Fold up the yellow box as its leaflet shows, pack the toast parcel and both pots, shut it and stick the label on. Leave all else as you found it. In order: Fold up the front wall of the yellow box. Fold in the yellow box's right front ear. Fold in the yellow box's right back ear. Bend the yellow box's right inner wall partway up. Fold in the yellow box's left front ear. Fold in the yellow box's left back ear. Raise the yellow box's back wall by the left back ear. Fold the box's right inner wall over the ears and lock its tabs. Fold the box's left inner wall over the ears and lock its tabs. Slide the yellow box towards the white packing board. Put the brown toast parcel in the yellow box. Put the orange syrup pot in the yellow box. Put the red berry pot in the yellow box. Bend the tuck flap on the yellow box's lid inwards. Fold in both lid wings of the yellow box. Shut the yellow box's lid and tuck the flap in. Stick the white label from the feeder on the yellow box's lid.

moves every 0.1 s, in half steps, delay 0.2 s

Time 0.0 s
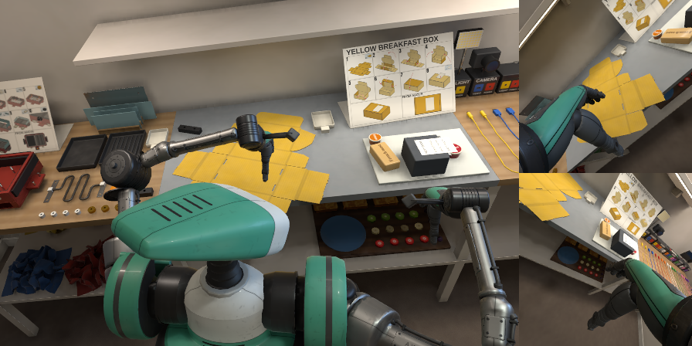C544 R589703403501600501512499599096t515488623i521606624m504606625r487607622l472604602e573669297 L488687450499600500487500401096t515512623i521394624m504394625r487393622l472396602e402659422

hold
R499492499 L500492497e504506504
R500478497e504486496 L499476496e510514510
R500460497503500500500e509474495 L499458496503500500500e515512510
R499448496e511464495 L499448496e520504506
R499446496e513456496 L500448497e520496500
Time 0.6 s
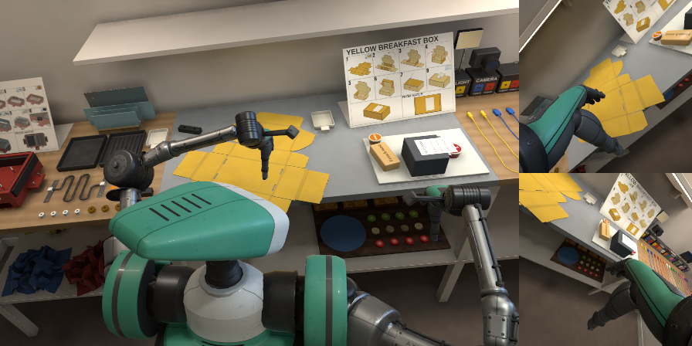C544 R589699403501600501512499599096t515488623i521606624m504606625r487607622l472604602e574668297 L488684450500600500487500401096t515512623i521394624m504394625r487393622l472396602e402660423

R500454500e513452499 L500456500e516490496
R500458503e511452500 L500460503e514488495
R500462503e511454500 L498464504e514490495
R501466501499500499500e510454499 L500468503e516496493
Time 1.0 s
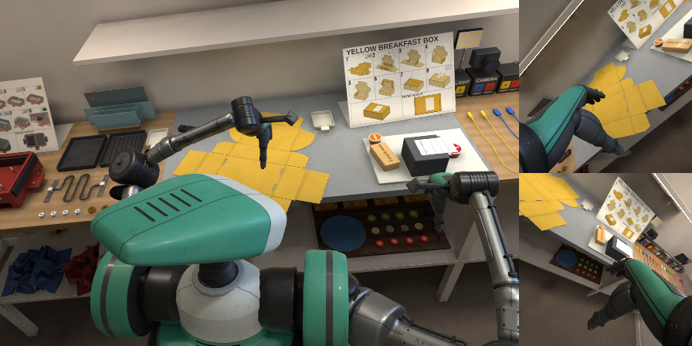C544 R589688402500600502512498599096t515488623i521606624m504606625r487607622l472604602e576659296 L488673449500600501487501401096t515512623i521394624m504394625r487393622l472396602e406659423

R500476503e508454500 L500478503497500500500e516504493
Re504472502 L500494503e517520498
R499500501499500501500 L500504503e513520502
hold
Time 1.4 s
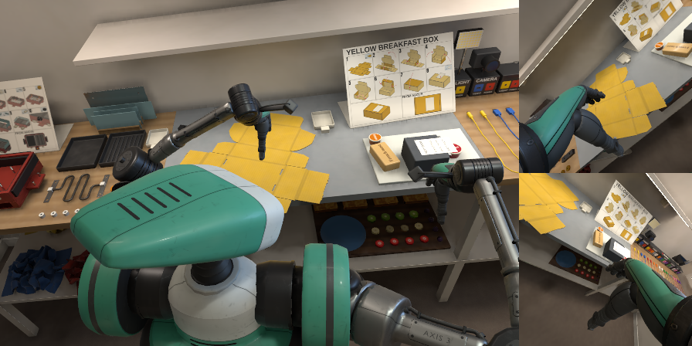C544 R589682403501600501512499599096t515488623i521606624m504606625r487607622l472604602e578649296 L488666450500600500487500401096t515512623i521394624m504394625r487393622l472396602e409658422

hold
hold
B500501499
B501507495
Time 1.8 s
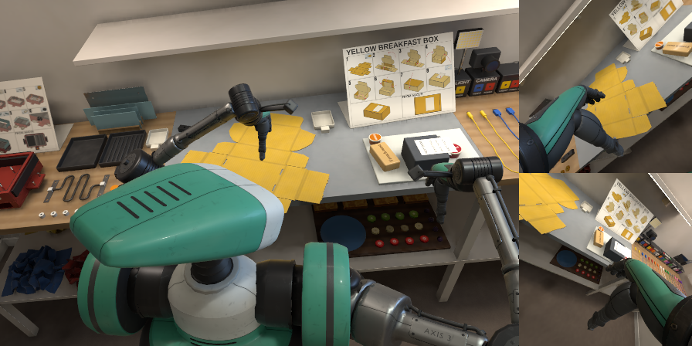C544 R589683403500600500512500599096t515488623i521606624m504606625r487607622l472604602e578649296 L488668450500600500487500401096t515512623i521394624m504394625r487393622l472396602e411661422

B504519488
B507533479
B510546472
R487494504 B512555466
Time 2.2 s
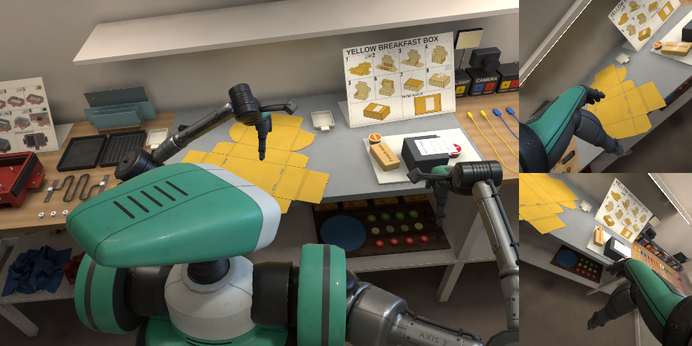C544 R588683401500600501515499599096t515488623i521606624m504606625r487607622l472604602e575649295 L488667450499600500485500401096t515512623i521394624m504394625r487393622l472396602e409661424

B514560462
B514561461
B514559462
B512553466
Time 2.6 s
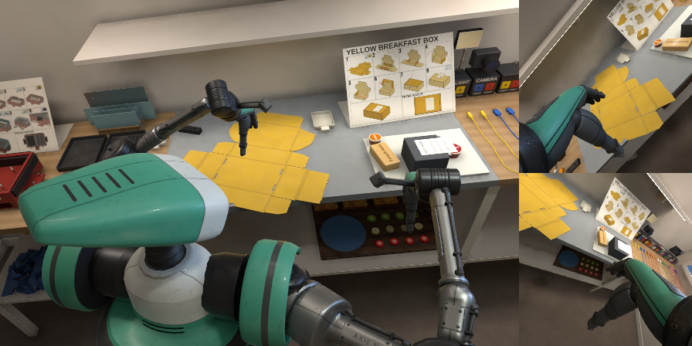C544 R570682397501600501525499597096t515488623i521606624m504606625r487607622l472604602e550649293 L476667456500600500475500403096t515512623i521394624m504394625r487393622l472396602e397661436

B510545471
B507534478
B504521486
hold
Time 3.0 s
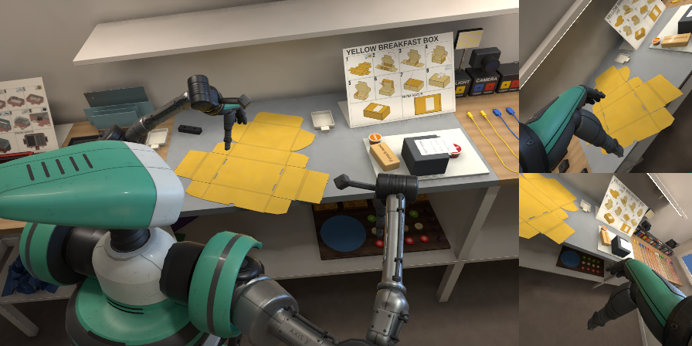C544 R555682395501600500534500594096t515488623i521606624m504606625r487607622l472604602e524649292 L467667463500600500466500406096t515512623i521394624m504394625r487393622l472396602e387661451

hold
hold
hold
hold
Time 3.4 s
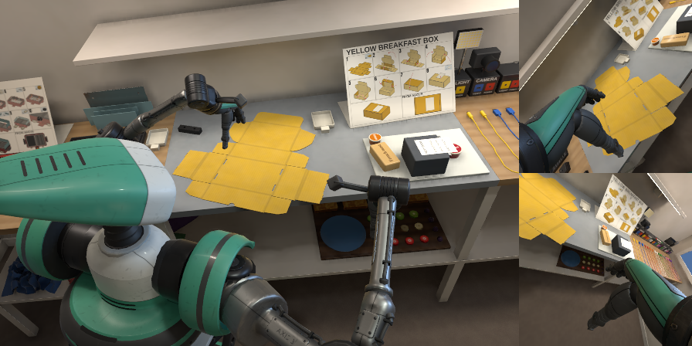C544 R554683394500600500535499594096t515488623i521606624m504606625r487607622l472604602e518649293 L467667463500600500464500407096t515512623i521394624m504394625r487393622l472396602e384661454

R488506525t500501500i500499500m500499500r500499500l500499500 L481514521t500499500i500501500m500501500r500501500l500501500e474494505
R483518549499500501500t500505501i500498501r500495500l500496502 L468530539499500501500t500496501i500502501r500506500l500504502e440490510
R477530580496500501500t500517504i500491503m500495501r500495500l500497502 L450550564497500500500t500484504i500508503m500505501r500506500l500504502e416490511
R469538601t500506501i500494501m500495500 L439562581496500501500t500493501i500507501m500505500r500503500l500502501e409514509
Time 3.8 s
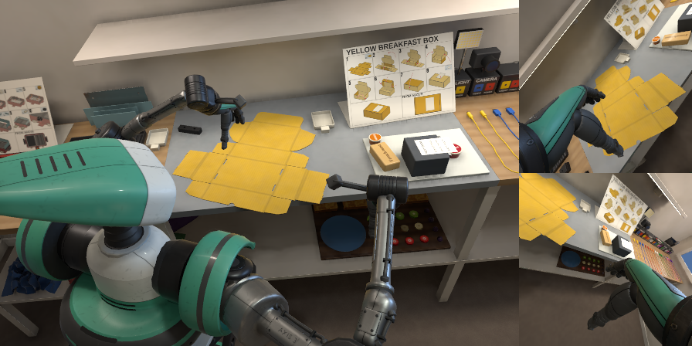C544 R552684397500600500535500594096t515489623i521605624m504606625r487606622l472603603e519648293 L464669466499600500464500407096t515511623i521395624m504394625r488394622l472397603e383660455

R463542612497500500500t500503500i500494500r500495500 L430570589494500500500t500495500i500505500r500505500l500504502e416534505
R462542617497500500500t500498498m500495499r500495500l500497501 L429570590496500501500t500501499i500502499m500505500r500505500l500505503
R463542615497500500500t500501499i500498499m500495500r500495500l500497502 L430568589497500500500t500499499i500503498m500505500r500505500l500506503
R465542614497500500500t500504500i500495500m500493500r500495500l500495502 L430570586496500501500t500495500m500507500r500505500l501507503
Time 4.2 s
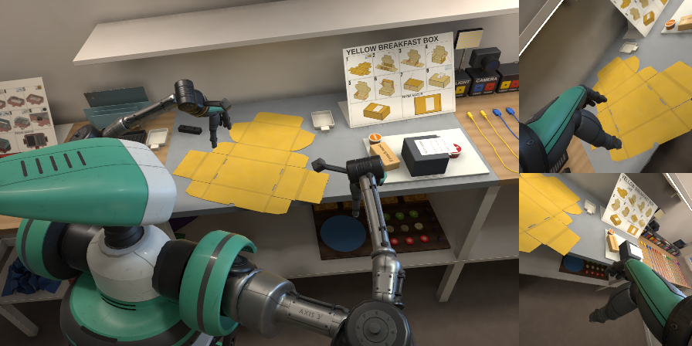C544 R546692418499600497535503594086t515498625i521597626m504601625r488599622l472601604e533653309 L452683482499600497464496407084t515502625i521406627m504399625r488401622l472401605e365663457

R465540614t500506500i500495500r500495500l500495503 L430570586496498501500t500497500m500511500r500505500l501502501
R463540615497500500500i500494500m500493500r500495500l501494503e501592640 L430570589t500494500i500505499m500511500r500507500l500503501
R461540615t500505500i500495500r500495500l501493503 L429570587497500500500t500491500i500504500m500506500l500507501
R461540615497498500500t500505500i500495500m500493500r500495500l501492502 L429570587496500501500t500490500i500506500m500505500r500507500l500506501e469520491
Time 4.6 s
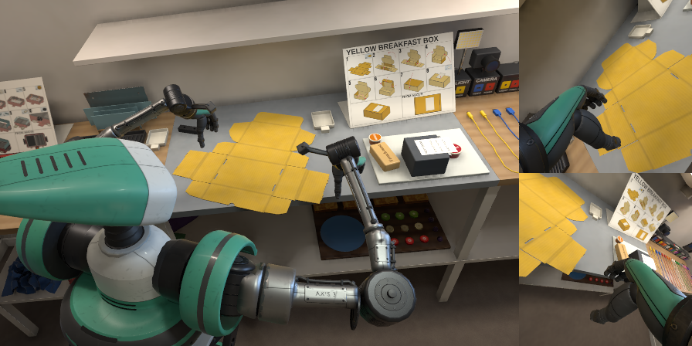C544 R540700439498600495536505593078t515501624i521592625m504594625r488594622l472596607e543677338 L439696498498600494464493407076t515499625i521409626m504407625r488406622l473407608e352671455

R463540615t500505500i500494500m500495500r500495500l500495501 L430568586t500491500i500504500m500505500r500506500l500507501e479514492
R465540614499500499500t500507500i500495500m500493500r500493500l500496500 L434568585499498501500t500498500i500506500m500505500r500505500l500506500
R466540612497500497500t500504500i500495500r500495500l500496500 L453574572t500498500m500505500r500505500
R468544608t500504500i500495500m500495500r500495500l500496500 L477578557499500501500t500497500i500505500m500505500r500505500l500503500
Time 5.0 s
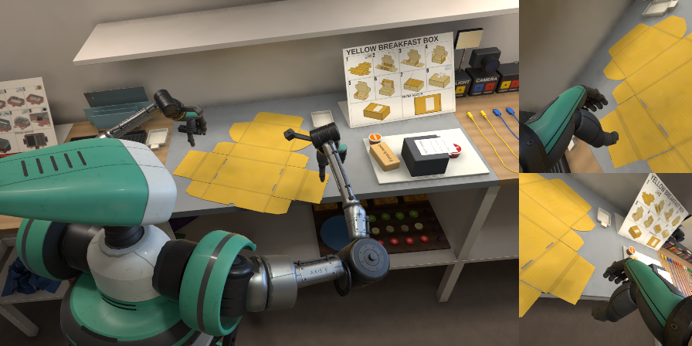C544 R531710466496600492535509593063t515508624i521585625m504586625r488587622l473586609e538688365 L422712519497600491465490407057t515488625i521415626m504417626r488415622l472415609e346676453

R481556590500500500500t500504500i500495500m500495500r500495500l500496500 L496568540i500504500r500505500
R497564566500500500500t500504500 L505550523t500499500i500501500m500501500
R508558540m500499500 L507524507t500491499i500505499m500503499
R509542521t500511499i500494500m500497500 Lt500499500i500501500m500500499
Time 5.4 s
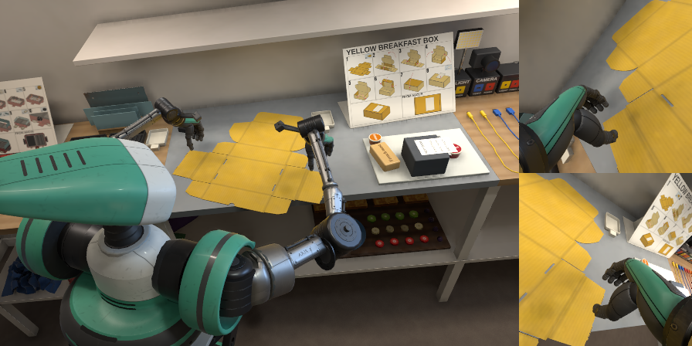C544 R525719485496599490535511593053t515512624i521580625m504580625r488581622l473582609e527691385 L417726530496599489465489407049t515486625i521421626m504422626r488420622l473419609e349681453

R507522507t500501500i500499500m500499500 L501498499
Lm500499500
R503500500i500503500
Rt500498500
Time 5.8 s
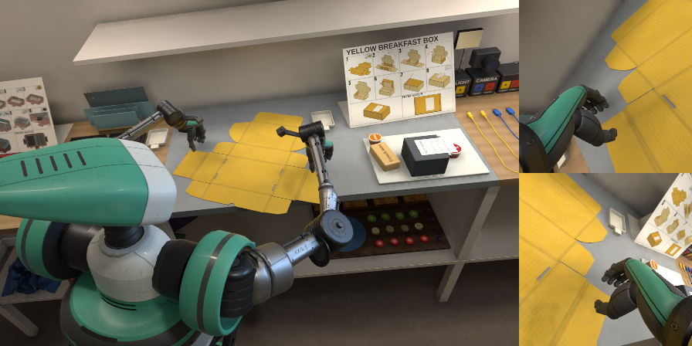C544 R526729491496599490535511593042t515519624i521575625m504577625r488579622l473581609e523693390 L418729531496599490465489407046t515483625i521422625m504423625r488422622l473419609e350682453

hold
hold
R501498499 L501498499
R503496497
L501498499
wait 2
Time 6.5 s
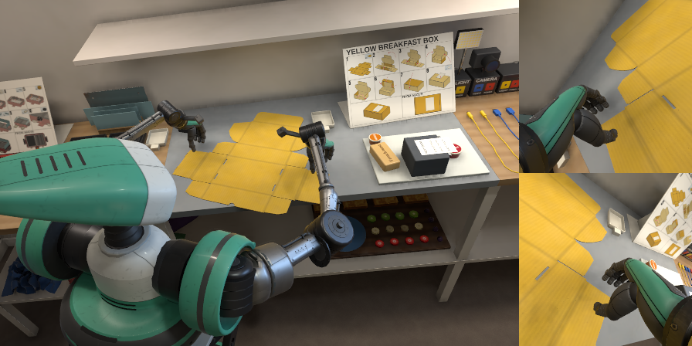C544 R527729491496599490535511593047t515516624i521578625m504577625r488579622l473581609e523693389 L419729531496599490465489407047t515484625i521422626m504423625r488422622l473419609e351682454

hold
R497512500 L499512499
R496526501 L496526498
R496530501 L494532497
R497524500 L496526498
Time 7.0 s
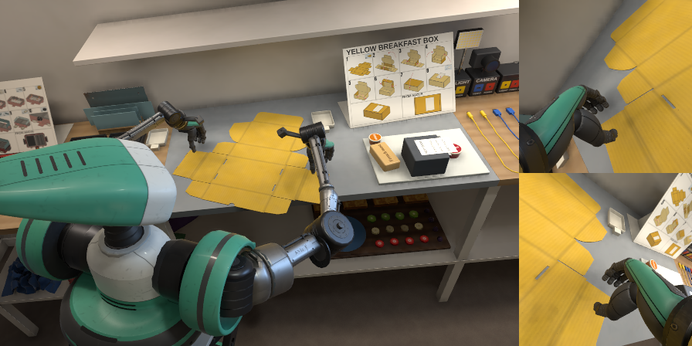C544 R526730491496599490535511593047t515516624i521578625m504577625r488579622l473581609e523693389 L418731531496599490465489407047t515484625i521422626m504423625r488422622l473419609e350683453

R499522499 L499524499
R499520499 L500520500
R500512500 L500512500
hold
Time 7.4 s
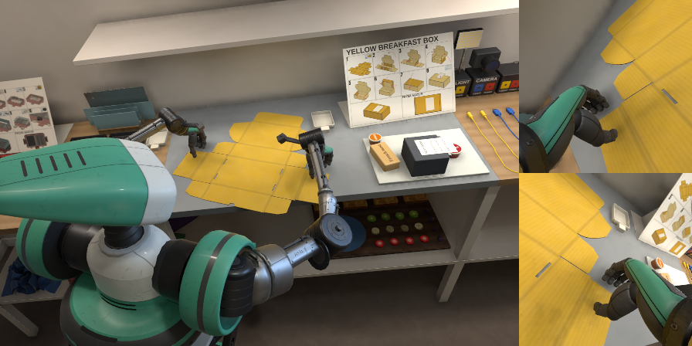C544 R526736491496599490535511593047t515516624i521578625m504577625r488579622l473581609e523695389 L418737530496599490465489407047t515484625i521422626m504423625r488422622l473419609e350685453

hold
R495504486 L495504486
R491502470e522504471 L488504470i501499500e465496492
R484504452 L480504453i501501500
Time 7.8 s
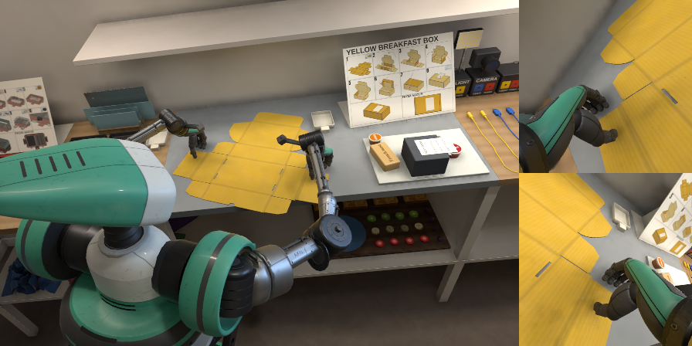C544 R526736491497599490535510593047t515516624i521578625m504577625r488579622l473581609e522696389 L418737530497599491465490407047t515484625i521422625m504423625r488422622l473419609e350686453

R480504442 L479504443
R480504444i500498500 L480504444
R483500456 L484500454i500502500m500500501
R488482476 L492478474i500503500
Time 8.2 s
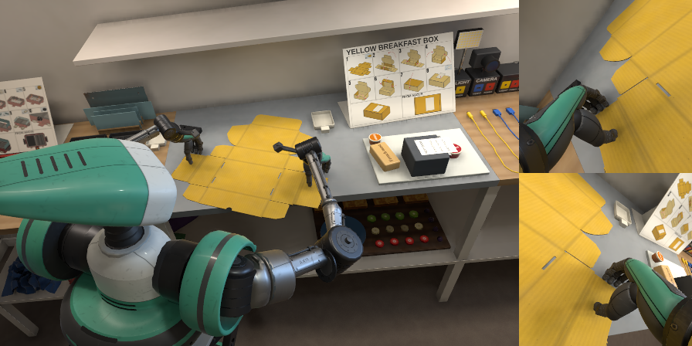C544 R523736481497600491535509593048t515516624i521579625m504578625r488579622l473581609e528698381 L414737521497600491465490407048t515484625i522421625m504422625r488422622l473419609e341685450

R489462497499494501500i501498500 L503456483501500499500
R467460515501474501500 L525456454519500493500i500501500
R440474524503452503500i500501500 L547472413536498488500i499499500
R420488529504438502500i499501500 L559486385544500485500
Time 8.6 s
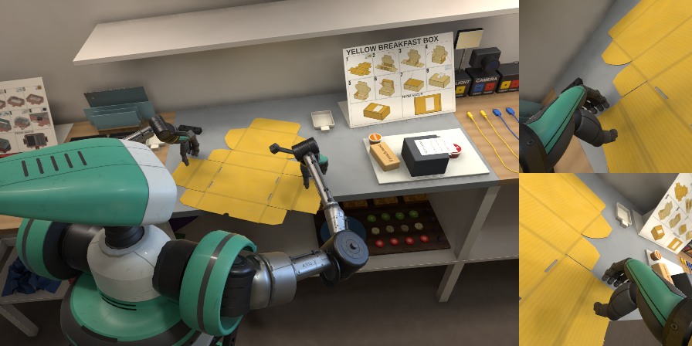C544 R520731478497600491532510594047t515516624i521577625m504578625r488579622l473581609e530698377 L414732515497600493465492407046t515484625i522423626m504422626r488422622l472419609e336684448

R414496532506434503500 L565490380546500484500i500499500e481522483
R413500533506434503500 L566496378546500484500e503532492
R413500533506434503500 L569496379547502483500e524546499
R413500533506434503500 L569496379547502483500e544562502
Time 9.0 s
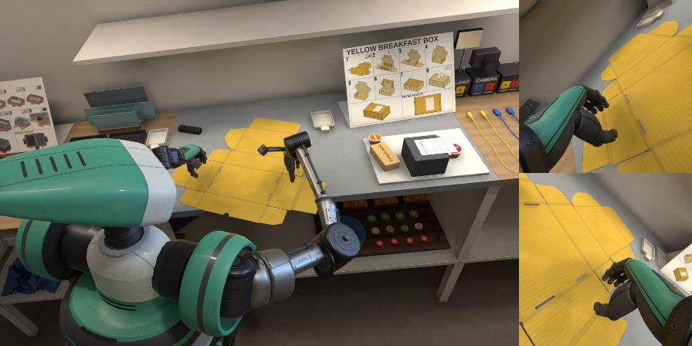C544 R503729484499600493488507599047t515516624i521578625m504578625r488579622l473581609e526697383 L426728493508597525467526409047t515484625i521422626m504422626r488422622l472419609e329687443

R413500533506434503500 L565498380546500481500e564570503
R413500533506434503500 L555506378543500484500e572572497
R414500532506434503500 L540518379540500487500e572572489
R419500531507436502500 L519532396531500489500e554562481
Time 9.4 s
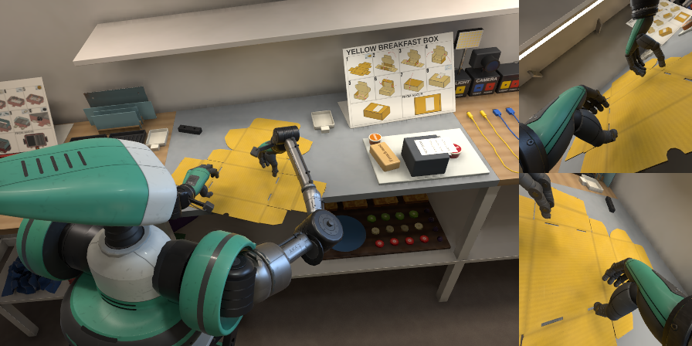C544 R485729492500600496443503582047t515516624i521578625m504578625r488579622l473581609e518697393 L440727469521581555472559424047t515484625i521422626m504422626r488422622l472419609e337699443

R424502528507440502500 L505544421523500492500
R441504523506454503500 L502550462513500496500
R463510513504472502500 L506548500507500499500
R484520507503486500500 L512532527
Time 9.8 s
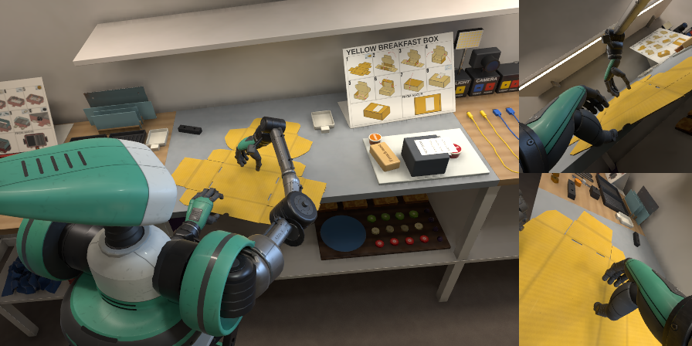C544 R468730498499600500413499549047t515516624i521578625m504578625r488579622l473581609e503692406 L444733450526566570477575438047t515484625i521422626m504422626r488422622l472420609e349711440

R496530501500496500500 L515510539
R500534500 L512484530e500482514
R500530500 L507466519496502501500t500499500i500501500m500501500r500501500l500501500e500480517
R500516500 L504454516490500504500e498478516
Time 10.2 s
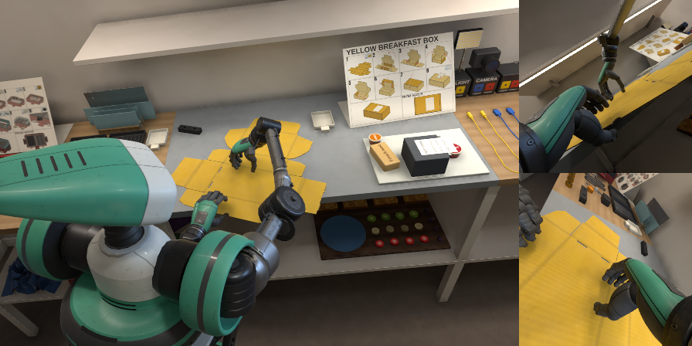C544 R464735499498600500409498541047t515516624i521578625m504578625r488579622l473581609e496691410 L446737455526565571478576439047t515484625i521422626m504422626r488422622l472420609e350713439

L507450521483500505500t500499500i500503500m500503500r500503500l500502500e500478517
R503514500 L513448534473500509500t500491499i500503499m500502499r500506500l500506500e502470520
Rt501501501i501500500 L516454546461500515500t501482497i499507499m500504499e508468523
Rt501502501 L521460557453500517500t502472495i499510498m500505498e515466524
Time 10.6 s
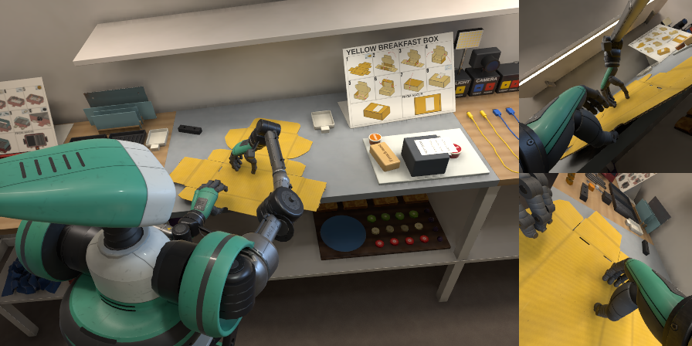C544 R464736499499600501409499541048t514515624i520578625m504578625r488579622l473581609e495691410 L448729458525572565475570433049t515488625i521424626m504424626r488424622l472421609e349709442

L524474566450500517500t502474495e523468525
Rt503502500 L525484567453500517500t502478495i500506499m500503499e529470522
Rt503502500 L525492567454500516500t501487497i500501500m500501500
Rt503502500 L523502561463500513500t499508502i501494502m500499502
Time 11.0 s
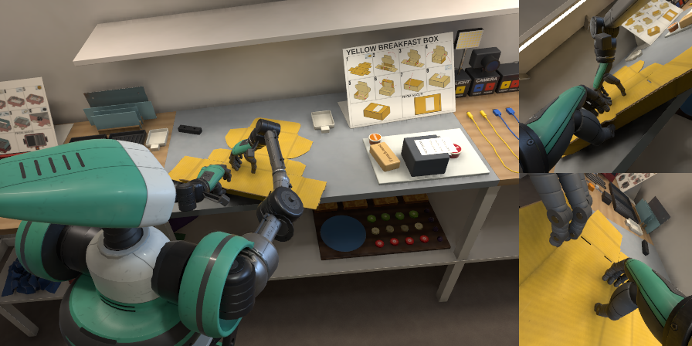C544 R464736499499600501409499541048t513515624i521578625m504578625r488579622l473581609e495691410 L451723468514591538468540414026t516473623i520434624m504429624r488428622l472426609e352702447

L520510556473500509500t499511503
Rt504502501 L516516546480500505500t500509502
L512514536487498504500t500499500
L496504510t501493500
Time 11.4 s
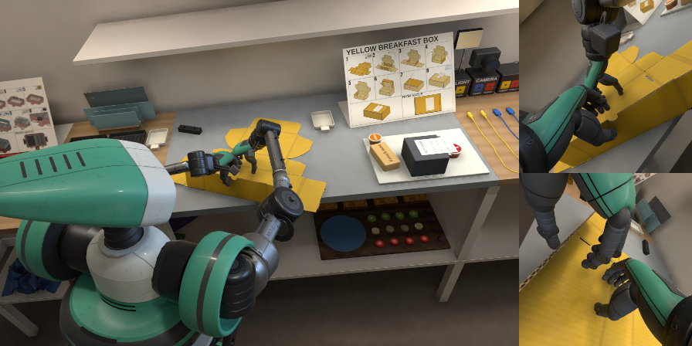C544 R464736499499600501409499541047t514516624i521578625m504578625r488579622l473581609e495691410 L455724478505599514465515408041t515485625i521429625m504428625r488428622l472426609e359699450

L481494483501500499500t501491499r500502500l500502500
Rt504501500 L468492464504500499500t501485498i500503499m500502499r500506500l500506500
L461496457504500499500t500486498i500504499r500505500e462500495
Rt505501500 L461508459499504501500t500488498m500502499e458500493
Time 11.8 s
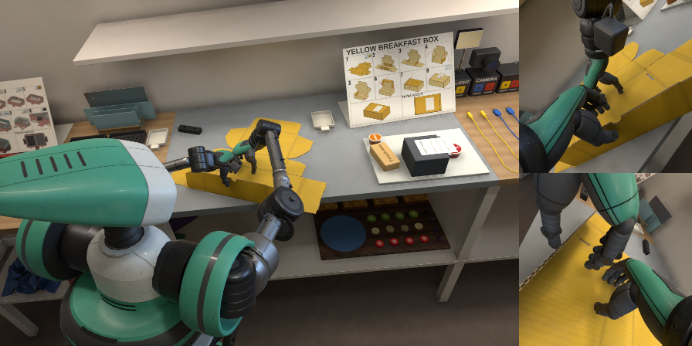C544 R464736499499600501409499541046t514517625i521578625m504578625r488579622l473581609e495691410 L453724478505599511465512407041t516485625i521429625m504428626r488429622l472427609e359699450

Rt505501500 L465518469494510503500t499490499i500504500m500502500r500502500l500502500e458500491
L476520487489516505500t499492499i500504500m500503500r500502500l500502500
Rt505501500 L486516500487518507500t499492498i499505499m500504499r500503500l500503500
L494510506491512505500t500491498i499505499m500505499r500504500l500504500
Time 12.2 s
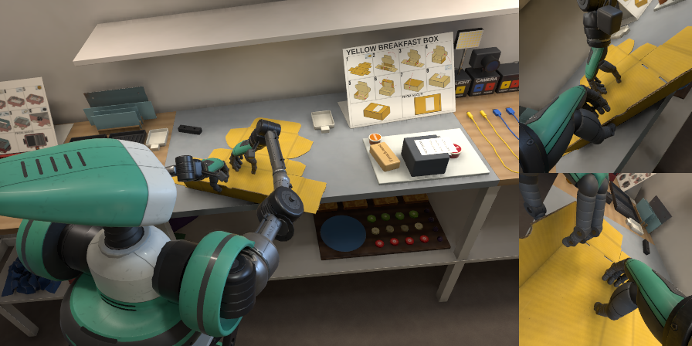C544 R464736500500600501409499541047t514516624i521578625m504578625r488579622l473581609e495691410 L446726470505599510461511409025t516472624i521434625m504431625r488434622l472432609e351699448

Lt500491497i500505499m500505499
Rt506501500 Lt500491498i500504500l500502500
Lt500491498i500504499m500503500r500502500l500502500
Ri499500500m500501500 Lt500491498i500504499m500503500r500502500l500503500
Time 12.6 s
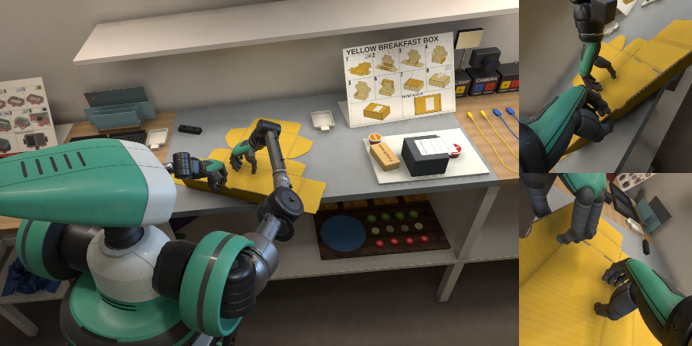C544 R464736500499600501409499541047t514516624i521578625m504577625r488579622l473581609e495691410 L445727470502600505454505411012t516465622i521440624m504437624r488438622l472436609e348698448

Lt500491497i500505499m500504500r500503500l500503500
Lt501491497i500505499m500504500r500503500l500503500
Lt501490497i500505499m500504500r500503500l500503500
Lt501489496i500506498m500503499r500503500
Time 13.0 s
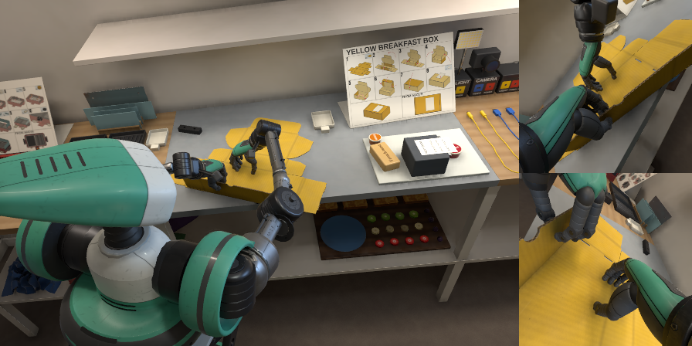C544 R464737499499600501409499541047t516516624i521578625m504578625r488579622l473581609e495691410 L445727470502600505454505411002t516460621i521444623m504441624r488441622l472439609e348698448

Rt504500501 Lt501487495i500507498m500503499r500503500l500503500
Rt503500501i500500501 L503506506t501486495i499509497m500503499r500503500
R501508499 L505510511t501485494i499510497m500503499
R501486499i501500500 L504510510t501484493i499511496m500504499l501502500
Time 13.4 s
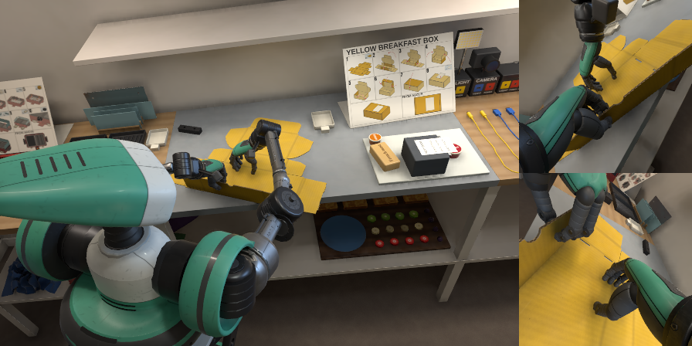C544 R464736499499600501409499541047t516516624i520578625m504578625r488579622l473581609e495691410 L445727470502600505454505411000t516458621i521444624m504444623r488445622l472443609e348698448

R503456497 Lt502483492i500512495r500502500
R509420495501506501500t499500500m500499500 Lt502482492i500513495m500504499
R516406482503514503500t497500500e554488479 Li499513495l500501500
R533424463507528507500 Lr500504498
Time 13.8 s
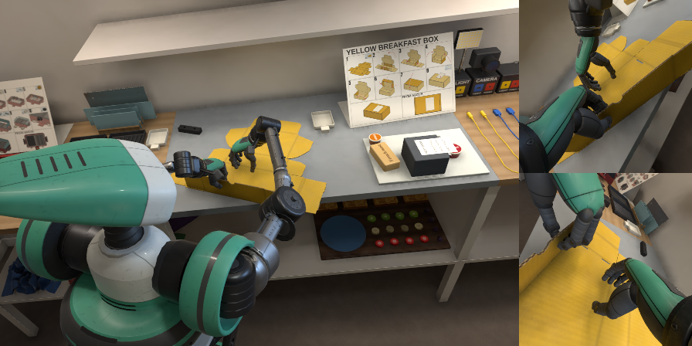C544 R464730499499600501409499542047t519516625i521578625m504578625r488579622l473581609e497691410 L445727472503600505454506411000t516458621i521445624m504445623r488446622l473445609e348698448

R547452444510540510500
R557468432511550514500t499500500
R563464421514556517500
R567462411514562517500
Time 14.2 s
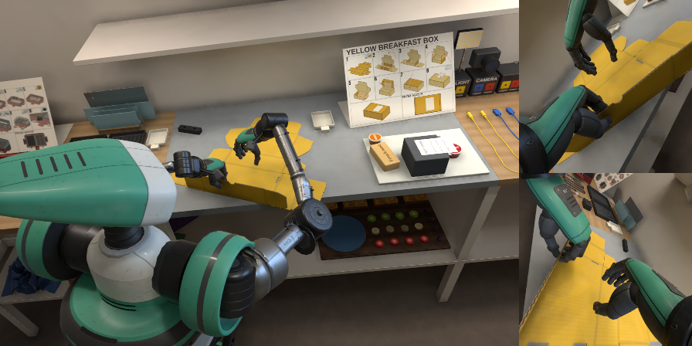C544 R472716490495600508421491561046t516516625i521578625m504577625r488579622l473581609e512693400 L445727472503600505454506411000t516458621i520445624m504446623r487447621l473446609e348698448

R564468402514564514500
R558480398512566513500
R548502391511566509500
R536526396510558504500
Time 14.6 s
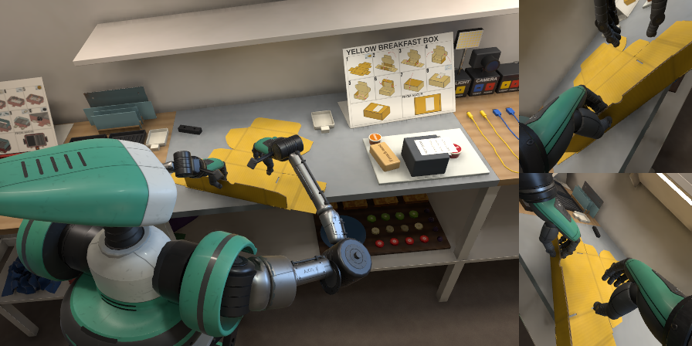C544 R486709472491597523458476587046t515516625i521578625m504577625r488579622l473581609e531699373 L445727472503600505454506411000t516458621i520445624m504446623r487447621l473446609e348698448

R520554428504538502500
R511572465501518501500
R506570492
R504550502 L500510503499500501500i500513494r501502499
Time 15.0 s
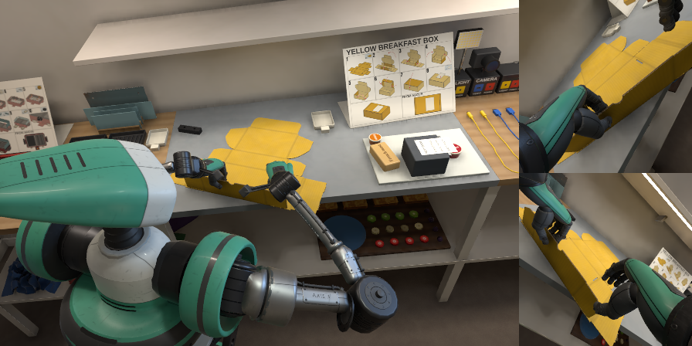C544 R492715453497595531491469595046t515516625i521578625m504577625r488579622l473581609e539696346 L445727471503600505454506411000t516458621i520445624m504446623r487447621l473446609e348698448

R500526503
hold
hold
hold
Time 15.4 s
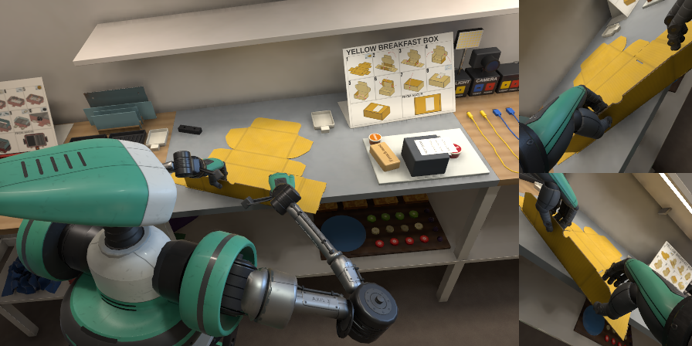C544 R493724453498595531492469595046t515516625i521578625m504577625r488579622l473581609e538698342 L445727472503600505454506411000t516458621i521445624m504446623r488447621l473446609e348698448

hold
hold
R501502504
R501502504500502500500
Li499514494r500501500
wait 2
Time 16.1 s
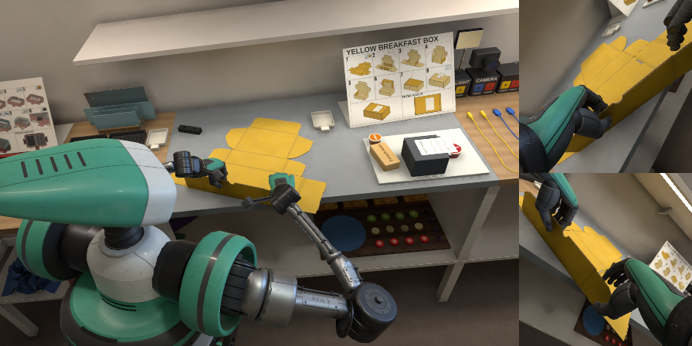C544 R493724453498595531492469595046t515516625i521578625m504577625r488579622l473581609e538698342 L445727472503600505454506411000t516458621i521445624m504446623r488447621l473446609e348698448

R508498526500496500500
R512496550499490499500
R504498565497468500500
R494500569499444501500
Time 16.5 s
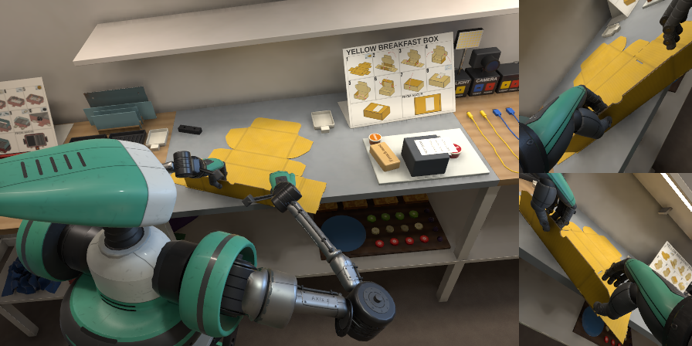C544 R494724457497595531491469595046t515516625i521578625m504577625r488579622l473581609e537699343 L445727472503600505454506411000t516458621i519445624m504446624r488447622l473446609e348698448

R479498567501432501500
R462498559503430500500t500501499
R442498544503432500500t500502499
R433500528501434501500t501503499
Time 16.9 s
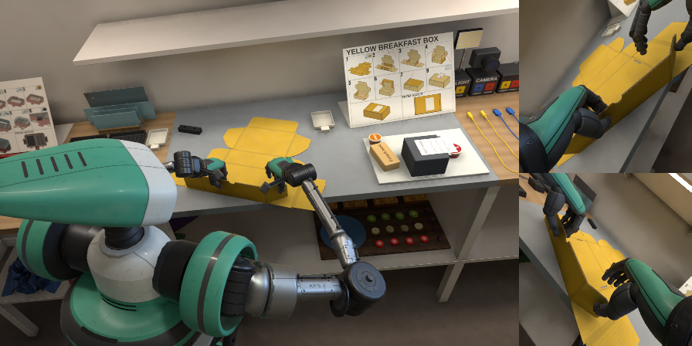C544 R491724470486595526455470584049t514514625i521578625m504577625r488579622l473581609e536700357 L446727472503600505454506411000t516458621i519445624m504446623r488447622l473446609e348698448

R429498510501440501500
R432498493500448500500t502504500
R447500485500464500500
R459500481500478500500t502504500
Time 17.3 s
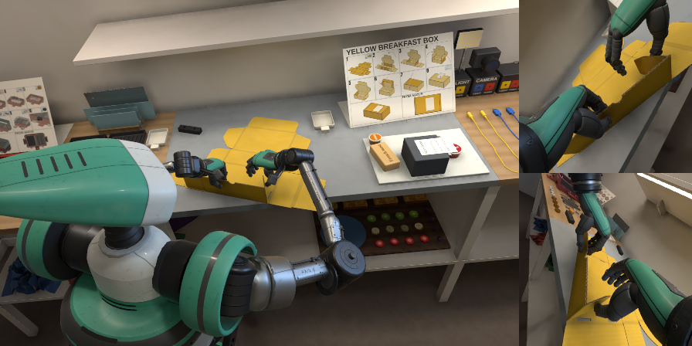C544 R477724474475595518423469556048t514514624i521578625m504577625r488579622l473581609e528703374 L445727472503600505454506411000t516458621i519445624m504446623r488447622l473446609e348698448

R469500479500486500500t502503500
R478500483500490500500
R506500503t502502500
R533494523499504501500m500501500
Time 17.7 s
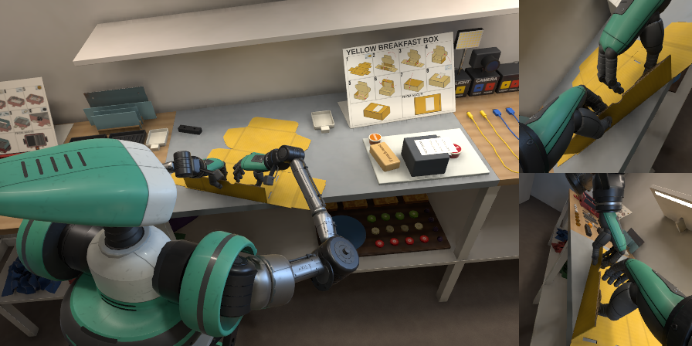C544 R468723470473595514414470542046t514517624i521578625m504577625r488579622l473581609e525704378 L445727472503600505454506411000t516458621i519445624m504446623r488447622l473446609e348698448

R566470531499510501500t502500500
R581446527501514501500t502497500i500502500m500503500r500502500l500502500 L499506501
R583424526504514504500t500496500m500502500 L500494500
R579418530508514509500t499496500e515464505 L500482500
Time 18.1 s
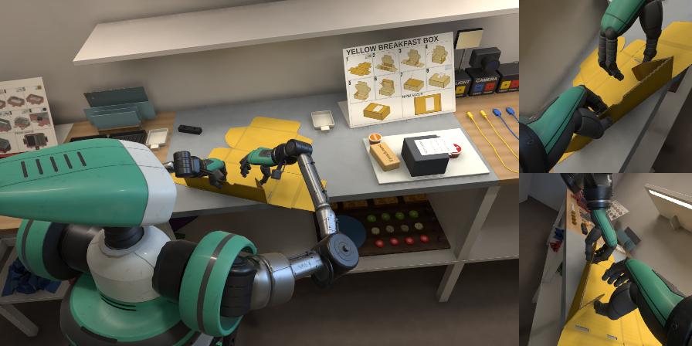C544 R477719474473595514416469545045t516518624i521578625m504578625r488579622l473581609e525703380 L445727472503600505454506411000t516458622i519445624m504446623r488447622l473446609e348698448

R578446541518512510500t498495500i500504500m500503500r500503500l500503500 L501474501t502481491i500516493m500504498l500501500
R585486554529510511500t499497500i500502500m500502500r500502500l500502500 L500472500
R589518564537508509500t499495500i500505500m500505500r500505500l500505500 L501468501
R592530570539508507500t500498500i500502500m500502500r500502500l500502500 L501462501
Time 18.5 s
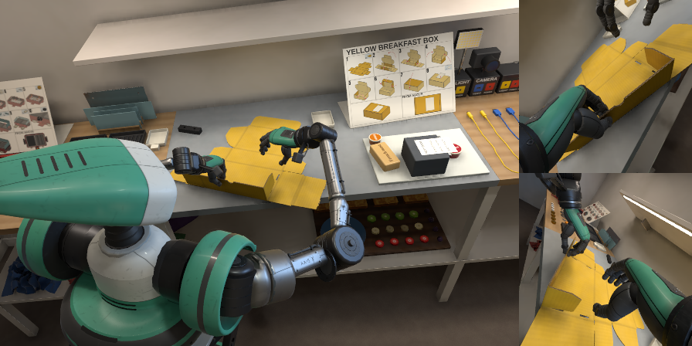C544 R494706482469591526423459549054t515513624i521581625m504581625r488582622l473584609e528697381 L445724472503600505454505411000t516459622i518446624m504446623r488447622l472446609e349697449

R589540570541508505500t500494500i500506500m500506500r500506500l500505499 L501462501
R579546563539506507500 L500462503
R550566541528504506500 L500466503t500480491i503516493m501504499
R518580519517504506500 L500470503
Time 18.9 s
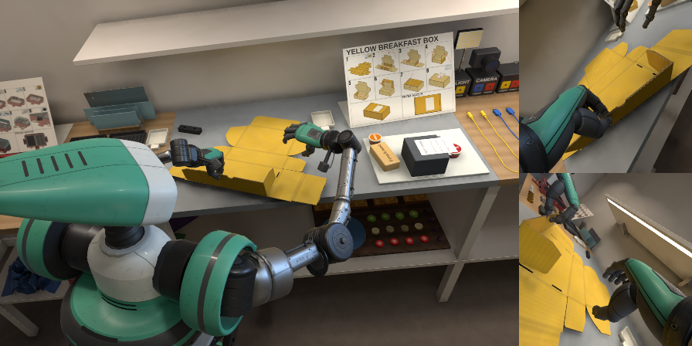C544 R511711495466580549427444540060t515509624i521585625m504585625r488585622l473587609e523699386 L446717472502600505454505411000t516459622i517446624m504446623r488448622l472447609e350695450

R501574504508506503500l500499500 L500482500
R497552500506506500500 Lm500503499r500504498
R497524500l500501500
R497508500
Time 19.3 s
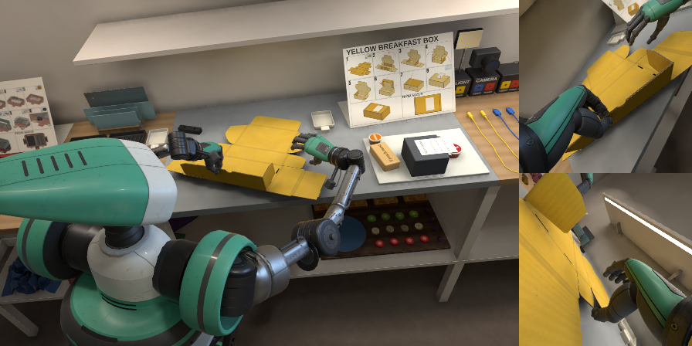C544 R517727501464570562432435534068t515506624i522588625m504588625r488589622l473589609e516701392 L446711473502600505454505411000t516459622i517446624m504447624r488448622l472447609e352693451

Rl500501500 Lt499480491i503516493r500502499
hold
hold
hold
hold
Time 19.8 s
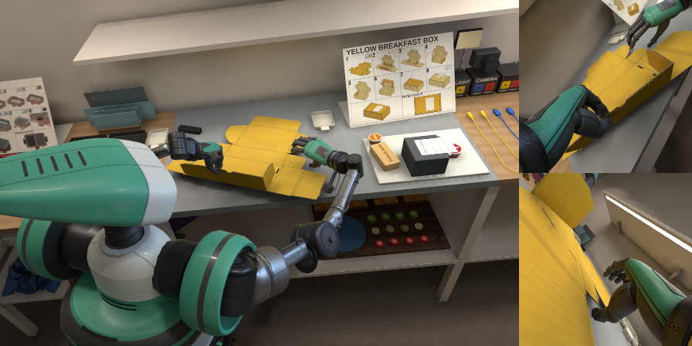C544 R517729501465570563432435534068t515505624i522588625m504588625r488589622l472591609e516703392 L446711473502600505454505411000t516459622i518447624m504447624r487449621l472447609e352693451

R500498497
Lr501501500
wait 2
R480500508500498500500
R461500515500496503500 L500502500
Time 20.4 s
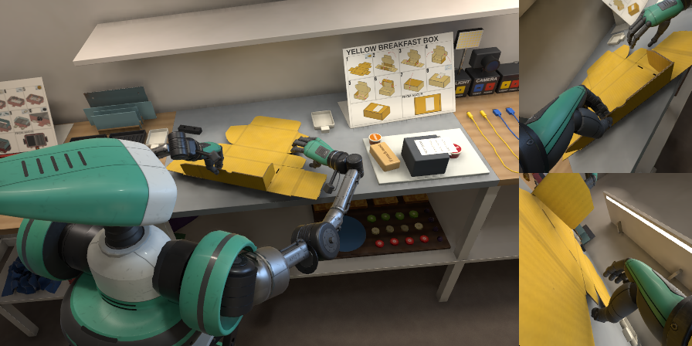C544 R517728500465570563431435534068t515505624i522588625m504588625r488589622l472591609e516703391 L446711473502600505454505411000t516459622i518447624m504447624r488449621l472447609e352693451

R454496519499494501500 L500512500t498479490
R461488517497494500500 L499526499
R463472516496496498500e498488507 L500558497e483516488
R466460513494500494500t501502500r500498500l500498501 L499586496r500502499
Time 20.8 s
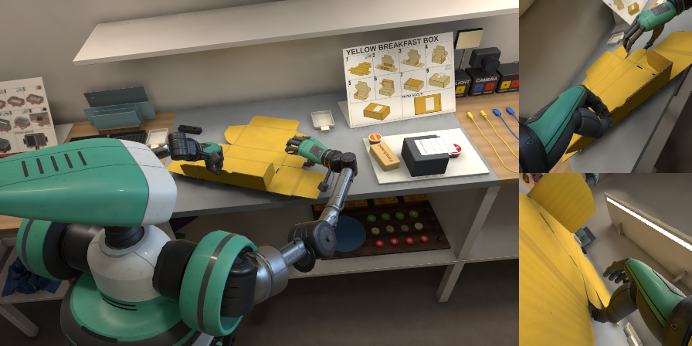C544 R511729503463570561431435532069t514504624i522588625m504588625r488589622l472591609e514703393 L446712473502600505454505411000t516459622i518446624m504447624r488449621l472447609e352693451

R457460516493504490500t501507501i499497500m500499500r500494500l500494500 L497574497
R446468521490506487500t501514500i499494500m500497500 L499544499
R440482524489506488500t501522499i499490500m500494500 L497530500
R443500527489504488500t501521498i500491500 Lt502477490i502510496m500502499r500501500
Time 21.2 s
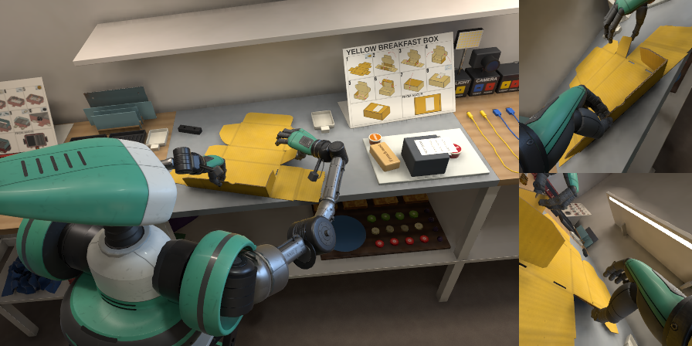C544 R503722506465574558429439534068t515505624i521588625m504588625r488587622l473588610e514701394 L446725472503600505454506411000t516460622i518447624m504448623r488451621l472447609e349697448

R448516527489504488500t501519497i500491499m500495499
R454524524492504488500t500506499i500498500m500499500
R460532519493504490500t500486501i500502500m500496500r500496500l500496500
R469536516493504493500t499482502i500502500m500496500r500495500l500495500
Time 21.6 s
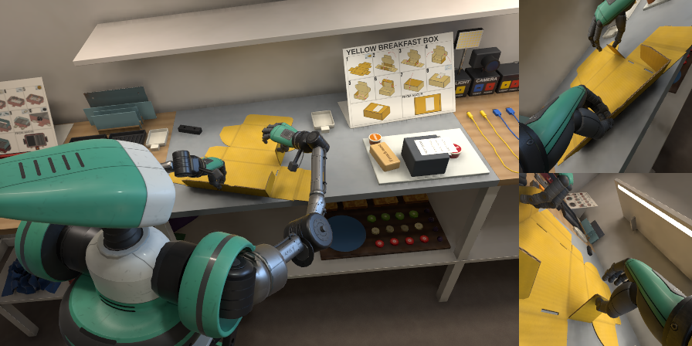C544 R491721511474581553425449542038t515527623i521576625m504582625r488583622l472585609e512700396 L445726472504600506454507411000t518462623i520449623m504450622r488452620l472447609e348698448

R478538512494502494500t500483501m500496500
R486536511496502496500t500495501i500499500l500497500
R490536510496502496500t501504500m500501500r500498500
R493528507497502497500t501513499i500496500m500499500r500499500l500500501
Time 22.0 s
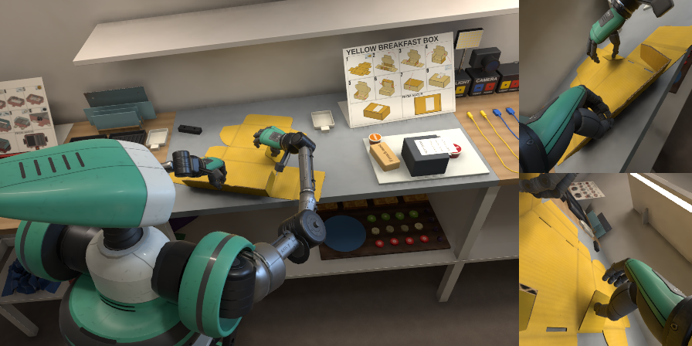C544 R484727513481585550423455546049t514514624i521577625m504578625r488579622l472580609e508701399 L445726472504600506454507411000t518462623i520449623m504450622r488452620l472447609e348698448

R504496502501500501500t502519497i500493499m500497499
R520462495505498509500t502518497i500492499m500496499l500501500e523494489
R534432487510496513500t501506499i500497500m500499500r500501500
R543424478511494514500t500493502i500504501m500501501
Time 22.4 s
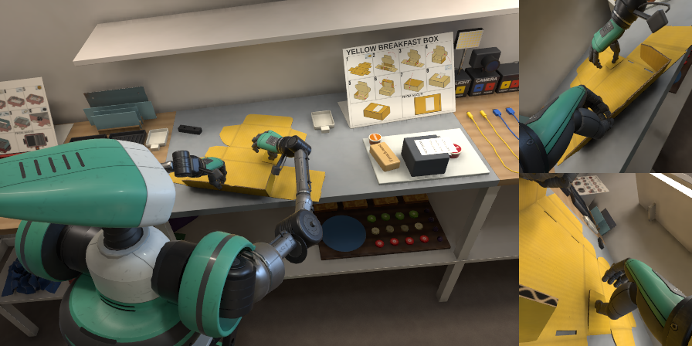C544 R483731514483586549423458547037t515523623i521573625m504577625r488577622l472580609e507702399 L445726472504600506454507411000t518462623i520449623m504450622r488452620l472447609e348698448

R547428471512492516500t499480503i500513501m500508501r500506500l500504500
R550440469510494516500t499489502i500505501m500500501r500498500l500498500
R560458459503494514500t500489500i500506500m500504500r500503500l500503500 L501512504
R569474448495494513500t500497500i500501500m500499500r500499500l501500500 L501504504
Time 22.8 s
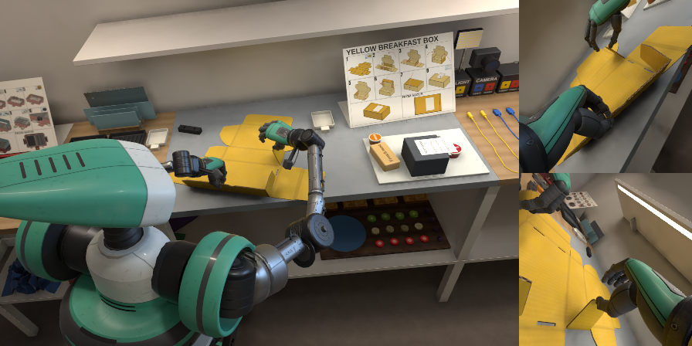C544 R490716509473579555425447540038t515523624i521575625m504577625r488579622l472581609e514701395 L445726472504600506454507411000t518462623i520449623m504450622r488452620l472447609e348698448

R576486438490494512500t500492500i500507500m500507500r500506500l500507500 L503496506
R578488434488494511500t500498500i500501500m500502500r500501500l500502500 L501486504
R578488431488494511500t500494500i500506500m500507500r500506500l500506500e536484463 L500476503
R575490428487494512500t500498500i500502500m500502500r500502500l500502500e533484465 L500466500t500478490i500512495m501503498r500499500
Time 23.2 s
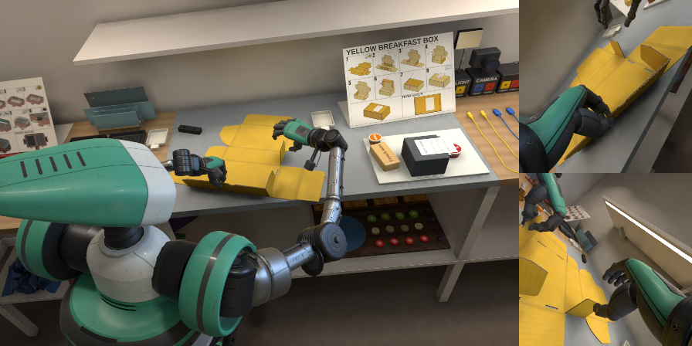C544 R503709498463577553429440538052t515513624i521581626m504580625r488581622l473583609e521701388 L445726472503600505454506411000t518461623i520448623m504449623r488452620l472447609e349698448

R564500422487494512500t500492500i500508500m500507500r500508500l500505499e529494458 L500464500
R549516418487494510500t500498500i500502500m500502500r500502500l500501500 L501468501
R539526413487494510500t500493500i500507500m500507500r500507500l500506498 L501468501t499479490r500501500
R530536413488494511500t500497500i500503500m500503500r500503500l500502499 L501470501
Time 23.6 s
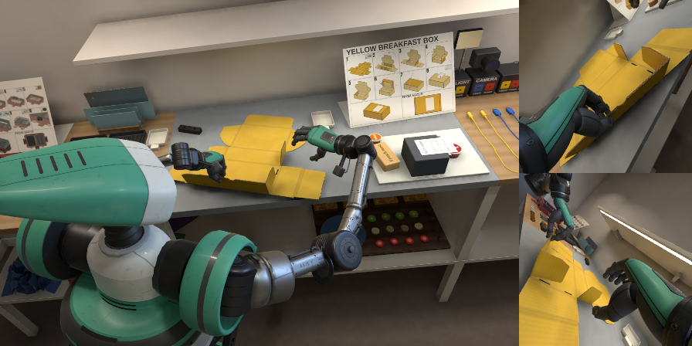C544 R518707483455577545433437540063t515508625i521586626m504586625r488586622l472588609e528699379 L445720473503600505454505411000t519460623i521447624m505449623r488451620l472447609e350696449

R517554431490498510500t500492500i500508500m500508500r500508500l500506497 L500476500
R505568456t500492500i500507500m500508500r500508500l500507497 L499480501
R498566477497502503500l500507497 L499488501
R496552493499504501500l499506497
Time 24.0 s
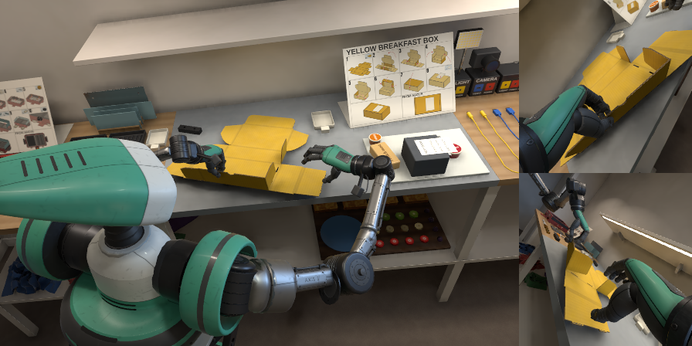C544 R525715465448577538436436543075t515502625i521592626m504592625r487592622l473590609e531703366 L446714473503600505454505411000t519460623i522447624m505448623r488451621l472447609e351693451

R496530498 Li498513494r500499500
hold
hold
Lt500480491r500501499
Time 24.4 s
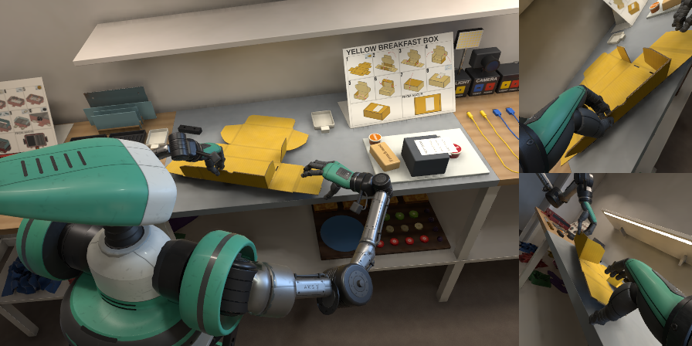C544 R524726462448577537438436545088t515495625i521598626m504599625r487599622l473595607e530708362 L446713473502600505454505411000t519460623i521447624m505448623r488451621l472447609e351693451

hold
Lt501479490i501514494m500505498l500502500
hold
hold
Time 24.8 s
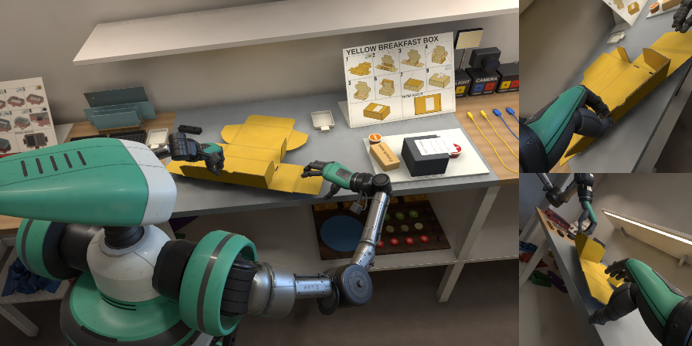C544 R524726462448577537438436545088t515495625i521598626m504599625r487599622l473595607e530707362 L446713473502600505454505411000t518460623i519447624m505448623r488451620l472447609e351693451

hold
R485500519500496500500 L500500500
R471500536500492500500 L499502499
R464494543500490500500 L499508499
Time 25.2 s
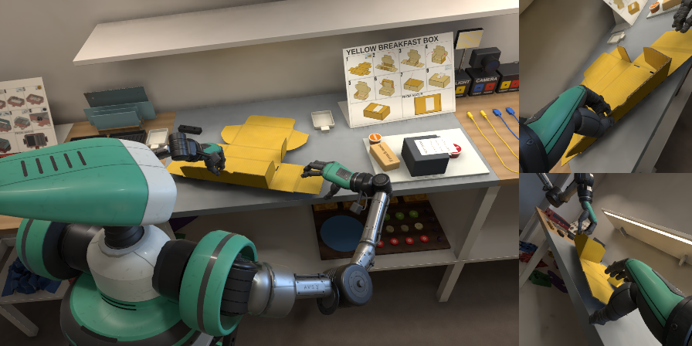C544 R524726463448577537438436545088t515495625i521598626m504599625r487599622l473595607e530707362 L446713473502600505454505411000t520460623i523447624m505449623r488451620l472448609e351693451

R462482539500492500500 L499518499
R460464530500494500500e498488524 L500538497
R459448520500496500500e504486513 L500560494t498477490i497514494m500502499e485518490
R454438519500494500500t502504501 L499568493
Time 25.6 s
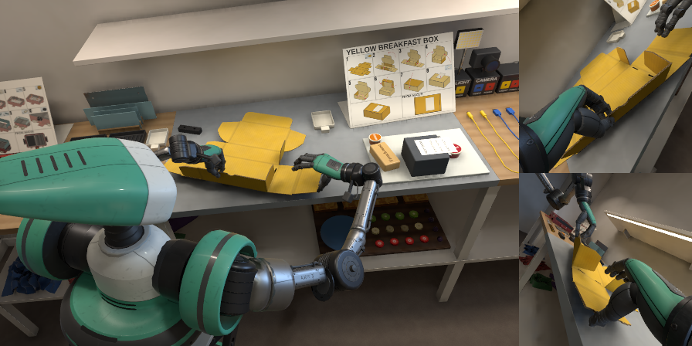C544 R517723471446577534435436541091t514492624i521598626m504599625r487599622l473595607e527707372 L445716473502600505454505411000t520461623i523448624m505450622r488451620l472448609e351694450

R447432520500492500500 L499560496
R440432524500490500500t502505501 L499540496
R437438527501492501500t502504501 L499530499t499474488i496509496
R433452531
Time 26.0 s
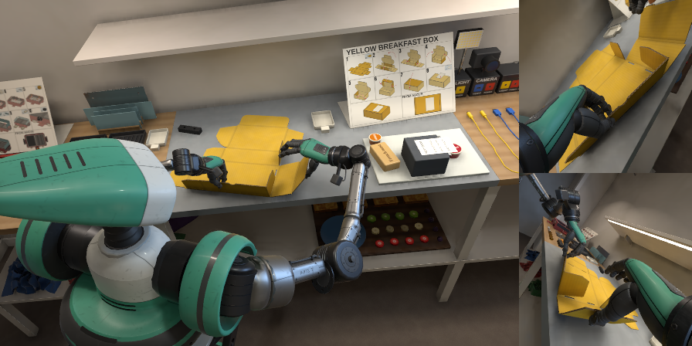C544 R507710475444577531433436538090t515494624i521598626m504599625r487599622l473595607e527703376 L445726472504600506454507411000t520463624i524450623m505452622r488451620l472448609e348697448

R429464529500498500500
R431476527
R437488524t499503500e490502515
R446498521e491502511
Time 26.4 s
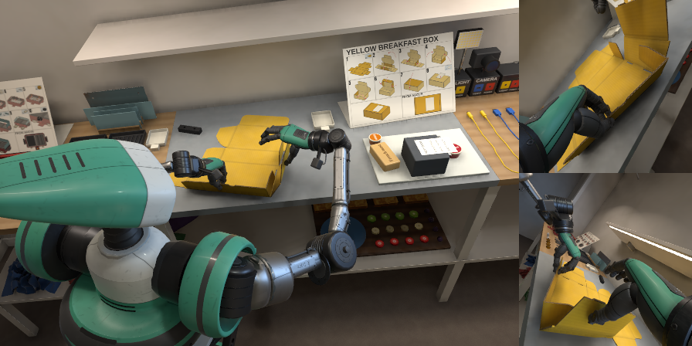C544 R492700480444577529431437535088t517495625i521598626m504599625r487599622l473595607e524701382 L445726471504600506454507411000t519462624i521449623m505451622r488451620l472448609e348698448

R453502520t498502500
R459504517
R467504515i500499500m500498500r500498500l499502499 Lt500480492i499507497
R504500504t499504501m500499500 Lt500493498i500503499
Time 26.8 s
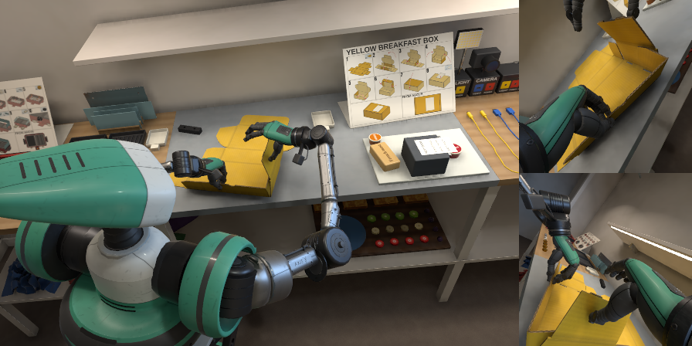C544 R481699483444577529431436535087t516497624i521598626m504599625r487599622l473596607e522702385 L445726471504600505454507411000t519462624i521449623m505451622r488451620l472448609e348698448

R545496493t500510501i500497501m500498500r500495500l499500500 Lt500501500i500499500m500499500r500499500l500499500
R583492479t500511501i500497501m500498500 Lt500501500i500499500m500498500r500498500l500498500
R595484470499502501500t500506500i500499500m500499500l500501500 Lt499501500i500498500m500497500r500497500l500497500
R576464458490520493500i500499500m500499500r500498500l500501500e546476447 Lt499501499i500498500m500497500r500497500l500497500
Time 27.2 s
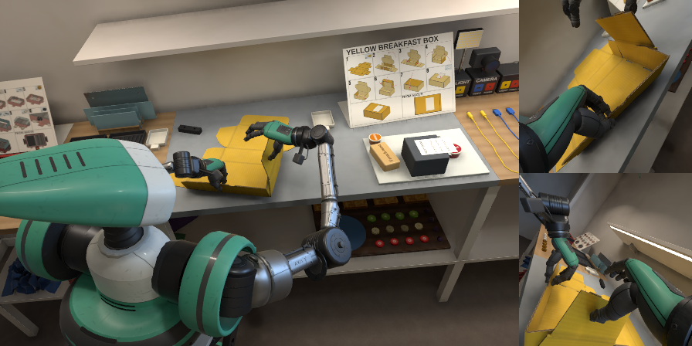C544 R484699483444577529431436535080t515502625i521596626m504597625r487595622l472594607e522702385 L445728472503600505454506411000t519464624i522448624m505451622r488451620l472448609e348698448

R538450450482538484500t500502500i500498500m500498500r500498500l500499500e560470421 Lt499505499i500493500m500492501r500492501l500494500
R496464449476550478500t500504500i500497500m500497500r500498500 Lt497512500i500485501m500486502r500486501l500484500
R464494454474556478500t500506500i500496500m500497500r500498500 L497500497501500499500t496506501i500493502m500493503r500491501l500492500
R444524462474558478500t500507500i500496500m500497500r500498500l499501500 L492498497509494497500t497506501i500492502m499491503r500490501l501492500
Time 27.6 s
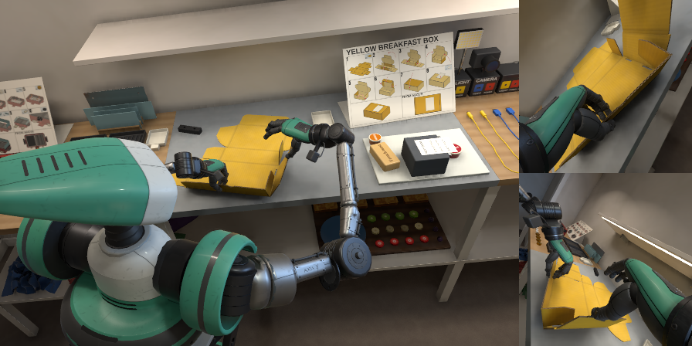C544 R498691474455583532435445553074t515506625i521594627m504595625r488593622l473592608e531698375 L445729472502600505454505411009t519468623i522443623m505444622r488445620l472443609e348699447

R431544466474558478500t500498499i500501499m500496500r500496500l499497500 L482498495519486493500m499495501r500494501l500495500
R427552467476558481500t500499499i500497499m500491500r500491500 L469498494530478488500t500507500i499491500m499489500r500489500l500490500
R429554469482560484500t500500499i500493499m500488500r500489500l500496500 L456498495537478484500t500499500i499499500m500498500r500498500l500497500
R431556472493564490500t500503500i500490500m500489500r500495500l500496500 L438500507527504488500t500504500i500495500m500495501r500495500l500495500e407480467
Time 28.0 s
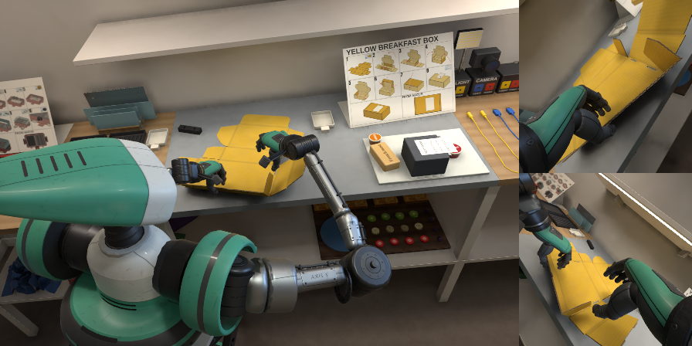C544 R487698466483595527457468584066t515510625i521591626m504591625r488589622l472588609e538691362 L443729472506599514460515409027t515475624i522433626m504433625r488433622l473431610e346699446

R434556474504568496500t500504500i500489500m500495500r500495500l500495500 L419506522511534495500t500502500i500498500m500498500r500498500e367442450
R437552477510566499500t500504500i500495500m500496500r500496500l500495500 L413508531501546499500t500507500i500493500m500492500r500493500l500492500e359422436
R442548480510560499500t500504500i500495500m500497500l500496500 L420506529497546500500t500501500i500499500m500499500r500499500l500499500
R456538486508546500500t500504500m500497500 L439502523499536501500t500504500i500496500m500496500r500496500l500496500
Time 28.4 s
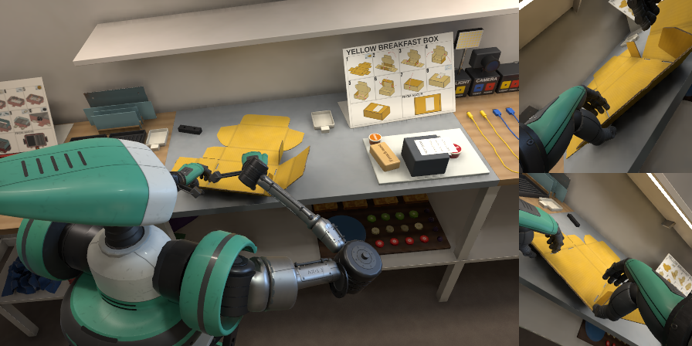C544 R473710460501596528498472596052t515513624i521579626m504580626r488580622l472582609e535695367 L429729475515595528455532417037t515479624i521428626m504428625r488427621l472425610e328695439

R471528489506532500500t500505500i500496500 L460500516500524500500r500497500
R486514494501518499500t501513498i500492499m500496499 L481500509499512499500m500497500
Rt500501500i500499500m500499500
Ri500502500
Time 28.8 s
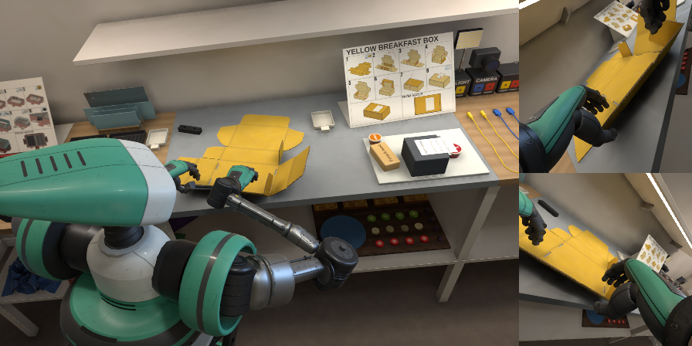C544 R465717457509594532527467590043t515518624i521575626m504576625r488577622l472579609e525705377 L418730479521595523437531429045t515483624i521423626m504423625r488422621l472420610e311683428

Rt499494501m500502500
R501504501t500499500i500501500m500499500r500498500l500498500
R501516510500496500500m500499500
R501530521501494501500t500503500i500497500m500497500r500497500l500498500
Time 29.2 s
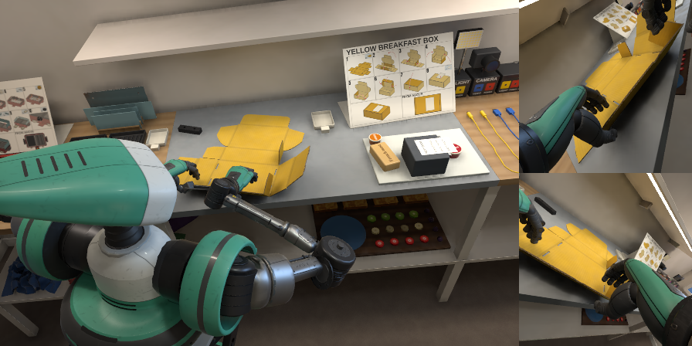C544 R465717457510594531528467590042t515518624i521575625m504576625r488577622l472579609e524706379 L418730479521595523437531429046t515484624i521423626m504423625r488422621l472420610e310682428

R504540530503494500500t500503500i500498500m500499500r500496500l500497500
R506546533503494500500t501511498i500494499m500498499r500495500l500495500
R505542526t500503500i500497500m500497500l500496500
R504530518t500505500i500496500m500498500r500495500l500495500 L499498499
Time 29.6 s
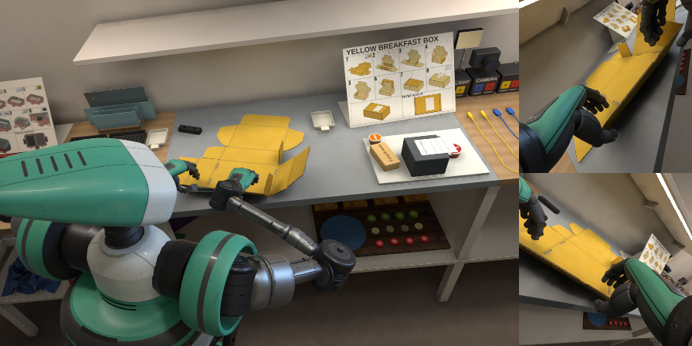C544 R465724462509594533524466591037t515521624i521573625m504573625r488573622l472576609e524707377 L418730479521595523437531429046t515484624i521423626m504423625r488422621l472420610e310682428

R501514510t499497501i500500501r500497500l500498500
Rt499502500i500495500m500496500r500494500l500495500
Rt500503500i500495500r500494500l500495500 L500500500
Ri500494499m500496500r500494500l500495500
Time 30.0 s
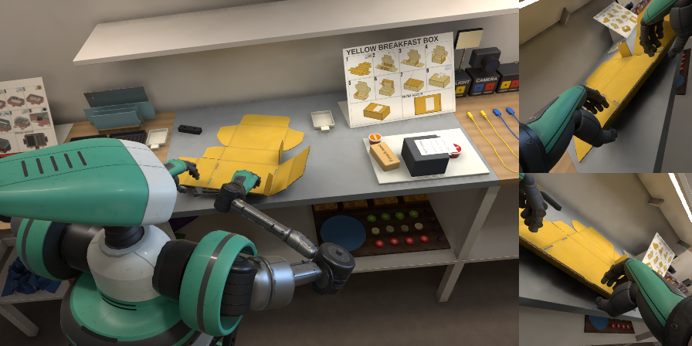C544 R466729466509594533523466591030t515526624i521570626m504571625r488568622l472571609e523709376 L418730479521595523437531429046t515484624i521423626m504423625r488422621l472420610e310682427

R500500500t500503500i500495500m500496500r500494500l500494500
Rt500503500i500495500m500496500r500494500l500494500
Rt500503500m500496500r500494500l500494500
Rt500503500i500495500m500495500r500494499l501494500
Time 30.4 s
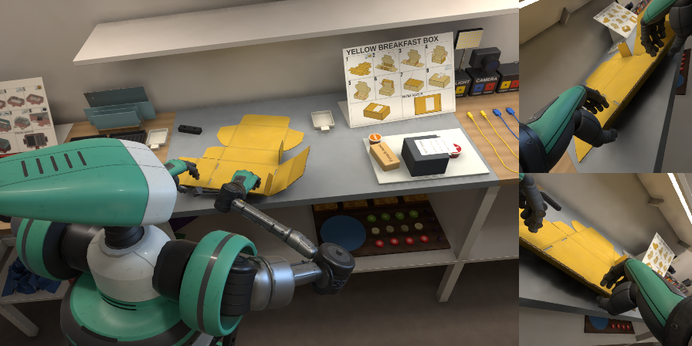C544 R466729466509594533523466591020t515529624i521563625m504566625r488561622l472564609e523709376 L418730479521595523437531429046t515484624i521423626m504423625r488422621l472420610e310682427

Rt500504500i500495500m500496500r500494499l501494500
Rt500504500i500495500m500495500r500495500l500494500
Rt500504500i500494500m500495500
Rt500504500i500494500m500495500
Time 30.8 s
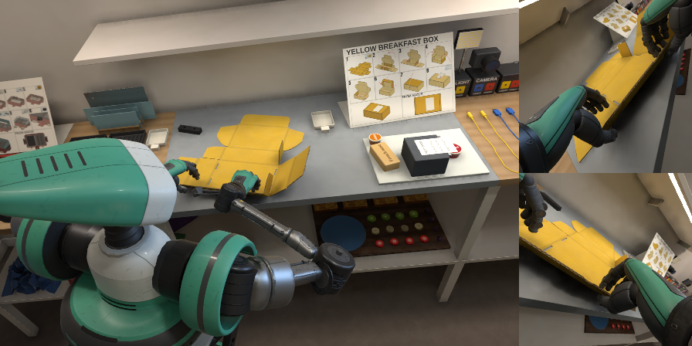C544 R466729466508594533523466591012t515532624i521558626m504561625r488554621l473557609e523709376 L418730479521595523437531429046t515484624i521423626m504423625r488422621l472420610e310682427

Rt500504500m500495500
Rt500499500i500498499m500495500
Rm500495500
Rt501512496i500491497m500499499r500495499l501496500
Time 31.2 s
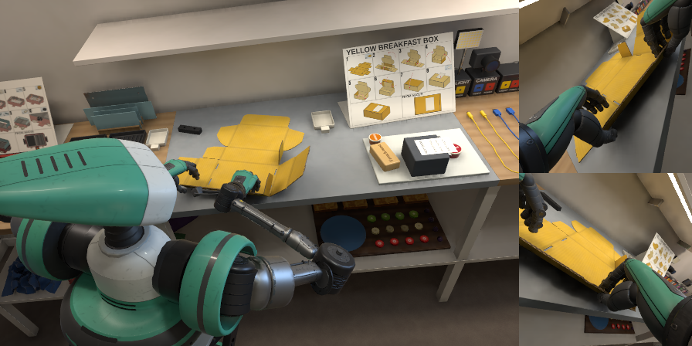C544 R466729466508594533523466591003t515535625i521552626m504554625r488551622l472553609e523709376 L418730479521595523437531429046t515484624i521423626m504423625r488422621l472420610e310682427

Rt502524491i499487495m500498497
R500500500497498500500t503530487i499484493m500496496r501495498
R501498504487492501500i498484493r501495498
R503496509477488502500t503527488r501494497
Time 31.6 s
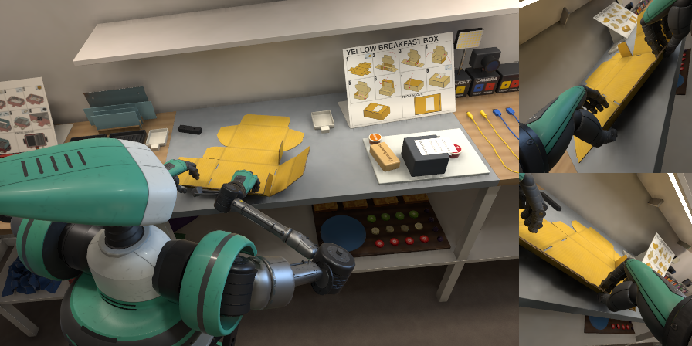C544 R466729466508594533523466591000t515537624i521551626m504552624r487550622l473550610e523709376 L418730479521595523437531429046t515484624i521423626m504423625r488422621l472420610e310682427

R505496511472486505500i501483493m501497499
R504498510473484506500i497482492e505476520
R500504506482490504500e504484513
R499510501
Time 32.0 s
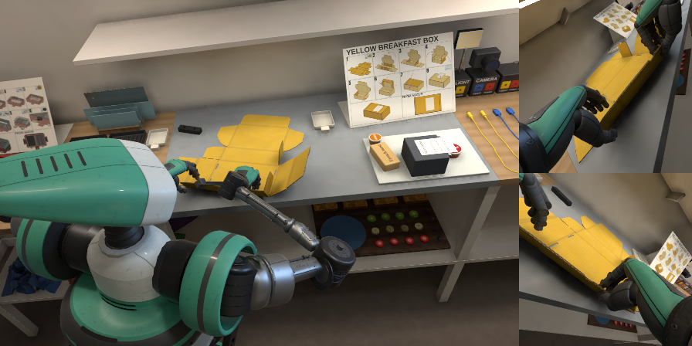C544 R467728467504598519515481597000t517538624i524551626m504551623r487548621l473549609e524706379 L418730479521595523437531429046t515484624i521423626m504423625r488422621l472420610e310682427

hold
hold
hold
L504484518500504500500
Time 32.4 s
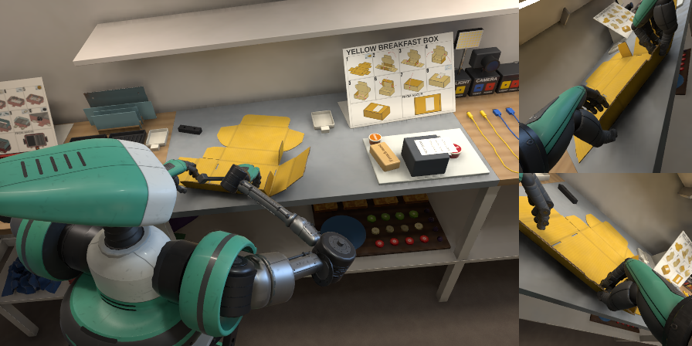C544 R467728468503599515513485598000t517538624i523552626m505550623r487547621l473549609e524704380 L418730479521595523437531429046t515484624i521423626m504423625r488422621l472420610e310682427

Rt500527488i497481491m500499500r501497499 L509470533500510500500
L523468542499530501500
L539472541499550501500
L556474532501564499500
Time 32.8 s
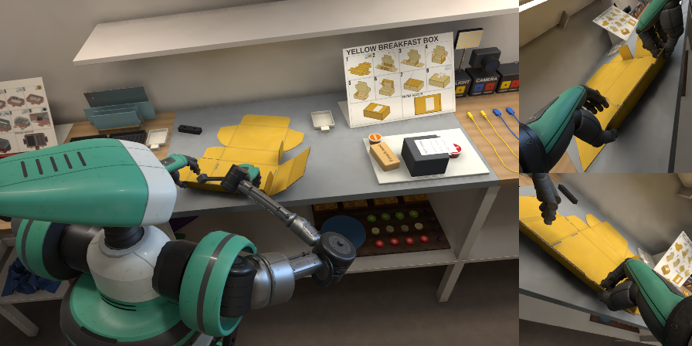C544 R467728468503599515513485598000t517538624i522552626m505550623r487547621l473549609e524704380 L419727482522595522434531431046t515484624i521423626m504423625r488422621l472420610e311681429

L565476518501568499500
L569484500501566499500t500497500
L568492482500564497500
L563500465500558497500t501496500
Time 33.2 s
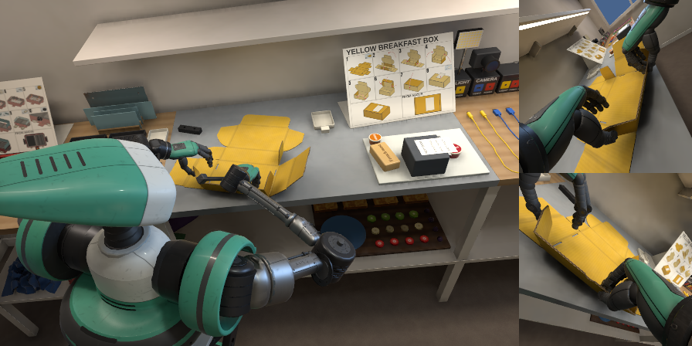C544 R466728468503599515513485598000t516538624i520552626m505551624r487547621l473549609e524704380 L431722488528595510410530469049t514486624i521423626m504422625r488422621l472420610e319682437

L555506456499552499500e552518528
L538510458500538500500t503496500
L523512464500524500500
L512514466500514500500
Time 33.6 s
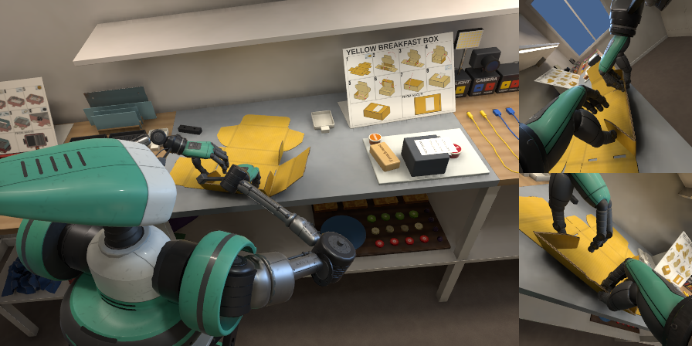C544 R466728468503599515512485598000t516538624i520552626m505551624r487547621l473549609e524704380 L443722480531595497405531507047t514485625i521423626m504422625r488422621l472420610e331687445

L509512472500510500500
L499500501500504500500
Rt500526488i499480491m500499500r501496498 L488484531500498500500
L469458554500490500500
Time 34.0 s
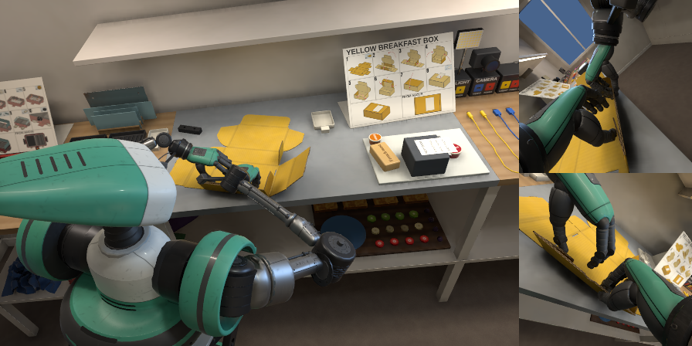C544 R466728467503599515512485598000t516538624i520552626m505551624r487547621l473549609e524704380 L445724474531595495406531517045t514483624i521423626m504422625r488422621l472420610e334689446

L455436563499488499500t502502500i500499500m500499500r500499500l500499500
R500498497 L460426574499496493500t500504500i500497500m500497500r500498500l500497500
R499486493 L473430584499504487500t499503500i500499500m500499500r500499500l500499500
R500478492499500501500 L481460596508502479500t499506500i500495500m500496500r500496500l500496499e529496516
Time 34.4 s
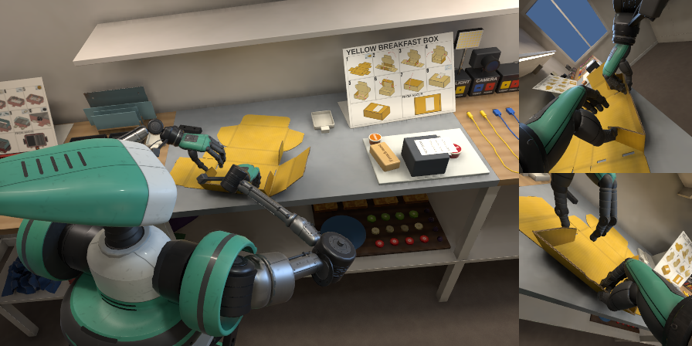C544 R467728467503599515513485598000t516538624i523552626m505551624r487547621l473549609e524704380 L439714486532595496406532511045t517483625i521422626m504422625r488421621l472419610e333686446

R502472490499502501500 L479496603518498472500t499502500i500499500m500499500r500499500l500499499e524512508
R497466486500506500500 L476520608523494469500t499507500i500494500m500494500r500494500l501496500
R495462483500508500500 L476532608526492469500t500502500i500499500m500498500r500498500l500498500
R498460483500508500500 L478540607526492469500t500507500i500494500m500493500r500493500l500494500
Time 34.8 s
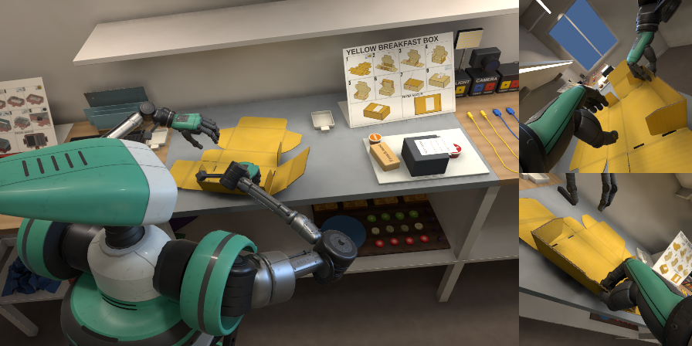C544 R467723465502599514514486598000t516538624i523551626m505551624r487548622l473549609e525703381 L435708506547588502413546515053t515487625i521419626m504419625r488418621l472416609e338686449

R500460483500508500500 L481548599525494471500
R499464484500508500500m499500500r502494497 L491566563516496476500m500496500r500496500
R499470487499508501500 L499582525507498485500
R499482490 L503574506503496492500
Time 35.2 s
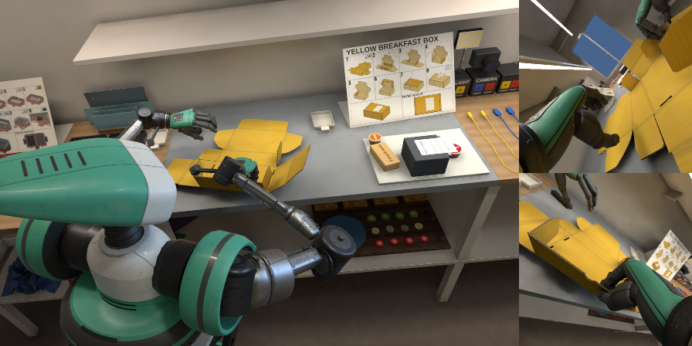C544 R466715462503599514520486597000t516538624i523551626m505551624r487549622l473549609e524701383 L431716528565574519424561521066t515494625i521413626m504412625r488412622l472410609e350693451

L503550500504496496500
L503528497
L500510497500498500500
R500498500
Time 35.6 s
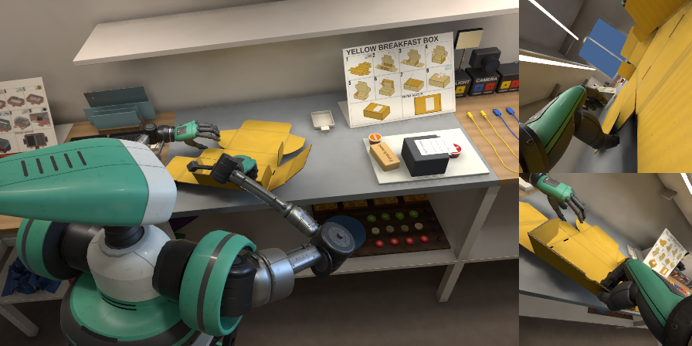C544 R466712460503599513522486596000t516538624i523551626m504552624r488549622l473549609e524700384 L432729530569569522427565521067t515495625i521413626m504412625r488411621l472410609e358698450

hold
hold
R503500509 L507502485500496500500
R505502517 L515502469500492500500e444526476
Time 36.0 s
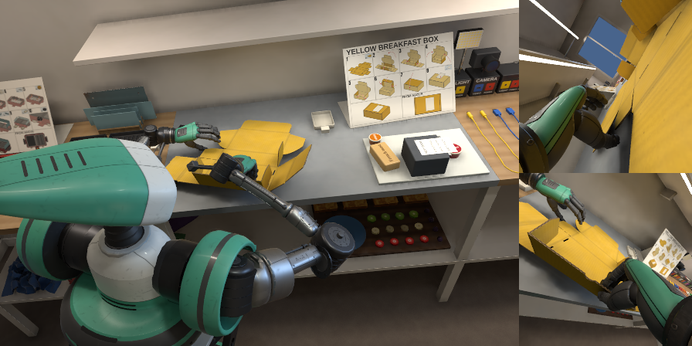C544 R466712460503599513522486597000t516538624i523551626m504552624r488549622l473549609e524700384 L432730530569569522427566520067t515495625i521413626m504412625r488411621l472410609e358699450

R504520516 L519492465499492501500
R501544510 L522476474497494503500
R501572504e503520477 L530466482500496506500
R501584504 L538460488500496508500i500501500m500502500r500502500l500502500
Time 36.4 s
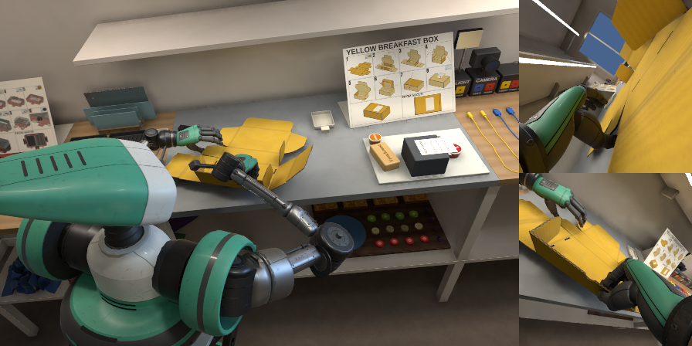C544 R467715463503599513522486597000t516538624i523551626m504552624r488548622l473549609e523700385 L434729525567570525426565516068t515495625i521413626m504412625r488411621l472410609e349702446

R501562501i496480490m501496497 L550462488498496513500t500496500m500501500r500506500l500505500
R500528500 L558470486498494516500t501488500i500504500m500503500r500505500
Rm501497498r500497498 L558484486500494517500t501479499i500508500m500504499
R500512500 L557502487501496516500t502477498i500510499m500505499r500501500
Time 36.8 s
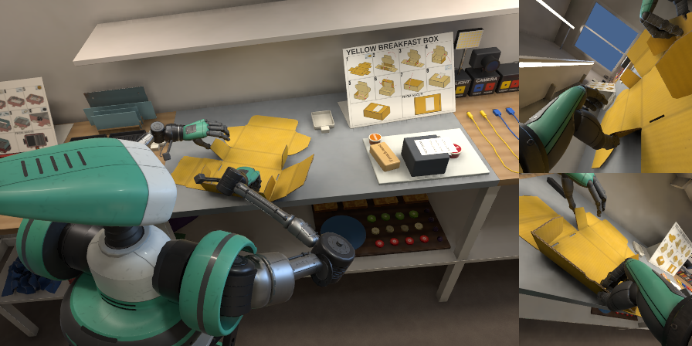C544 R467728464503599514523486596000t516537624i522551626m504550623r488547621l473549609e524705380 L443722522561575526421559513067t515495624i521413626m504413625r488415621l473414609e347699447

L553516488500496514500t501480497i500509499m500505499e524482513
L548526490498496513500t501493499i500503500m500502500e525486512
Rm500499500 L541530491498496510500t499512501i500498500m500504501r500504500l500504500e525492509
L533534494500496508500t499516502i500499500m500504501r500506500l500505500
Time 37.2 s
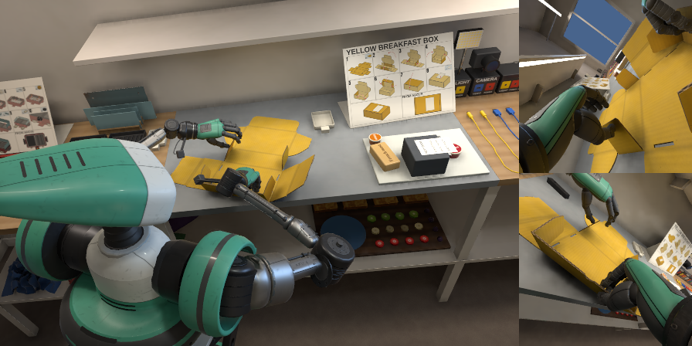C544 R467728464503599514523485596000t516537624i522551626m505550623r488547620l473549609e524705380 L454723519551581528414550510036t516472623i521424625m504419624r488417622l472415609e351695450

L523532498500498508500t499516501r500505500
L516534499498498507500t500505501r500501500l500503500
L513534499500498506500t501496500r500502500
L510530499500498506500t502487499i500504500m500501500l500502500
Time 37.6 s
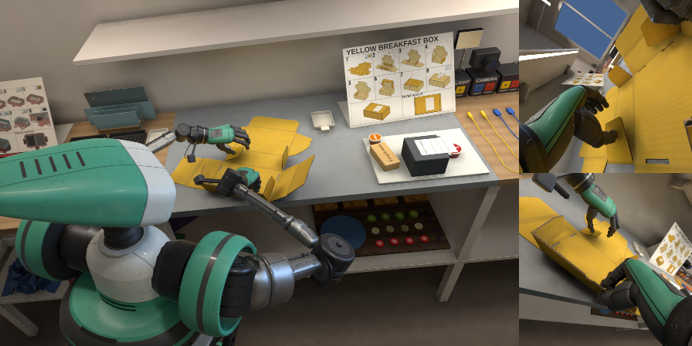C544 R467728464503599514523485596000t516537624i522551626m505550623r488547620l473549609e524705380 L460730517545585529411544509049t514487624i521423625m504423625r488422622l472420609e356694451

L497504503500504508500t503480497i500508499m500504499
L484484504500510514500t504478496i500510499m500505499r500503500l500502500
R501510501 L470464509502514523500i500509499m500506499r500502500
L457462510504518530500t500510502i500498501m500501500r500502500l500503500
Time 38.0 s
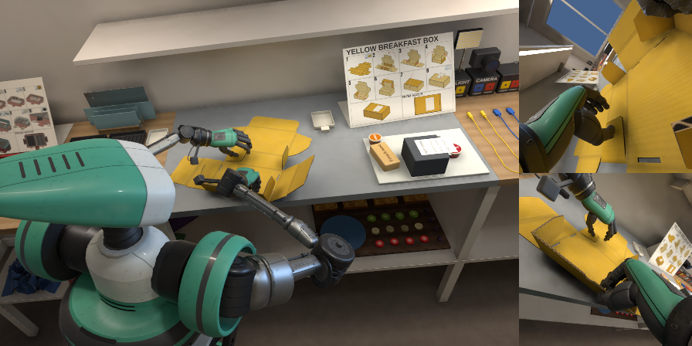C544 R466728464503599515523485596000t516537624i522551626m505550623r488547620l473549609e524705380 L461733517541587529409540509036t514476623i521427625m504424625r488423622l472422609e359694451

L447476514511524534500m500500501r500502500
L444492517518528536500t499513503i500495501m500500501r500503500l500503500
L452504516522528532500
L463508513519524523500
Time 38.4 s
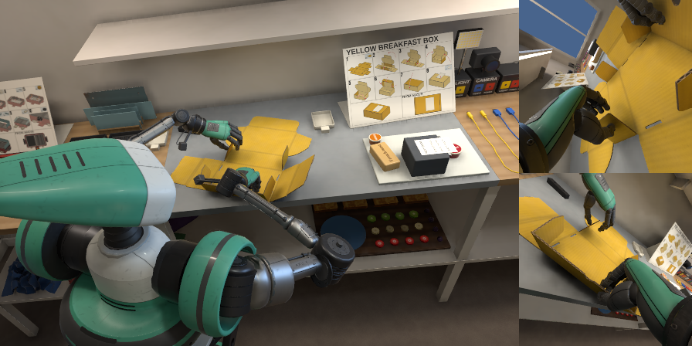C544 R467728464503599514523485596000t516537624i522551626m505550623r488547620l473549609e524705380 L450727519525592529405517525032t515476624i521429625m504428625r488426622l472425609e359686454

L479506509512514513500
Rt501527488i497479490r501498499 L491504505504506504500
hold
hold
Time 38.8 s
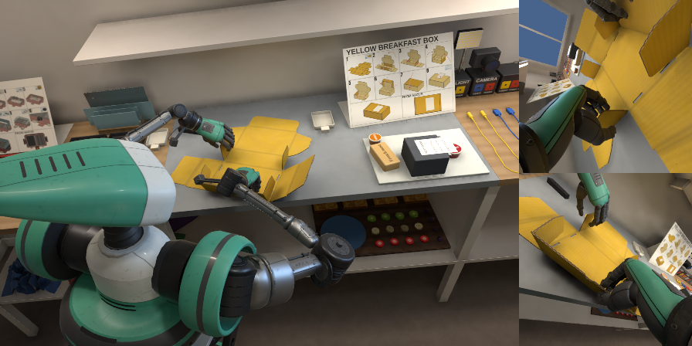C544 R467728464503599514523485596000t516537624i522551626m505550623r488547620l473549609e524705380 L443728522516591537408501539034t515478624i521429625m504428625r488428622l472426609e359683455

Rr500499500
hold
L503500503
L503502503
L503502503
hold
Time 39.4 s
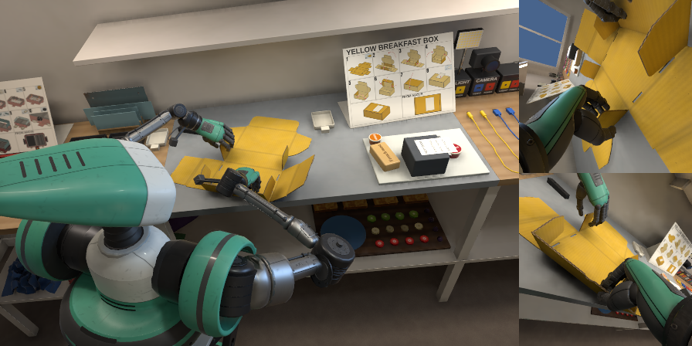C544 R467728464503599514523485596000t516538624i521551626m505550623r488547621l473549609e524705380 L443728522517591537408500540034t515478624i521429625m504428625r488428622l472426609e359683455

hold
L501500504500504500500
L504500507500508500500t500499500i500501500m500502500r500501500l500501500
L505498509500508500500t500495500i500502500m500501500
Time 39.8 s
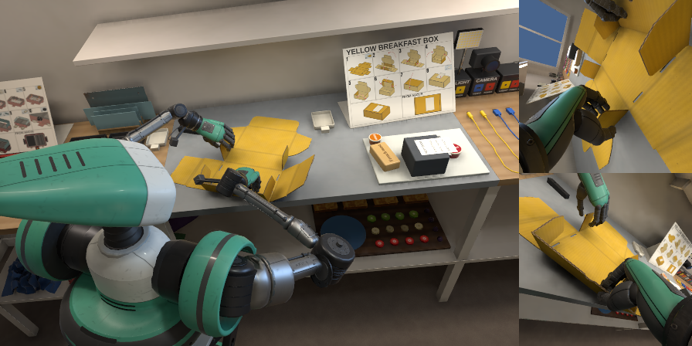C544 R467728464503599514523485596000t516538624i521551626m505550623r488547621l473549609e524705380 L443728522517591537408500540034t515478624i521429625m504428625r488428622l472426609e360683455

L507498507500508500500t500498500m500502500r500502500l500503500
Lt500496500i500504500m500505500r500505500l500505500
L503502503t500496500i500504500l500505500
Li500504500m500505500r500505500l500505500
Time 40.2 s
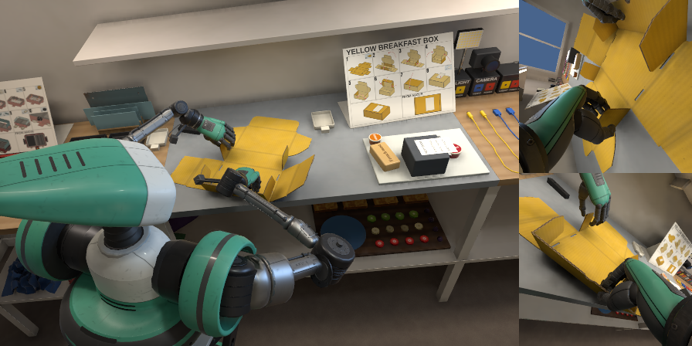C544 R467728464503599514523485596000t516538624i521551626m505550623r488547621l473549609e524705380 L445728523519591536411501546029t515475624i521431625m504430625r488430622l472428609e363682455

Lt500497500i500504500m500505500r500505500l500505500
Lt500497500i500504500m500505500r500505500l500505500
Lt500497500i500505500m500505500r500505500l501505500
Lt500496500i500505500m500505500r500505500l501505500
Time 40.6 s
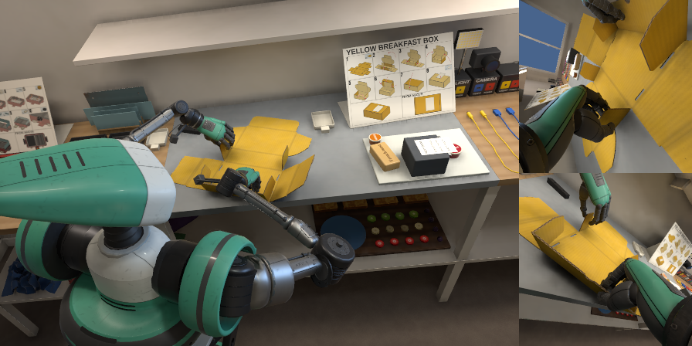C544 R467728464503599514523485596000t516538624i521551626m505550623r488547621l473549609e524705380 L445728523519591536411500546019t515471624i521436625m504437625r488436622l472435609e364682455

Lt500496500i500505500m500505500r500505500l500505500
Lt500496500i500505500m500505500r500505500l500504500
Lt499496500i500505500m500505500r500505500l500504500
Lt499496500i500505500m500505500r500505500l500505500
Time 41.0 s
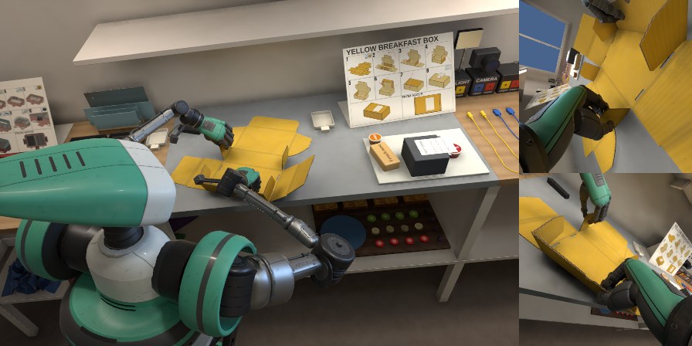C544 R467728464503599514523485596000t516538624i521551626m505550623r488547621l473549609e524705380 L444728523519591536411500546009t516466624i521442625m504443625r488442622l472441609e364682455

Lt500496500i500505500m500504500r500504500l500505500
Lt500496500i500505500r500503500
Lt501494498i500504498m500502499r500505500l500505500
Lt502484494i499508496m501504498
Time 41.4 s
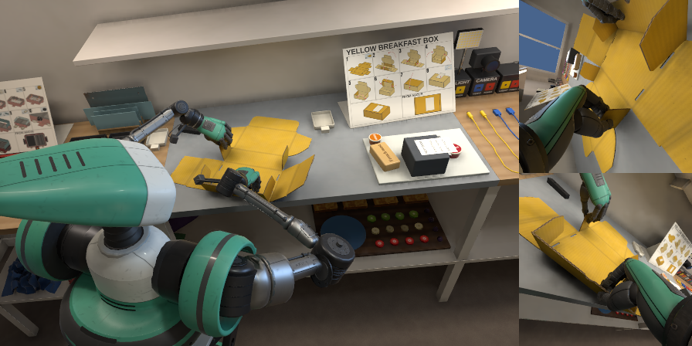C544 R467728464503599514523485596000t516538624i521551626m505550623r488547621l473549609e524705380 L444728523519591536411500546001t515463625i521446626m504448626r488448622l472446609e364682455

Lt503474488i499513493m501507496
Lt503474487i499515493r501504498
L501500499t503474488i498516493m500508496r501505498
R504510504497504500500 L496492484497500503500e479490501
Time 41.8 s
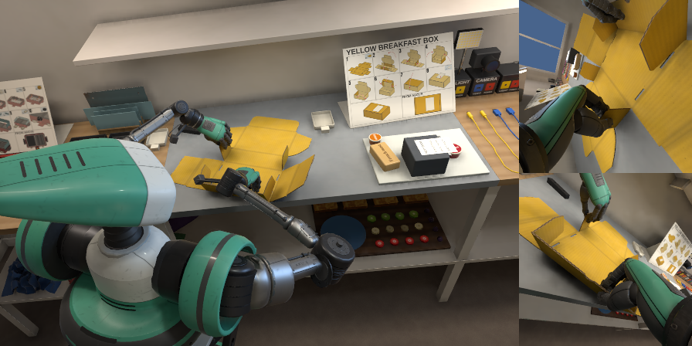C544 R467728464503599514523485596000t516537624i521551626m505550623r488547621l473549609e524705380 L444728524519591536411500546000t516460624i522447625m504449625r487451622l472451609e364682455

R505508509497510500500 L489486469494500503500
R505506511499514499500 L487488457493500504500i502514494
R507506516499516499500 L486498453496500501500
R507506516499514501500t502528487i498482491l500499499 L487508454510500493500
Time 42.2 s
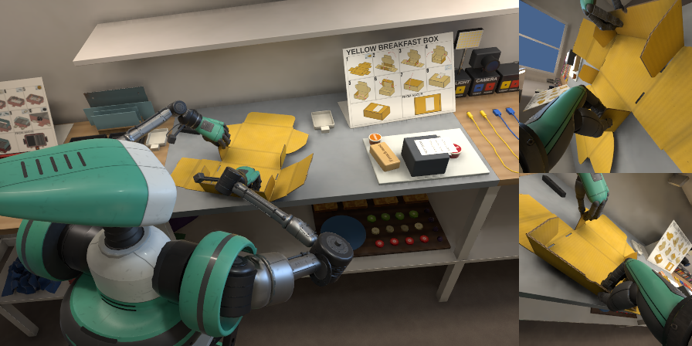C544 R467727465504599514527486595000t515537624i521549625m505550623r488549621l473549609e523705381 L443726519518592534411500546000t514461624i517448625m504450625r488452622l472451609e360681456

R505508514499512501500 L488514459526500486500
R504508510500510500500t504530487i498486493m499499499r501494497l502494498 L495510469522500488500
Rl502494498
hold
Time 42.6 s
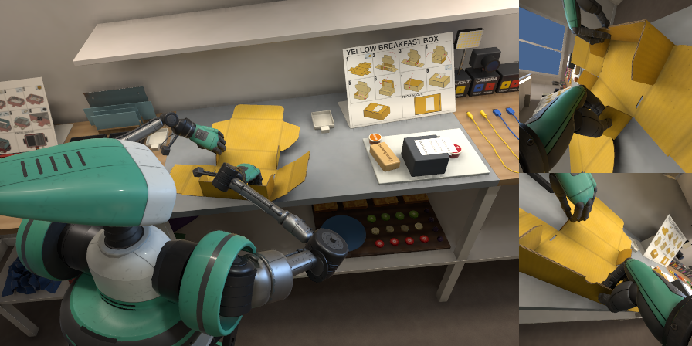C544 R467727467505599513534486593000t513535624i521546624m505550623r487551622l472554610e520705384 L440726512522586545411499545000t513461624i517448625m503450625r488452622l472451609e346683452

Rt506531487m500501500l503493497
hold
L502508493497500500500
Ri497488494m501497499l501494498 L499512490501486499500
L493514484504472496500i503515493m501506497r501505497
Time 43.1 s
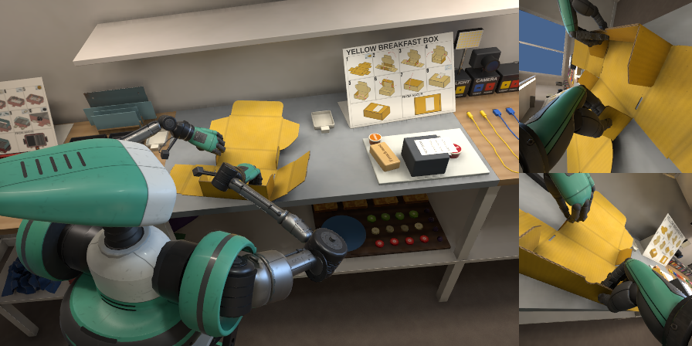C544 R468727467505599513535486593000t513535624i522546624m504551623r487551622l473554610e520705385 L440726511523585547411499545000t513461624i517448625m503450625r488452622l472451609e343684451

Rt506531487 L492514477504478496500e461490485
R503508506 L492516472503490497500
Rt507531487l502492497 L494518473501498499500i499512495m501507496
L495520474501500499500
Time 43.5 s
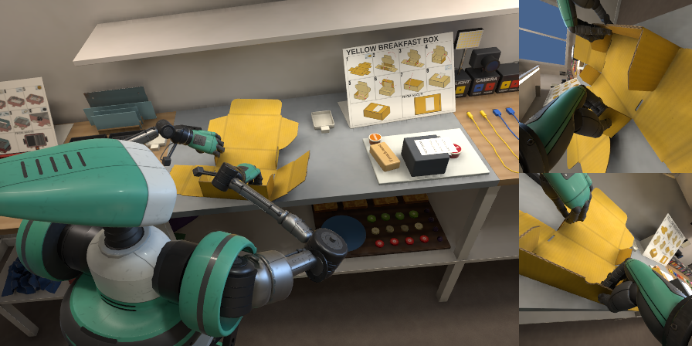C544 R468727467505599513535486593000t513535624i522545624m505550623r487552622l472554611e520705385 L438726509518583553406500533000t512461624i521448625m504449625r487450623l472451609e338682449

R504510507 L493522476500500500500
R503510509t508531486i497489494l503492497 L492526474500500500500t509474488
L493528476500500500500
Ri497490495 L495530477500500500500
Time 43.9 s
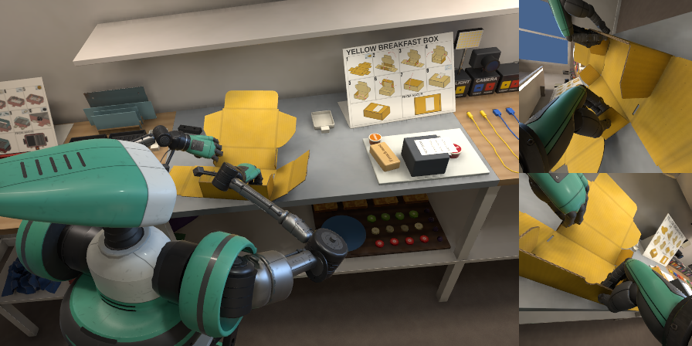C544 R468727467505599513534486593000t513534624i522545624m505550623r487551622l472554611e520705385 L437726505519580557405500532000t511461623i523448625m504449625r487450622l472451609e333682447

R503508509t508532487 L493532479500500500500t511474489i497514494l501501500
Rt509532487i496489495 L493536481500502500500
Ri495488494 L493536484499502501500
R501510510 L495534489500500500500t511474489i499516493l501502499
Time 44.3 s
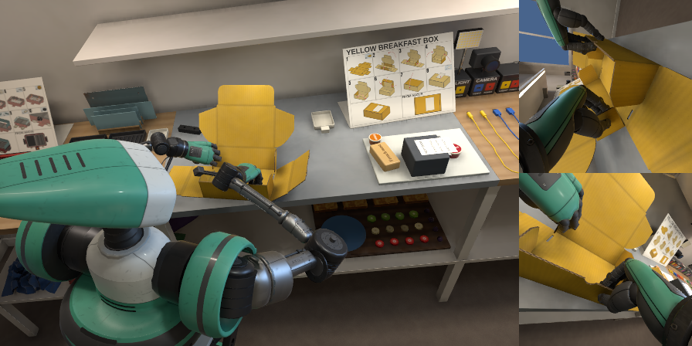C544 R468727467505599513535486593000t514534624i524545624m505550623r487551622l473554611e520705385 L436728501520577560405501531000t511461623i522447626m504449625r487451622l471450609e330682445

Ri497490495 L494530494
Rt510532486i499492496
Rr501493497 Li501517492l499500500
Ri498491495
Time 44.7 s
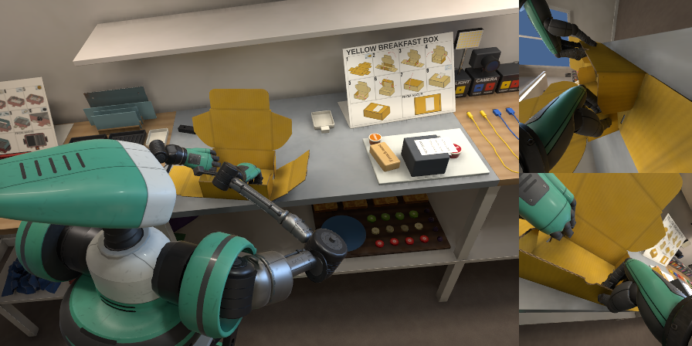C544 R468727468505599513535486593000t513534624i521545624m505549623r487551622l473554611e520705385 L435732497521576562405500532000t513460623i518446626m504449625r488452622l473452609e327683443

Ri498491496
Rt510532486r502492496 L498518504503498500500t509475488i503518492m500507497r501504498l501500500
Ri497490495 L499522501511496497500
Rt511532486i499492496 L497528500517496495500
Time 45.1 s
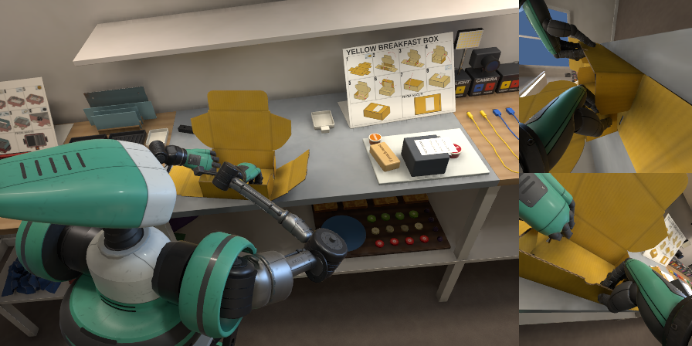C544 R468727468505599513534486593000t514534624i522545624m505549623r487551622l473554611e520705385 L435732497521576561405500532000t514460624i516447625m504449625r488452621l472452609e327683443

Ri500493497r501493497 L497528500519496493500t506476489i499516493m501506497
L497526500517496495500
Rt508525491i499494497m500499499r500495497l501495498 L499524499516498496500
R501508501t503509498i499498499m500499500r500498499l501498499 L499524499509498497500
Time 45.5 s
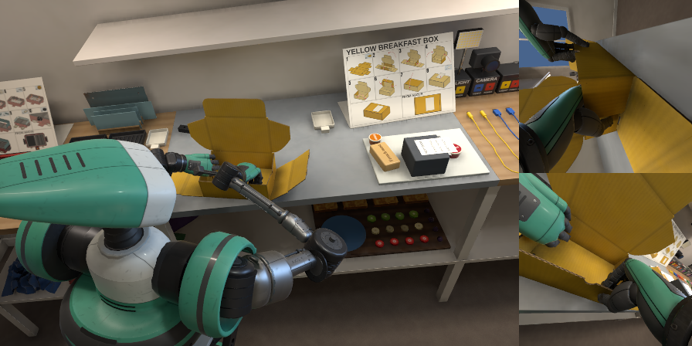C544 R468727468505599513534486593000t514534624i521546624m505550623r488551622l473554610e520705385 L435734497522567571405500530000t517460623i522447626m504449625r488452621l473451609e325686441

R501508499t499500500i499500500r501500500l499500500 Lt501475488m500508496r500503498
R500506494t500499500i499500500m500501500r501500500l500501500
R500504489
R500500486t501500500i500500499r500501500
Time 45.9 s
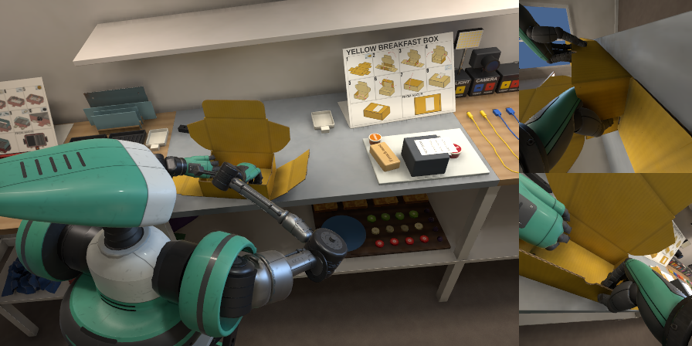C544 R468727468505599513535486593000t514533625i521547624m505550623r488552623l473555611e520705385 L435734497523563574404501529000t517460624i524447626m504449625r488452622l473451609e324688440

R499498487t500499500i501505501m500502500r500502500l500502500
R499496490t500493499i501515501m500509501r500512500l500509499
R500492492499498499500t500499499i500512499m500504501r500505499l499507500
R503472497496490501500t501496500i500516499m500508501r500508499l499510499
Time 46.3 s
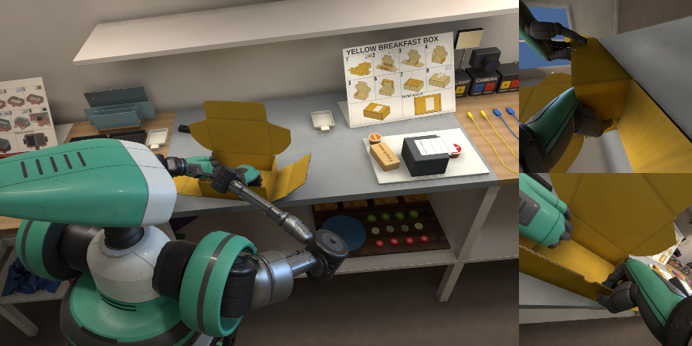C544 R467727465505599513536486592002t514532625i521547625m505551623r488553623l474556611e520706384 L436734496523564574404501529000t516460624i524447626m503449625r487451622l472451609e324688440

R507450507491478503500t501500500i500507499r500502499l499503499e517468506
R520432509490464504500t501494500i500508501m499510501r499508500l500506499
R535426508493450504500t500497500i500502501m499506501r499505500l500503500
R554438501501442504500t500492501i500507501m499510501r500509500l500508500
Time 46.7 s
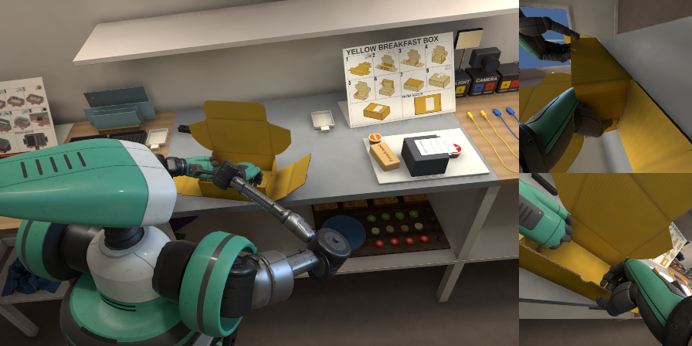C544 R468721464504599511529489595019t515528624i521564625m505560624r488562622l473566610e522703384 L436734496523564574404501529000t516460624i524447626m503449625r487451622l472451609e324688440

R569456497510438504500t500497500i500503500m500504500r500503500l500503500
R578466495513436505500t500492500i500508500m500508500r500507500l500507500
R581466495515436505500t500498500i500502500m500501500r500501500l500501500
R581468498517436506500t500494500i500506500m500506500r500506500l500506500
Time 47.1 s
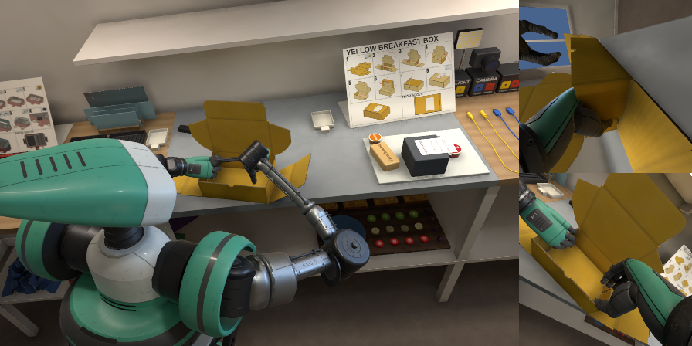C544 R478708464498599511490489599033t515522625i521569625m504570625r488570622l473572609e532696374 L436734496523564574404501529000t516460624i524447626m503449625r487451622l472451609e324688440

R582474502518438505500t500498500i500502500m500502500r500503500l500503500
R586490512524440505500t500494500i500507500m500507500r500507500l500507500
R590506522532442505500t500499500i500502500m500502500r500502500l500502500
R593516528535444505500t500496500i500506500m500506500r500506500l500505500
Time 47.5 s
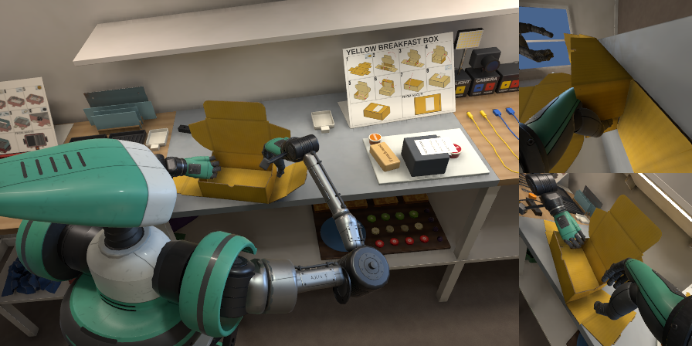C544 R495701463488597520448477582043t515517624i521575625m504575625r488575622l473578609e538692362 L436734496523564574404501529000t516460624i524447626m503449625r487451622l472451609e324688440

R591518529535446505500t500499500i500502500m500502500r500502500l499502500
R584520527534448504500t500495500i500505500m500505500r500505500l500505500
R577520526531452504500
R572526526527464505500i500503500m500503500r500503500l500503500
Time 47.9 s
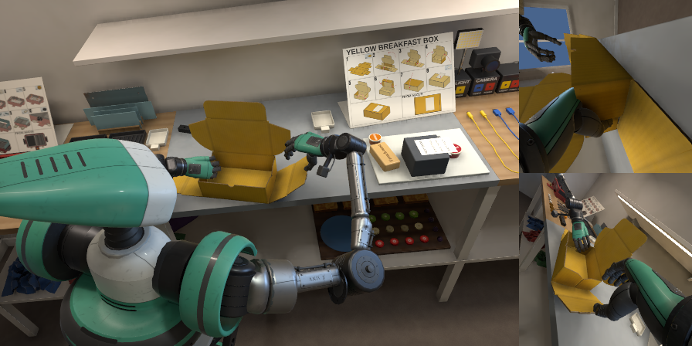C544 R514703468473590535422458547052t515513624i521580625m504580625r487581622l473583610e535696366 L436734496523564574404501529000t516460624i524447626m503449625r487451622l472451609e324688440

R564542527518482507500m500502500
R553552524511498506500r500501500
R539546518507510502500
R525530512504512499500
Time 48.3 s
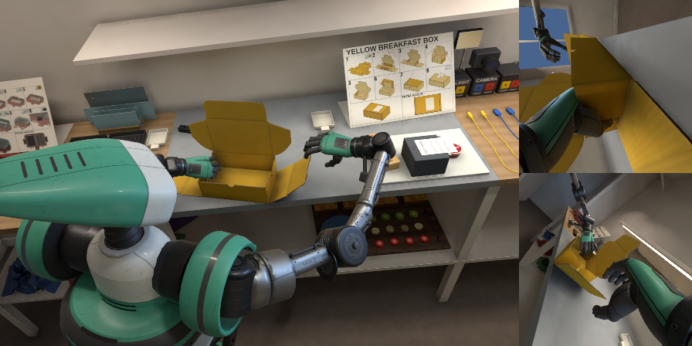C544 R528708473458580543417447517058t515510624i521583625m504583625r487584622l473586609e529693382 L436734496523564574404501529000t516460624i524447626m503449625r487451622l472451609e324688440

R513516505500508497500
hold
hold
hold
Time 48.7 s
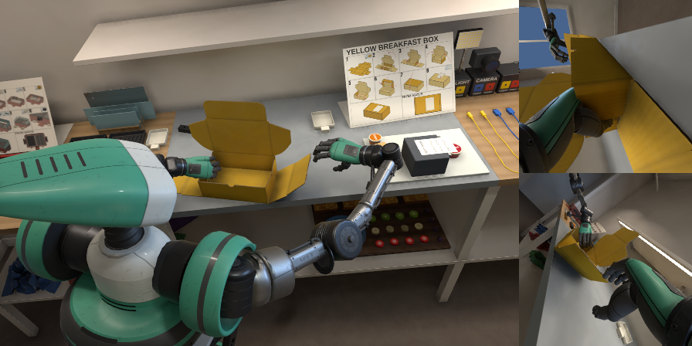C544 R534715476460578549418445519059t515510624i521583625m504584625r487584622l473586610e527693384 L436734496523564574404501529000t516460624i524447626m503449625r487451622l472451609e324688440

hold
R498502504
R498502507
hold
hold
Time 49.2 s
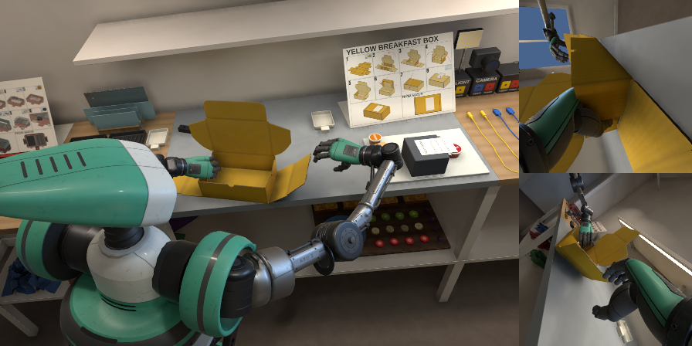C544 R534715476461578549418446520059t515510624i521583625m504584625r487584622l473586610e528693384 L436734496523564574404501529000t516460624i524447626m503449625r487451622l472451609e324688440

hold
R503516489500500506500 L494520508513500496500
R502532476498498513500 L496516510520500495500
R491544479498496516500 L494512511521500493500
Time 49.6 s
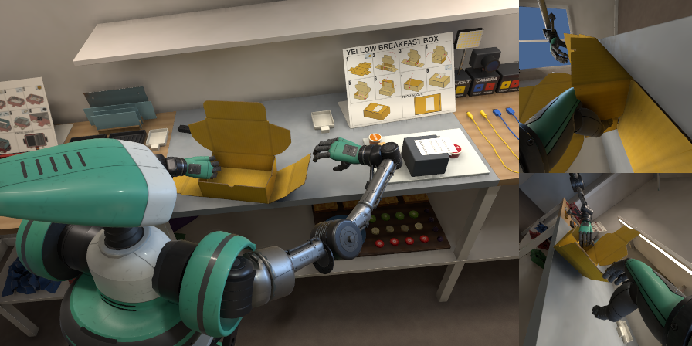C544 R534715476461578549418446520059t515510624i521583625m504584625r487584622l473586610e527692385 L436734496523564574404501529000t516460624i524447626m503449625r487451622l472451609e324688440

R472544491500494514500 L495512513521500493500
R456542503500496511500 L494512511520498495500
R449532510500498508500
R446506513501498507500
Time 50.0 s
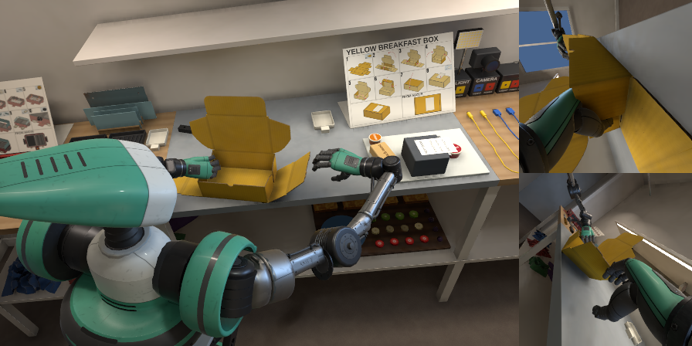C544 R531723472452574547423439518059t515510624i521583625m504584625r487584622l473586610e526698383 L436733497525558578404501530000t517460624i524447626m503449626r487451622l472450609e324689439

R449478513503498509500e499520482
R459468512501500507500e502512484
R470476509500500506500e500508492
R483488505e499504496
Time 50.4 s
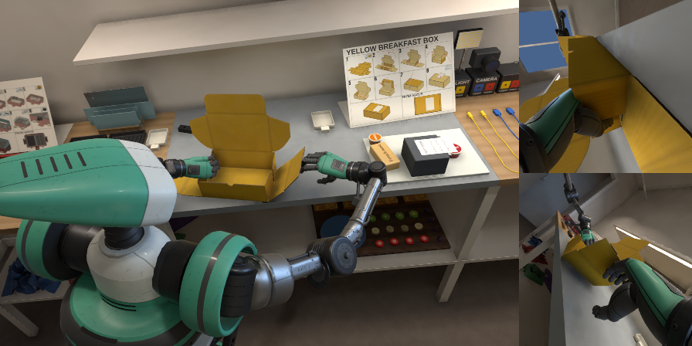C544 R520724474447571547427434516059t515510624i521583625m504584625r487584622l473586610e525704380 L435732497524556579404501529000t517460624i524447626m503449626r487451622l472450609e323690438

hold
L497518508511500497500
hold
hold
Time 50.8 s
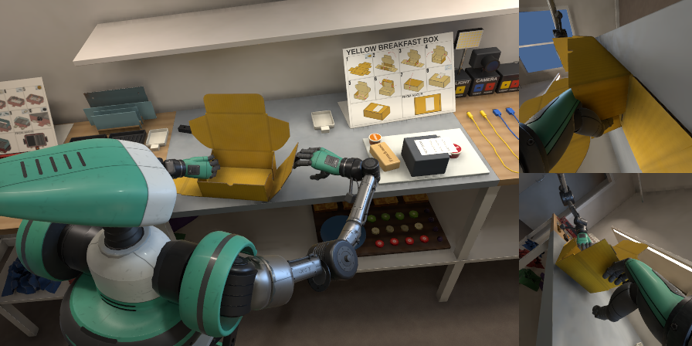C544 R516721475446569547428432516059t515510624i521583625m504584625r487584622l473586610e525705379 L435732497524556579404501529000t517460624i524447626m503449626r487451622l472450609e323690438

R480490511501500504500 Lt502471486i496516492m502508495l501502499
R461478517503500509500 Lt502469484i496518492m502509495r501505498
R449474519501498510500 L497518508
R450476517500498508500 L497520508509500497500m501509495
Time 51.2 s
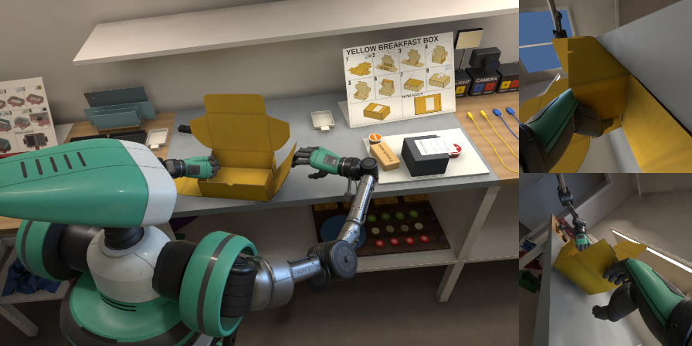C544 R514719476444568548430431516059t515510624i521583625m504584625r487584622l473586610e524705379 L435732497525556579404501529000t518460624i526448625m503450625r487451622l472451609e323690438

R459482512501500507500 L498526507500500500500i501520491
R467490509 L498532507490498504500r502505498
R473496509501500504500 L498538507486498505500
R471498511501500504500t500498500i499503500m500502500r500502500l500502500 L496538510486498505500
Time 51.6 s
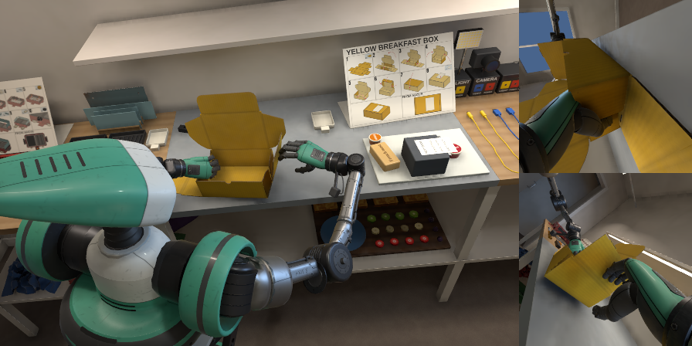C544 R504714479440564548434427515059t515510624i521583625m504584625r487584622l473586610e522708379 L436733497525559577405501530000t517458623i518446626m503449625r487452621l473452609e323689439

R460500513500500506500i499505500 L494538508490498504500
R446504516500500503500i500506500r500502500
R437512518497500486500t500498500i500507500m500502500r500502500l500501500e499504499
R432522521491498464500t501500500i501509500m500499500r500499500 L496536507
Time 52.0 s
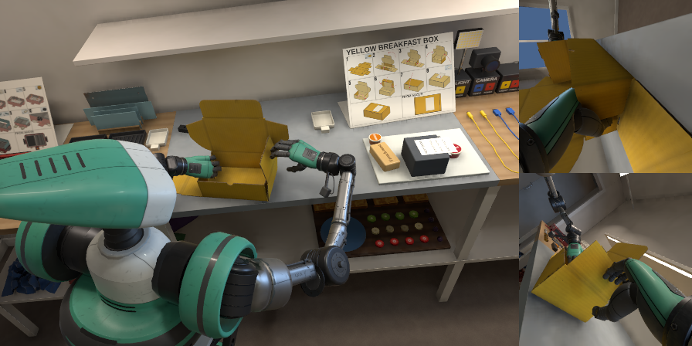C544 R497713480438562549436424514061t515508624i520582625m504586625r487586622l472589609e520710379 L436734497523564573404501529000t516458623i520446626m503449625r488452622l473452609e325687441

R444520520488500447500t500501500i501506500m500499500r500499500
R459524515487500440500t500503500i501499500m500497500r500498500l500499500
R476526509487500440500t500504500m500499500r500497500l500496500
R486528508487500446500t501514499i500491500m500497499r500495500l500494500
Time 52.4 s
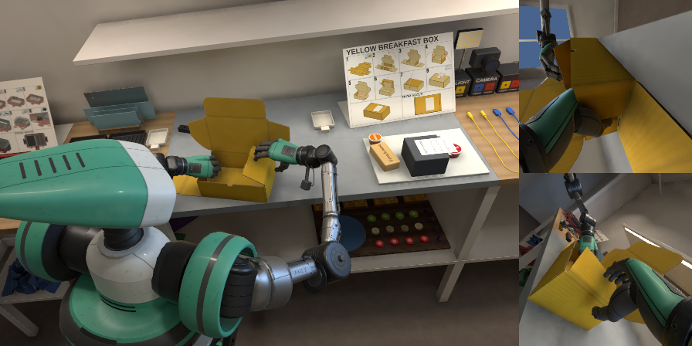C544 R486717483457579545418445518064t515508624i520588625m504585625r487586622l473589609e521709380 L436734497523564573404501529000t516458623i520446626m503449625r488452622l472452609e325687441

R490532507486500450500t501524497i500486499m500494499l499497499
R493536507483500453500t502526495i500483499m500491499r500495500l499497498
R497542508473500454500t502522495i500484498m500492499r500495500l499497499
R496552510467498460500t503519495
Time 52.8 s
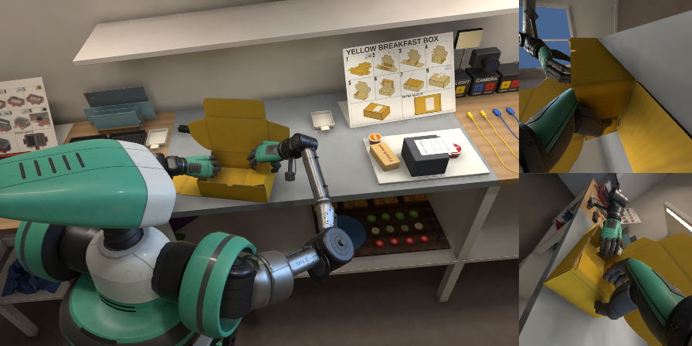C544 R484722483491593536404482521045t515521624i520580625m504580624r487581622l473581610e523701384 L436734497523564573404501529000t516458623i520446626m503449625r488452622l472452609e325687441

R497544508472498480500t504523494i500486498m500491499r500493500l500494500
R500532506483498500500t504523493m500492499r500492500l500492500
R501524504490500512500t504525492i500492499m500492499r500492500l500492500
R500524506493500518500t504525491i500492498m500493499r500493500l500493500
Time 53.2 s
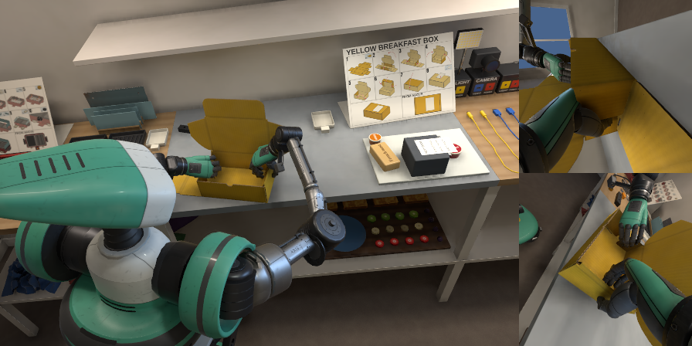C544 R486730483512598518403508522023t515530622i520565623m504571623r487574622l472576609e519695393 L436734497523564573404501529000t516458623i520446626m503449625r488452622l472452609e325687441

R500524506494498517500t504522493r500495500l500495500
R500524506497498517500t503521492i500490497
R500524506497500517500r500498500
R503524506497500517500t503521492i500490497m501497500
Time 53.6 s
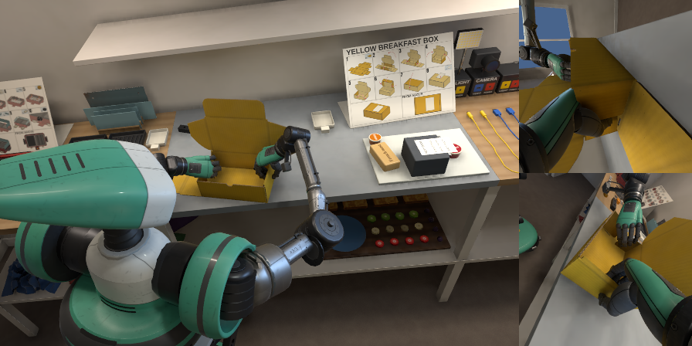C544 R487731483502599515402499522014t515535621i520563623m504564623r487566622l472568609e518696393 L436734497522564573404500529000t516458623i520446626m503449625r488452622l472452609e325687441

R507526504500498520500t504521492i500489497
R511528503504498524500
R508528503504500521500i500488496r500496499
R506526503502500517500i500487496m500495498e505514487
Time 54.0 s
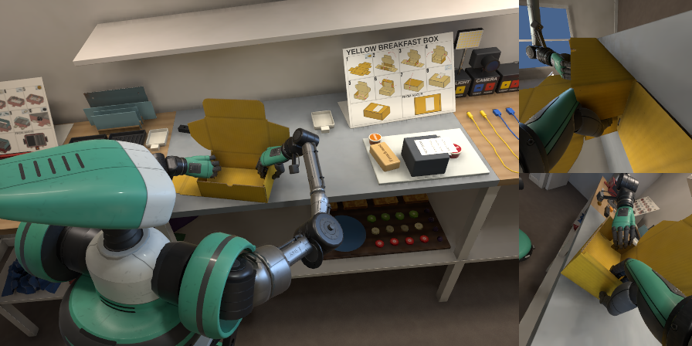C544 R488731482490598516403486521010t515539620i520564624m505565624r487565622l472567609e518698393 L436734497523564573404501529000t516458623i520446626m503449625r488452622l472451609e325687441

R501524504504500516500e503512489 Le501500501
R501524504504502516500l500498500
R501524504504502513500
R501522504504502510500
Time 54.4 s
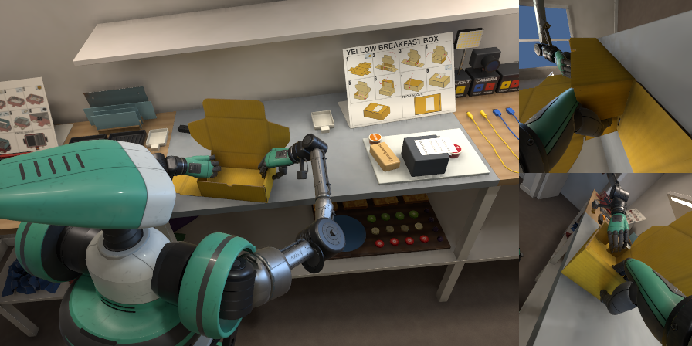C544 R489732482478595520406474520008t515542619i521565624m504566624r487566622l472568609e519700390 L436734497523564573404500529000t516458623i520446626m503449625r488452622l472451609e325687441

R498522504511504497500
R497522506520506486500
R496522507529510478500t504513495r501496498l501496499
R496524510535510475500 L496534507494500503500
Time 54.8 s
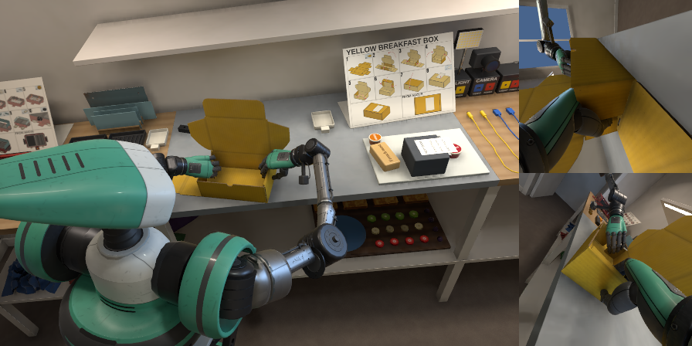C544 R489732482477593528406471520008t514543618i521565624m504566624r487566623l472568610e520702388 L436734497523564573404501529000t516458623i520446626m503449625r488452622l472451609e325686441

R495524513535510475500 L493526510490502504500
R497524514532510478500t503514494r500494498 L490516510486504505500
R497526514529508481500 L488508514483506505500
R498528510527506485500 L490502512483506505500
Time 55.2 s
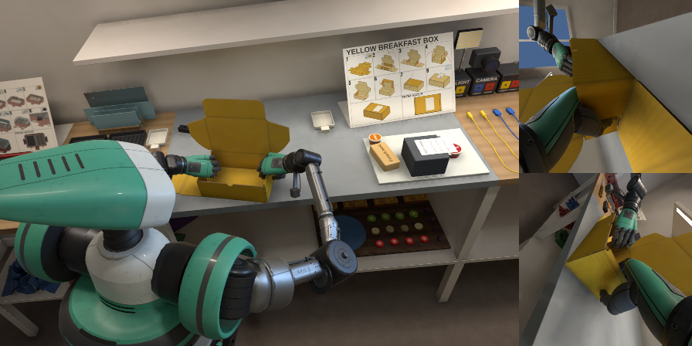C544 R489732483496586550403484520008t515542619i521564624m505565624r488566622l472566609e524706378 L435734497522567571405500530000t516458623i520446626m503449625r488452622l472452609e325685442

R500526506519502491500 L493502510489504503500
Rt504519493i499486496m500493499
hold
Ri500487496m500494498
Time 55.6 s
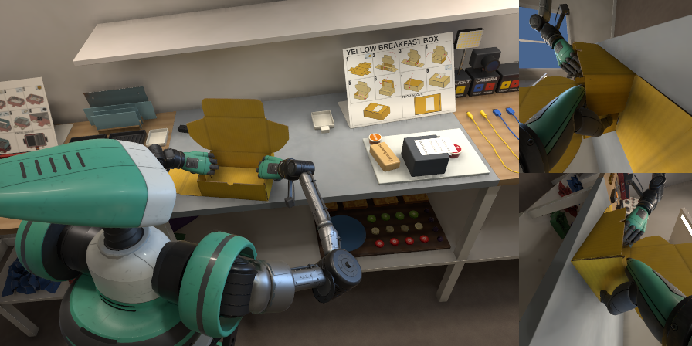C544 R489733485506578563403490521005t514541619i521561623m505563623r487564621l473565609e526708372 L433734498523573565406500534000t517458623i520446626m503449625r488452622l473452609e326681443

R500524506503500500500t504517493i500489496m500495498
R500526506507500499500t503512496i500492498m500497499
R500530506510500499500t503509497i499494498r500498500
R501534504514500497500t503506499i500495499m500498500
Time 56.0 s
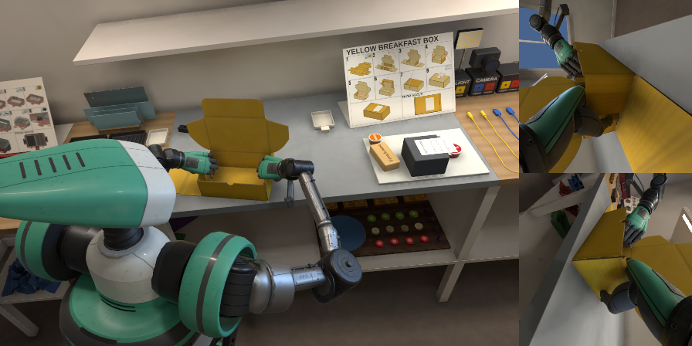C544 R489733485507578563403491522004t514542620i521560624m504562624r487563621l473565609e526708372 L433734498523573565406500534000t517458623i520446626m503449625r488452622l473452609e326681443

R503538506517500495500t502505499i500497499m500499500
R503542506517500495500t502505499 L500504506
R503546503517498495500t501507498i499496499m500497499r500498499
Rt501507498
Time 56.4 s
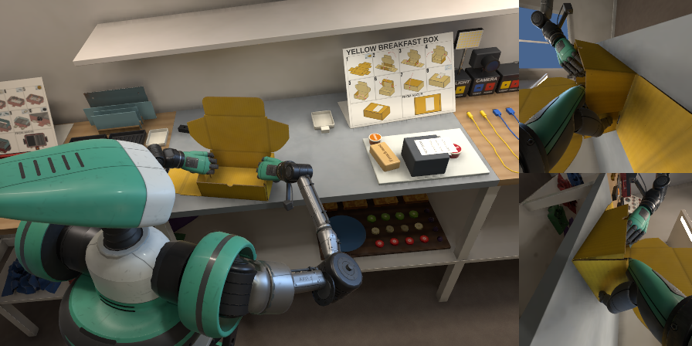C544 R489733485508574567403491523006t515539621i521559624m504561624r487563622l473565609e526709370 L433733498523573565406500534000t516458623i520446626m503449625r488451622l472452609e326681443

Rt500506499m500498500
hold
R504544504510498496500
R506536506502492496500
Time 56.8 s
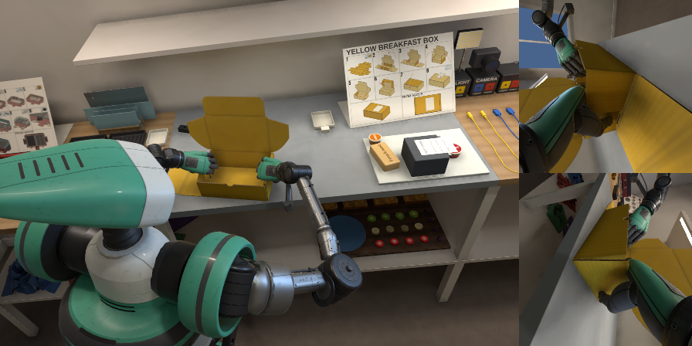C544 R488733485509573568403491523006t516539622i520559624m504561624r487562621l473565609e526709370 L433733498523573565406500534000t517458623i520446626m503449625r488451622l472452609e326681443

R506528506494486497500m500498499
R507516507489484500500r501499500
R508506509486486500500 Lt501471484l501501500
R507504507491490503500
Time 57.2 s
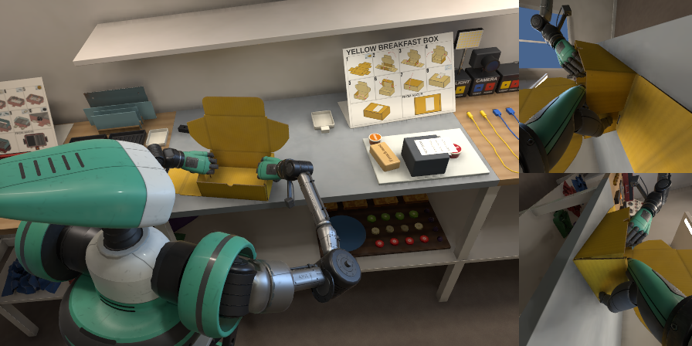C544 R488734485506577563402493518006t513538623i520558624m504560624r487561621l473565609e526708372 L433733498523573565406500534000t517458623i520446626m503449625r488451622l472452609e326681443

R504504504i500495499
R504504502501498501500
hold
hold
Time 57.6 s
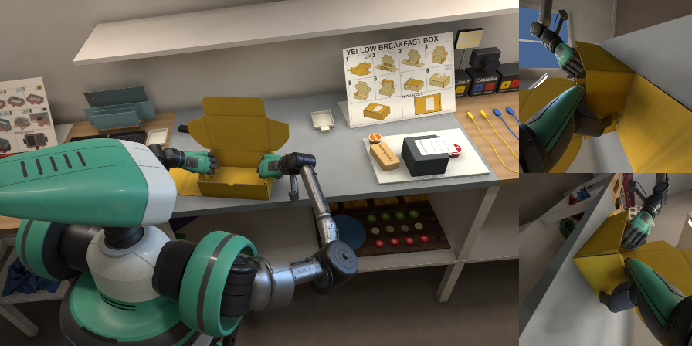C544 R489734486503581558401494513006t514539623i520559624m504560624r488561621l473565609e525707377 L433733498523573564406500534000t516458623i520446626m503449625r488451622l473452609e325681442

Rt502510497i500493498m500497500 Lt500485494i500511496m501505498r500503499
Lt500501500i500501500m500501500r500501500l500501500
Rt502510496i500492497 Li500499500m500499500r500499500l500499500
Rt501511496i500491497m500496499 Lt500501500i500498500m500498500r500498500l499498500
Lt500501500m500498500r500497500l501498500
Lt500502500i500497500m500497500r500497500l500496500
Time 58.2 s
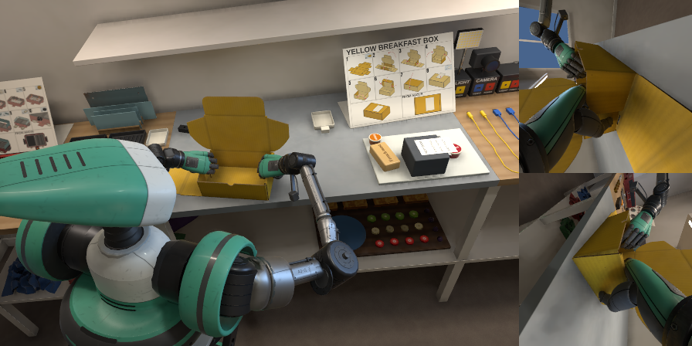C544 R489733486503581559401494513005t514539623i521559625m504559625r488561621l473565609e525706377 L433734498523573564406500534000t516460623i520445627m503448626r488451622l472452609e325681443

R503506500 Lt499510500i500491499m500490499r501488499l500489500
Lt499513500i500490499m500488499l499486500
Lt499510501i501493499r500492499
Lt499504501r499493500l500492500
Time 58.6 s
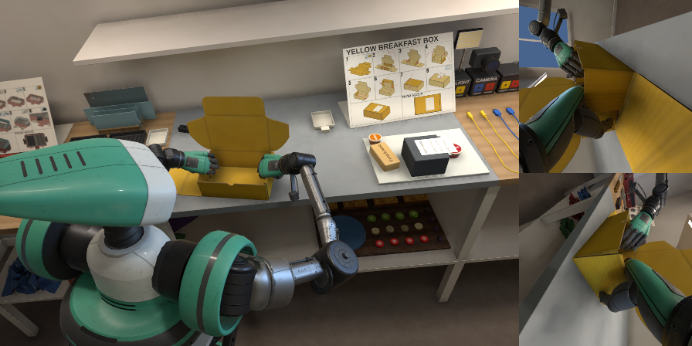C544 R489733486503581559401494513005t514539623i521559625m504559625r488561621l473565609e525706376 L433734498523573564406500533006t516463623i520441626m503443626r488446622l472447609e325681443

Ll501495500
hold
R501506504 L500496500500496500500t500501500i500499500m501499500r500498500l500497500
R501506510501496501500 L500486497501492499500
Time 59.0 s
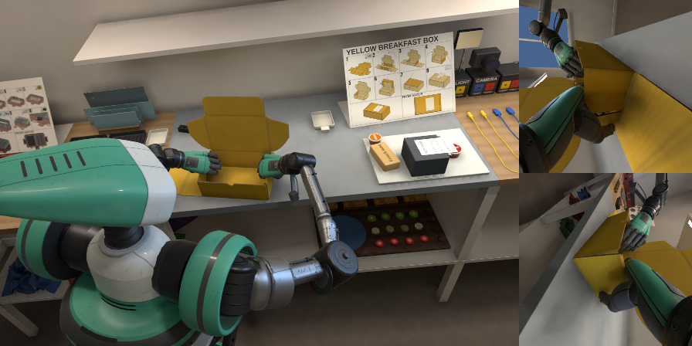C544 R489733486503581559401494513005t514539623i521558625m504559625r488561621l473565609e525706376 L433734498523573564406500533024t515473624i521434625m503434625r487435621l472434609e326681443

R500506514501494501500 L497472494504488496500t500504500i500496500m500496500r500496500l500495500
R498506518499494501500 L496460490506482494500
R497506514499494501500 L493452490504478493500t500505500i500495500m500495500r500495500l500495500
L493450490504476493500t500504500m500496500r500496500l500496500
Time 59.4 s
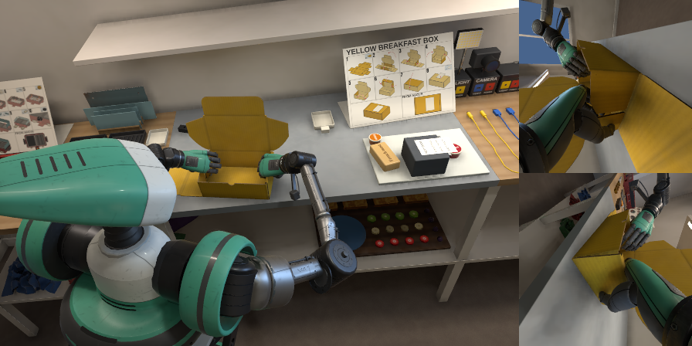C544 R489734487501581559401494511005t514539623i521558625m504559625r488561621l473565609e524706378 L433731498521572566404501529026t515474624i521432625m504433625r487432621l472430609e324681442

L480448491492478491500t500505500i500496500m500495500r500495500l500496500
L459446492465480486500t500504500i500496500l500496500
L441444496442482483500t500505500i500496500m500496500r500496500l500496500
R500506503 L434442494435484482500i500496500m500497500r500497500l500496500
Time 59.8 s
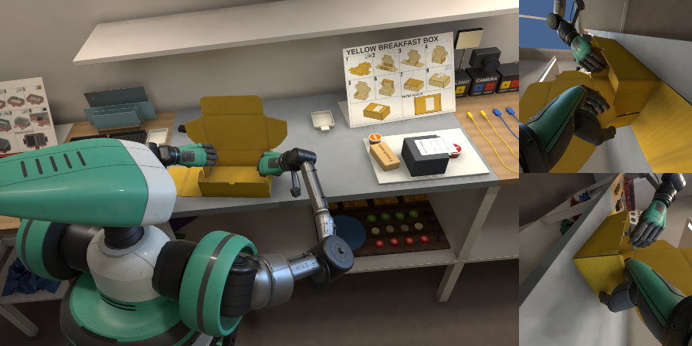C544 R488734489500581559401494509005t514539623i521558625m504559625r488561621l473565609e523706380 L430720495513571569401506513037t515479624i521427625m504427625r487426622l473424609e321680439

R501506501501500504500 L432444496435486482500t500505500i500496500m500496500r500496500l500496500
R503506503501500507500 L432446496434486480500i500496500m500496500r500496500l500496500
R504504502501500510500 L429460498441492476500t501504500i500496500m500496500r500496500l500496500
R506504500503500514500 L422486502457502466500t501504500i500496500m500496500r500496500l500496500
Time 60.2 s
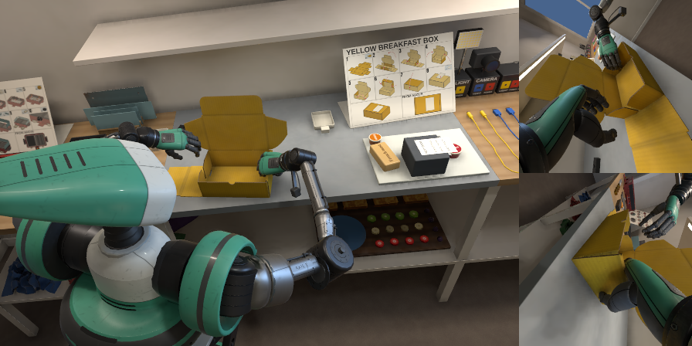C544 R488734489499581559401493509005t514539623i521558624m504559625r488561621l473565609e523706380 L417710493516592536402520495047t514484624i521422625m504422625r487422622l472419609e314674434

R507504502502500517500 L416518508477512456500t500505500i500496500m500496500r500496500l500496500
R506504500502500517500 L412540515494518448500t500505500i500496500m500496500r500496500l500496500
R506504500503500514500 L422552519504518449500t500503500l500498500
L450552514505510465500t500504500i500496500m500496500r500495500l500498500
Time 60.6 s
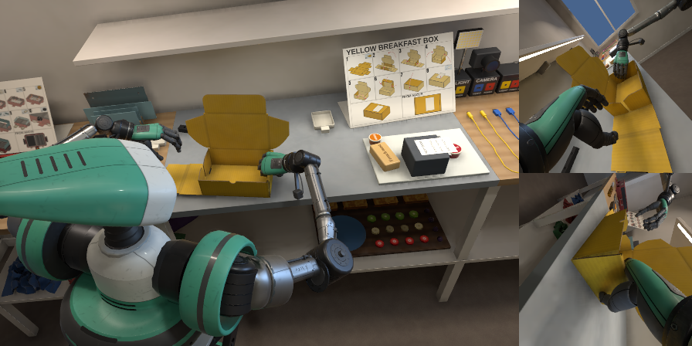C544 R489734489493580560402485509005t514539623i521558624m504559625r488561621l473565609e522708379 L402706492538592505409538486057t515489624i521417625m504417625r487417622l472414609e307673425

R503504500501500507500 L477548505503502480500l500498499e500528494
R504504499501500507500 L489546500503500489500t500501500i500499500m500499500r500499500l501500500e502540493
L497550497502498493500t500503500i500497500m500497500r500498500l500498499e503540494
R503504500 L511548495500496497500i500498500e503532494
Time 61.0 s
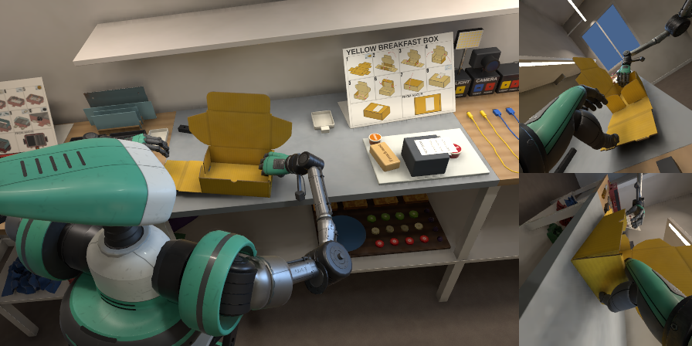C544 R489734489488579561403479509005t514539623i521558624m504559625r488561621l473565609e522709378 L392715494562579504421562495066t515493624i521413625m504413625r487412622l472410609e305676422

L533530491t500502500e507528502
L551508490e510532502
R500504500500500494500 L555484491500502500500e513530507
R497504500497500486500e508486503 L550466494e514526509
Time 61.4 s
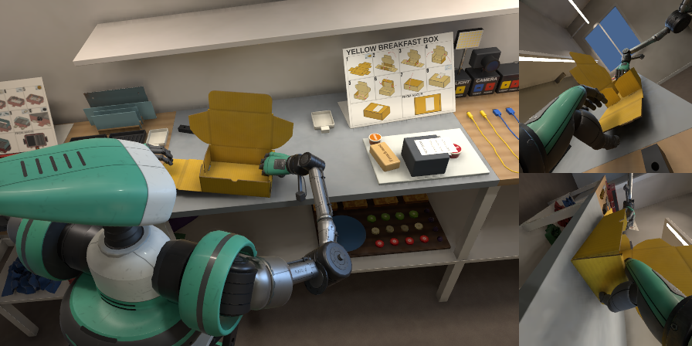C544 R489734489487578561403477509005t514539623i521558624m504559625r488561621l473565609e521709378 L394724493564577505424564494070t515496624i521411625m504410625r487410622l473412609e306684421

R496504501498498480500 L550452497500506500500e517520515
R494504503496498479500 L555444497500508500500
R494506503497500486500 L562442496500508500500
R496504501499500493500 L565440496500506500500
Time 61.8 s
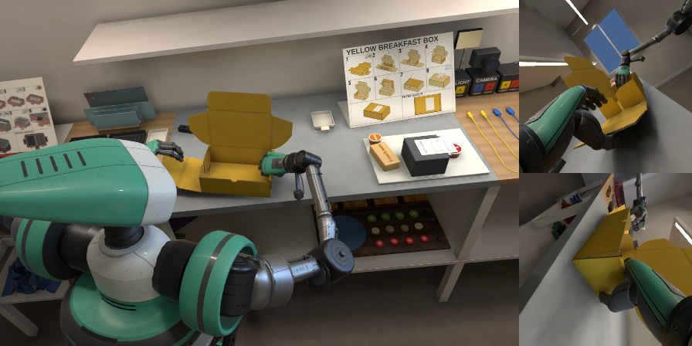C544 R489734489494580560401486509005t514538623i521558624m504559625r488561621l473565609e523707379 L405718492564577504423564495071t515497624i521411625m504410625r487410622l473412609e309689423

L568448493499506499500
L572456492
L572468489t501497500
L570480489t501496501
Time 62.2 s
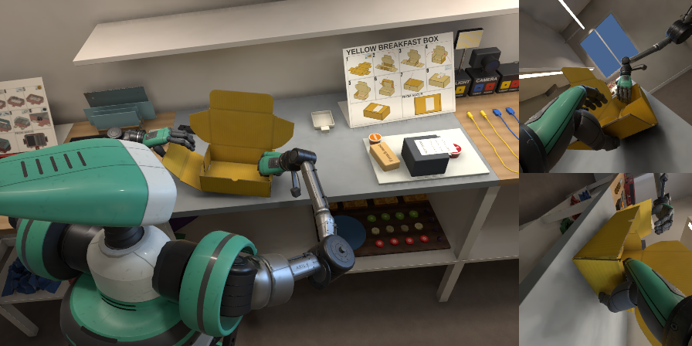C544 R489734489501581559401494509005t514537623i521557624m504557624r488561621l473565609e523705380 L418706490564577500423564499072t515498624i521411625m504410625r487410622l473412609e315692430

L560490490e528504523
R500506500 L553498491e524502519
L544502491
L538502494t501500500m500501500r500501500l499497499
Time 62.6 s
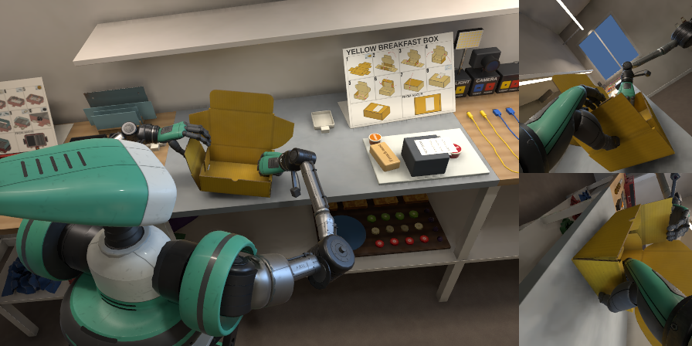C544 R488734489500581559401494509005t514537623i521557624m504557624r488561621l473565609e523706380 L432701488564577500423564500071t515497625i521411625m504410625r487410622l473412609e322693436

L506498500500500500500t501497500i500502500r500506500l499502500
L464494506t500492500i500504500m500502500l500502500
L420488515l500502500
L388482519t500493500i500504500m500503500r500503500l499500499
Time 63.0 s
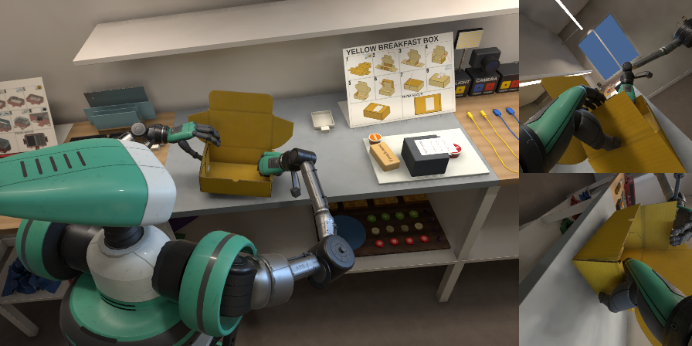C544 R488734489500580559401494509005t514537623i521557624m504558624r488561621l473565609e523705380 L439701487564577500423564500073t515498624i521411625m504411625r487411622l473412610e325694438

L372482523508500503500t500494500i500504500m500504500r500504500l499500498e437460455
L369490522520498506500t500494500i500505500m500505500r500504500l499501498e436452448
L378516523528498509500t500501500i500499500m500502500r500498500l500496499e445452448
L391552524532498511500i500498500l499495499
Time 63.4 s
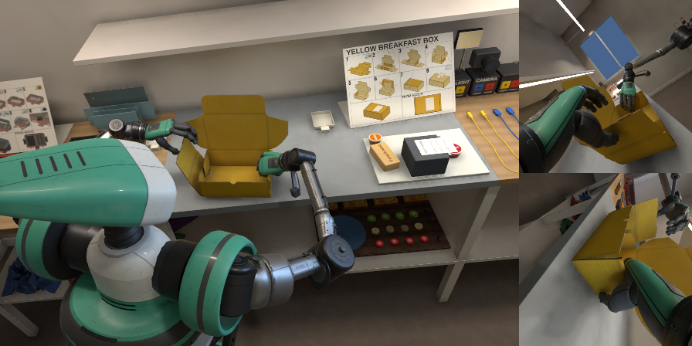C544 R488734489500581559401494509005t513538623i521558624m504559625r488561621l473565609e523706380 L418698490564577502423564501060t515489625i521416625m504414625r487417622l473418611e315689431

L405572530528496509500i500498500
L416578533521496505500l500499499
L436566531513498502500
L457550524504500499500
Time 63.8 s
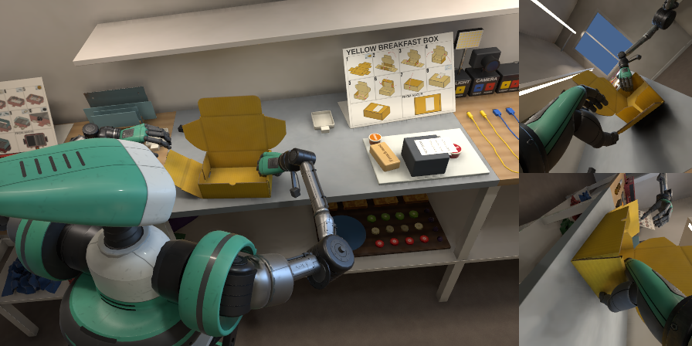C544 R488734489500581559401494509005t513539623i521558624m504559625r488561621l473565609e523705380 L394707496559578520419558512059t515490625i521416625m504416625r487416622l472414609e305681421

L478528515
Le504516502
hold
hold
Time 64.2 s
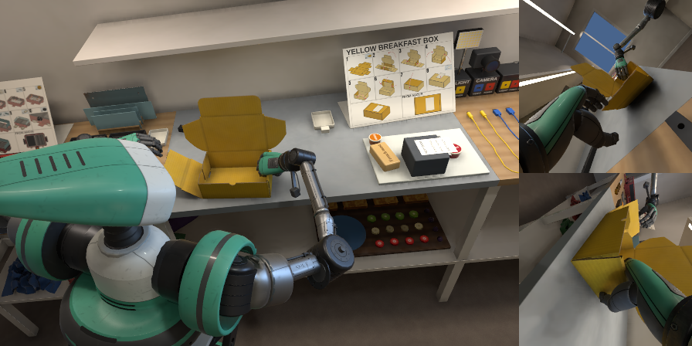C544 R488734489500581559401494509005t513539623i521558624m504559625r488561621l473565609e523705380 L384718502560577524420558514059t515490625i521416625m504416625r487415622l473413609e306684421

hold
hold
hold
hold
hold
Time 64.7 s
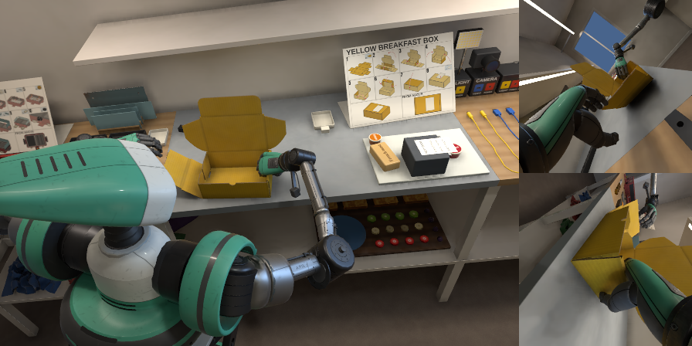C544 R488734489500581559401494509005t513539623i521558624m504559625r488561621l473565609e523706380 L384718502559577524419558514059t515490625i521416625m504416625r487415622l473413609e306685420

L497504491500496497500
Rt503511496m500496498r500499500 L493510484500494497500
L492514480500492497500
L493516479499492496500e484476477
L499520479499492496500e488498476
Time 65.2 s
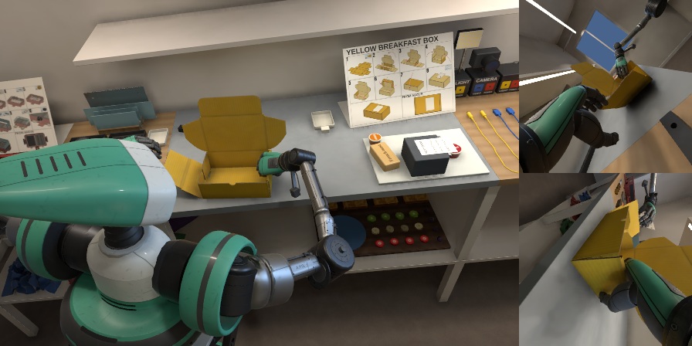C544 R488734489500581559401494509005t513539623i521558624m504559625r488561621l473565609e523706380 L383719500559576526420558512059t515490625i521416625m504416625r487415622l473413609e304683418

L516534479499492493500e495534474
L533542480500492492500e503562477
L553534486499496490500e514576486
L562512493499498493500e524572496
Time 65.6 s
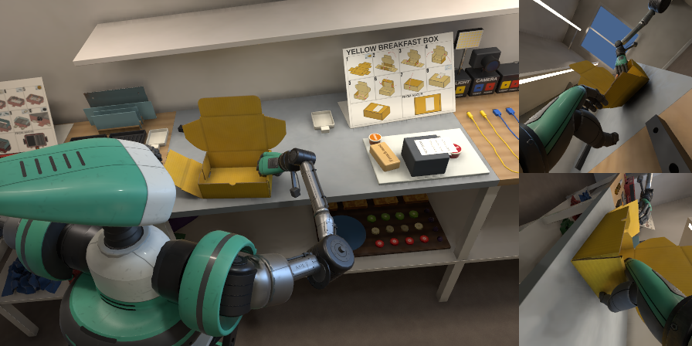C544 R488734489500581559401494508005t513539623i521558624m504559625r488561621l473565609e523705380 L383723496561574529421561507059t515490625i521416625m504416625r487415622l473413609e302682414

L567480497499500490500e525558501
L567458494499500490500e524548505
L567454494499500487500e528550506
L567460494499500487500e532548508
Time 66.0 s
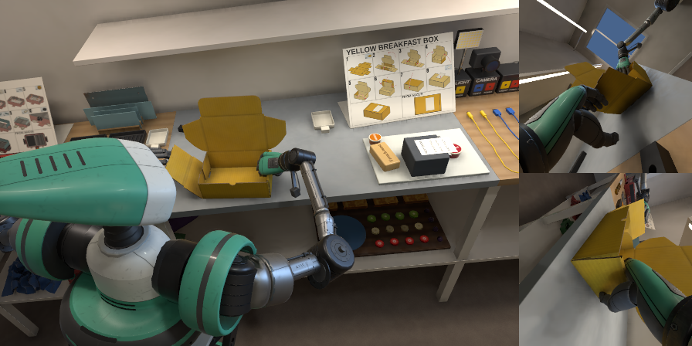C544 R488734489500581559401494508005t514539623i521558624m504559625r488561621l473565609e523705380 L397724494566569530426567505059t515490625i521416625m504416625r487415622l473413609e306697412

L564466497500500489500e529534513
L561476497499500490500t500501500i500499500m500499500r500499500l500499500e525522518
L562486496500500489500e528526518
L565494496t500503500i500497500m500497501r500498500l500500501e529522519
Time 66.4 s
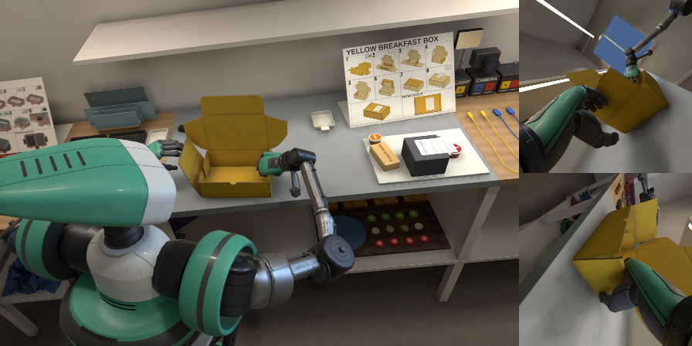C544 R488734489500581559401494509005t514538623i521558624m504559625r488560621l473565609e523705380 L411716493571564529432573505059t515490625i521416625m504416625r487415622l473413609e312705414

L568504496500500508500i500496500m500498500e519496534
L565508496501500527500t500501500i500497500m500499500l500499500e509458553
L558516494503500547500i500497500e506430567
L548520495504500557500t500497500i500501500m500503500r500503500l500501499
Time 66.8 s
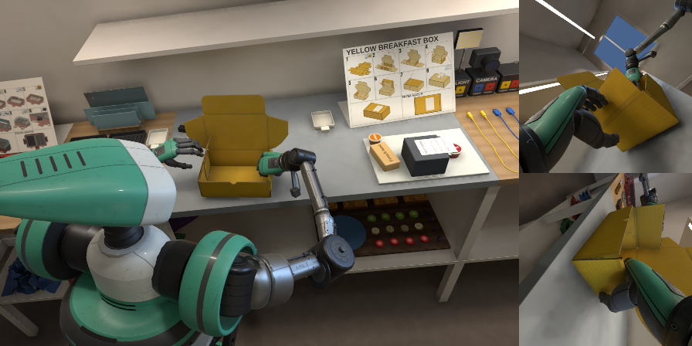C544 R488734489500581559401494509005t514538623i521558624m504559624r488560621l473565609e523705380 L425715492570565529431572505063t515493625i521416625m504413625r487414622l472412610e317708420

L533524499504498560500t500495500i500504500m500502500l500501499
L520524500503498558500t501486499i500509500m500504500r500505500l500504499
L513526502503498555500t501475496i500515499m500507499
L507532502499500554500t501475495i500516498m500509499r500506500l499504498
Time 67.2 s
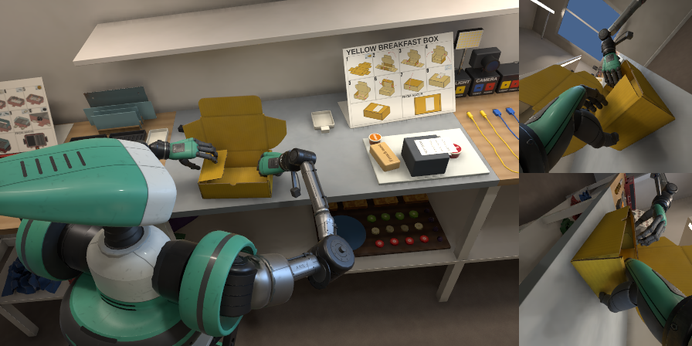C544 R488734489500581559401494509005t513538623i521557624m504559624r488560621l473565609e523705380 L433720491540586531409540507058t515489625i521417625m504416625r487416622l473416611e320695433

L506540503487500553500t502475493i500518497m500511498r500508500l499506499
L506546503478500549500t502487497i500511498m500505499
L504544502479502531500t503488498i500511499m500506500r500509500l500508500
L501536499484502510500t503485496i500506499m500505500l500506500
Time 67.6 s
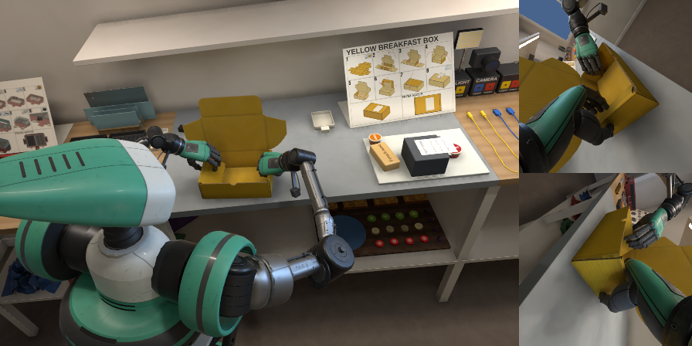C544 R488734489501581559401494509005t513538623i521557624m504559624r488560621l473565609e523705380 L432727491504596527400503506027t514471622i521431624m504426624r487424622l472422609e331692443

L496526501486502494500t503486497i500504500m500504500
L493522501486502488500t503481494i500506498m500503499
L491524503489500486500t503483494i500507498
L491524503492500486500t503481493i500511497m500503499
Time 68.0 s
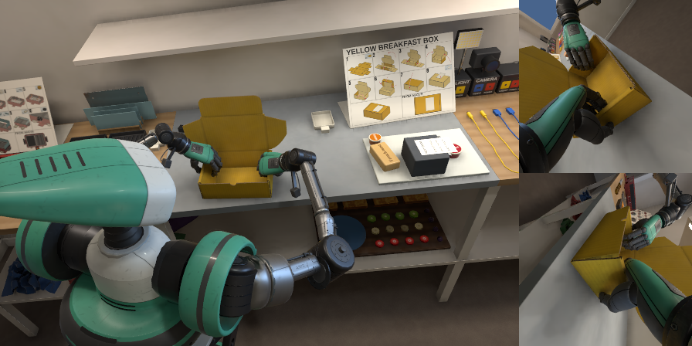C544 R488734489500581559401494509005t513538623i521557624m504559624r488560621l473565609e523705380 L432731491497598518400496506021t515469622i520434624m504431624r487431622l472429609e337693446

L491524503495500486500t503481493i500513497
L490526501496500487500t503478492i500518496m500508499r500503500l500503500
L484528501496502482500r500505500l500505500
L482530501496502479500r501505499
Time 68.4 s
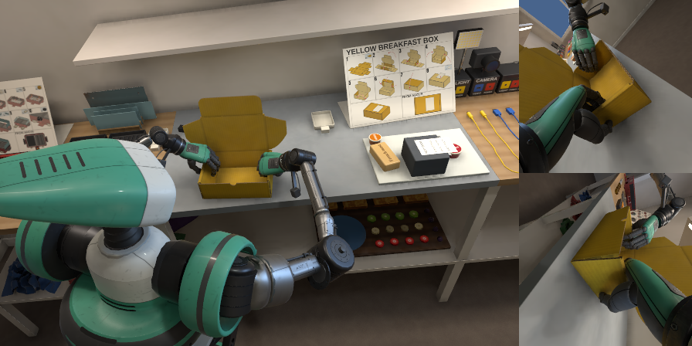C544 R488734489500580559401494509005t513538623i521557624m504559624r488560621l473565609e523705380 L431732491509599513401509506019t515465621i521432624m504431624r487431622l472429609e334695444

L484530501498500480500r501506498
L487530501499498484500
L489528503500498489500
L490528501500498489500e483506485
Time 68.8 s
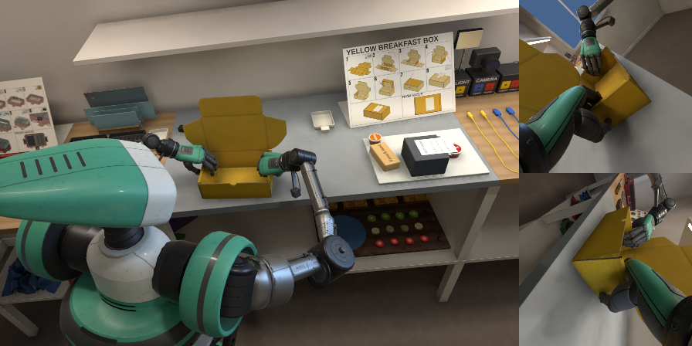C544 R488734489500580559401494509005t513538623i521557624m504559625r488561621l473565609e523705380 L430732491524596512403524507016t515461620i521430625m503430625r487430622l472431609e330697440

L490528501500498489500
L490526501503496494500
L491526503514494503500t504484494i499521494r501507498l501503500
L494526503528492512500
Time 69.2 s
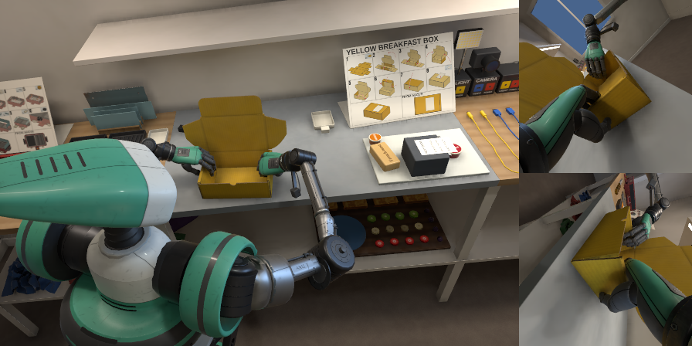C544 R488734489500580559401494509005t513538623i521557624m504559625r488560621l473565609e523706380 L429732491533594514406532507016t514460619i521430625m503429626r487429623l472429609e327698437

Rt504511496i499492497m501496498r500499500 L496528504538488516500
L494528508542488518500
L494528511539488518500
L494530514535488516500r500506498l500503499
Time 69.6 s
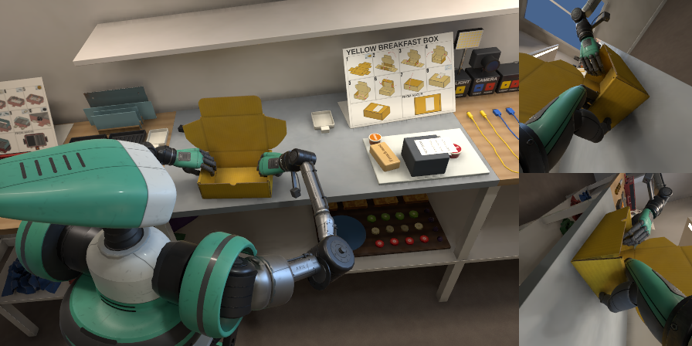C544 R488734489500580559401494509005t513538623i520557624m504559625r488560621l473565609e523706380 L430732491525590535403523508016t514460619i520429625m504429626r488429622l472431610e324696436

L494534514532490513500
L494536514529494511500
hold
hold
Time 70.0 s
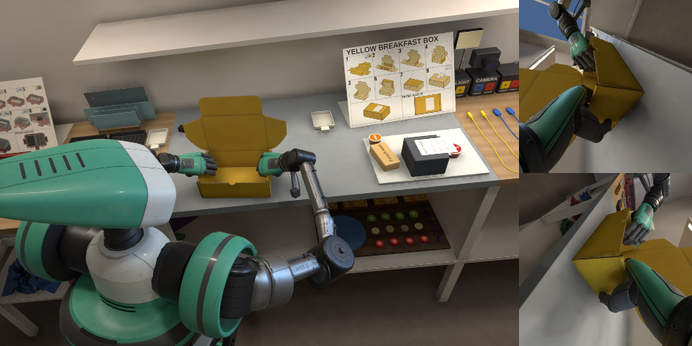C544 R488734489500580559401494509005t514538623i520558624m505559624r488560621l473565609e523706380 L430733492516580558401514508017t514462620i520430625m503430625r488431622l473434609e322696434

L491530517500496506500
hold
L491530514
hold
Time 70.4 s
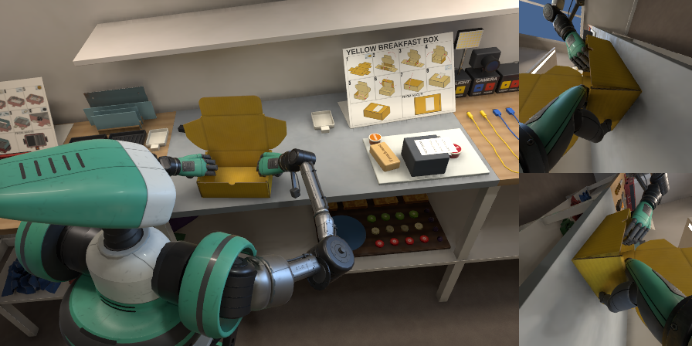C544 R488734489500580559401494509005t514538623i520558624m505559624r488560621l473565609e523706380 L430733492515576563401512508017t514462620i520430625m503430625r487432621l473434609e322697434

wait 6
Lt504483493i500520495l500501500
Lt504485494i500519495m501508497
Lt503490496i500512497m501505498r500502500
Lt501497500i500503500m500501500r500501500l500499500
L491528514494498506500t500501500i500499500m500499500r500499500l500498500
L494522511488498508500t500501500i500499500m500499500r500498500l500497500
L500510508478498512500l500499500
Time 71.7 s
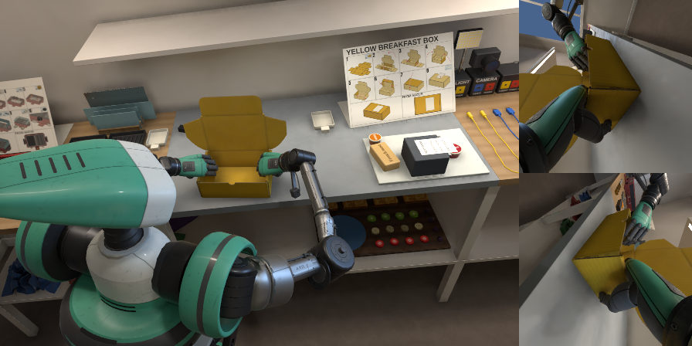C544 R488734489500580559401494509005t514538623i520558624m505559624r488560621l473565609e523706380 L430734493514577563401512508020t513463621i520428626m504429625r487431622l473434609e322697434

L507496502463498519500t500501500i500502500m500501500l500499500
L514486497450498526500t500507501i500498500m500496500r500496500l500494500
L519480493446500527500t501516503i501495500m500494500r500493500l500490500
L519480493451502522500t502514503i501497500m500497500r500497500l500493500
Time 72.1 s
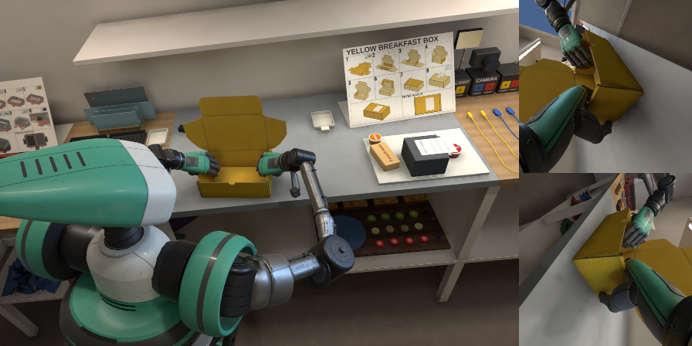C544 R488734489500581559401494509005t514538623i520558624m505559624r488560621l473565609e523706380 L430734493505588547400502505025t513466621i519426626m503427625r487429622l473432609e327697438

L507492496466502508500m500501500
L497504500482500495500t501501501i501500500m501505500r500505500l500503500
L491512503489500488500t500499501i501500500m501501500r500503500l500502500
L490514504490500487500t501492499i500504499m501502499
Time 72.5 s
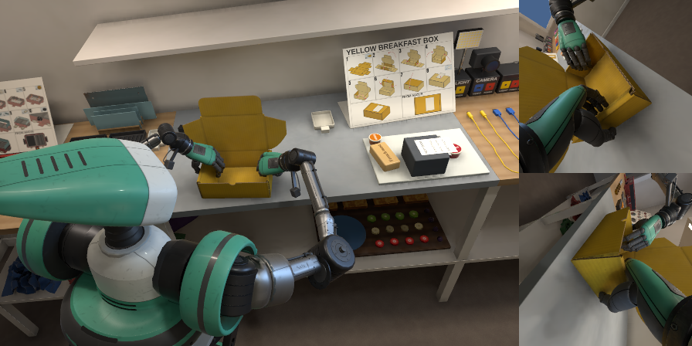C544 R488734489500581559401494508005t514538623i520558624m505559624r488560621l473565609e523706380 L432732491494598519400493507044t515481624i520421626m503423626r487425622l473424609e339695446

L490512504492500486500m500501499
L491508503495498486500t500493499i500505500m500502500r500501500l500501500
L491506503496498487500t500496499m500502500
L490506501497500486500t500496499i500503500m500503500l500502500
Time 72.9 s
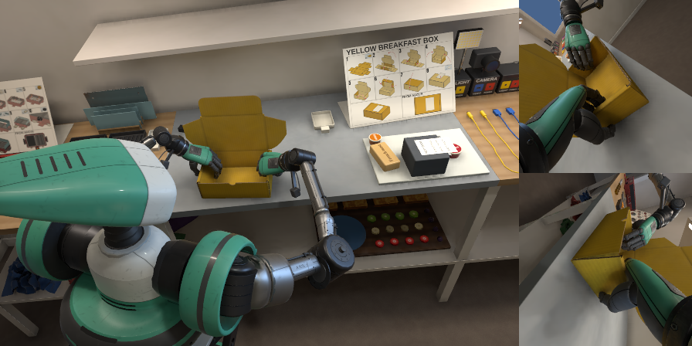C544 R488734489500581559401494508005t514538623i520558624m505559624r488560621l473565609e523706380 L431734491504599513400503507034t516474624i521424625m504425625r487427622l473426609e337697444

L486508503499500482500t500495499i500504499m500504499r500502500l500502500
L484508501499500479500t500494499i500505499l500502500
L486506503500500480500t500495499
Rt502510497i500491497 L491504503500500483500t500495499i500506499m500505499l500502500
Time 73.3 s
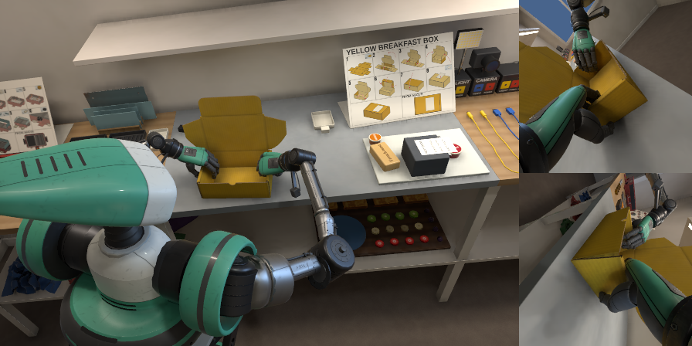C544 R488734489500581559401494508005t514539623i520558624m505559624r488560621l473565609e523706380 L430735491516598511401516507028t516469623i521426625m504426625r487427622l473428609e333699441

L491502503502498484500t500495499i500507499l500501500
L493502501502498487500t501494499i500507499m500506499
L494500503503498489500t501493499i500508499m500506499r501504499
L494500503507496493500t501493498i500509499m500507499e483496491
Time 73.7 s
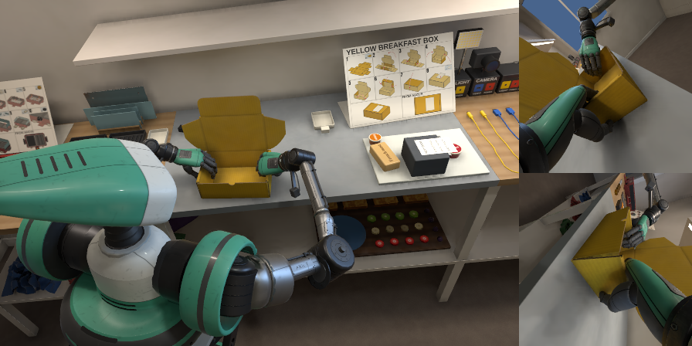C544 R488734489500581559401494508005t514539623i520558625m505560625r488561622l473565609e523706380 L429736491529595512404528507023t516465622i521427625m504426625r487426622l473427609e329701437

L497500503517494500500t501491497i499510498m500508498
L498500504528492509500t501490497i499511498
L498502504539490515500t501489496m500509497
L498504504542488518500t501487495i500512497r500504499
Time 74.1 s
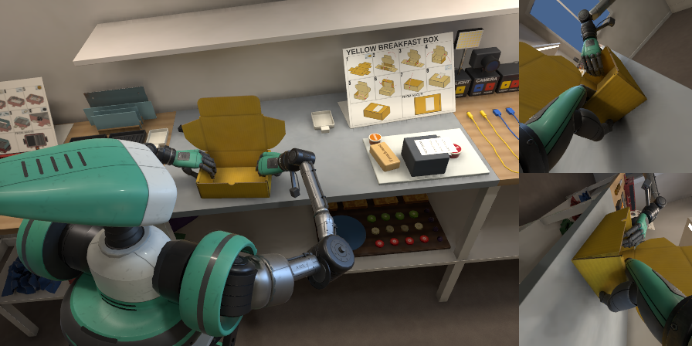C544 R487734489500581559401494508005t514539623i520558625m505560625r488561622l473565609e523706380 L429736491530593520405529507022t516464622i521428625m504427626r488427622l472427609e326701435

Rt503509497i500489496r500498499 L498504504541490516500t501486495m500510497l500502500
L498506507536490515500t501485494i500513497r500504499
L498510507535492511500t502484494i499514497
L498514507531494509500t502483493m500510497l500501500
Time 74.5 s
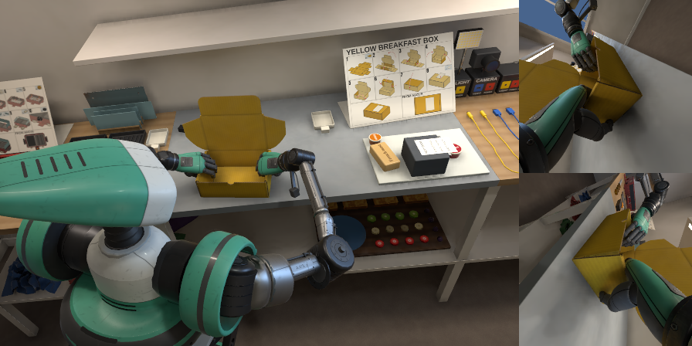C544 R487734489500581559401494509005t514539623i520559625m505560625r488561621l473565609e523706381 L429735493518586547402517508021t516464622i521428625m504427626r488428622l473429609e323699434

L496512507520496506500t502482493i499515497
Lt502481492m500510497l500501500
Lt502480492i499516497m500511497r500503500l500501500
Lt502479490i499517496
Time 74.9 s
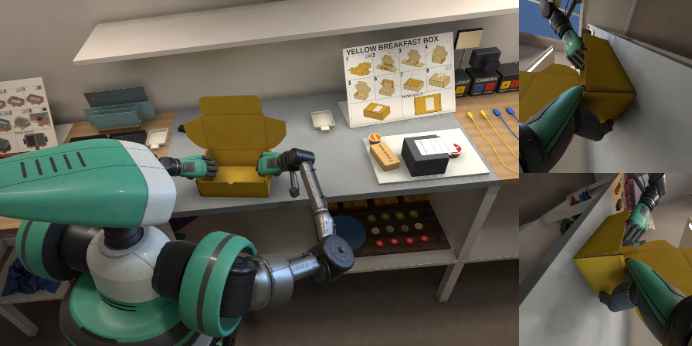C544 R487734489500581559401494509005t514539623i521559625m505559625r488560621l473565609e523706381 L429735493514578561401512507021t516464622i521428625m504428626r488429621l473430609e323700433

hold
Lt502477490i499518496m500511496r500504499l500501500
Lt502476489m500512496
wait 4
Lt502478490m501511496l500501500
Lt501485495i500511498m501507498r500502500
Lt500496499i500503500m500502500r500501500l500501500
L496510507501498504500t500501500i500499500m499499500r500499500l500499500
L500508506496498507500t500501500i500499500m499499500r500498500l500497500
L504502504484498512500i500501500m500501500r500500499l500499500
L510492502466498519500i500501500m500501500r500500499l500498500
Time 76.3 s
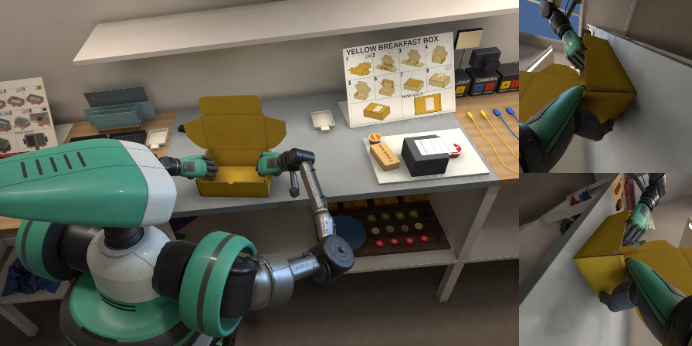C544 R487734489500581559401494509005t514539623i521559625m505559624r488560621l473565609e523706381 L429735493514579560401511508023t516465623i521426625m504427626r487429622l473432609e323700433

L517482498454498524500t500504500i500497500m500497500r500496500l500496500
Rt502509497r500500501 L523476495448500527500t499516501i500493500m500493499r500493500l500491500
L521478493451500522500t499514501i500496500m500496499r500497500l500495500
L510490496466500508500t499511500r500501500
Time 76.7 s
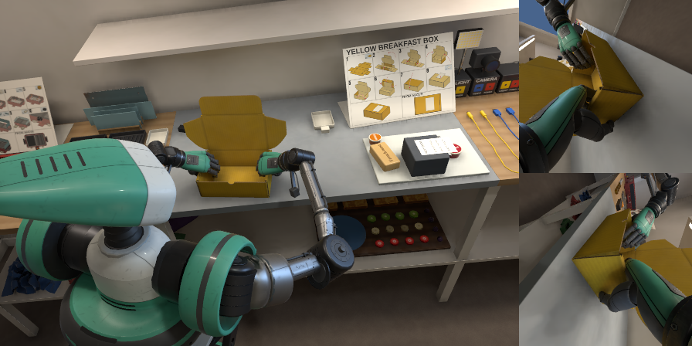C544 R488734489501581559401494509005t514539623i521558625m505559624r488560621l473565609e523706380 L430734493502591542400500505027t516467623i521424625m504426626r487427621l473429609e331699440

Rm500496499r500498499 L496504498482500495500t499501501i500499500m501505500r500504500l500503500
L489512503489500488500t500497501i499500500m500502500r500505500
L490512504493500487500t500493500i500503500r500501500l499499500
L493510504495500486500t501493499i500504500m500500499
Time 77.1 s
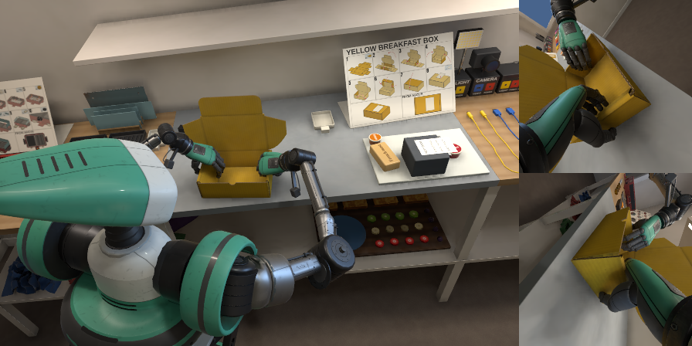C544 R488734489500581559401494509005t514539623i521558624m505559624r488560622l473565609e523706380 L432732491495598517400494507046t515481624i521419625m504422625r487425621l473424609e340698445

L493506504495500486500t500493499i500505500m500502500r500501500l499500500
L491506503496500487500i500504500m500503500r500501500l500502500
L490506501497498486500t500496500i500504500
L487506501498500480500t500496499i500505499m500504499l500503500
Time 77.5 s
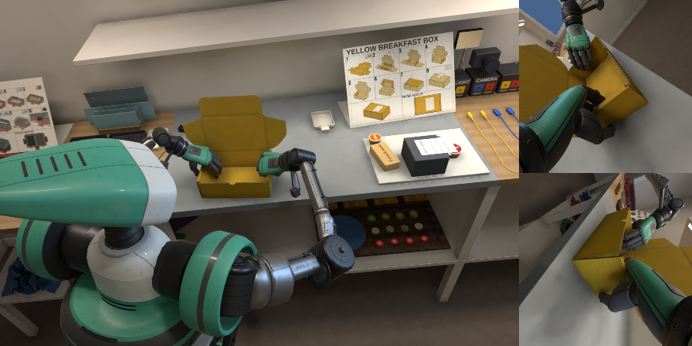C544 R488734489500581559401494509005t514538623i521557624m505559625r488560622l473565609e523706380 L431734491506599513400505507036t516473624i521422625m504423625r487426621l472424609e337700443

L484506501498500477500t500494498i500505499m500504499l500503500
L489504503500500480500t500494498i500506499m500505499l500503500
L491502503502498484500t500494499l500501500
L491502503502498487500i500507499
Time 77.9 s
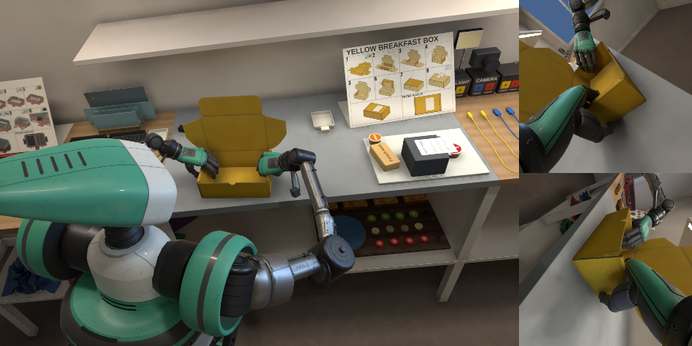C544 R488734489500581559401494508005t514538623i521558624m505559625r488560622l473565609e523706380 L429735491517598511402516507029t515469623i521425625m504425625r487426622l472427609e332702439

R506504500 L493500501502498487500t501495499i500507499m501505499
L494500503503498489500t501494499i500508499m501507499r500503500
L496498501507498493500t501493498i500509499e485496490
L497498503517496500500t501492497m500507498
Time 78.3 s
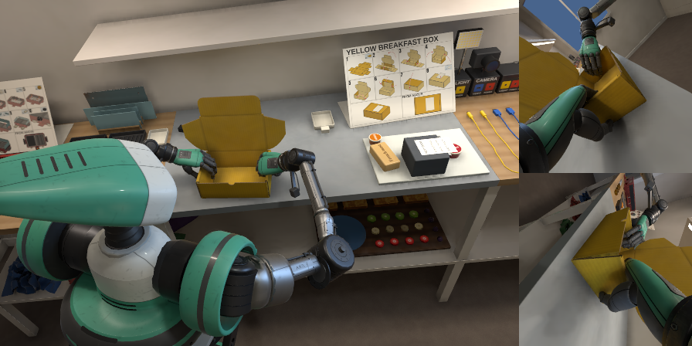C544 R487734489500581559401494508005t514539623i521558625m505559625r488560622l473565609e523706380 L429736491529595512404528507023t515464622i521427625m504426625r487425622l472426609e329704436

L500500503530492508500t501490497i499510498m500508498r501504499l501503500
L500502503539490515500t501489497i499510498
L500502503542488518500t501488496i499511498m500508498
L501502504541490516500t501487495i499512497m500509497l500502500
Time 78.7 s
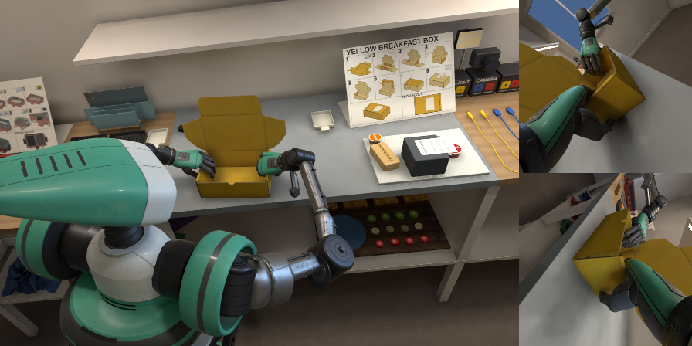C544 R487734489500581559401494508005t514539623i521558625m505559625r488560622l473565609e523706380 L429736492529593523404528508021t516463622i521428625m504427626r487426622l472426609e326703434

L500506506538490514500t501486494
L498510507535492511500t501484494i500513497m500510497r500503499
L498512507531494509500t502483493i500513497l500501500
Li500514497
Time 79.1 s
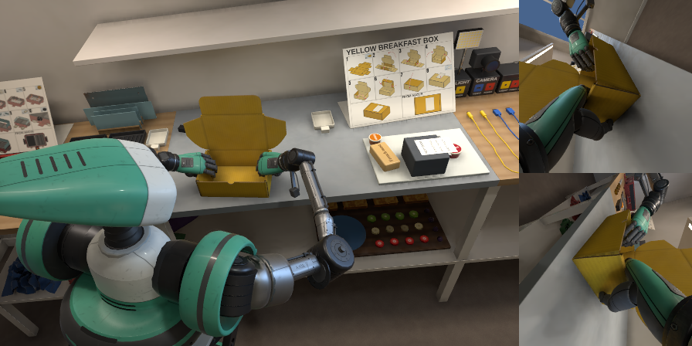C544 R487734489500581559401494509005t514539623i521558625m505559625r488560621l473565609e523706380 L429735493517585550401515507020t516463622i521428625m504428626r488428621l473429609e324702433

L496512507508498503500t501481492l500501500
L496512507
Lt501479491i499515497m500510497l500501500
L496512507504498504500t501478490i499516497
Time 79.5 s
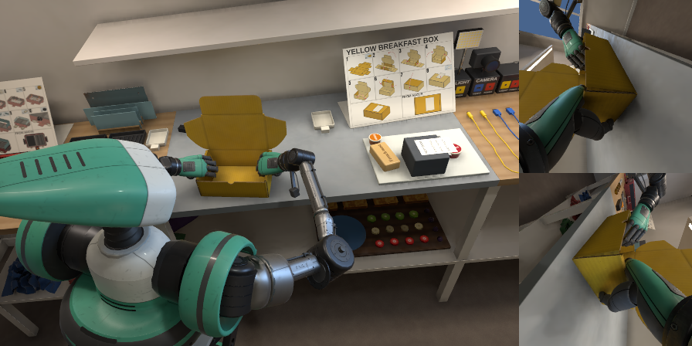C544 R487734489500581559401494509005t514539623i521558625m505559625r488560621l473565609e523706381 L429735493514579560401512507019t517463622i522429625m504429626r488429621l473430609e324703432

L498510507500500506500
L501506507494500508500t501476489i499517496m500511497r500502500l500502500
L501504507490500510500t501475488i499518495m500511496
L503502506488502511500
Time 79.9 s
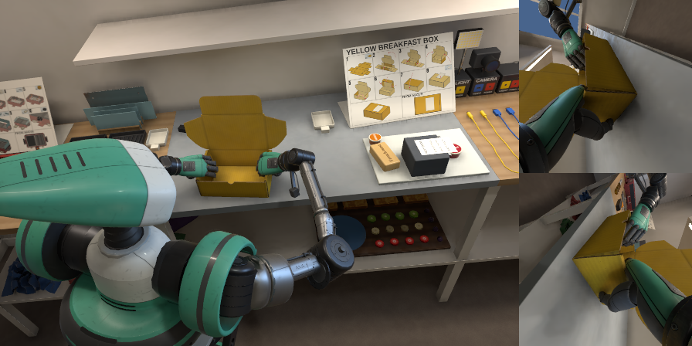C544 R488734489500581559401494509005t514539623i521558625m505559625r488560621l473565609e523706381 L429735493513580559401511508019t517463622i522429625m504429626r488429621l473430609e324703432

L504500504487502510500
L506496503487502510500t501478490i499514497m500508498r500503500l500501500
L507494502484502510500t500482492i499510498m500506499r500502500
L508494500484504510500t500489496i500506499m500503500r500501500
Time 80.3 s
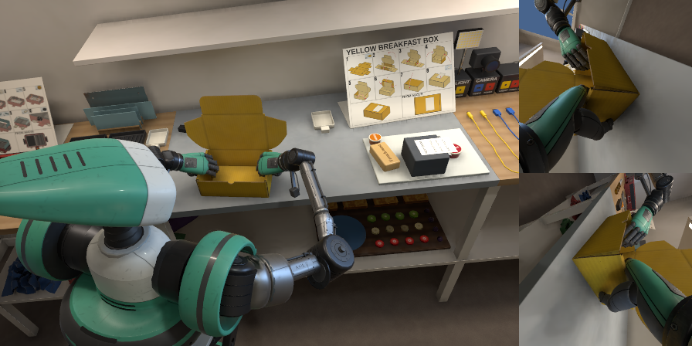C544 R488734489500581559401494509005t514538623i521558625m505559625r488560621l473565609e523706380 L429735494510584553401506509017t517463622i521431624m504431624r488430621l473432609e327702435

L508494500484504510500t500497499i500501500m501500500r500499500l500499500
L508494500481502512500t500499500i501499500m500499500r500498500
L510496502473498523500t499499500m500498500r500497500l500498500
L510498504464496532500t499499499i500498500m500497500r500497500l500498500
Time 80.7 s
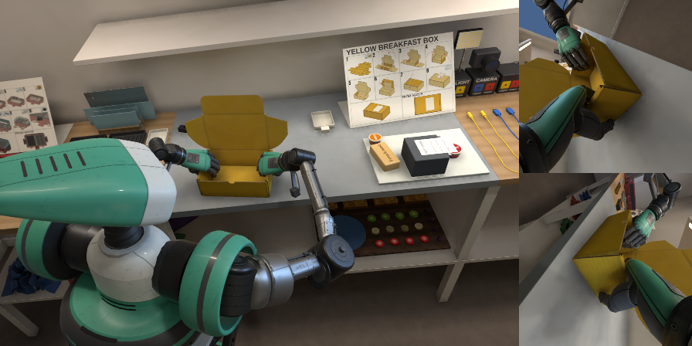C544 R488734489501581559401494509005t514538623i521557624m505558625r488559621l473565609e523705380 L430735494505590543401501511017t517464623i521431625m504432625r488432621l473433609e332701439

L511500506461494537500m500498500r500499500l500498500
L510502504464496535500t498502501i500502501m500503501r500503501l499501500
L500498503478498521500t498503501i500498501
L491496503i500499500m500500501r500504500
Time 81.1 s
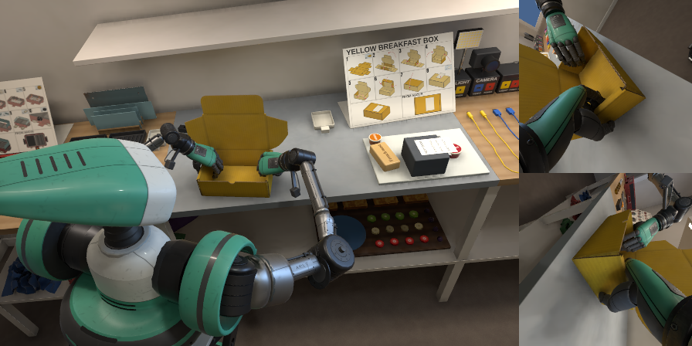C544 R488734489500581559401494509005t514538623i521557624m505558625r488559621l473565609e523705380 L431735494488597523402486511023t517467624i521429625m504430625r488429621l473431609e345698447

L486498503t500488496i500506498m500502498
L486500503t500492498i500505499m500502499
Lt500495499r500502499
L493502504m500503499
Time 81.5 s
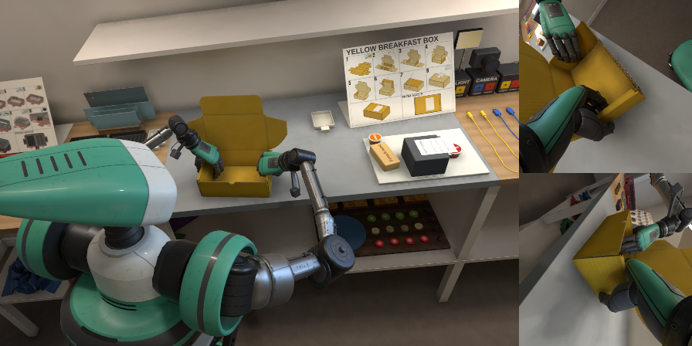C544 R488734489500581559401494509005t514538623i521557624m505558625r488559621l473565609e523706380 L430734493476597510404475512025t515468624i521428625m504428626r488431622l472432609e351697449

L493502504500498503500t500497499i500506499m500504499
L493500504500498500500t500496499i500507499
L493500504500498492500m500505499
L490500504499498482500t501495498
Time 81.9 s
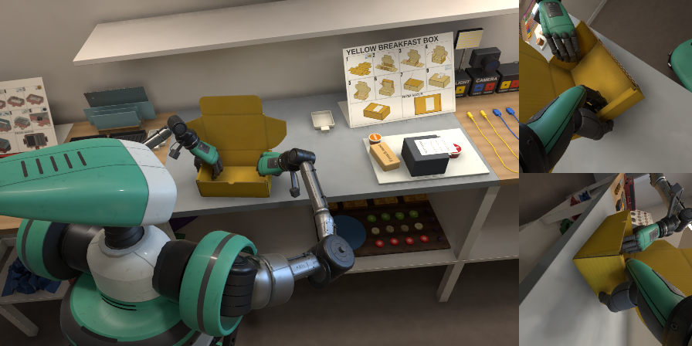C544 R488734489500581559401494509005t514538623i521558624m505559625r488559621l473565609e523706380 L430734493476597510404475512022t515465623i521427625m504427626r488430622l472432609e351697449

L489500503498500474500t501494498i499508498m501505498
L489498503498500472500t501493497i499509498m501507498l500501500e461510482
L490498504497498467500t501493498i499510498
L490498504497498467500t501493498i500510498r500504499
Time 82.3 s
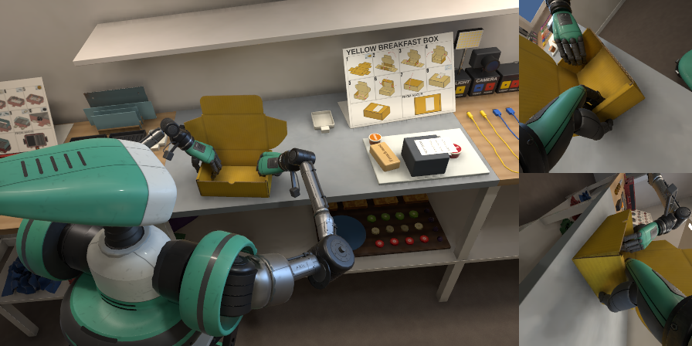C544 R488734489500581559401494508005t514538623i521558624m505558625r488559621l473565609e523706380 L429734493490599508401489513019t516463623i521428625m504428625r488430622l472432609e346699447

L489500503497500467500t501492498i500510498m500506498
L490498504498500469500t501491497r500504499l501502500
L490498504498498472500t501491497i500510498m500506498r500505499
L493498504499498479500t501490496i500510497
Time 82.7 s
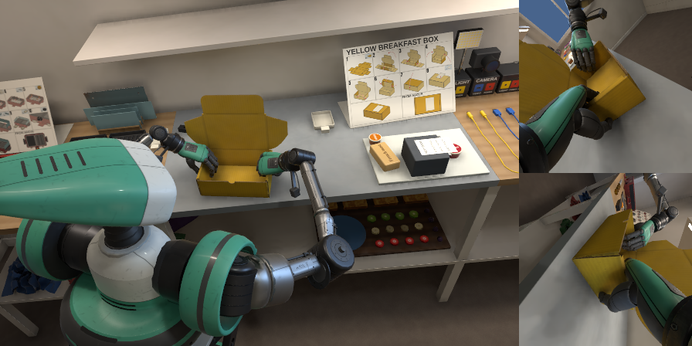C544 R488734489500581559401494508005t514538623i521558624m505558625r488559621l473565609e523706380 L429734493513599505402512513014t516460622i521431625m504431625r488431621l472432609e339702443

Li499510497m500506498
Lt501489496i499510497r501505499
L497496503500498497500t501488495
Lt501487495i500510497
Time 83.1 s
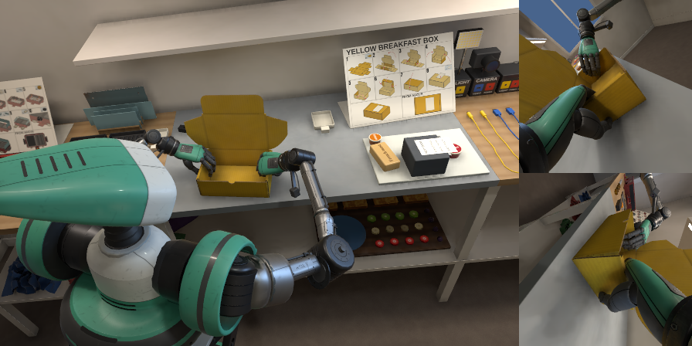C544 R488734489500581559401494508005t514538623i521558625m505558625r488559621l473565609e523706380 L428734494524597504404523513011t516459621i521433625m504433625r487433621l473431609e336705439

Lt501486495i500511497m500505499r500505499l500504499
Lt501485494
Lt501484493i499512496m500506498r500505498
Lt502482492i499512496r500505498
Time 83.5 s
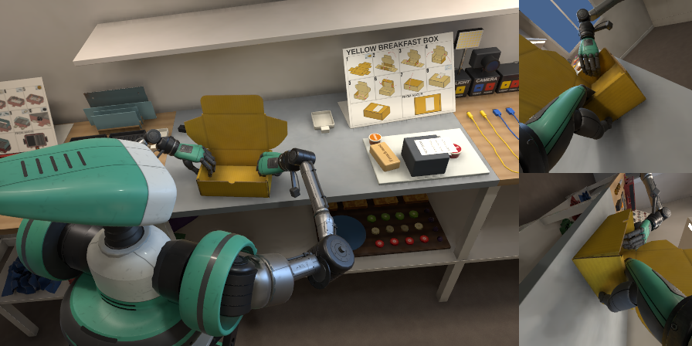C544 R488734489500581559401494508005t514538623i521558625m505558625r488559621l473565609e523706380 L428734493524597503404523513010t516459622i521435625m504434625r488434622l473432609e336705439

Lt502481492m500505498
Li500512496
Lt502480491i500512496m500505498l500503500
L498496504500496497500t502479490i500513496r501504499
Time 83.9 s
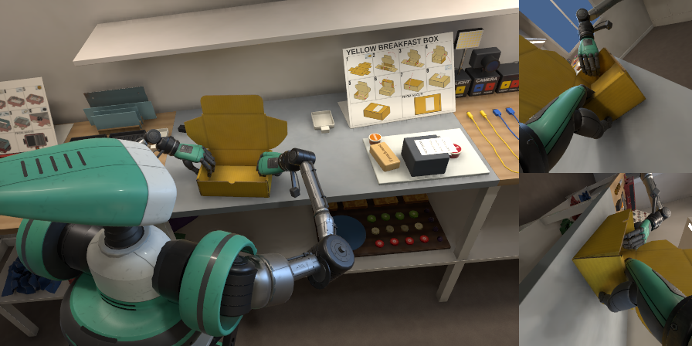C544 R488734489500581559401494508005t514538623i521558624m505558625r488559621l473565609e523706380 L428734493523597503404523513006t516458621i521437624m504436624r488436621l473433609e336705439

L501496501500496503500t502478489m500506498
L504498499500494511500t502483493i499510497m500504499r500503499
L507500496500494514500t500495498i500502499m500501500r499500500l500501500
L509502495500496520500t500501500i500499500m500499500l500499500
L511504495502498531500t500500499
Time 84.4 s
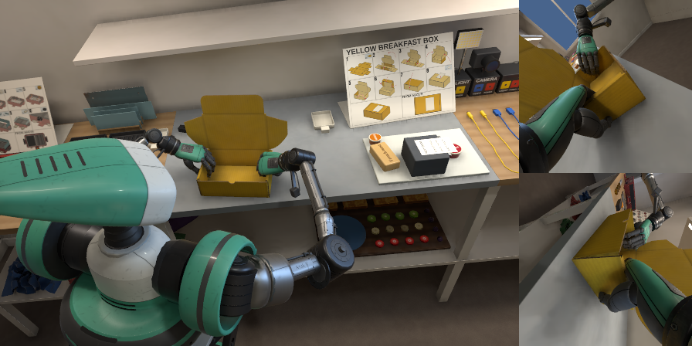C544 R488734489500581559401494509005t514538623i521558624m505558625r488559621l473565609e523705380 L428734493520598504403520512004t516457621i521439624m504438624r488437621l473434609e337703440

L514502497503500544500t500499500l500499500
L514502497504500551500l500501500
L513502499505500548500t499507502i500499501m500500501r500501501l500502501
L507502499504498530500i500501501m500502501r500503501l500504501
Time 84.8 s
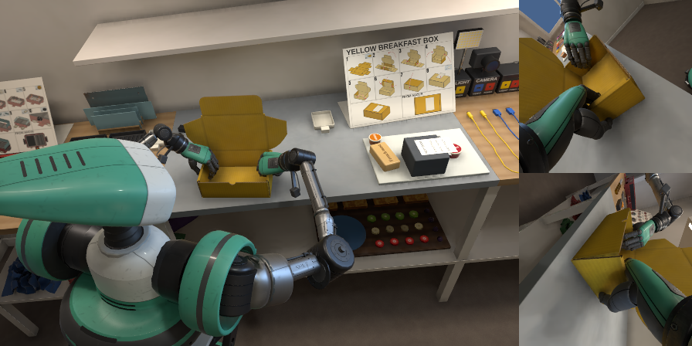C544 R488734489500581559401494509005t514538623i521557624m505558625r488559621l473565609e523705380 L429735492496600505401496511009t516461622i521437624m504437624r487437621l473433609e343700445

L501500501501500513500i500502501r500504501l500504500
Li500504500m500504500r500505500l500506500
L499500501i500503500m500499500r500506500l500506500
Lt502488497i499506498m500502499r501503499l500502500
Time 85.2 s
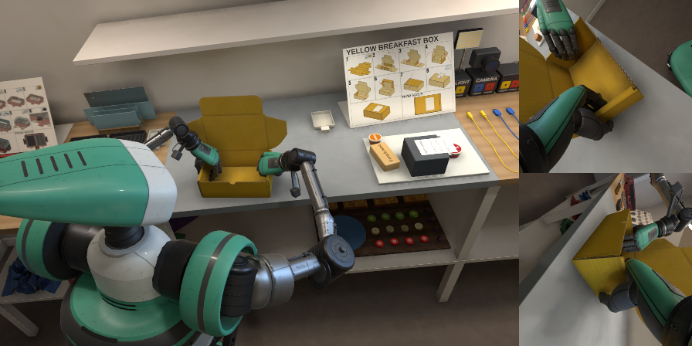C544 R488734489500581559401494509005t514538623i521557624m505558625r488559621l473565609e523705380 L430735492473596508404473510014t515467624i521437625m504438625r487439622l473437610e351696449

Lt503476491i499512496m500505498r501505498
Lt504468485i499516493m500508497r501504498
Lt503473486i499516493r501506498
Lt503473486i499517493m501508497l500501500
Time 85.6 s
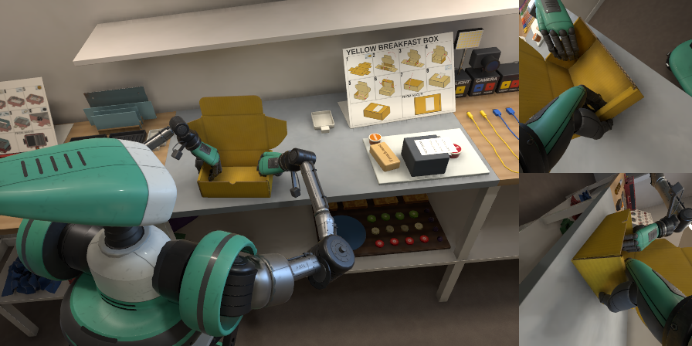C544 R488734489500581559401494509005t514538623i521557624m505558625r488559621l473565609e523705380 L430735493473596508404472510007t515461623i521440625m504439624r487441622l473441609e351696450

L499500501501498499500
L497500500499498490500
L494500500498500480500
L493500501498500472500
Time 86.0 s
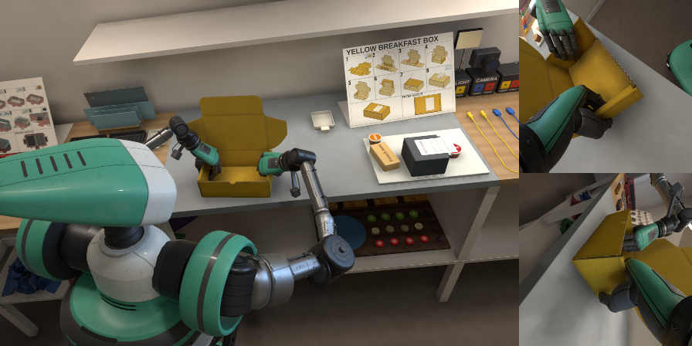C544 R488734489500581559401494509005t514538623i521557624m505558625r488559621l473565609e523705380 L430735493474596508404473510005t516460622i521441625m504440624r488441622l473441609e351696449

L493500501497500467500
L491500503497498465500
L491502503497498462500t503475488m500509496r500508497l500502499e457518472
L493502501497500462500
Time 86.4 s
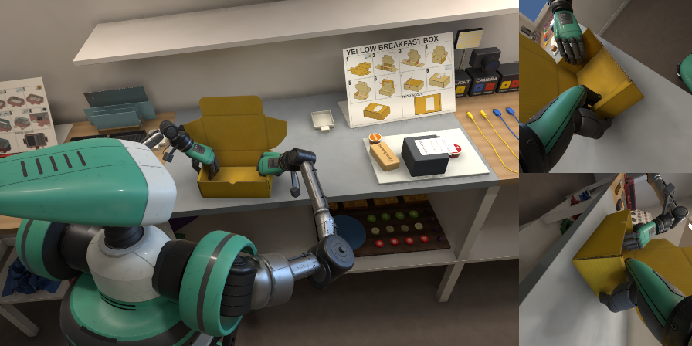C544 R488734489500581559401494509005t514538623i521557624m505558625r488559621l473565609e523705380 L429736492492600506401492511004t516459622i521440625m505440625r488441622l473441609e344700446

L493502501497500462500
L493502504497498467500
L493502504496496473500
hold
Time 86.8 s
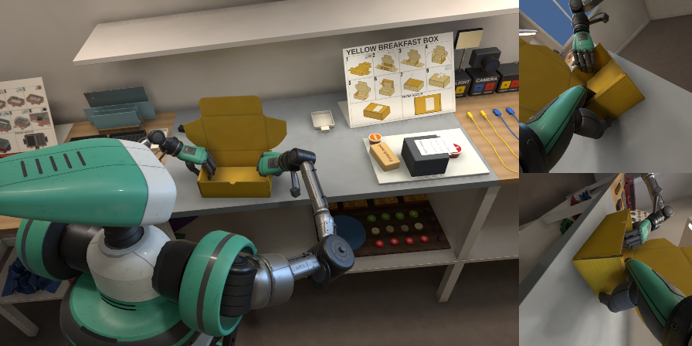C544 R488734489500581559401494509005t514538623i521557624m505558625r488559621l473565609e523705380 L429736492519598503402519512003t515458622i521440625m504440625r487440623l472438610e337704440

L496502504499494490500m500507496r501508497l502505499
L497502506
L497502506499494490500
Lt503475488l500503499
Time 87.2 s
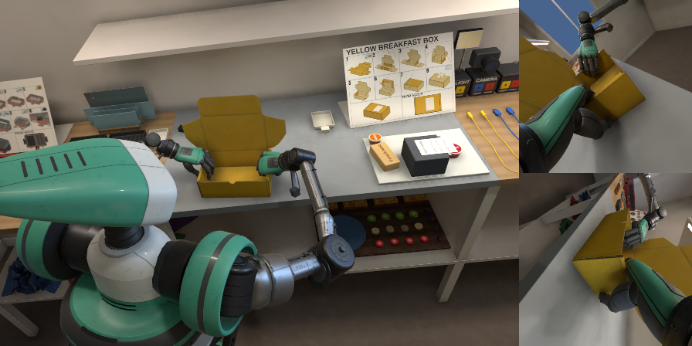C544 R488733489500580559401494509005t513538623i521557624m505559625r488560621l473565609e523705381 L429736492527596502404527512003t515460622i521442625m504441625r487442622l473438609e335706438

hold
Rt503514495i499489495m500495497 L496502504502494490500
Rt505524490i499484493m500492496r500497499 L497502503514490495500
Rt505527488i500482492m500491496l500499500 L497502503531486501500
Rm500491496 L499502501545484504500
Ri499481492 L500500500552482505500t502476489r502510495l502503500
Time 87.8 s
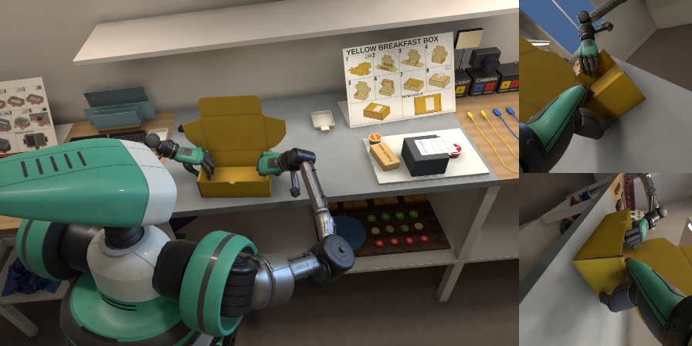C544 R488734489500581559401494509004t513539623i520557624m505558624r488560621l473565609e523705380 L429736492527596506404526512003t516460622i521441625m504441625r487441623l473437609e334706437

R503508500500500503500i496480491l500499500 L500500500551484507500
R501510504504500504500i498480491 L501502501546486508500t502477490i499515494m501509496r502513494l502505499
R501510507507500504500 L501504504541490505500
R500514506507498504500 L500506506532492502500
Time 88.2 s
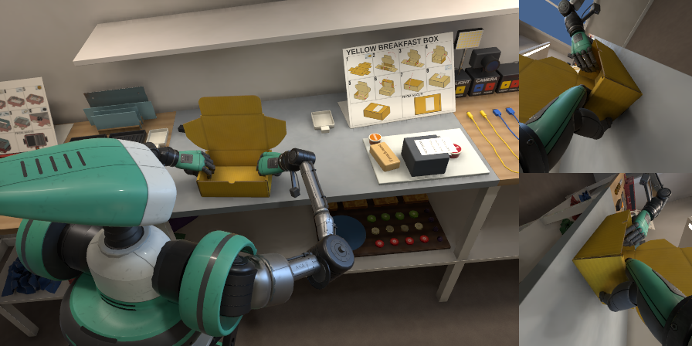C544 R488734489500581559401493508004t513539623i519557624m504558624r487559621l473564609e523706380 L429736493519590538402516510004t515459622i521442624m504440625r487439623l473436609e327704433

R498516507504498504500 L500508506524494502500t502474488i498513495m500508496r501511495
Rt504527487 L498508507518496502500
R500518506503498503500
L498510507510500499500
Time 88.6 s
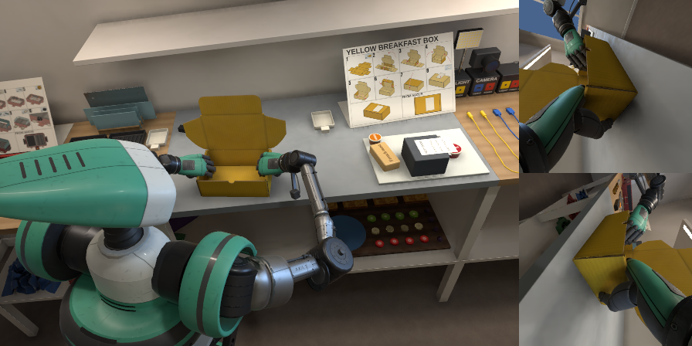C544 R487734490498578562401491508004t514538623i522556624m505558624r487559621l473563609e522707380 L429735493513581557401511508004t516461623i522443624m505441625r488440623l474437609e325705431

hold
hold
R500510506500500500500t504525489i498483492m500493497 L498514510514498500500t501476489i500510496m500506497r501510496l500502500
R498504507497502500500t504521491i498485493m500494497r501498500 L498520513517500500500t500479491i500508497m500505497r501509496
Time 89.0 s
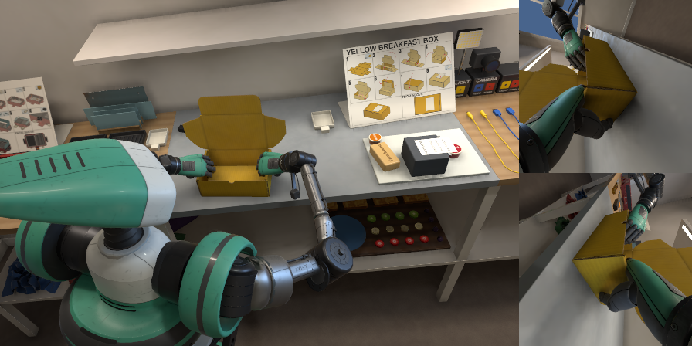C544 R487734490498578562401490508004t514538623i522556624m505558624r487559621l473563609e522707380 L429735493513580558401511508004t516461623i520443624m504441624r488440623l474438609e325705431

R498502507497500500500t503519493i497486494 L497526514520500500500t499482493i500506498
R497500506497500500500t503517494i496487494m500495498r500499500 L495532515521500499500t501482492i499507497m500503498r500505498l499501500
Rt503515494i498489495m500496498 L495538515523500501500t500483493m500503499r500504498
Rt503512496i499492497m500497499 L495540515523500501500t499484494i500506498
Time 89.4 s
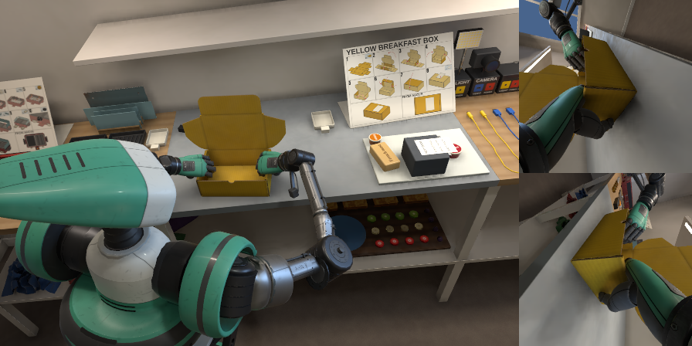C544 R487733491499580561401492510004t514538623i522556624m504558624r488559622l473563609e522706381 L429735494513579561401510508005t517462623i521443624m504441624r488441622l474438609e325705431

R500502506t503513496 L495542515m500502499
Rt503514495m500497498 Lt498485494i500505498m500502499
Lr500503499
Lt498485495
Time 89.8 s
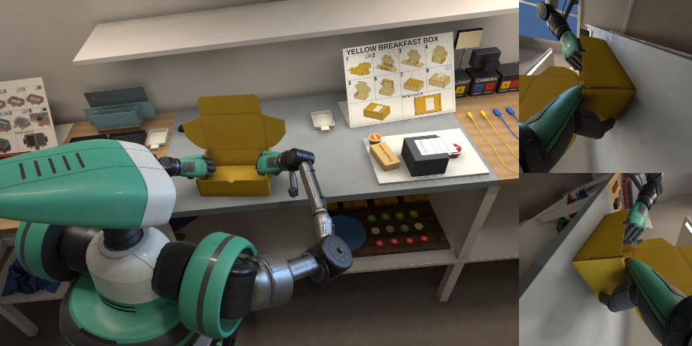C544 R487733490500580560401492510005t513537624i521556624m504558625r488559622l473563609e522706381 L429735494513576564401510509005t519463623i521443624m504441624r488441622l473439609e325706430

Lt498486495
hold
Rt503509497i500495498m500498499l500501500
Rt503508497 L494546514518500502500
L494548514523500501500
L494552514524500502500
L495556513524500502500i499504499
hold
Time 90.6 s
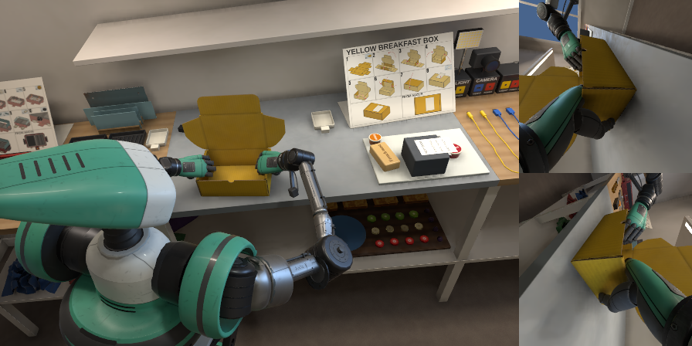C544 R487733490499580560401492510006t514537623i521557624m504558624r488559622l473564609e522706381 L429735494514575564401510509006t520463623i521443624m504441624r487441622l473439609e324706430

L494558511
L501506507500500500500
Li500505498
L503504511513500496500l500501500
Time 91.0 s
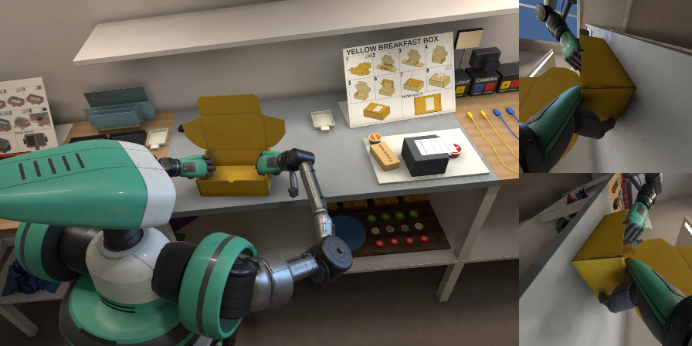C544 R487733490499580560401492510006t514537623i521557624m504558624r488559622l473564609e522706381 L429734495513573567401509509006t521463623i520443624m504441624r487441622l473439609e324706430

hold
Lt499485495m500502500
R500504500501500499500
R501510504507500499500 L497506503500502500500
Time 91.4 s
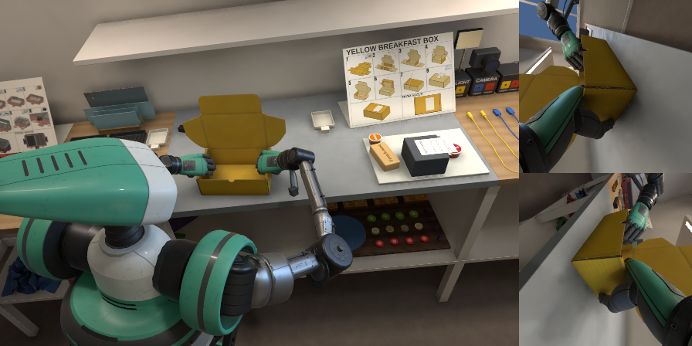C544 R487733491499580560401492510006t514537623i521557624m504558624r488559622l473564609e522706381 L429734495513576563401509509006t518463623i521443624m504441624r487440622l473439609e325705431

R503516506511500500500 L497504503496502501500t500485495
R503520506514502500500t502509498m500498500 L497500503496502501500
R504526504516502499500t501511497i500494498
R504534504520500498500t500513496i499493497
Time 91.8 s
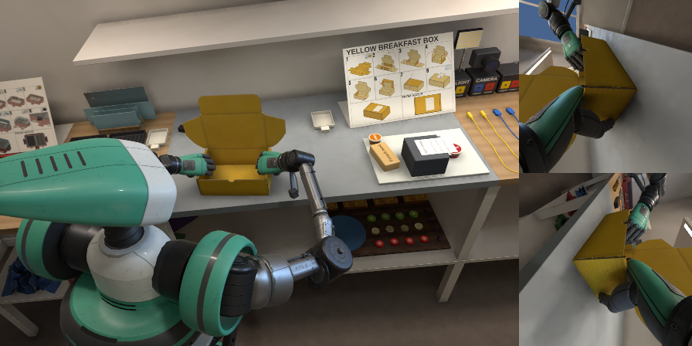C544 R487734492499577564401491510006t514537623i521557624m504558624r488559622l473564609e522707380 L429735495513577562401509509005t518462624i521443624m504441625r487440622l473439609e325705431

R504542504521500496500t501514495i500494498m500497499r500497499 Lm500503498
R504546504520500498500 L501502504499500499500
R504548504517498498500t500514495
R504548504517498498500 Lm500503499
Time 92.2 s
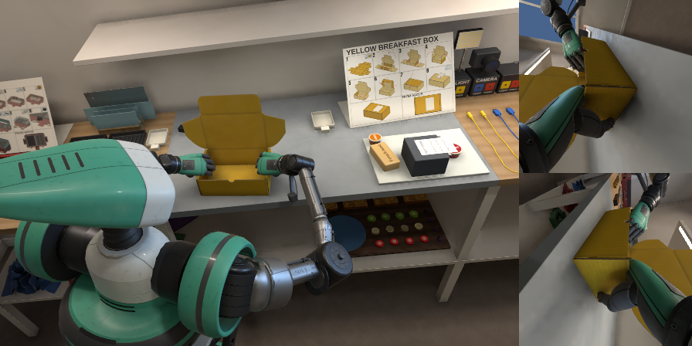C544 R487733492501572570401491511005t517537623i521557624m504558625r488560622l473564609e522709378 L429734495513577562401508510005t519462624i521442624m504441625r487440622l473439609e325705431

hold
L501500507
hold
hold
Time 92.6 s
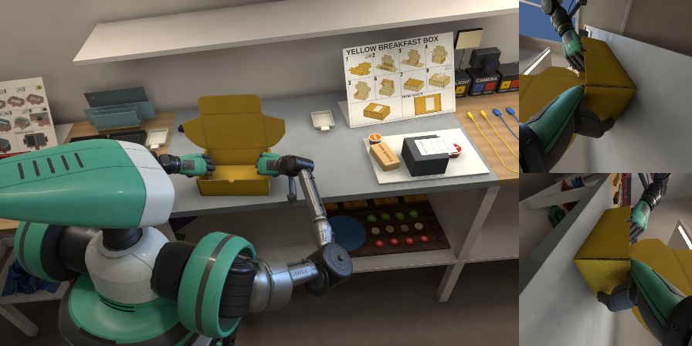C544 R487733492502572570401491512005t517538623i521557625m504559625r487560622l473564609e522709378 L428734495513578562401509509005t519462624i521442624m504441624r487440622l473439609e325705431

R504536502506496497500
R504526502494494497500
R503514500489494500500
R504502499484496501500
R503500500490496501500
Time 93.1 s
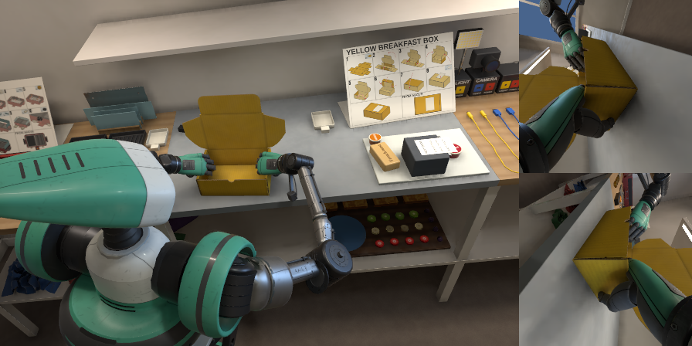C544 R487734492501576565401492511005t515538623i521557625m504559625r487560622l473564609e522708380 L429734495512578561401508509005t519462624i521442624m504441624r487440622l473439609e325705432

Lt501486494l499502500
R501502499501500501500
hold
Ll500503499
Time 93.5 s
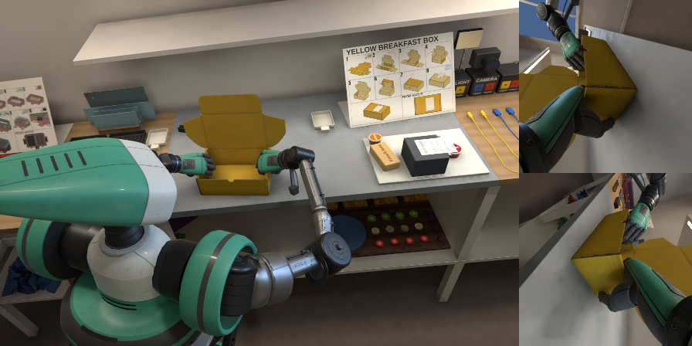C544 R487734492499581559401493509005t515539623i521558625m504559625r487559622l473564609e521706382 L429735496513578561401509510006t519462624i521442624m504441624r487440622l473438610e325704432

R506500500 L504498499
R524492502500496500500 L521490493501496499500
R547482505500492500500 L544480485501490499500l500502500
R569484509500488500500 L564484480500486497500
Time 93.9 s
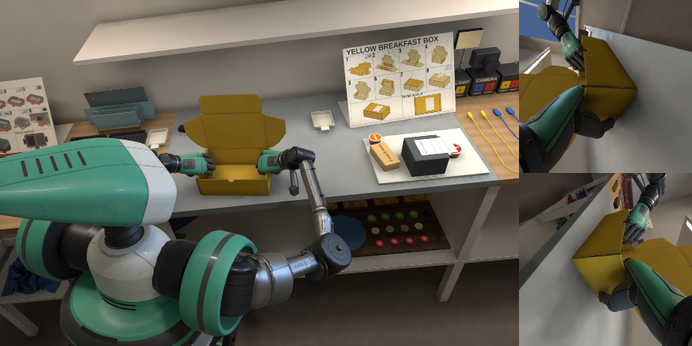C544 R487734492499580560401492510005t515539623i521558625m504559625r487560622l473564609e521706382 L429734496513578561401508510006t519462623i521442624m504441624r487440622l472439609e325704432

R579496510500486500500 L575496478500484497500
R572510509500486500500 L571512479499486499500l500503499
R558518506500488500500i499491497m500495498 L557520484501488499500
R532516502 L533516491
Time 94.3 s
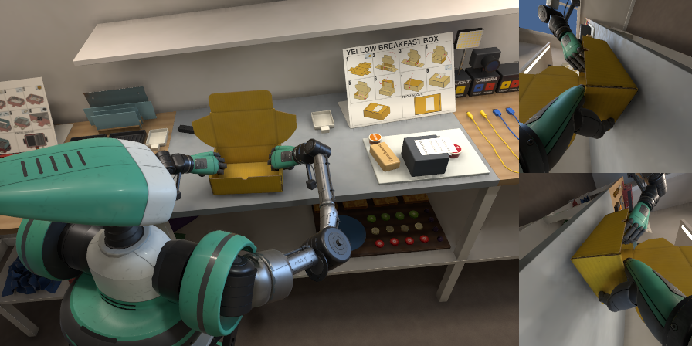C544 R500731493494580559400492501005t515539623i521558625m504559625r487560622l473564609e521702386 L441732492508578562400509502006t519462623i521442624m504441624r487440622l473439610e336711435

R511506500 Ll500502500
hold
hold
Rt501509497i500493498m501497499r500498499 Lt501489496i500504499r500503499
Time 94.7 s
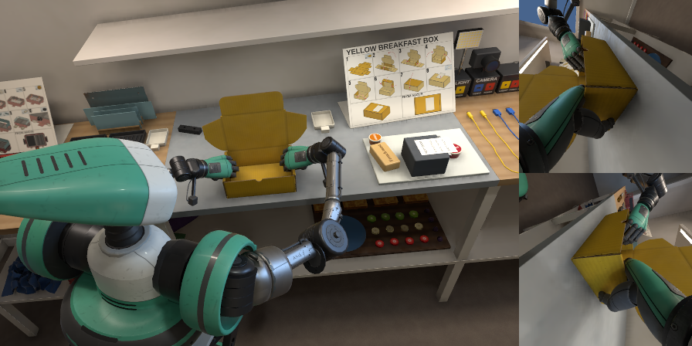C544 R507734494491580559400492495005t515539623i521558625m503559625r487560622l473564609e520700389 L449734490505578563400509496006t519462623i521442624m504441624r487440622l473439609e344715435

Rt500503499i500498499m500499499r500499500 Lt500496499i500501500m500501500r500501500l500501500
Rt500499500i500501500m500501500r500501500 Lt500501500i500499500m500499500r500499500l500499500
Rt500499500i500501500r500501500l500502500 Lt500501500i500499500m500498500r500498500l500498500
Rt500498500i500502500m500502500r500502500l500503500 Lt500502500i500498500m500498500r500498500l500498500
Rt500498500i500502500m500503500r500503500l500504500 Lt500502500i500497500m500497500r500497500l500497500
Rt500494500i500506500m500506500r500506500l500506500 Lt499507500i500494500m500494500r500493500l500493500
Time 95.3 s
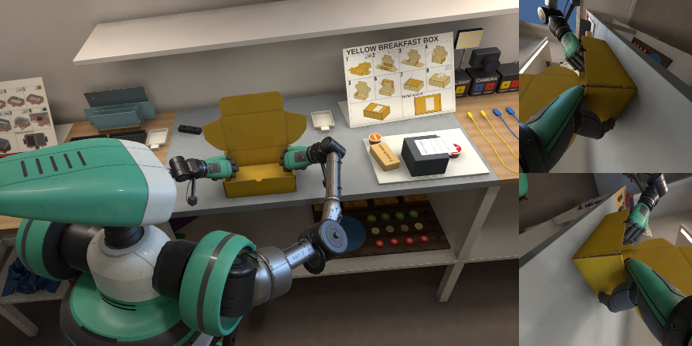C544 R507734494491580559400492496008t515537623i521560625m504561625r487561622l473565609e520700389 L449734490505578563400509496009t519464624i521441625m504439625r487439622l473437610e344716435

Rt500491501i500507500m500507500r500507500l500506500 Lt498508500i500493500m500494500r500493499l500493499
Rt500491501i500506500l500503500 Lt497507500l500494499
L500502500500500500500t497505501i500497501m500498501
Li500498501m500499501
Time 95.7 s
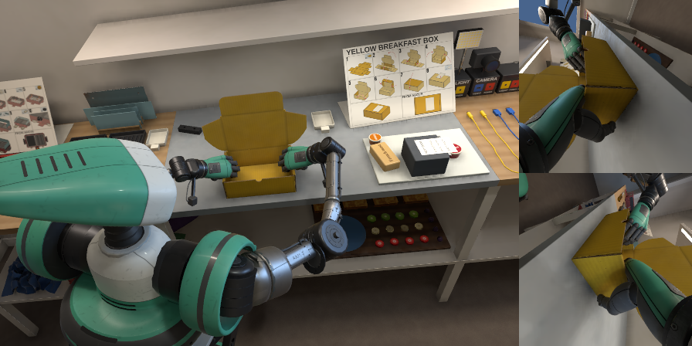C544 R507734494491580559400492496019t515532623i521565625m503566625r487567622l473571609e520700389 L449734490505578563401509496020t518470624i521436625m504434625r487433622l473432610e344716435

hold
R500496500t501497500i500502500m501502500r500502500l500501500 L499498499t499502500i500498500m500498500r500499500l499499500
R502480490t501496500i500504500m501503500r500503500l500503500 L499478487t500504500i500496500m500496500r500497500l499497500
R502454479497500500500t500497500i500502500m500502500r500502500l500502500 L499454476497500500500t500501500i500499500m500499500r500499500l500499500
R505424470479498498500t500494500i500506500m500505500r500505500l500506500e520456503 L495420469477502499500t500505500i500494500m500494500r500494500l500495500
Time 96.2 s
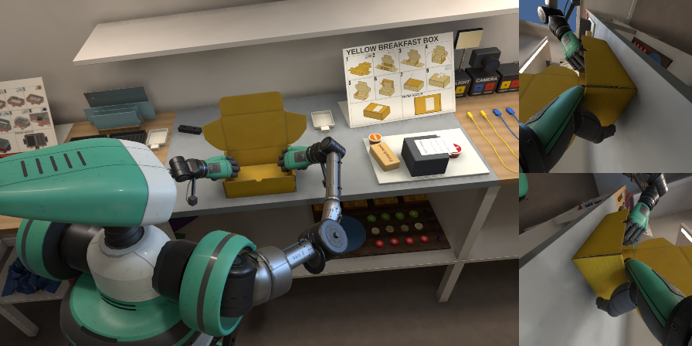C544 R507734494491580559400492496028t515526624i521569625m504569625r487570622l473572609e520700389 L449734490505578563401509496028t515475625i521432626m504432626r487431621l473428609e344716435

R512406466460498496500t500497500i500502500m500502500r501502500l500502500 L485404470458502499500t500501500i500499500m500498500r501499500l500499500
R535418456456502495500t500493500i500507500m500507500r501507499l500506500 L451418486456492498500t500507500i500493500m500493500r501494500l500494500
R555448442462506492500t500498500i500502500m500502500r500502499l500501500 L416448502465476498500t500501500i500499500m500499500r500499500l500499500
R574472427469508491500t500493500i500506500m500507500r500507500l500505500 L391470516472466497500t500506500i500494500m500495500r500494500l500494500
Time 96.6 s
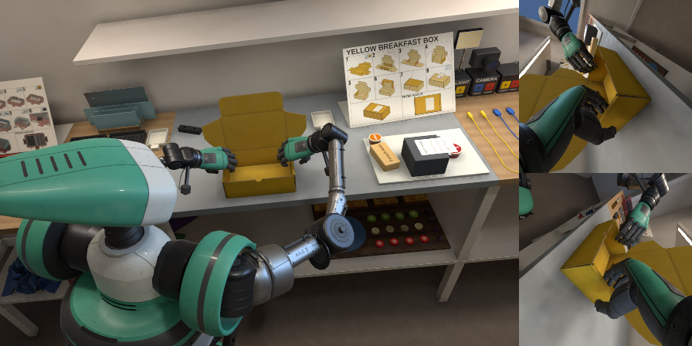C544 R509720488492588547400493496038t515520624i521574625m504574625r487574622l473577609e523692390 L447720484505586551400509495037t515479625i521427626m504427626r487426622l473424609e345711439

R580482418475510491500t500498500i500501500m500501500r500501500l500502500 L381478520477460497500t500501500i500499500m500499500r500499500l500499500
R585488416478510491500t500493500i500506500m500506500r500507500l500506500 L376484521477458497500t500506500i500495500m500495500r500495500l500495500
R585488416478510491500t500498500i500502500m500501500r500501500l500502500 L374484524479458498500t500501500i500499500m500499500r500499500l500499500
R585488419476510490500t500493500i500507500m500507500r500507500l500507500 L372484525479458498500t500505500i500495500m500495500r500495500l500495500
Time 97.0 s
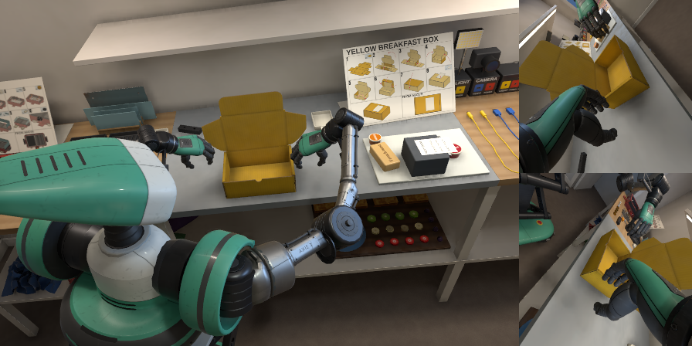C544 R523713473499597526400498503049t515515624i521579626m504579626r488580622l473581609e529685386 L426713485499595532404508473046t515483625i521422626m504422626r488422622l473420609e334705437

R582488421478510491500t500498500i500502500m500502500r500501500l500502500e526474461 L374484524479458498500t500502500i500499500m500499500r500499500l500499500
R577490424479508492500t500493500i500506500m500507500r500506500l500503500 L374484524479458498500t500505500i500495500m500495500r500495500l500495500
R569490431482508493500t500498500i500502500m500502500r500502500l500501500 L375484523480458497500t500502500i500498500m500498500r500498500l500499500
R551492449485506493500t500494500i500506500m500506500r500506500l500505499 L383486523482462498500t500505500i500496500m500496500r500495500l501499501
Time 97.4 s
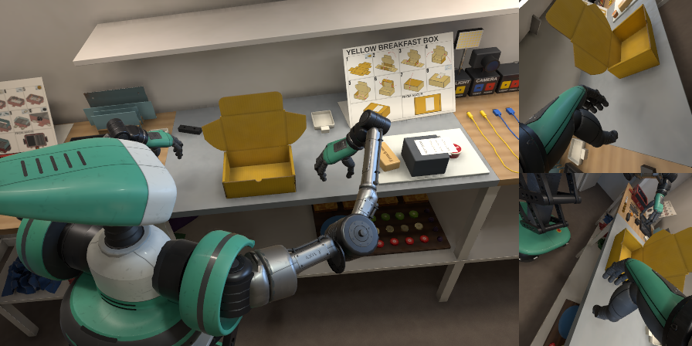C544 R541710455507599510401506510059t515510624i521584626m504584626r488585622l473587609e535682377 L400710490494599515417504444053t515487625i521419626m504419626r488418622l473416609e318698429

R535494467489504494500 L395488520483466500500t500502500r500498500l500498500
R516498485r500504500 L420490515486474500500t500503500i500497500m500497500r500497500l500497500
Rl500502500 L446494510492482500500
L474496505
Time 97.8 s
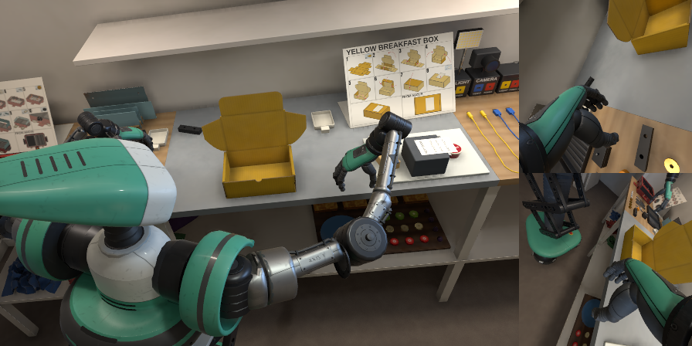C544 R552709443512599499402512513070t515505624i521589626m504589626r488590622l473590608e538679372 L375707494494600500436496424061t515491625i521415626m504415626r488414622l473414610e307688420

L490498501499498501500
hold
hold
hold
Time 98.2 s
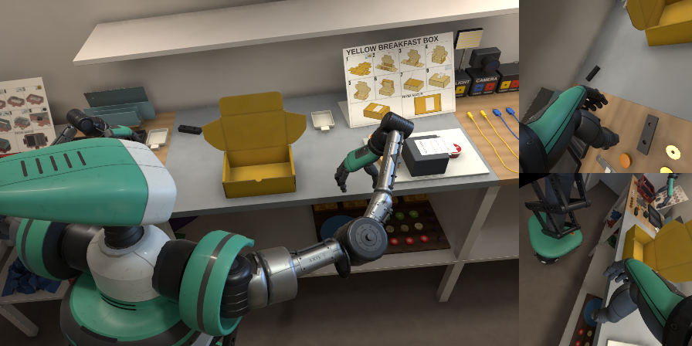C544 R553709442512599498402512513072t515503624i521590626m504590626r487591622l473592608e538679372 L368706495495600496442493419064t515492625i521414626m504414626r487413622l473411609e305687419

L501500499
hold
R499498499
L500500500
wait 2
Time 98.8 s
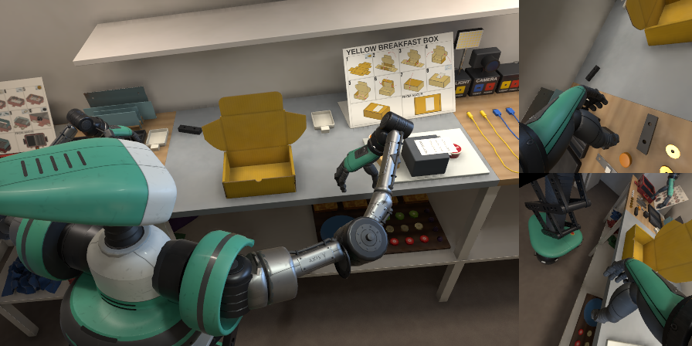C544 R553709442512599498402512513072t515503624i521590626m504590626r487591622l473592608e538679372 L368706495494600496442493419064t515492625i521414626m504414626r488413622l473411609e305687419

hold
Rt500498500i500503500m500501500r500499500
Rt500493500i501508500m501505500r500484497l500493502
Rt500488500i502511500m501511500r501462482l504468499
Rt500487499i502509500m502513500r502453459l507448479
Ri502507499m502511500r502467449l505456455
Ri501504499r501486467l503479456
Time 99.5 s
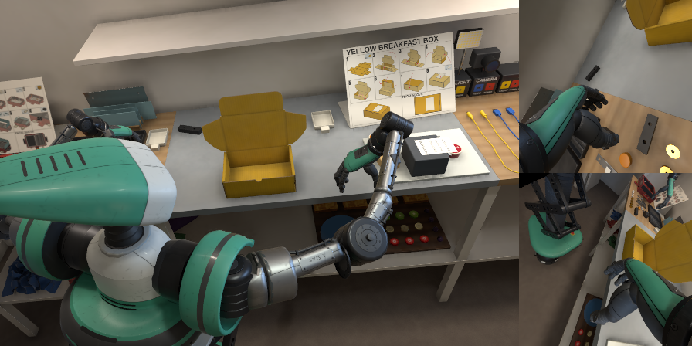C544 R553708442512599498402512513086t515496625i522598626m505596626r488573617l474581610e538679372 L368706495494600496442493419064t515492625i521414626m504414626r488413622l473411609e305687419

Rr501498488l500498475
Rr501500498l500502491
Rr500500498
Rr500500498l500501497 B502494504
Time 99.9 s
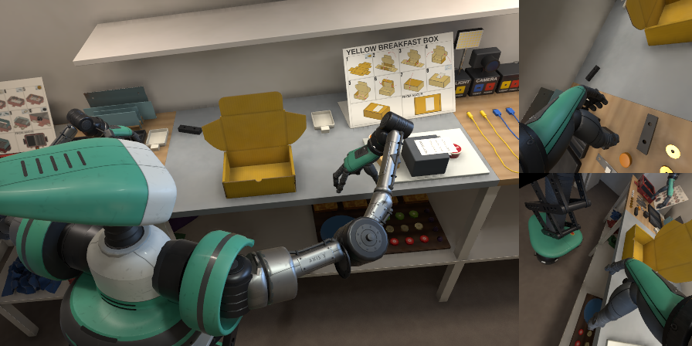C544 R553708442512599498402512513096t515488623i524605625m507606626r490540570l479538564e538679372 L368706495494600496442493419064t515492625i521414626m504414626r488413622l473411609e305687419

Rr500500498l500500498 B505484512
Rr500500498 B508473521
B512463528
B515453534
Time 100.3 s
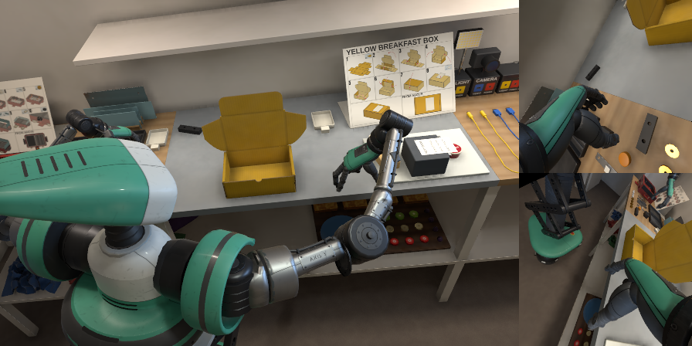C544 R553708444513599499402513512096t515488623i524605625m507606626r490540568l479539560e540679374 L368707494495600496443493418064t515492625i521414626m504414626r487413622l473411609e307687417

B518445540
B520440544
B521438547
B522436548
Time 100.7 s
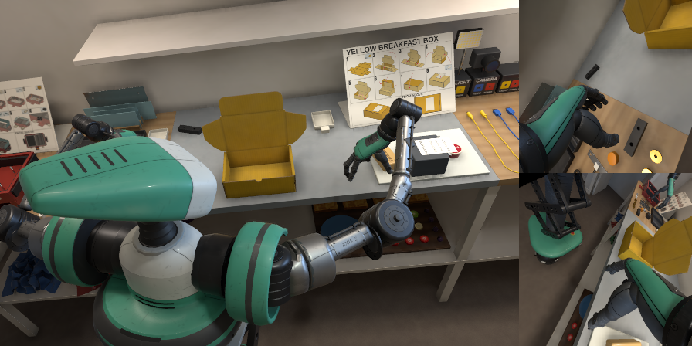C544 R564708456513599500401513502096t515488623i524605625m507606626r490540567l479539560e557679385 L375706489495600495451493413064t515492625i521414626m504414626r487413622l473411609e321687406

B521437548
B520439546
R500500500 B519444542
B517451537
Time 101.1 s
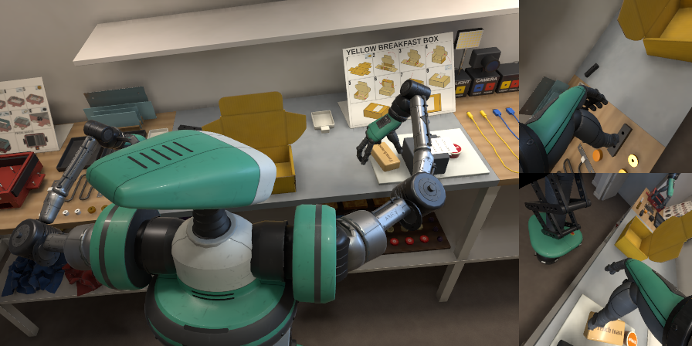C544 R577708476512599501401512488096t515488623i524605625m507606626r490540567l479539560e579679405 L385706482496600494464493407064t515492625i521414626m504414626r488413622l473411609e343687392

B513459531
B509469524
B506480515
B503491507
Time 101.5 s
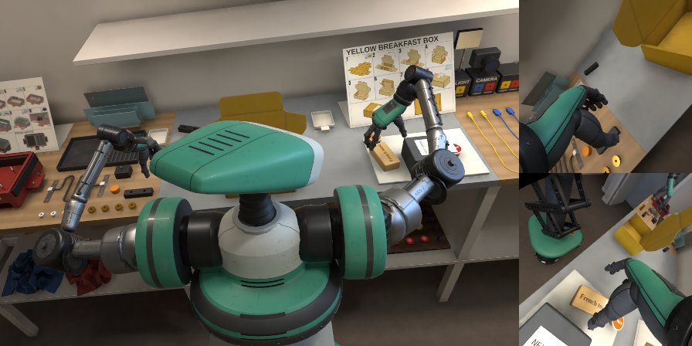C544 R585709493512599503403512477096t515488623i524605625m507606626r490540567l479539560e595679422 L393706478496600494474493404064t515492625i521414626m504414626r488413622l473411609e361687383

hold
hold
hold
hold
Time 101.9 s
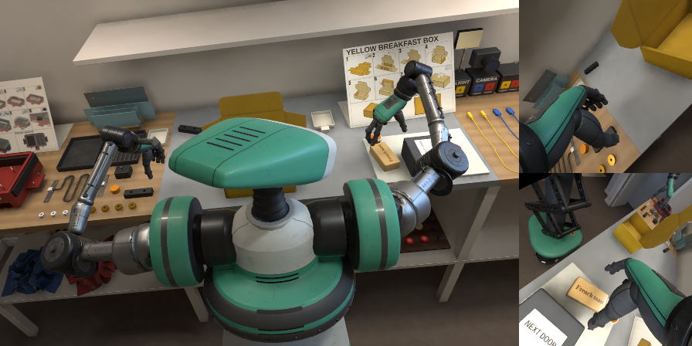C544 R586709498512599503404512475096t515488623i524605625m507606626r490540567l479539560e598679427 L395706476496600494477493403064t515492625i521414626m504414626r488413622l473411609e366687381

hold
hold
hold
hold
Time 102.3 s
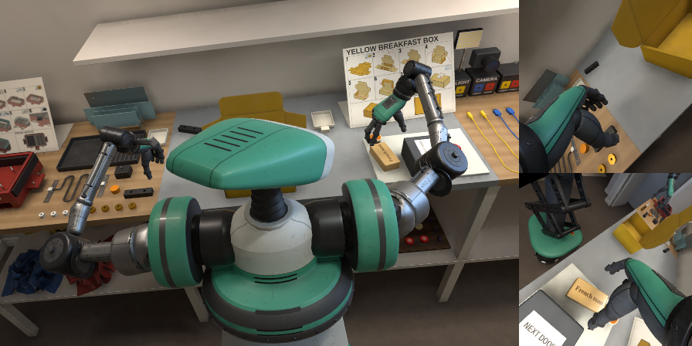C544 R586709497512599503404512475096t515488623i524605625m507606626r490540567l479539560e598679427 L395706476496600494477493403064t515492625i521414626m504414626r488413622l473411609e366687381

R501526501t500506502i500495501m500495500
R504554504t500509502i500495501m500492500
R506562506t500508501i500496500m500489499
R504550504i500501499m500496500
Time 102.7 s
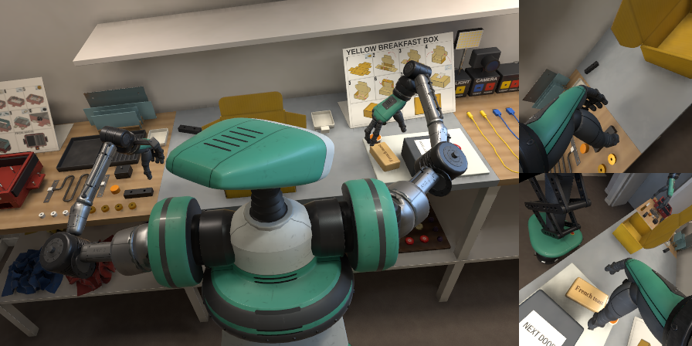C544 R586710498512599503404512475096t515489623i524603625m507605626r490540567l479539560e598679427 L395706476496600494477493403064t515492625i521414626m504414626r488413622l473411609e366687381

R501528501t500502499i500503498m500496500
R500510500t500502500i500504498
R500500500t500503501i500507498m500497500r500501499
Rt500501500m500499500
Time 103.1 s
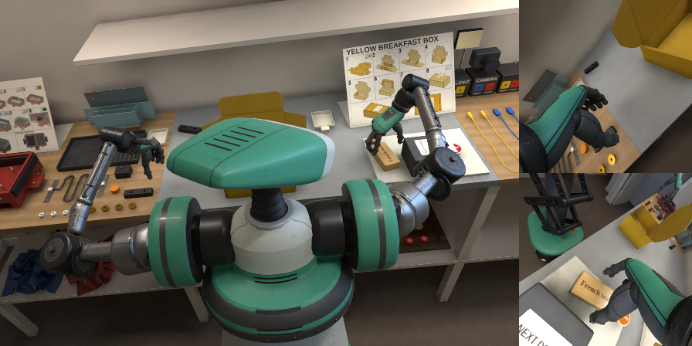C544 R587721499512599503404512475084t515497624i523595627m507597625r490540567l479539560e598683426 L395706476496600494477493403064t515492625i521414626m504414626r488413622l473411609e366687381

Ri501504498
hold
hold
R497522503i500500498
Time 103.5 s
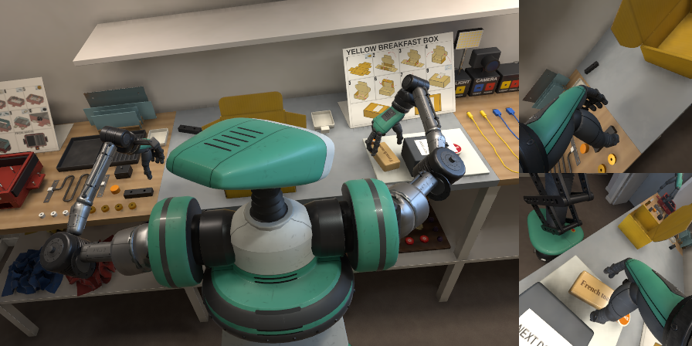C544 R587721499512599503404512475082t515499625i523598627m506594625r490540566l479539560e598683426 L395706476496600494477493403064t515492625i521414626m504414626r488413622l473411609e366687381

R494544506t500501500i500500499
R496552504t500506501i500505499m500497500r500500499l500500499
R499544501t500502500i500504499m500498500r500500501l501500500
R500528497t500504500i500498499m500495500
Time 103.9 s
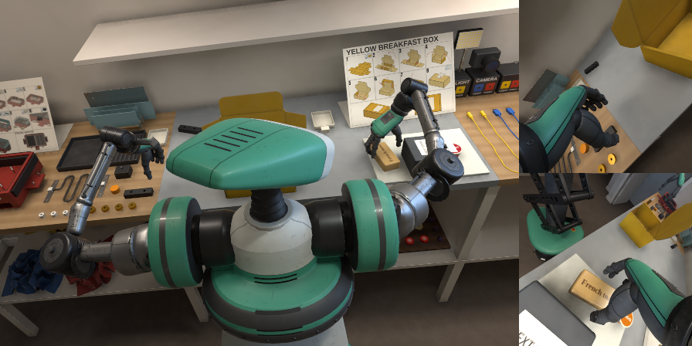C544 R586726499512599503404512475081t515499624i524595626m506594625r490540566l479539560e597685427 L395706476496600494477493403064t515492625i521414626m504414626r488413622l473411609e366687381

Rt500503500i500497500m500495500r500500501
R500498500t500504500i500496500m500495500
Rt500504500i500496500m500495500
Ri500497500m500495500
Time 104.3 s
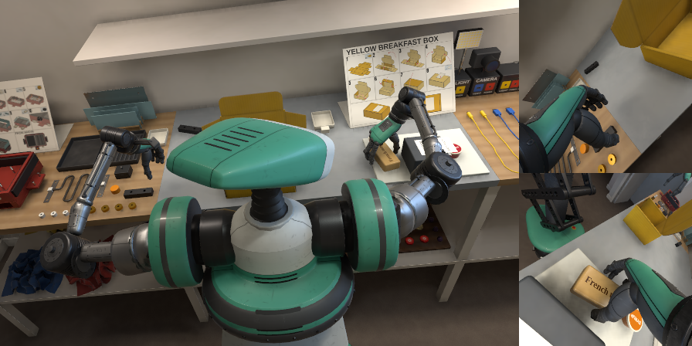C544 R586732499512599503404512475074t515504625i524596626m506590625r490540567l479539560e597687426 L395706476496600494477493403064t515492625i521414626m504414626r488413622l473411609e366687381

Rt500503500i500497500m500495500
Rt500503500i500496500m500495500
Rt500503500m500495500
Rt500503500i500497500m500495500
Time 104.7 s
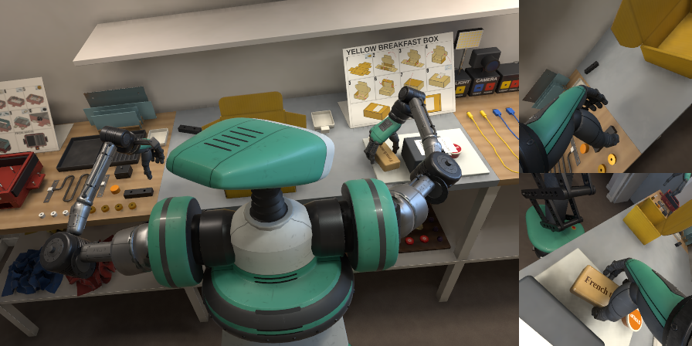C544 R586732500512599503404512475066t515508625i524593626m506584625r490540567l479539560e597687426 L395706476496600494477493403064t515492625i521414626m504414626r488413622l473411609e366687381

Rt500499500i500497500m500499500
Ri500497500
Ri500496500
hold
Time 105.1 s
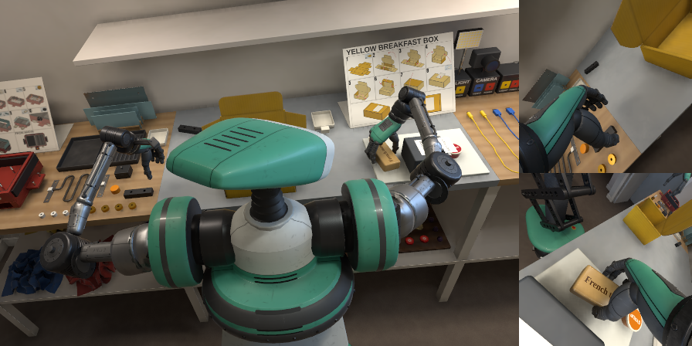C544 R586732499512599503404512475061t515508625i523588626m506580626r490540567l479539560e597687426 L395706476496600494477493403064t515492625i521414626m504414626r488413622l473411609e366687381

Ri500496500
Ri500496500
Ri500496500
Ri500496500
Ri500495500
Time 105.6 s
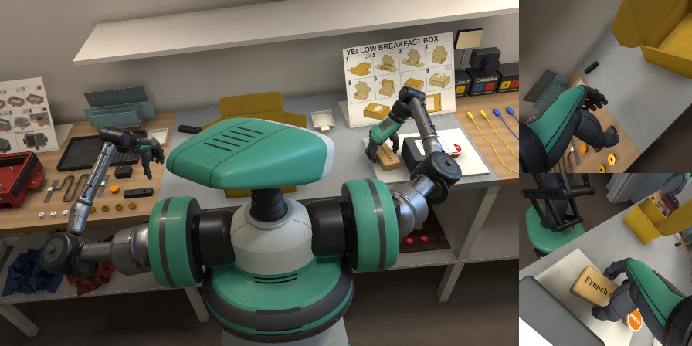C544 R586732499512599503404512475058t515508625i523582626m506580626r490540567l479539560e597687426 L395706476496600494477493403064t515492625i521414626m504414626r488413622l473411609e366687381

Ri500495500
Rt500503500i500499500m500498500r500500499
Rt500508500i500498499m500496499r500500498l500500499
Rt501513499i500496499m500494498r500500497l500500497
Rr500500497
R500496500t501512499i499493499m500494499r500500497l501500497
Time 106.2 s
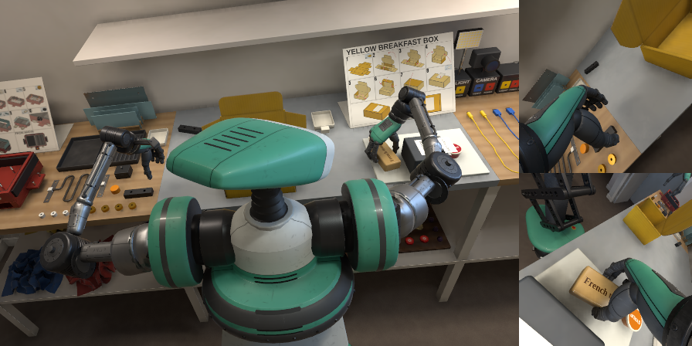C544 R586732499512599503404512475057t515507625i524579626m506579626r490540566l479539560e597687426 L395706476496600494477493403064t515492625i521414626m504414626r488413622l473411609e366687381

R500482500m500493499r500500497l501501497
R500466500r500500497
R499452499t500512499r500500497l500500498
R499450499r500500497l500500498
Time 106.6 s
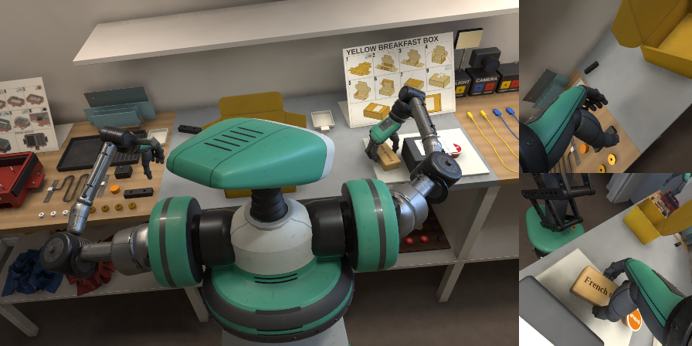C544 R586731500512599503404512475054t515510624i524578625m506578625r490540562l479539556e597686427 L395706476496600494477493403064t515492625i521414626m504414626r488413622l473411609e366687381

R501466499
hold
R500498500r500501498l500501499
hold
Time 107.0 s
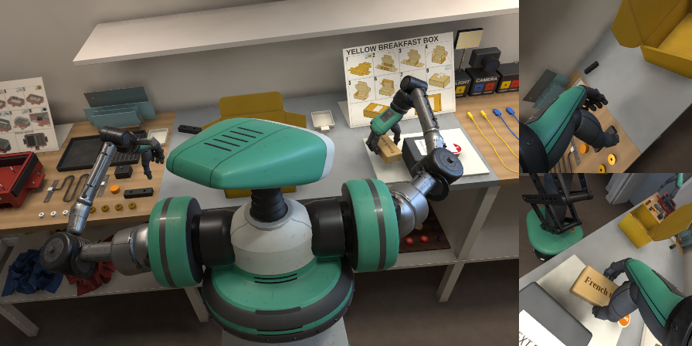C544 R586722499512599503404512475054t515510624i523578625m507578625r490540559l479540553e597684427 L395706476496600494477493403064t515492625i521414626m504414626r488413622l473411609e366687381

R499494499
R500474500r499501499l500501499
R497448500
R479430495500502500500e504474502
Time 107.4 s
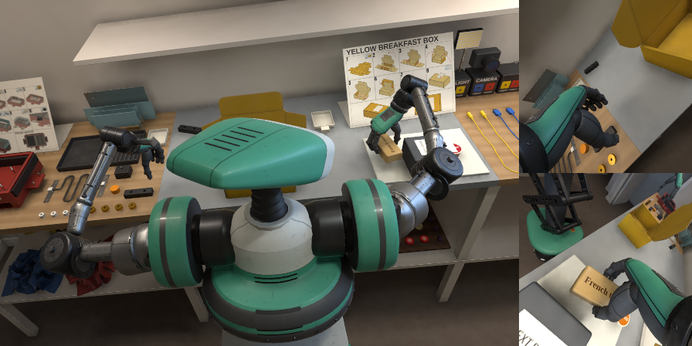C544 R586721499512599503404512475054t515510624i523578625m507578625r491541557l479541552e597684427 L395706476496600494477493403064t515492625i521414626m504414626r488413622l473411609e366687381

R456428489500504500500r500502499
R420452480500506500500
R386482473500508500500
R371500472499508501500
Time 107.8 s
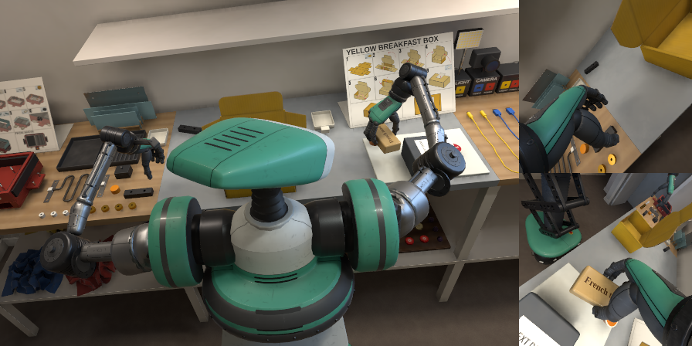C544 R582709499512599503404512476054t515510624i523578625m507578625r490542556l478541551e598679428 L395706476496600494477493403064t515492625i521414626m504414626r488413622l473411609e366687381

R368502471499508501500
R366502470499508501500e487516507
R368502469501510501500
R368500471501510501500
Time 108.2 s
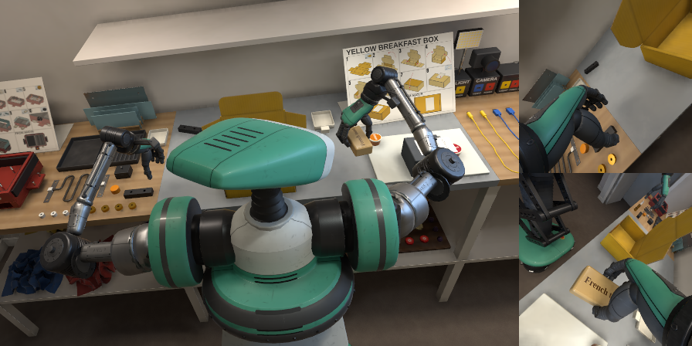C544 R556707493513599502403513481054t515510624i523578625m507578625r490543556l478541551e597684427 L395706476496600494477493403064t515492625i521414626m504414626r488413622l473411609e366687381

R368502474500508503500
R367500486499508501500
R366500495500508500500
R366500504501508501500
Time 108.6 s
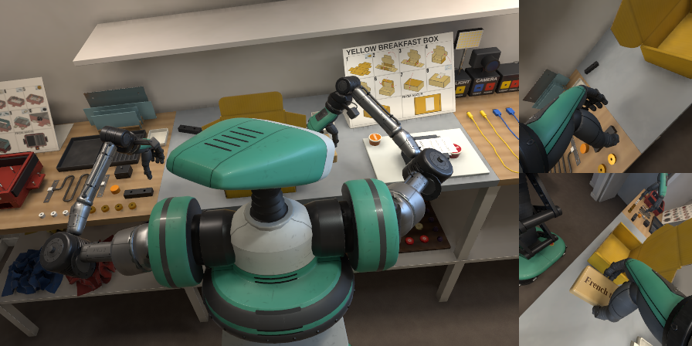C544 R529707487512599502402513488054t515510624i523578625m507578625r490543556l478541551e591687431 L395706476496600494477493403064t515492625i521414626m504414626r488413622l473411609e366687381

R370506505501508501500e426496541
R391524507501508501500
R418548509501506501500
R457572510
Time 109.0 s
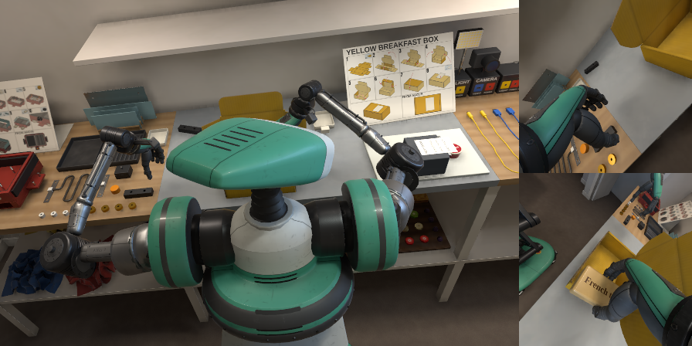C544 R501708487513599500401513493054t515510624i523578625m507578625r490543556l478541551e576688441 L395706476496600494477493403064t515492625i521414626m504414626r488413622l473411609e366687381

R487584510
R503578509
R504562504
R501550501
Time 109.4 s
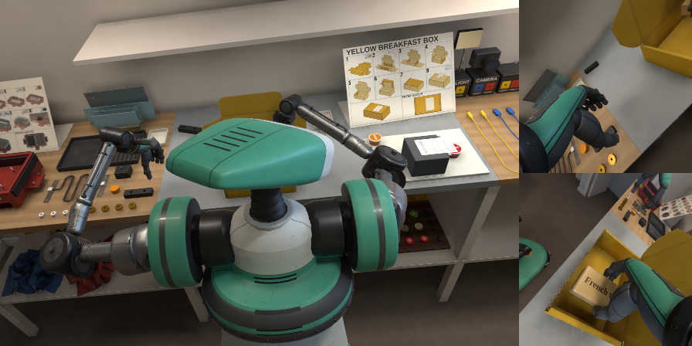C544 R489721489512599500401512496054t515510624i523578625m507578625r490543556l478541551e568692442 L395706476496600494477493403064t515492625i521414626m504414626r488413622l473411609e366687381

R500540500
R500522500
hold
hold
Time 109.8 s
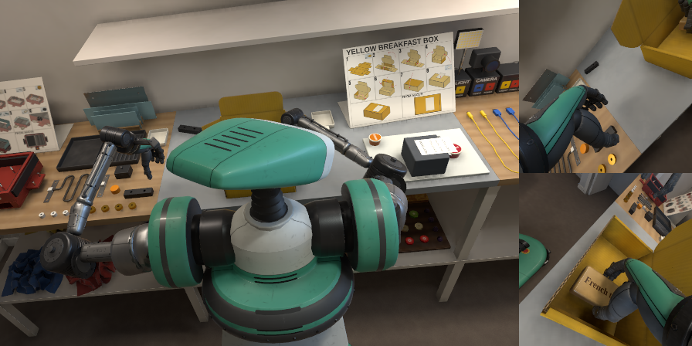C544 R489733490512599500401512496054t515510624i523578625m507578625r490543556l478541551e569697440 L395706476496600494477493403064t515492625i521414626m504414626r488413622l473411609e366687381

hold
hold
R500500500t501509500i500495500m500495499
Rt500503500i500498500m500498500
Rt500499500i500501500m500501500
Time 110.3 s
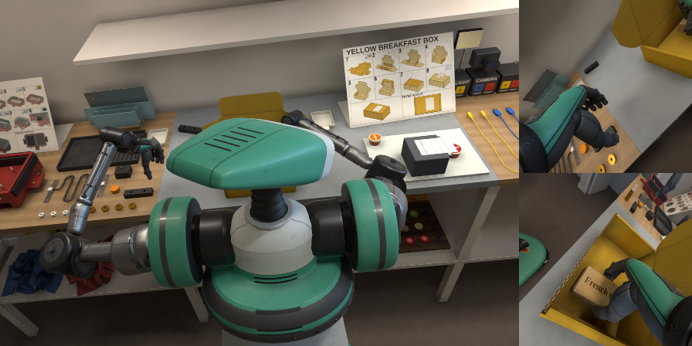C544 R489734490512599500401512496054t515510624i523578625m507578625r490543556l478541551e569698440 L395706476496600494477493403064t515492625i521414626m504414626r488413622l473411609e366687381

Rt500499500i500502500m500502500
Rt500499500i500502500m500502500
Rt500498500i500502500m500502500
Rt500495500i500507500m500507500r500499501l500499501
Rt500494500i500509500m500509500r500499502l501498503
Rt500497500r500498506l500498505
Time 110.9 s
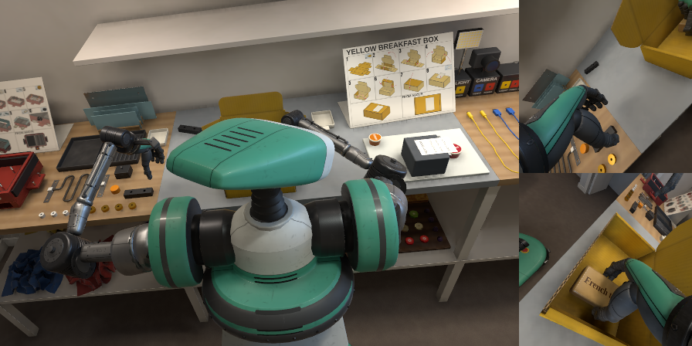C544 R489734490512599500401512496060t515507624i524581625m507581625r490543556l478541551e569698440 L395706476496600494477493403064t515492625i521414626m504414626r488413622l473411609e366687381

Rr500499504l500499503
Rt500501500r500497504l500500502
R501498499t500501500r500499505l501500502
hold
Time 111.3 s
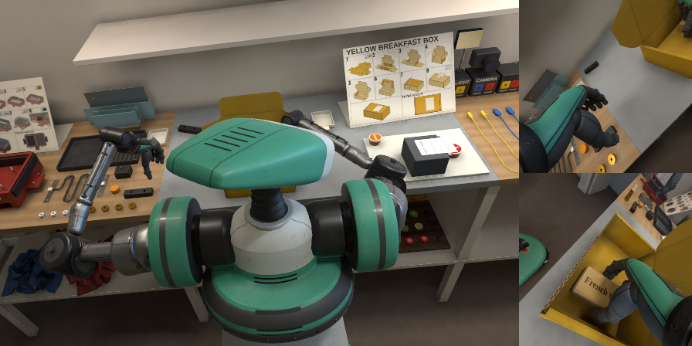C544 R489734490512599500401512496072t515502624i524589625m507589625r490541561l478539555e569698440 L395706476496600494477493403064t515492625i521414626m504414626r488413622l473411609e366687381

R500496500
R500490500l500500502
R500470500r500500501
R500446497l500500502
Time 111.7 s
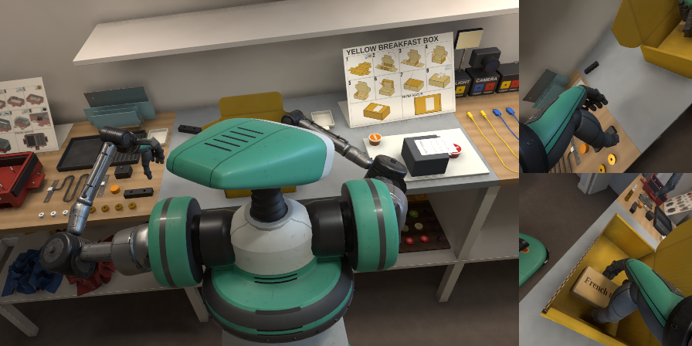C544 R489733490512599500401512496071t515503624i524589625m507589625r490540565l479539557e569698440 L395706476496600494477493403064t515492625i521414626m504414626r488413622l473411609e366687381

R499414493
R506396486500502500500t500501500e508454514
R537406487500514500500
R575432486501530501500
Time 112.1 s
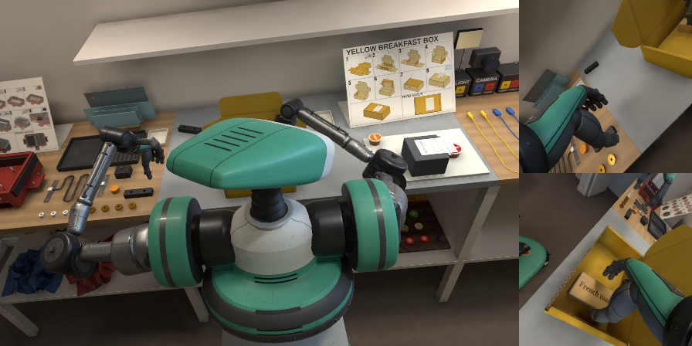C544 R489720489512599501401512496071t515503624i524589625m507589625r490540566l479539559e569694441 L395706476496600494477493403064t515492625i521414626m504414626r488413622l473411609e366687381

R609460487501544504500
R630480489501552504500t500502500i500499500m500499500
R637492502501554504500t500501500
R634496519503554503500t500501500
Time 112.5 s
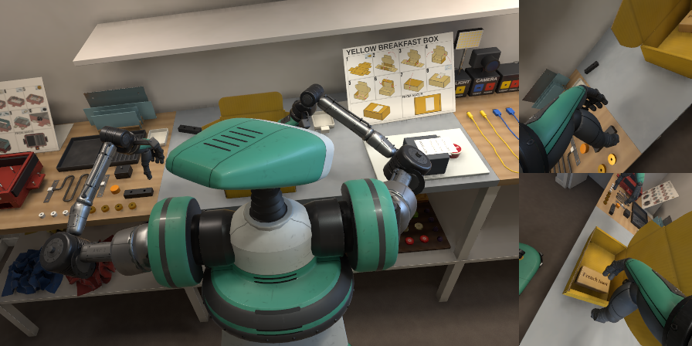C544 R507707486510600500403510520070t515504624i524589625m507589625r490540566l479539559e582689437 L395706476497600494477493403064t515492625i521414626m504414626r488413622l473411609e366687381

R625500544503556503500i500499500
R620502565503556503500t500501500e543482456
R619504575503556503500m500499500e530482468
R620504576503554503500t500501500
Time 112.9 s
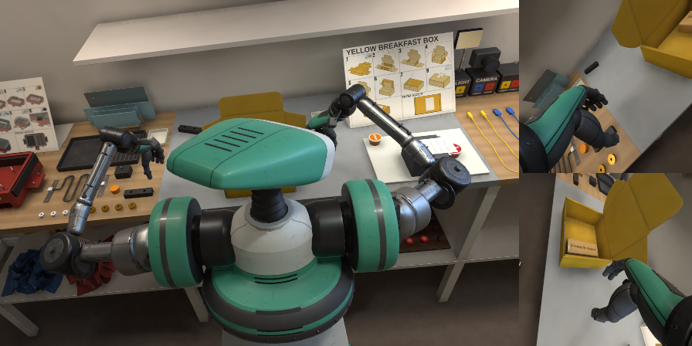C544 R531706490507600498416507553069t515505624i524589625m507589625r490540566l479539559e601687422 L395706476497600494477493403064t515492625i521414626m504414626r488413622l473411609e366687381

R619506575503554503500t500501500i500499500
R619506575503556503500
R619506575506558503500t500501500i500499500m500499500
R613510572506556503500
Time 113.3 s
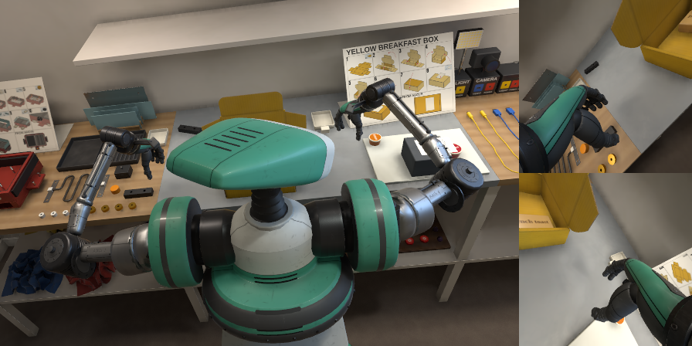C544 R559707507502600498447503585067t515506624i524588625m507588625r490540566l479539559e605685417 L395706476496600494477493403064t515492625i521414626m504414626r488413622l473411609e366687381

R588534557504538502500
R560558540501518499500
R535562522
R517550512501502499500
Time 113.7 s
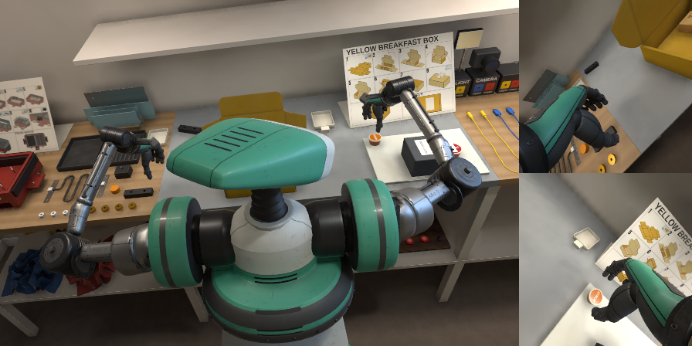C544 R579711520499600500477500597066t515506624i524587625m507587625r490540566l479539559e605685418 L395706476496600494477493403064t515492625i521414626m504414626r488413622l473411609e366687381

R506526506
hold
R500500500
hold
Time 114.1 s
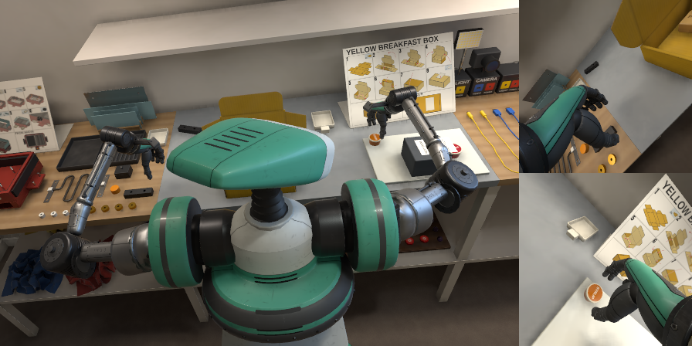C544 R584721523500600500480500598066t515506624i524587625m507587625r490540566l479539559e604688418 L395706476496600494477493403064t515492625i521414626m504414626r488413622l473411609e366687381

R500504500t500502500i500499500m500499500
R497522500t500501500
R494542500e500506497
R496550501t500505500i500497500m500497500r500500499
R500544500t500502500m500498500r500501500
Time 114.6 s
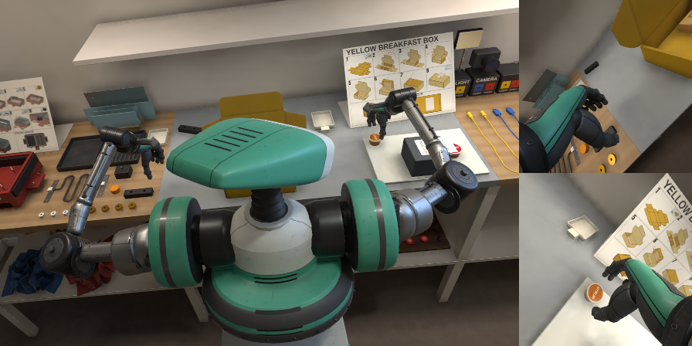C544 R584723523500600500480500598064t515507624i524587625m507586625r490540566l479539559e604688418 L395706476496600494477493403064t515492625i521414626m504414626r488413622l473411609e366687381

R499528499t500505500i500495500m500495500
Rt500505500i500495500m500495500
Ri500495500m500495500
Rt500504500i500495500m500495500r500499500
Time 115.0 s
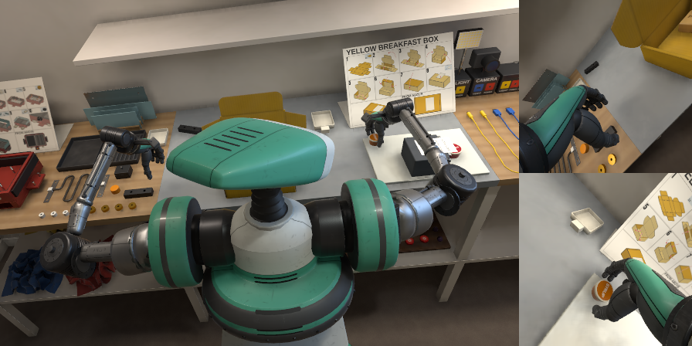C544 R584732523500600500480500598058t515510624i524583625m507584625r490541566l479539559e603690417 L395706476496600494477493403064t515492625i521414626m504414626r488413622l473411609e366687381

Rt500504500i500495500m500495500
Ri500495500m500495500
Rt499504500i500495500m500495500
Rt499504500i500495500m500495500
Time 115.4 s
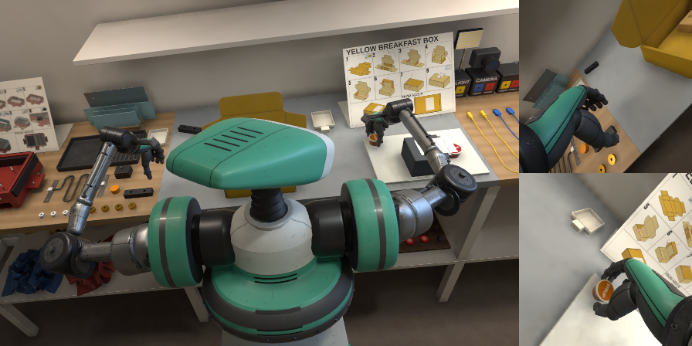C544 R584732523500600500480500598046t515516624i524577625m507577625r490540566l479539560e603690417 L395706476496600494477493403064t515492625i521414626m504414626r488413622l473411609e366687381

Rt500504500i500495500m500495500
Rt500499500i500495500m500500499
Rt500503499i500499499m500498499
Rt501509499i500498500m500497499r500501498l500500499
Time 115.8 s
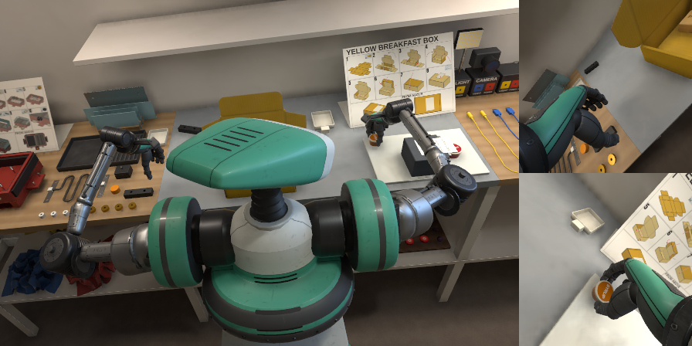C544 R584732523500600500480500598039t515518625i524572625m507573626r490540566l479539560e603690417 L395706476496600494477493403064t515492625i521414626m504414626r488413622l473411609e366687381

Rt501514498i499497499m500494499r500500497l501500497
R500496500i499496499
R500482500i499494499m499492498r500500497
R500466500r500500497l501500498
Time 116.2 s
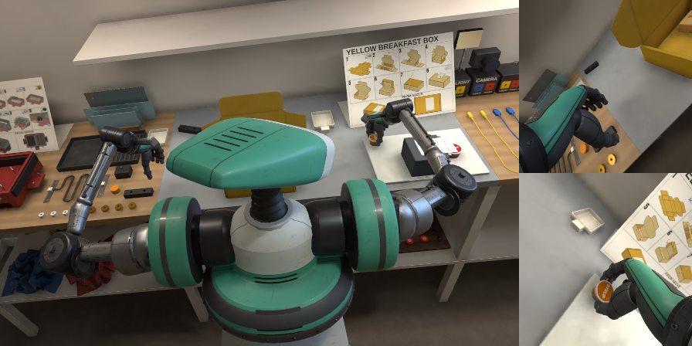C544 R584732523500600500480500598037t515520624i524571626m507573625r490540565l479539558e603690417 L395706476496600494477493403064t515492625i521414626m504414626r488413622l473411609e366687381

R500454500l500500498
R500450500t500512498m500493498r500500497l500500498
R501466499l500500498
Rr500500497l500501498
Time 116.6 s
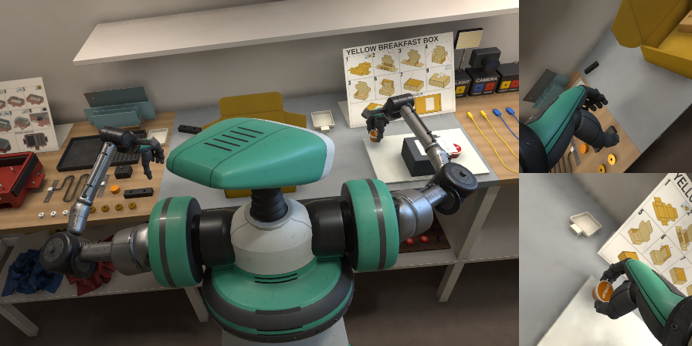C544 R584726523500600500479500598036t515520624i523571625m506572625r491540561l479539555e604689418 L395706476496600494477493403064t515492625i521414626m504414626r488413622l473411609e366687381

hold
hold
R500472500r499501499l500501498
R496444498
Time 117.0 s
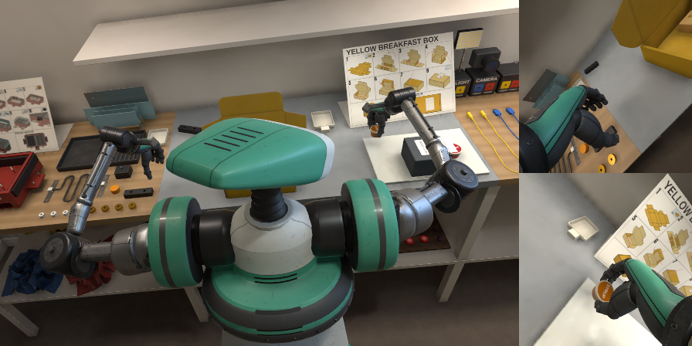C544 R584722523500600500480500598036t515520624i523571625m506572625r491540558l479540553e604687418 L395706476496600494477493403064t515492625i521414626m504414626r488413622l473411609e366687381

R478426485
R453430471r500501499l500501499
R422454450
R397484433500498500500
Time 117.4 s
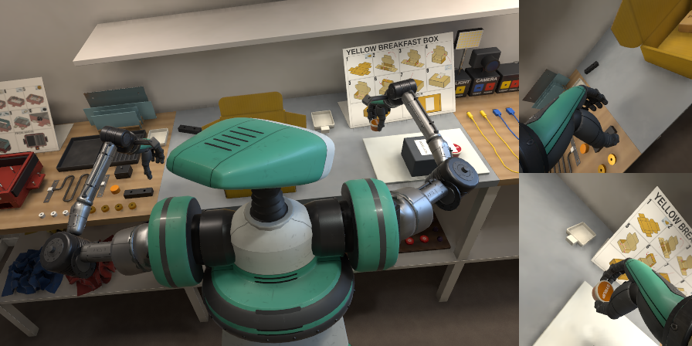C544 R583714523500600500480500598036t515520624i523571625m506572625r490541557l478541551e604685419 L395706476496600494477493403064t515492625i521414626m504414626r488413622l473411609e366687381

R386500424r500502499e513498482
R382502422497498500500
R380500424
R380502424499498501500
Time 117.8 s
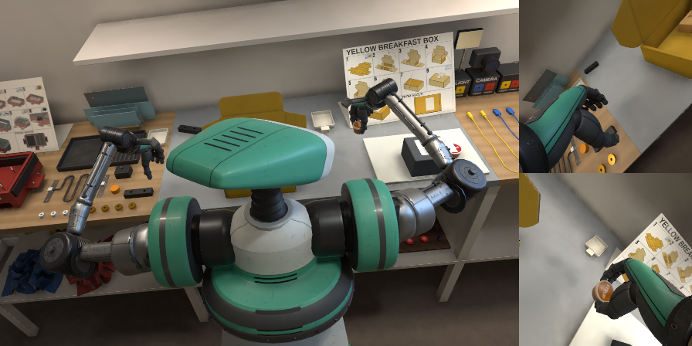C544 R562707510501600501479499598036t515520624i523571625m506572625r490542556l478542551e607684415 L395706476496600494477493403064t515492625i521414626m504414626r488413622l473411609e366687381

R380502424
R381502428
R377500449
R369500473e426516573
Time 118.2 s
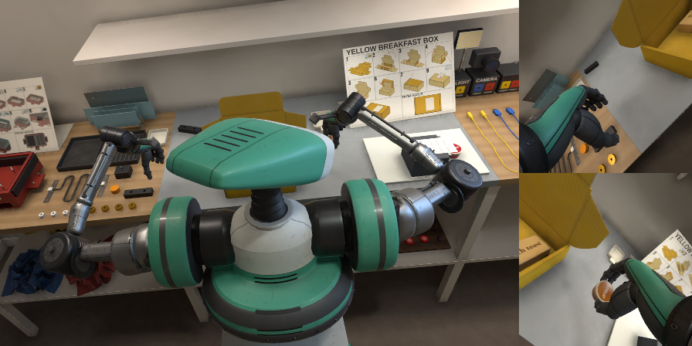C544 R537707494500600501478500598036t515520624i523571625m506572625r490543556l478542551e604686418 L395706476496600494477493403064t515492625i521414626m504414626r488413622l473411609e366687381

R363500493499498501500
R361500502
R360500507500498500500
R360500507
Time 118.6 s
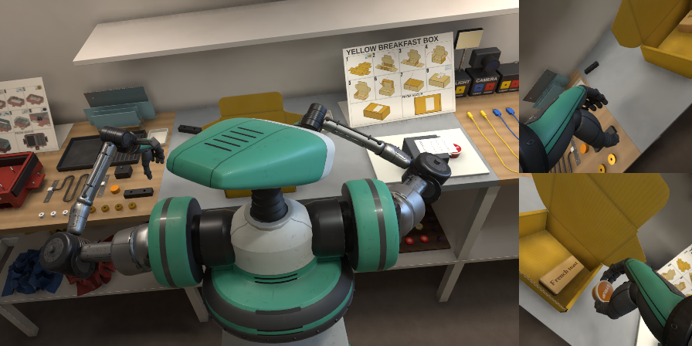C544 R510707487500600500478500597036t515520624i523571625m506572625r490543556l478542551e589690432 L395706476496600494477493403064t515492625i521414626m504414626r488413622l473411609e366687381

R361498505e380486545
R364502505501498501500e383482534
R378516509
R401538509501498501500
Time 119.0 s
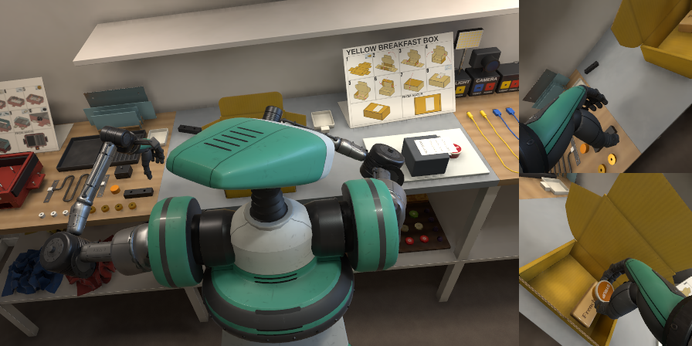C544 R480708488500600499477501597036t515520624i523571625m506572625r490543556l478542551e564689444 L395706476496600494477493403064t515492625i521414626m504414626r488413622l473411609e366687381

R442566511
R480588511t499511498
R503586509
R506570506
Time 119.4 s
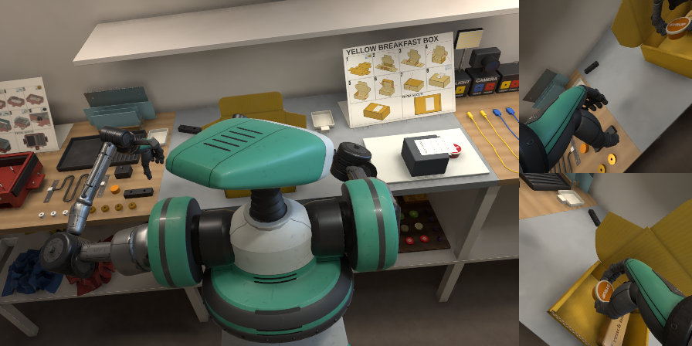C544 R459715490500600500476501597036t515520624i523571625m506572625r490543556l478542551e546690446 L394706476496600494477493403064t515492625i521414626m504414626r488413622l473411609e366687381

R501554501e507516493
R500542500
R500522500
hold
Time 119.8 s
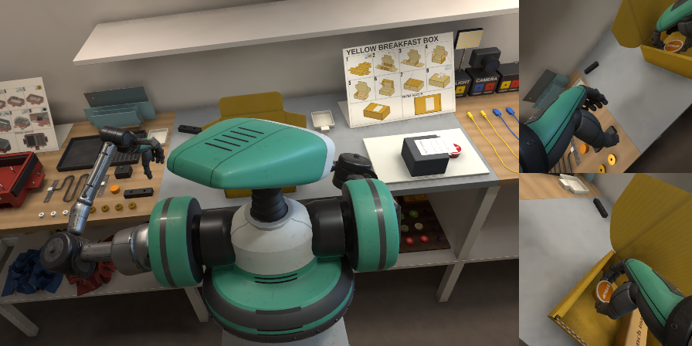C544 R459731491500600500476500597036t514520624i523570625m506572625r490543556l478542551e547696444 L395706476496600494477493403064t515492625i521414626m504414626r488413622l473411609e366687381

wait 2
R500500500
Rt501509499i500496499m500495498
Rt500503500i500499500m500498500
R501498499t500499500i500501500m500501500
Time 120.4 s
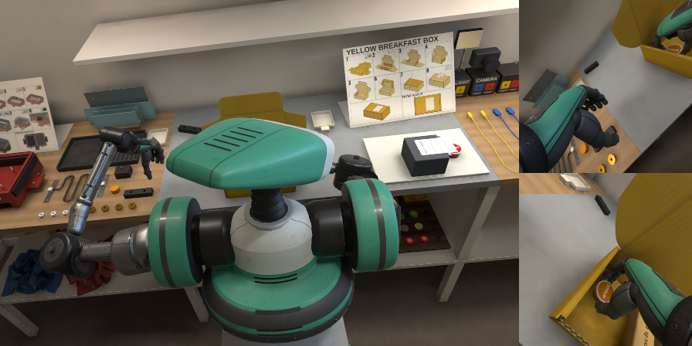C544 R459734491500600500476500597036t514520624i523570625m506572625r490543556l478542551e547697444 L395706476496600494477493403064t515492625i521414626m504414626r488413622l473411609e366687381

Rt500499500i500502500
Rt500498500i500502500m500502500
Rt500498500i500503500m500502500
Rt500495500i500507500m500507500r500499501l500499501
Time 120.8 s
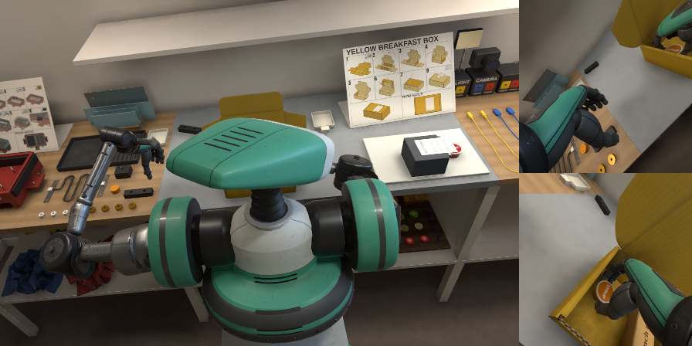C544 R459734491500600500476500597040t514518624i524572626m506573626r490543556l478542551e547697444 L395706476496600494477493403064t515492625i521414626m504414626r488413622l473411609e366687381

Rt501493500i500509500m500508500r500499502
Rt501496500r500498506l501498505
Rr500499504l501499504
Rl501499506
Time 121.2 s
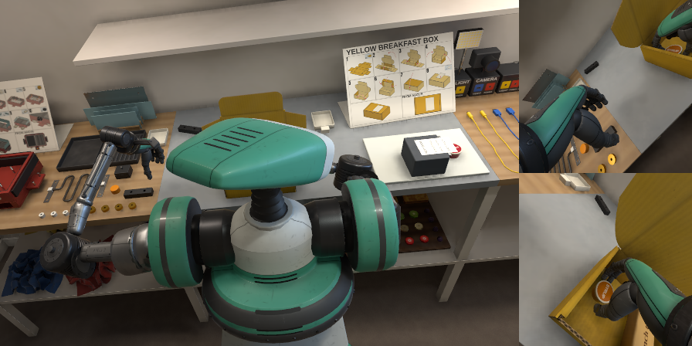C544 R459734491500600500476500597053t514512625i524580626m506581626r490542557l478541552e548697444 L395706476496600494477493403064t515492625i521414626m504414626r488413622l473411609e366687381

Rr500498503
Rr500498503l500499504
Rr500499503l500500502
R500498500r500500502l500500501
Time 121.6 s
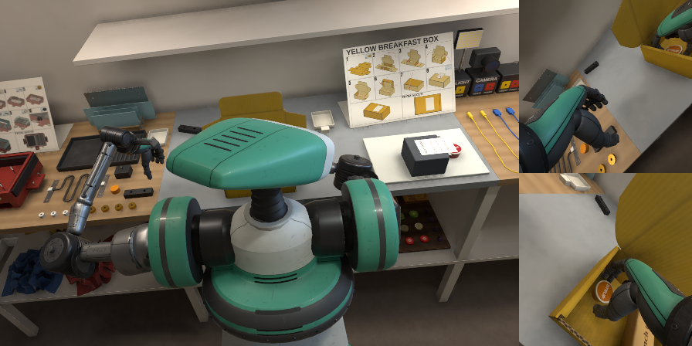C544 R459734491500600500476500597056t515512624i524582626m506582626r490540562l479539558e548697444 L395706476496600494477493403064t515492625i521414626m504414626r488413622l473411609e366687381

R500496500
R500490500r500501501
R500472500r500501501
R500448497
R500418494
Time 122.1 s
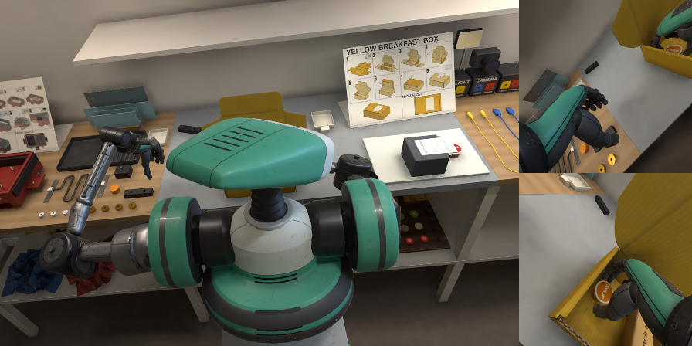C544 R459733491500600500476500597056t515512624i524582626m506582626r490540565l479539559e547697444 L395706476496600494477493403064t515492625i521414626m504414626r488413622l473411609e366687381

R506398489t500499500
R533408485
R565432485i500501500m500501500e552476505
R604460490e588490494
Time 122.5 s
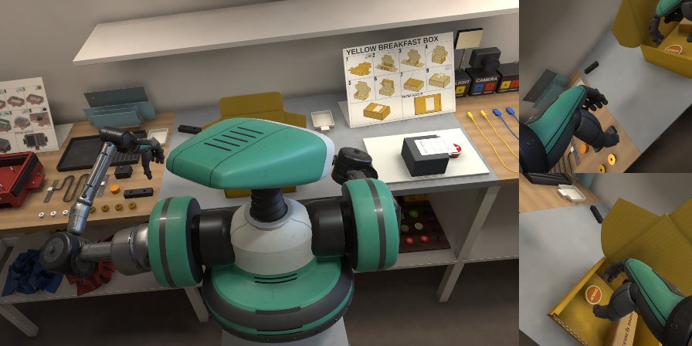C544 R460717490499600500476500597056t515512624i524582626m506582626r490540566l479539559e547691446 L395706476496600494477493403064t515492625i521414626m504414626r488413622l473411609e366687381

R628482492499502499500t500499500i500502500m500502500e611504480
R639494492e620510466
R639498492t500498500i500502500e621508453
R639496492e619502442
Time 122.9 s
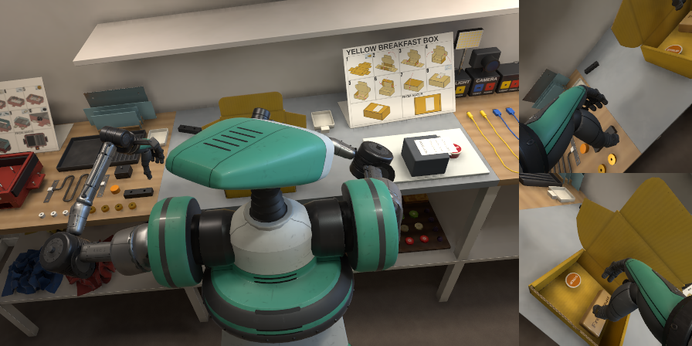C544 R479707487500600500476499597057t515511624i524583626m506583626r490540566l479539559e563689444 L395706476497600494477493403064t515492625i521414626m504414626r488413622l473411609e366687381

R639496492t501498500m500502500e615496432
R637498493i500501500e608488422
R639498498t500498500i500502500
R637500505497502500500
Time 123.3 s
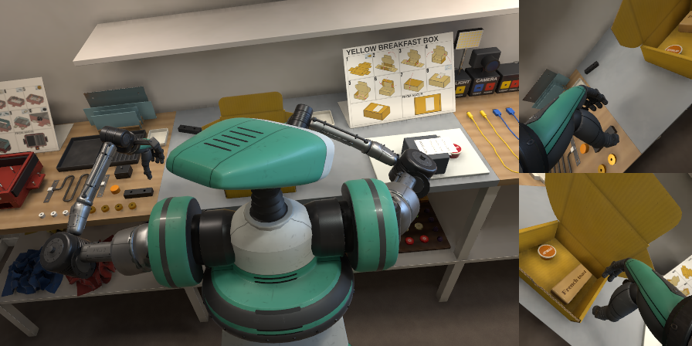C544 R508706486500600501476499597061t515509624i524585626m506585626r490540566l479539559e588690433 L395706476497600494477493403064t515492625i521414626m504414626r488413622l473411609e366687381

R637502513t500498500m500501500
R635502517i500501500
R637502519t500498500i500501500m500502500
R635502517500502500500t500499500i500501500
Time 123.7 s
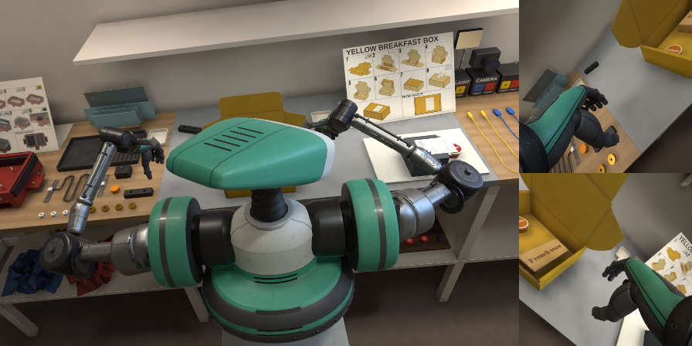C544 R537706486500600500477500597064t515507624i524586626m506586626r490540566l479539559e607685414 L395706476497600494477493403064t515492625i521414626m504414626r488413622l473411609e366687381

R637502519t500498500i500502500m500502500
R637504519t500499500
R634504519t500498500i500502500m500502500
R634502519
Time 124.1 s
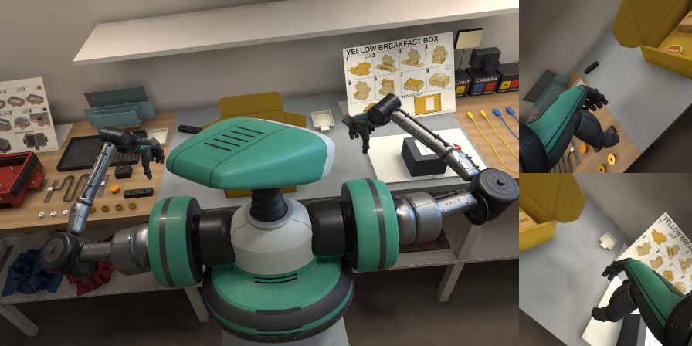C544 R566707490500600500478500597067t515506624i524588626m506588626r490540566l479539559e616677397 L395706476497600494477493403064t515492625i521414626m504414626r488413622l473411609e366687381

R635502517i500501500
R637502519500502500500t500499500
R637504519t500498500i500502500m500501500
R634504519
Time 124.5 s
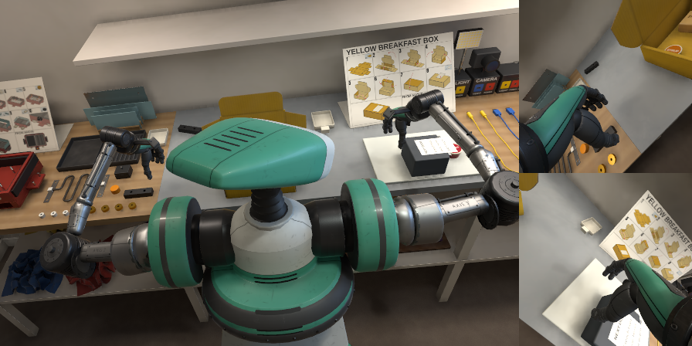C544 R594707494500600500478500597070t515504625i524589626m506590626r490540566l479539559e619671390 L395706476497600494477493403064t515492625i521414626m504414626r488413622l473411609e366687381

R634502519t500498500m500502500
R635502520501502499500e486518549
R628508519e479518562
R603534515
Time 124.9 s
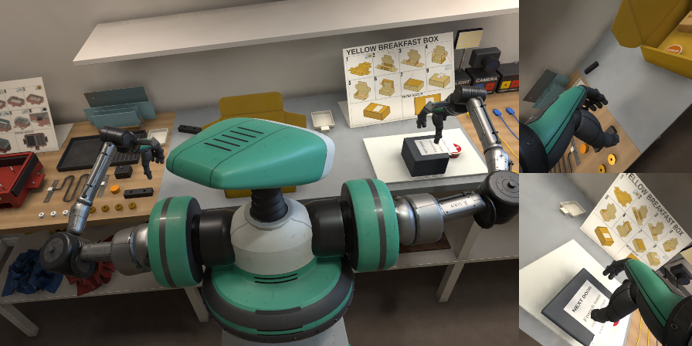C544 R623708498499600499479500598073t515503625i524591626m506591626r490540566l479539559e618674394 L395706476496600494477493403064t515492625i521414626m504414626r488413622l473411609e366687381

R573562510
R548558507
R530542505
R513522502500500497500
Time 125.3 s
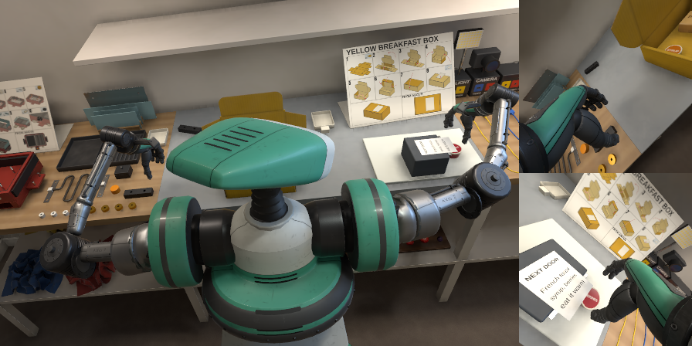C544 R645715501498600500479500598074t515502625i524591626m506592626r490540566l479539559e613678406 L395706476496600494477493403064t515492625i521414626m504414626r488413622l473411609e366687381

R503508500500500497500
hold
R500498500
hold
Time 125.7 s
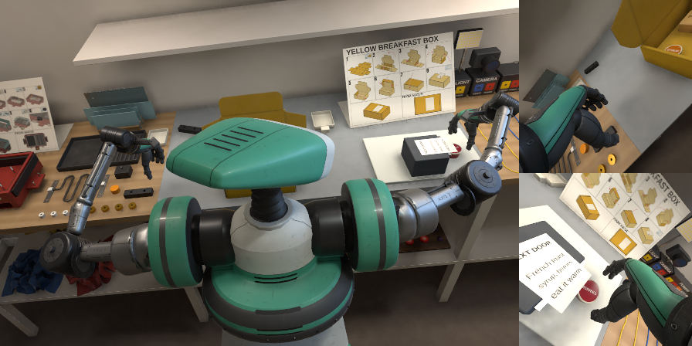C544 R649721501499600500479500598074t515502625i524591626m506592626r490540566l479539559e611680409 L395706476496600494477493403064t515492625i521414626m504414626r488413622l473411609e366687381

hold
R501498501
hold
R500498500
hold
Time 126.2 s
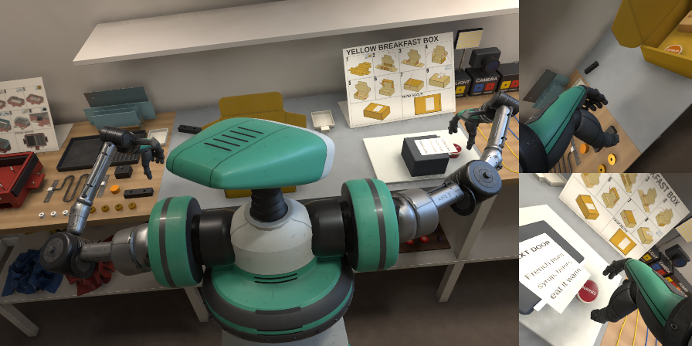C544 R649721501500600500479500598074t515502625i524591626m506592626r490540566l479539559e611679409 L395706476496600494477493403064t515492625i521414626m504414626r488413622l473411609e366687381

hold
R493524496
R485546493t500501500i500499500m500499500
R479552490t500504500m500498500
R479544492t500501500
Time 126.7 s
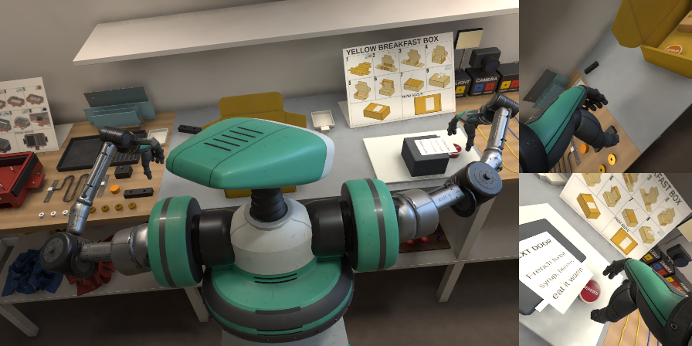C544 R648724501500600500479500598074t515502625i524591626m506592626r490540566l479539559e611680409 L395706476496600494477493403064t515492625i521414626m504414626r488413622l473411609e366686381

R486526494t500504500i500496500m500495500
R493510498t500504500m500495500
Ri500496500m500495500
Rt500504500i500496500m500495500
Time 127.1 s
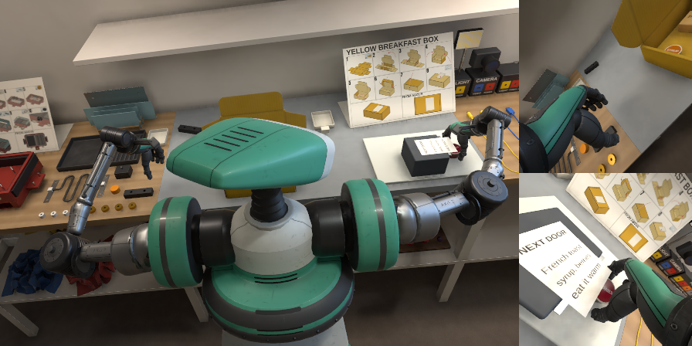C544 R645731500500600500479500598068t515505625i524588626m506588626r490540566l479539559e613683403 L395706476496600494477493403064t515492625i521414626m504414626r488413622l473411609e366687381

Rt500504500i500496500m500495500
Rt500504500i500496500m500495500
Rt500504500i500496500m500495500
Rt500504500i500495500m500495500
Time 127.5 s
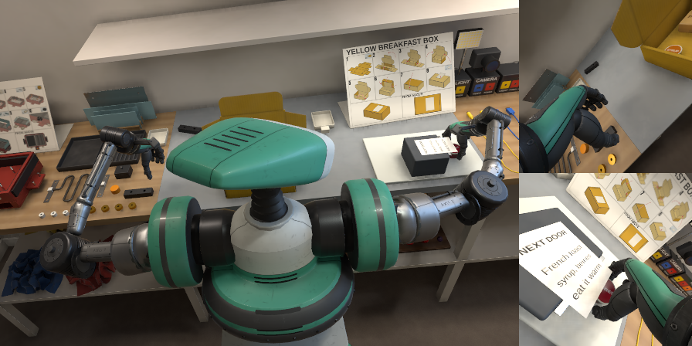C544 R645732500500600500479500598058t515510625i524584626m506582626r490540566l479539559e613683403 L395706476496600494477493403064t515492625i521414626m504414626r488413622l473411609e366687381

Rt500504500i500495500m500494500
Rt500499500i500495500m500499500
Ri500495500
Ri500494500
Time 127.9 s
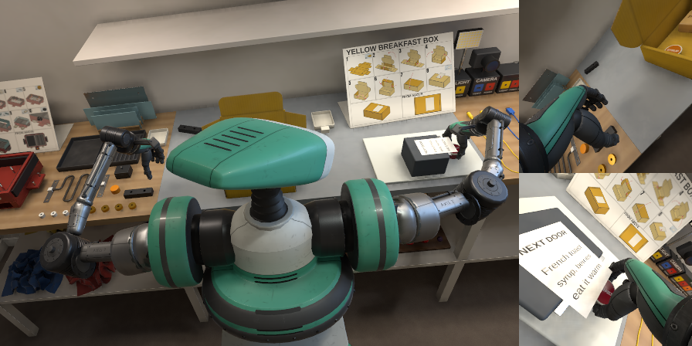C544 R645732500500600500479500598051t515513625i524579626m506578626r490540566l479539559e613683403 L395706476496600494477493403064t515492625i521414626m504414626r488413622l473411609e366687381

Rt500505500i500499500m500497499
Rt501511499i499499499m500495498r500500498l500500498
Rt501515498i499497499m500493498r500500497l501500497
R503496500i499495499
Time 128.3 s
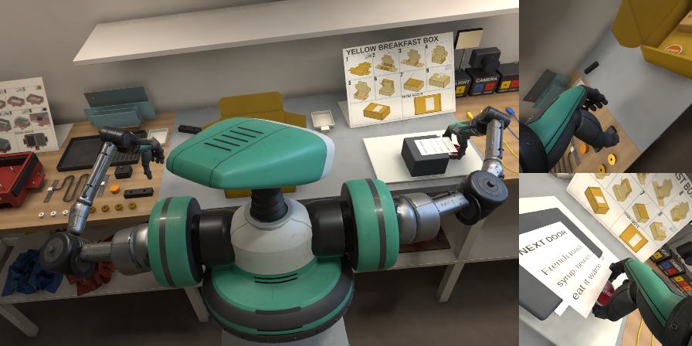C544 R645732500500600500479500598050t515511625i524576626m506576625r490540566l479539559e613683403 L395706476496600494477493403064t515492625i521414626m504414626r488413622l473411609e366687381

R508482503i500493499m500492499r500500497l501501497
R515464505t500511499r500500497
R520452506l500500498
R521450508r500500497l500500498
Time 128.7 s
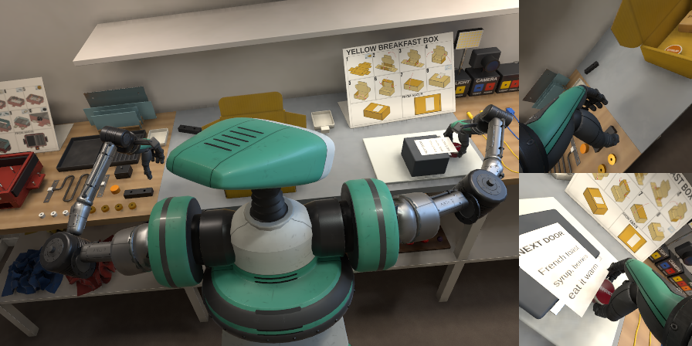C544 R646729500500600500479500598047t516514624i524576625m506576625r490540562l479540556e613683404 L395706476496600494477493403064t515492625i521414626m504414626r488413622l473411609e366687381

R514466506
Ri499495499m500493498r500501497l500501498
hold
hold
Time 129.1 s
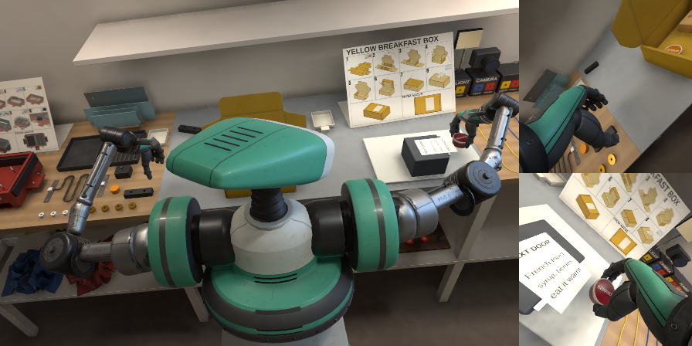C544 R649721501500600500479500598047t515513624i524575625m506576626r491540559l479540553e611680410 L395706476496600494477493403064t515492625i521414626m504414626r488413622l473411609e366687381

R501472499r499501499l500501498
R499440499
R487412498
R470406495r500501499
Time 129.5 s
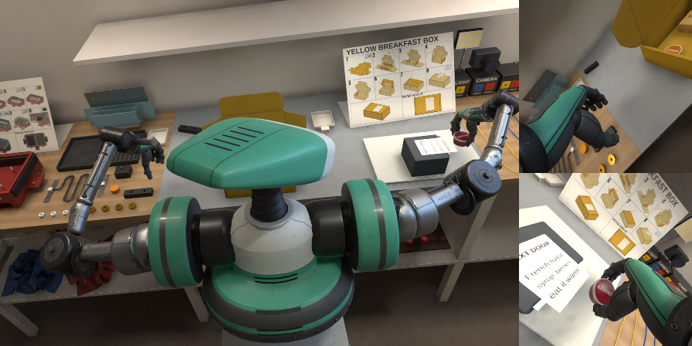C544 R649718501500600500480500598047t515513624i524575625m506575625r490541557l478541551e611679410 L395706476496600494477493403064t515492625i521414626m504414626r488413622l473411609e366687381

R437438491e524484452
R401478486
R375504482
R363506481
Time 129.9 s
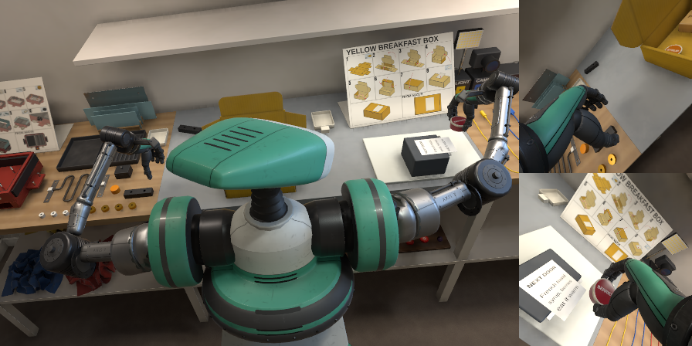C544 R640703500501600500480500598047t515513624i524575625m506575625r490542556l478542551e614675406 L395706476496600494477493403064t515492625i521414626m504414626r488413622l473411609e366687381

R358508481500498503500
R358506481
R358506481
R359506483499498501500
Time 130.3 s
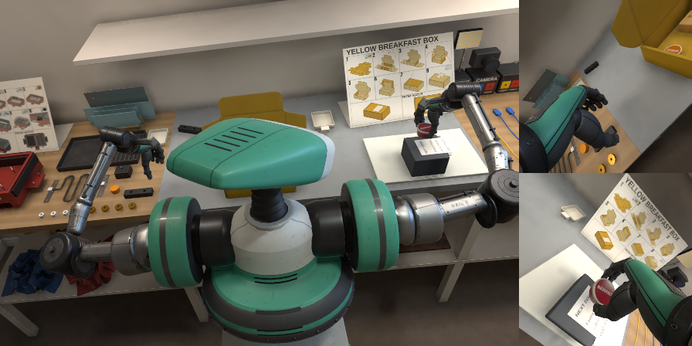C544 R612704496501600500479500598047t515513624i524575625m506575625r490542556l478542551e618672392 L395706476496600494477493403064t515492625i521414626m504414626r488413622l473411609e366687381

R359506483
R359504483
R360502481
R362502483e482532553
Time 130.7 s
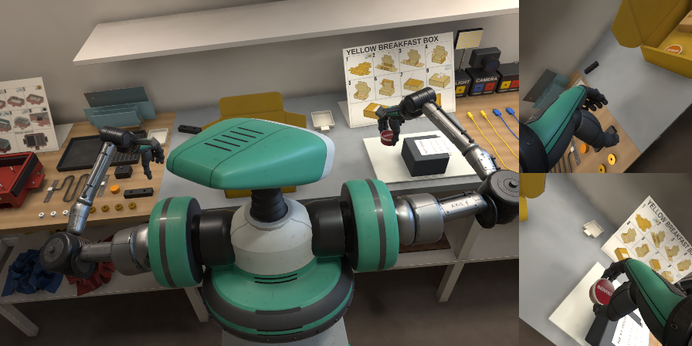C544 R582705493501600500478500598047t515513624i524575625m506575625r490542556l478542551e618672392 L395706476496600494477493403064t515492625i521414626m504414626r488413622l473411609e366687381

R362504483501498501500
R360504484
R362504483
R360502484500498500500
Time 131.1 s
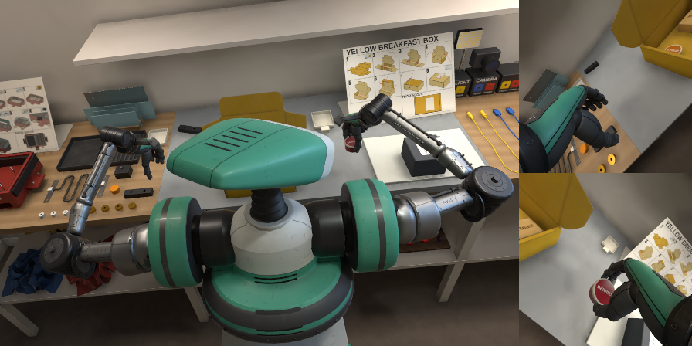C544 R553706489500600500477500597047t515513624i524575625m506575625r490542556l478542551e614679402 L395706476496600494477493403064t515492625i521414626m504414626r488413622l473411609e366687382

R360502487
R359502491e412526593
R360502495e400518587
R360500498e393510580
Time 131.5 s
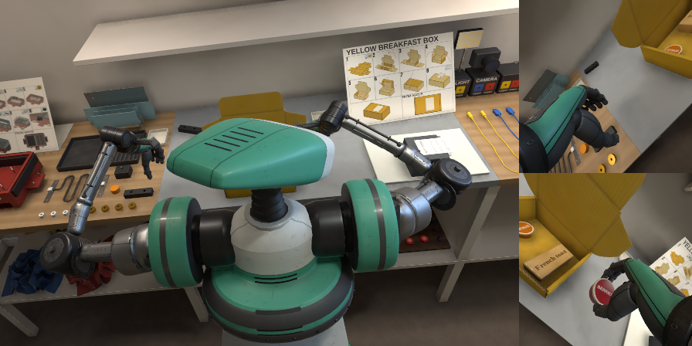C544 R523707486500600500477500597047t515513624i524575625m506575625r490542556l478542551e601688421 L395706476496600494477493403064t515492625i521414626m504414626r488413622l473411609e366687382

R361500500500498500500e387504570
R360500501e383498560
R371512501e392498543
R388528502
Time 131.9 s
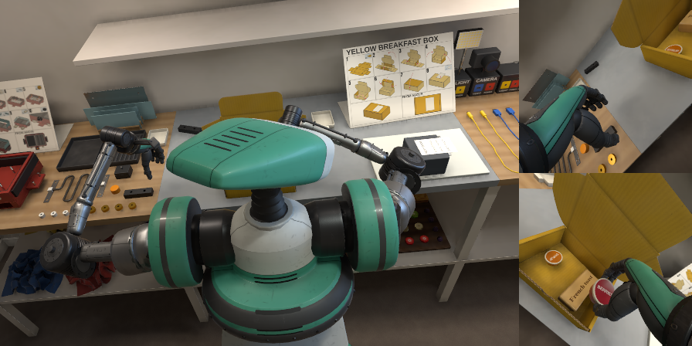C544 R494707486500600499476501597047t515513624i524575625m506575625r490542556l478542551e579690438 L395706476496600494477493403064t515492625i521414626m504414626r488413622l473411609e366687381

R428556505
R470584509
R498590510
R506576506
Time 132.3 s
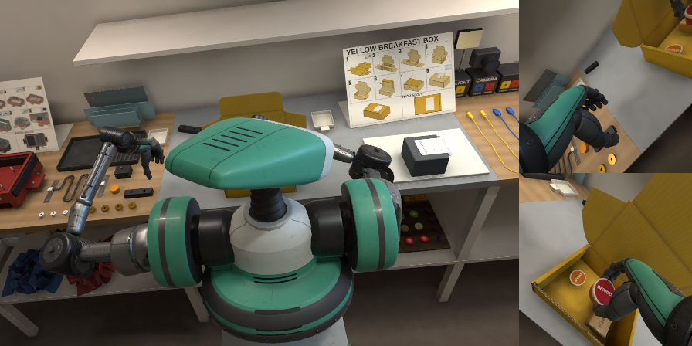C544 R473716487501600499476501597047t515513624i524575625m506575625r490542556l478542551e559691445 L394706476496600494477493403064t515492625i521414626m504414626r488413622l473411609e366687381

R501558501501498501500
R500546500
R501530499
Re503500500
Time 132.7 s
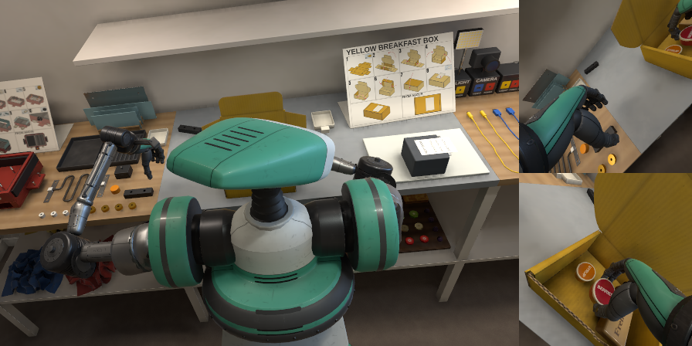C544 R474731488500600500475500597047t515513624i524575625m506575625r490542556l478542551e560699441 L395706476496600494477493403064t515492625i521414626m504414626r488413622l473411609e366687381

hold
hold
R500500500t500511499i500496500r500501500
Rt500505500i500498500m500497499
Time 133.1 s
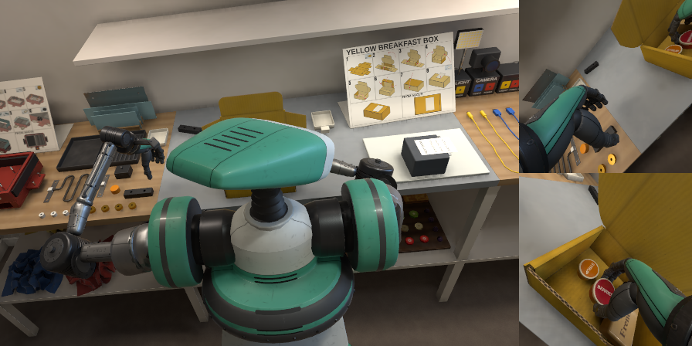C544 R474734488500600500475500597047t515513624i524575625m506575625r490542556l478542551e561700441 L395706476496600494477493403064t515492625i521414626m504414626r488413622l473411609e366687381

Rt500499500i500501500m500501500r500499500
Rt500499500r500499500
Rt500499500i500502500m500502500
Rt500498500i500502500m500502500
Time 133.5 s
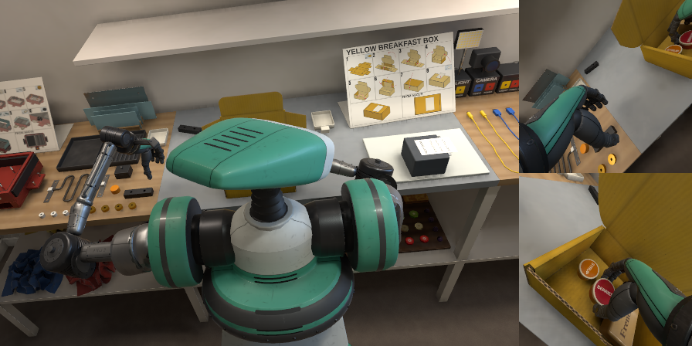C544 R474734488500600500475500597049t515512624i524576625m506577625r490542556l478542551e561700441 L395706476496600494477493403064t515492625i521414626m504414626r488413622l473411609e366687381

Rt500496500i500504500m500504500
Rt500493500i500509500m500509500r500500503l500499503
Rt500495500r500499504
R500498500t500498500i500506500r500498508l501498506
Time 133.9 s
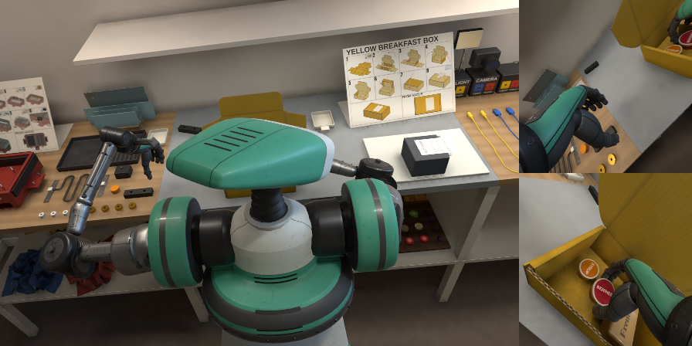C544 R474734488500600500475500597056t515509624i524579625m506580626r490542556l478542551e561700441 L395706476496600494477493403064t515492625i521414626m504414626r488413622l473411609e366687381

Rl500499503
Rt500501500
Rr500500502l500500502
R500496500r500500502
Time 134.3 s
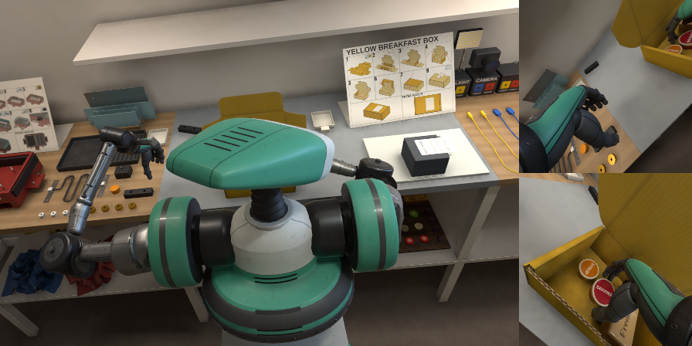C544 R474734488500600500475500597066t515506624i524587625m506587625r490540564l478540556e561700441 L395706476496600494477493403064t515492625i521414626m504414626r488413622l473411609e366687381

R500494500
R501478499l500500502
R500454497
R500422494
R500398489t500499500i500501500m500501500e491456520 Lt500502500i500498500m500498500r500498500l500498499
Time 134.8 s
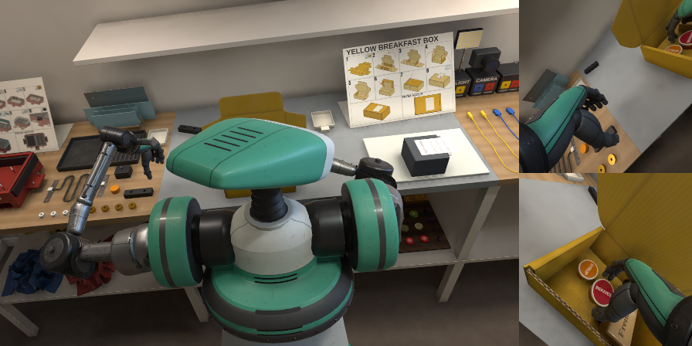C544 R474732488500600500475500597066t515506624i524587625m506587625r490540566l478540558e561699441 L395706476496600494477493403064t515492625i521414626m504414626r488413622l473411609e366687381

R524396482506494503500 L510492499506500500500
R559410477513484505500 L525484501513498499500t500503500i500498500m500498500r500498500
R597434474520472509500t500498500i500502500m500502500 L547472500521496496500t500504500i500497500m500497500r500497500l500497499
R622450472525466512500t500499500i500501500m500501500 L562460499528494495500
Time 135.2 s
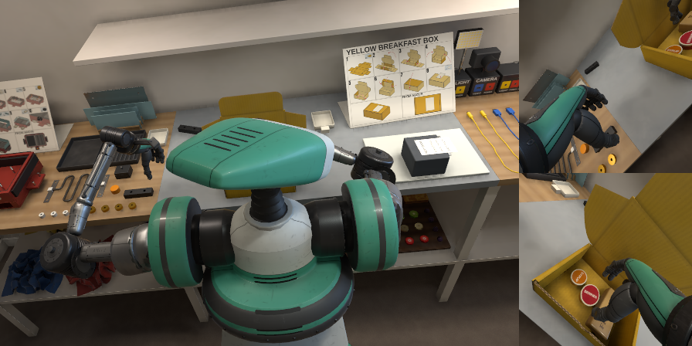C544 R474715487499600501475499597066t515506624i524587625m506587625r490540566l478540559e562692444 L395706476496600494477493403066t515493625i521413626m504413626r487412622l473411609e366687381

R624466476526474519500t500497500i500503500m500503500 L571456499533494494500t500505500i500495500m500495500r500495500l499496499
R606474487523488527500t500499500i500501500m500501500e638494387 L571456499534494495500t500503500i500497500m500497500r500497500
R582484502515510539500t500498500i500502500m500502500 L569460500534494495500t500506500i500494500m500494500r500494500l500496498
R559490516507530548500 L568458502534494492500t500503500i500497500m500497500r500497500l500498499
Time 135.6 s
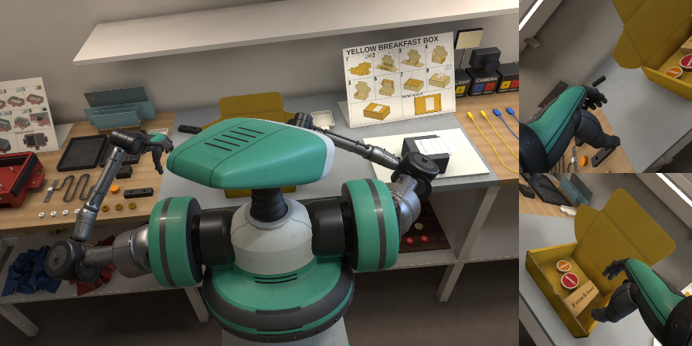C544 R494702482491598516458482589069t515505624i524589625m506589625r490540566l478540559e590692431 L405700477499599511480511403072t515497625i521410626m504410626r487409622l473407608e367692380

R548496524502540554500m500502500 L569458503528496492500t500506500i500494500m500494500r500494500l500495498
R543498525502542557500t500499500 L569460503523498492500t500503500i500497500m500497500r500497500l499495498
R545498524502542557500t500499500i500501500 L569458506516500493500t500506499i500494499m500494499r500494500l499493497
R543498522503542555500t500499500 L569458506509502492500t500503499i500497499r500497500
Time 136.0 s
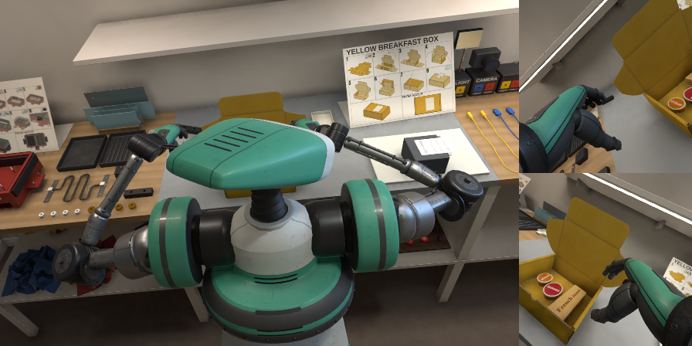C544 R510698484462587530482461590073t515503624i524591625m507591625r490540566l478540559e607692411 L422689478503593537486537408085t515504625i521403626m504404626r487403622l473405607e368695381

R545498524503544555500t500499500 L565458504509500495500t501505499i500495499m500494500r500494500l500495497
R542498524502544557500i500501500m500501500 L562462504514496497500t500501500i500499500m500499500r500499500l500498499
R539498524502542557500e488542476 L549470503516492499500t500503499i500497499m500496500r500496500l500496498
R538498522503542555500t500499500e478554483 L537480501514492500500
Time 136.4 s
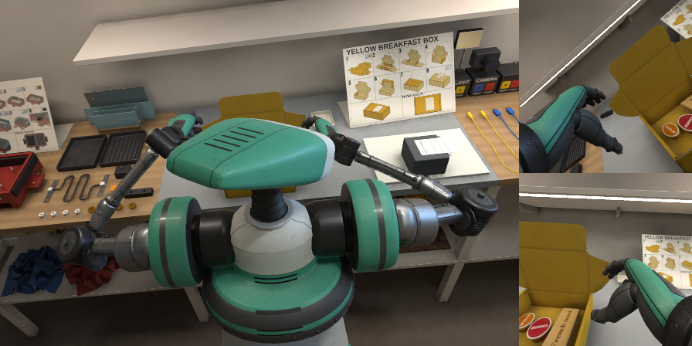C544 R519697490442567547526460588075t515502624i524592625m507592625r490540566l478540559e611695400 L436680479507589545488546412096t515509624i521397625m504397625r487397622l472399604e370692393

R538498522503544555500e468566487 L520488500508494500500
R538498522502544557500i500501500e456574492
R533496521502542554500e449570496 L500498500
R529498519502538548500
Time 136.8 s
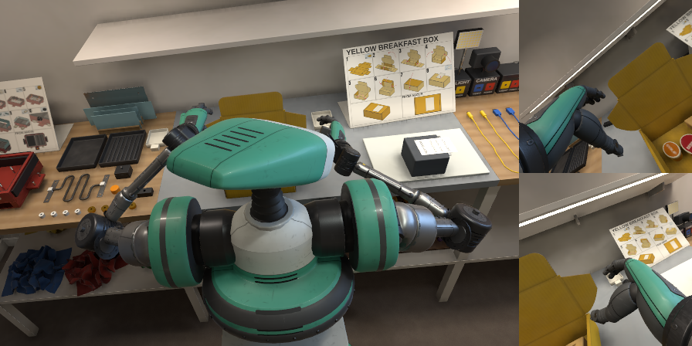C544 R527696495437541567564478574077t515501624i524592625m507593625r490540566l478540559e607706396 L445676480505584554493554416096t515512623i521394624m504394625r487393622l472396602e375695403

R522498515502528537500
R515498510502520526500
R510498507501512516500
hold
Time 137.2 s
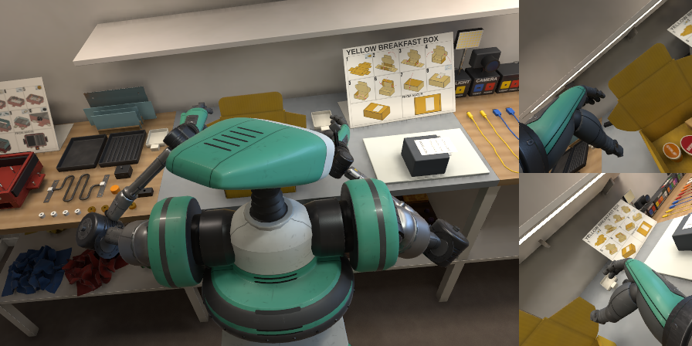C544 R534694500446521581583501555077t515501624i524593625m507593625r490540566l478540559e596719395 L445675480505584554493554416096t515512623i521394624m504394625r487393622l472396602e375695403

hold
hold
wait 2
R497500500 L499498499
hold
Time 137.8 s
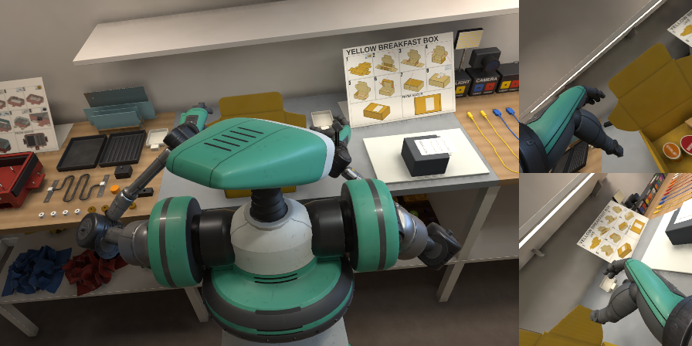C544 R536694501450515585587508549077t515501624i524593625m507593625r490540566l478540559e594721396 L445675480505584554493554416096t515512623i521394624m504394625r487393622l472396602e375695403

L499500499
hold
hold
hold
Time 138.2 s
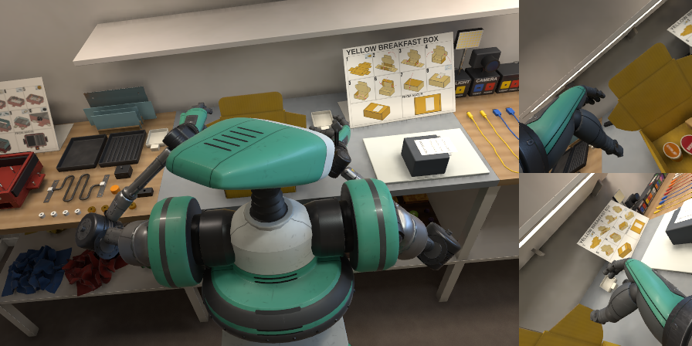C544 R535694501450515585586508549077t515501624i524593625m507593625r490540566l478540559e593721396 L444675480505584554493554416096t515512623i521394624m504394625r487393622l472396602e375695403

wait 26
B498501500
B490506499
L499498499 B479514499
B470520498
B467522498
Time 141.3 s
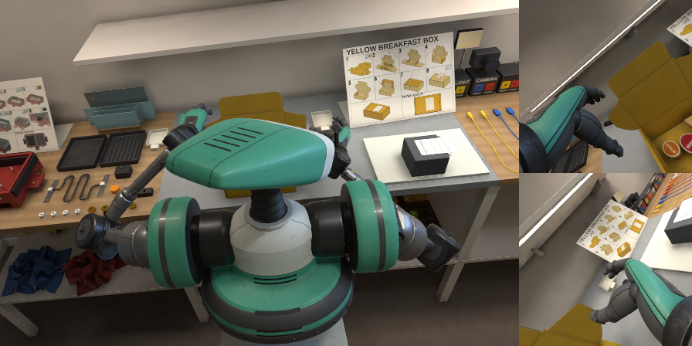C544 R535695500450515585587509549077t515501624i524593625m507593625r490540566l478540559e593721394 L444676480505584554493554416096t515512623i521394624m504394625r487393622l472396602e374695402

B470519499
B481512499
hold
hold
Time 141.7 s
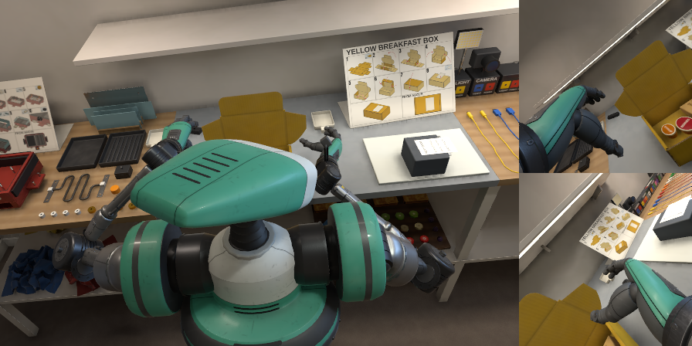C544 R526693484450515585587508549077t515501624i524593625m507593625r490540566l478540559e585721381 L435675463505584555493555417096t515512623i521394624m504394625r487393622l472396602e366695389

hold
hold
hold
hold
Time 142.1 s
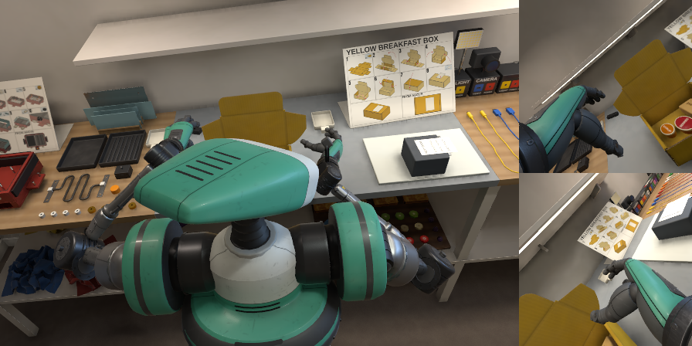C544 R527695486450515585587509549077t515501624i524593625m507593625r490540566l478540559e584721379 L436676465505584554492554416096t515512623i521394624m504394625r487393622l472396602e366695388

hold
hold
hold
hold
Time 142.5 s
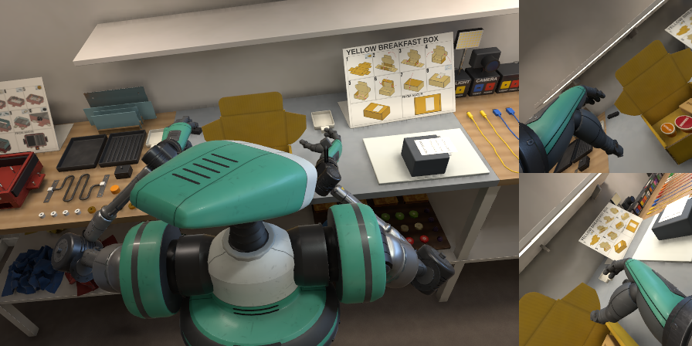C544 R526694484450515586587508549077t515501624i524593625m507593625r490540566l478540559e584721379 L435675464505584554492554416096t515512623i521394624m504394625r487393622l472396602e366695388

hold
hold
hold
hold
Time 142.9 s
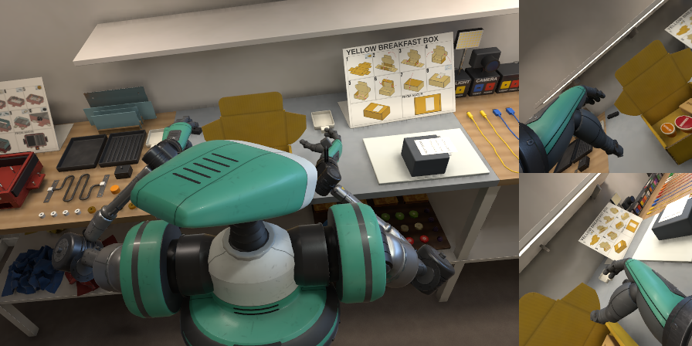C544 R527694484450515585587508549077t515501624i524593625m507593625r490540566l478540559e584721379 L435675464505584554492554416096t515512623i521394624m504394625r487393622l472396602e366695388

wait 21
R486500511 L519498515501498501500
R471500519 L542496532507496502500
R467500523 L568496551530492499500
R473502521 L586496564552490497500
R483500511 L599494566559490499500
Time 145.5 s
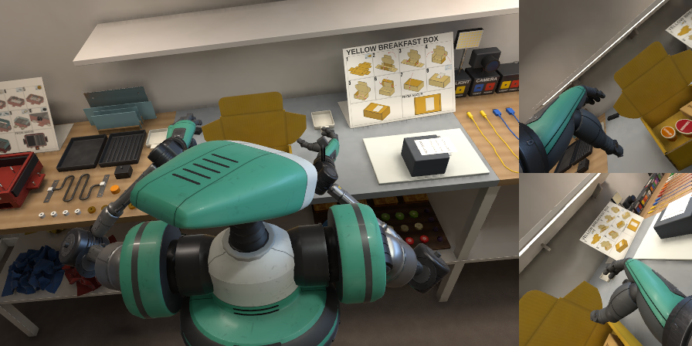C544 R524694486450515586587508549077t515501624i524593625m507593625r490540566l478540559e581723382 L438675466504583555493555417096t515512623i521394624m504394625r487393622l472396602e370696394

L599492566555490500500
L589494570547492500500e582532543
L576500574538494499500e570518536
R500500500 L556506579530498499500e557508528
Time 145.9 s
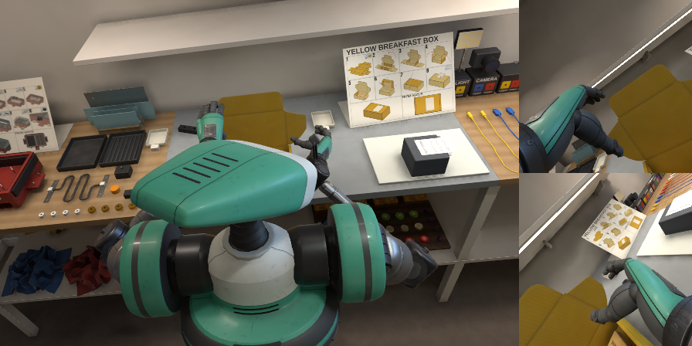C544 R520694489451515586587508549077t515501624i524593625m507593625r490540566l478540559e576724385 L458672482499557582500582443096t515512623i521394624m504393625r487393622l472396602e386707405

L541510583524500499500e548502524
L525516570518500499500
L516524551514500500500
L506532530511500500500
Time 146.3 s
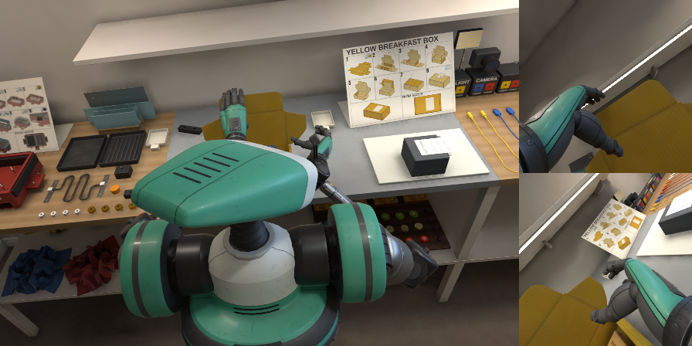C544 R520694489450515586587508549077t515501624i524593625m507593625r490540566l478540559e577724385 L471672499497537593501593463096t515512623i521394624m504393625r487393622l472396602e400709411

L501536513511500500500
L499530487517500500500
L499522467521500502500
L501522458511502500500
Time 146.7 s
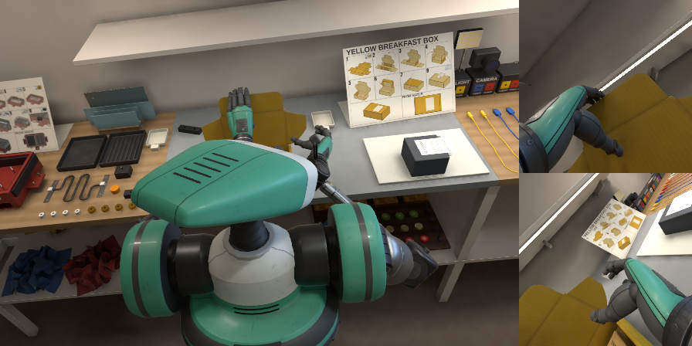C544 R520694489450515586587508549077t515501624i524593625m507593625r490540566l478540559e577724385 L474678506497528596501596472096t515512623i521394624m504393625r487393622l472396602e403711411

L499530462494500500500i499505502e483512483
L499542476483500500500i499508503
L499554493480500500500i499511505r501505501
L498570507492500500500i500516506m501504501r501509502
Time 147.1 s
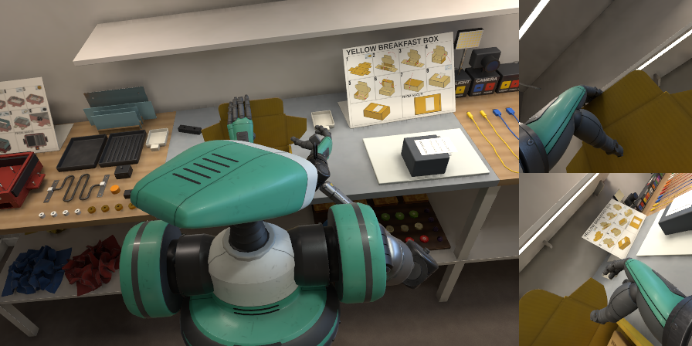C544 R520694489450515586587508549077t515501624i524593625m507593625r490540566l478540559e577724385 L474681498497520598501598480096t515512623i521386621m504392625r487389621l472396602e401714407

L498584516504498502500i500521508m501507502r501512504
L498570518514498500500i500518506r500509503
L498552513518500499500i500510503m500501500r500500501
L497530506i500503501r500497499
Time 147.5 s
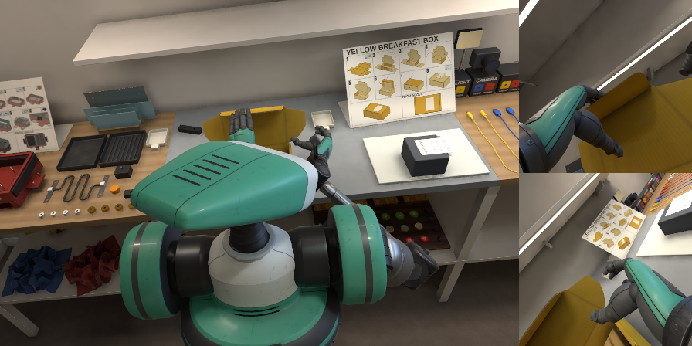C544 R520694489450515586587508549077t515501624i524593625m507593625r490540566l478540559e577725385 L474692497497522597500597478096t515512623i521395624m504393625r488394621l472396602e400717404

L497510500504500502500i500499500m500499500
L499484487i500498499
L499466476m499500500r499500500l499500500e487494498
L495456463i499498499m500501500r500501500e479494495
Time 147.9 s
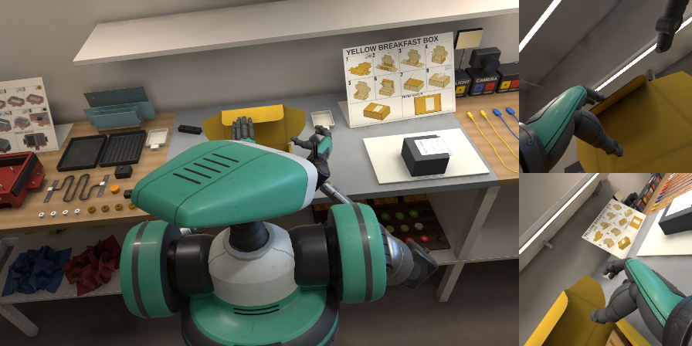C544 R520694489450515586587508549077t515501624i524593625m507593625r490540566l478540559e577724385 L474698498497513599500599487096t515512623i521402627m504394625r488394622l472396602e401719403

L487458454t500497501i500496499m500503500r500503500l500502501e472496488
L472472444m500503500r500503500e461498476
L462482440499500496500t500495501i500494498r500503500l500502501
L459490451497500486500t500495501i500498499m499500500r500505500l500502501
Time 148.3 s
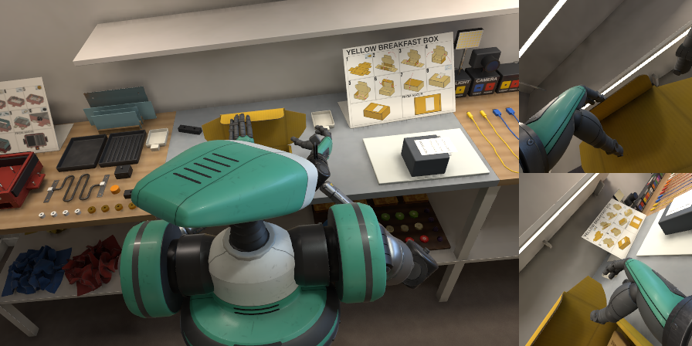C544 R520694489450515585587508549077t515501624i524593625m507593625r490540566l478540559e577725385 L473690491497514599500599486096t515511623i521402627m504395625r488395621l472398603e397718402

L458496468495502472500t500491502i500502500m500501500r500503500l499500500
L458502488490504454500t500487502i500504501m500503500r500502500
L459506500486504442500t500500499i500499499m500505500r500501500l499499500e496512479
L459508506486504436500t500504499m500504500e502512482
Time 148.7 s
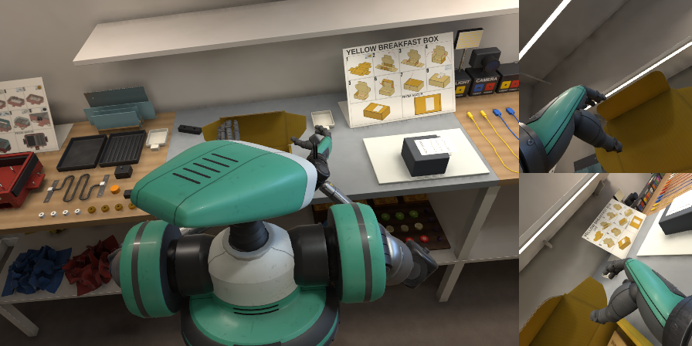C544 R520694489450515585587508549077t515501624i524593625m507593625r490540566l478540559e577724385 L464688481499516599510598484091t515505625i521401626m504397625r488400621l473402606e389719395

L457508508487506435500t500506498m500503500r500502500e503514480
L457510508487506435500m500502500r500502500e502516479
L459510509486504436500t500499500m500503500r500503500l500501501e502514479
L459510509485504435500e502512479
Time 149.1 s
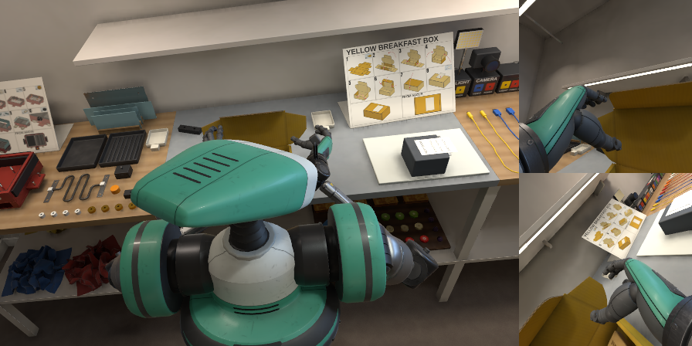C544 R520694489450515585587508549077t515501624i524593625m507593625r490540566l478540559e577724385 L456690482513524596550582473085t515504625i521405627m504402625r488401621l472402606e389721390

L457510508485506435500t500495501i500494498m500501500r500502500l501502501e498512477
L457510508486506436500t500498500i500493498m500501500e496512476
L459510509484504437500t500498500i500499498m500502500r500502500l500501500e498510477
L463508508486504442500i500498499m500501500e498508477
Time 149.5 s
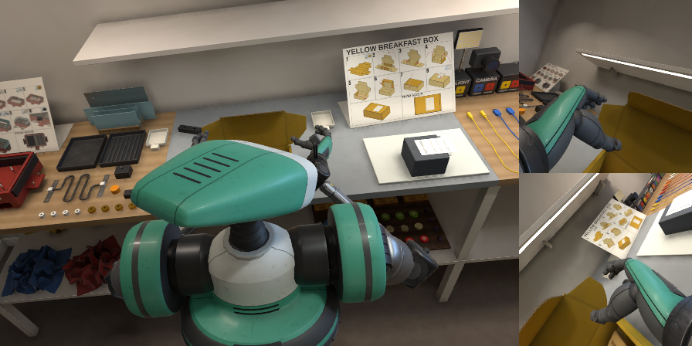C544 R520694489450515585587508549077t515501624i524593625m507593625r490540566l478540559e577724385 L448692483529524593581546463083t515502625i521405627m504404625r488404621l472404607e388724386

L466508505488504447500t500494501i500499500m500502500e498506477
L473506504491502459500t500499500i500500499e498506483
L483504502494502473500i500503499
L491504503496500487500
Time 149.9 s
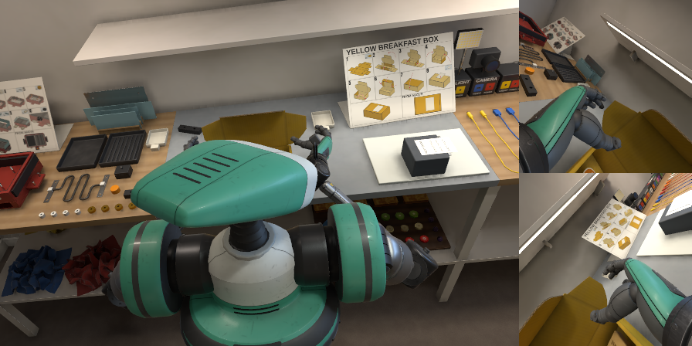C544 R520694489450515585587508549077t515501624i524593625m507593625r490540566l478540559e577724385 L440694485542518589590505457081t515499625i521401626m504405625r488405621l472405607e388726381

Li500503500
L500500500500500500500t500495500i500502501m500502500
Lt500501500i500502500m501500500l500502501
Lt500501500m500499500
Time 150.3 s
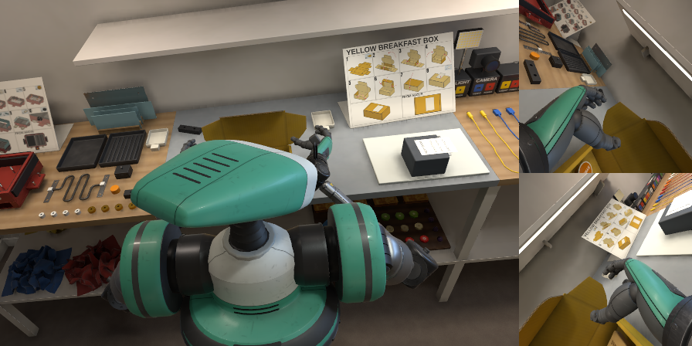C544 R520694489450515586587508549077t515501624i524593625m507593625r490540566l478540559e577724385 L438694486544515588590491457079t515499625i521405625m504407625r488406621l472405607e388726379

R500500503 L500498503m500499500
R497500523501506499500 L499500523500494503500
R490500545500512497500e465502542 L502500545500488503500
R486502566500516497500e448500558 L501500568500484503500
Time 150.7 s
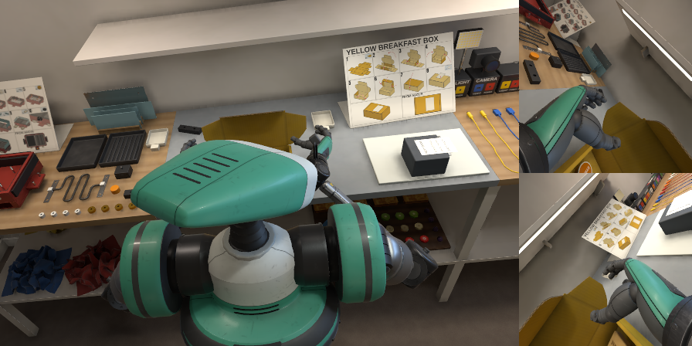C544 R520694490451515586587508549077t515501624i524593625m507593625r490540566l478540559e577724385 L438694486544515588590492457077t515499625i520407625m504406625r488406621l472407608e388726379

R483502577500520497500e436498564 L504502579500480503500
R474502563500518497500 L513502565500482503500
R469498540500514497500 L523500542500486503500
R466498519500512497500 L532498519500488503500
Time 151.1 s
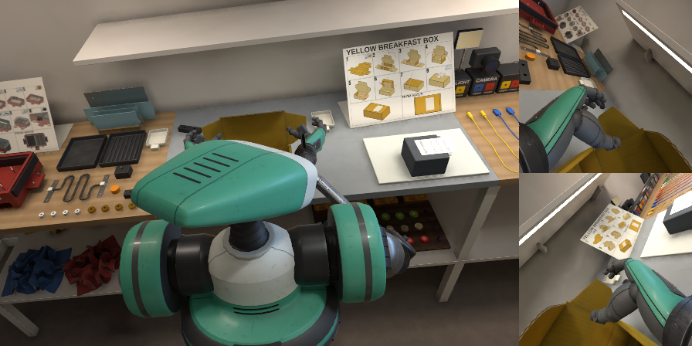C544 R517695504462516591593506537077t515501624i524593625m507593625r490540566l478540559e566725396 L438695501532516593595494468077t515499625i521407625m504406625r488406621l472407608e397727390

R465498503500510497500 L535498508501490501500
R473500484500512497500 L527500488500488503500e529500513
R484500469500514497500 L518500469499486501500e518504502
R484500457500506500500 L518500458500494500500r500503501e507510490
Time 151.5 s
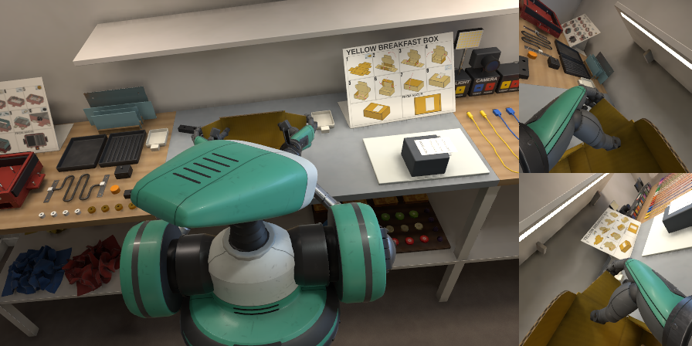C544 R510695508470517594595504529078t515501624i524595625m507593625r490540566l478540559e555725403 L444695505524516596597496476078t515499625i521407625m504406625r488404621l472407608e407726397

R481500454501494501500i499496501 L522500457501504499500i501502501r500505501e496512482
R478498454500484503500i499493501 L526500455500516497500i501504501r500507501
R476498457498478504500i499491502m499496500 L528498460499524496500m500501500r500508501
R474500461498474504500i499491502m499496500e533504477 L529498464500528494500i500506501r500508501
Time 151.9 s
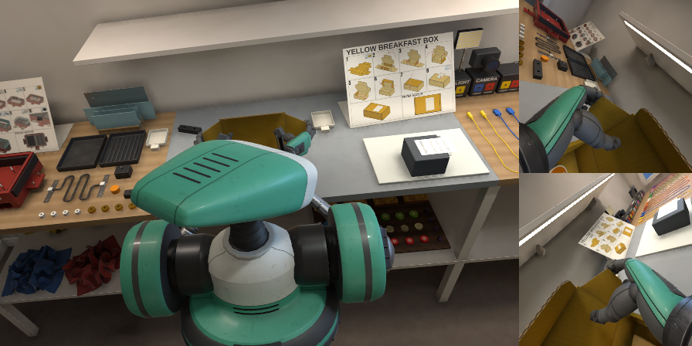C544 R508695499472516595596504527082t515501624i524599624m507596625r490540566l478540559e553727401 L447695497521516596598496479080t515499625i521403625m504406625r488402621l472407608e408728396

R473498465500472506500i499492501 L530498468500528494500
R471498470500472506500 L530498471500526494500
R474496473501476504500 L527496474499524496500i500501500
R483496483500484503500 L517494483i499500500
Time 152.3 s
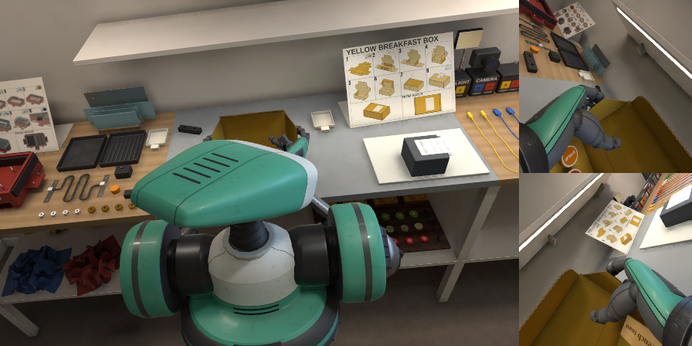C544 R502695491456516588590508544077t515501624i523591626m506593625r490540566l478540559e559728396 L453694489540516590592493461077t515499625i521408626m504407625r488407622l472407608e403729390

R497496494500492500500i500498500 L503496494500508500500r500502500
R524498510494488497500m501499500 L476498509496512501500r500501499e460484496
R552498522487476493500t500501500 L447498520489524505500i500499500m500501500r500500499l500499500e424466493
R576496536482462487500m501500500e611436491 L421494531481538512500t500497500i500501500r500499500e390438486
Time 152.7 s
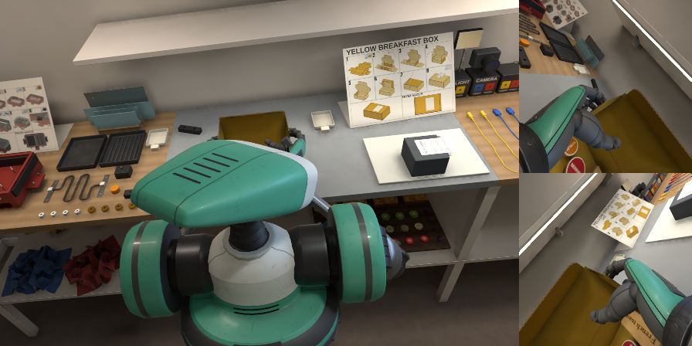C544 R499694489446515583584509553076t515501624i523591626m506592625r490540566l478540559e562728394 L456694486549516586587491452077t515499625i520407626m504407625r487409622l472407608e401730387

R585496543481452477500t500503500i501499500m500499500e626406490 L411492538480548519500t500491500i500504500m500503500r500502500l500501501e374410484
R581492547484446469500t500504500i500499500m500498500 L416488542482554528500t501485500i500508500m500504500e384392492
R570494547487446463500t500508501i500496500m500495500r500500497l501500498 L427490542485554536500m500505500r500502500l500503501
R564494550488446462500t500501500i500501500m499500500r500501500l501499500 L433490542488554539500t500503500i501501500m500503500r500501500l500502501
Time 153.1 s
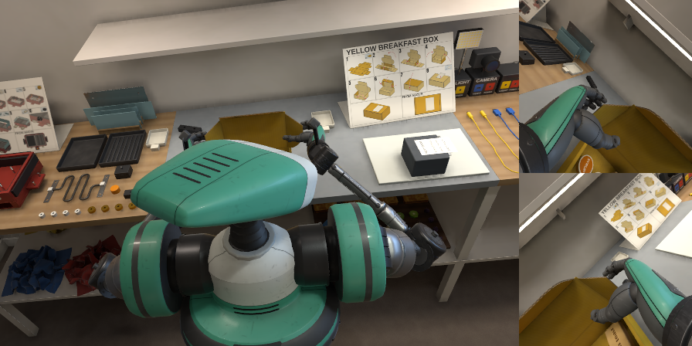C544 R514694495429532562567507574073t515502624i524589626m507591625r490540566l478540559e582716392 L441694492568532566571493430070t515494625i520410626m504408625r487410621l473407608e380718385

R558494549490446460500t500504500i500498500m500498500r500501500 L437490544488554539500t499506500i501500500m500502500r500503500l500504501
R543492548494446459500t500499500m500498500r500500501 L454490544489552541500m500502500
R519494543495448457500t500501500i500499500m500498500 L479492542491552542500t500499500i500502500m500503500l500503500
R486494535497448453500t500505500i500497500m500496500r500500499l500501499 L515494536493552545500t500499500i499500500m500501500r500503500l500502500
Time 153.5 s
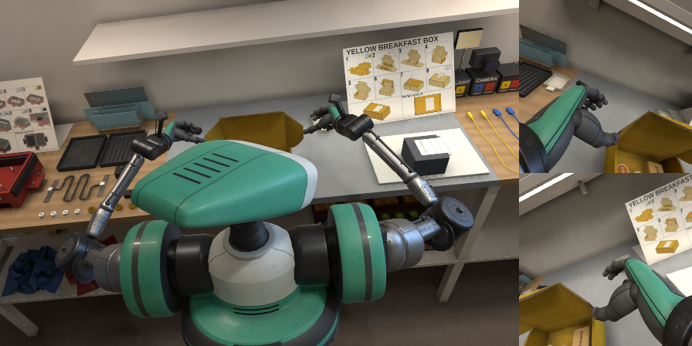C544 R526694504423557529535499594066t515507625i523588626m506589625r490541566l479539559e595696396 L429693500575557533540501408064t515492625i521414626m504412625r488412621l473411609e367697388

R458494529498450452500t500503500i500496500m500496500r500500501l500500501 L540494531498550547500t500494500i500503500m500501500r500504500l500503500
R449494524501454455500t500503500m500496500r500500501l500500501 L549494528499546545500t500498500i500503500m500504500
R453494520502460459500i500499500m500498500r500500501l500500501 L545496524498540541500i500501500m500502500r500503500l500502500
R464494515501470469500t500506500i500498500m500497500r500500498l500501499 L535496516499530531500t500493499i500504500m500504500
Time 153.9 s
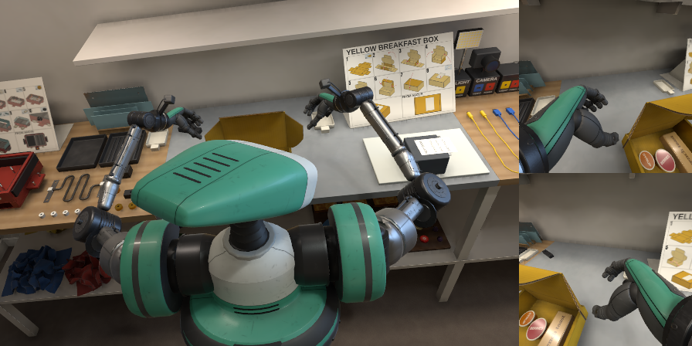C544 R522694510440580501497497600059t515510625i523584626m506584625r490540566l479539559e585689411 L432693507560580505503504400059t515489625i521416626m504414625r488416621l473415609e375690404

R476496509502480479500t500499500i501500500m500499500r499500500l500501500 L525496509501520521500t500500499i500500499m500501500
R490498504500490489500t500503500i500497500m500497500r500500499 L513498505500510511500t500494500i500504500m500502500
R497498500t500499500i500499500m500499500r500500501l500499501 Lt500503500i500500499
Rm500500499 Li500501500
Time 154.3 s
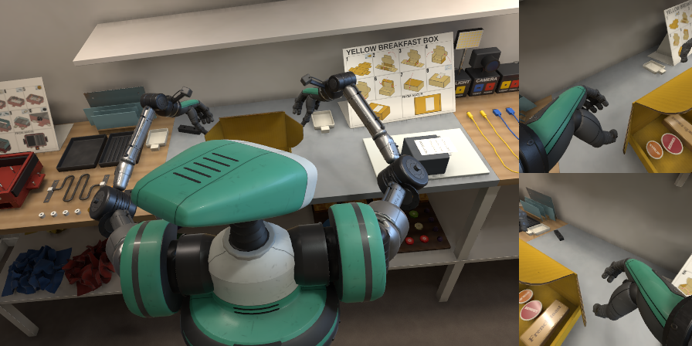C544 R516693513458590491477499597055t515512625i524582626m506582625r490540566l479540559e574683421 L438693510542590494482501402052t515486624i521418625m504418625r488418621l473416609e385684415

Rm500501500 Li500499500
R499500496m500499500 L502498496t500501500i500501501m500501500r500501500l500501500
R486500480500494500500t500505499i500498500m500497500r500500499l500500499 L513500482500506500500i500501500
R471498464500486500500t500502500m500498500r499500500 L529504467500516500500t500498500i500502500m500502500r500502500l500503500
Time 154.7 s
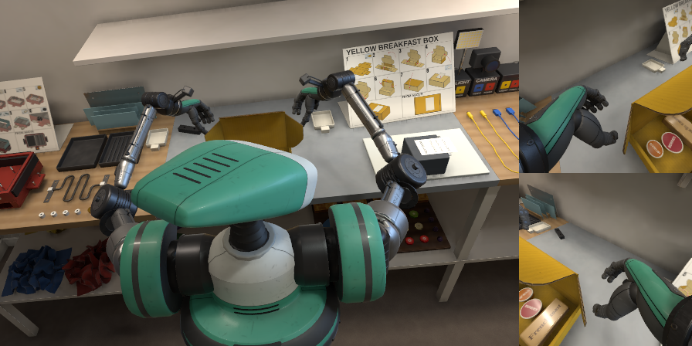C544 R516693513459591491476499597054t515512625i524581626m506581625r490540566l479539560e573682422 L438693510541591493482501402054t515487624i521419625m504419625r488418621l473416609e386683416

R456498457500476500500t500503500m500499500 L545504460500526500500t500495500i500502500m500501500r500502500
R447498459503468500500t500507499i500495499m500496499r500501498l501501498 L552500462503532500500t501490499i500504499m500503499r500502500
R446500466503466500500t501510499i500494499m500495499r500500497l501501497 L554500470506532500500t502485498i500507499m500504499
R451504472508472500500t502499500i500499500m500500501r500500501l500500501 L551504476510528502500t502501500i501500500m500501500
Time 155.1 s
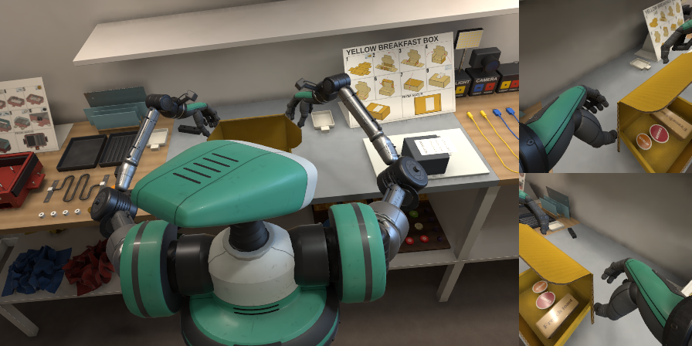C544 R509693506461591486465499593049t514515625i524579626m506579625r490540566l478539559e574684421 L445693503540591488469501405049t514485624i521421625m504420625r488420621l473419609e386685415

R468510461531484501500i500502501m500502501r500500502l500500502 L533510465532516502500t502506501i500498501
R486518445557494501500t503494501i500503501r500500502l500500502 L515518447555506503500t502508501i500496501
R497528431569500503500m500501500e596550406 L503528431568500502500t502504500i500499500e412550396
R500534428572500503500t503498500 L502534429572498503500t503502500
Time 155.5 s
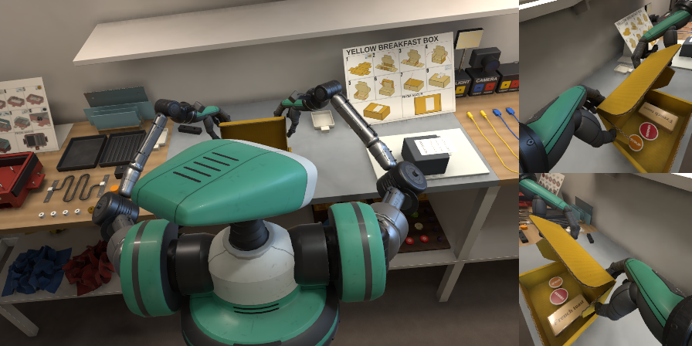C544 R502695499463593495450485585047t513516624i524577626m506578626r490540566l478539559e574687420 L453695497537593497454516413047t514484624i521423625m504422625r488421621l473419609e385689414

R502544432572500503500t503500500 L500546436572500503500
R503552442571498504500t503501500i500499499 L500552445571502502500
R502550453562498504500t503501500i500498499 L500552456564502500500t503499501
R504540463552498503500t503501500 L498542466552502500500t501497500i500501500
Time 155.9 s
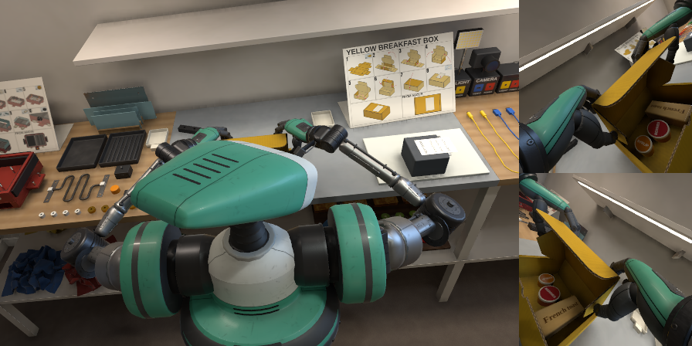C544 R502702487463583542450444566051t514513624i523580626m506578625r490540566l478539559e592697400 L453702485535583544453556432051t515487624i521422625m504422625r488421621l473419609e369698392

R515508481532498502500t501503500m500498500 L486510480531500501500t500491500i500504500m500502500
R527476496511498500500t500505500r500500499 L475474491t500489499i500505500r500506500l499506500
R525460518493494493500t500502500i500499500m500499500e526436522 L477454497t500493499i500503500m500501500r500504500l499504500
R518462536483492485500t499497500i500502500m500502500r500500501e519420549 L486454494t500502500i500498500m500498500r500500501l499500500
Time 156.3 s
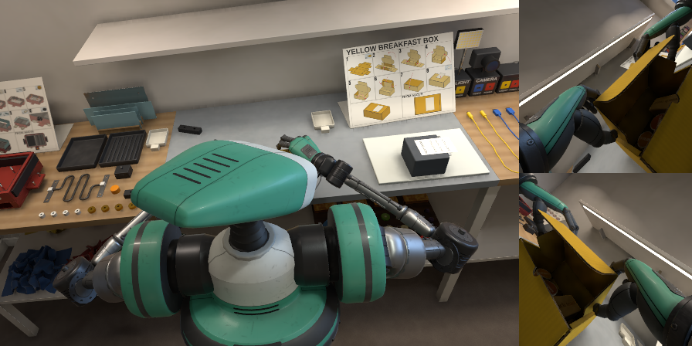C544 R504706482461565565450426545049t516515624i523579625m506577625r490540566l478539559e595706384 L451706480535565567453574452045t515483624i521423625m504423625r488421621l473419609e366706375

R515464544478490483500m500504500r500500501e504428557 L492454494t500508500i500495500m500496500r500495500l500494500
R513480554471486478500t500496500i500503500m500505500e483452566 L493444493m500497500l500495500
R504516571460478469500t500496500i500504500m500505500e450478592 L493424487t500508500i500494500m500495500r500493500l501494500
R494548583453472465500m500504500 L502420487496498501500t500504500i500497500m500498500r500497500l500497500
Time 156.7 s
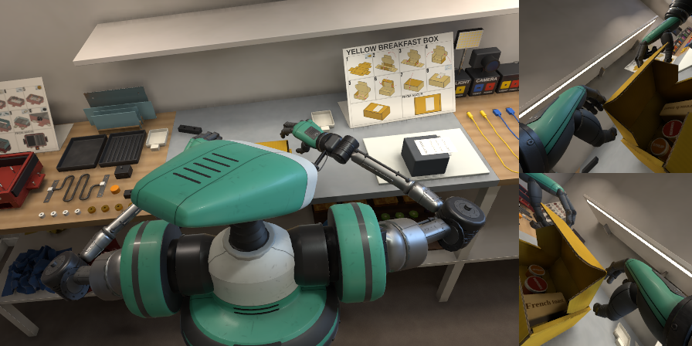C544 R508699489465577554440437550051t515513624i524580625m506579625r490540566l478539559e599692391 L448696479535566567453574452047t515483624i521421625m504421625r488421622l472419609e363699375

R488558580454472466500t500495500i500505500m500505500 L517440495484492504500t500505500i500496500m500496500r500495500l501498500
R490558573458474468500 L531460501473488506500t500501500i499500500m500499500r500500499l500500499
R495566547469482477500 L547472505460482508500t500503500i500498500m500497500r500497500l500498500
R498576518 L562480510447474512500t500501500i500499500m500499500r500499500
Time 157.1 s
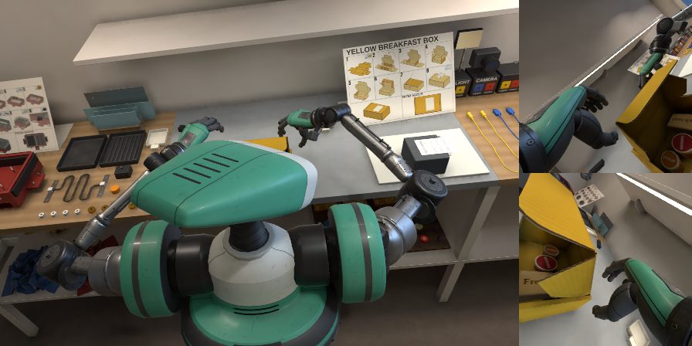C544 R508709505478596519420471552061t515509624i524585625m506585625r490540566l478539559e584689412 L450683477531571563453569445057t515489624i521417625m504417625r488416622l473415609e361693379

R504572496 L575488509440472516500t500503500i500498500m500498500r500498500l500500501
R506550486 L578492509439470517500t500501500i500499500m500499500l500499500
R503526486 L575498509439470517500t500502500i500498500m500498500r500498500l500498500
L570504510440470516500i500499500m500499500r500499500l500498500
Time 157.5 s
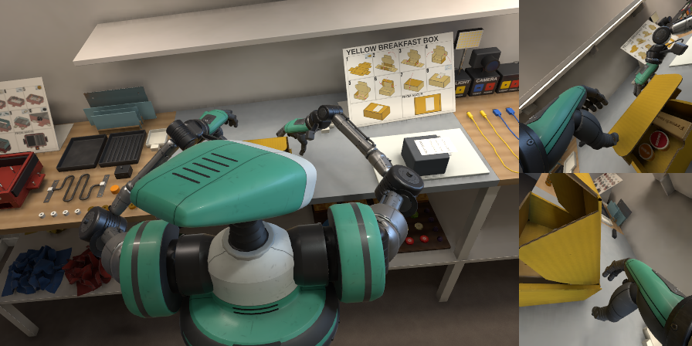C544 R507722508485598508415483549064t515508624i524586625m506586625r490540566l478539559e573690420 L460680478518590540460544420060t515491624i521415625m504415625r488415622l473413609e378693406

L566506509443472516500i500499500m500499500r500499500l500499500
L562508507447474514500e601428545
L549506505457478510500e572428526
L532504505470484506500e546442514
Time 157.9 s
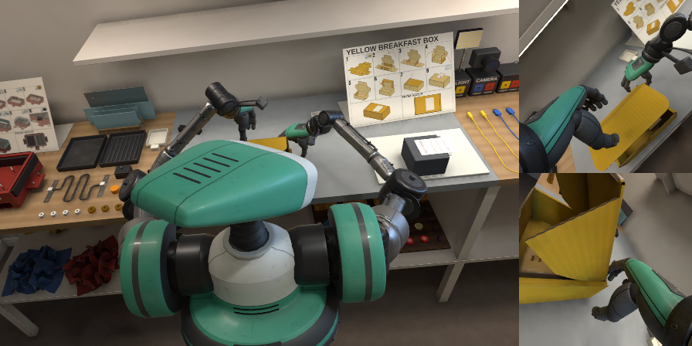C544 R507726506485598509415482550064t515508624i524586625m506586625r490540566l478539559e574692418 L476682478501600494478495403064t515492624i521414625m504414625r487413621l473411609e404681425

L517502503484492504500e525466506
R499500499
hold
L499500499
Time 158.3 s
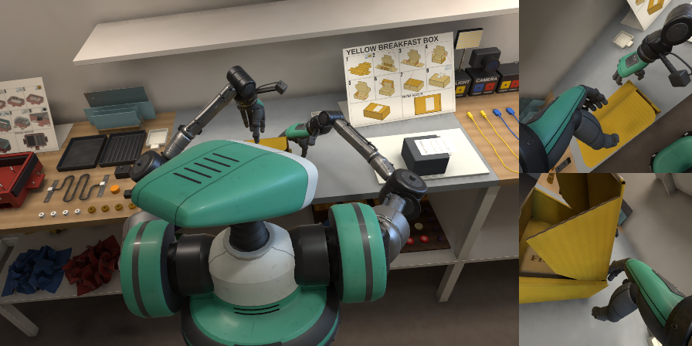C544 R508726506485598509415482550064t515508624i524586625m506586625r490540566l478539559e574692418 L483682479497597475489475404064t515493624i521414625m504414625r487413621l473411609e415669429

L500500497500500500500
R502500496 L501514499496500501500e496500498
R502500490 L503534500490500501500e497498500
R502500487500502500500 L502548496499500499500e480512497
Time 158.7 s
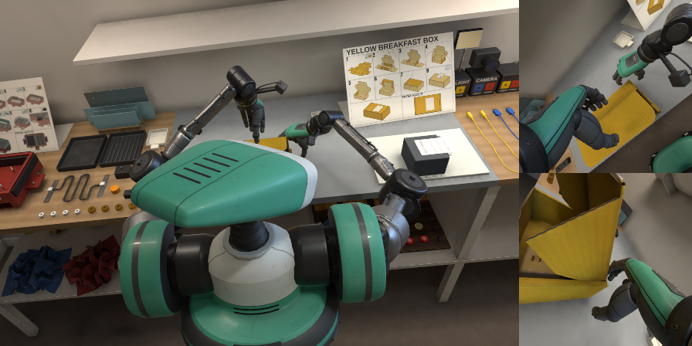C544 R508726506485598509415482550064t515508624i524586625m506586625r490540566l478539559e574692418 L483683478497597475489475404064t515493624i521414625m504414625r487413621l473411609e415668429

R502500487 L500550489514500497500t500498500i500501500m500501500r500501500
R500500489 L498546477535500497500t500495500r500502500l500502500
L498542469552500494500t500490500i500504500m500502500r500506500l500506500
L498538472558500494500
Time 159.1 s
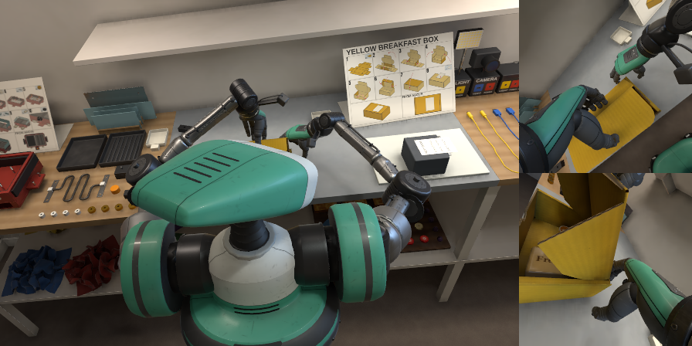C544 R508726504485598509416482551064t515508624i524586625m506586625r490540566l478539559e576692417 L483692477497598479489479403064t515493624i521414625m504414625r487413621l473411609e411671428

L498534480555500494500i500504500m500502500r500505500l500504500
L500530489552500494500t500493500i500505500m500502500r500503500l500502500
L500528492552500494500t500493500m500503500r500503500l500502500
L500526494548500495500i500504500m500503500r500503500l500503500e471524481
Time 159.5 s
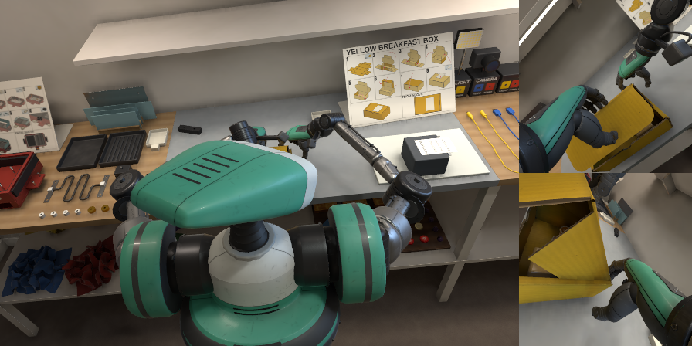C544 R508726503485598509416482551064t515508624i523586625m506586625r490540566l478539559e577692416 L483699473502598520488520403055t515487624i521416625m504416625r488419621l473418609e399679424

L500522497544500494500t501494500i500504500m500503500r500503500l500503500
L500520500541500494500t502494500i500505500m500503500r500503500l500503500
L500520500540500495500i500505500m500503500r500503500l500503500
L501518501538500497500t502495500i500505500m500503500r500503500l500503500
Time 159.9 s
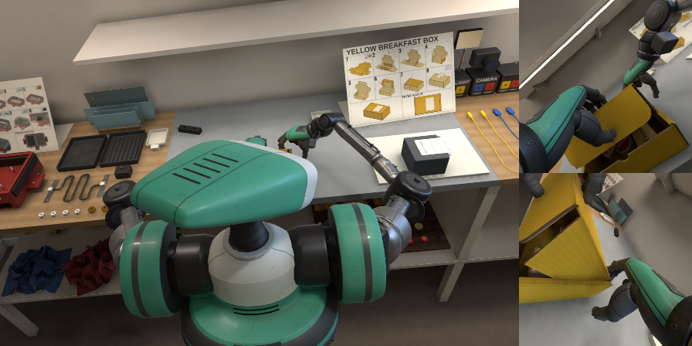C544 R508726503485598509416482551064t515508624i523586625m506586625r490540566l478539559e577692416 L483703473507586551490552415047t514482624i521420625m504419625r488423622l473421609e393685420

Ri501500501 L503518503534500498500
L501514504523500498500
Lt503495499i500505499m500503500l500503500
Lt503495499
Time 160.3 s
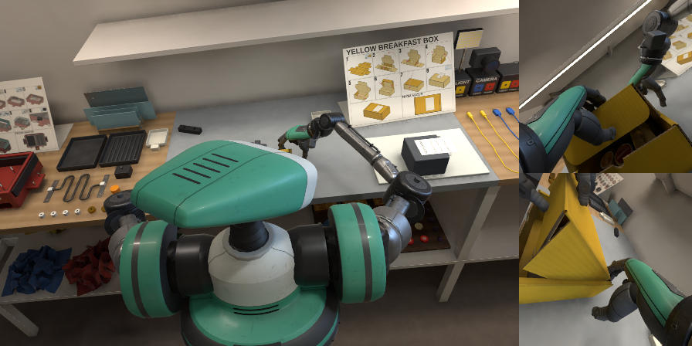C544 R508726503485598509416482551064t515507624i524587625m506586625r490540566l478539559e577692416 L484706473509570571491571430042t514479624i521423625m504423625r488426622l473424609e391690417

Ri500498500 Lr500501500
L500502503m500501500
hold
L502514496506500500500r500501500e500502500
L500530486511500500500e500512494
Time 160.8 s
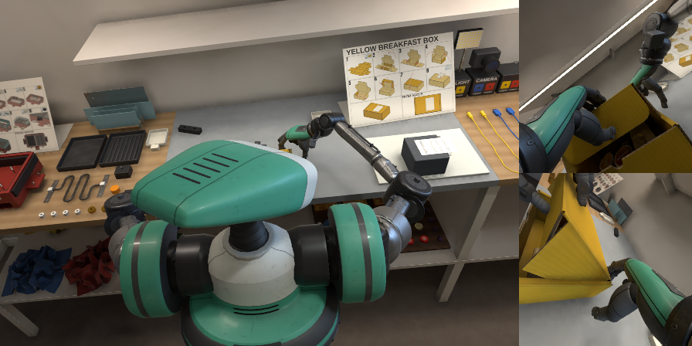C544 R508726503485598509416482551065t515507624i524587626m506586625r490540566l478539559e577692416 L483706473509569572492573432040t515478624i521424625m504424625r488426622l473427609e391691416

L499534482504502499500e497514491
Ri501498499 L498528483489500500500t501495500i499505500m500502500
L493518487479500504500t500497500i500502500m500501500
L490512490474500505500t499500500i500500499m500501500r500499500
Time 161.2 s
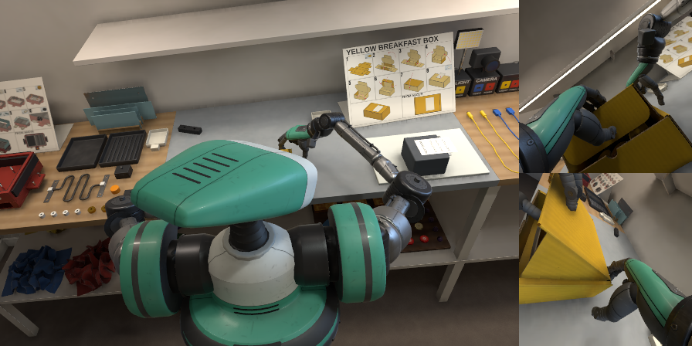C544 R508726503485598509416482551065t515507624i524587626m506586625r490540566l478539559e577692416 L484710471510566575491576435040t516479624i521423625m504424625r488426622l473427609e390693415

Ri500499500 L488510490473500504500t499501500i500499500m500499500l500499500
L488510490470498504500t499499500i500501500m500501500r500501500l500499500
Ri499501501 L490510490466498505500t499500500i500500501m500500499r500499500
R500498500 L497512489460500505500t500501500i500501500l500499500e504484510
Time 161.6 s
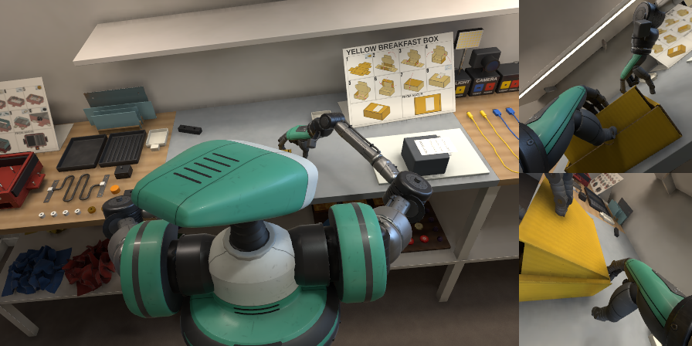C544 R508726503485598509416482551064t515507624i524585625m506586625r490540566l478539559e577692416 L482713468509577563489563423042t516479624i521422625m504422626r487425622l473427609e389692415

R504482504 L500516489465500503500t500509500i500494500m500495500r500492500l500492500e505486509
R508458512500502500500 L500522492474500502500t500509500i500493500m500495500r500492500l500492500
R518426510513506502500e521472496 L499526493486500503500t500508500i500493500m500495500l500493500
R532406502527510505500t500501500m500499500e549472473 L500530494490500501500i500499500l500495500
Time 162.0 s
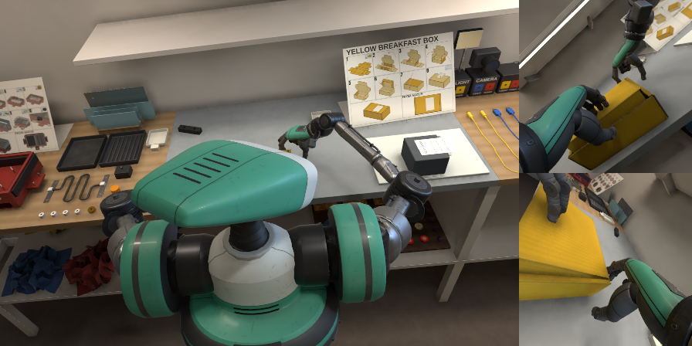C544 R508725504485598509416482551064t515507624i523586626m506586625r490540566l478539559e577692417 L481717465506591541488542410047t515481624i521420625m504419625r487423622l473424610e389690416

R555408491535516508500t500503500m500498500 L500522497i500503500
R574426482534522509500t500501500i500501500m500499500 Lm499500500
R593462472527526508500t500501500 L499484501
R608486469521528508500t500505500i500498500m500497500r500500499 L494458506t500499500r500501500
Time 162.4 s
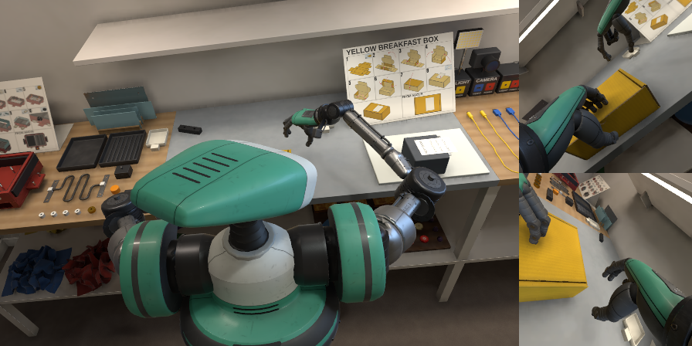C544 R515707505483595526420471553063t515508624i523586626m506586625r490540566l478539559e585686412 L481722463505594534488534407059t515489624i521415625m504414625r487417622l473415610e390691416

R618500465518530510500t500503500r500500499 L466444522491510503500t500495500i500505500m500505500r500505500l499504500
R621502462517532512500t500504500i500496500m500496500r501500500 L427448542479524507500t500494500i500506500m500506500r500506500l499505500
R618502462517532515500t500503500i500497500m500496500r500500501 L403454554472532508500i500507500m500511500r500505500l500509500e418442451
R617502463515532516500t500503500i500496500m500496500 L397462557473534506500t500495500i500505500m500511500r500505500l500504500e433448453
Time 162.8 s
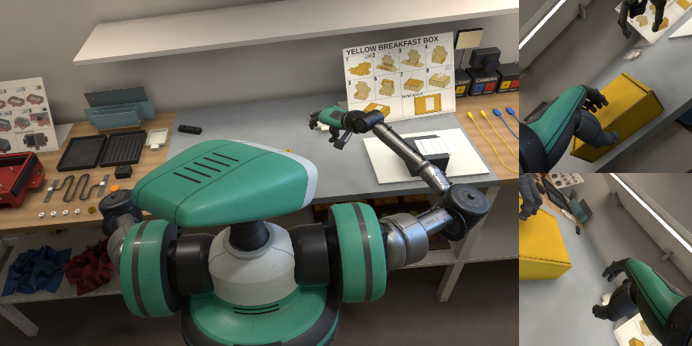C544 R537702499485588546434457562058t515512624i523585626m506583625r490540566l478539559e601683391 L478716465504595531485532406056t515488624i521418626m504415625r487418622l473416610e387688415

R618502465515530519500t500503500i500496500m500496500 L415470548479528504500i500505500m500506500r500505500l500503500
R617502466515528519500i500496500 L443480533484518501500t500497500i500505500m500505500r500505500l500503500
R608502469515524519500t500504500i500495500m500497500e503452434 L468488519490510501500t500496500i500504500r500504500e495494491
R601502470514522517500t500502500i500499500r500500499e501476443 Lt500496500r500503500l500504500e499494499
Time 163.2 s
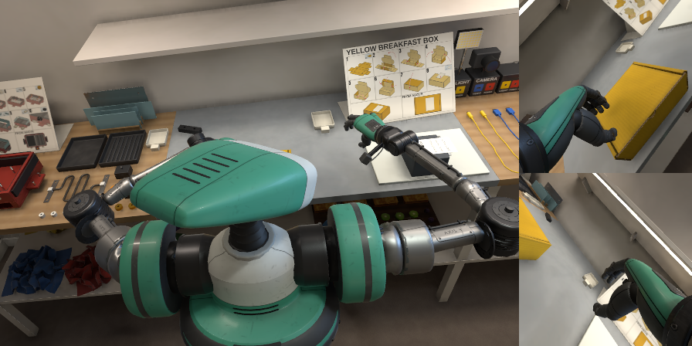C544 R562702492488580559455443568050t515515624i523581626m506578626r490540566l479539559e610670369 L458708476504599512463513408040t515481624i521426626m504427625r487425622l473423610e373678406

R600502471514520517500t500507499i500497499m500496499r500500498l500500498e498484455 Lt500498500i500502500
R607500467515520516500t500503500i500496500m500497500r500500499l500499500 L500498500501500501500t500493499i500505499m500502500
R615506464518520516500i500497500m500498500 Lt500498500i500502500m500501500
R621502465519520515500m500499500r500500501 Li500499500
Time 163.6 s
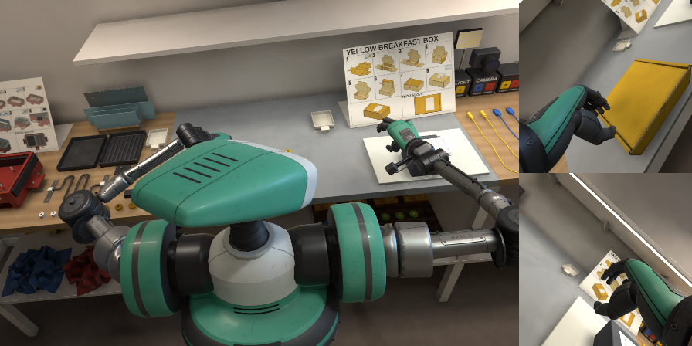C544 R584701486488571569475430567043t515518624i523577626m506575625r490540566l478539559e610662357 L454706478504600508459509409033t515478624i521430626m504430625r488429622l473427610e372677405

R621504465518518513500t500504500i500495500m500496500l501500501 Lm500499500
R620502463517516509500t500502500i500498500m500498500l501501500 Lt500501500
R618504465517514506500t500507499i500496499m500496499r500501498l501501498
R611510469516512502500t500503500i500496500m500497500r500501500l500501500
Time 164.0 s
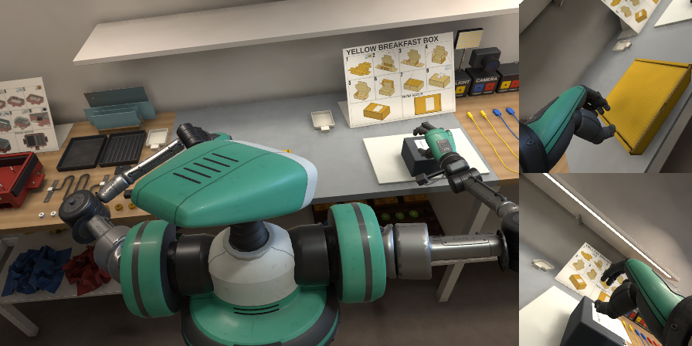C544 R609702478491560580492420559037t515521624i523573626m506572625r490540566l478538560e609657351 L454707478504600508459509409030t515475624i521431625m504431625r488430622l473427610e372677405

R597520477513510499500i500498500m500499500r500500501
R562548493t500505499i500496500m500497500r500500499l500500499
R525574509t499500500i500499500m500499500r500499500l500499500
R503572511t500504499i500497499m500497499r500500499
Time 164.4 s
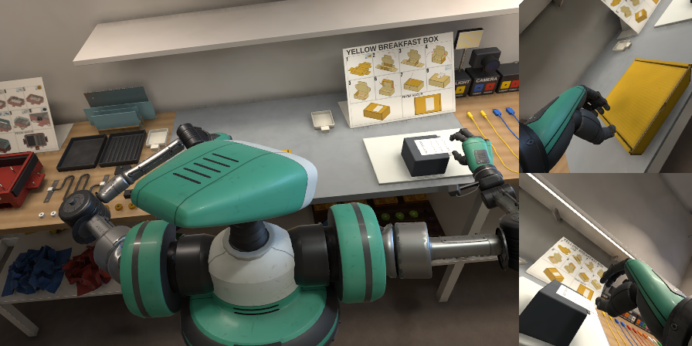C544 R632703472496550586498414550028t515526624i523568625m506569625r490541566l479540559e609659353 L454707478504600508459509409031t515476624i521430625m504430625r488430622l473427610e372677405

R498552504t500498501i501500500m500500501r500500501
R500526500i500501500
Rm500501501
hold
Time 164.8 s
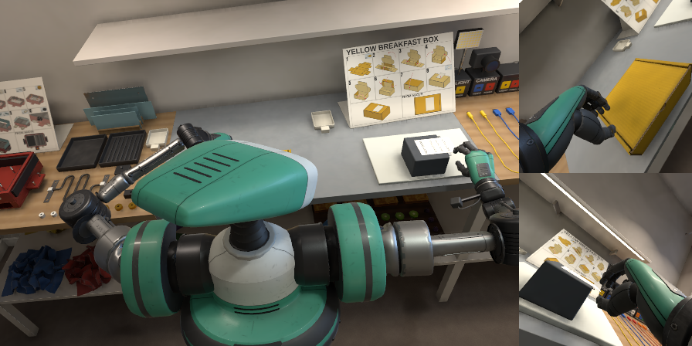C544 R636717473497550587499413550023t515528624i524566625m506566625r490540565l479539559e610666360 L454707478503600508459509409031t515476624i521430625m504430625r488430622l473427610e372677405

hold
R498498516
R498498530
R498500538
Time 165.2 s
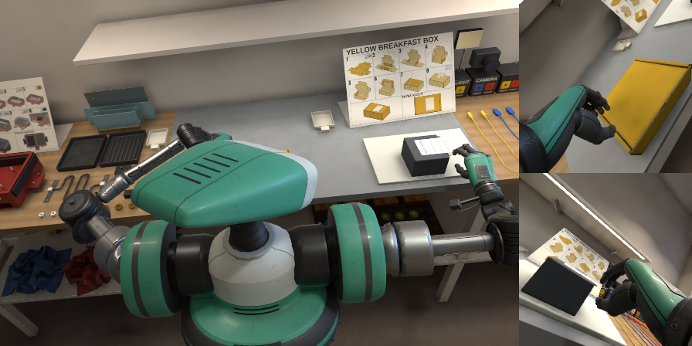C544 R636718473497550587498413550027t515526625i523568625m506567626r490540566l479539559e610666360 L454707478503600508459509409031t515476624i521430625m504430625r488430622l473427610e372677405

R499500540
R498498535
R499498528t500504500i500498501m500496500
R501498516t500506500i500496501m500494500
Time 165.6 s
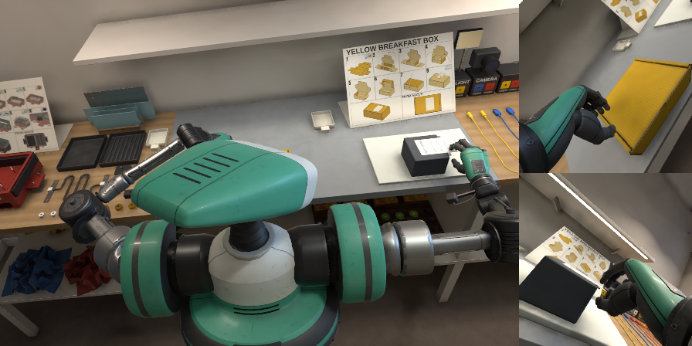C544 R636718480497550587499413550027t515526625i523568625m506567626r490540566l479539559e610670364 L454707478503600508459509409031t515476624i521430625m504430625r488430622l473427610e372677405

Rt500506500i500495500
Rt500505500i500493500m500494500
Rt500505500i500493500m500494500
Rt500505500i500494500m500494500
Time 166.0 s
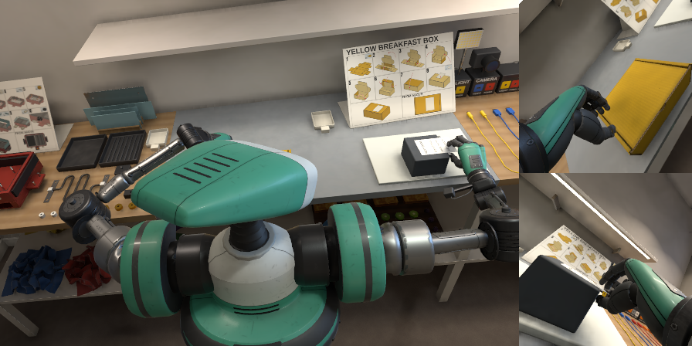C544 R635718484497550587499413550017t515531625i523564626m506562626r490540566l479539559e610672367 L454707478503600508459509409031t515476624i521430625m504430625r488430622l473427610e372677405

Rt500505499i500493499m500494499
Rt500505499i500493499m500499499
Rt500505500i500498499
hold
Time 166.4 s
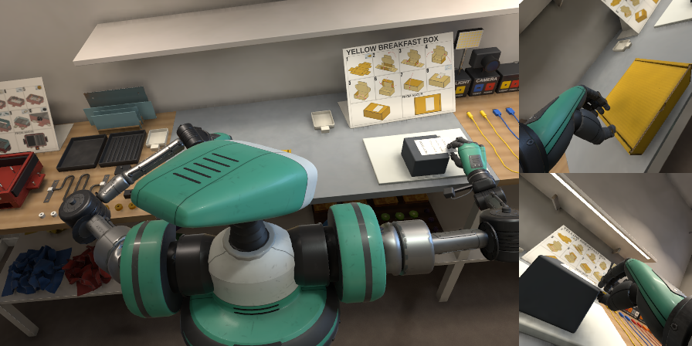C544 R635718484497550587499413550005t515537625i524557626m506556626r490540566l479539559e610672367 L454707478503600508459509409031t515476624i521430625m504430625r488430622l473427610e372677405

Rt500502499i499496498m500497499
Rt500503498i499494498m500495499r500500497l501501498 L500500500
R500498500t500502498 Lt500497500i500503500m500503500r500503500l500502500
R500490500t500503499i499494499r500500497l501500497 Lt500495500i500505500m500505500r500505500l500504500
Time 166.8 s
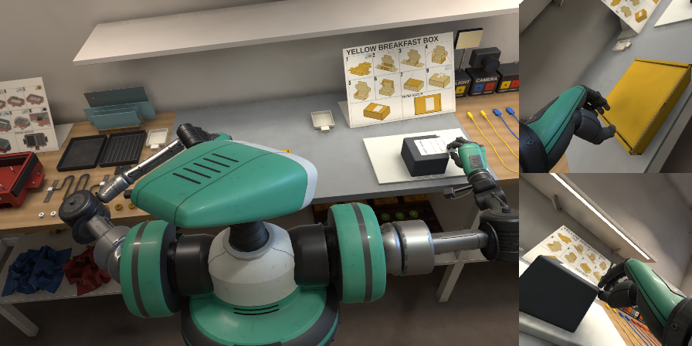C544 R635718484497550587499413550002t516540625i524556626m506557625r490540566l479539559e610672367 L454707478504600508459509409031t515476624i521430625m504430625r488430622l473427610e372677405

R500476500t500504499r500500497l500500498 Lr500505500l500505500
R501462499i499496499r500500497l500500498 Lt500496500i500505500m500505500r500505500l500505500
R500450497l500501498 Lt500496500i500505500m500505500r500505500l500506500
R501446499m500498499r500501498 Li500505500m500505500r500505500l500506500
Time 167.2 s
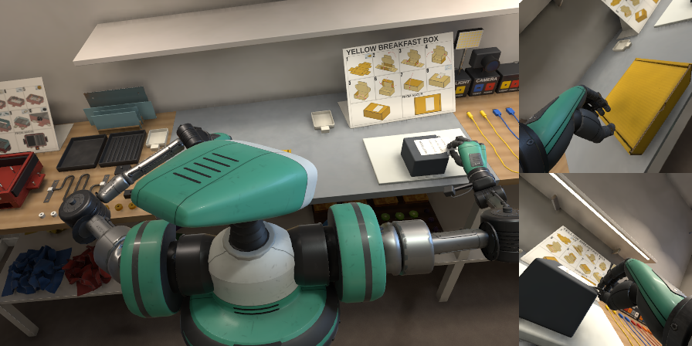C544 R635716484497550587499413550000t516540624i524553625m506554625r490540563l479539557e610671366 L454707478504600508459509409024t515473624i521433625m504433625r488433622l473430610e372677405

R499452499t500504499l500501499 Lt499496500i500505500m500505500r500505500l500506500
R500470500 Lt499496500i500505500m500505500r500505500l500506500
Ri500498500 Lt500496500i500505500m500505500r500506500l500506500
Lt500496500i500506500m500505500r500506500l500506500
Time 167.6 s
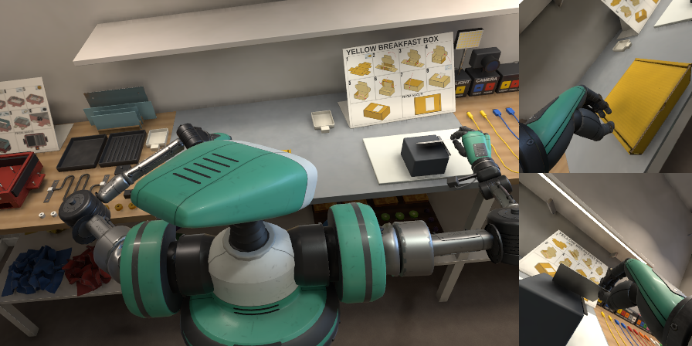C544 R635705484498550587499413550000t516540624i523552625m506553625r490541560l479540554e610667362 L454707478503600508459509409013t515468624i521440626m504440625r488440622l473438610e372677405

Lt500496500i500506500m500505500r500506500l500505499
R494498500500498500500t499505498m500497499 Lt500496500i500505500m500505500
R473496501500492500500 L494498500500502500500t500495500
R445494503500482500500 L490498498t500495500l500501500
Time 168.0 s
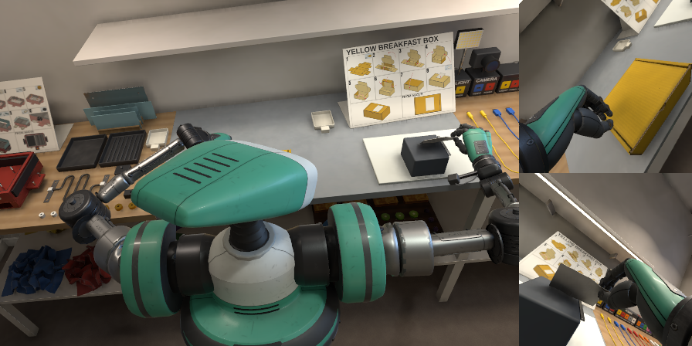C544 R636704484497550587499413550000t516540624i524552626m506553625r490541559l479541554e610666362 L454707478503600508459509409002t515463624i521446626m504446625r487447622l472445610e372677405

R409490506500470500500 L490498498t500497499i499503499m500501499
R385486507500462500500 Lt501495498i499504498m500502499
R374486507500458500500
R372486508501456501500 Lt501496499i500503499
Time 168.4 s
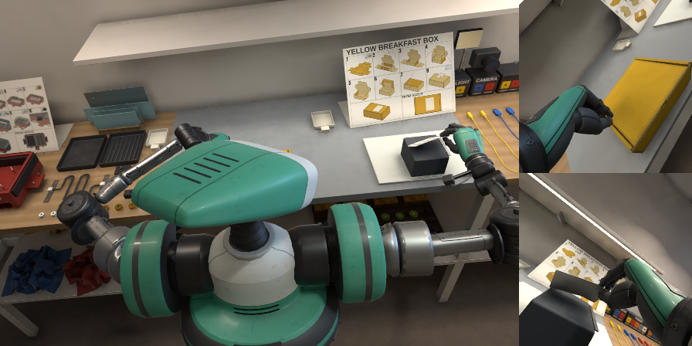C544 R624703485487550586492413549000t515540624i524552626m507553625r490541559l479541554e610666361 L453706478504600508458509410000t515459625i521448626m504449625r487449622l473447609e371677404

R371490510501456501500
R371496510500456500500
R370500511500456500500
R371500510500456500500
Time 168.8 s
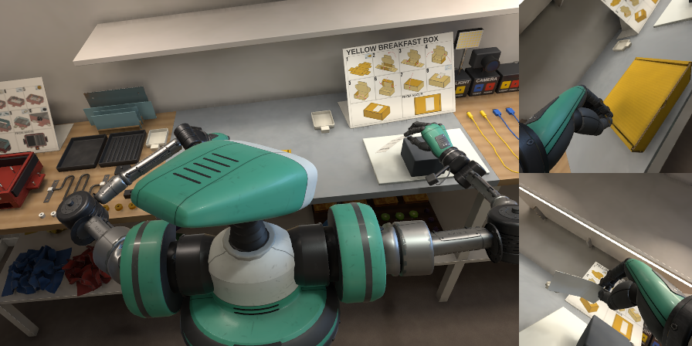C544 R597700486462550578478413544000t515540624i524552626m507553625r490541559l479541554e610667364 L453706478504600508458509410000t515459624i521449626m504450625r487449622l473447609e371677404

R370500511500458500500
R371500513500458500500e484536559
R371500513499458501500e480530569
R371498513500456500500e471534577
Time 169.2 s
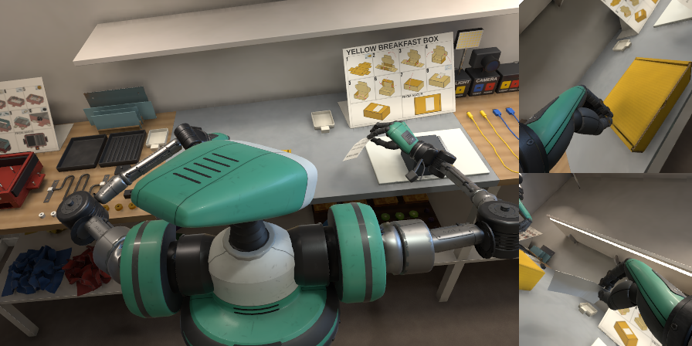C544 R568701488440550562465413536000t515540624i524552626m507553625r490541559l479541554e609674373 L453706478503600508458509410000t515459624i521449626m504450625r487449622l473447609e371677404

R370502511500456500500e464534581
R371500513500458500500
R370500514500458500500t501505499
R370498514500458500500
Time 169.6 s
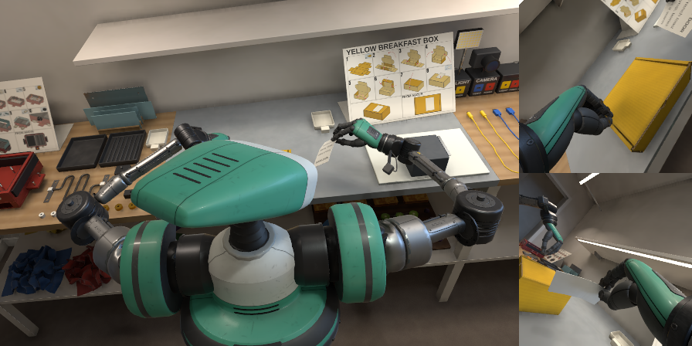C544 R540701490423550540456413523000t515540624i524552626m507553625r490541559l479541554e603682388 L453706478503600508458509410000t515459624i521449626m504450625r487449622l473447609e371677404

R368500513500458500500
R371500513500462500500
R385510510500470500500
R406518506500478500500
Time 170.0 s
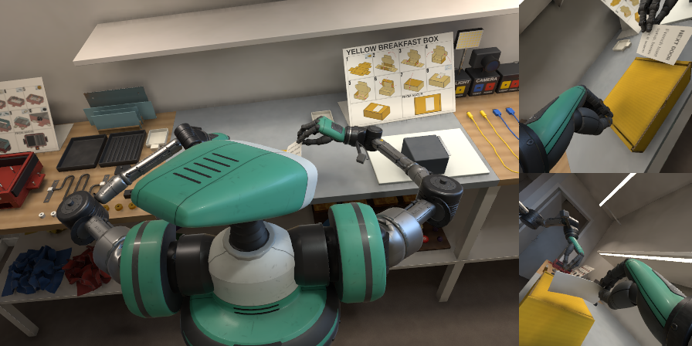C544 R512701492415550515451413509000t515540624i524552626m507553625r490541559l479541554e589686408 L453706478503600508458509410000t515459624i521449626m504450625r487449622l473447609e371677404

R433524503
R455524499
R477516499
hold
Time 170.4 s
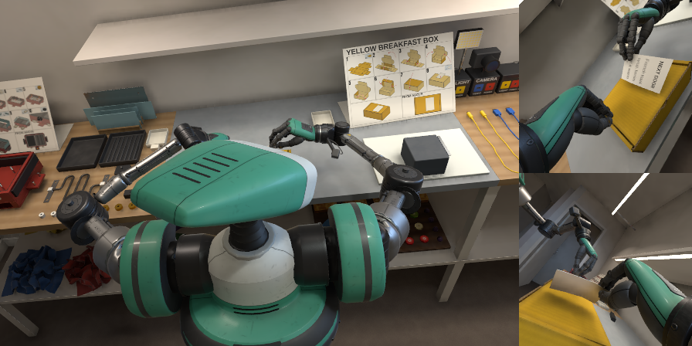C544 R492705493413550500450413500000t515540624i524553626m507553625r490541559l479541554e573689420 L453706478504600508458509410000t515459624i521449626m504450625r487449622l473447609e371677404

Rt502504499i499497499m499497499
R501500499
L504500499
R497502497 L526500495
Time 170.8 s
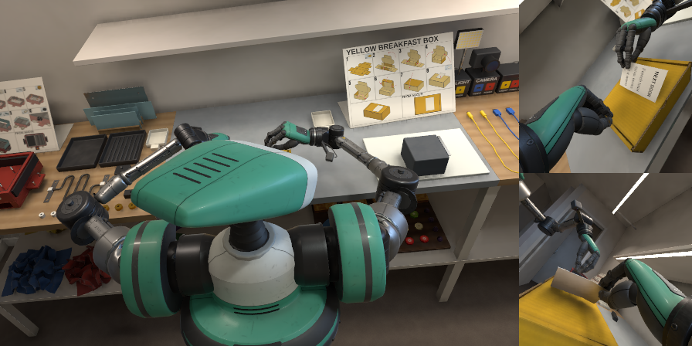C544 R489707493413550500450413501000t515540624i524552626m507553625r490541559l479541554e571690421 L453706478504600508458509410000t515459624i521449626m504450625r487449622l473447609e371677404

R493504496 L553502488
R493506496 L575504483
R496508498 L590506481
R499510499 L588510482e553502544
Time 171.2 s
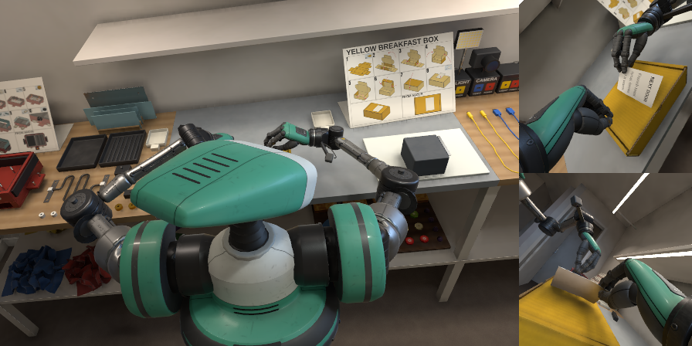C544 R488708493413550500450413501000t515540624i524552626m506553625r490541559l479541554e571691420 L458707477504600508458509410000t515459624i521449626m504450625r487449622l473447609e374677407

R499512499 L577514485
R499512499 L558524491
R499512499 L541534497
L524536499
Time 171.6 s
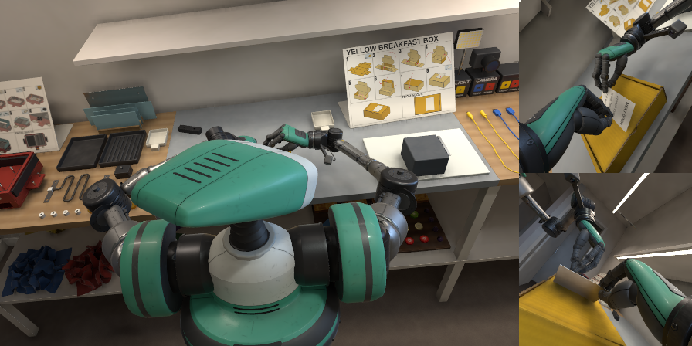C544 R487710492413550500450413501000t515540624i524552626m506553625r490541559l479541554e571692420 L476709473503600508458509410000t515459624i521449626m504450625r487449622l473447609e385678416

L516534499
L510532499
L510528499
L506516500
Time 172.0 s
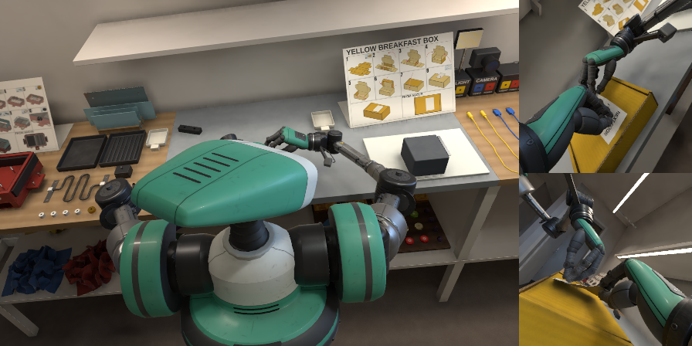C544 R487711492413550500450413501000t515540624i524552626m506553625r490541559l479541554e570692420 L482716473504600508458509410000t515459624i521449626m504450625r487449622l473447609e389682418

Lt501495499i499504499
R500502503500498500500 Lt501496499
hold
Lt501498499i500503499
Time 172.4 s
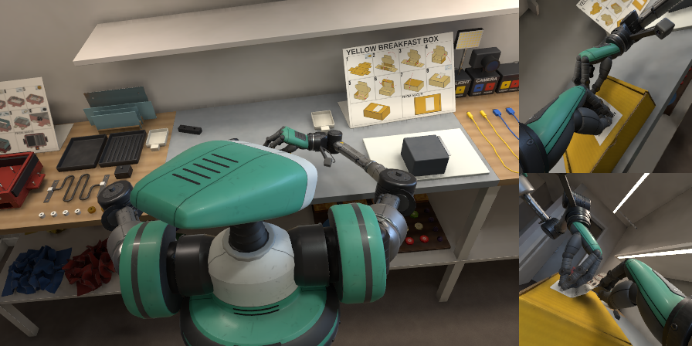C544 R487711492413550500450413500000t515540624i524552626m506553625r490541559l479541554e570692420 L483718473504600509458510410000t514458624i521449626m504450625r487449622l473447609e390683419

hold
Lt502497499i500503499
R501500501 Lt501496499
R501500504
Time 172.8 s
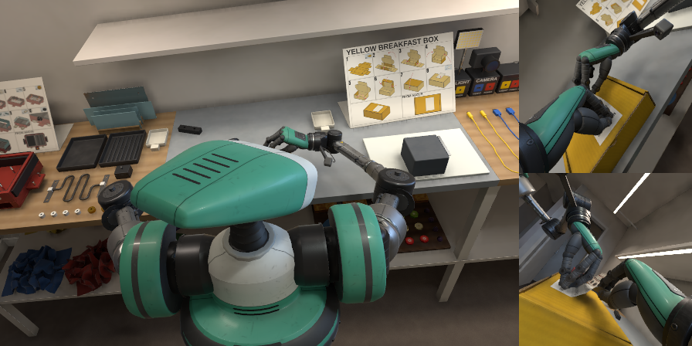C544 R487711492413550500450413500000t515540624i524552626m506553625r490541559l479541554e569692421 L484718473504600508458509410000t514458624i521449626m503450625r487449622l473447609e390683419

hold
hold
R501500501
Li500502499
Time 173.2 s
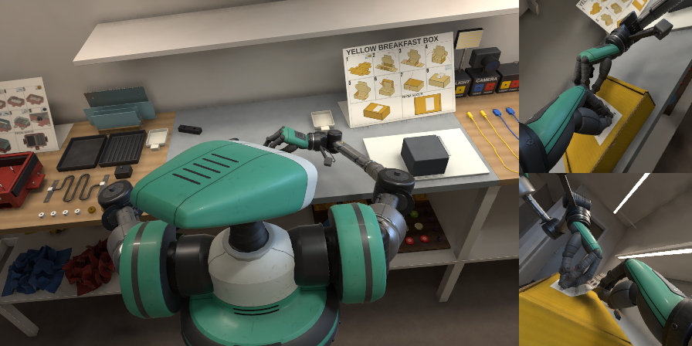C544 R487711492413550500450413500000t516540624i524552626m506553625r490541559l479541554e569692421 L484718473504600508458509410000t514458624i521449626m503450625r487449622l473447609e390683419

Lt501497499
Lt501497498
Lt501498499
Rt501505498i500499499 Lt501497499
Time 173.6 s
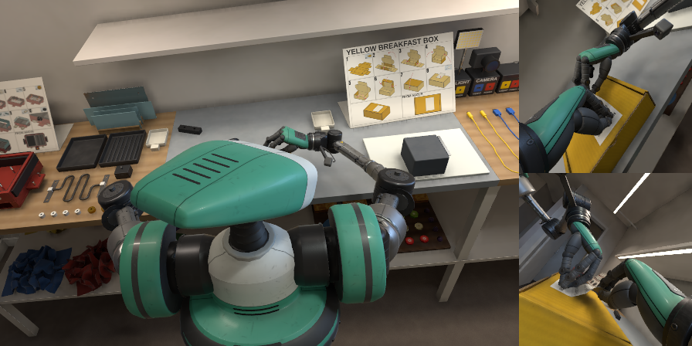C544 R487711492413550500450413500000t516540624i524552626m506553625r490541559l479541554e569692421 L484718473504600509458509410000t514458624i521450625m503450625r487449622l473447609e390683419

Rt501502499i500499499m500499499 Lt501497499
Rt500499500i500501500m500501500
Li501500500
Rt500498500i500502500m500502500
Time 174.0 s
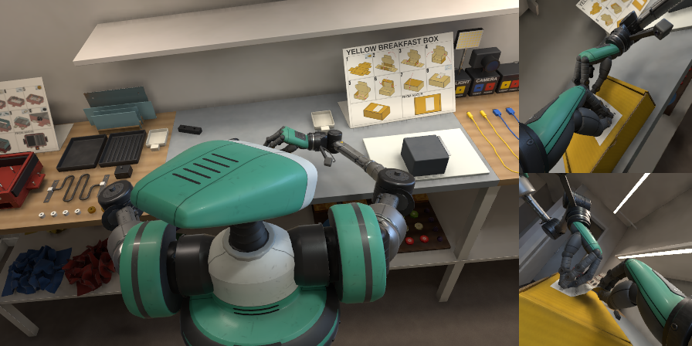C544 R487711492413550500450413500000t516540624i524552625m506553625r490541559l479541554e569692421 L484718473504600509458509410000t514458623i521451625m504450625r487449622l473447609e390683419

Rt500497500i500503500m500503500 Lt501498499
Rt500497500i500503500m500503500
Rt500497500 Lt501497499
Li499500499
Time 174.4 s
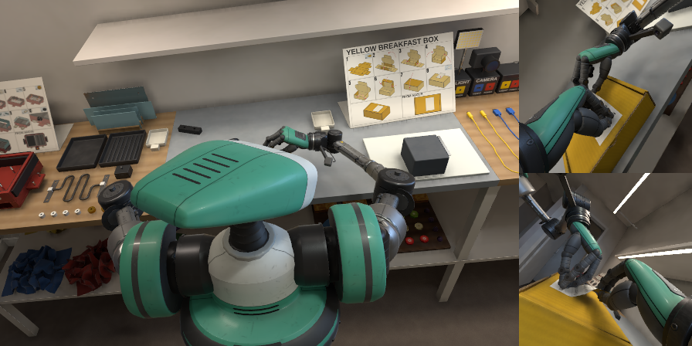C544 R487711492413550500450413500003t515537624i524555625m506555625r490541559l479541554e569692421 L484719473504600508458509410000t514459623i522451625m504450625r487449622l473447609e390683419

Rt500494500i500505500m500504500r500500502l500500502 Li499501499
Rt500494500 Lt501496499
Rt500494500l500500503
Rt500495500i500502500m500502500r500500502
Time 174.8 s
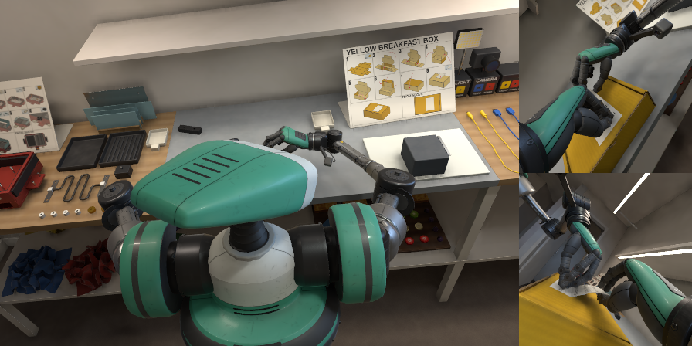C544 R487711492413550500450413500010t515533624i524558625m506558625r490541560l478541555e569692421 L484719473504600509458509410000t514459623i521451625m504451625r487449622l473447609e390683419

R504502513500500497500i500502500m500502500
R508502531500500494500t500496500i500503500m500503500r500500502l500500501 Lt502495500i499502499
R516496546500500489500t500496500i500504500m500504500r500500502
R524488554502500482500t500500501l500499501
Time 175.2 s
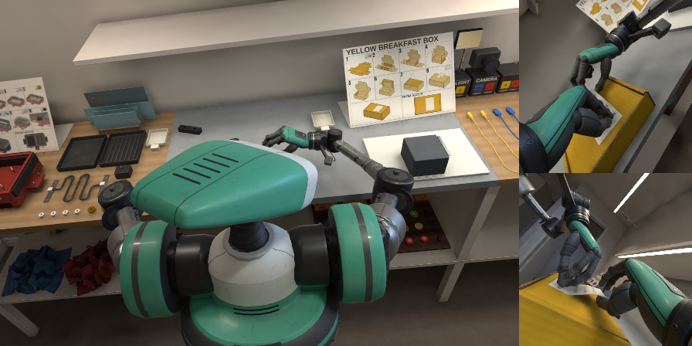C544 R488712494414551500449414500019t515528624i524561625m506562625r490541563l478541557e569692421 L484719473504600509458509410000t514459623i521451625m504451625r487449622l473447609e390683419

R546470542501500475500t500497500i500507500m500507500r500500502 Lt502495499
R566452520501500466500t500501500i500503500m500503500 Lt502496499i500502499
R582442493501502469500t500495500i500507500m500507500r500499501l501500501 L498500507
R587444472499502479500t500499500i500501500m500501500l501500501e587446467 L497484517
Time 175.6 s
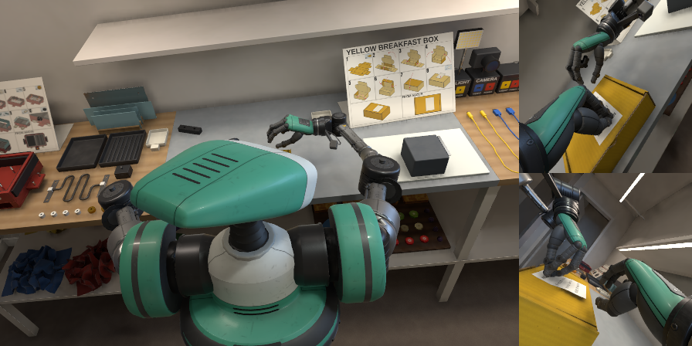C544 R495708503422563500437422500027t515525624i524567625m506567625r490541565l478540558e561686427 L484718473504600508458509410000t514458624i521451625m503450625r487449622l473447609e390683419

R584452461499500487500t500494500i500506500m500506500 L495480535i500501499
R580454459499500490500t500499500i500501500m500501500l500499501 L492488552t502497499m501500500
R565462463500498492500t500494500i500506500m500506500 L492508544t501498499i500500499
R547472474500498494500t500492500i500508500m500507500 L495524521e501502501
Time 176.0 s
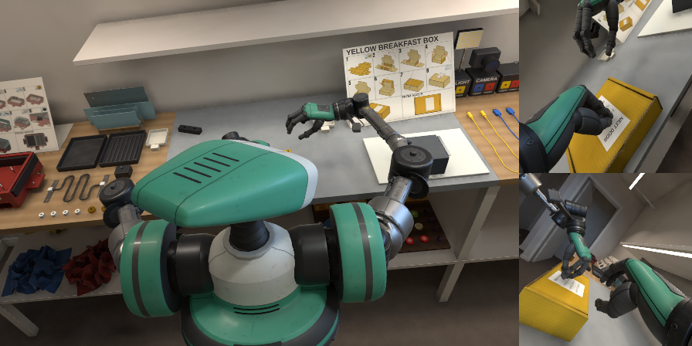C544 R513697497433574501426433500036t515522624i524572625m506572625r491540566l479540559e577674421 L483716478504600508458509410000t514459624i521451625m504450625r487449622l473447609e391682419

R526484486i500507500m500507500 L498524504t501497499
R509494495499500499500 Lt502496499m500501500
L498502507t502495499
L500486517t501495498
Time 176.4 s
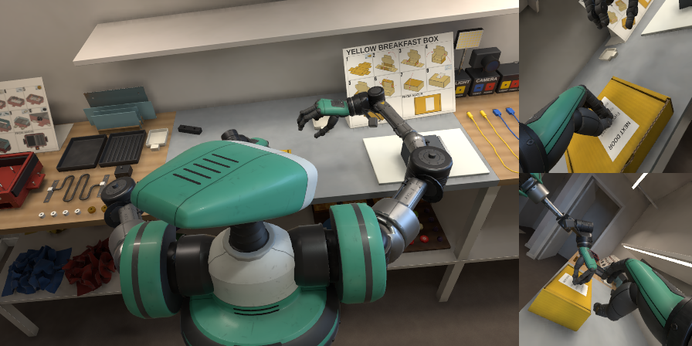C544 R522692492435576500424435500050t515514624i524580625m506579626r491540566l479539560e585671415 L482718482504600508458509410000t513459624i521451625m504450625r487449622l473447609e392682420

L499482537t501496499
L500488552t501497499i501499500
R500498500 L500506541t501497499
L500522520t501497499
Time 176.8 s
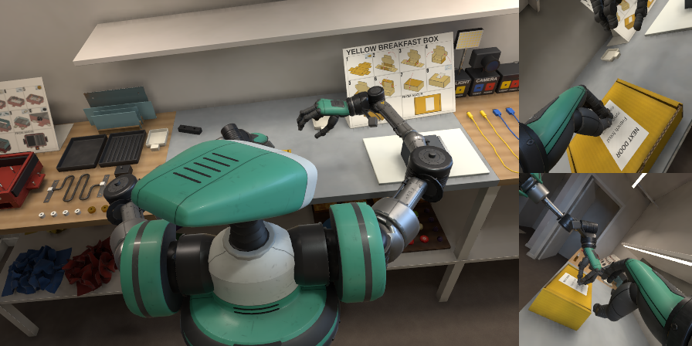C544 R522692493436577500423436500052t515513624i524580625m506580626r491540566l479539560e585671415 L482716488503600508458509410000t513460624i521451625m504450625r487449622l473447609e394681421

L498524504
hold
L497496500t501496498
L497472500
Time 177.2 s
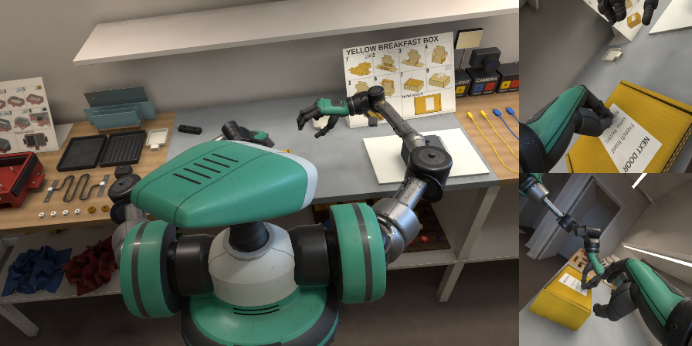C544 R522692492436577500423436500052t515513624i524580625m506580626r491540566l479539560e585671415 L482718492504600508458509410000t514459624i522452625m504450625r487449622l473447609e397682422

L476448490501500499500t501498499i501497500m500500499r500499500l500499500
L444438473506500497500t501500500i501496501m500498500l500498500e441474473
L417440460510500496500t500507501i500494500m500492501r500492500l500493500
L401448454511500495500t500506501i501490501m500495501r500497500l500497500
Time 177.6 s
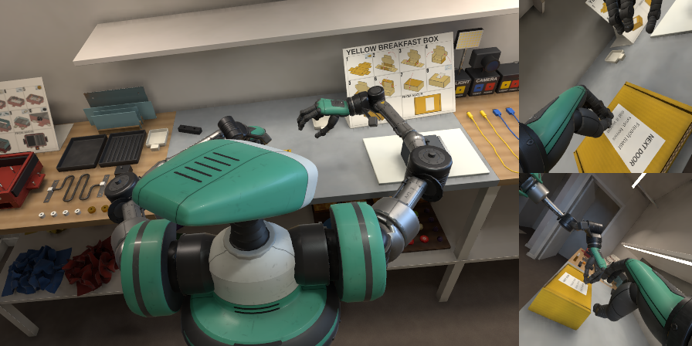C544 R522692493435576500424435500052t515513624i524580625m506580626r491540566l479539560e585671415 L479711491504600509458510410000t514460623i522451625m504450625r487449622l473447609e395680422

R499500499 L395456451509502495500t501506500i500489500m500493500r500493500l500493500
L394458452509502495500t501503500r500497500l500497500
L401460454510500496500t501505500i499493500m500493500r500493500l500493500
L409462457510500496500t500503500i499497500m500496500r500497500l500496500
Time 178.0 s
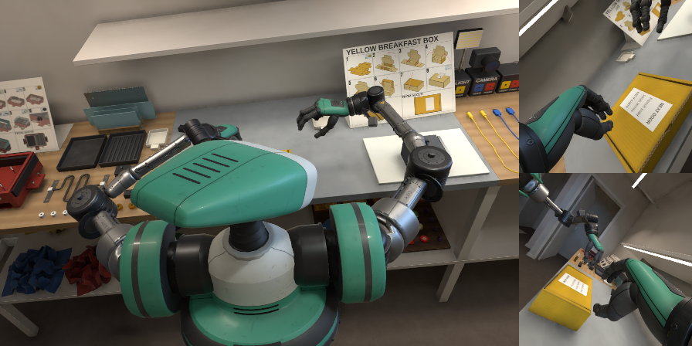C544 R522692492436576500424436500052t515513624i524580625m506580626r491540566l479539560e585671415 L459701481508598517458519411009t514466624i523441626m504443625r487443622l473441609e376677409

L427470464506500497500t500506500i499494500m500493500r500493500l500493500
L448480475503500497500t500508500i500492500m500492500r500491500l500491500
L473490487t501506501i500494500
L490496496
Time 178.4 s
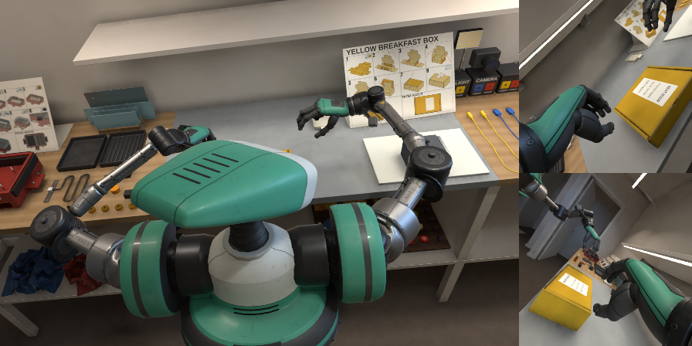C544 R522692492436576500424436500052t515513624i524580625m506580626r491540566l479539560e585671415 L441693474511597523459525413021t514471624i521435626m504436625r487436622l473434609e362674391

Lm500498500
hold
hold
hold
hold
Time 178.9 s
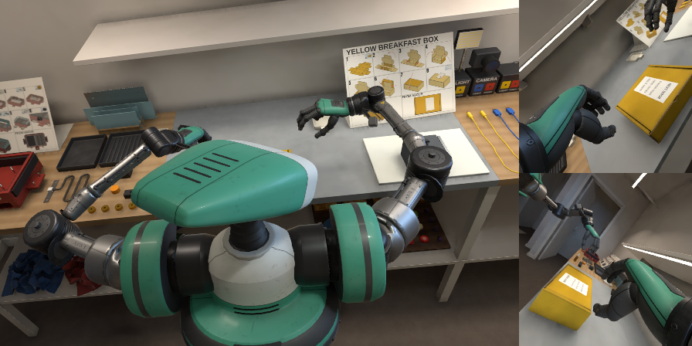C544 R522692493436576500424436500052t515513624i524580625m506580626r491540566l479539560e585671415 L439693473511597523459526413031t515476625i521430626m504430625r487429622l473427609e360673387

R500498497
hold
hold
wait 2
R500500500
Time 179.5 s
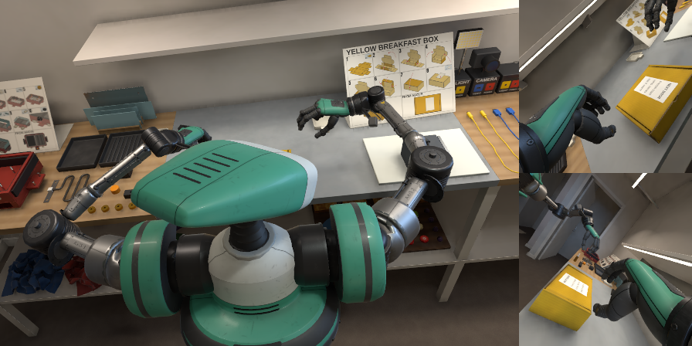C544 R522692492436577500423436500052t515513624i524580625m506580626r491540566l479539560e586671415 L439693473511597523459526413031t515476625i521430626m504430625r487429622l473427609e360673387

hold
hold
hold
hold
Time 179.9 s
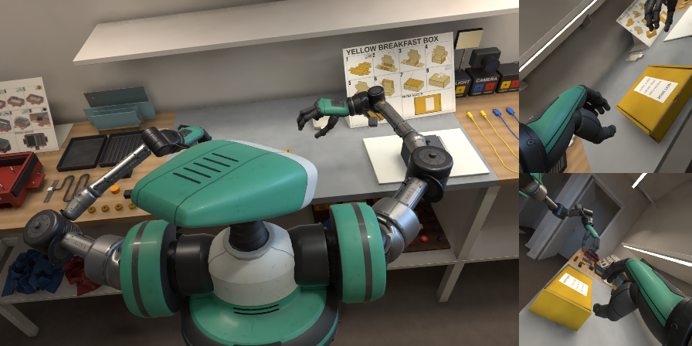C544 R522692492436576500424436500052t515513624i524580625m506580626r491540566l479539560e586671415 L439693473511597523459526413031t515476625i521430626m504430625r487429622l473427609e360673387

hold
hold
hold
hold
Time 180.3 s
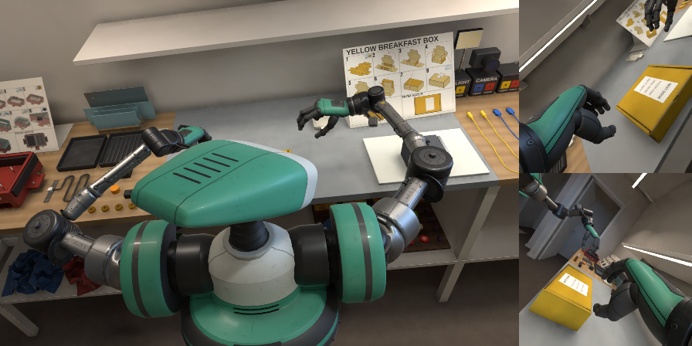C544 R522692492436576500424436500052t515513624i524580625m506580626r491540566l479539560e586671415 L439693473511597523459526413031t515476625i521430626m504430625r487429622l473427609e360673387

done
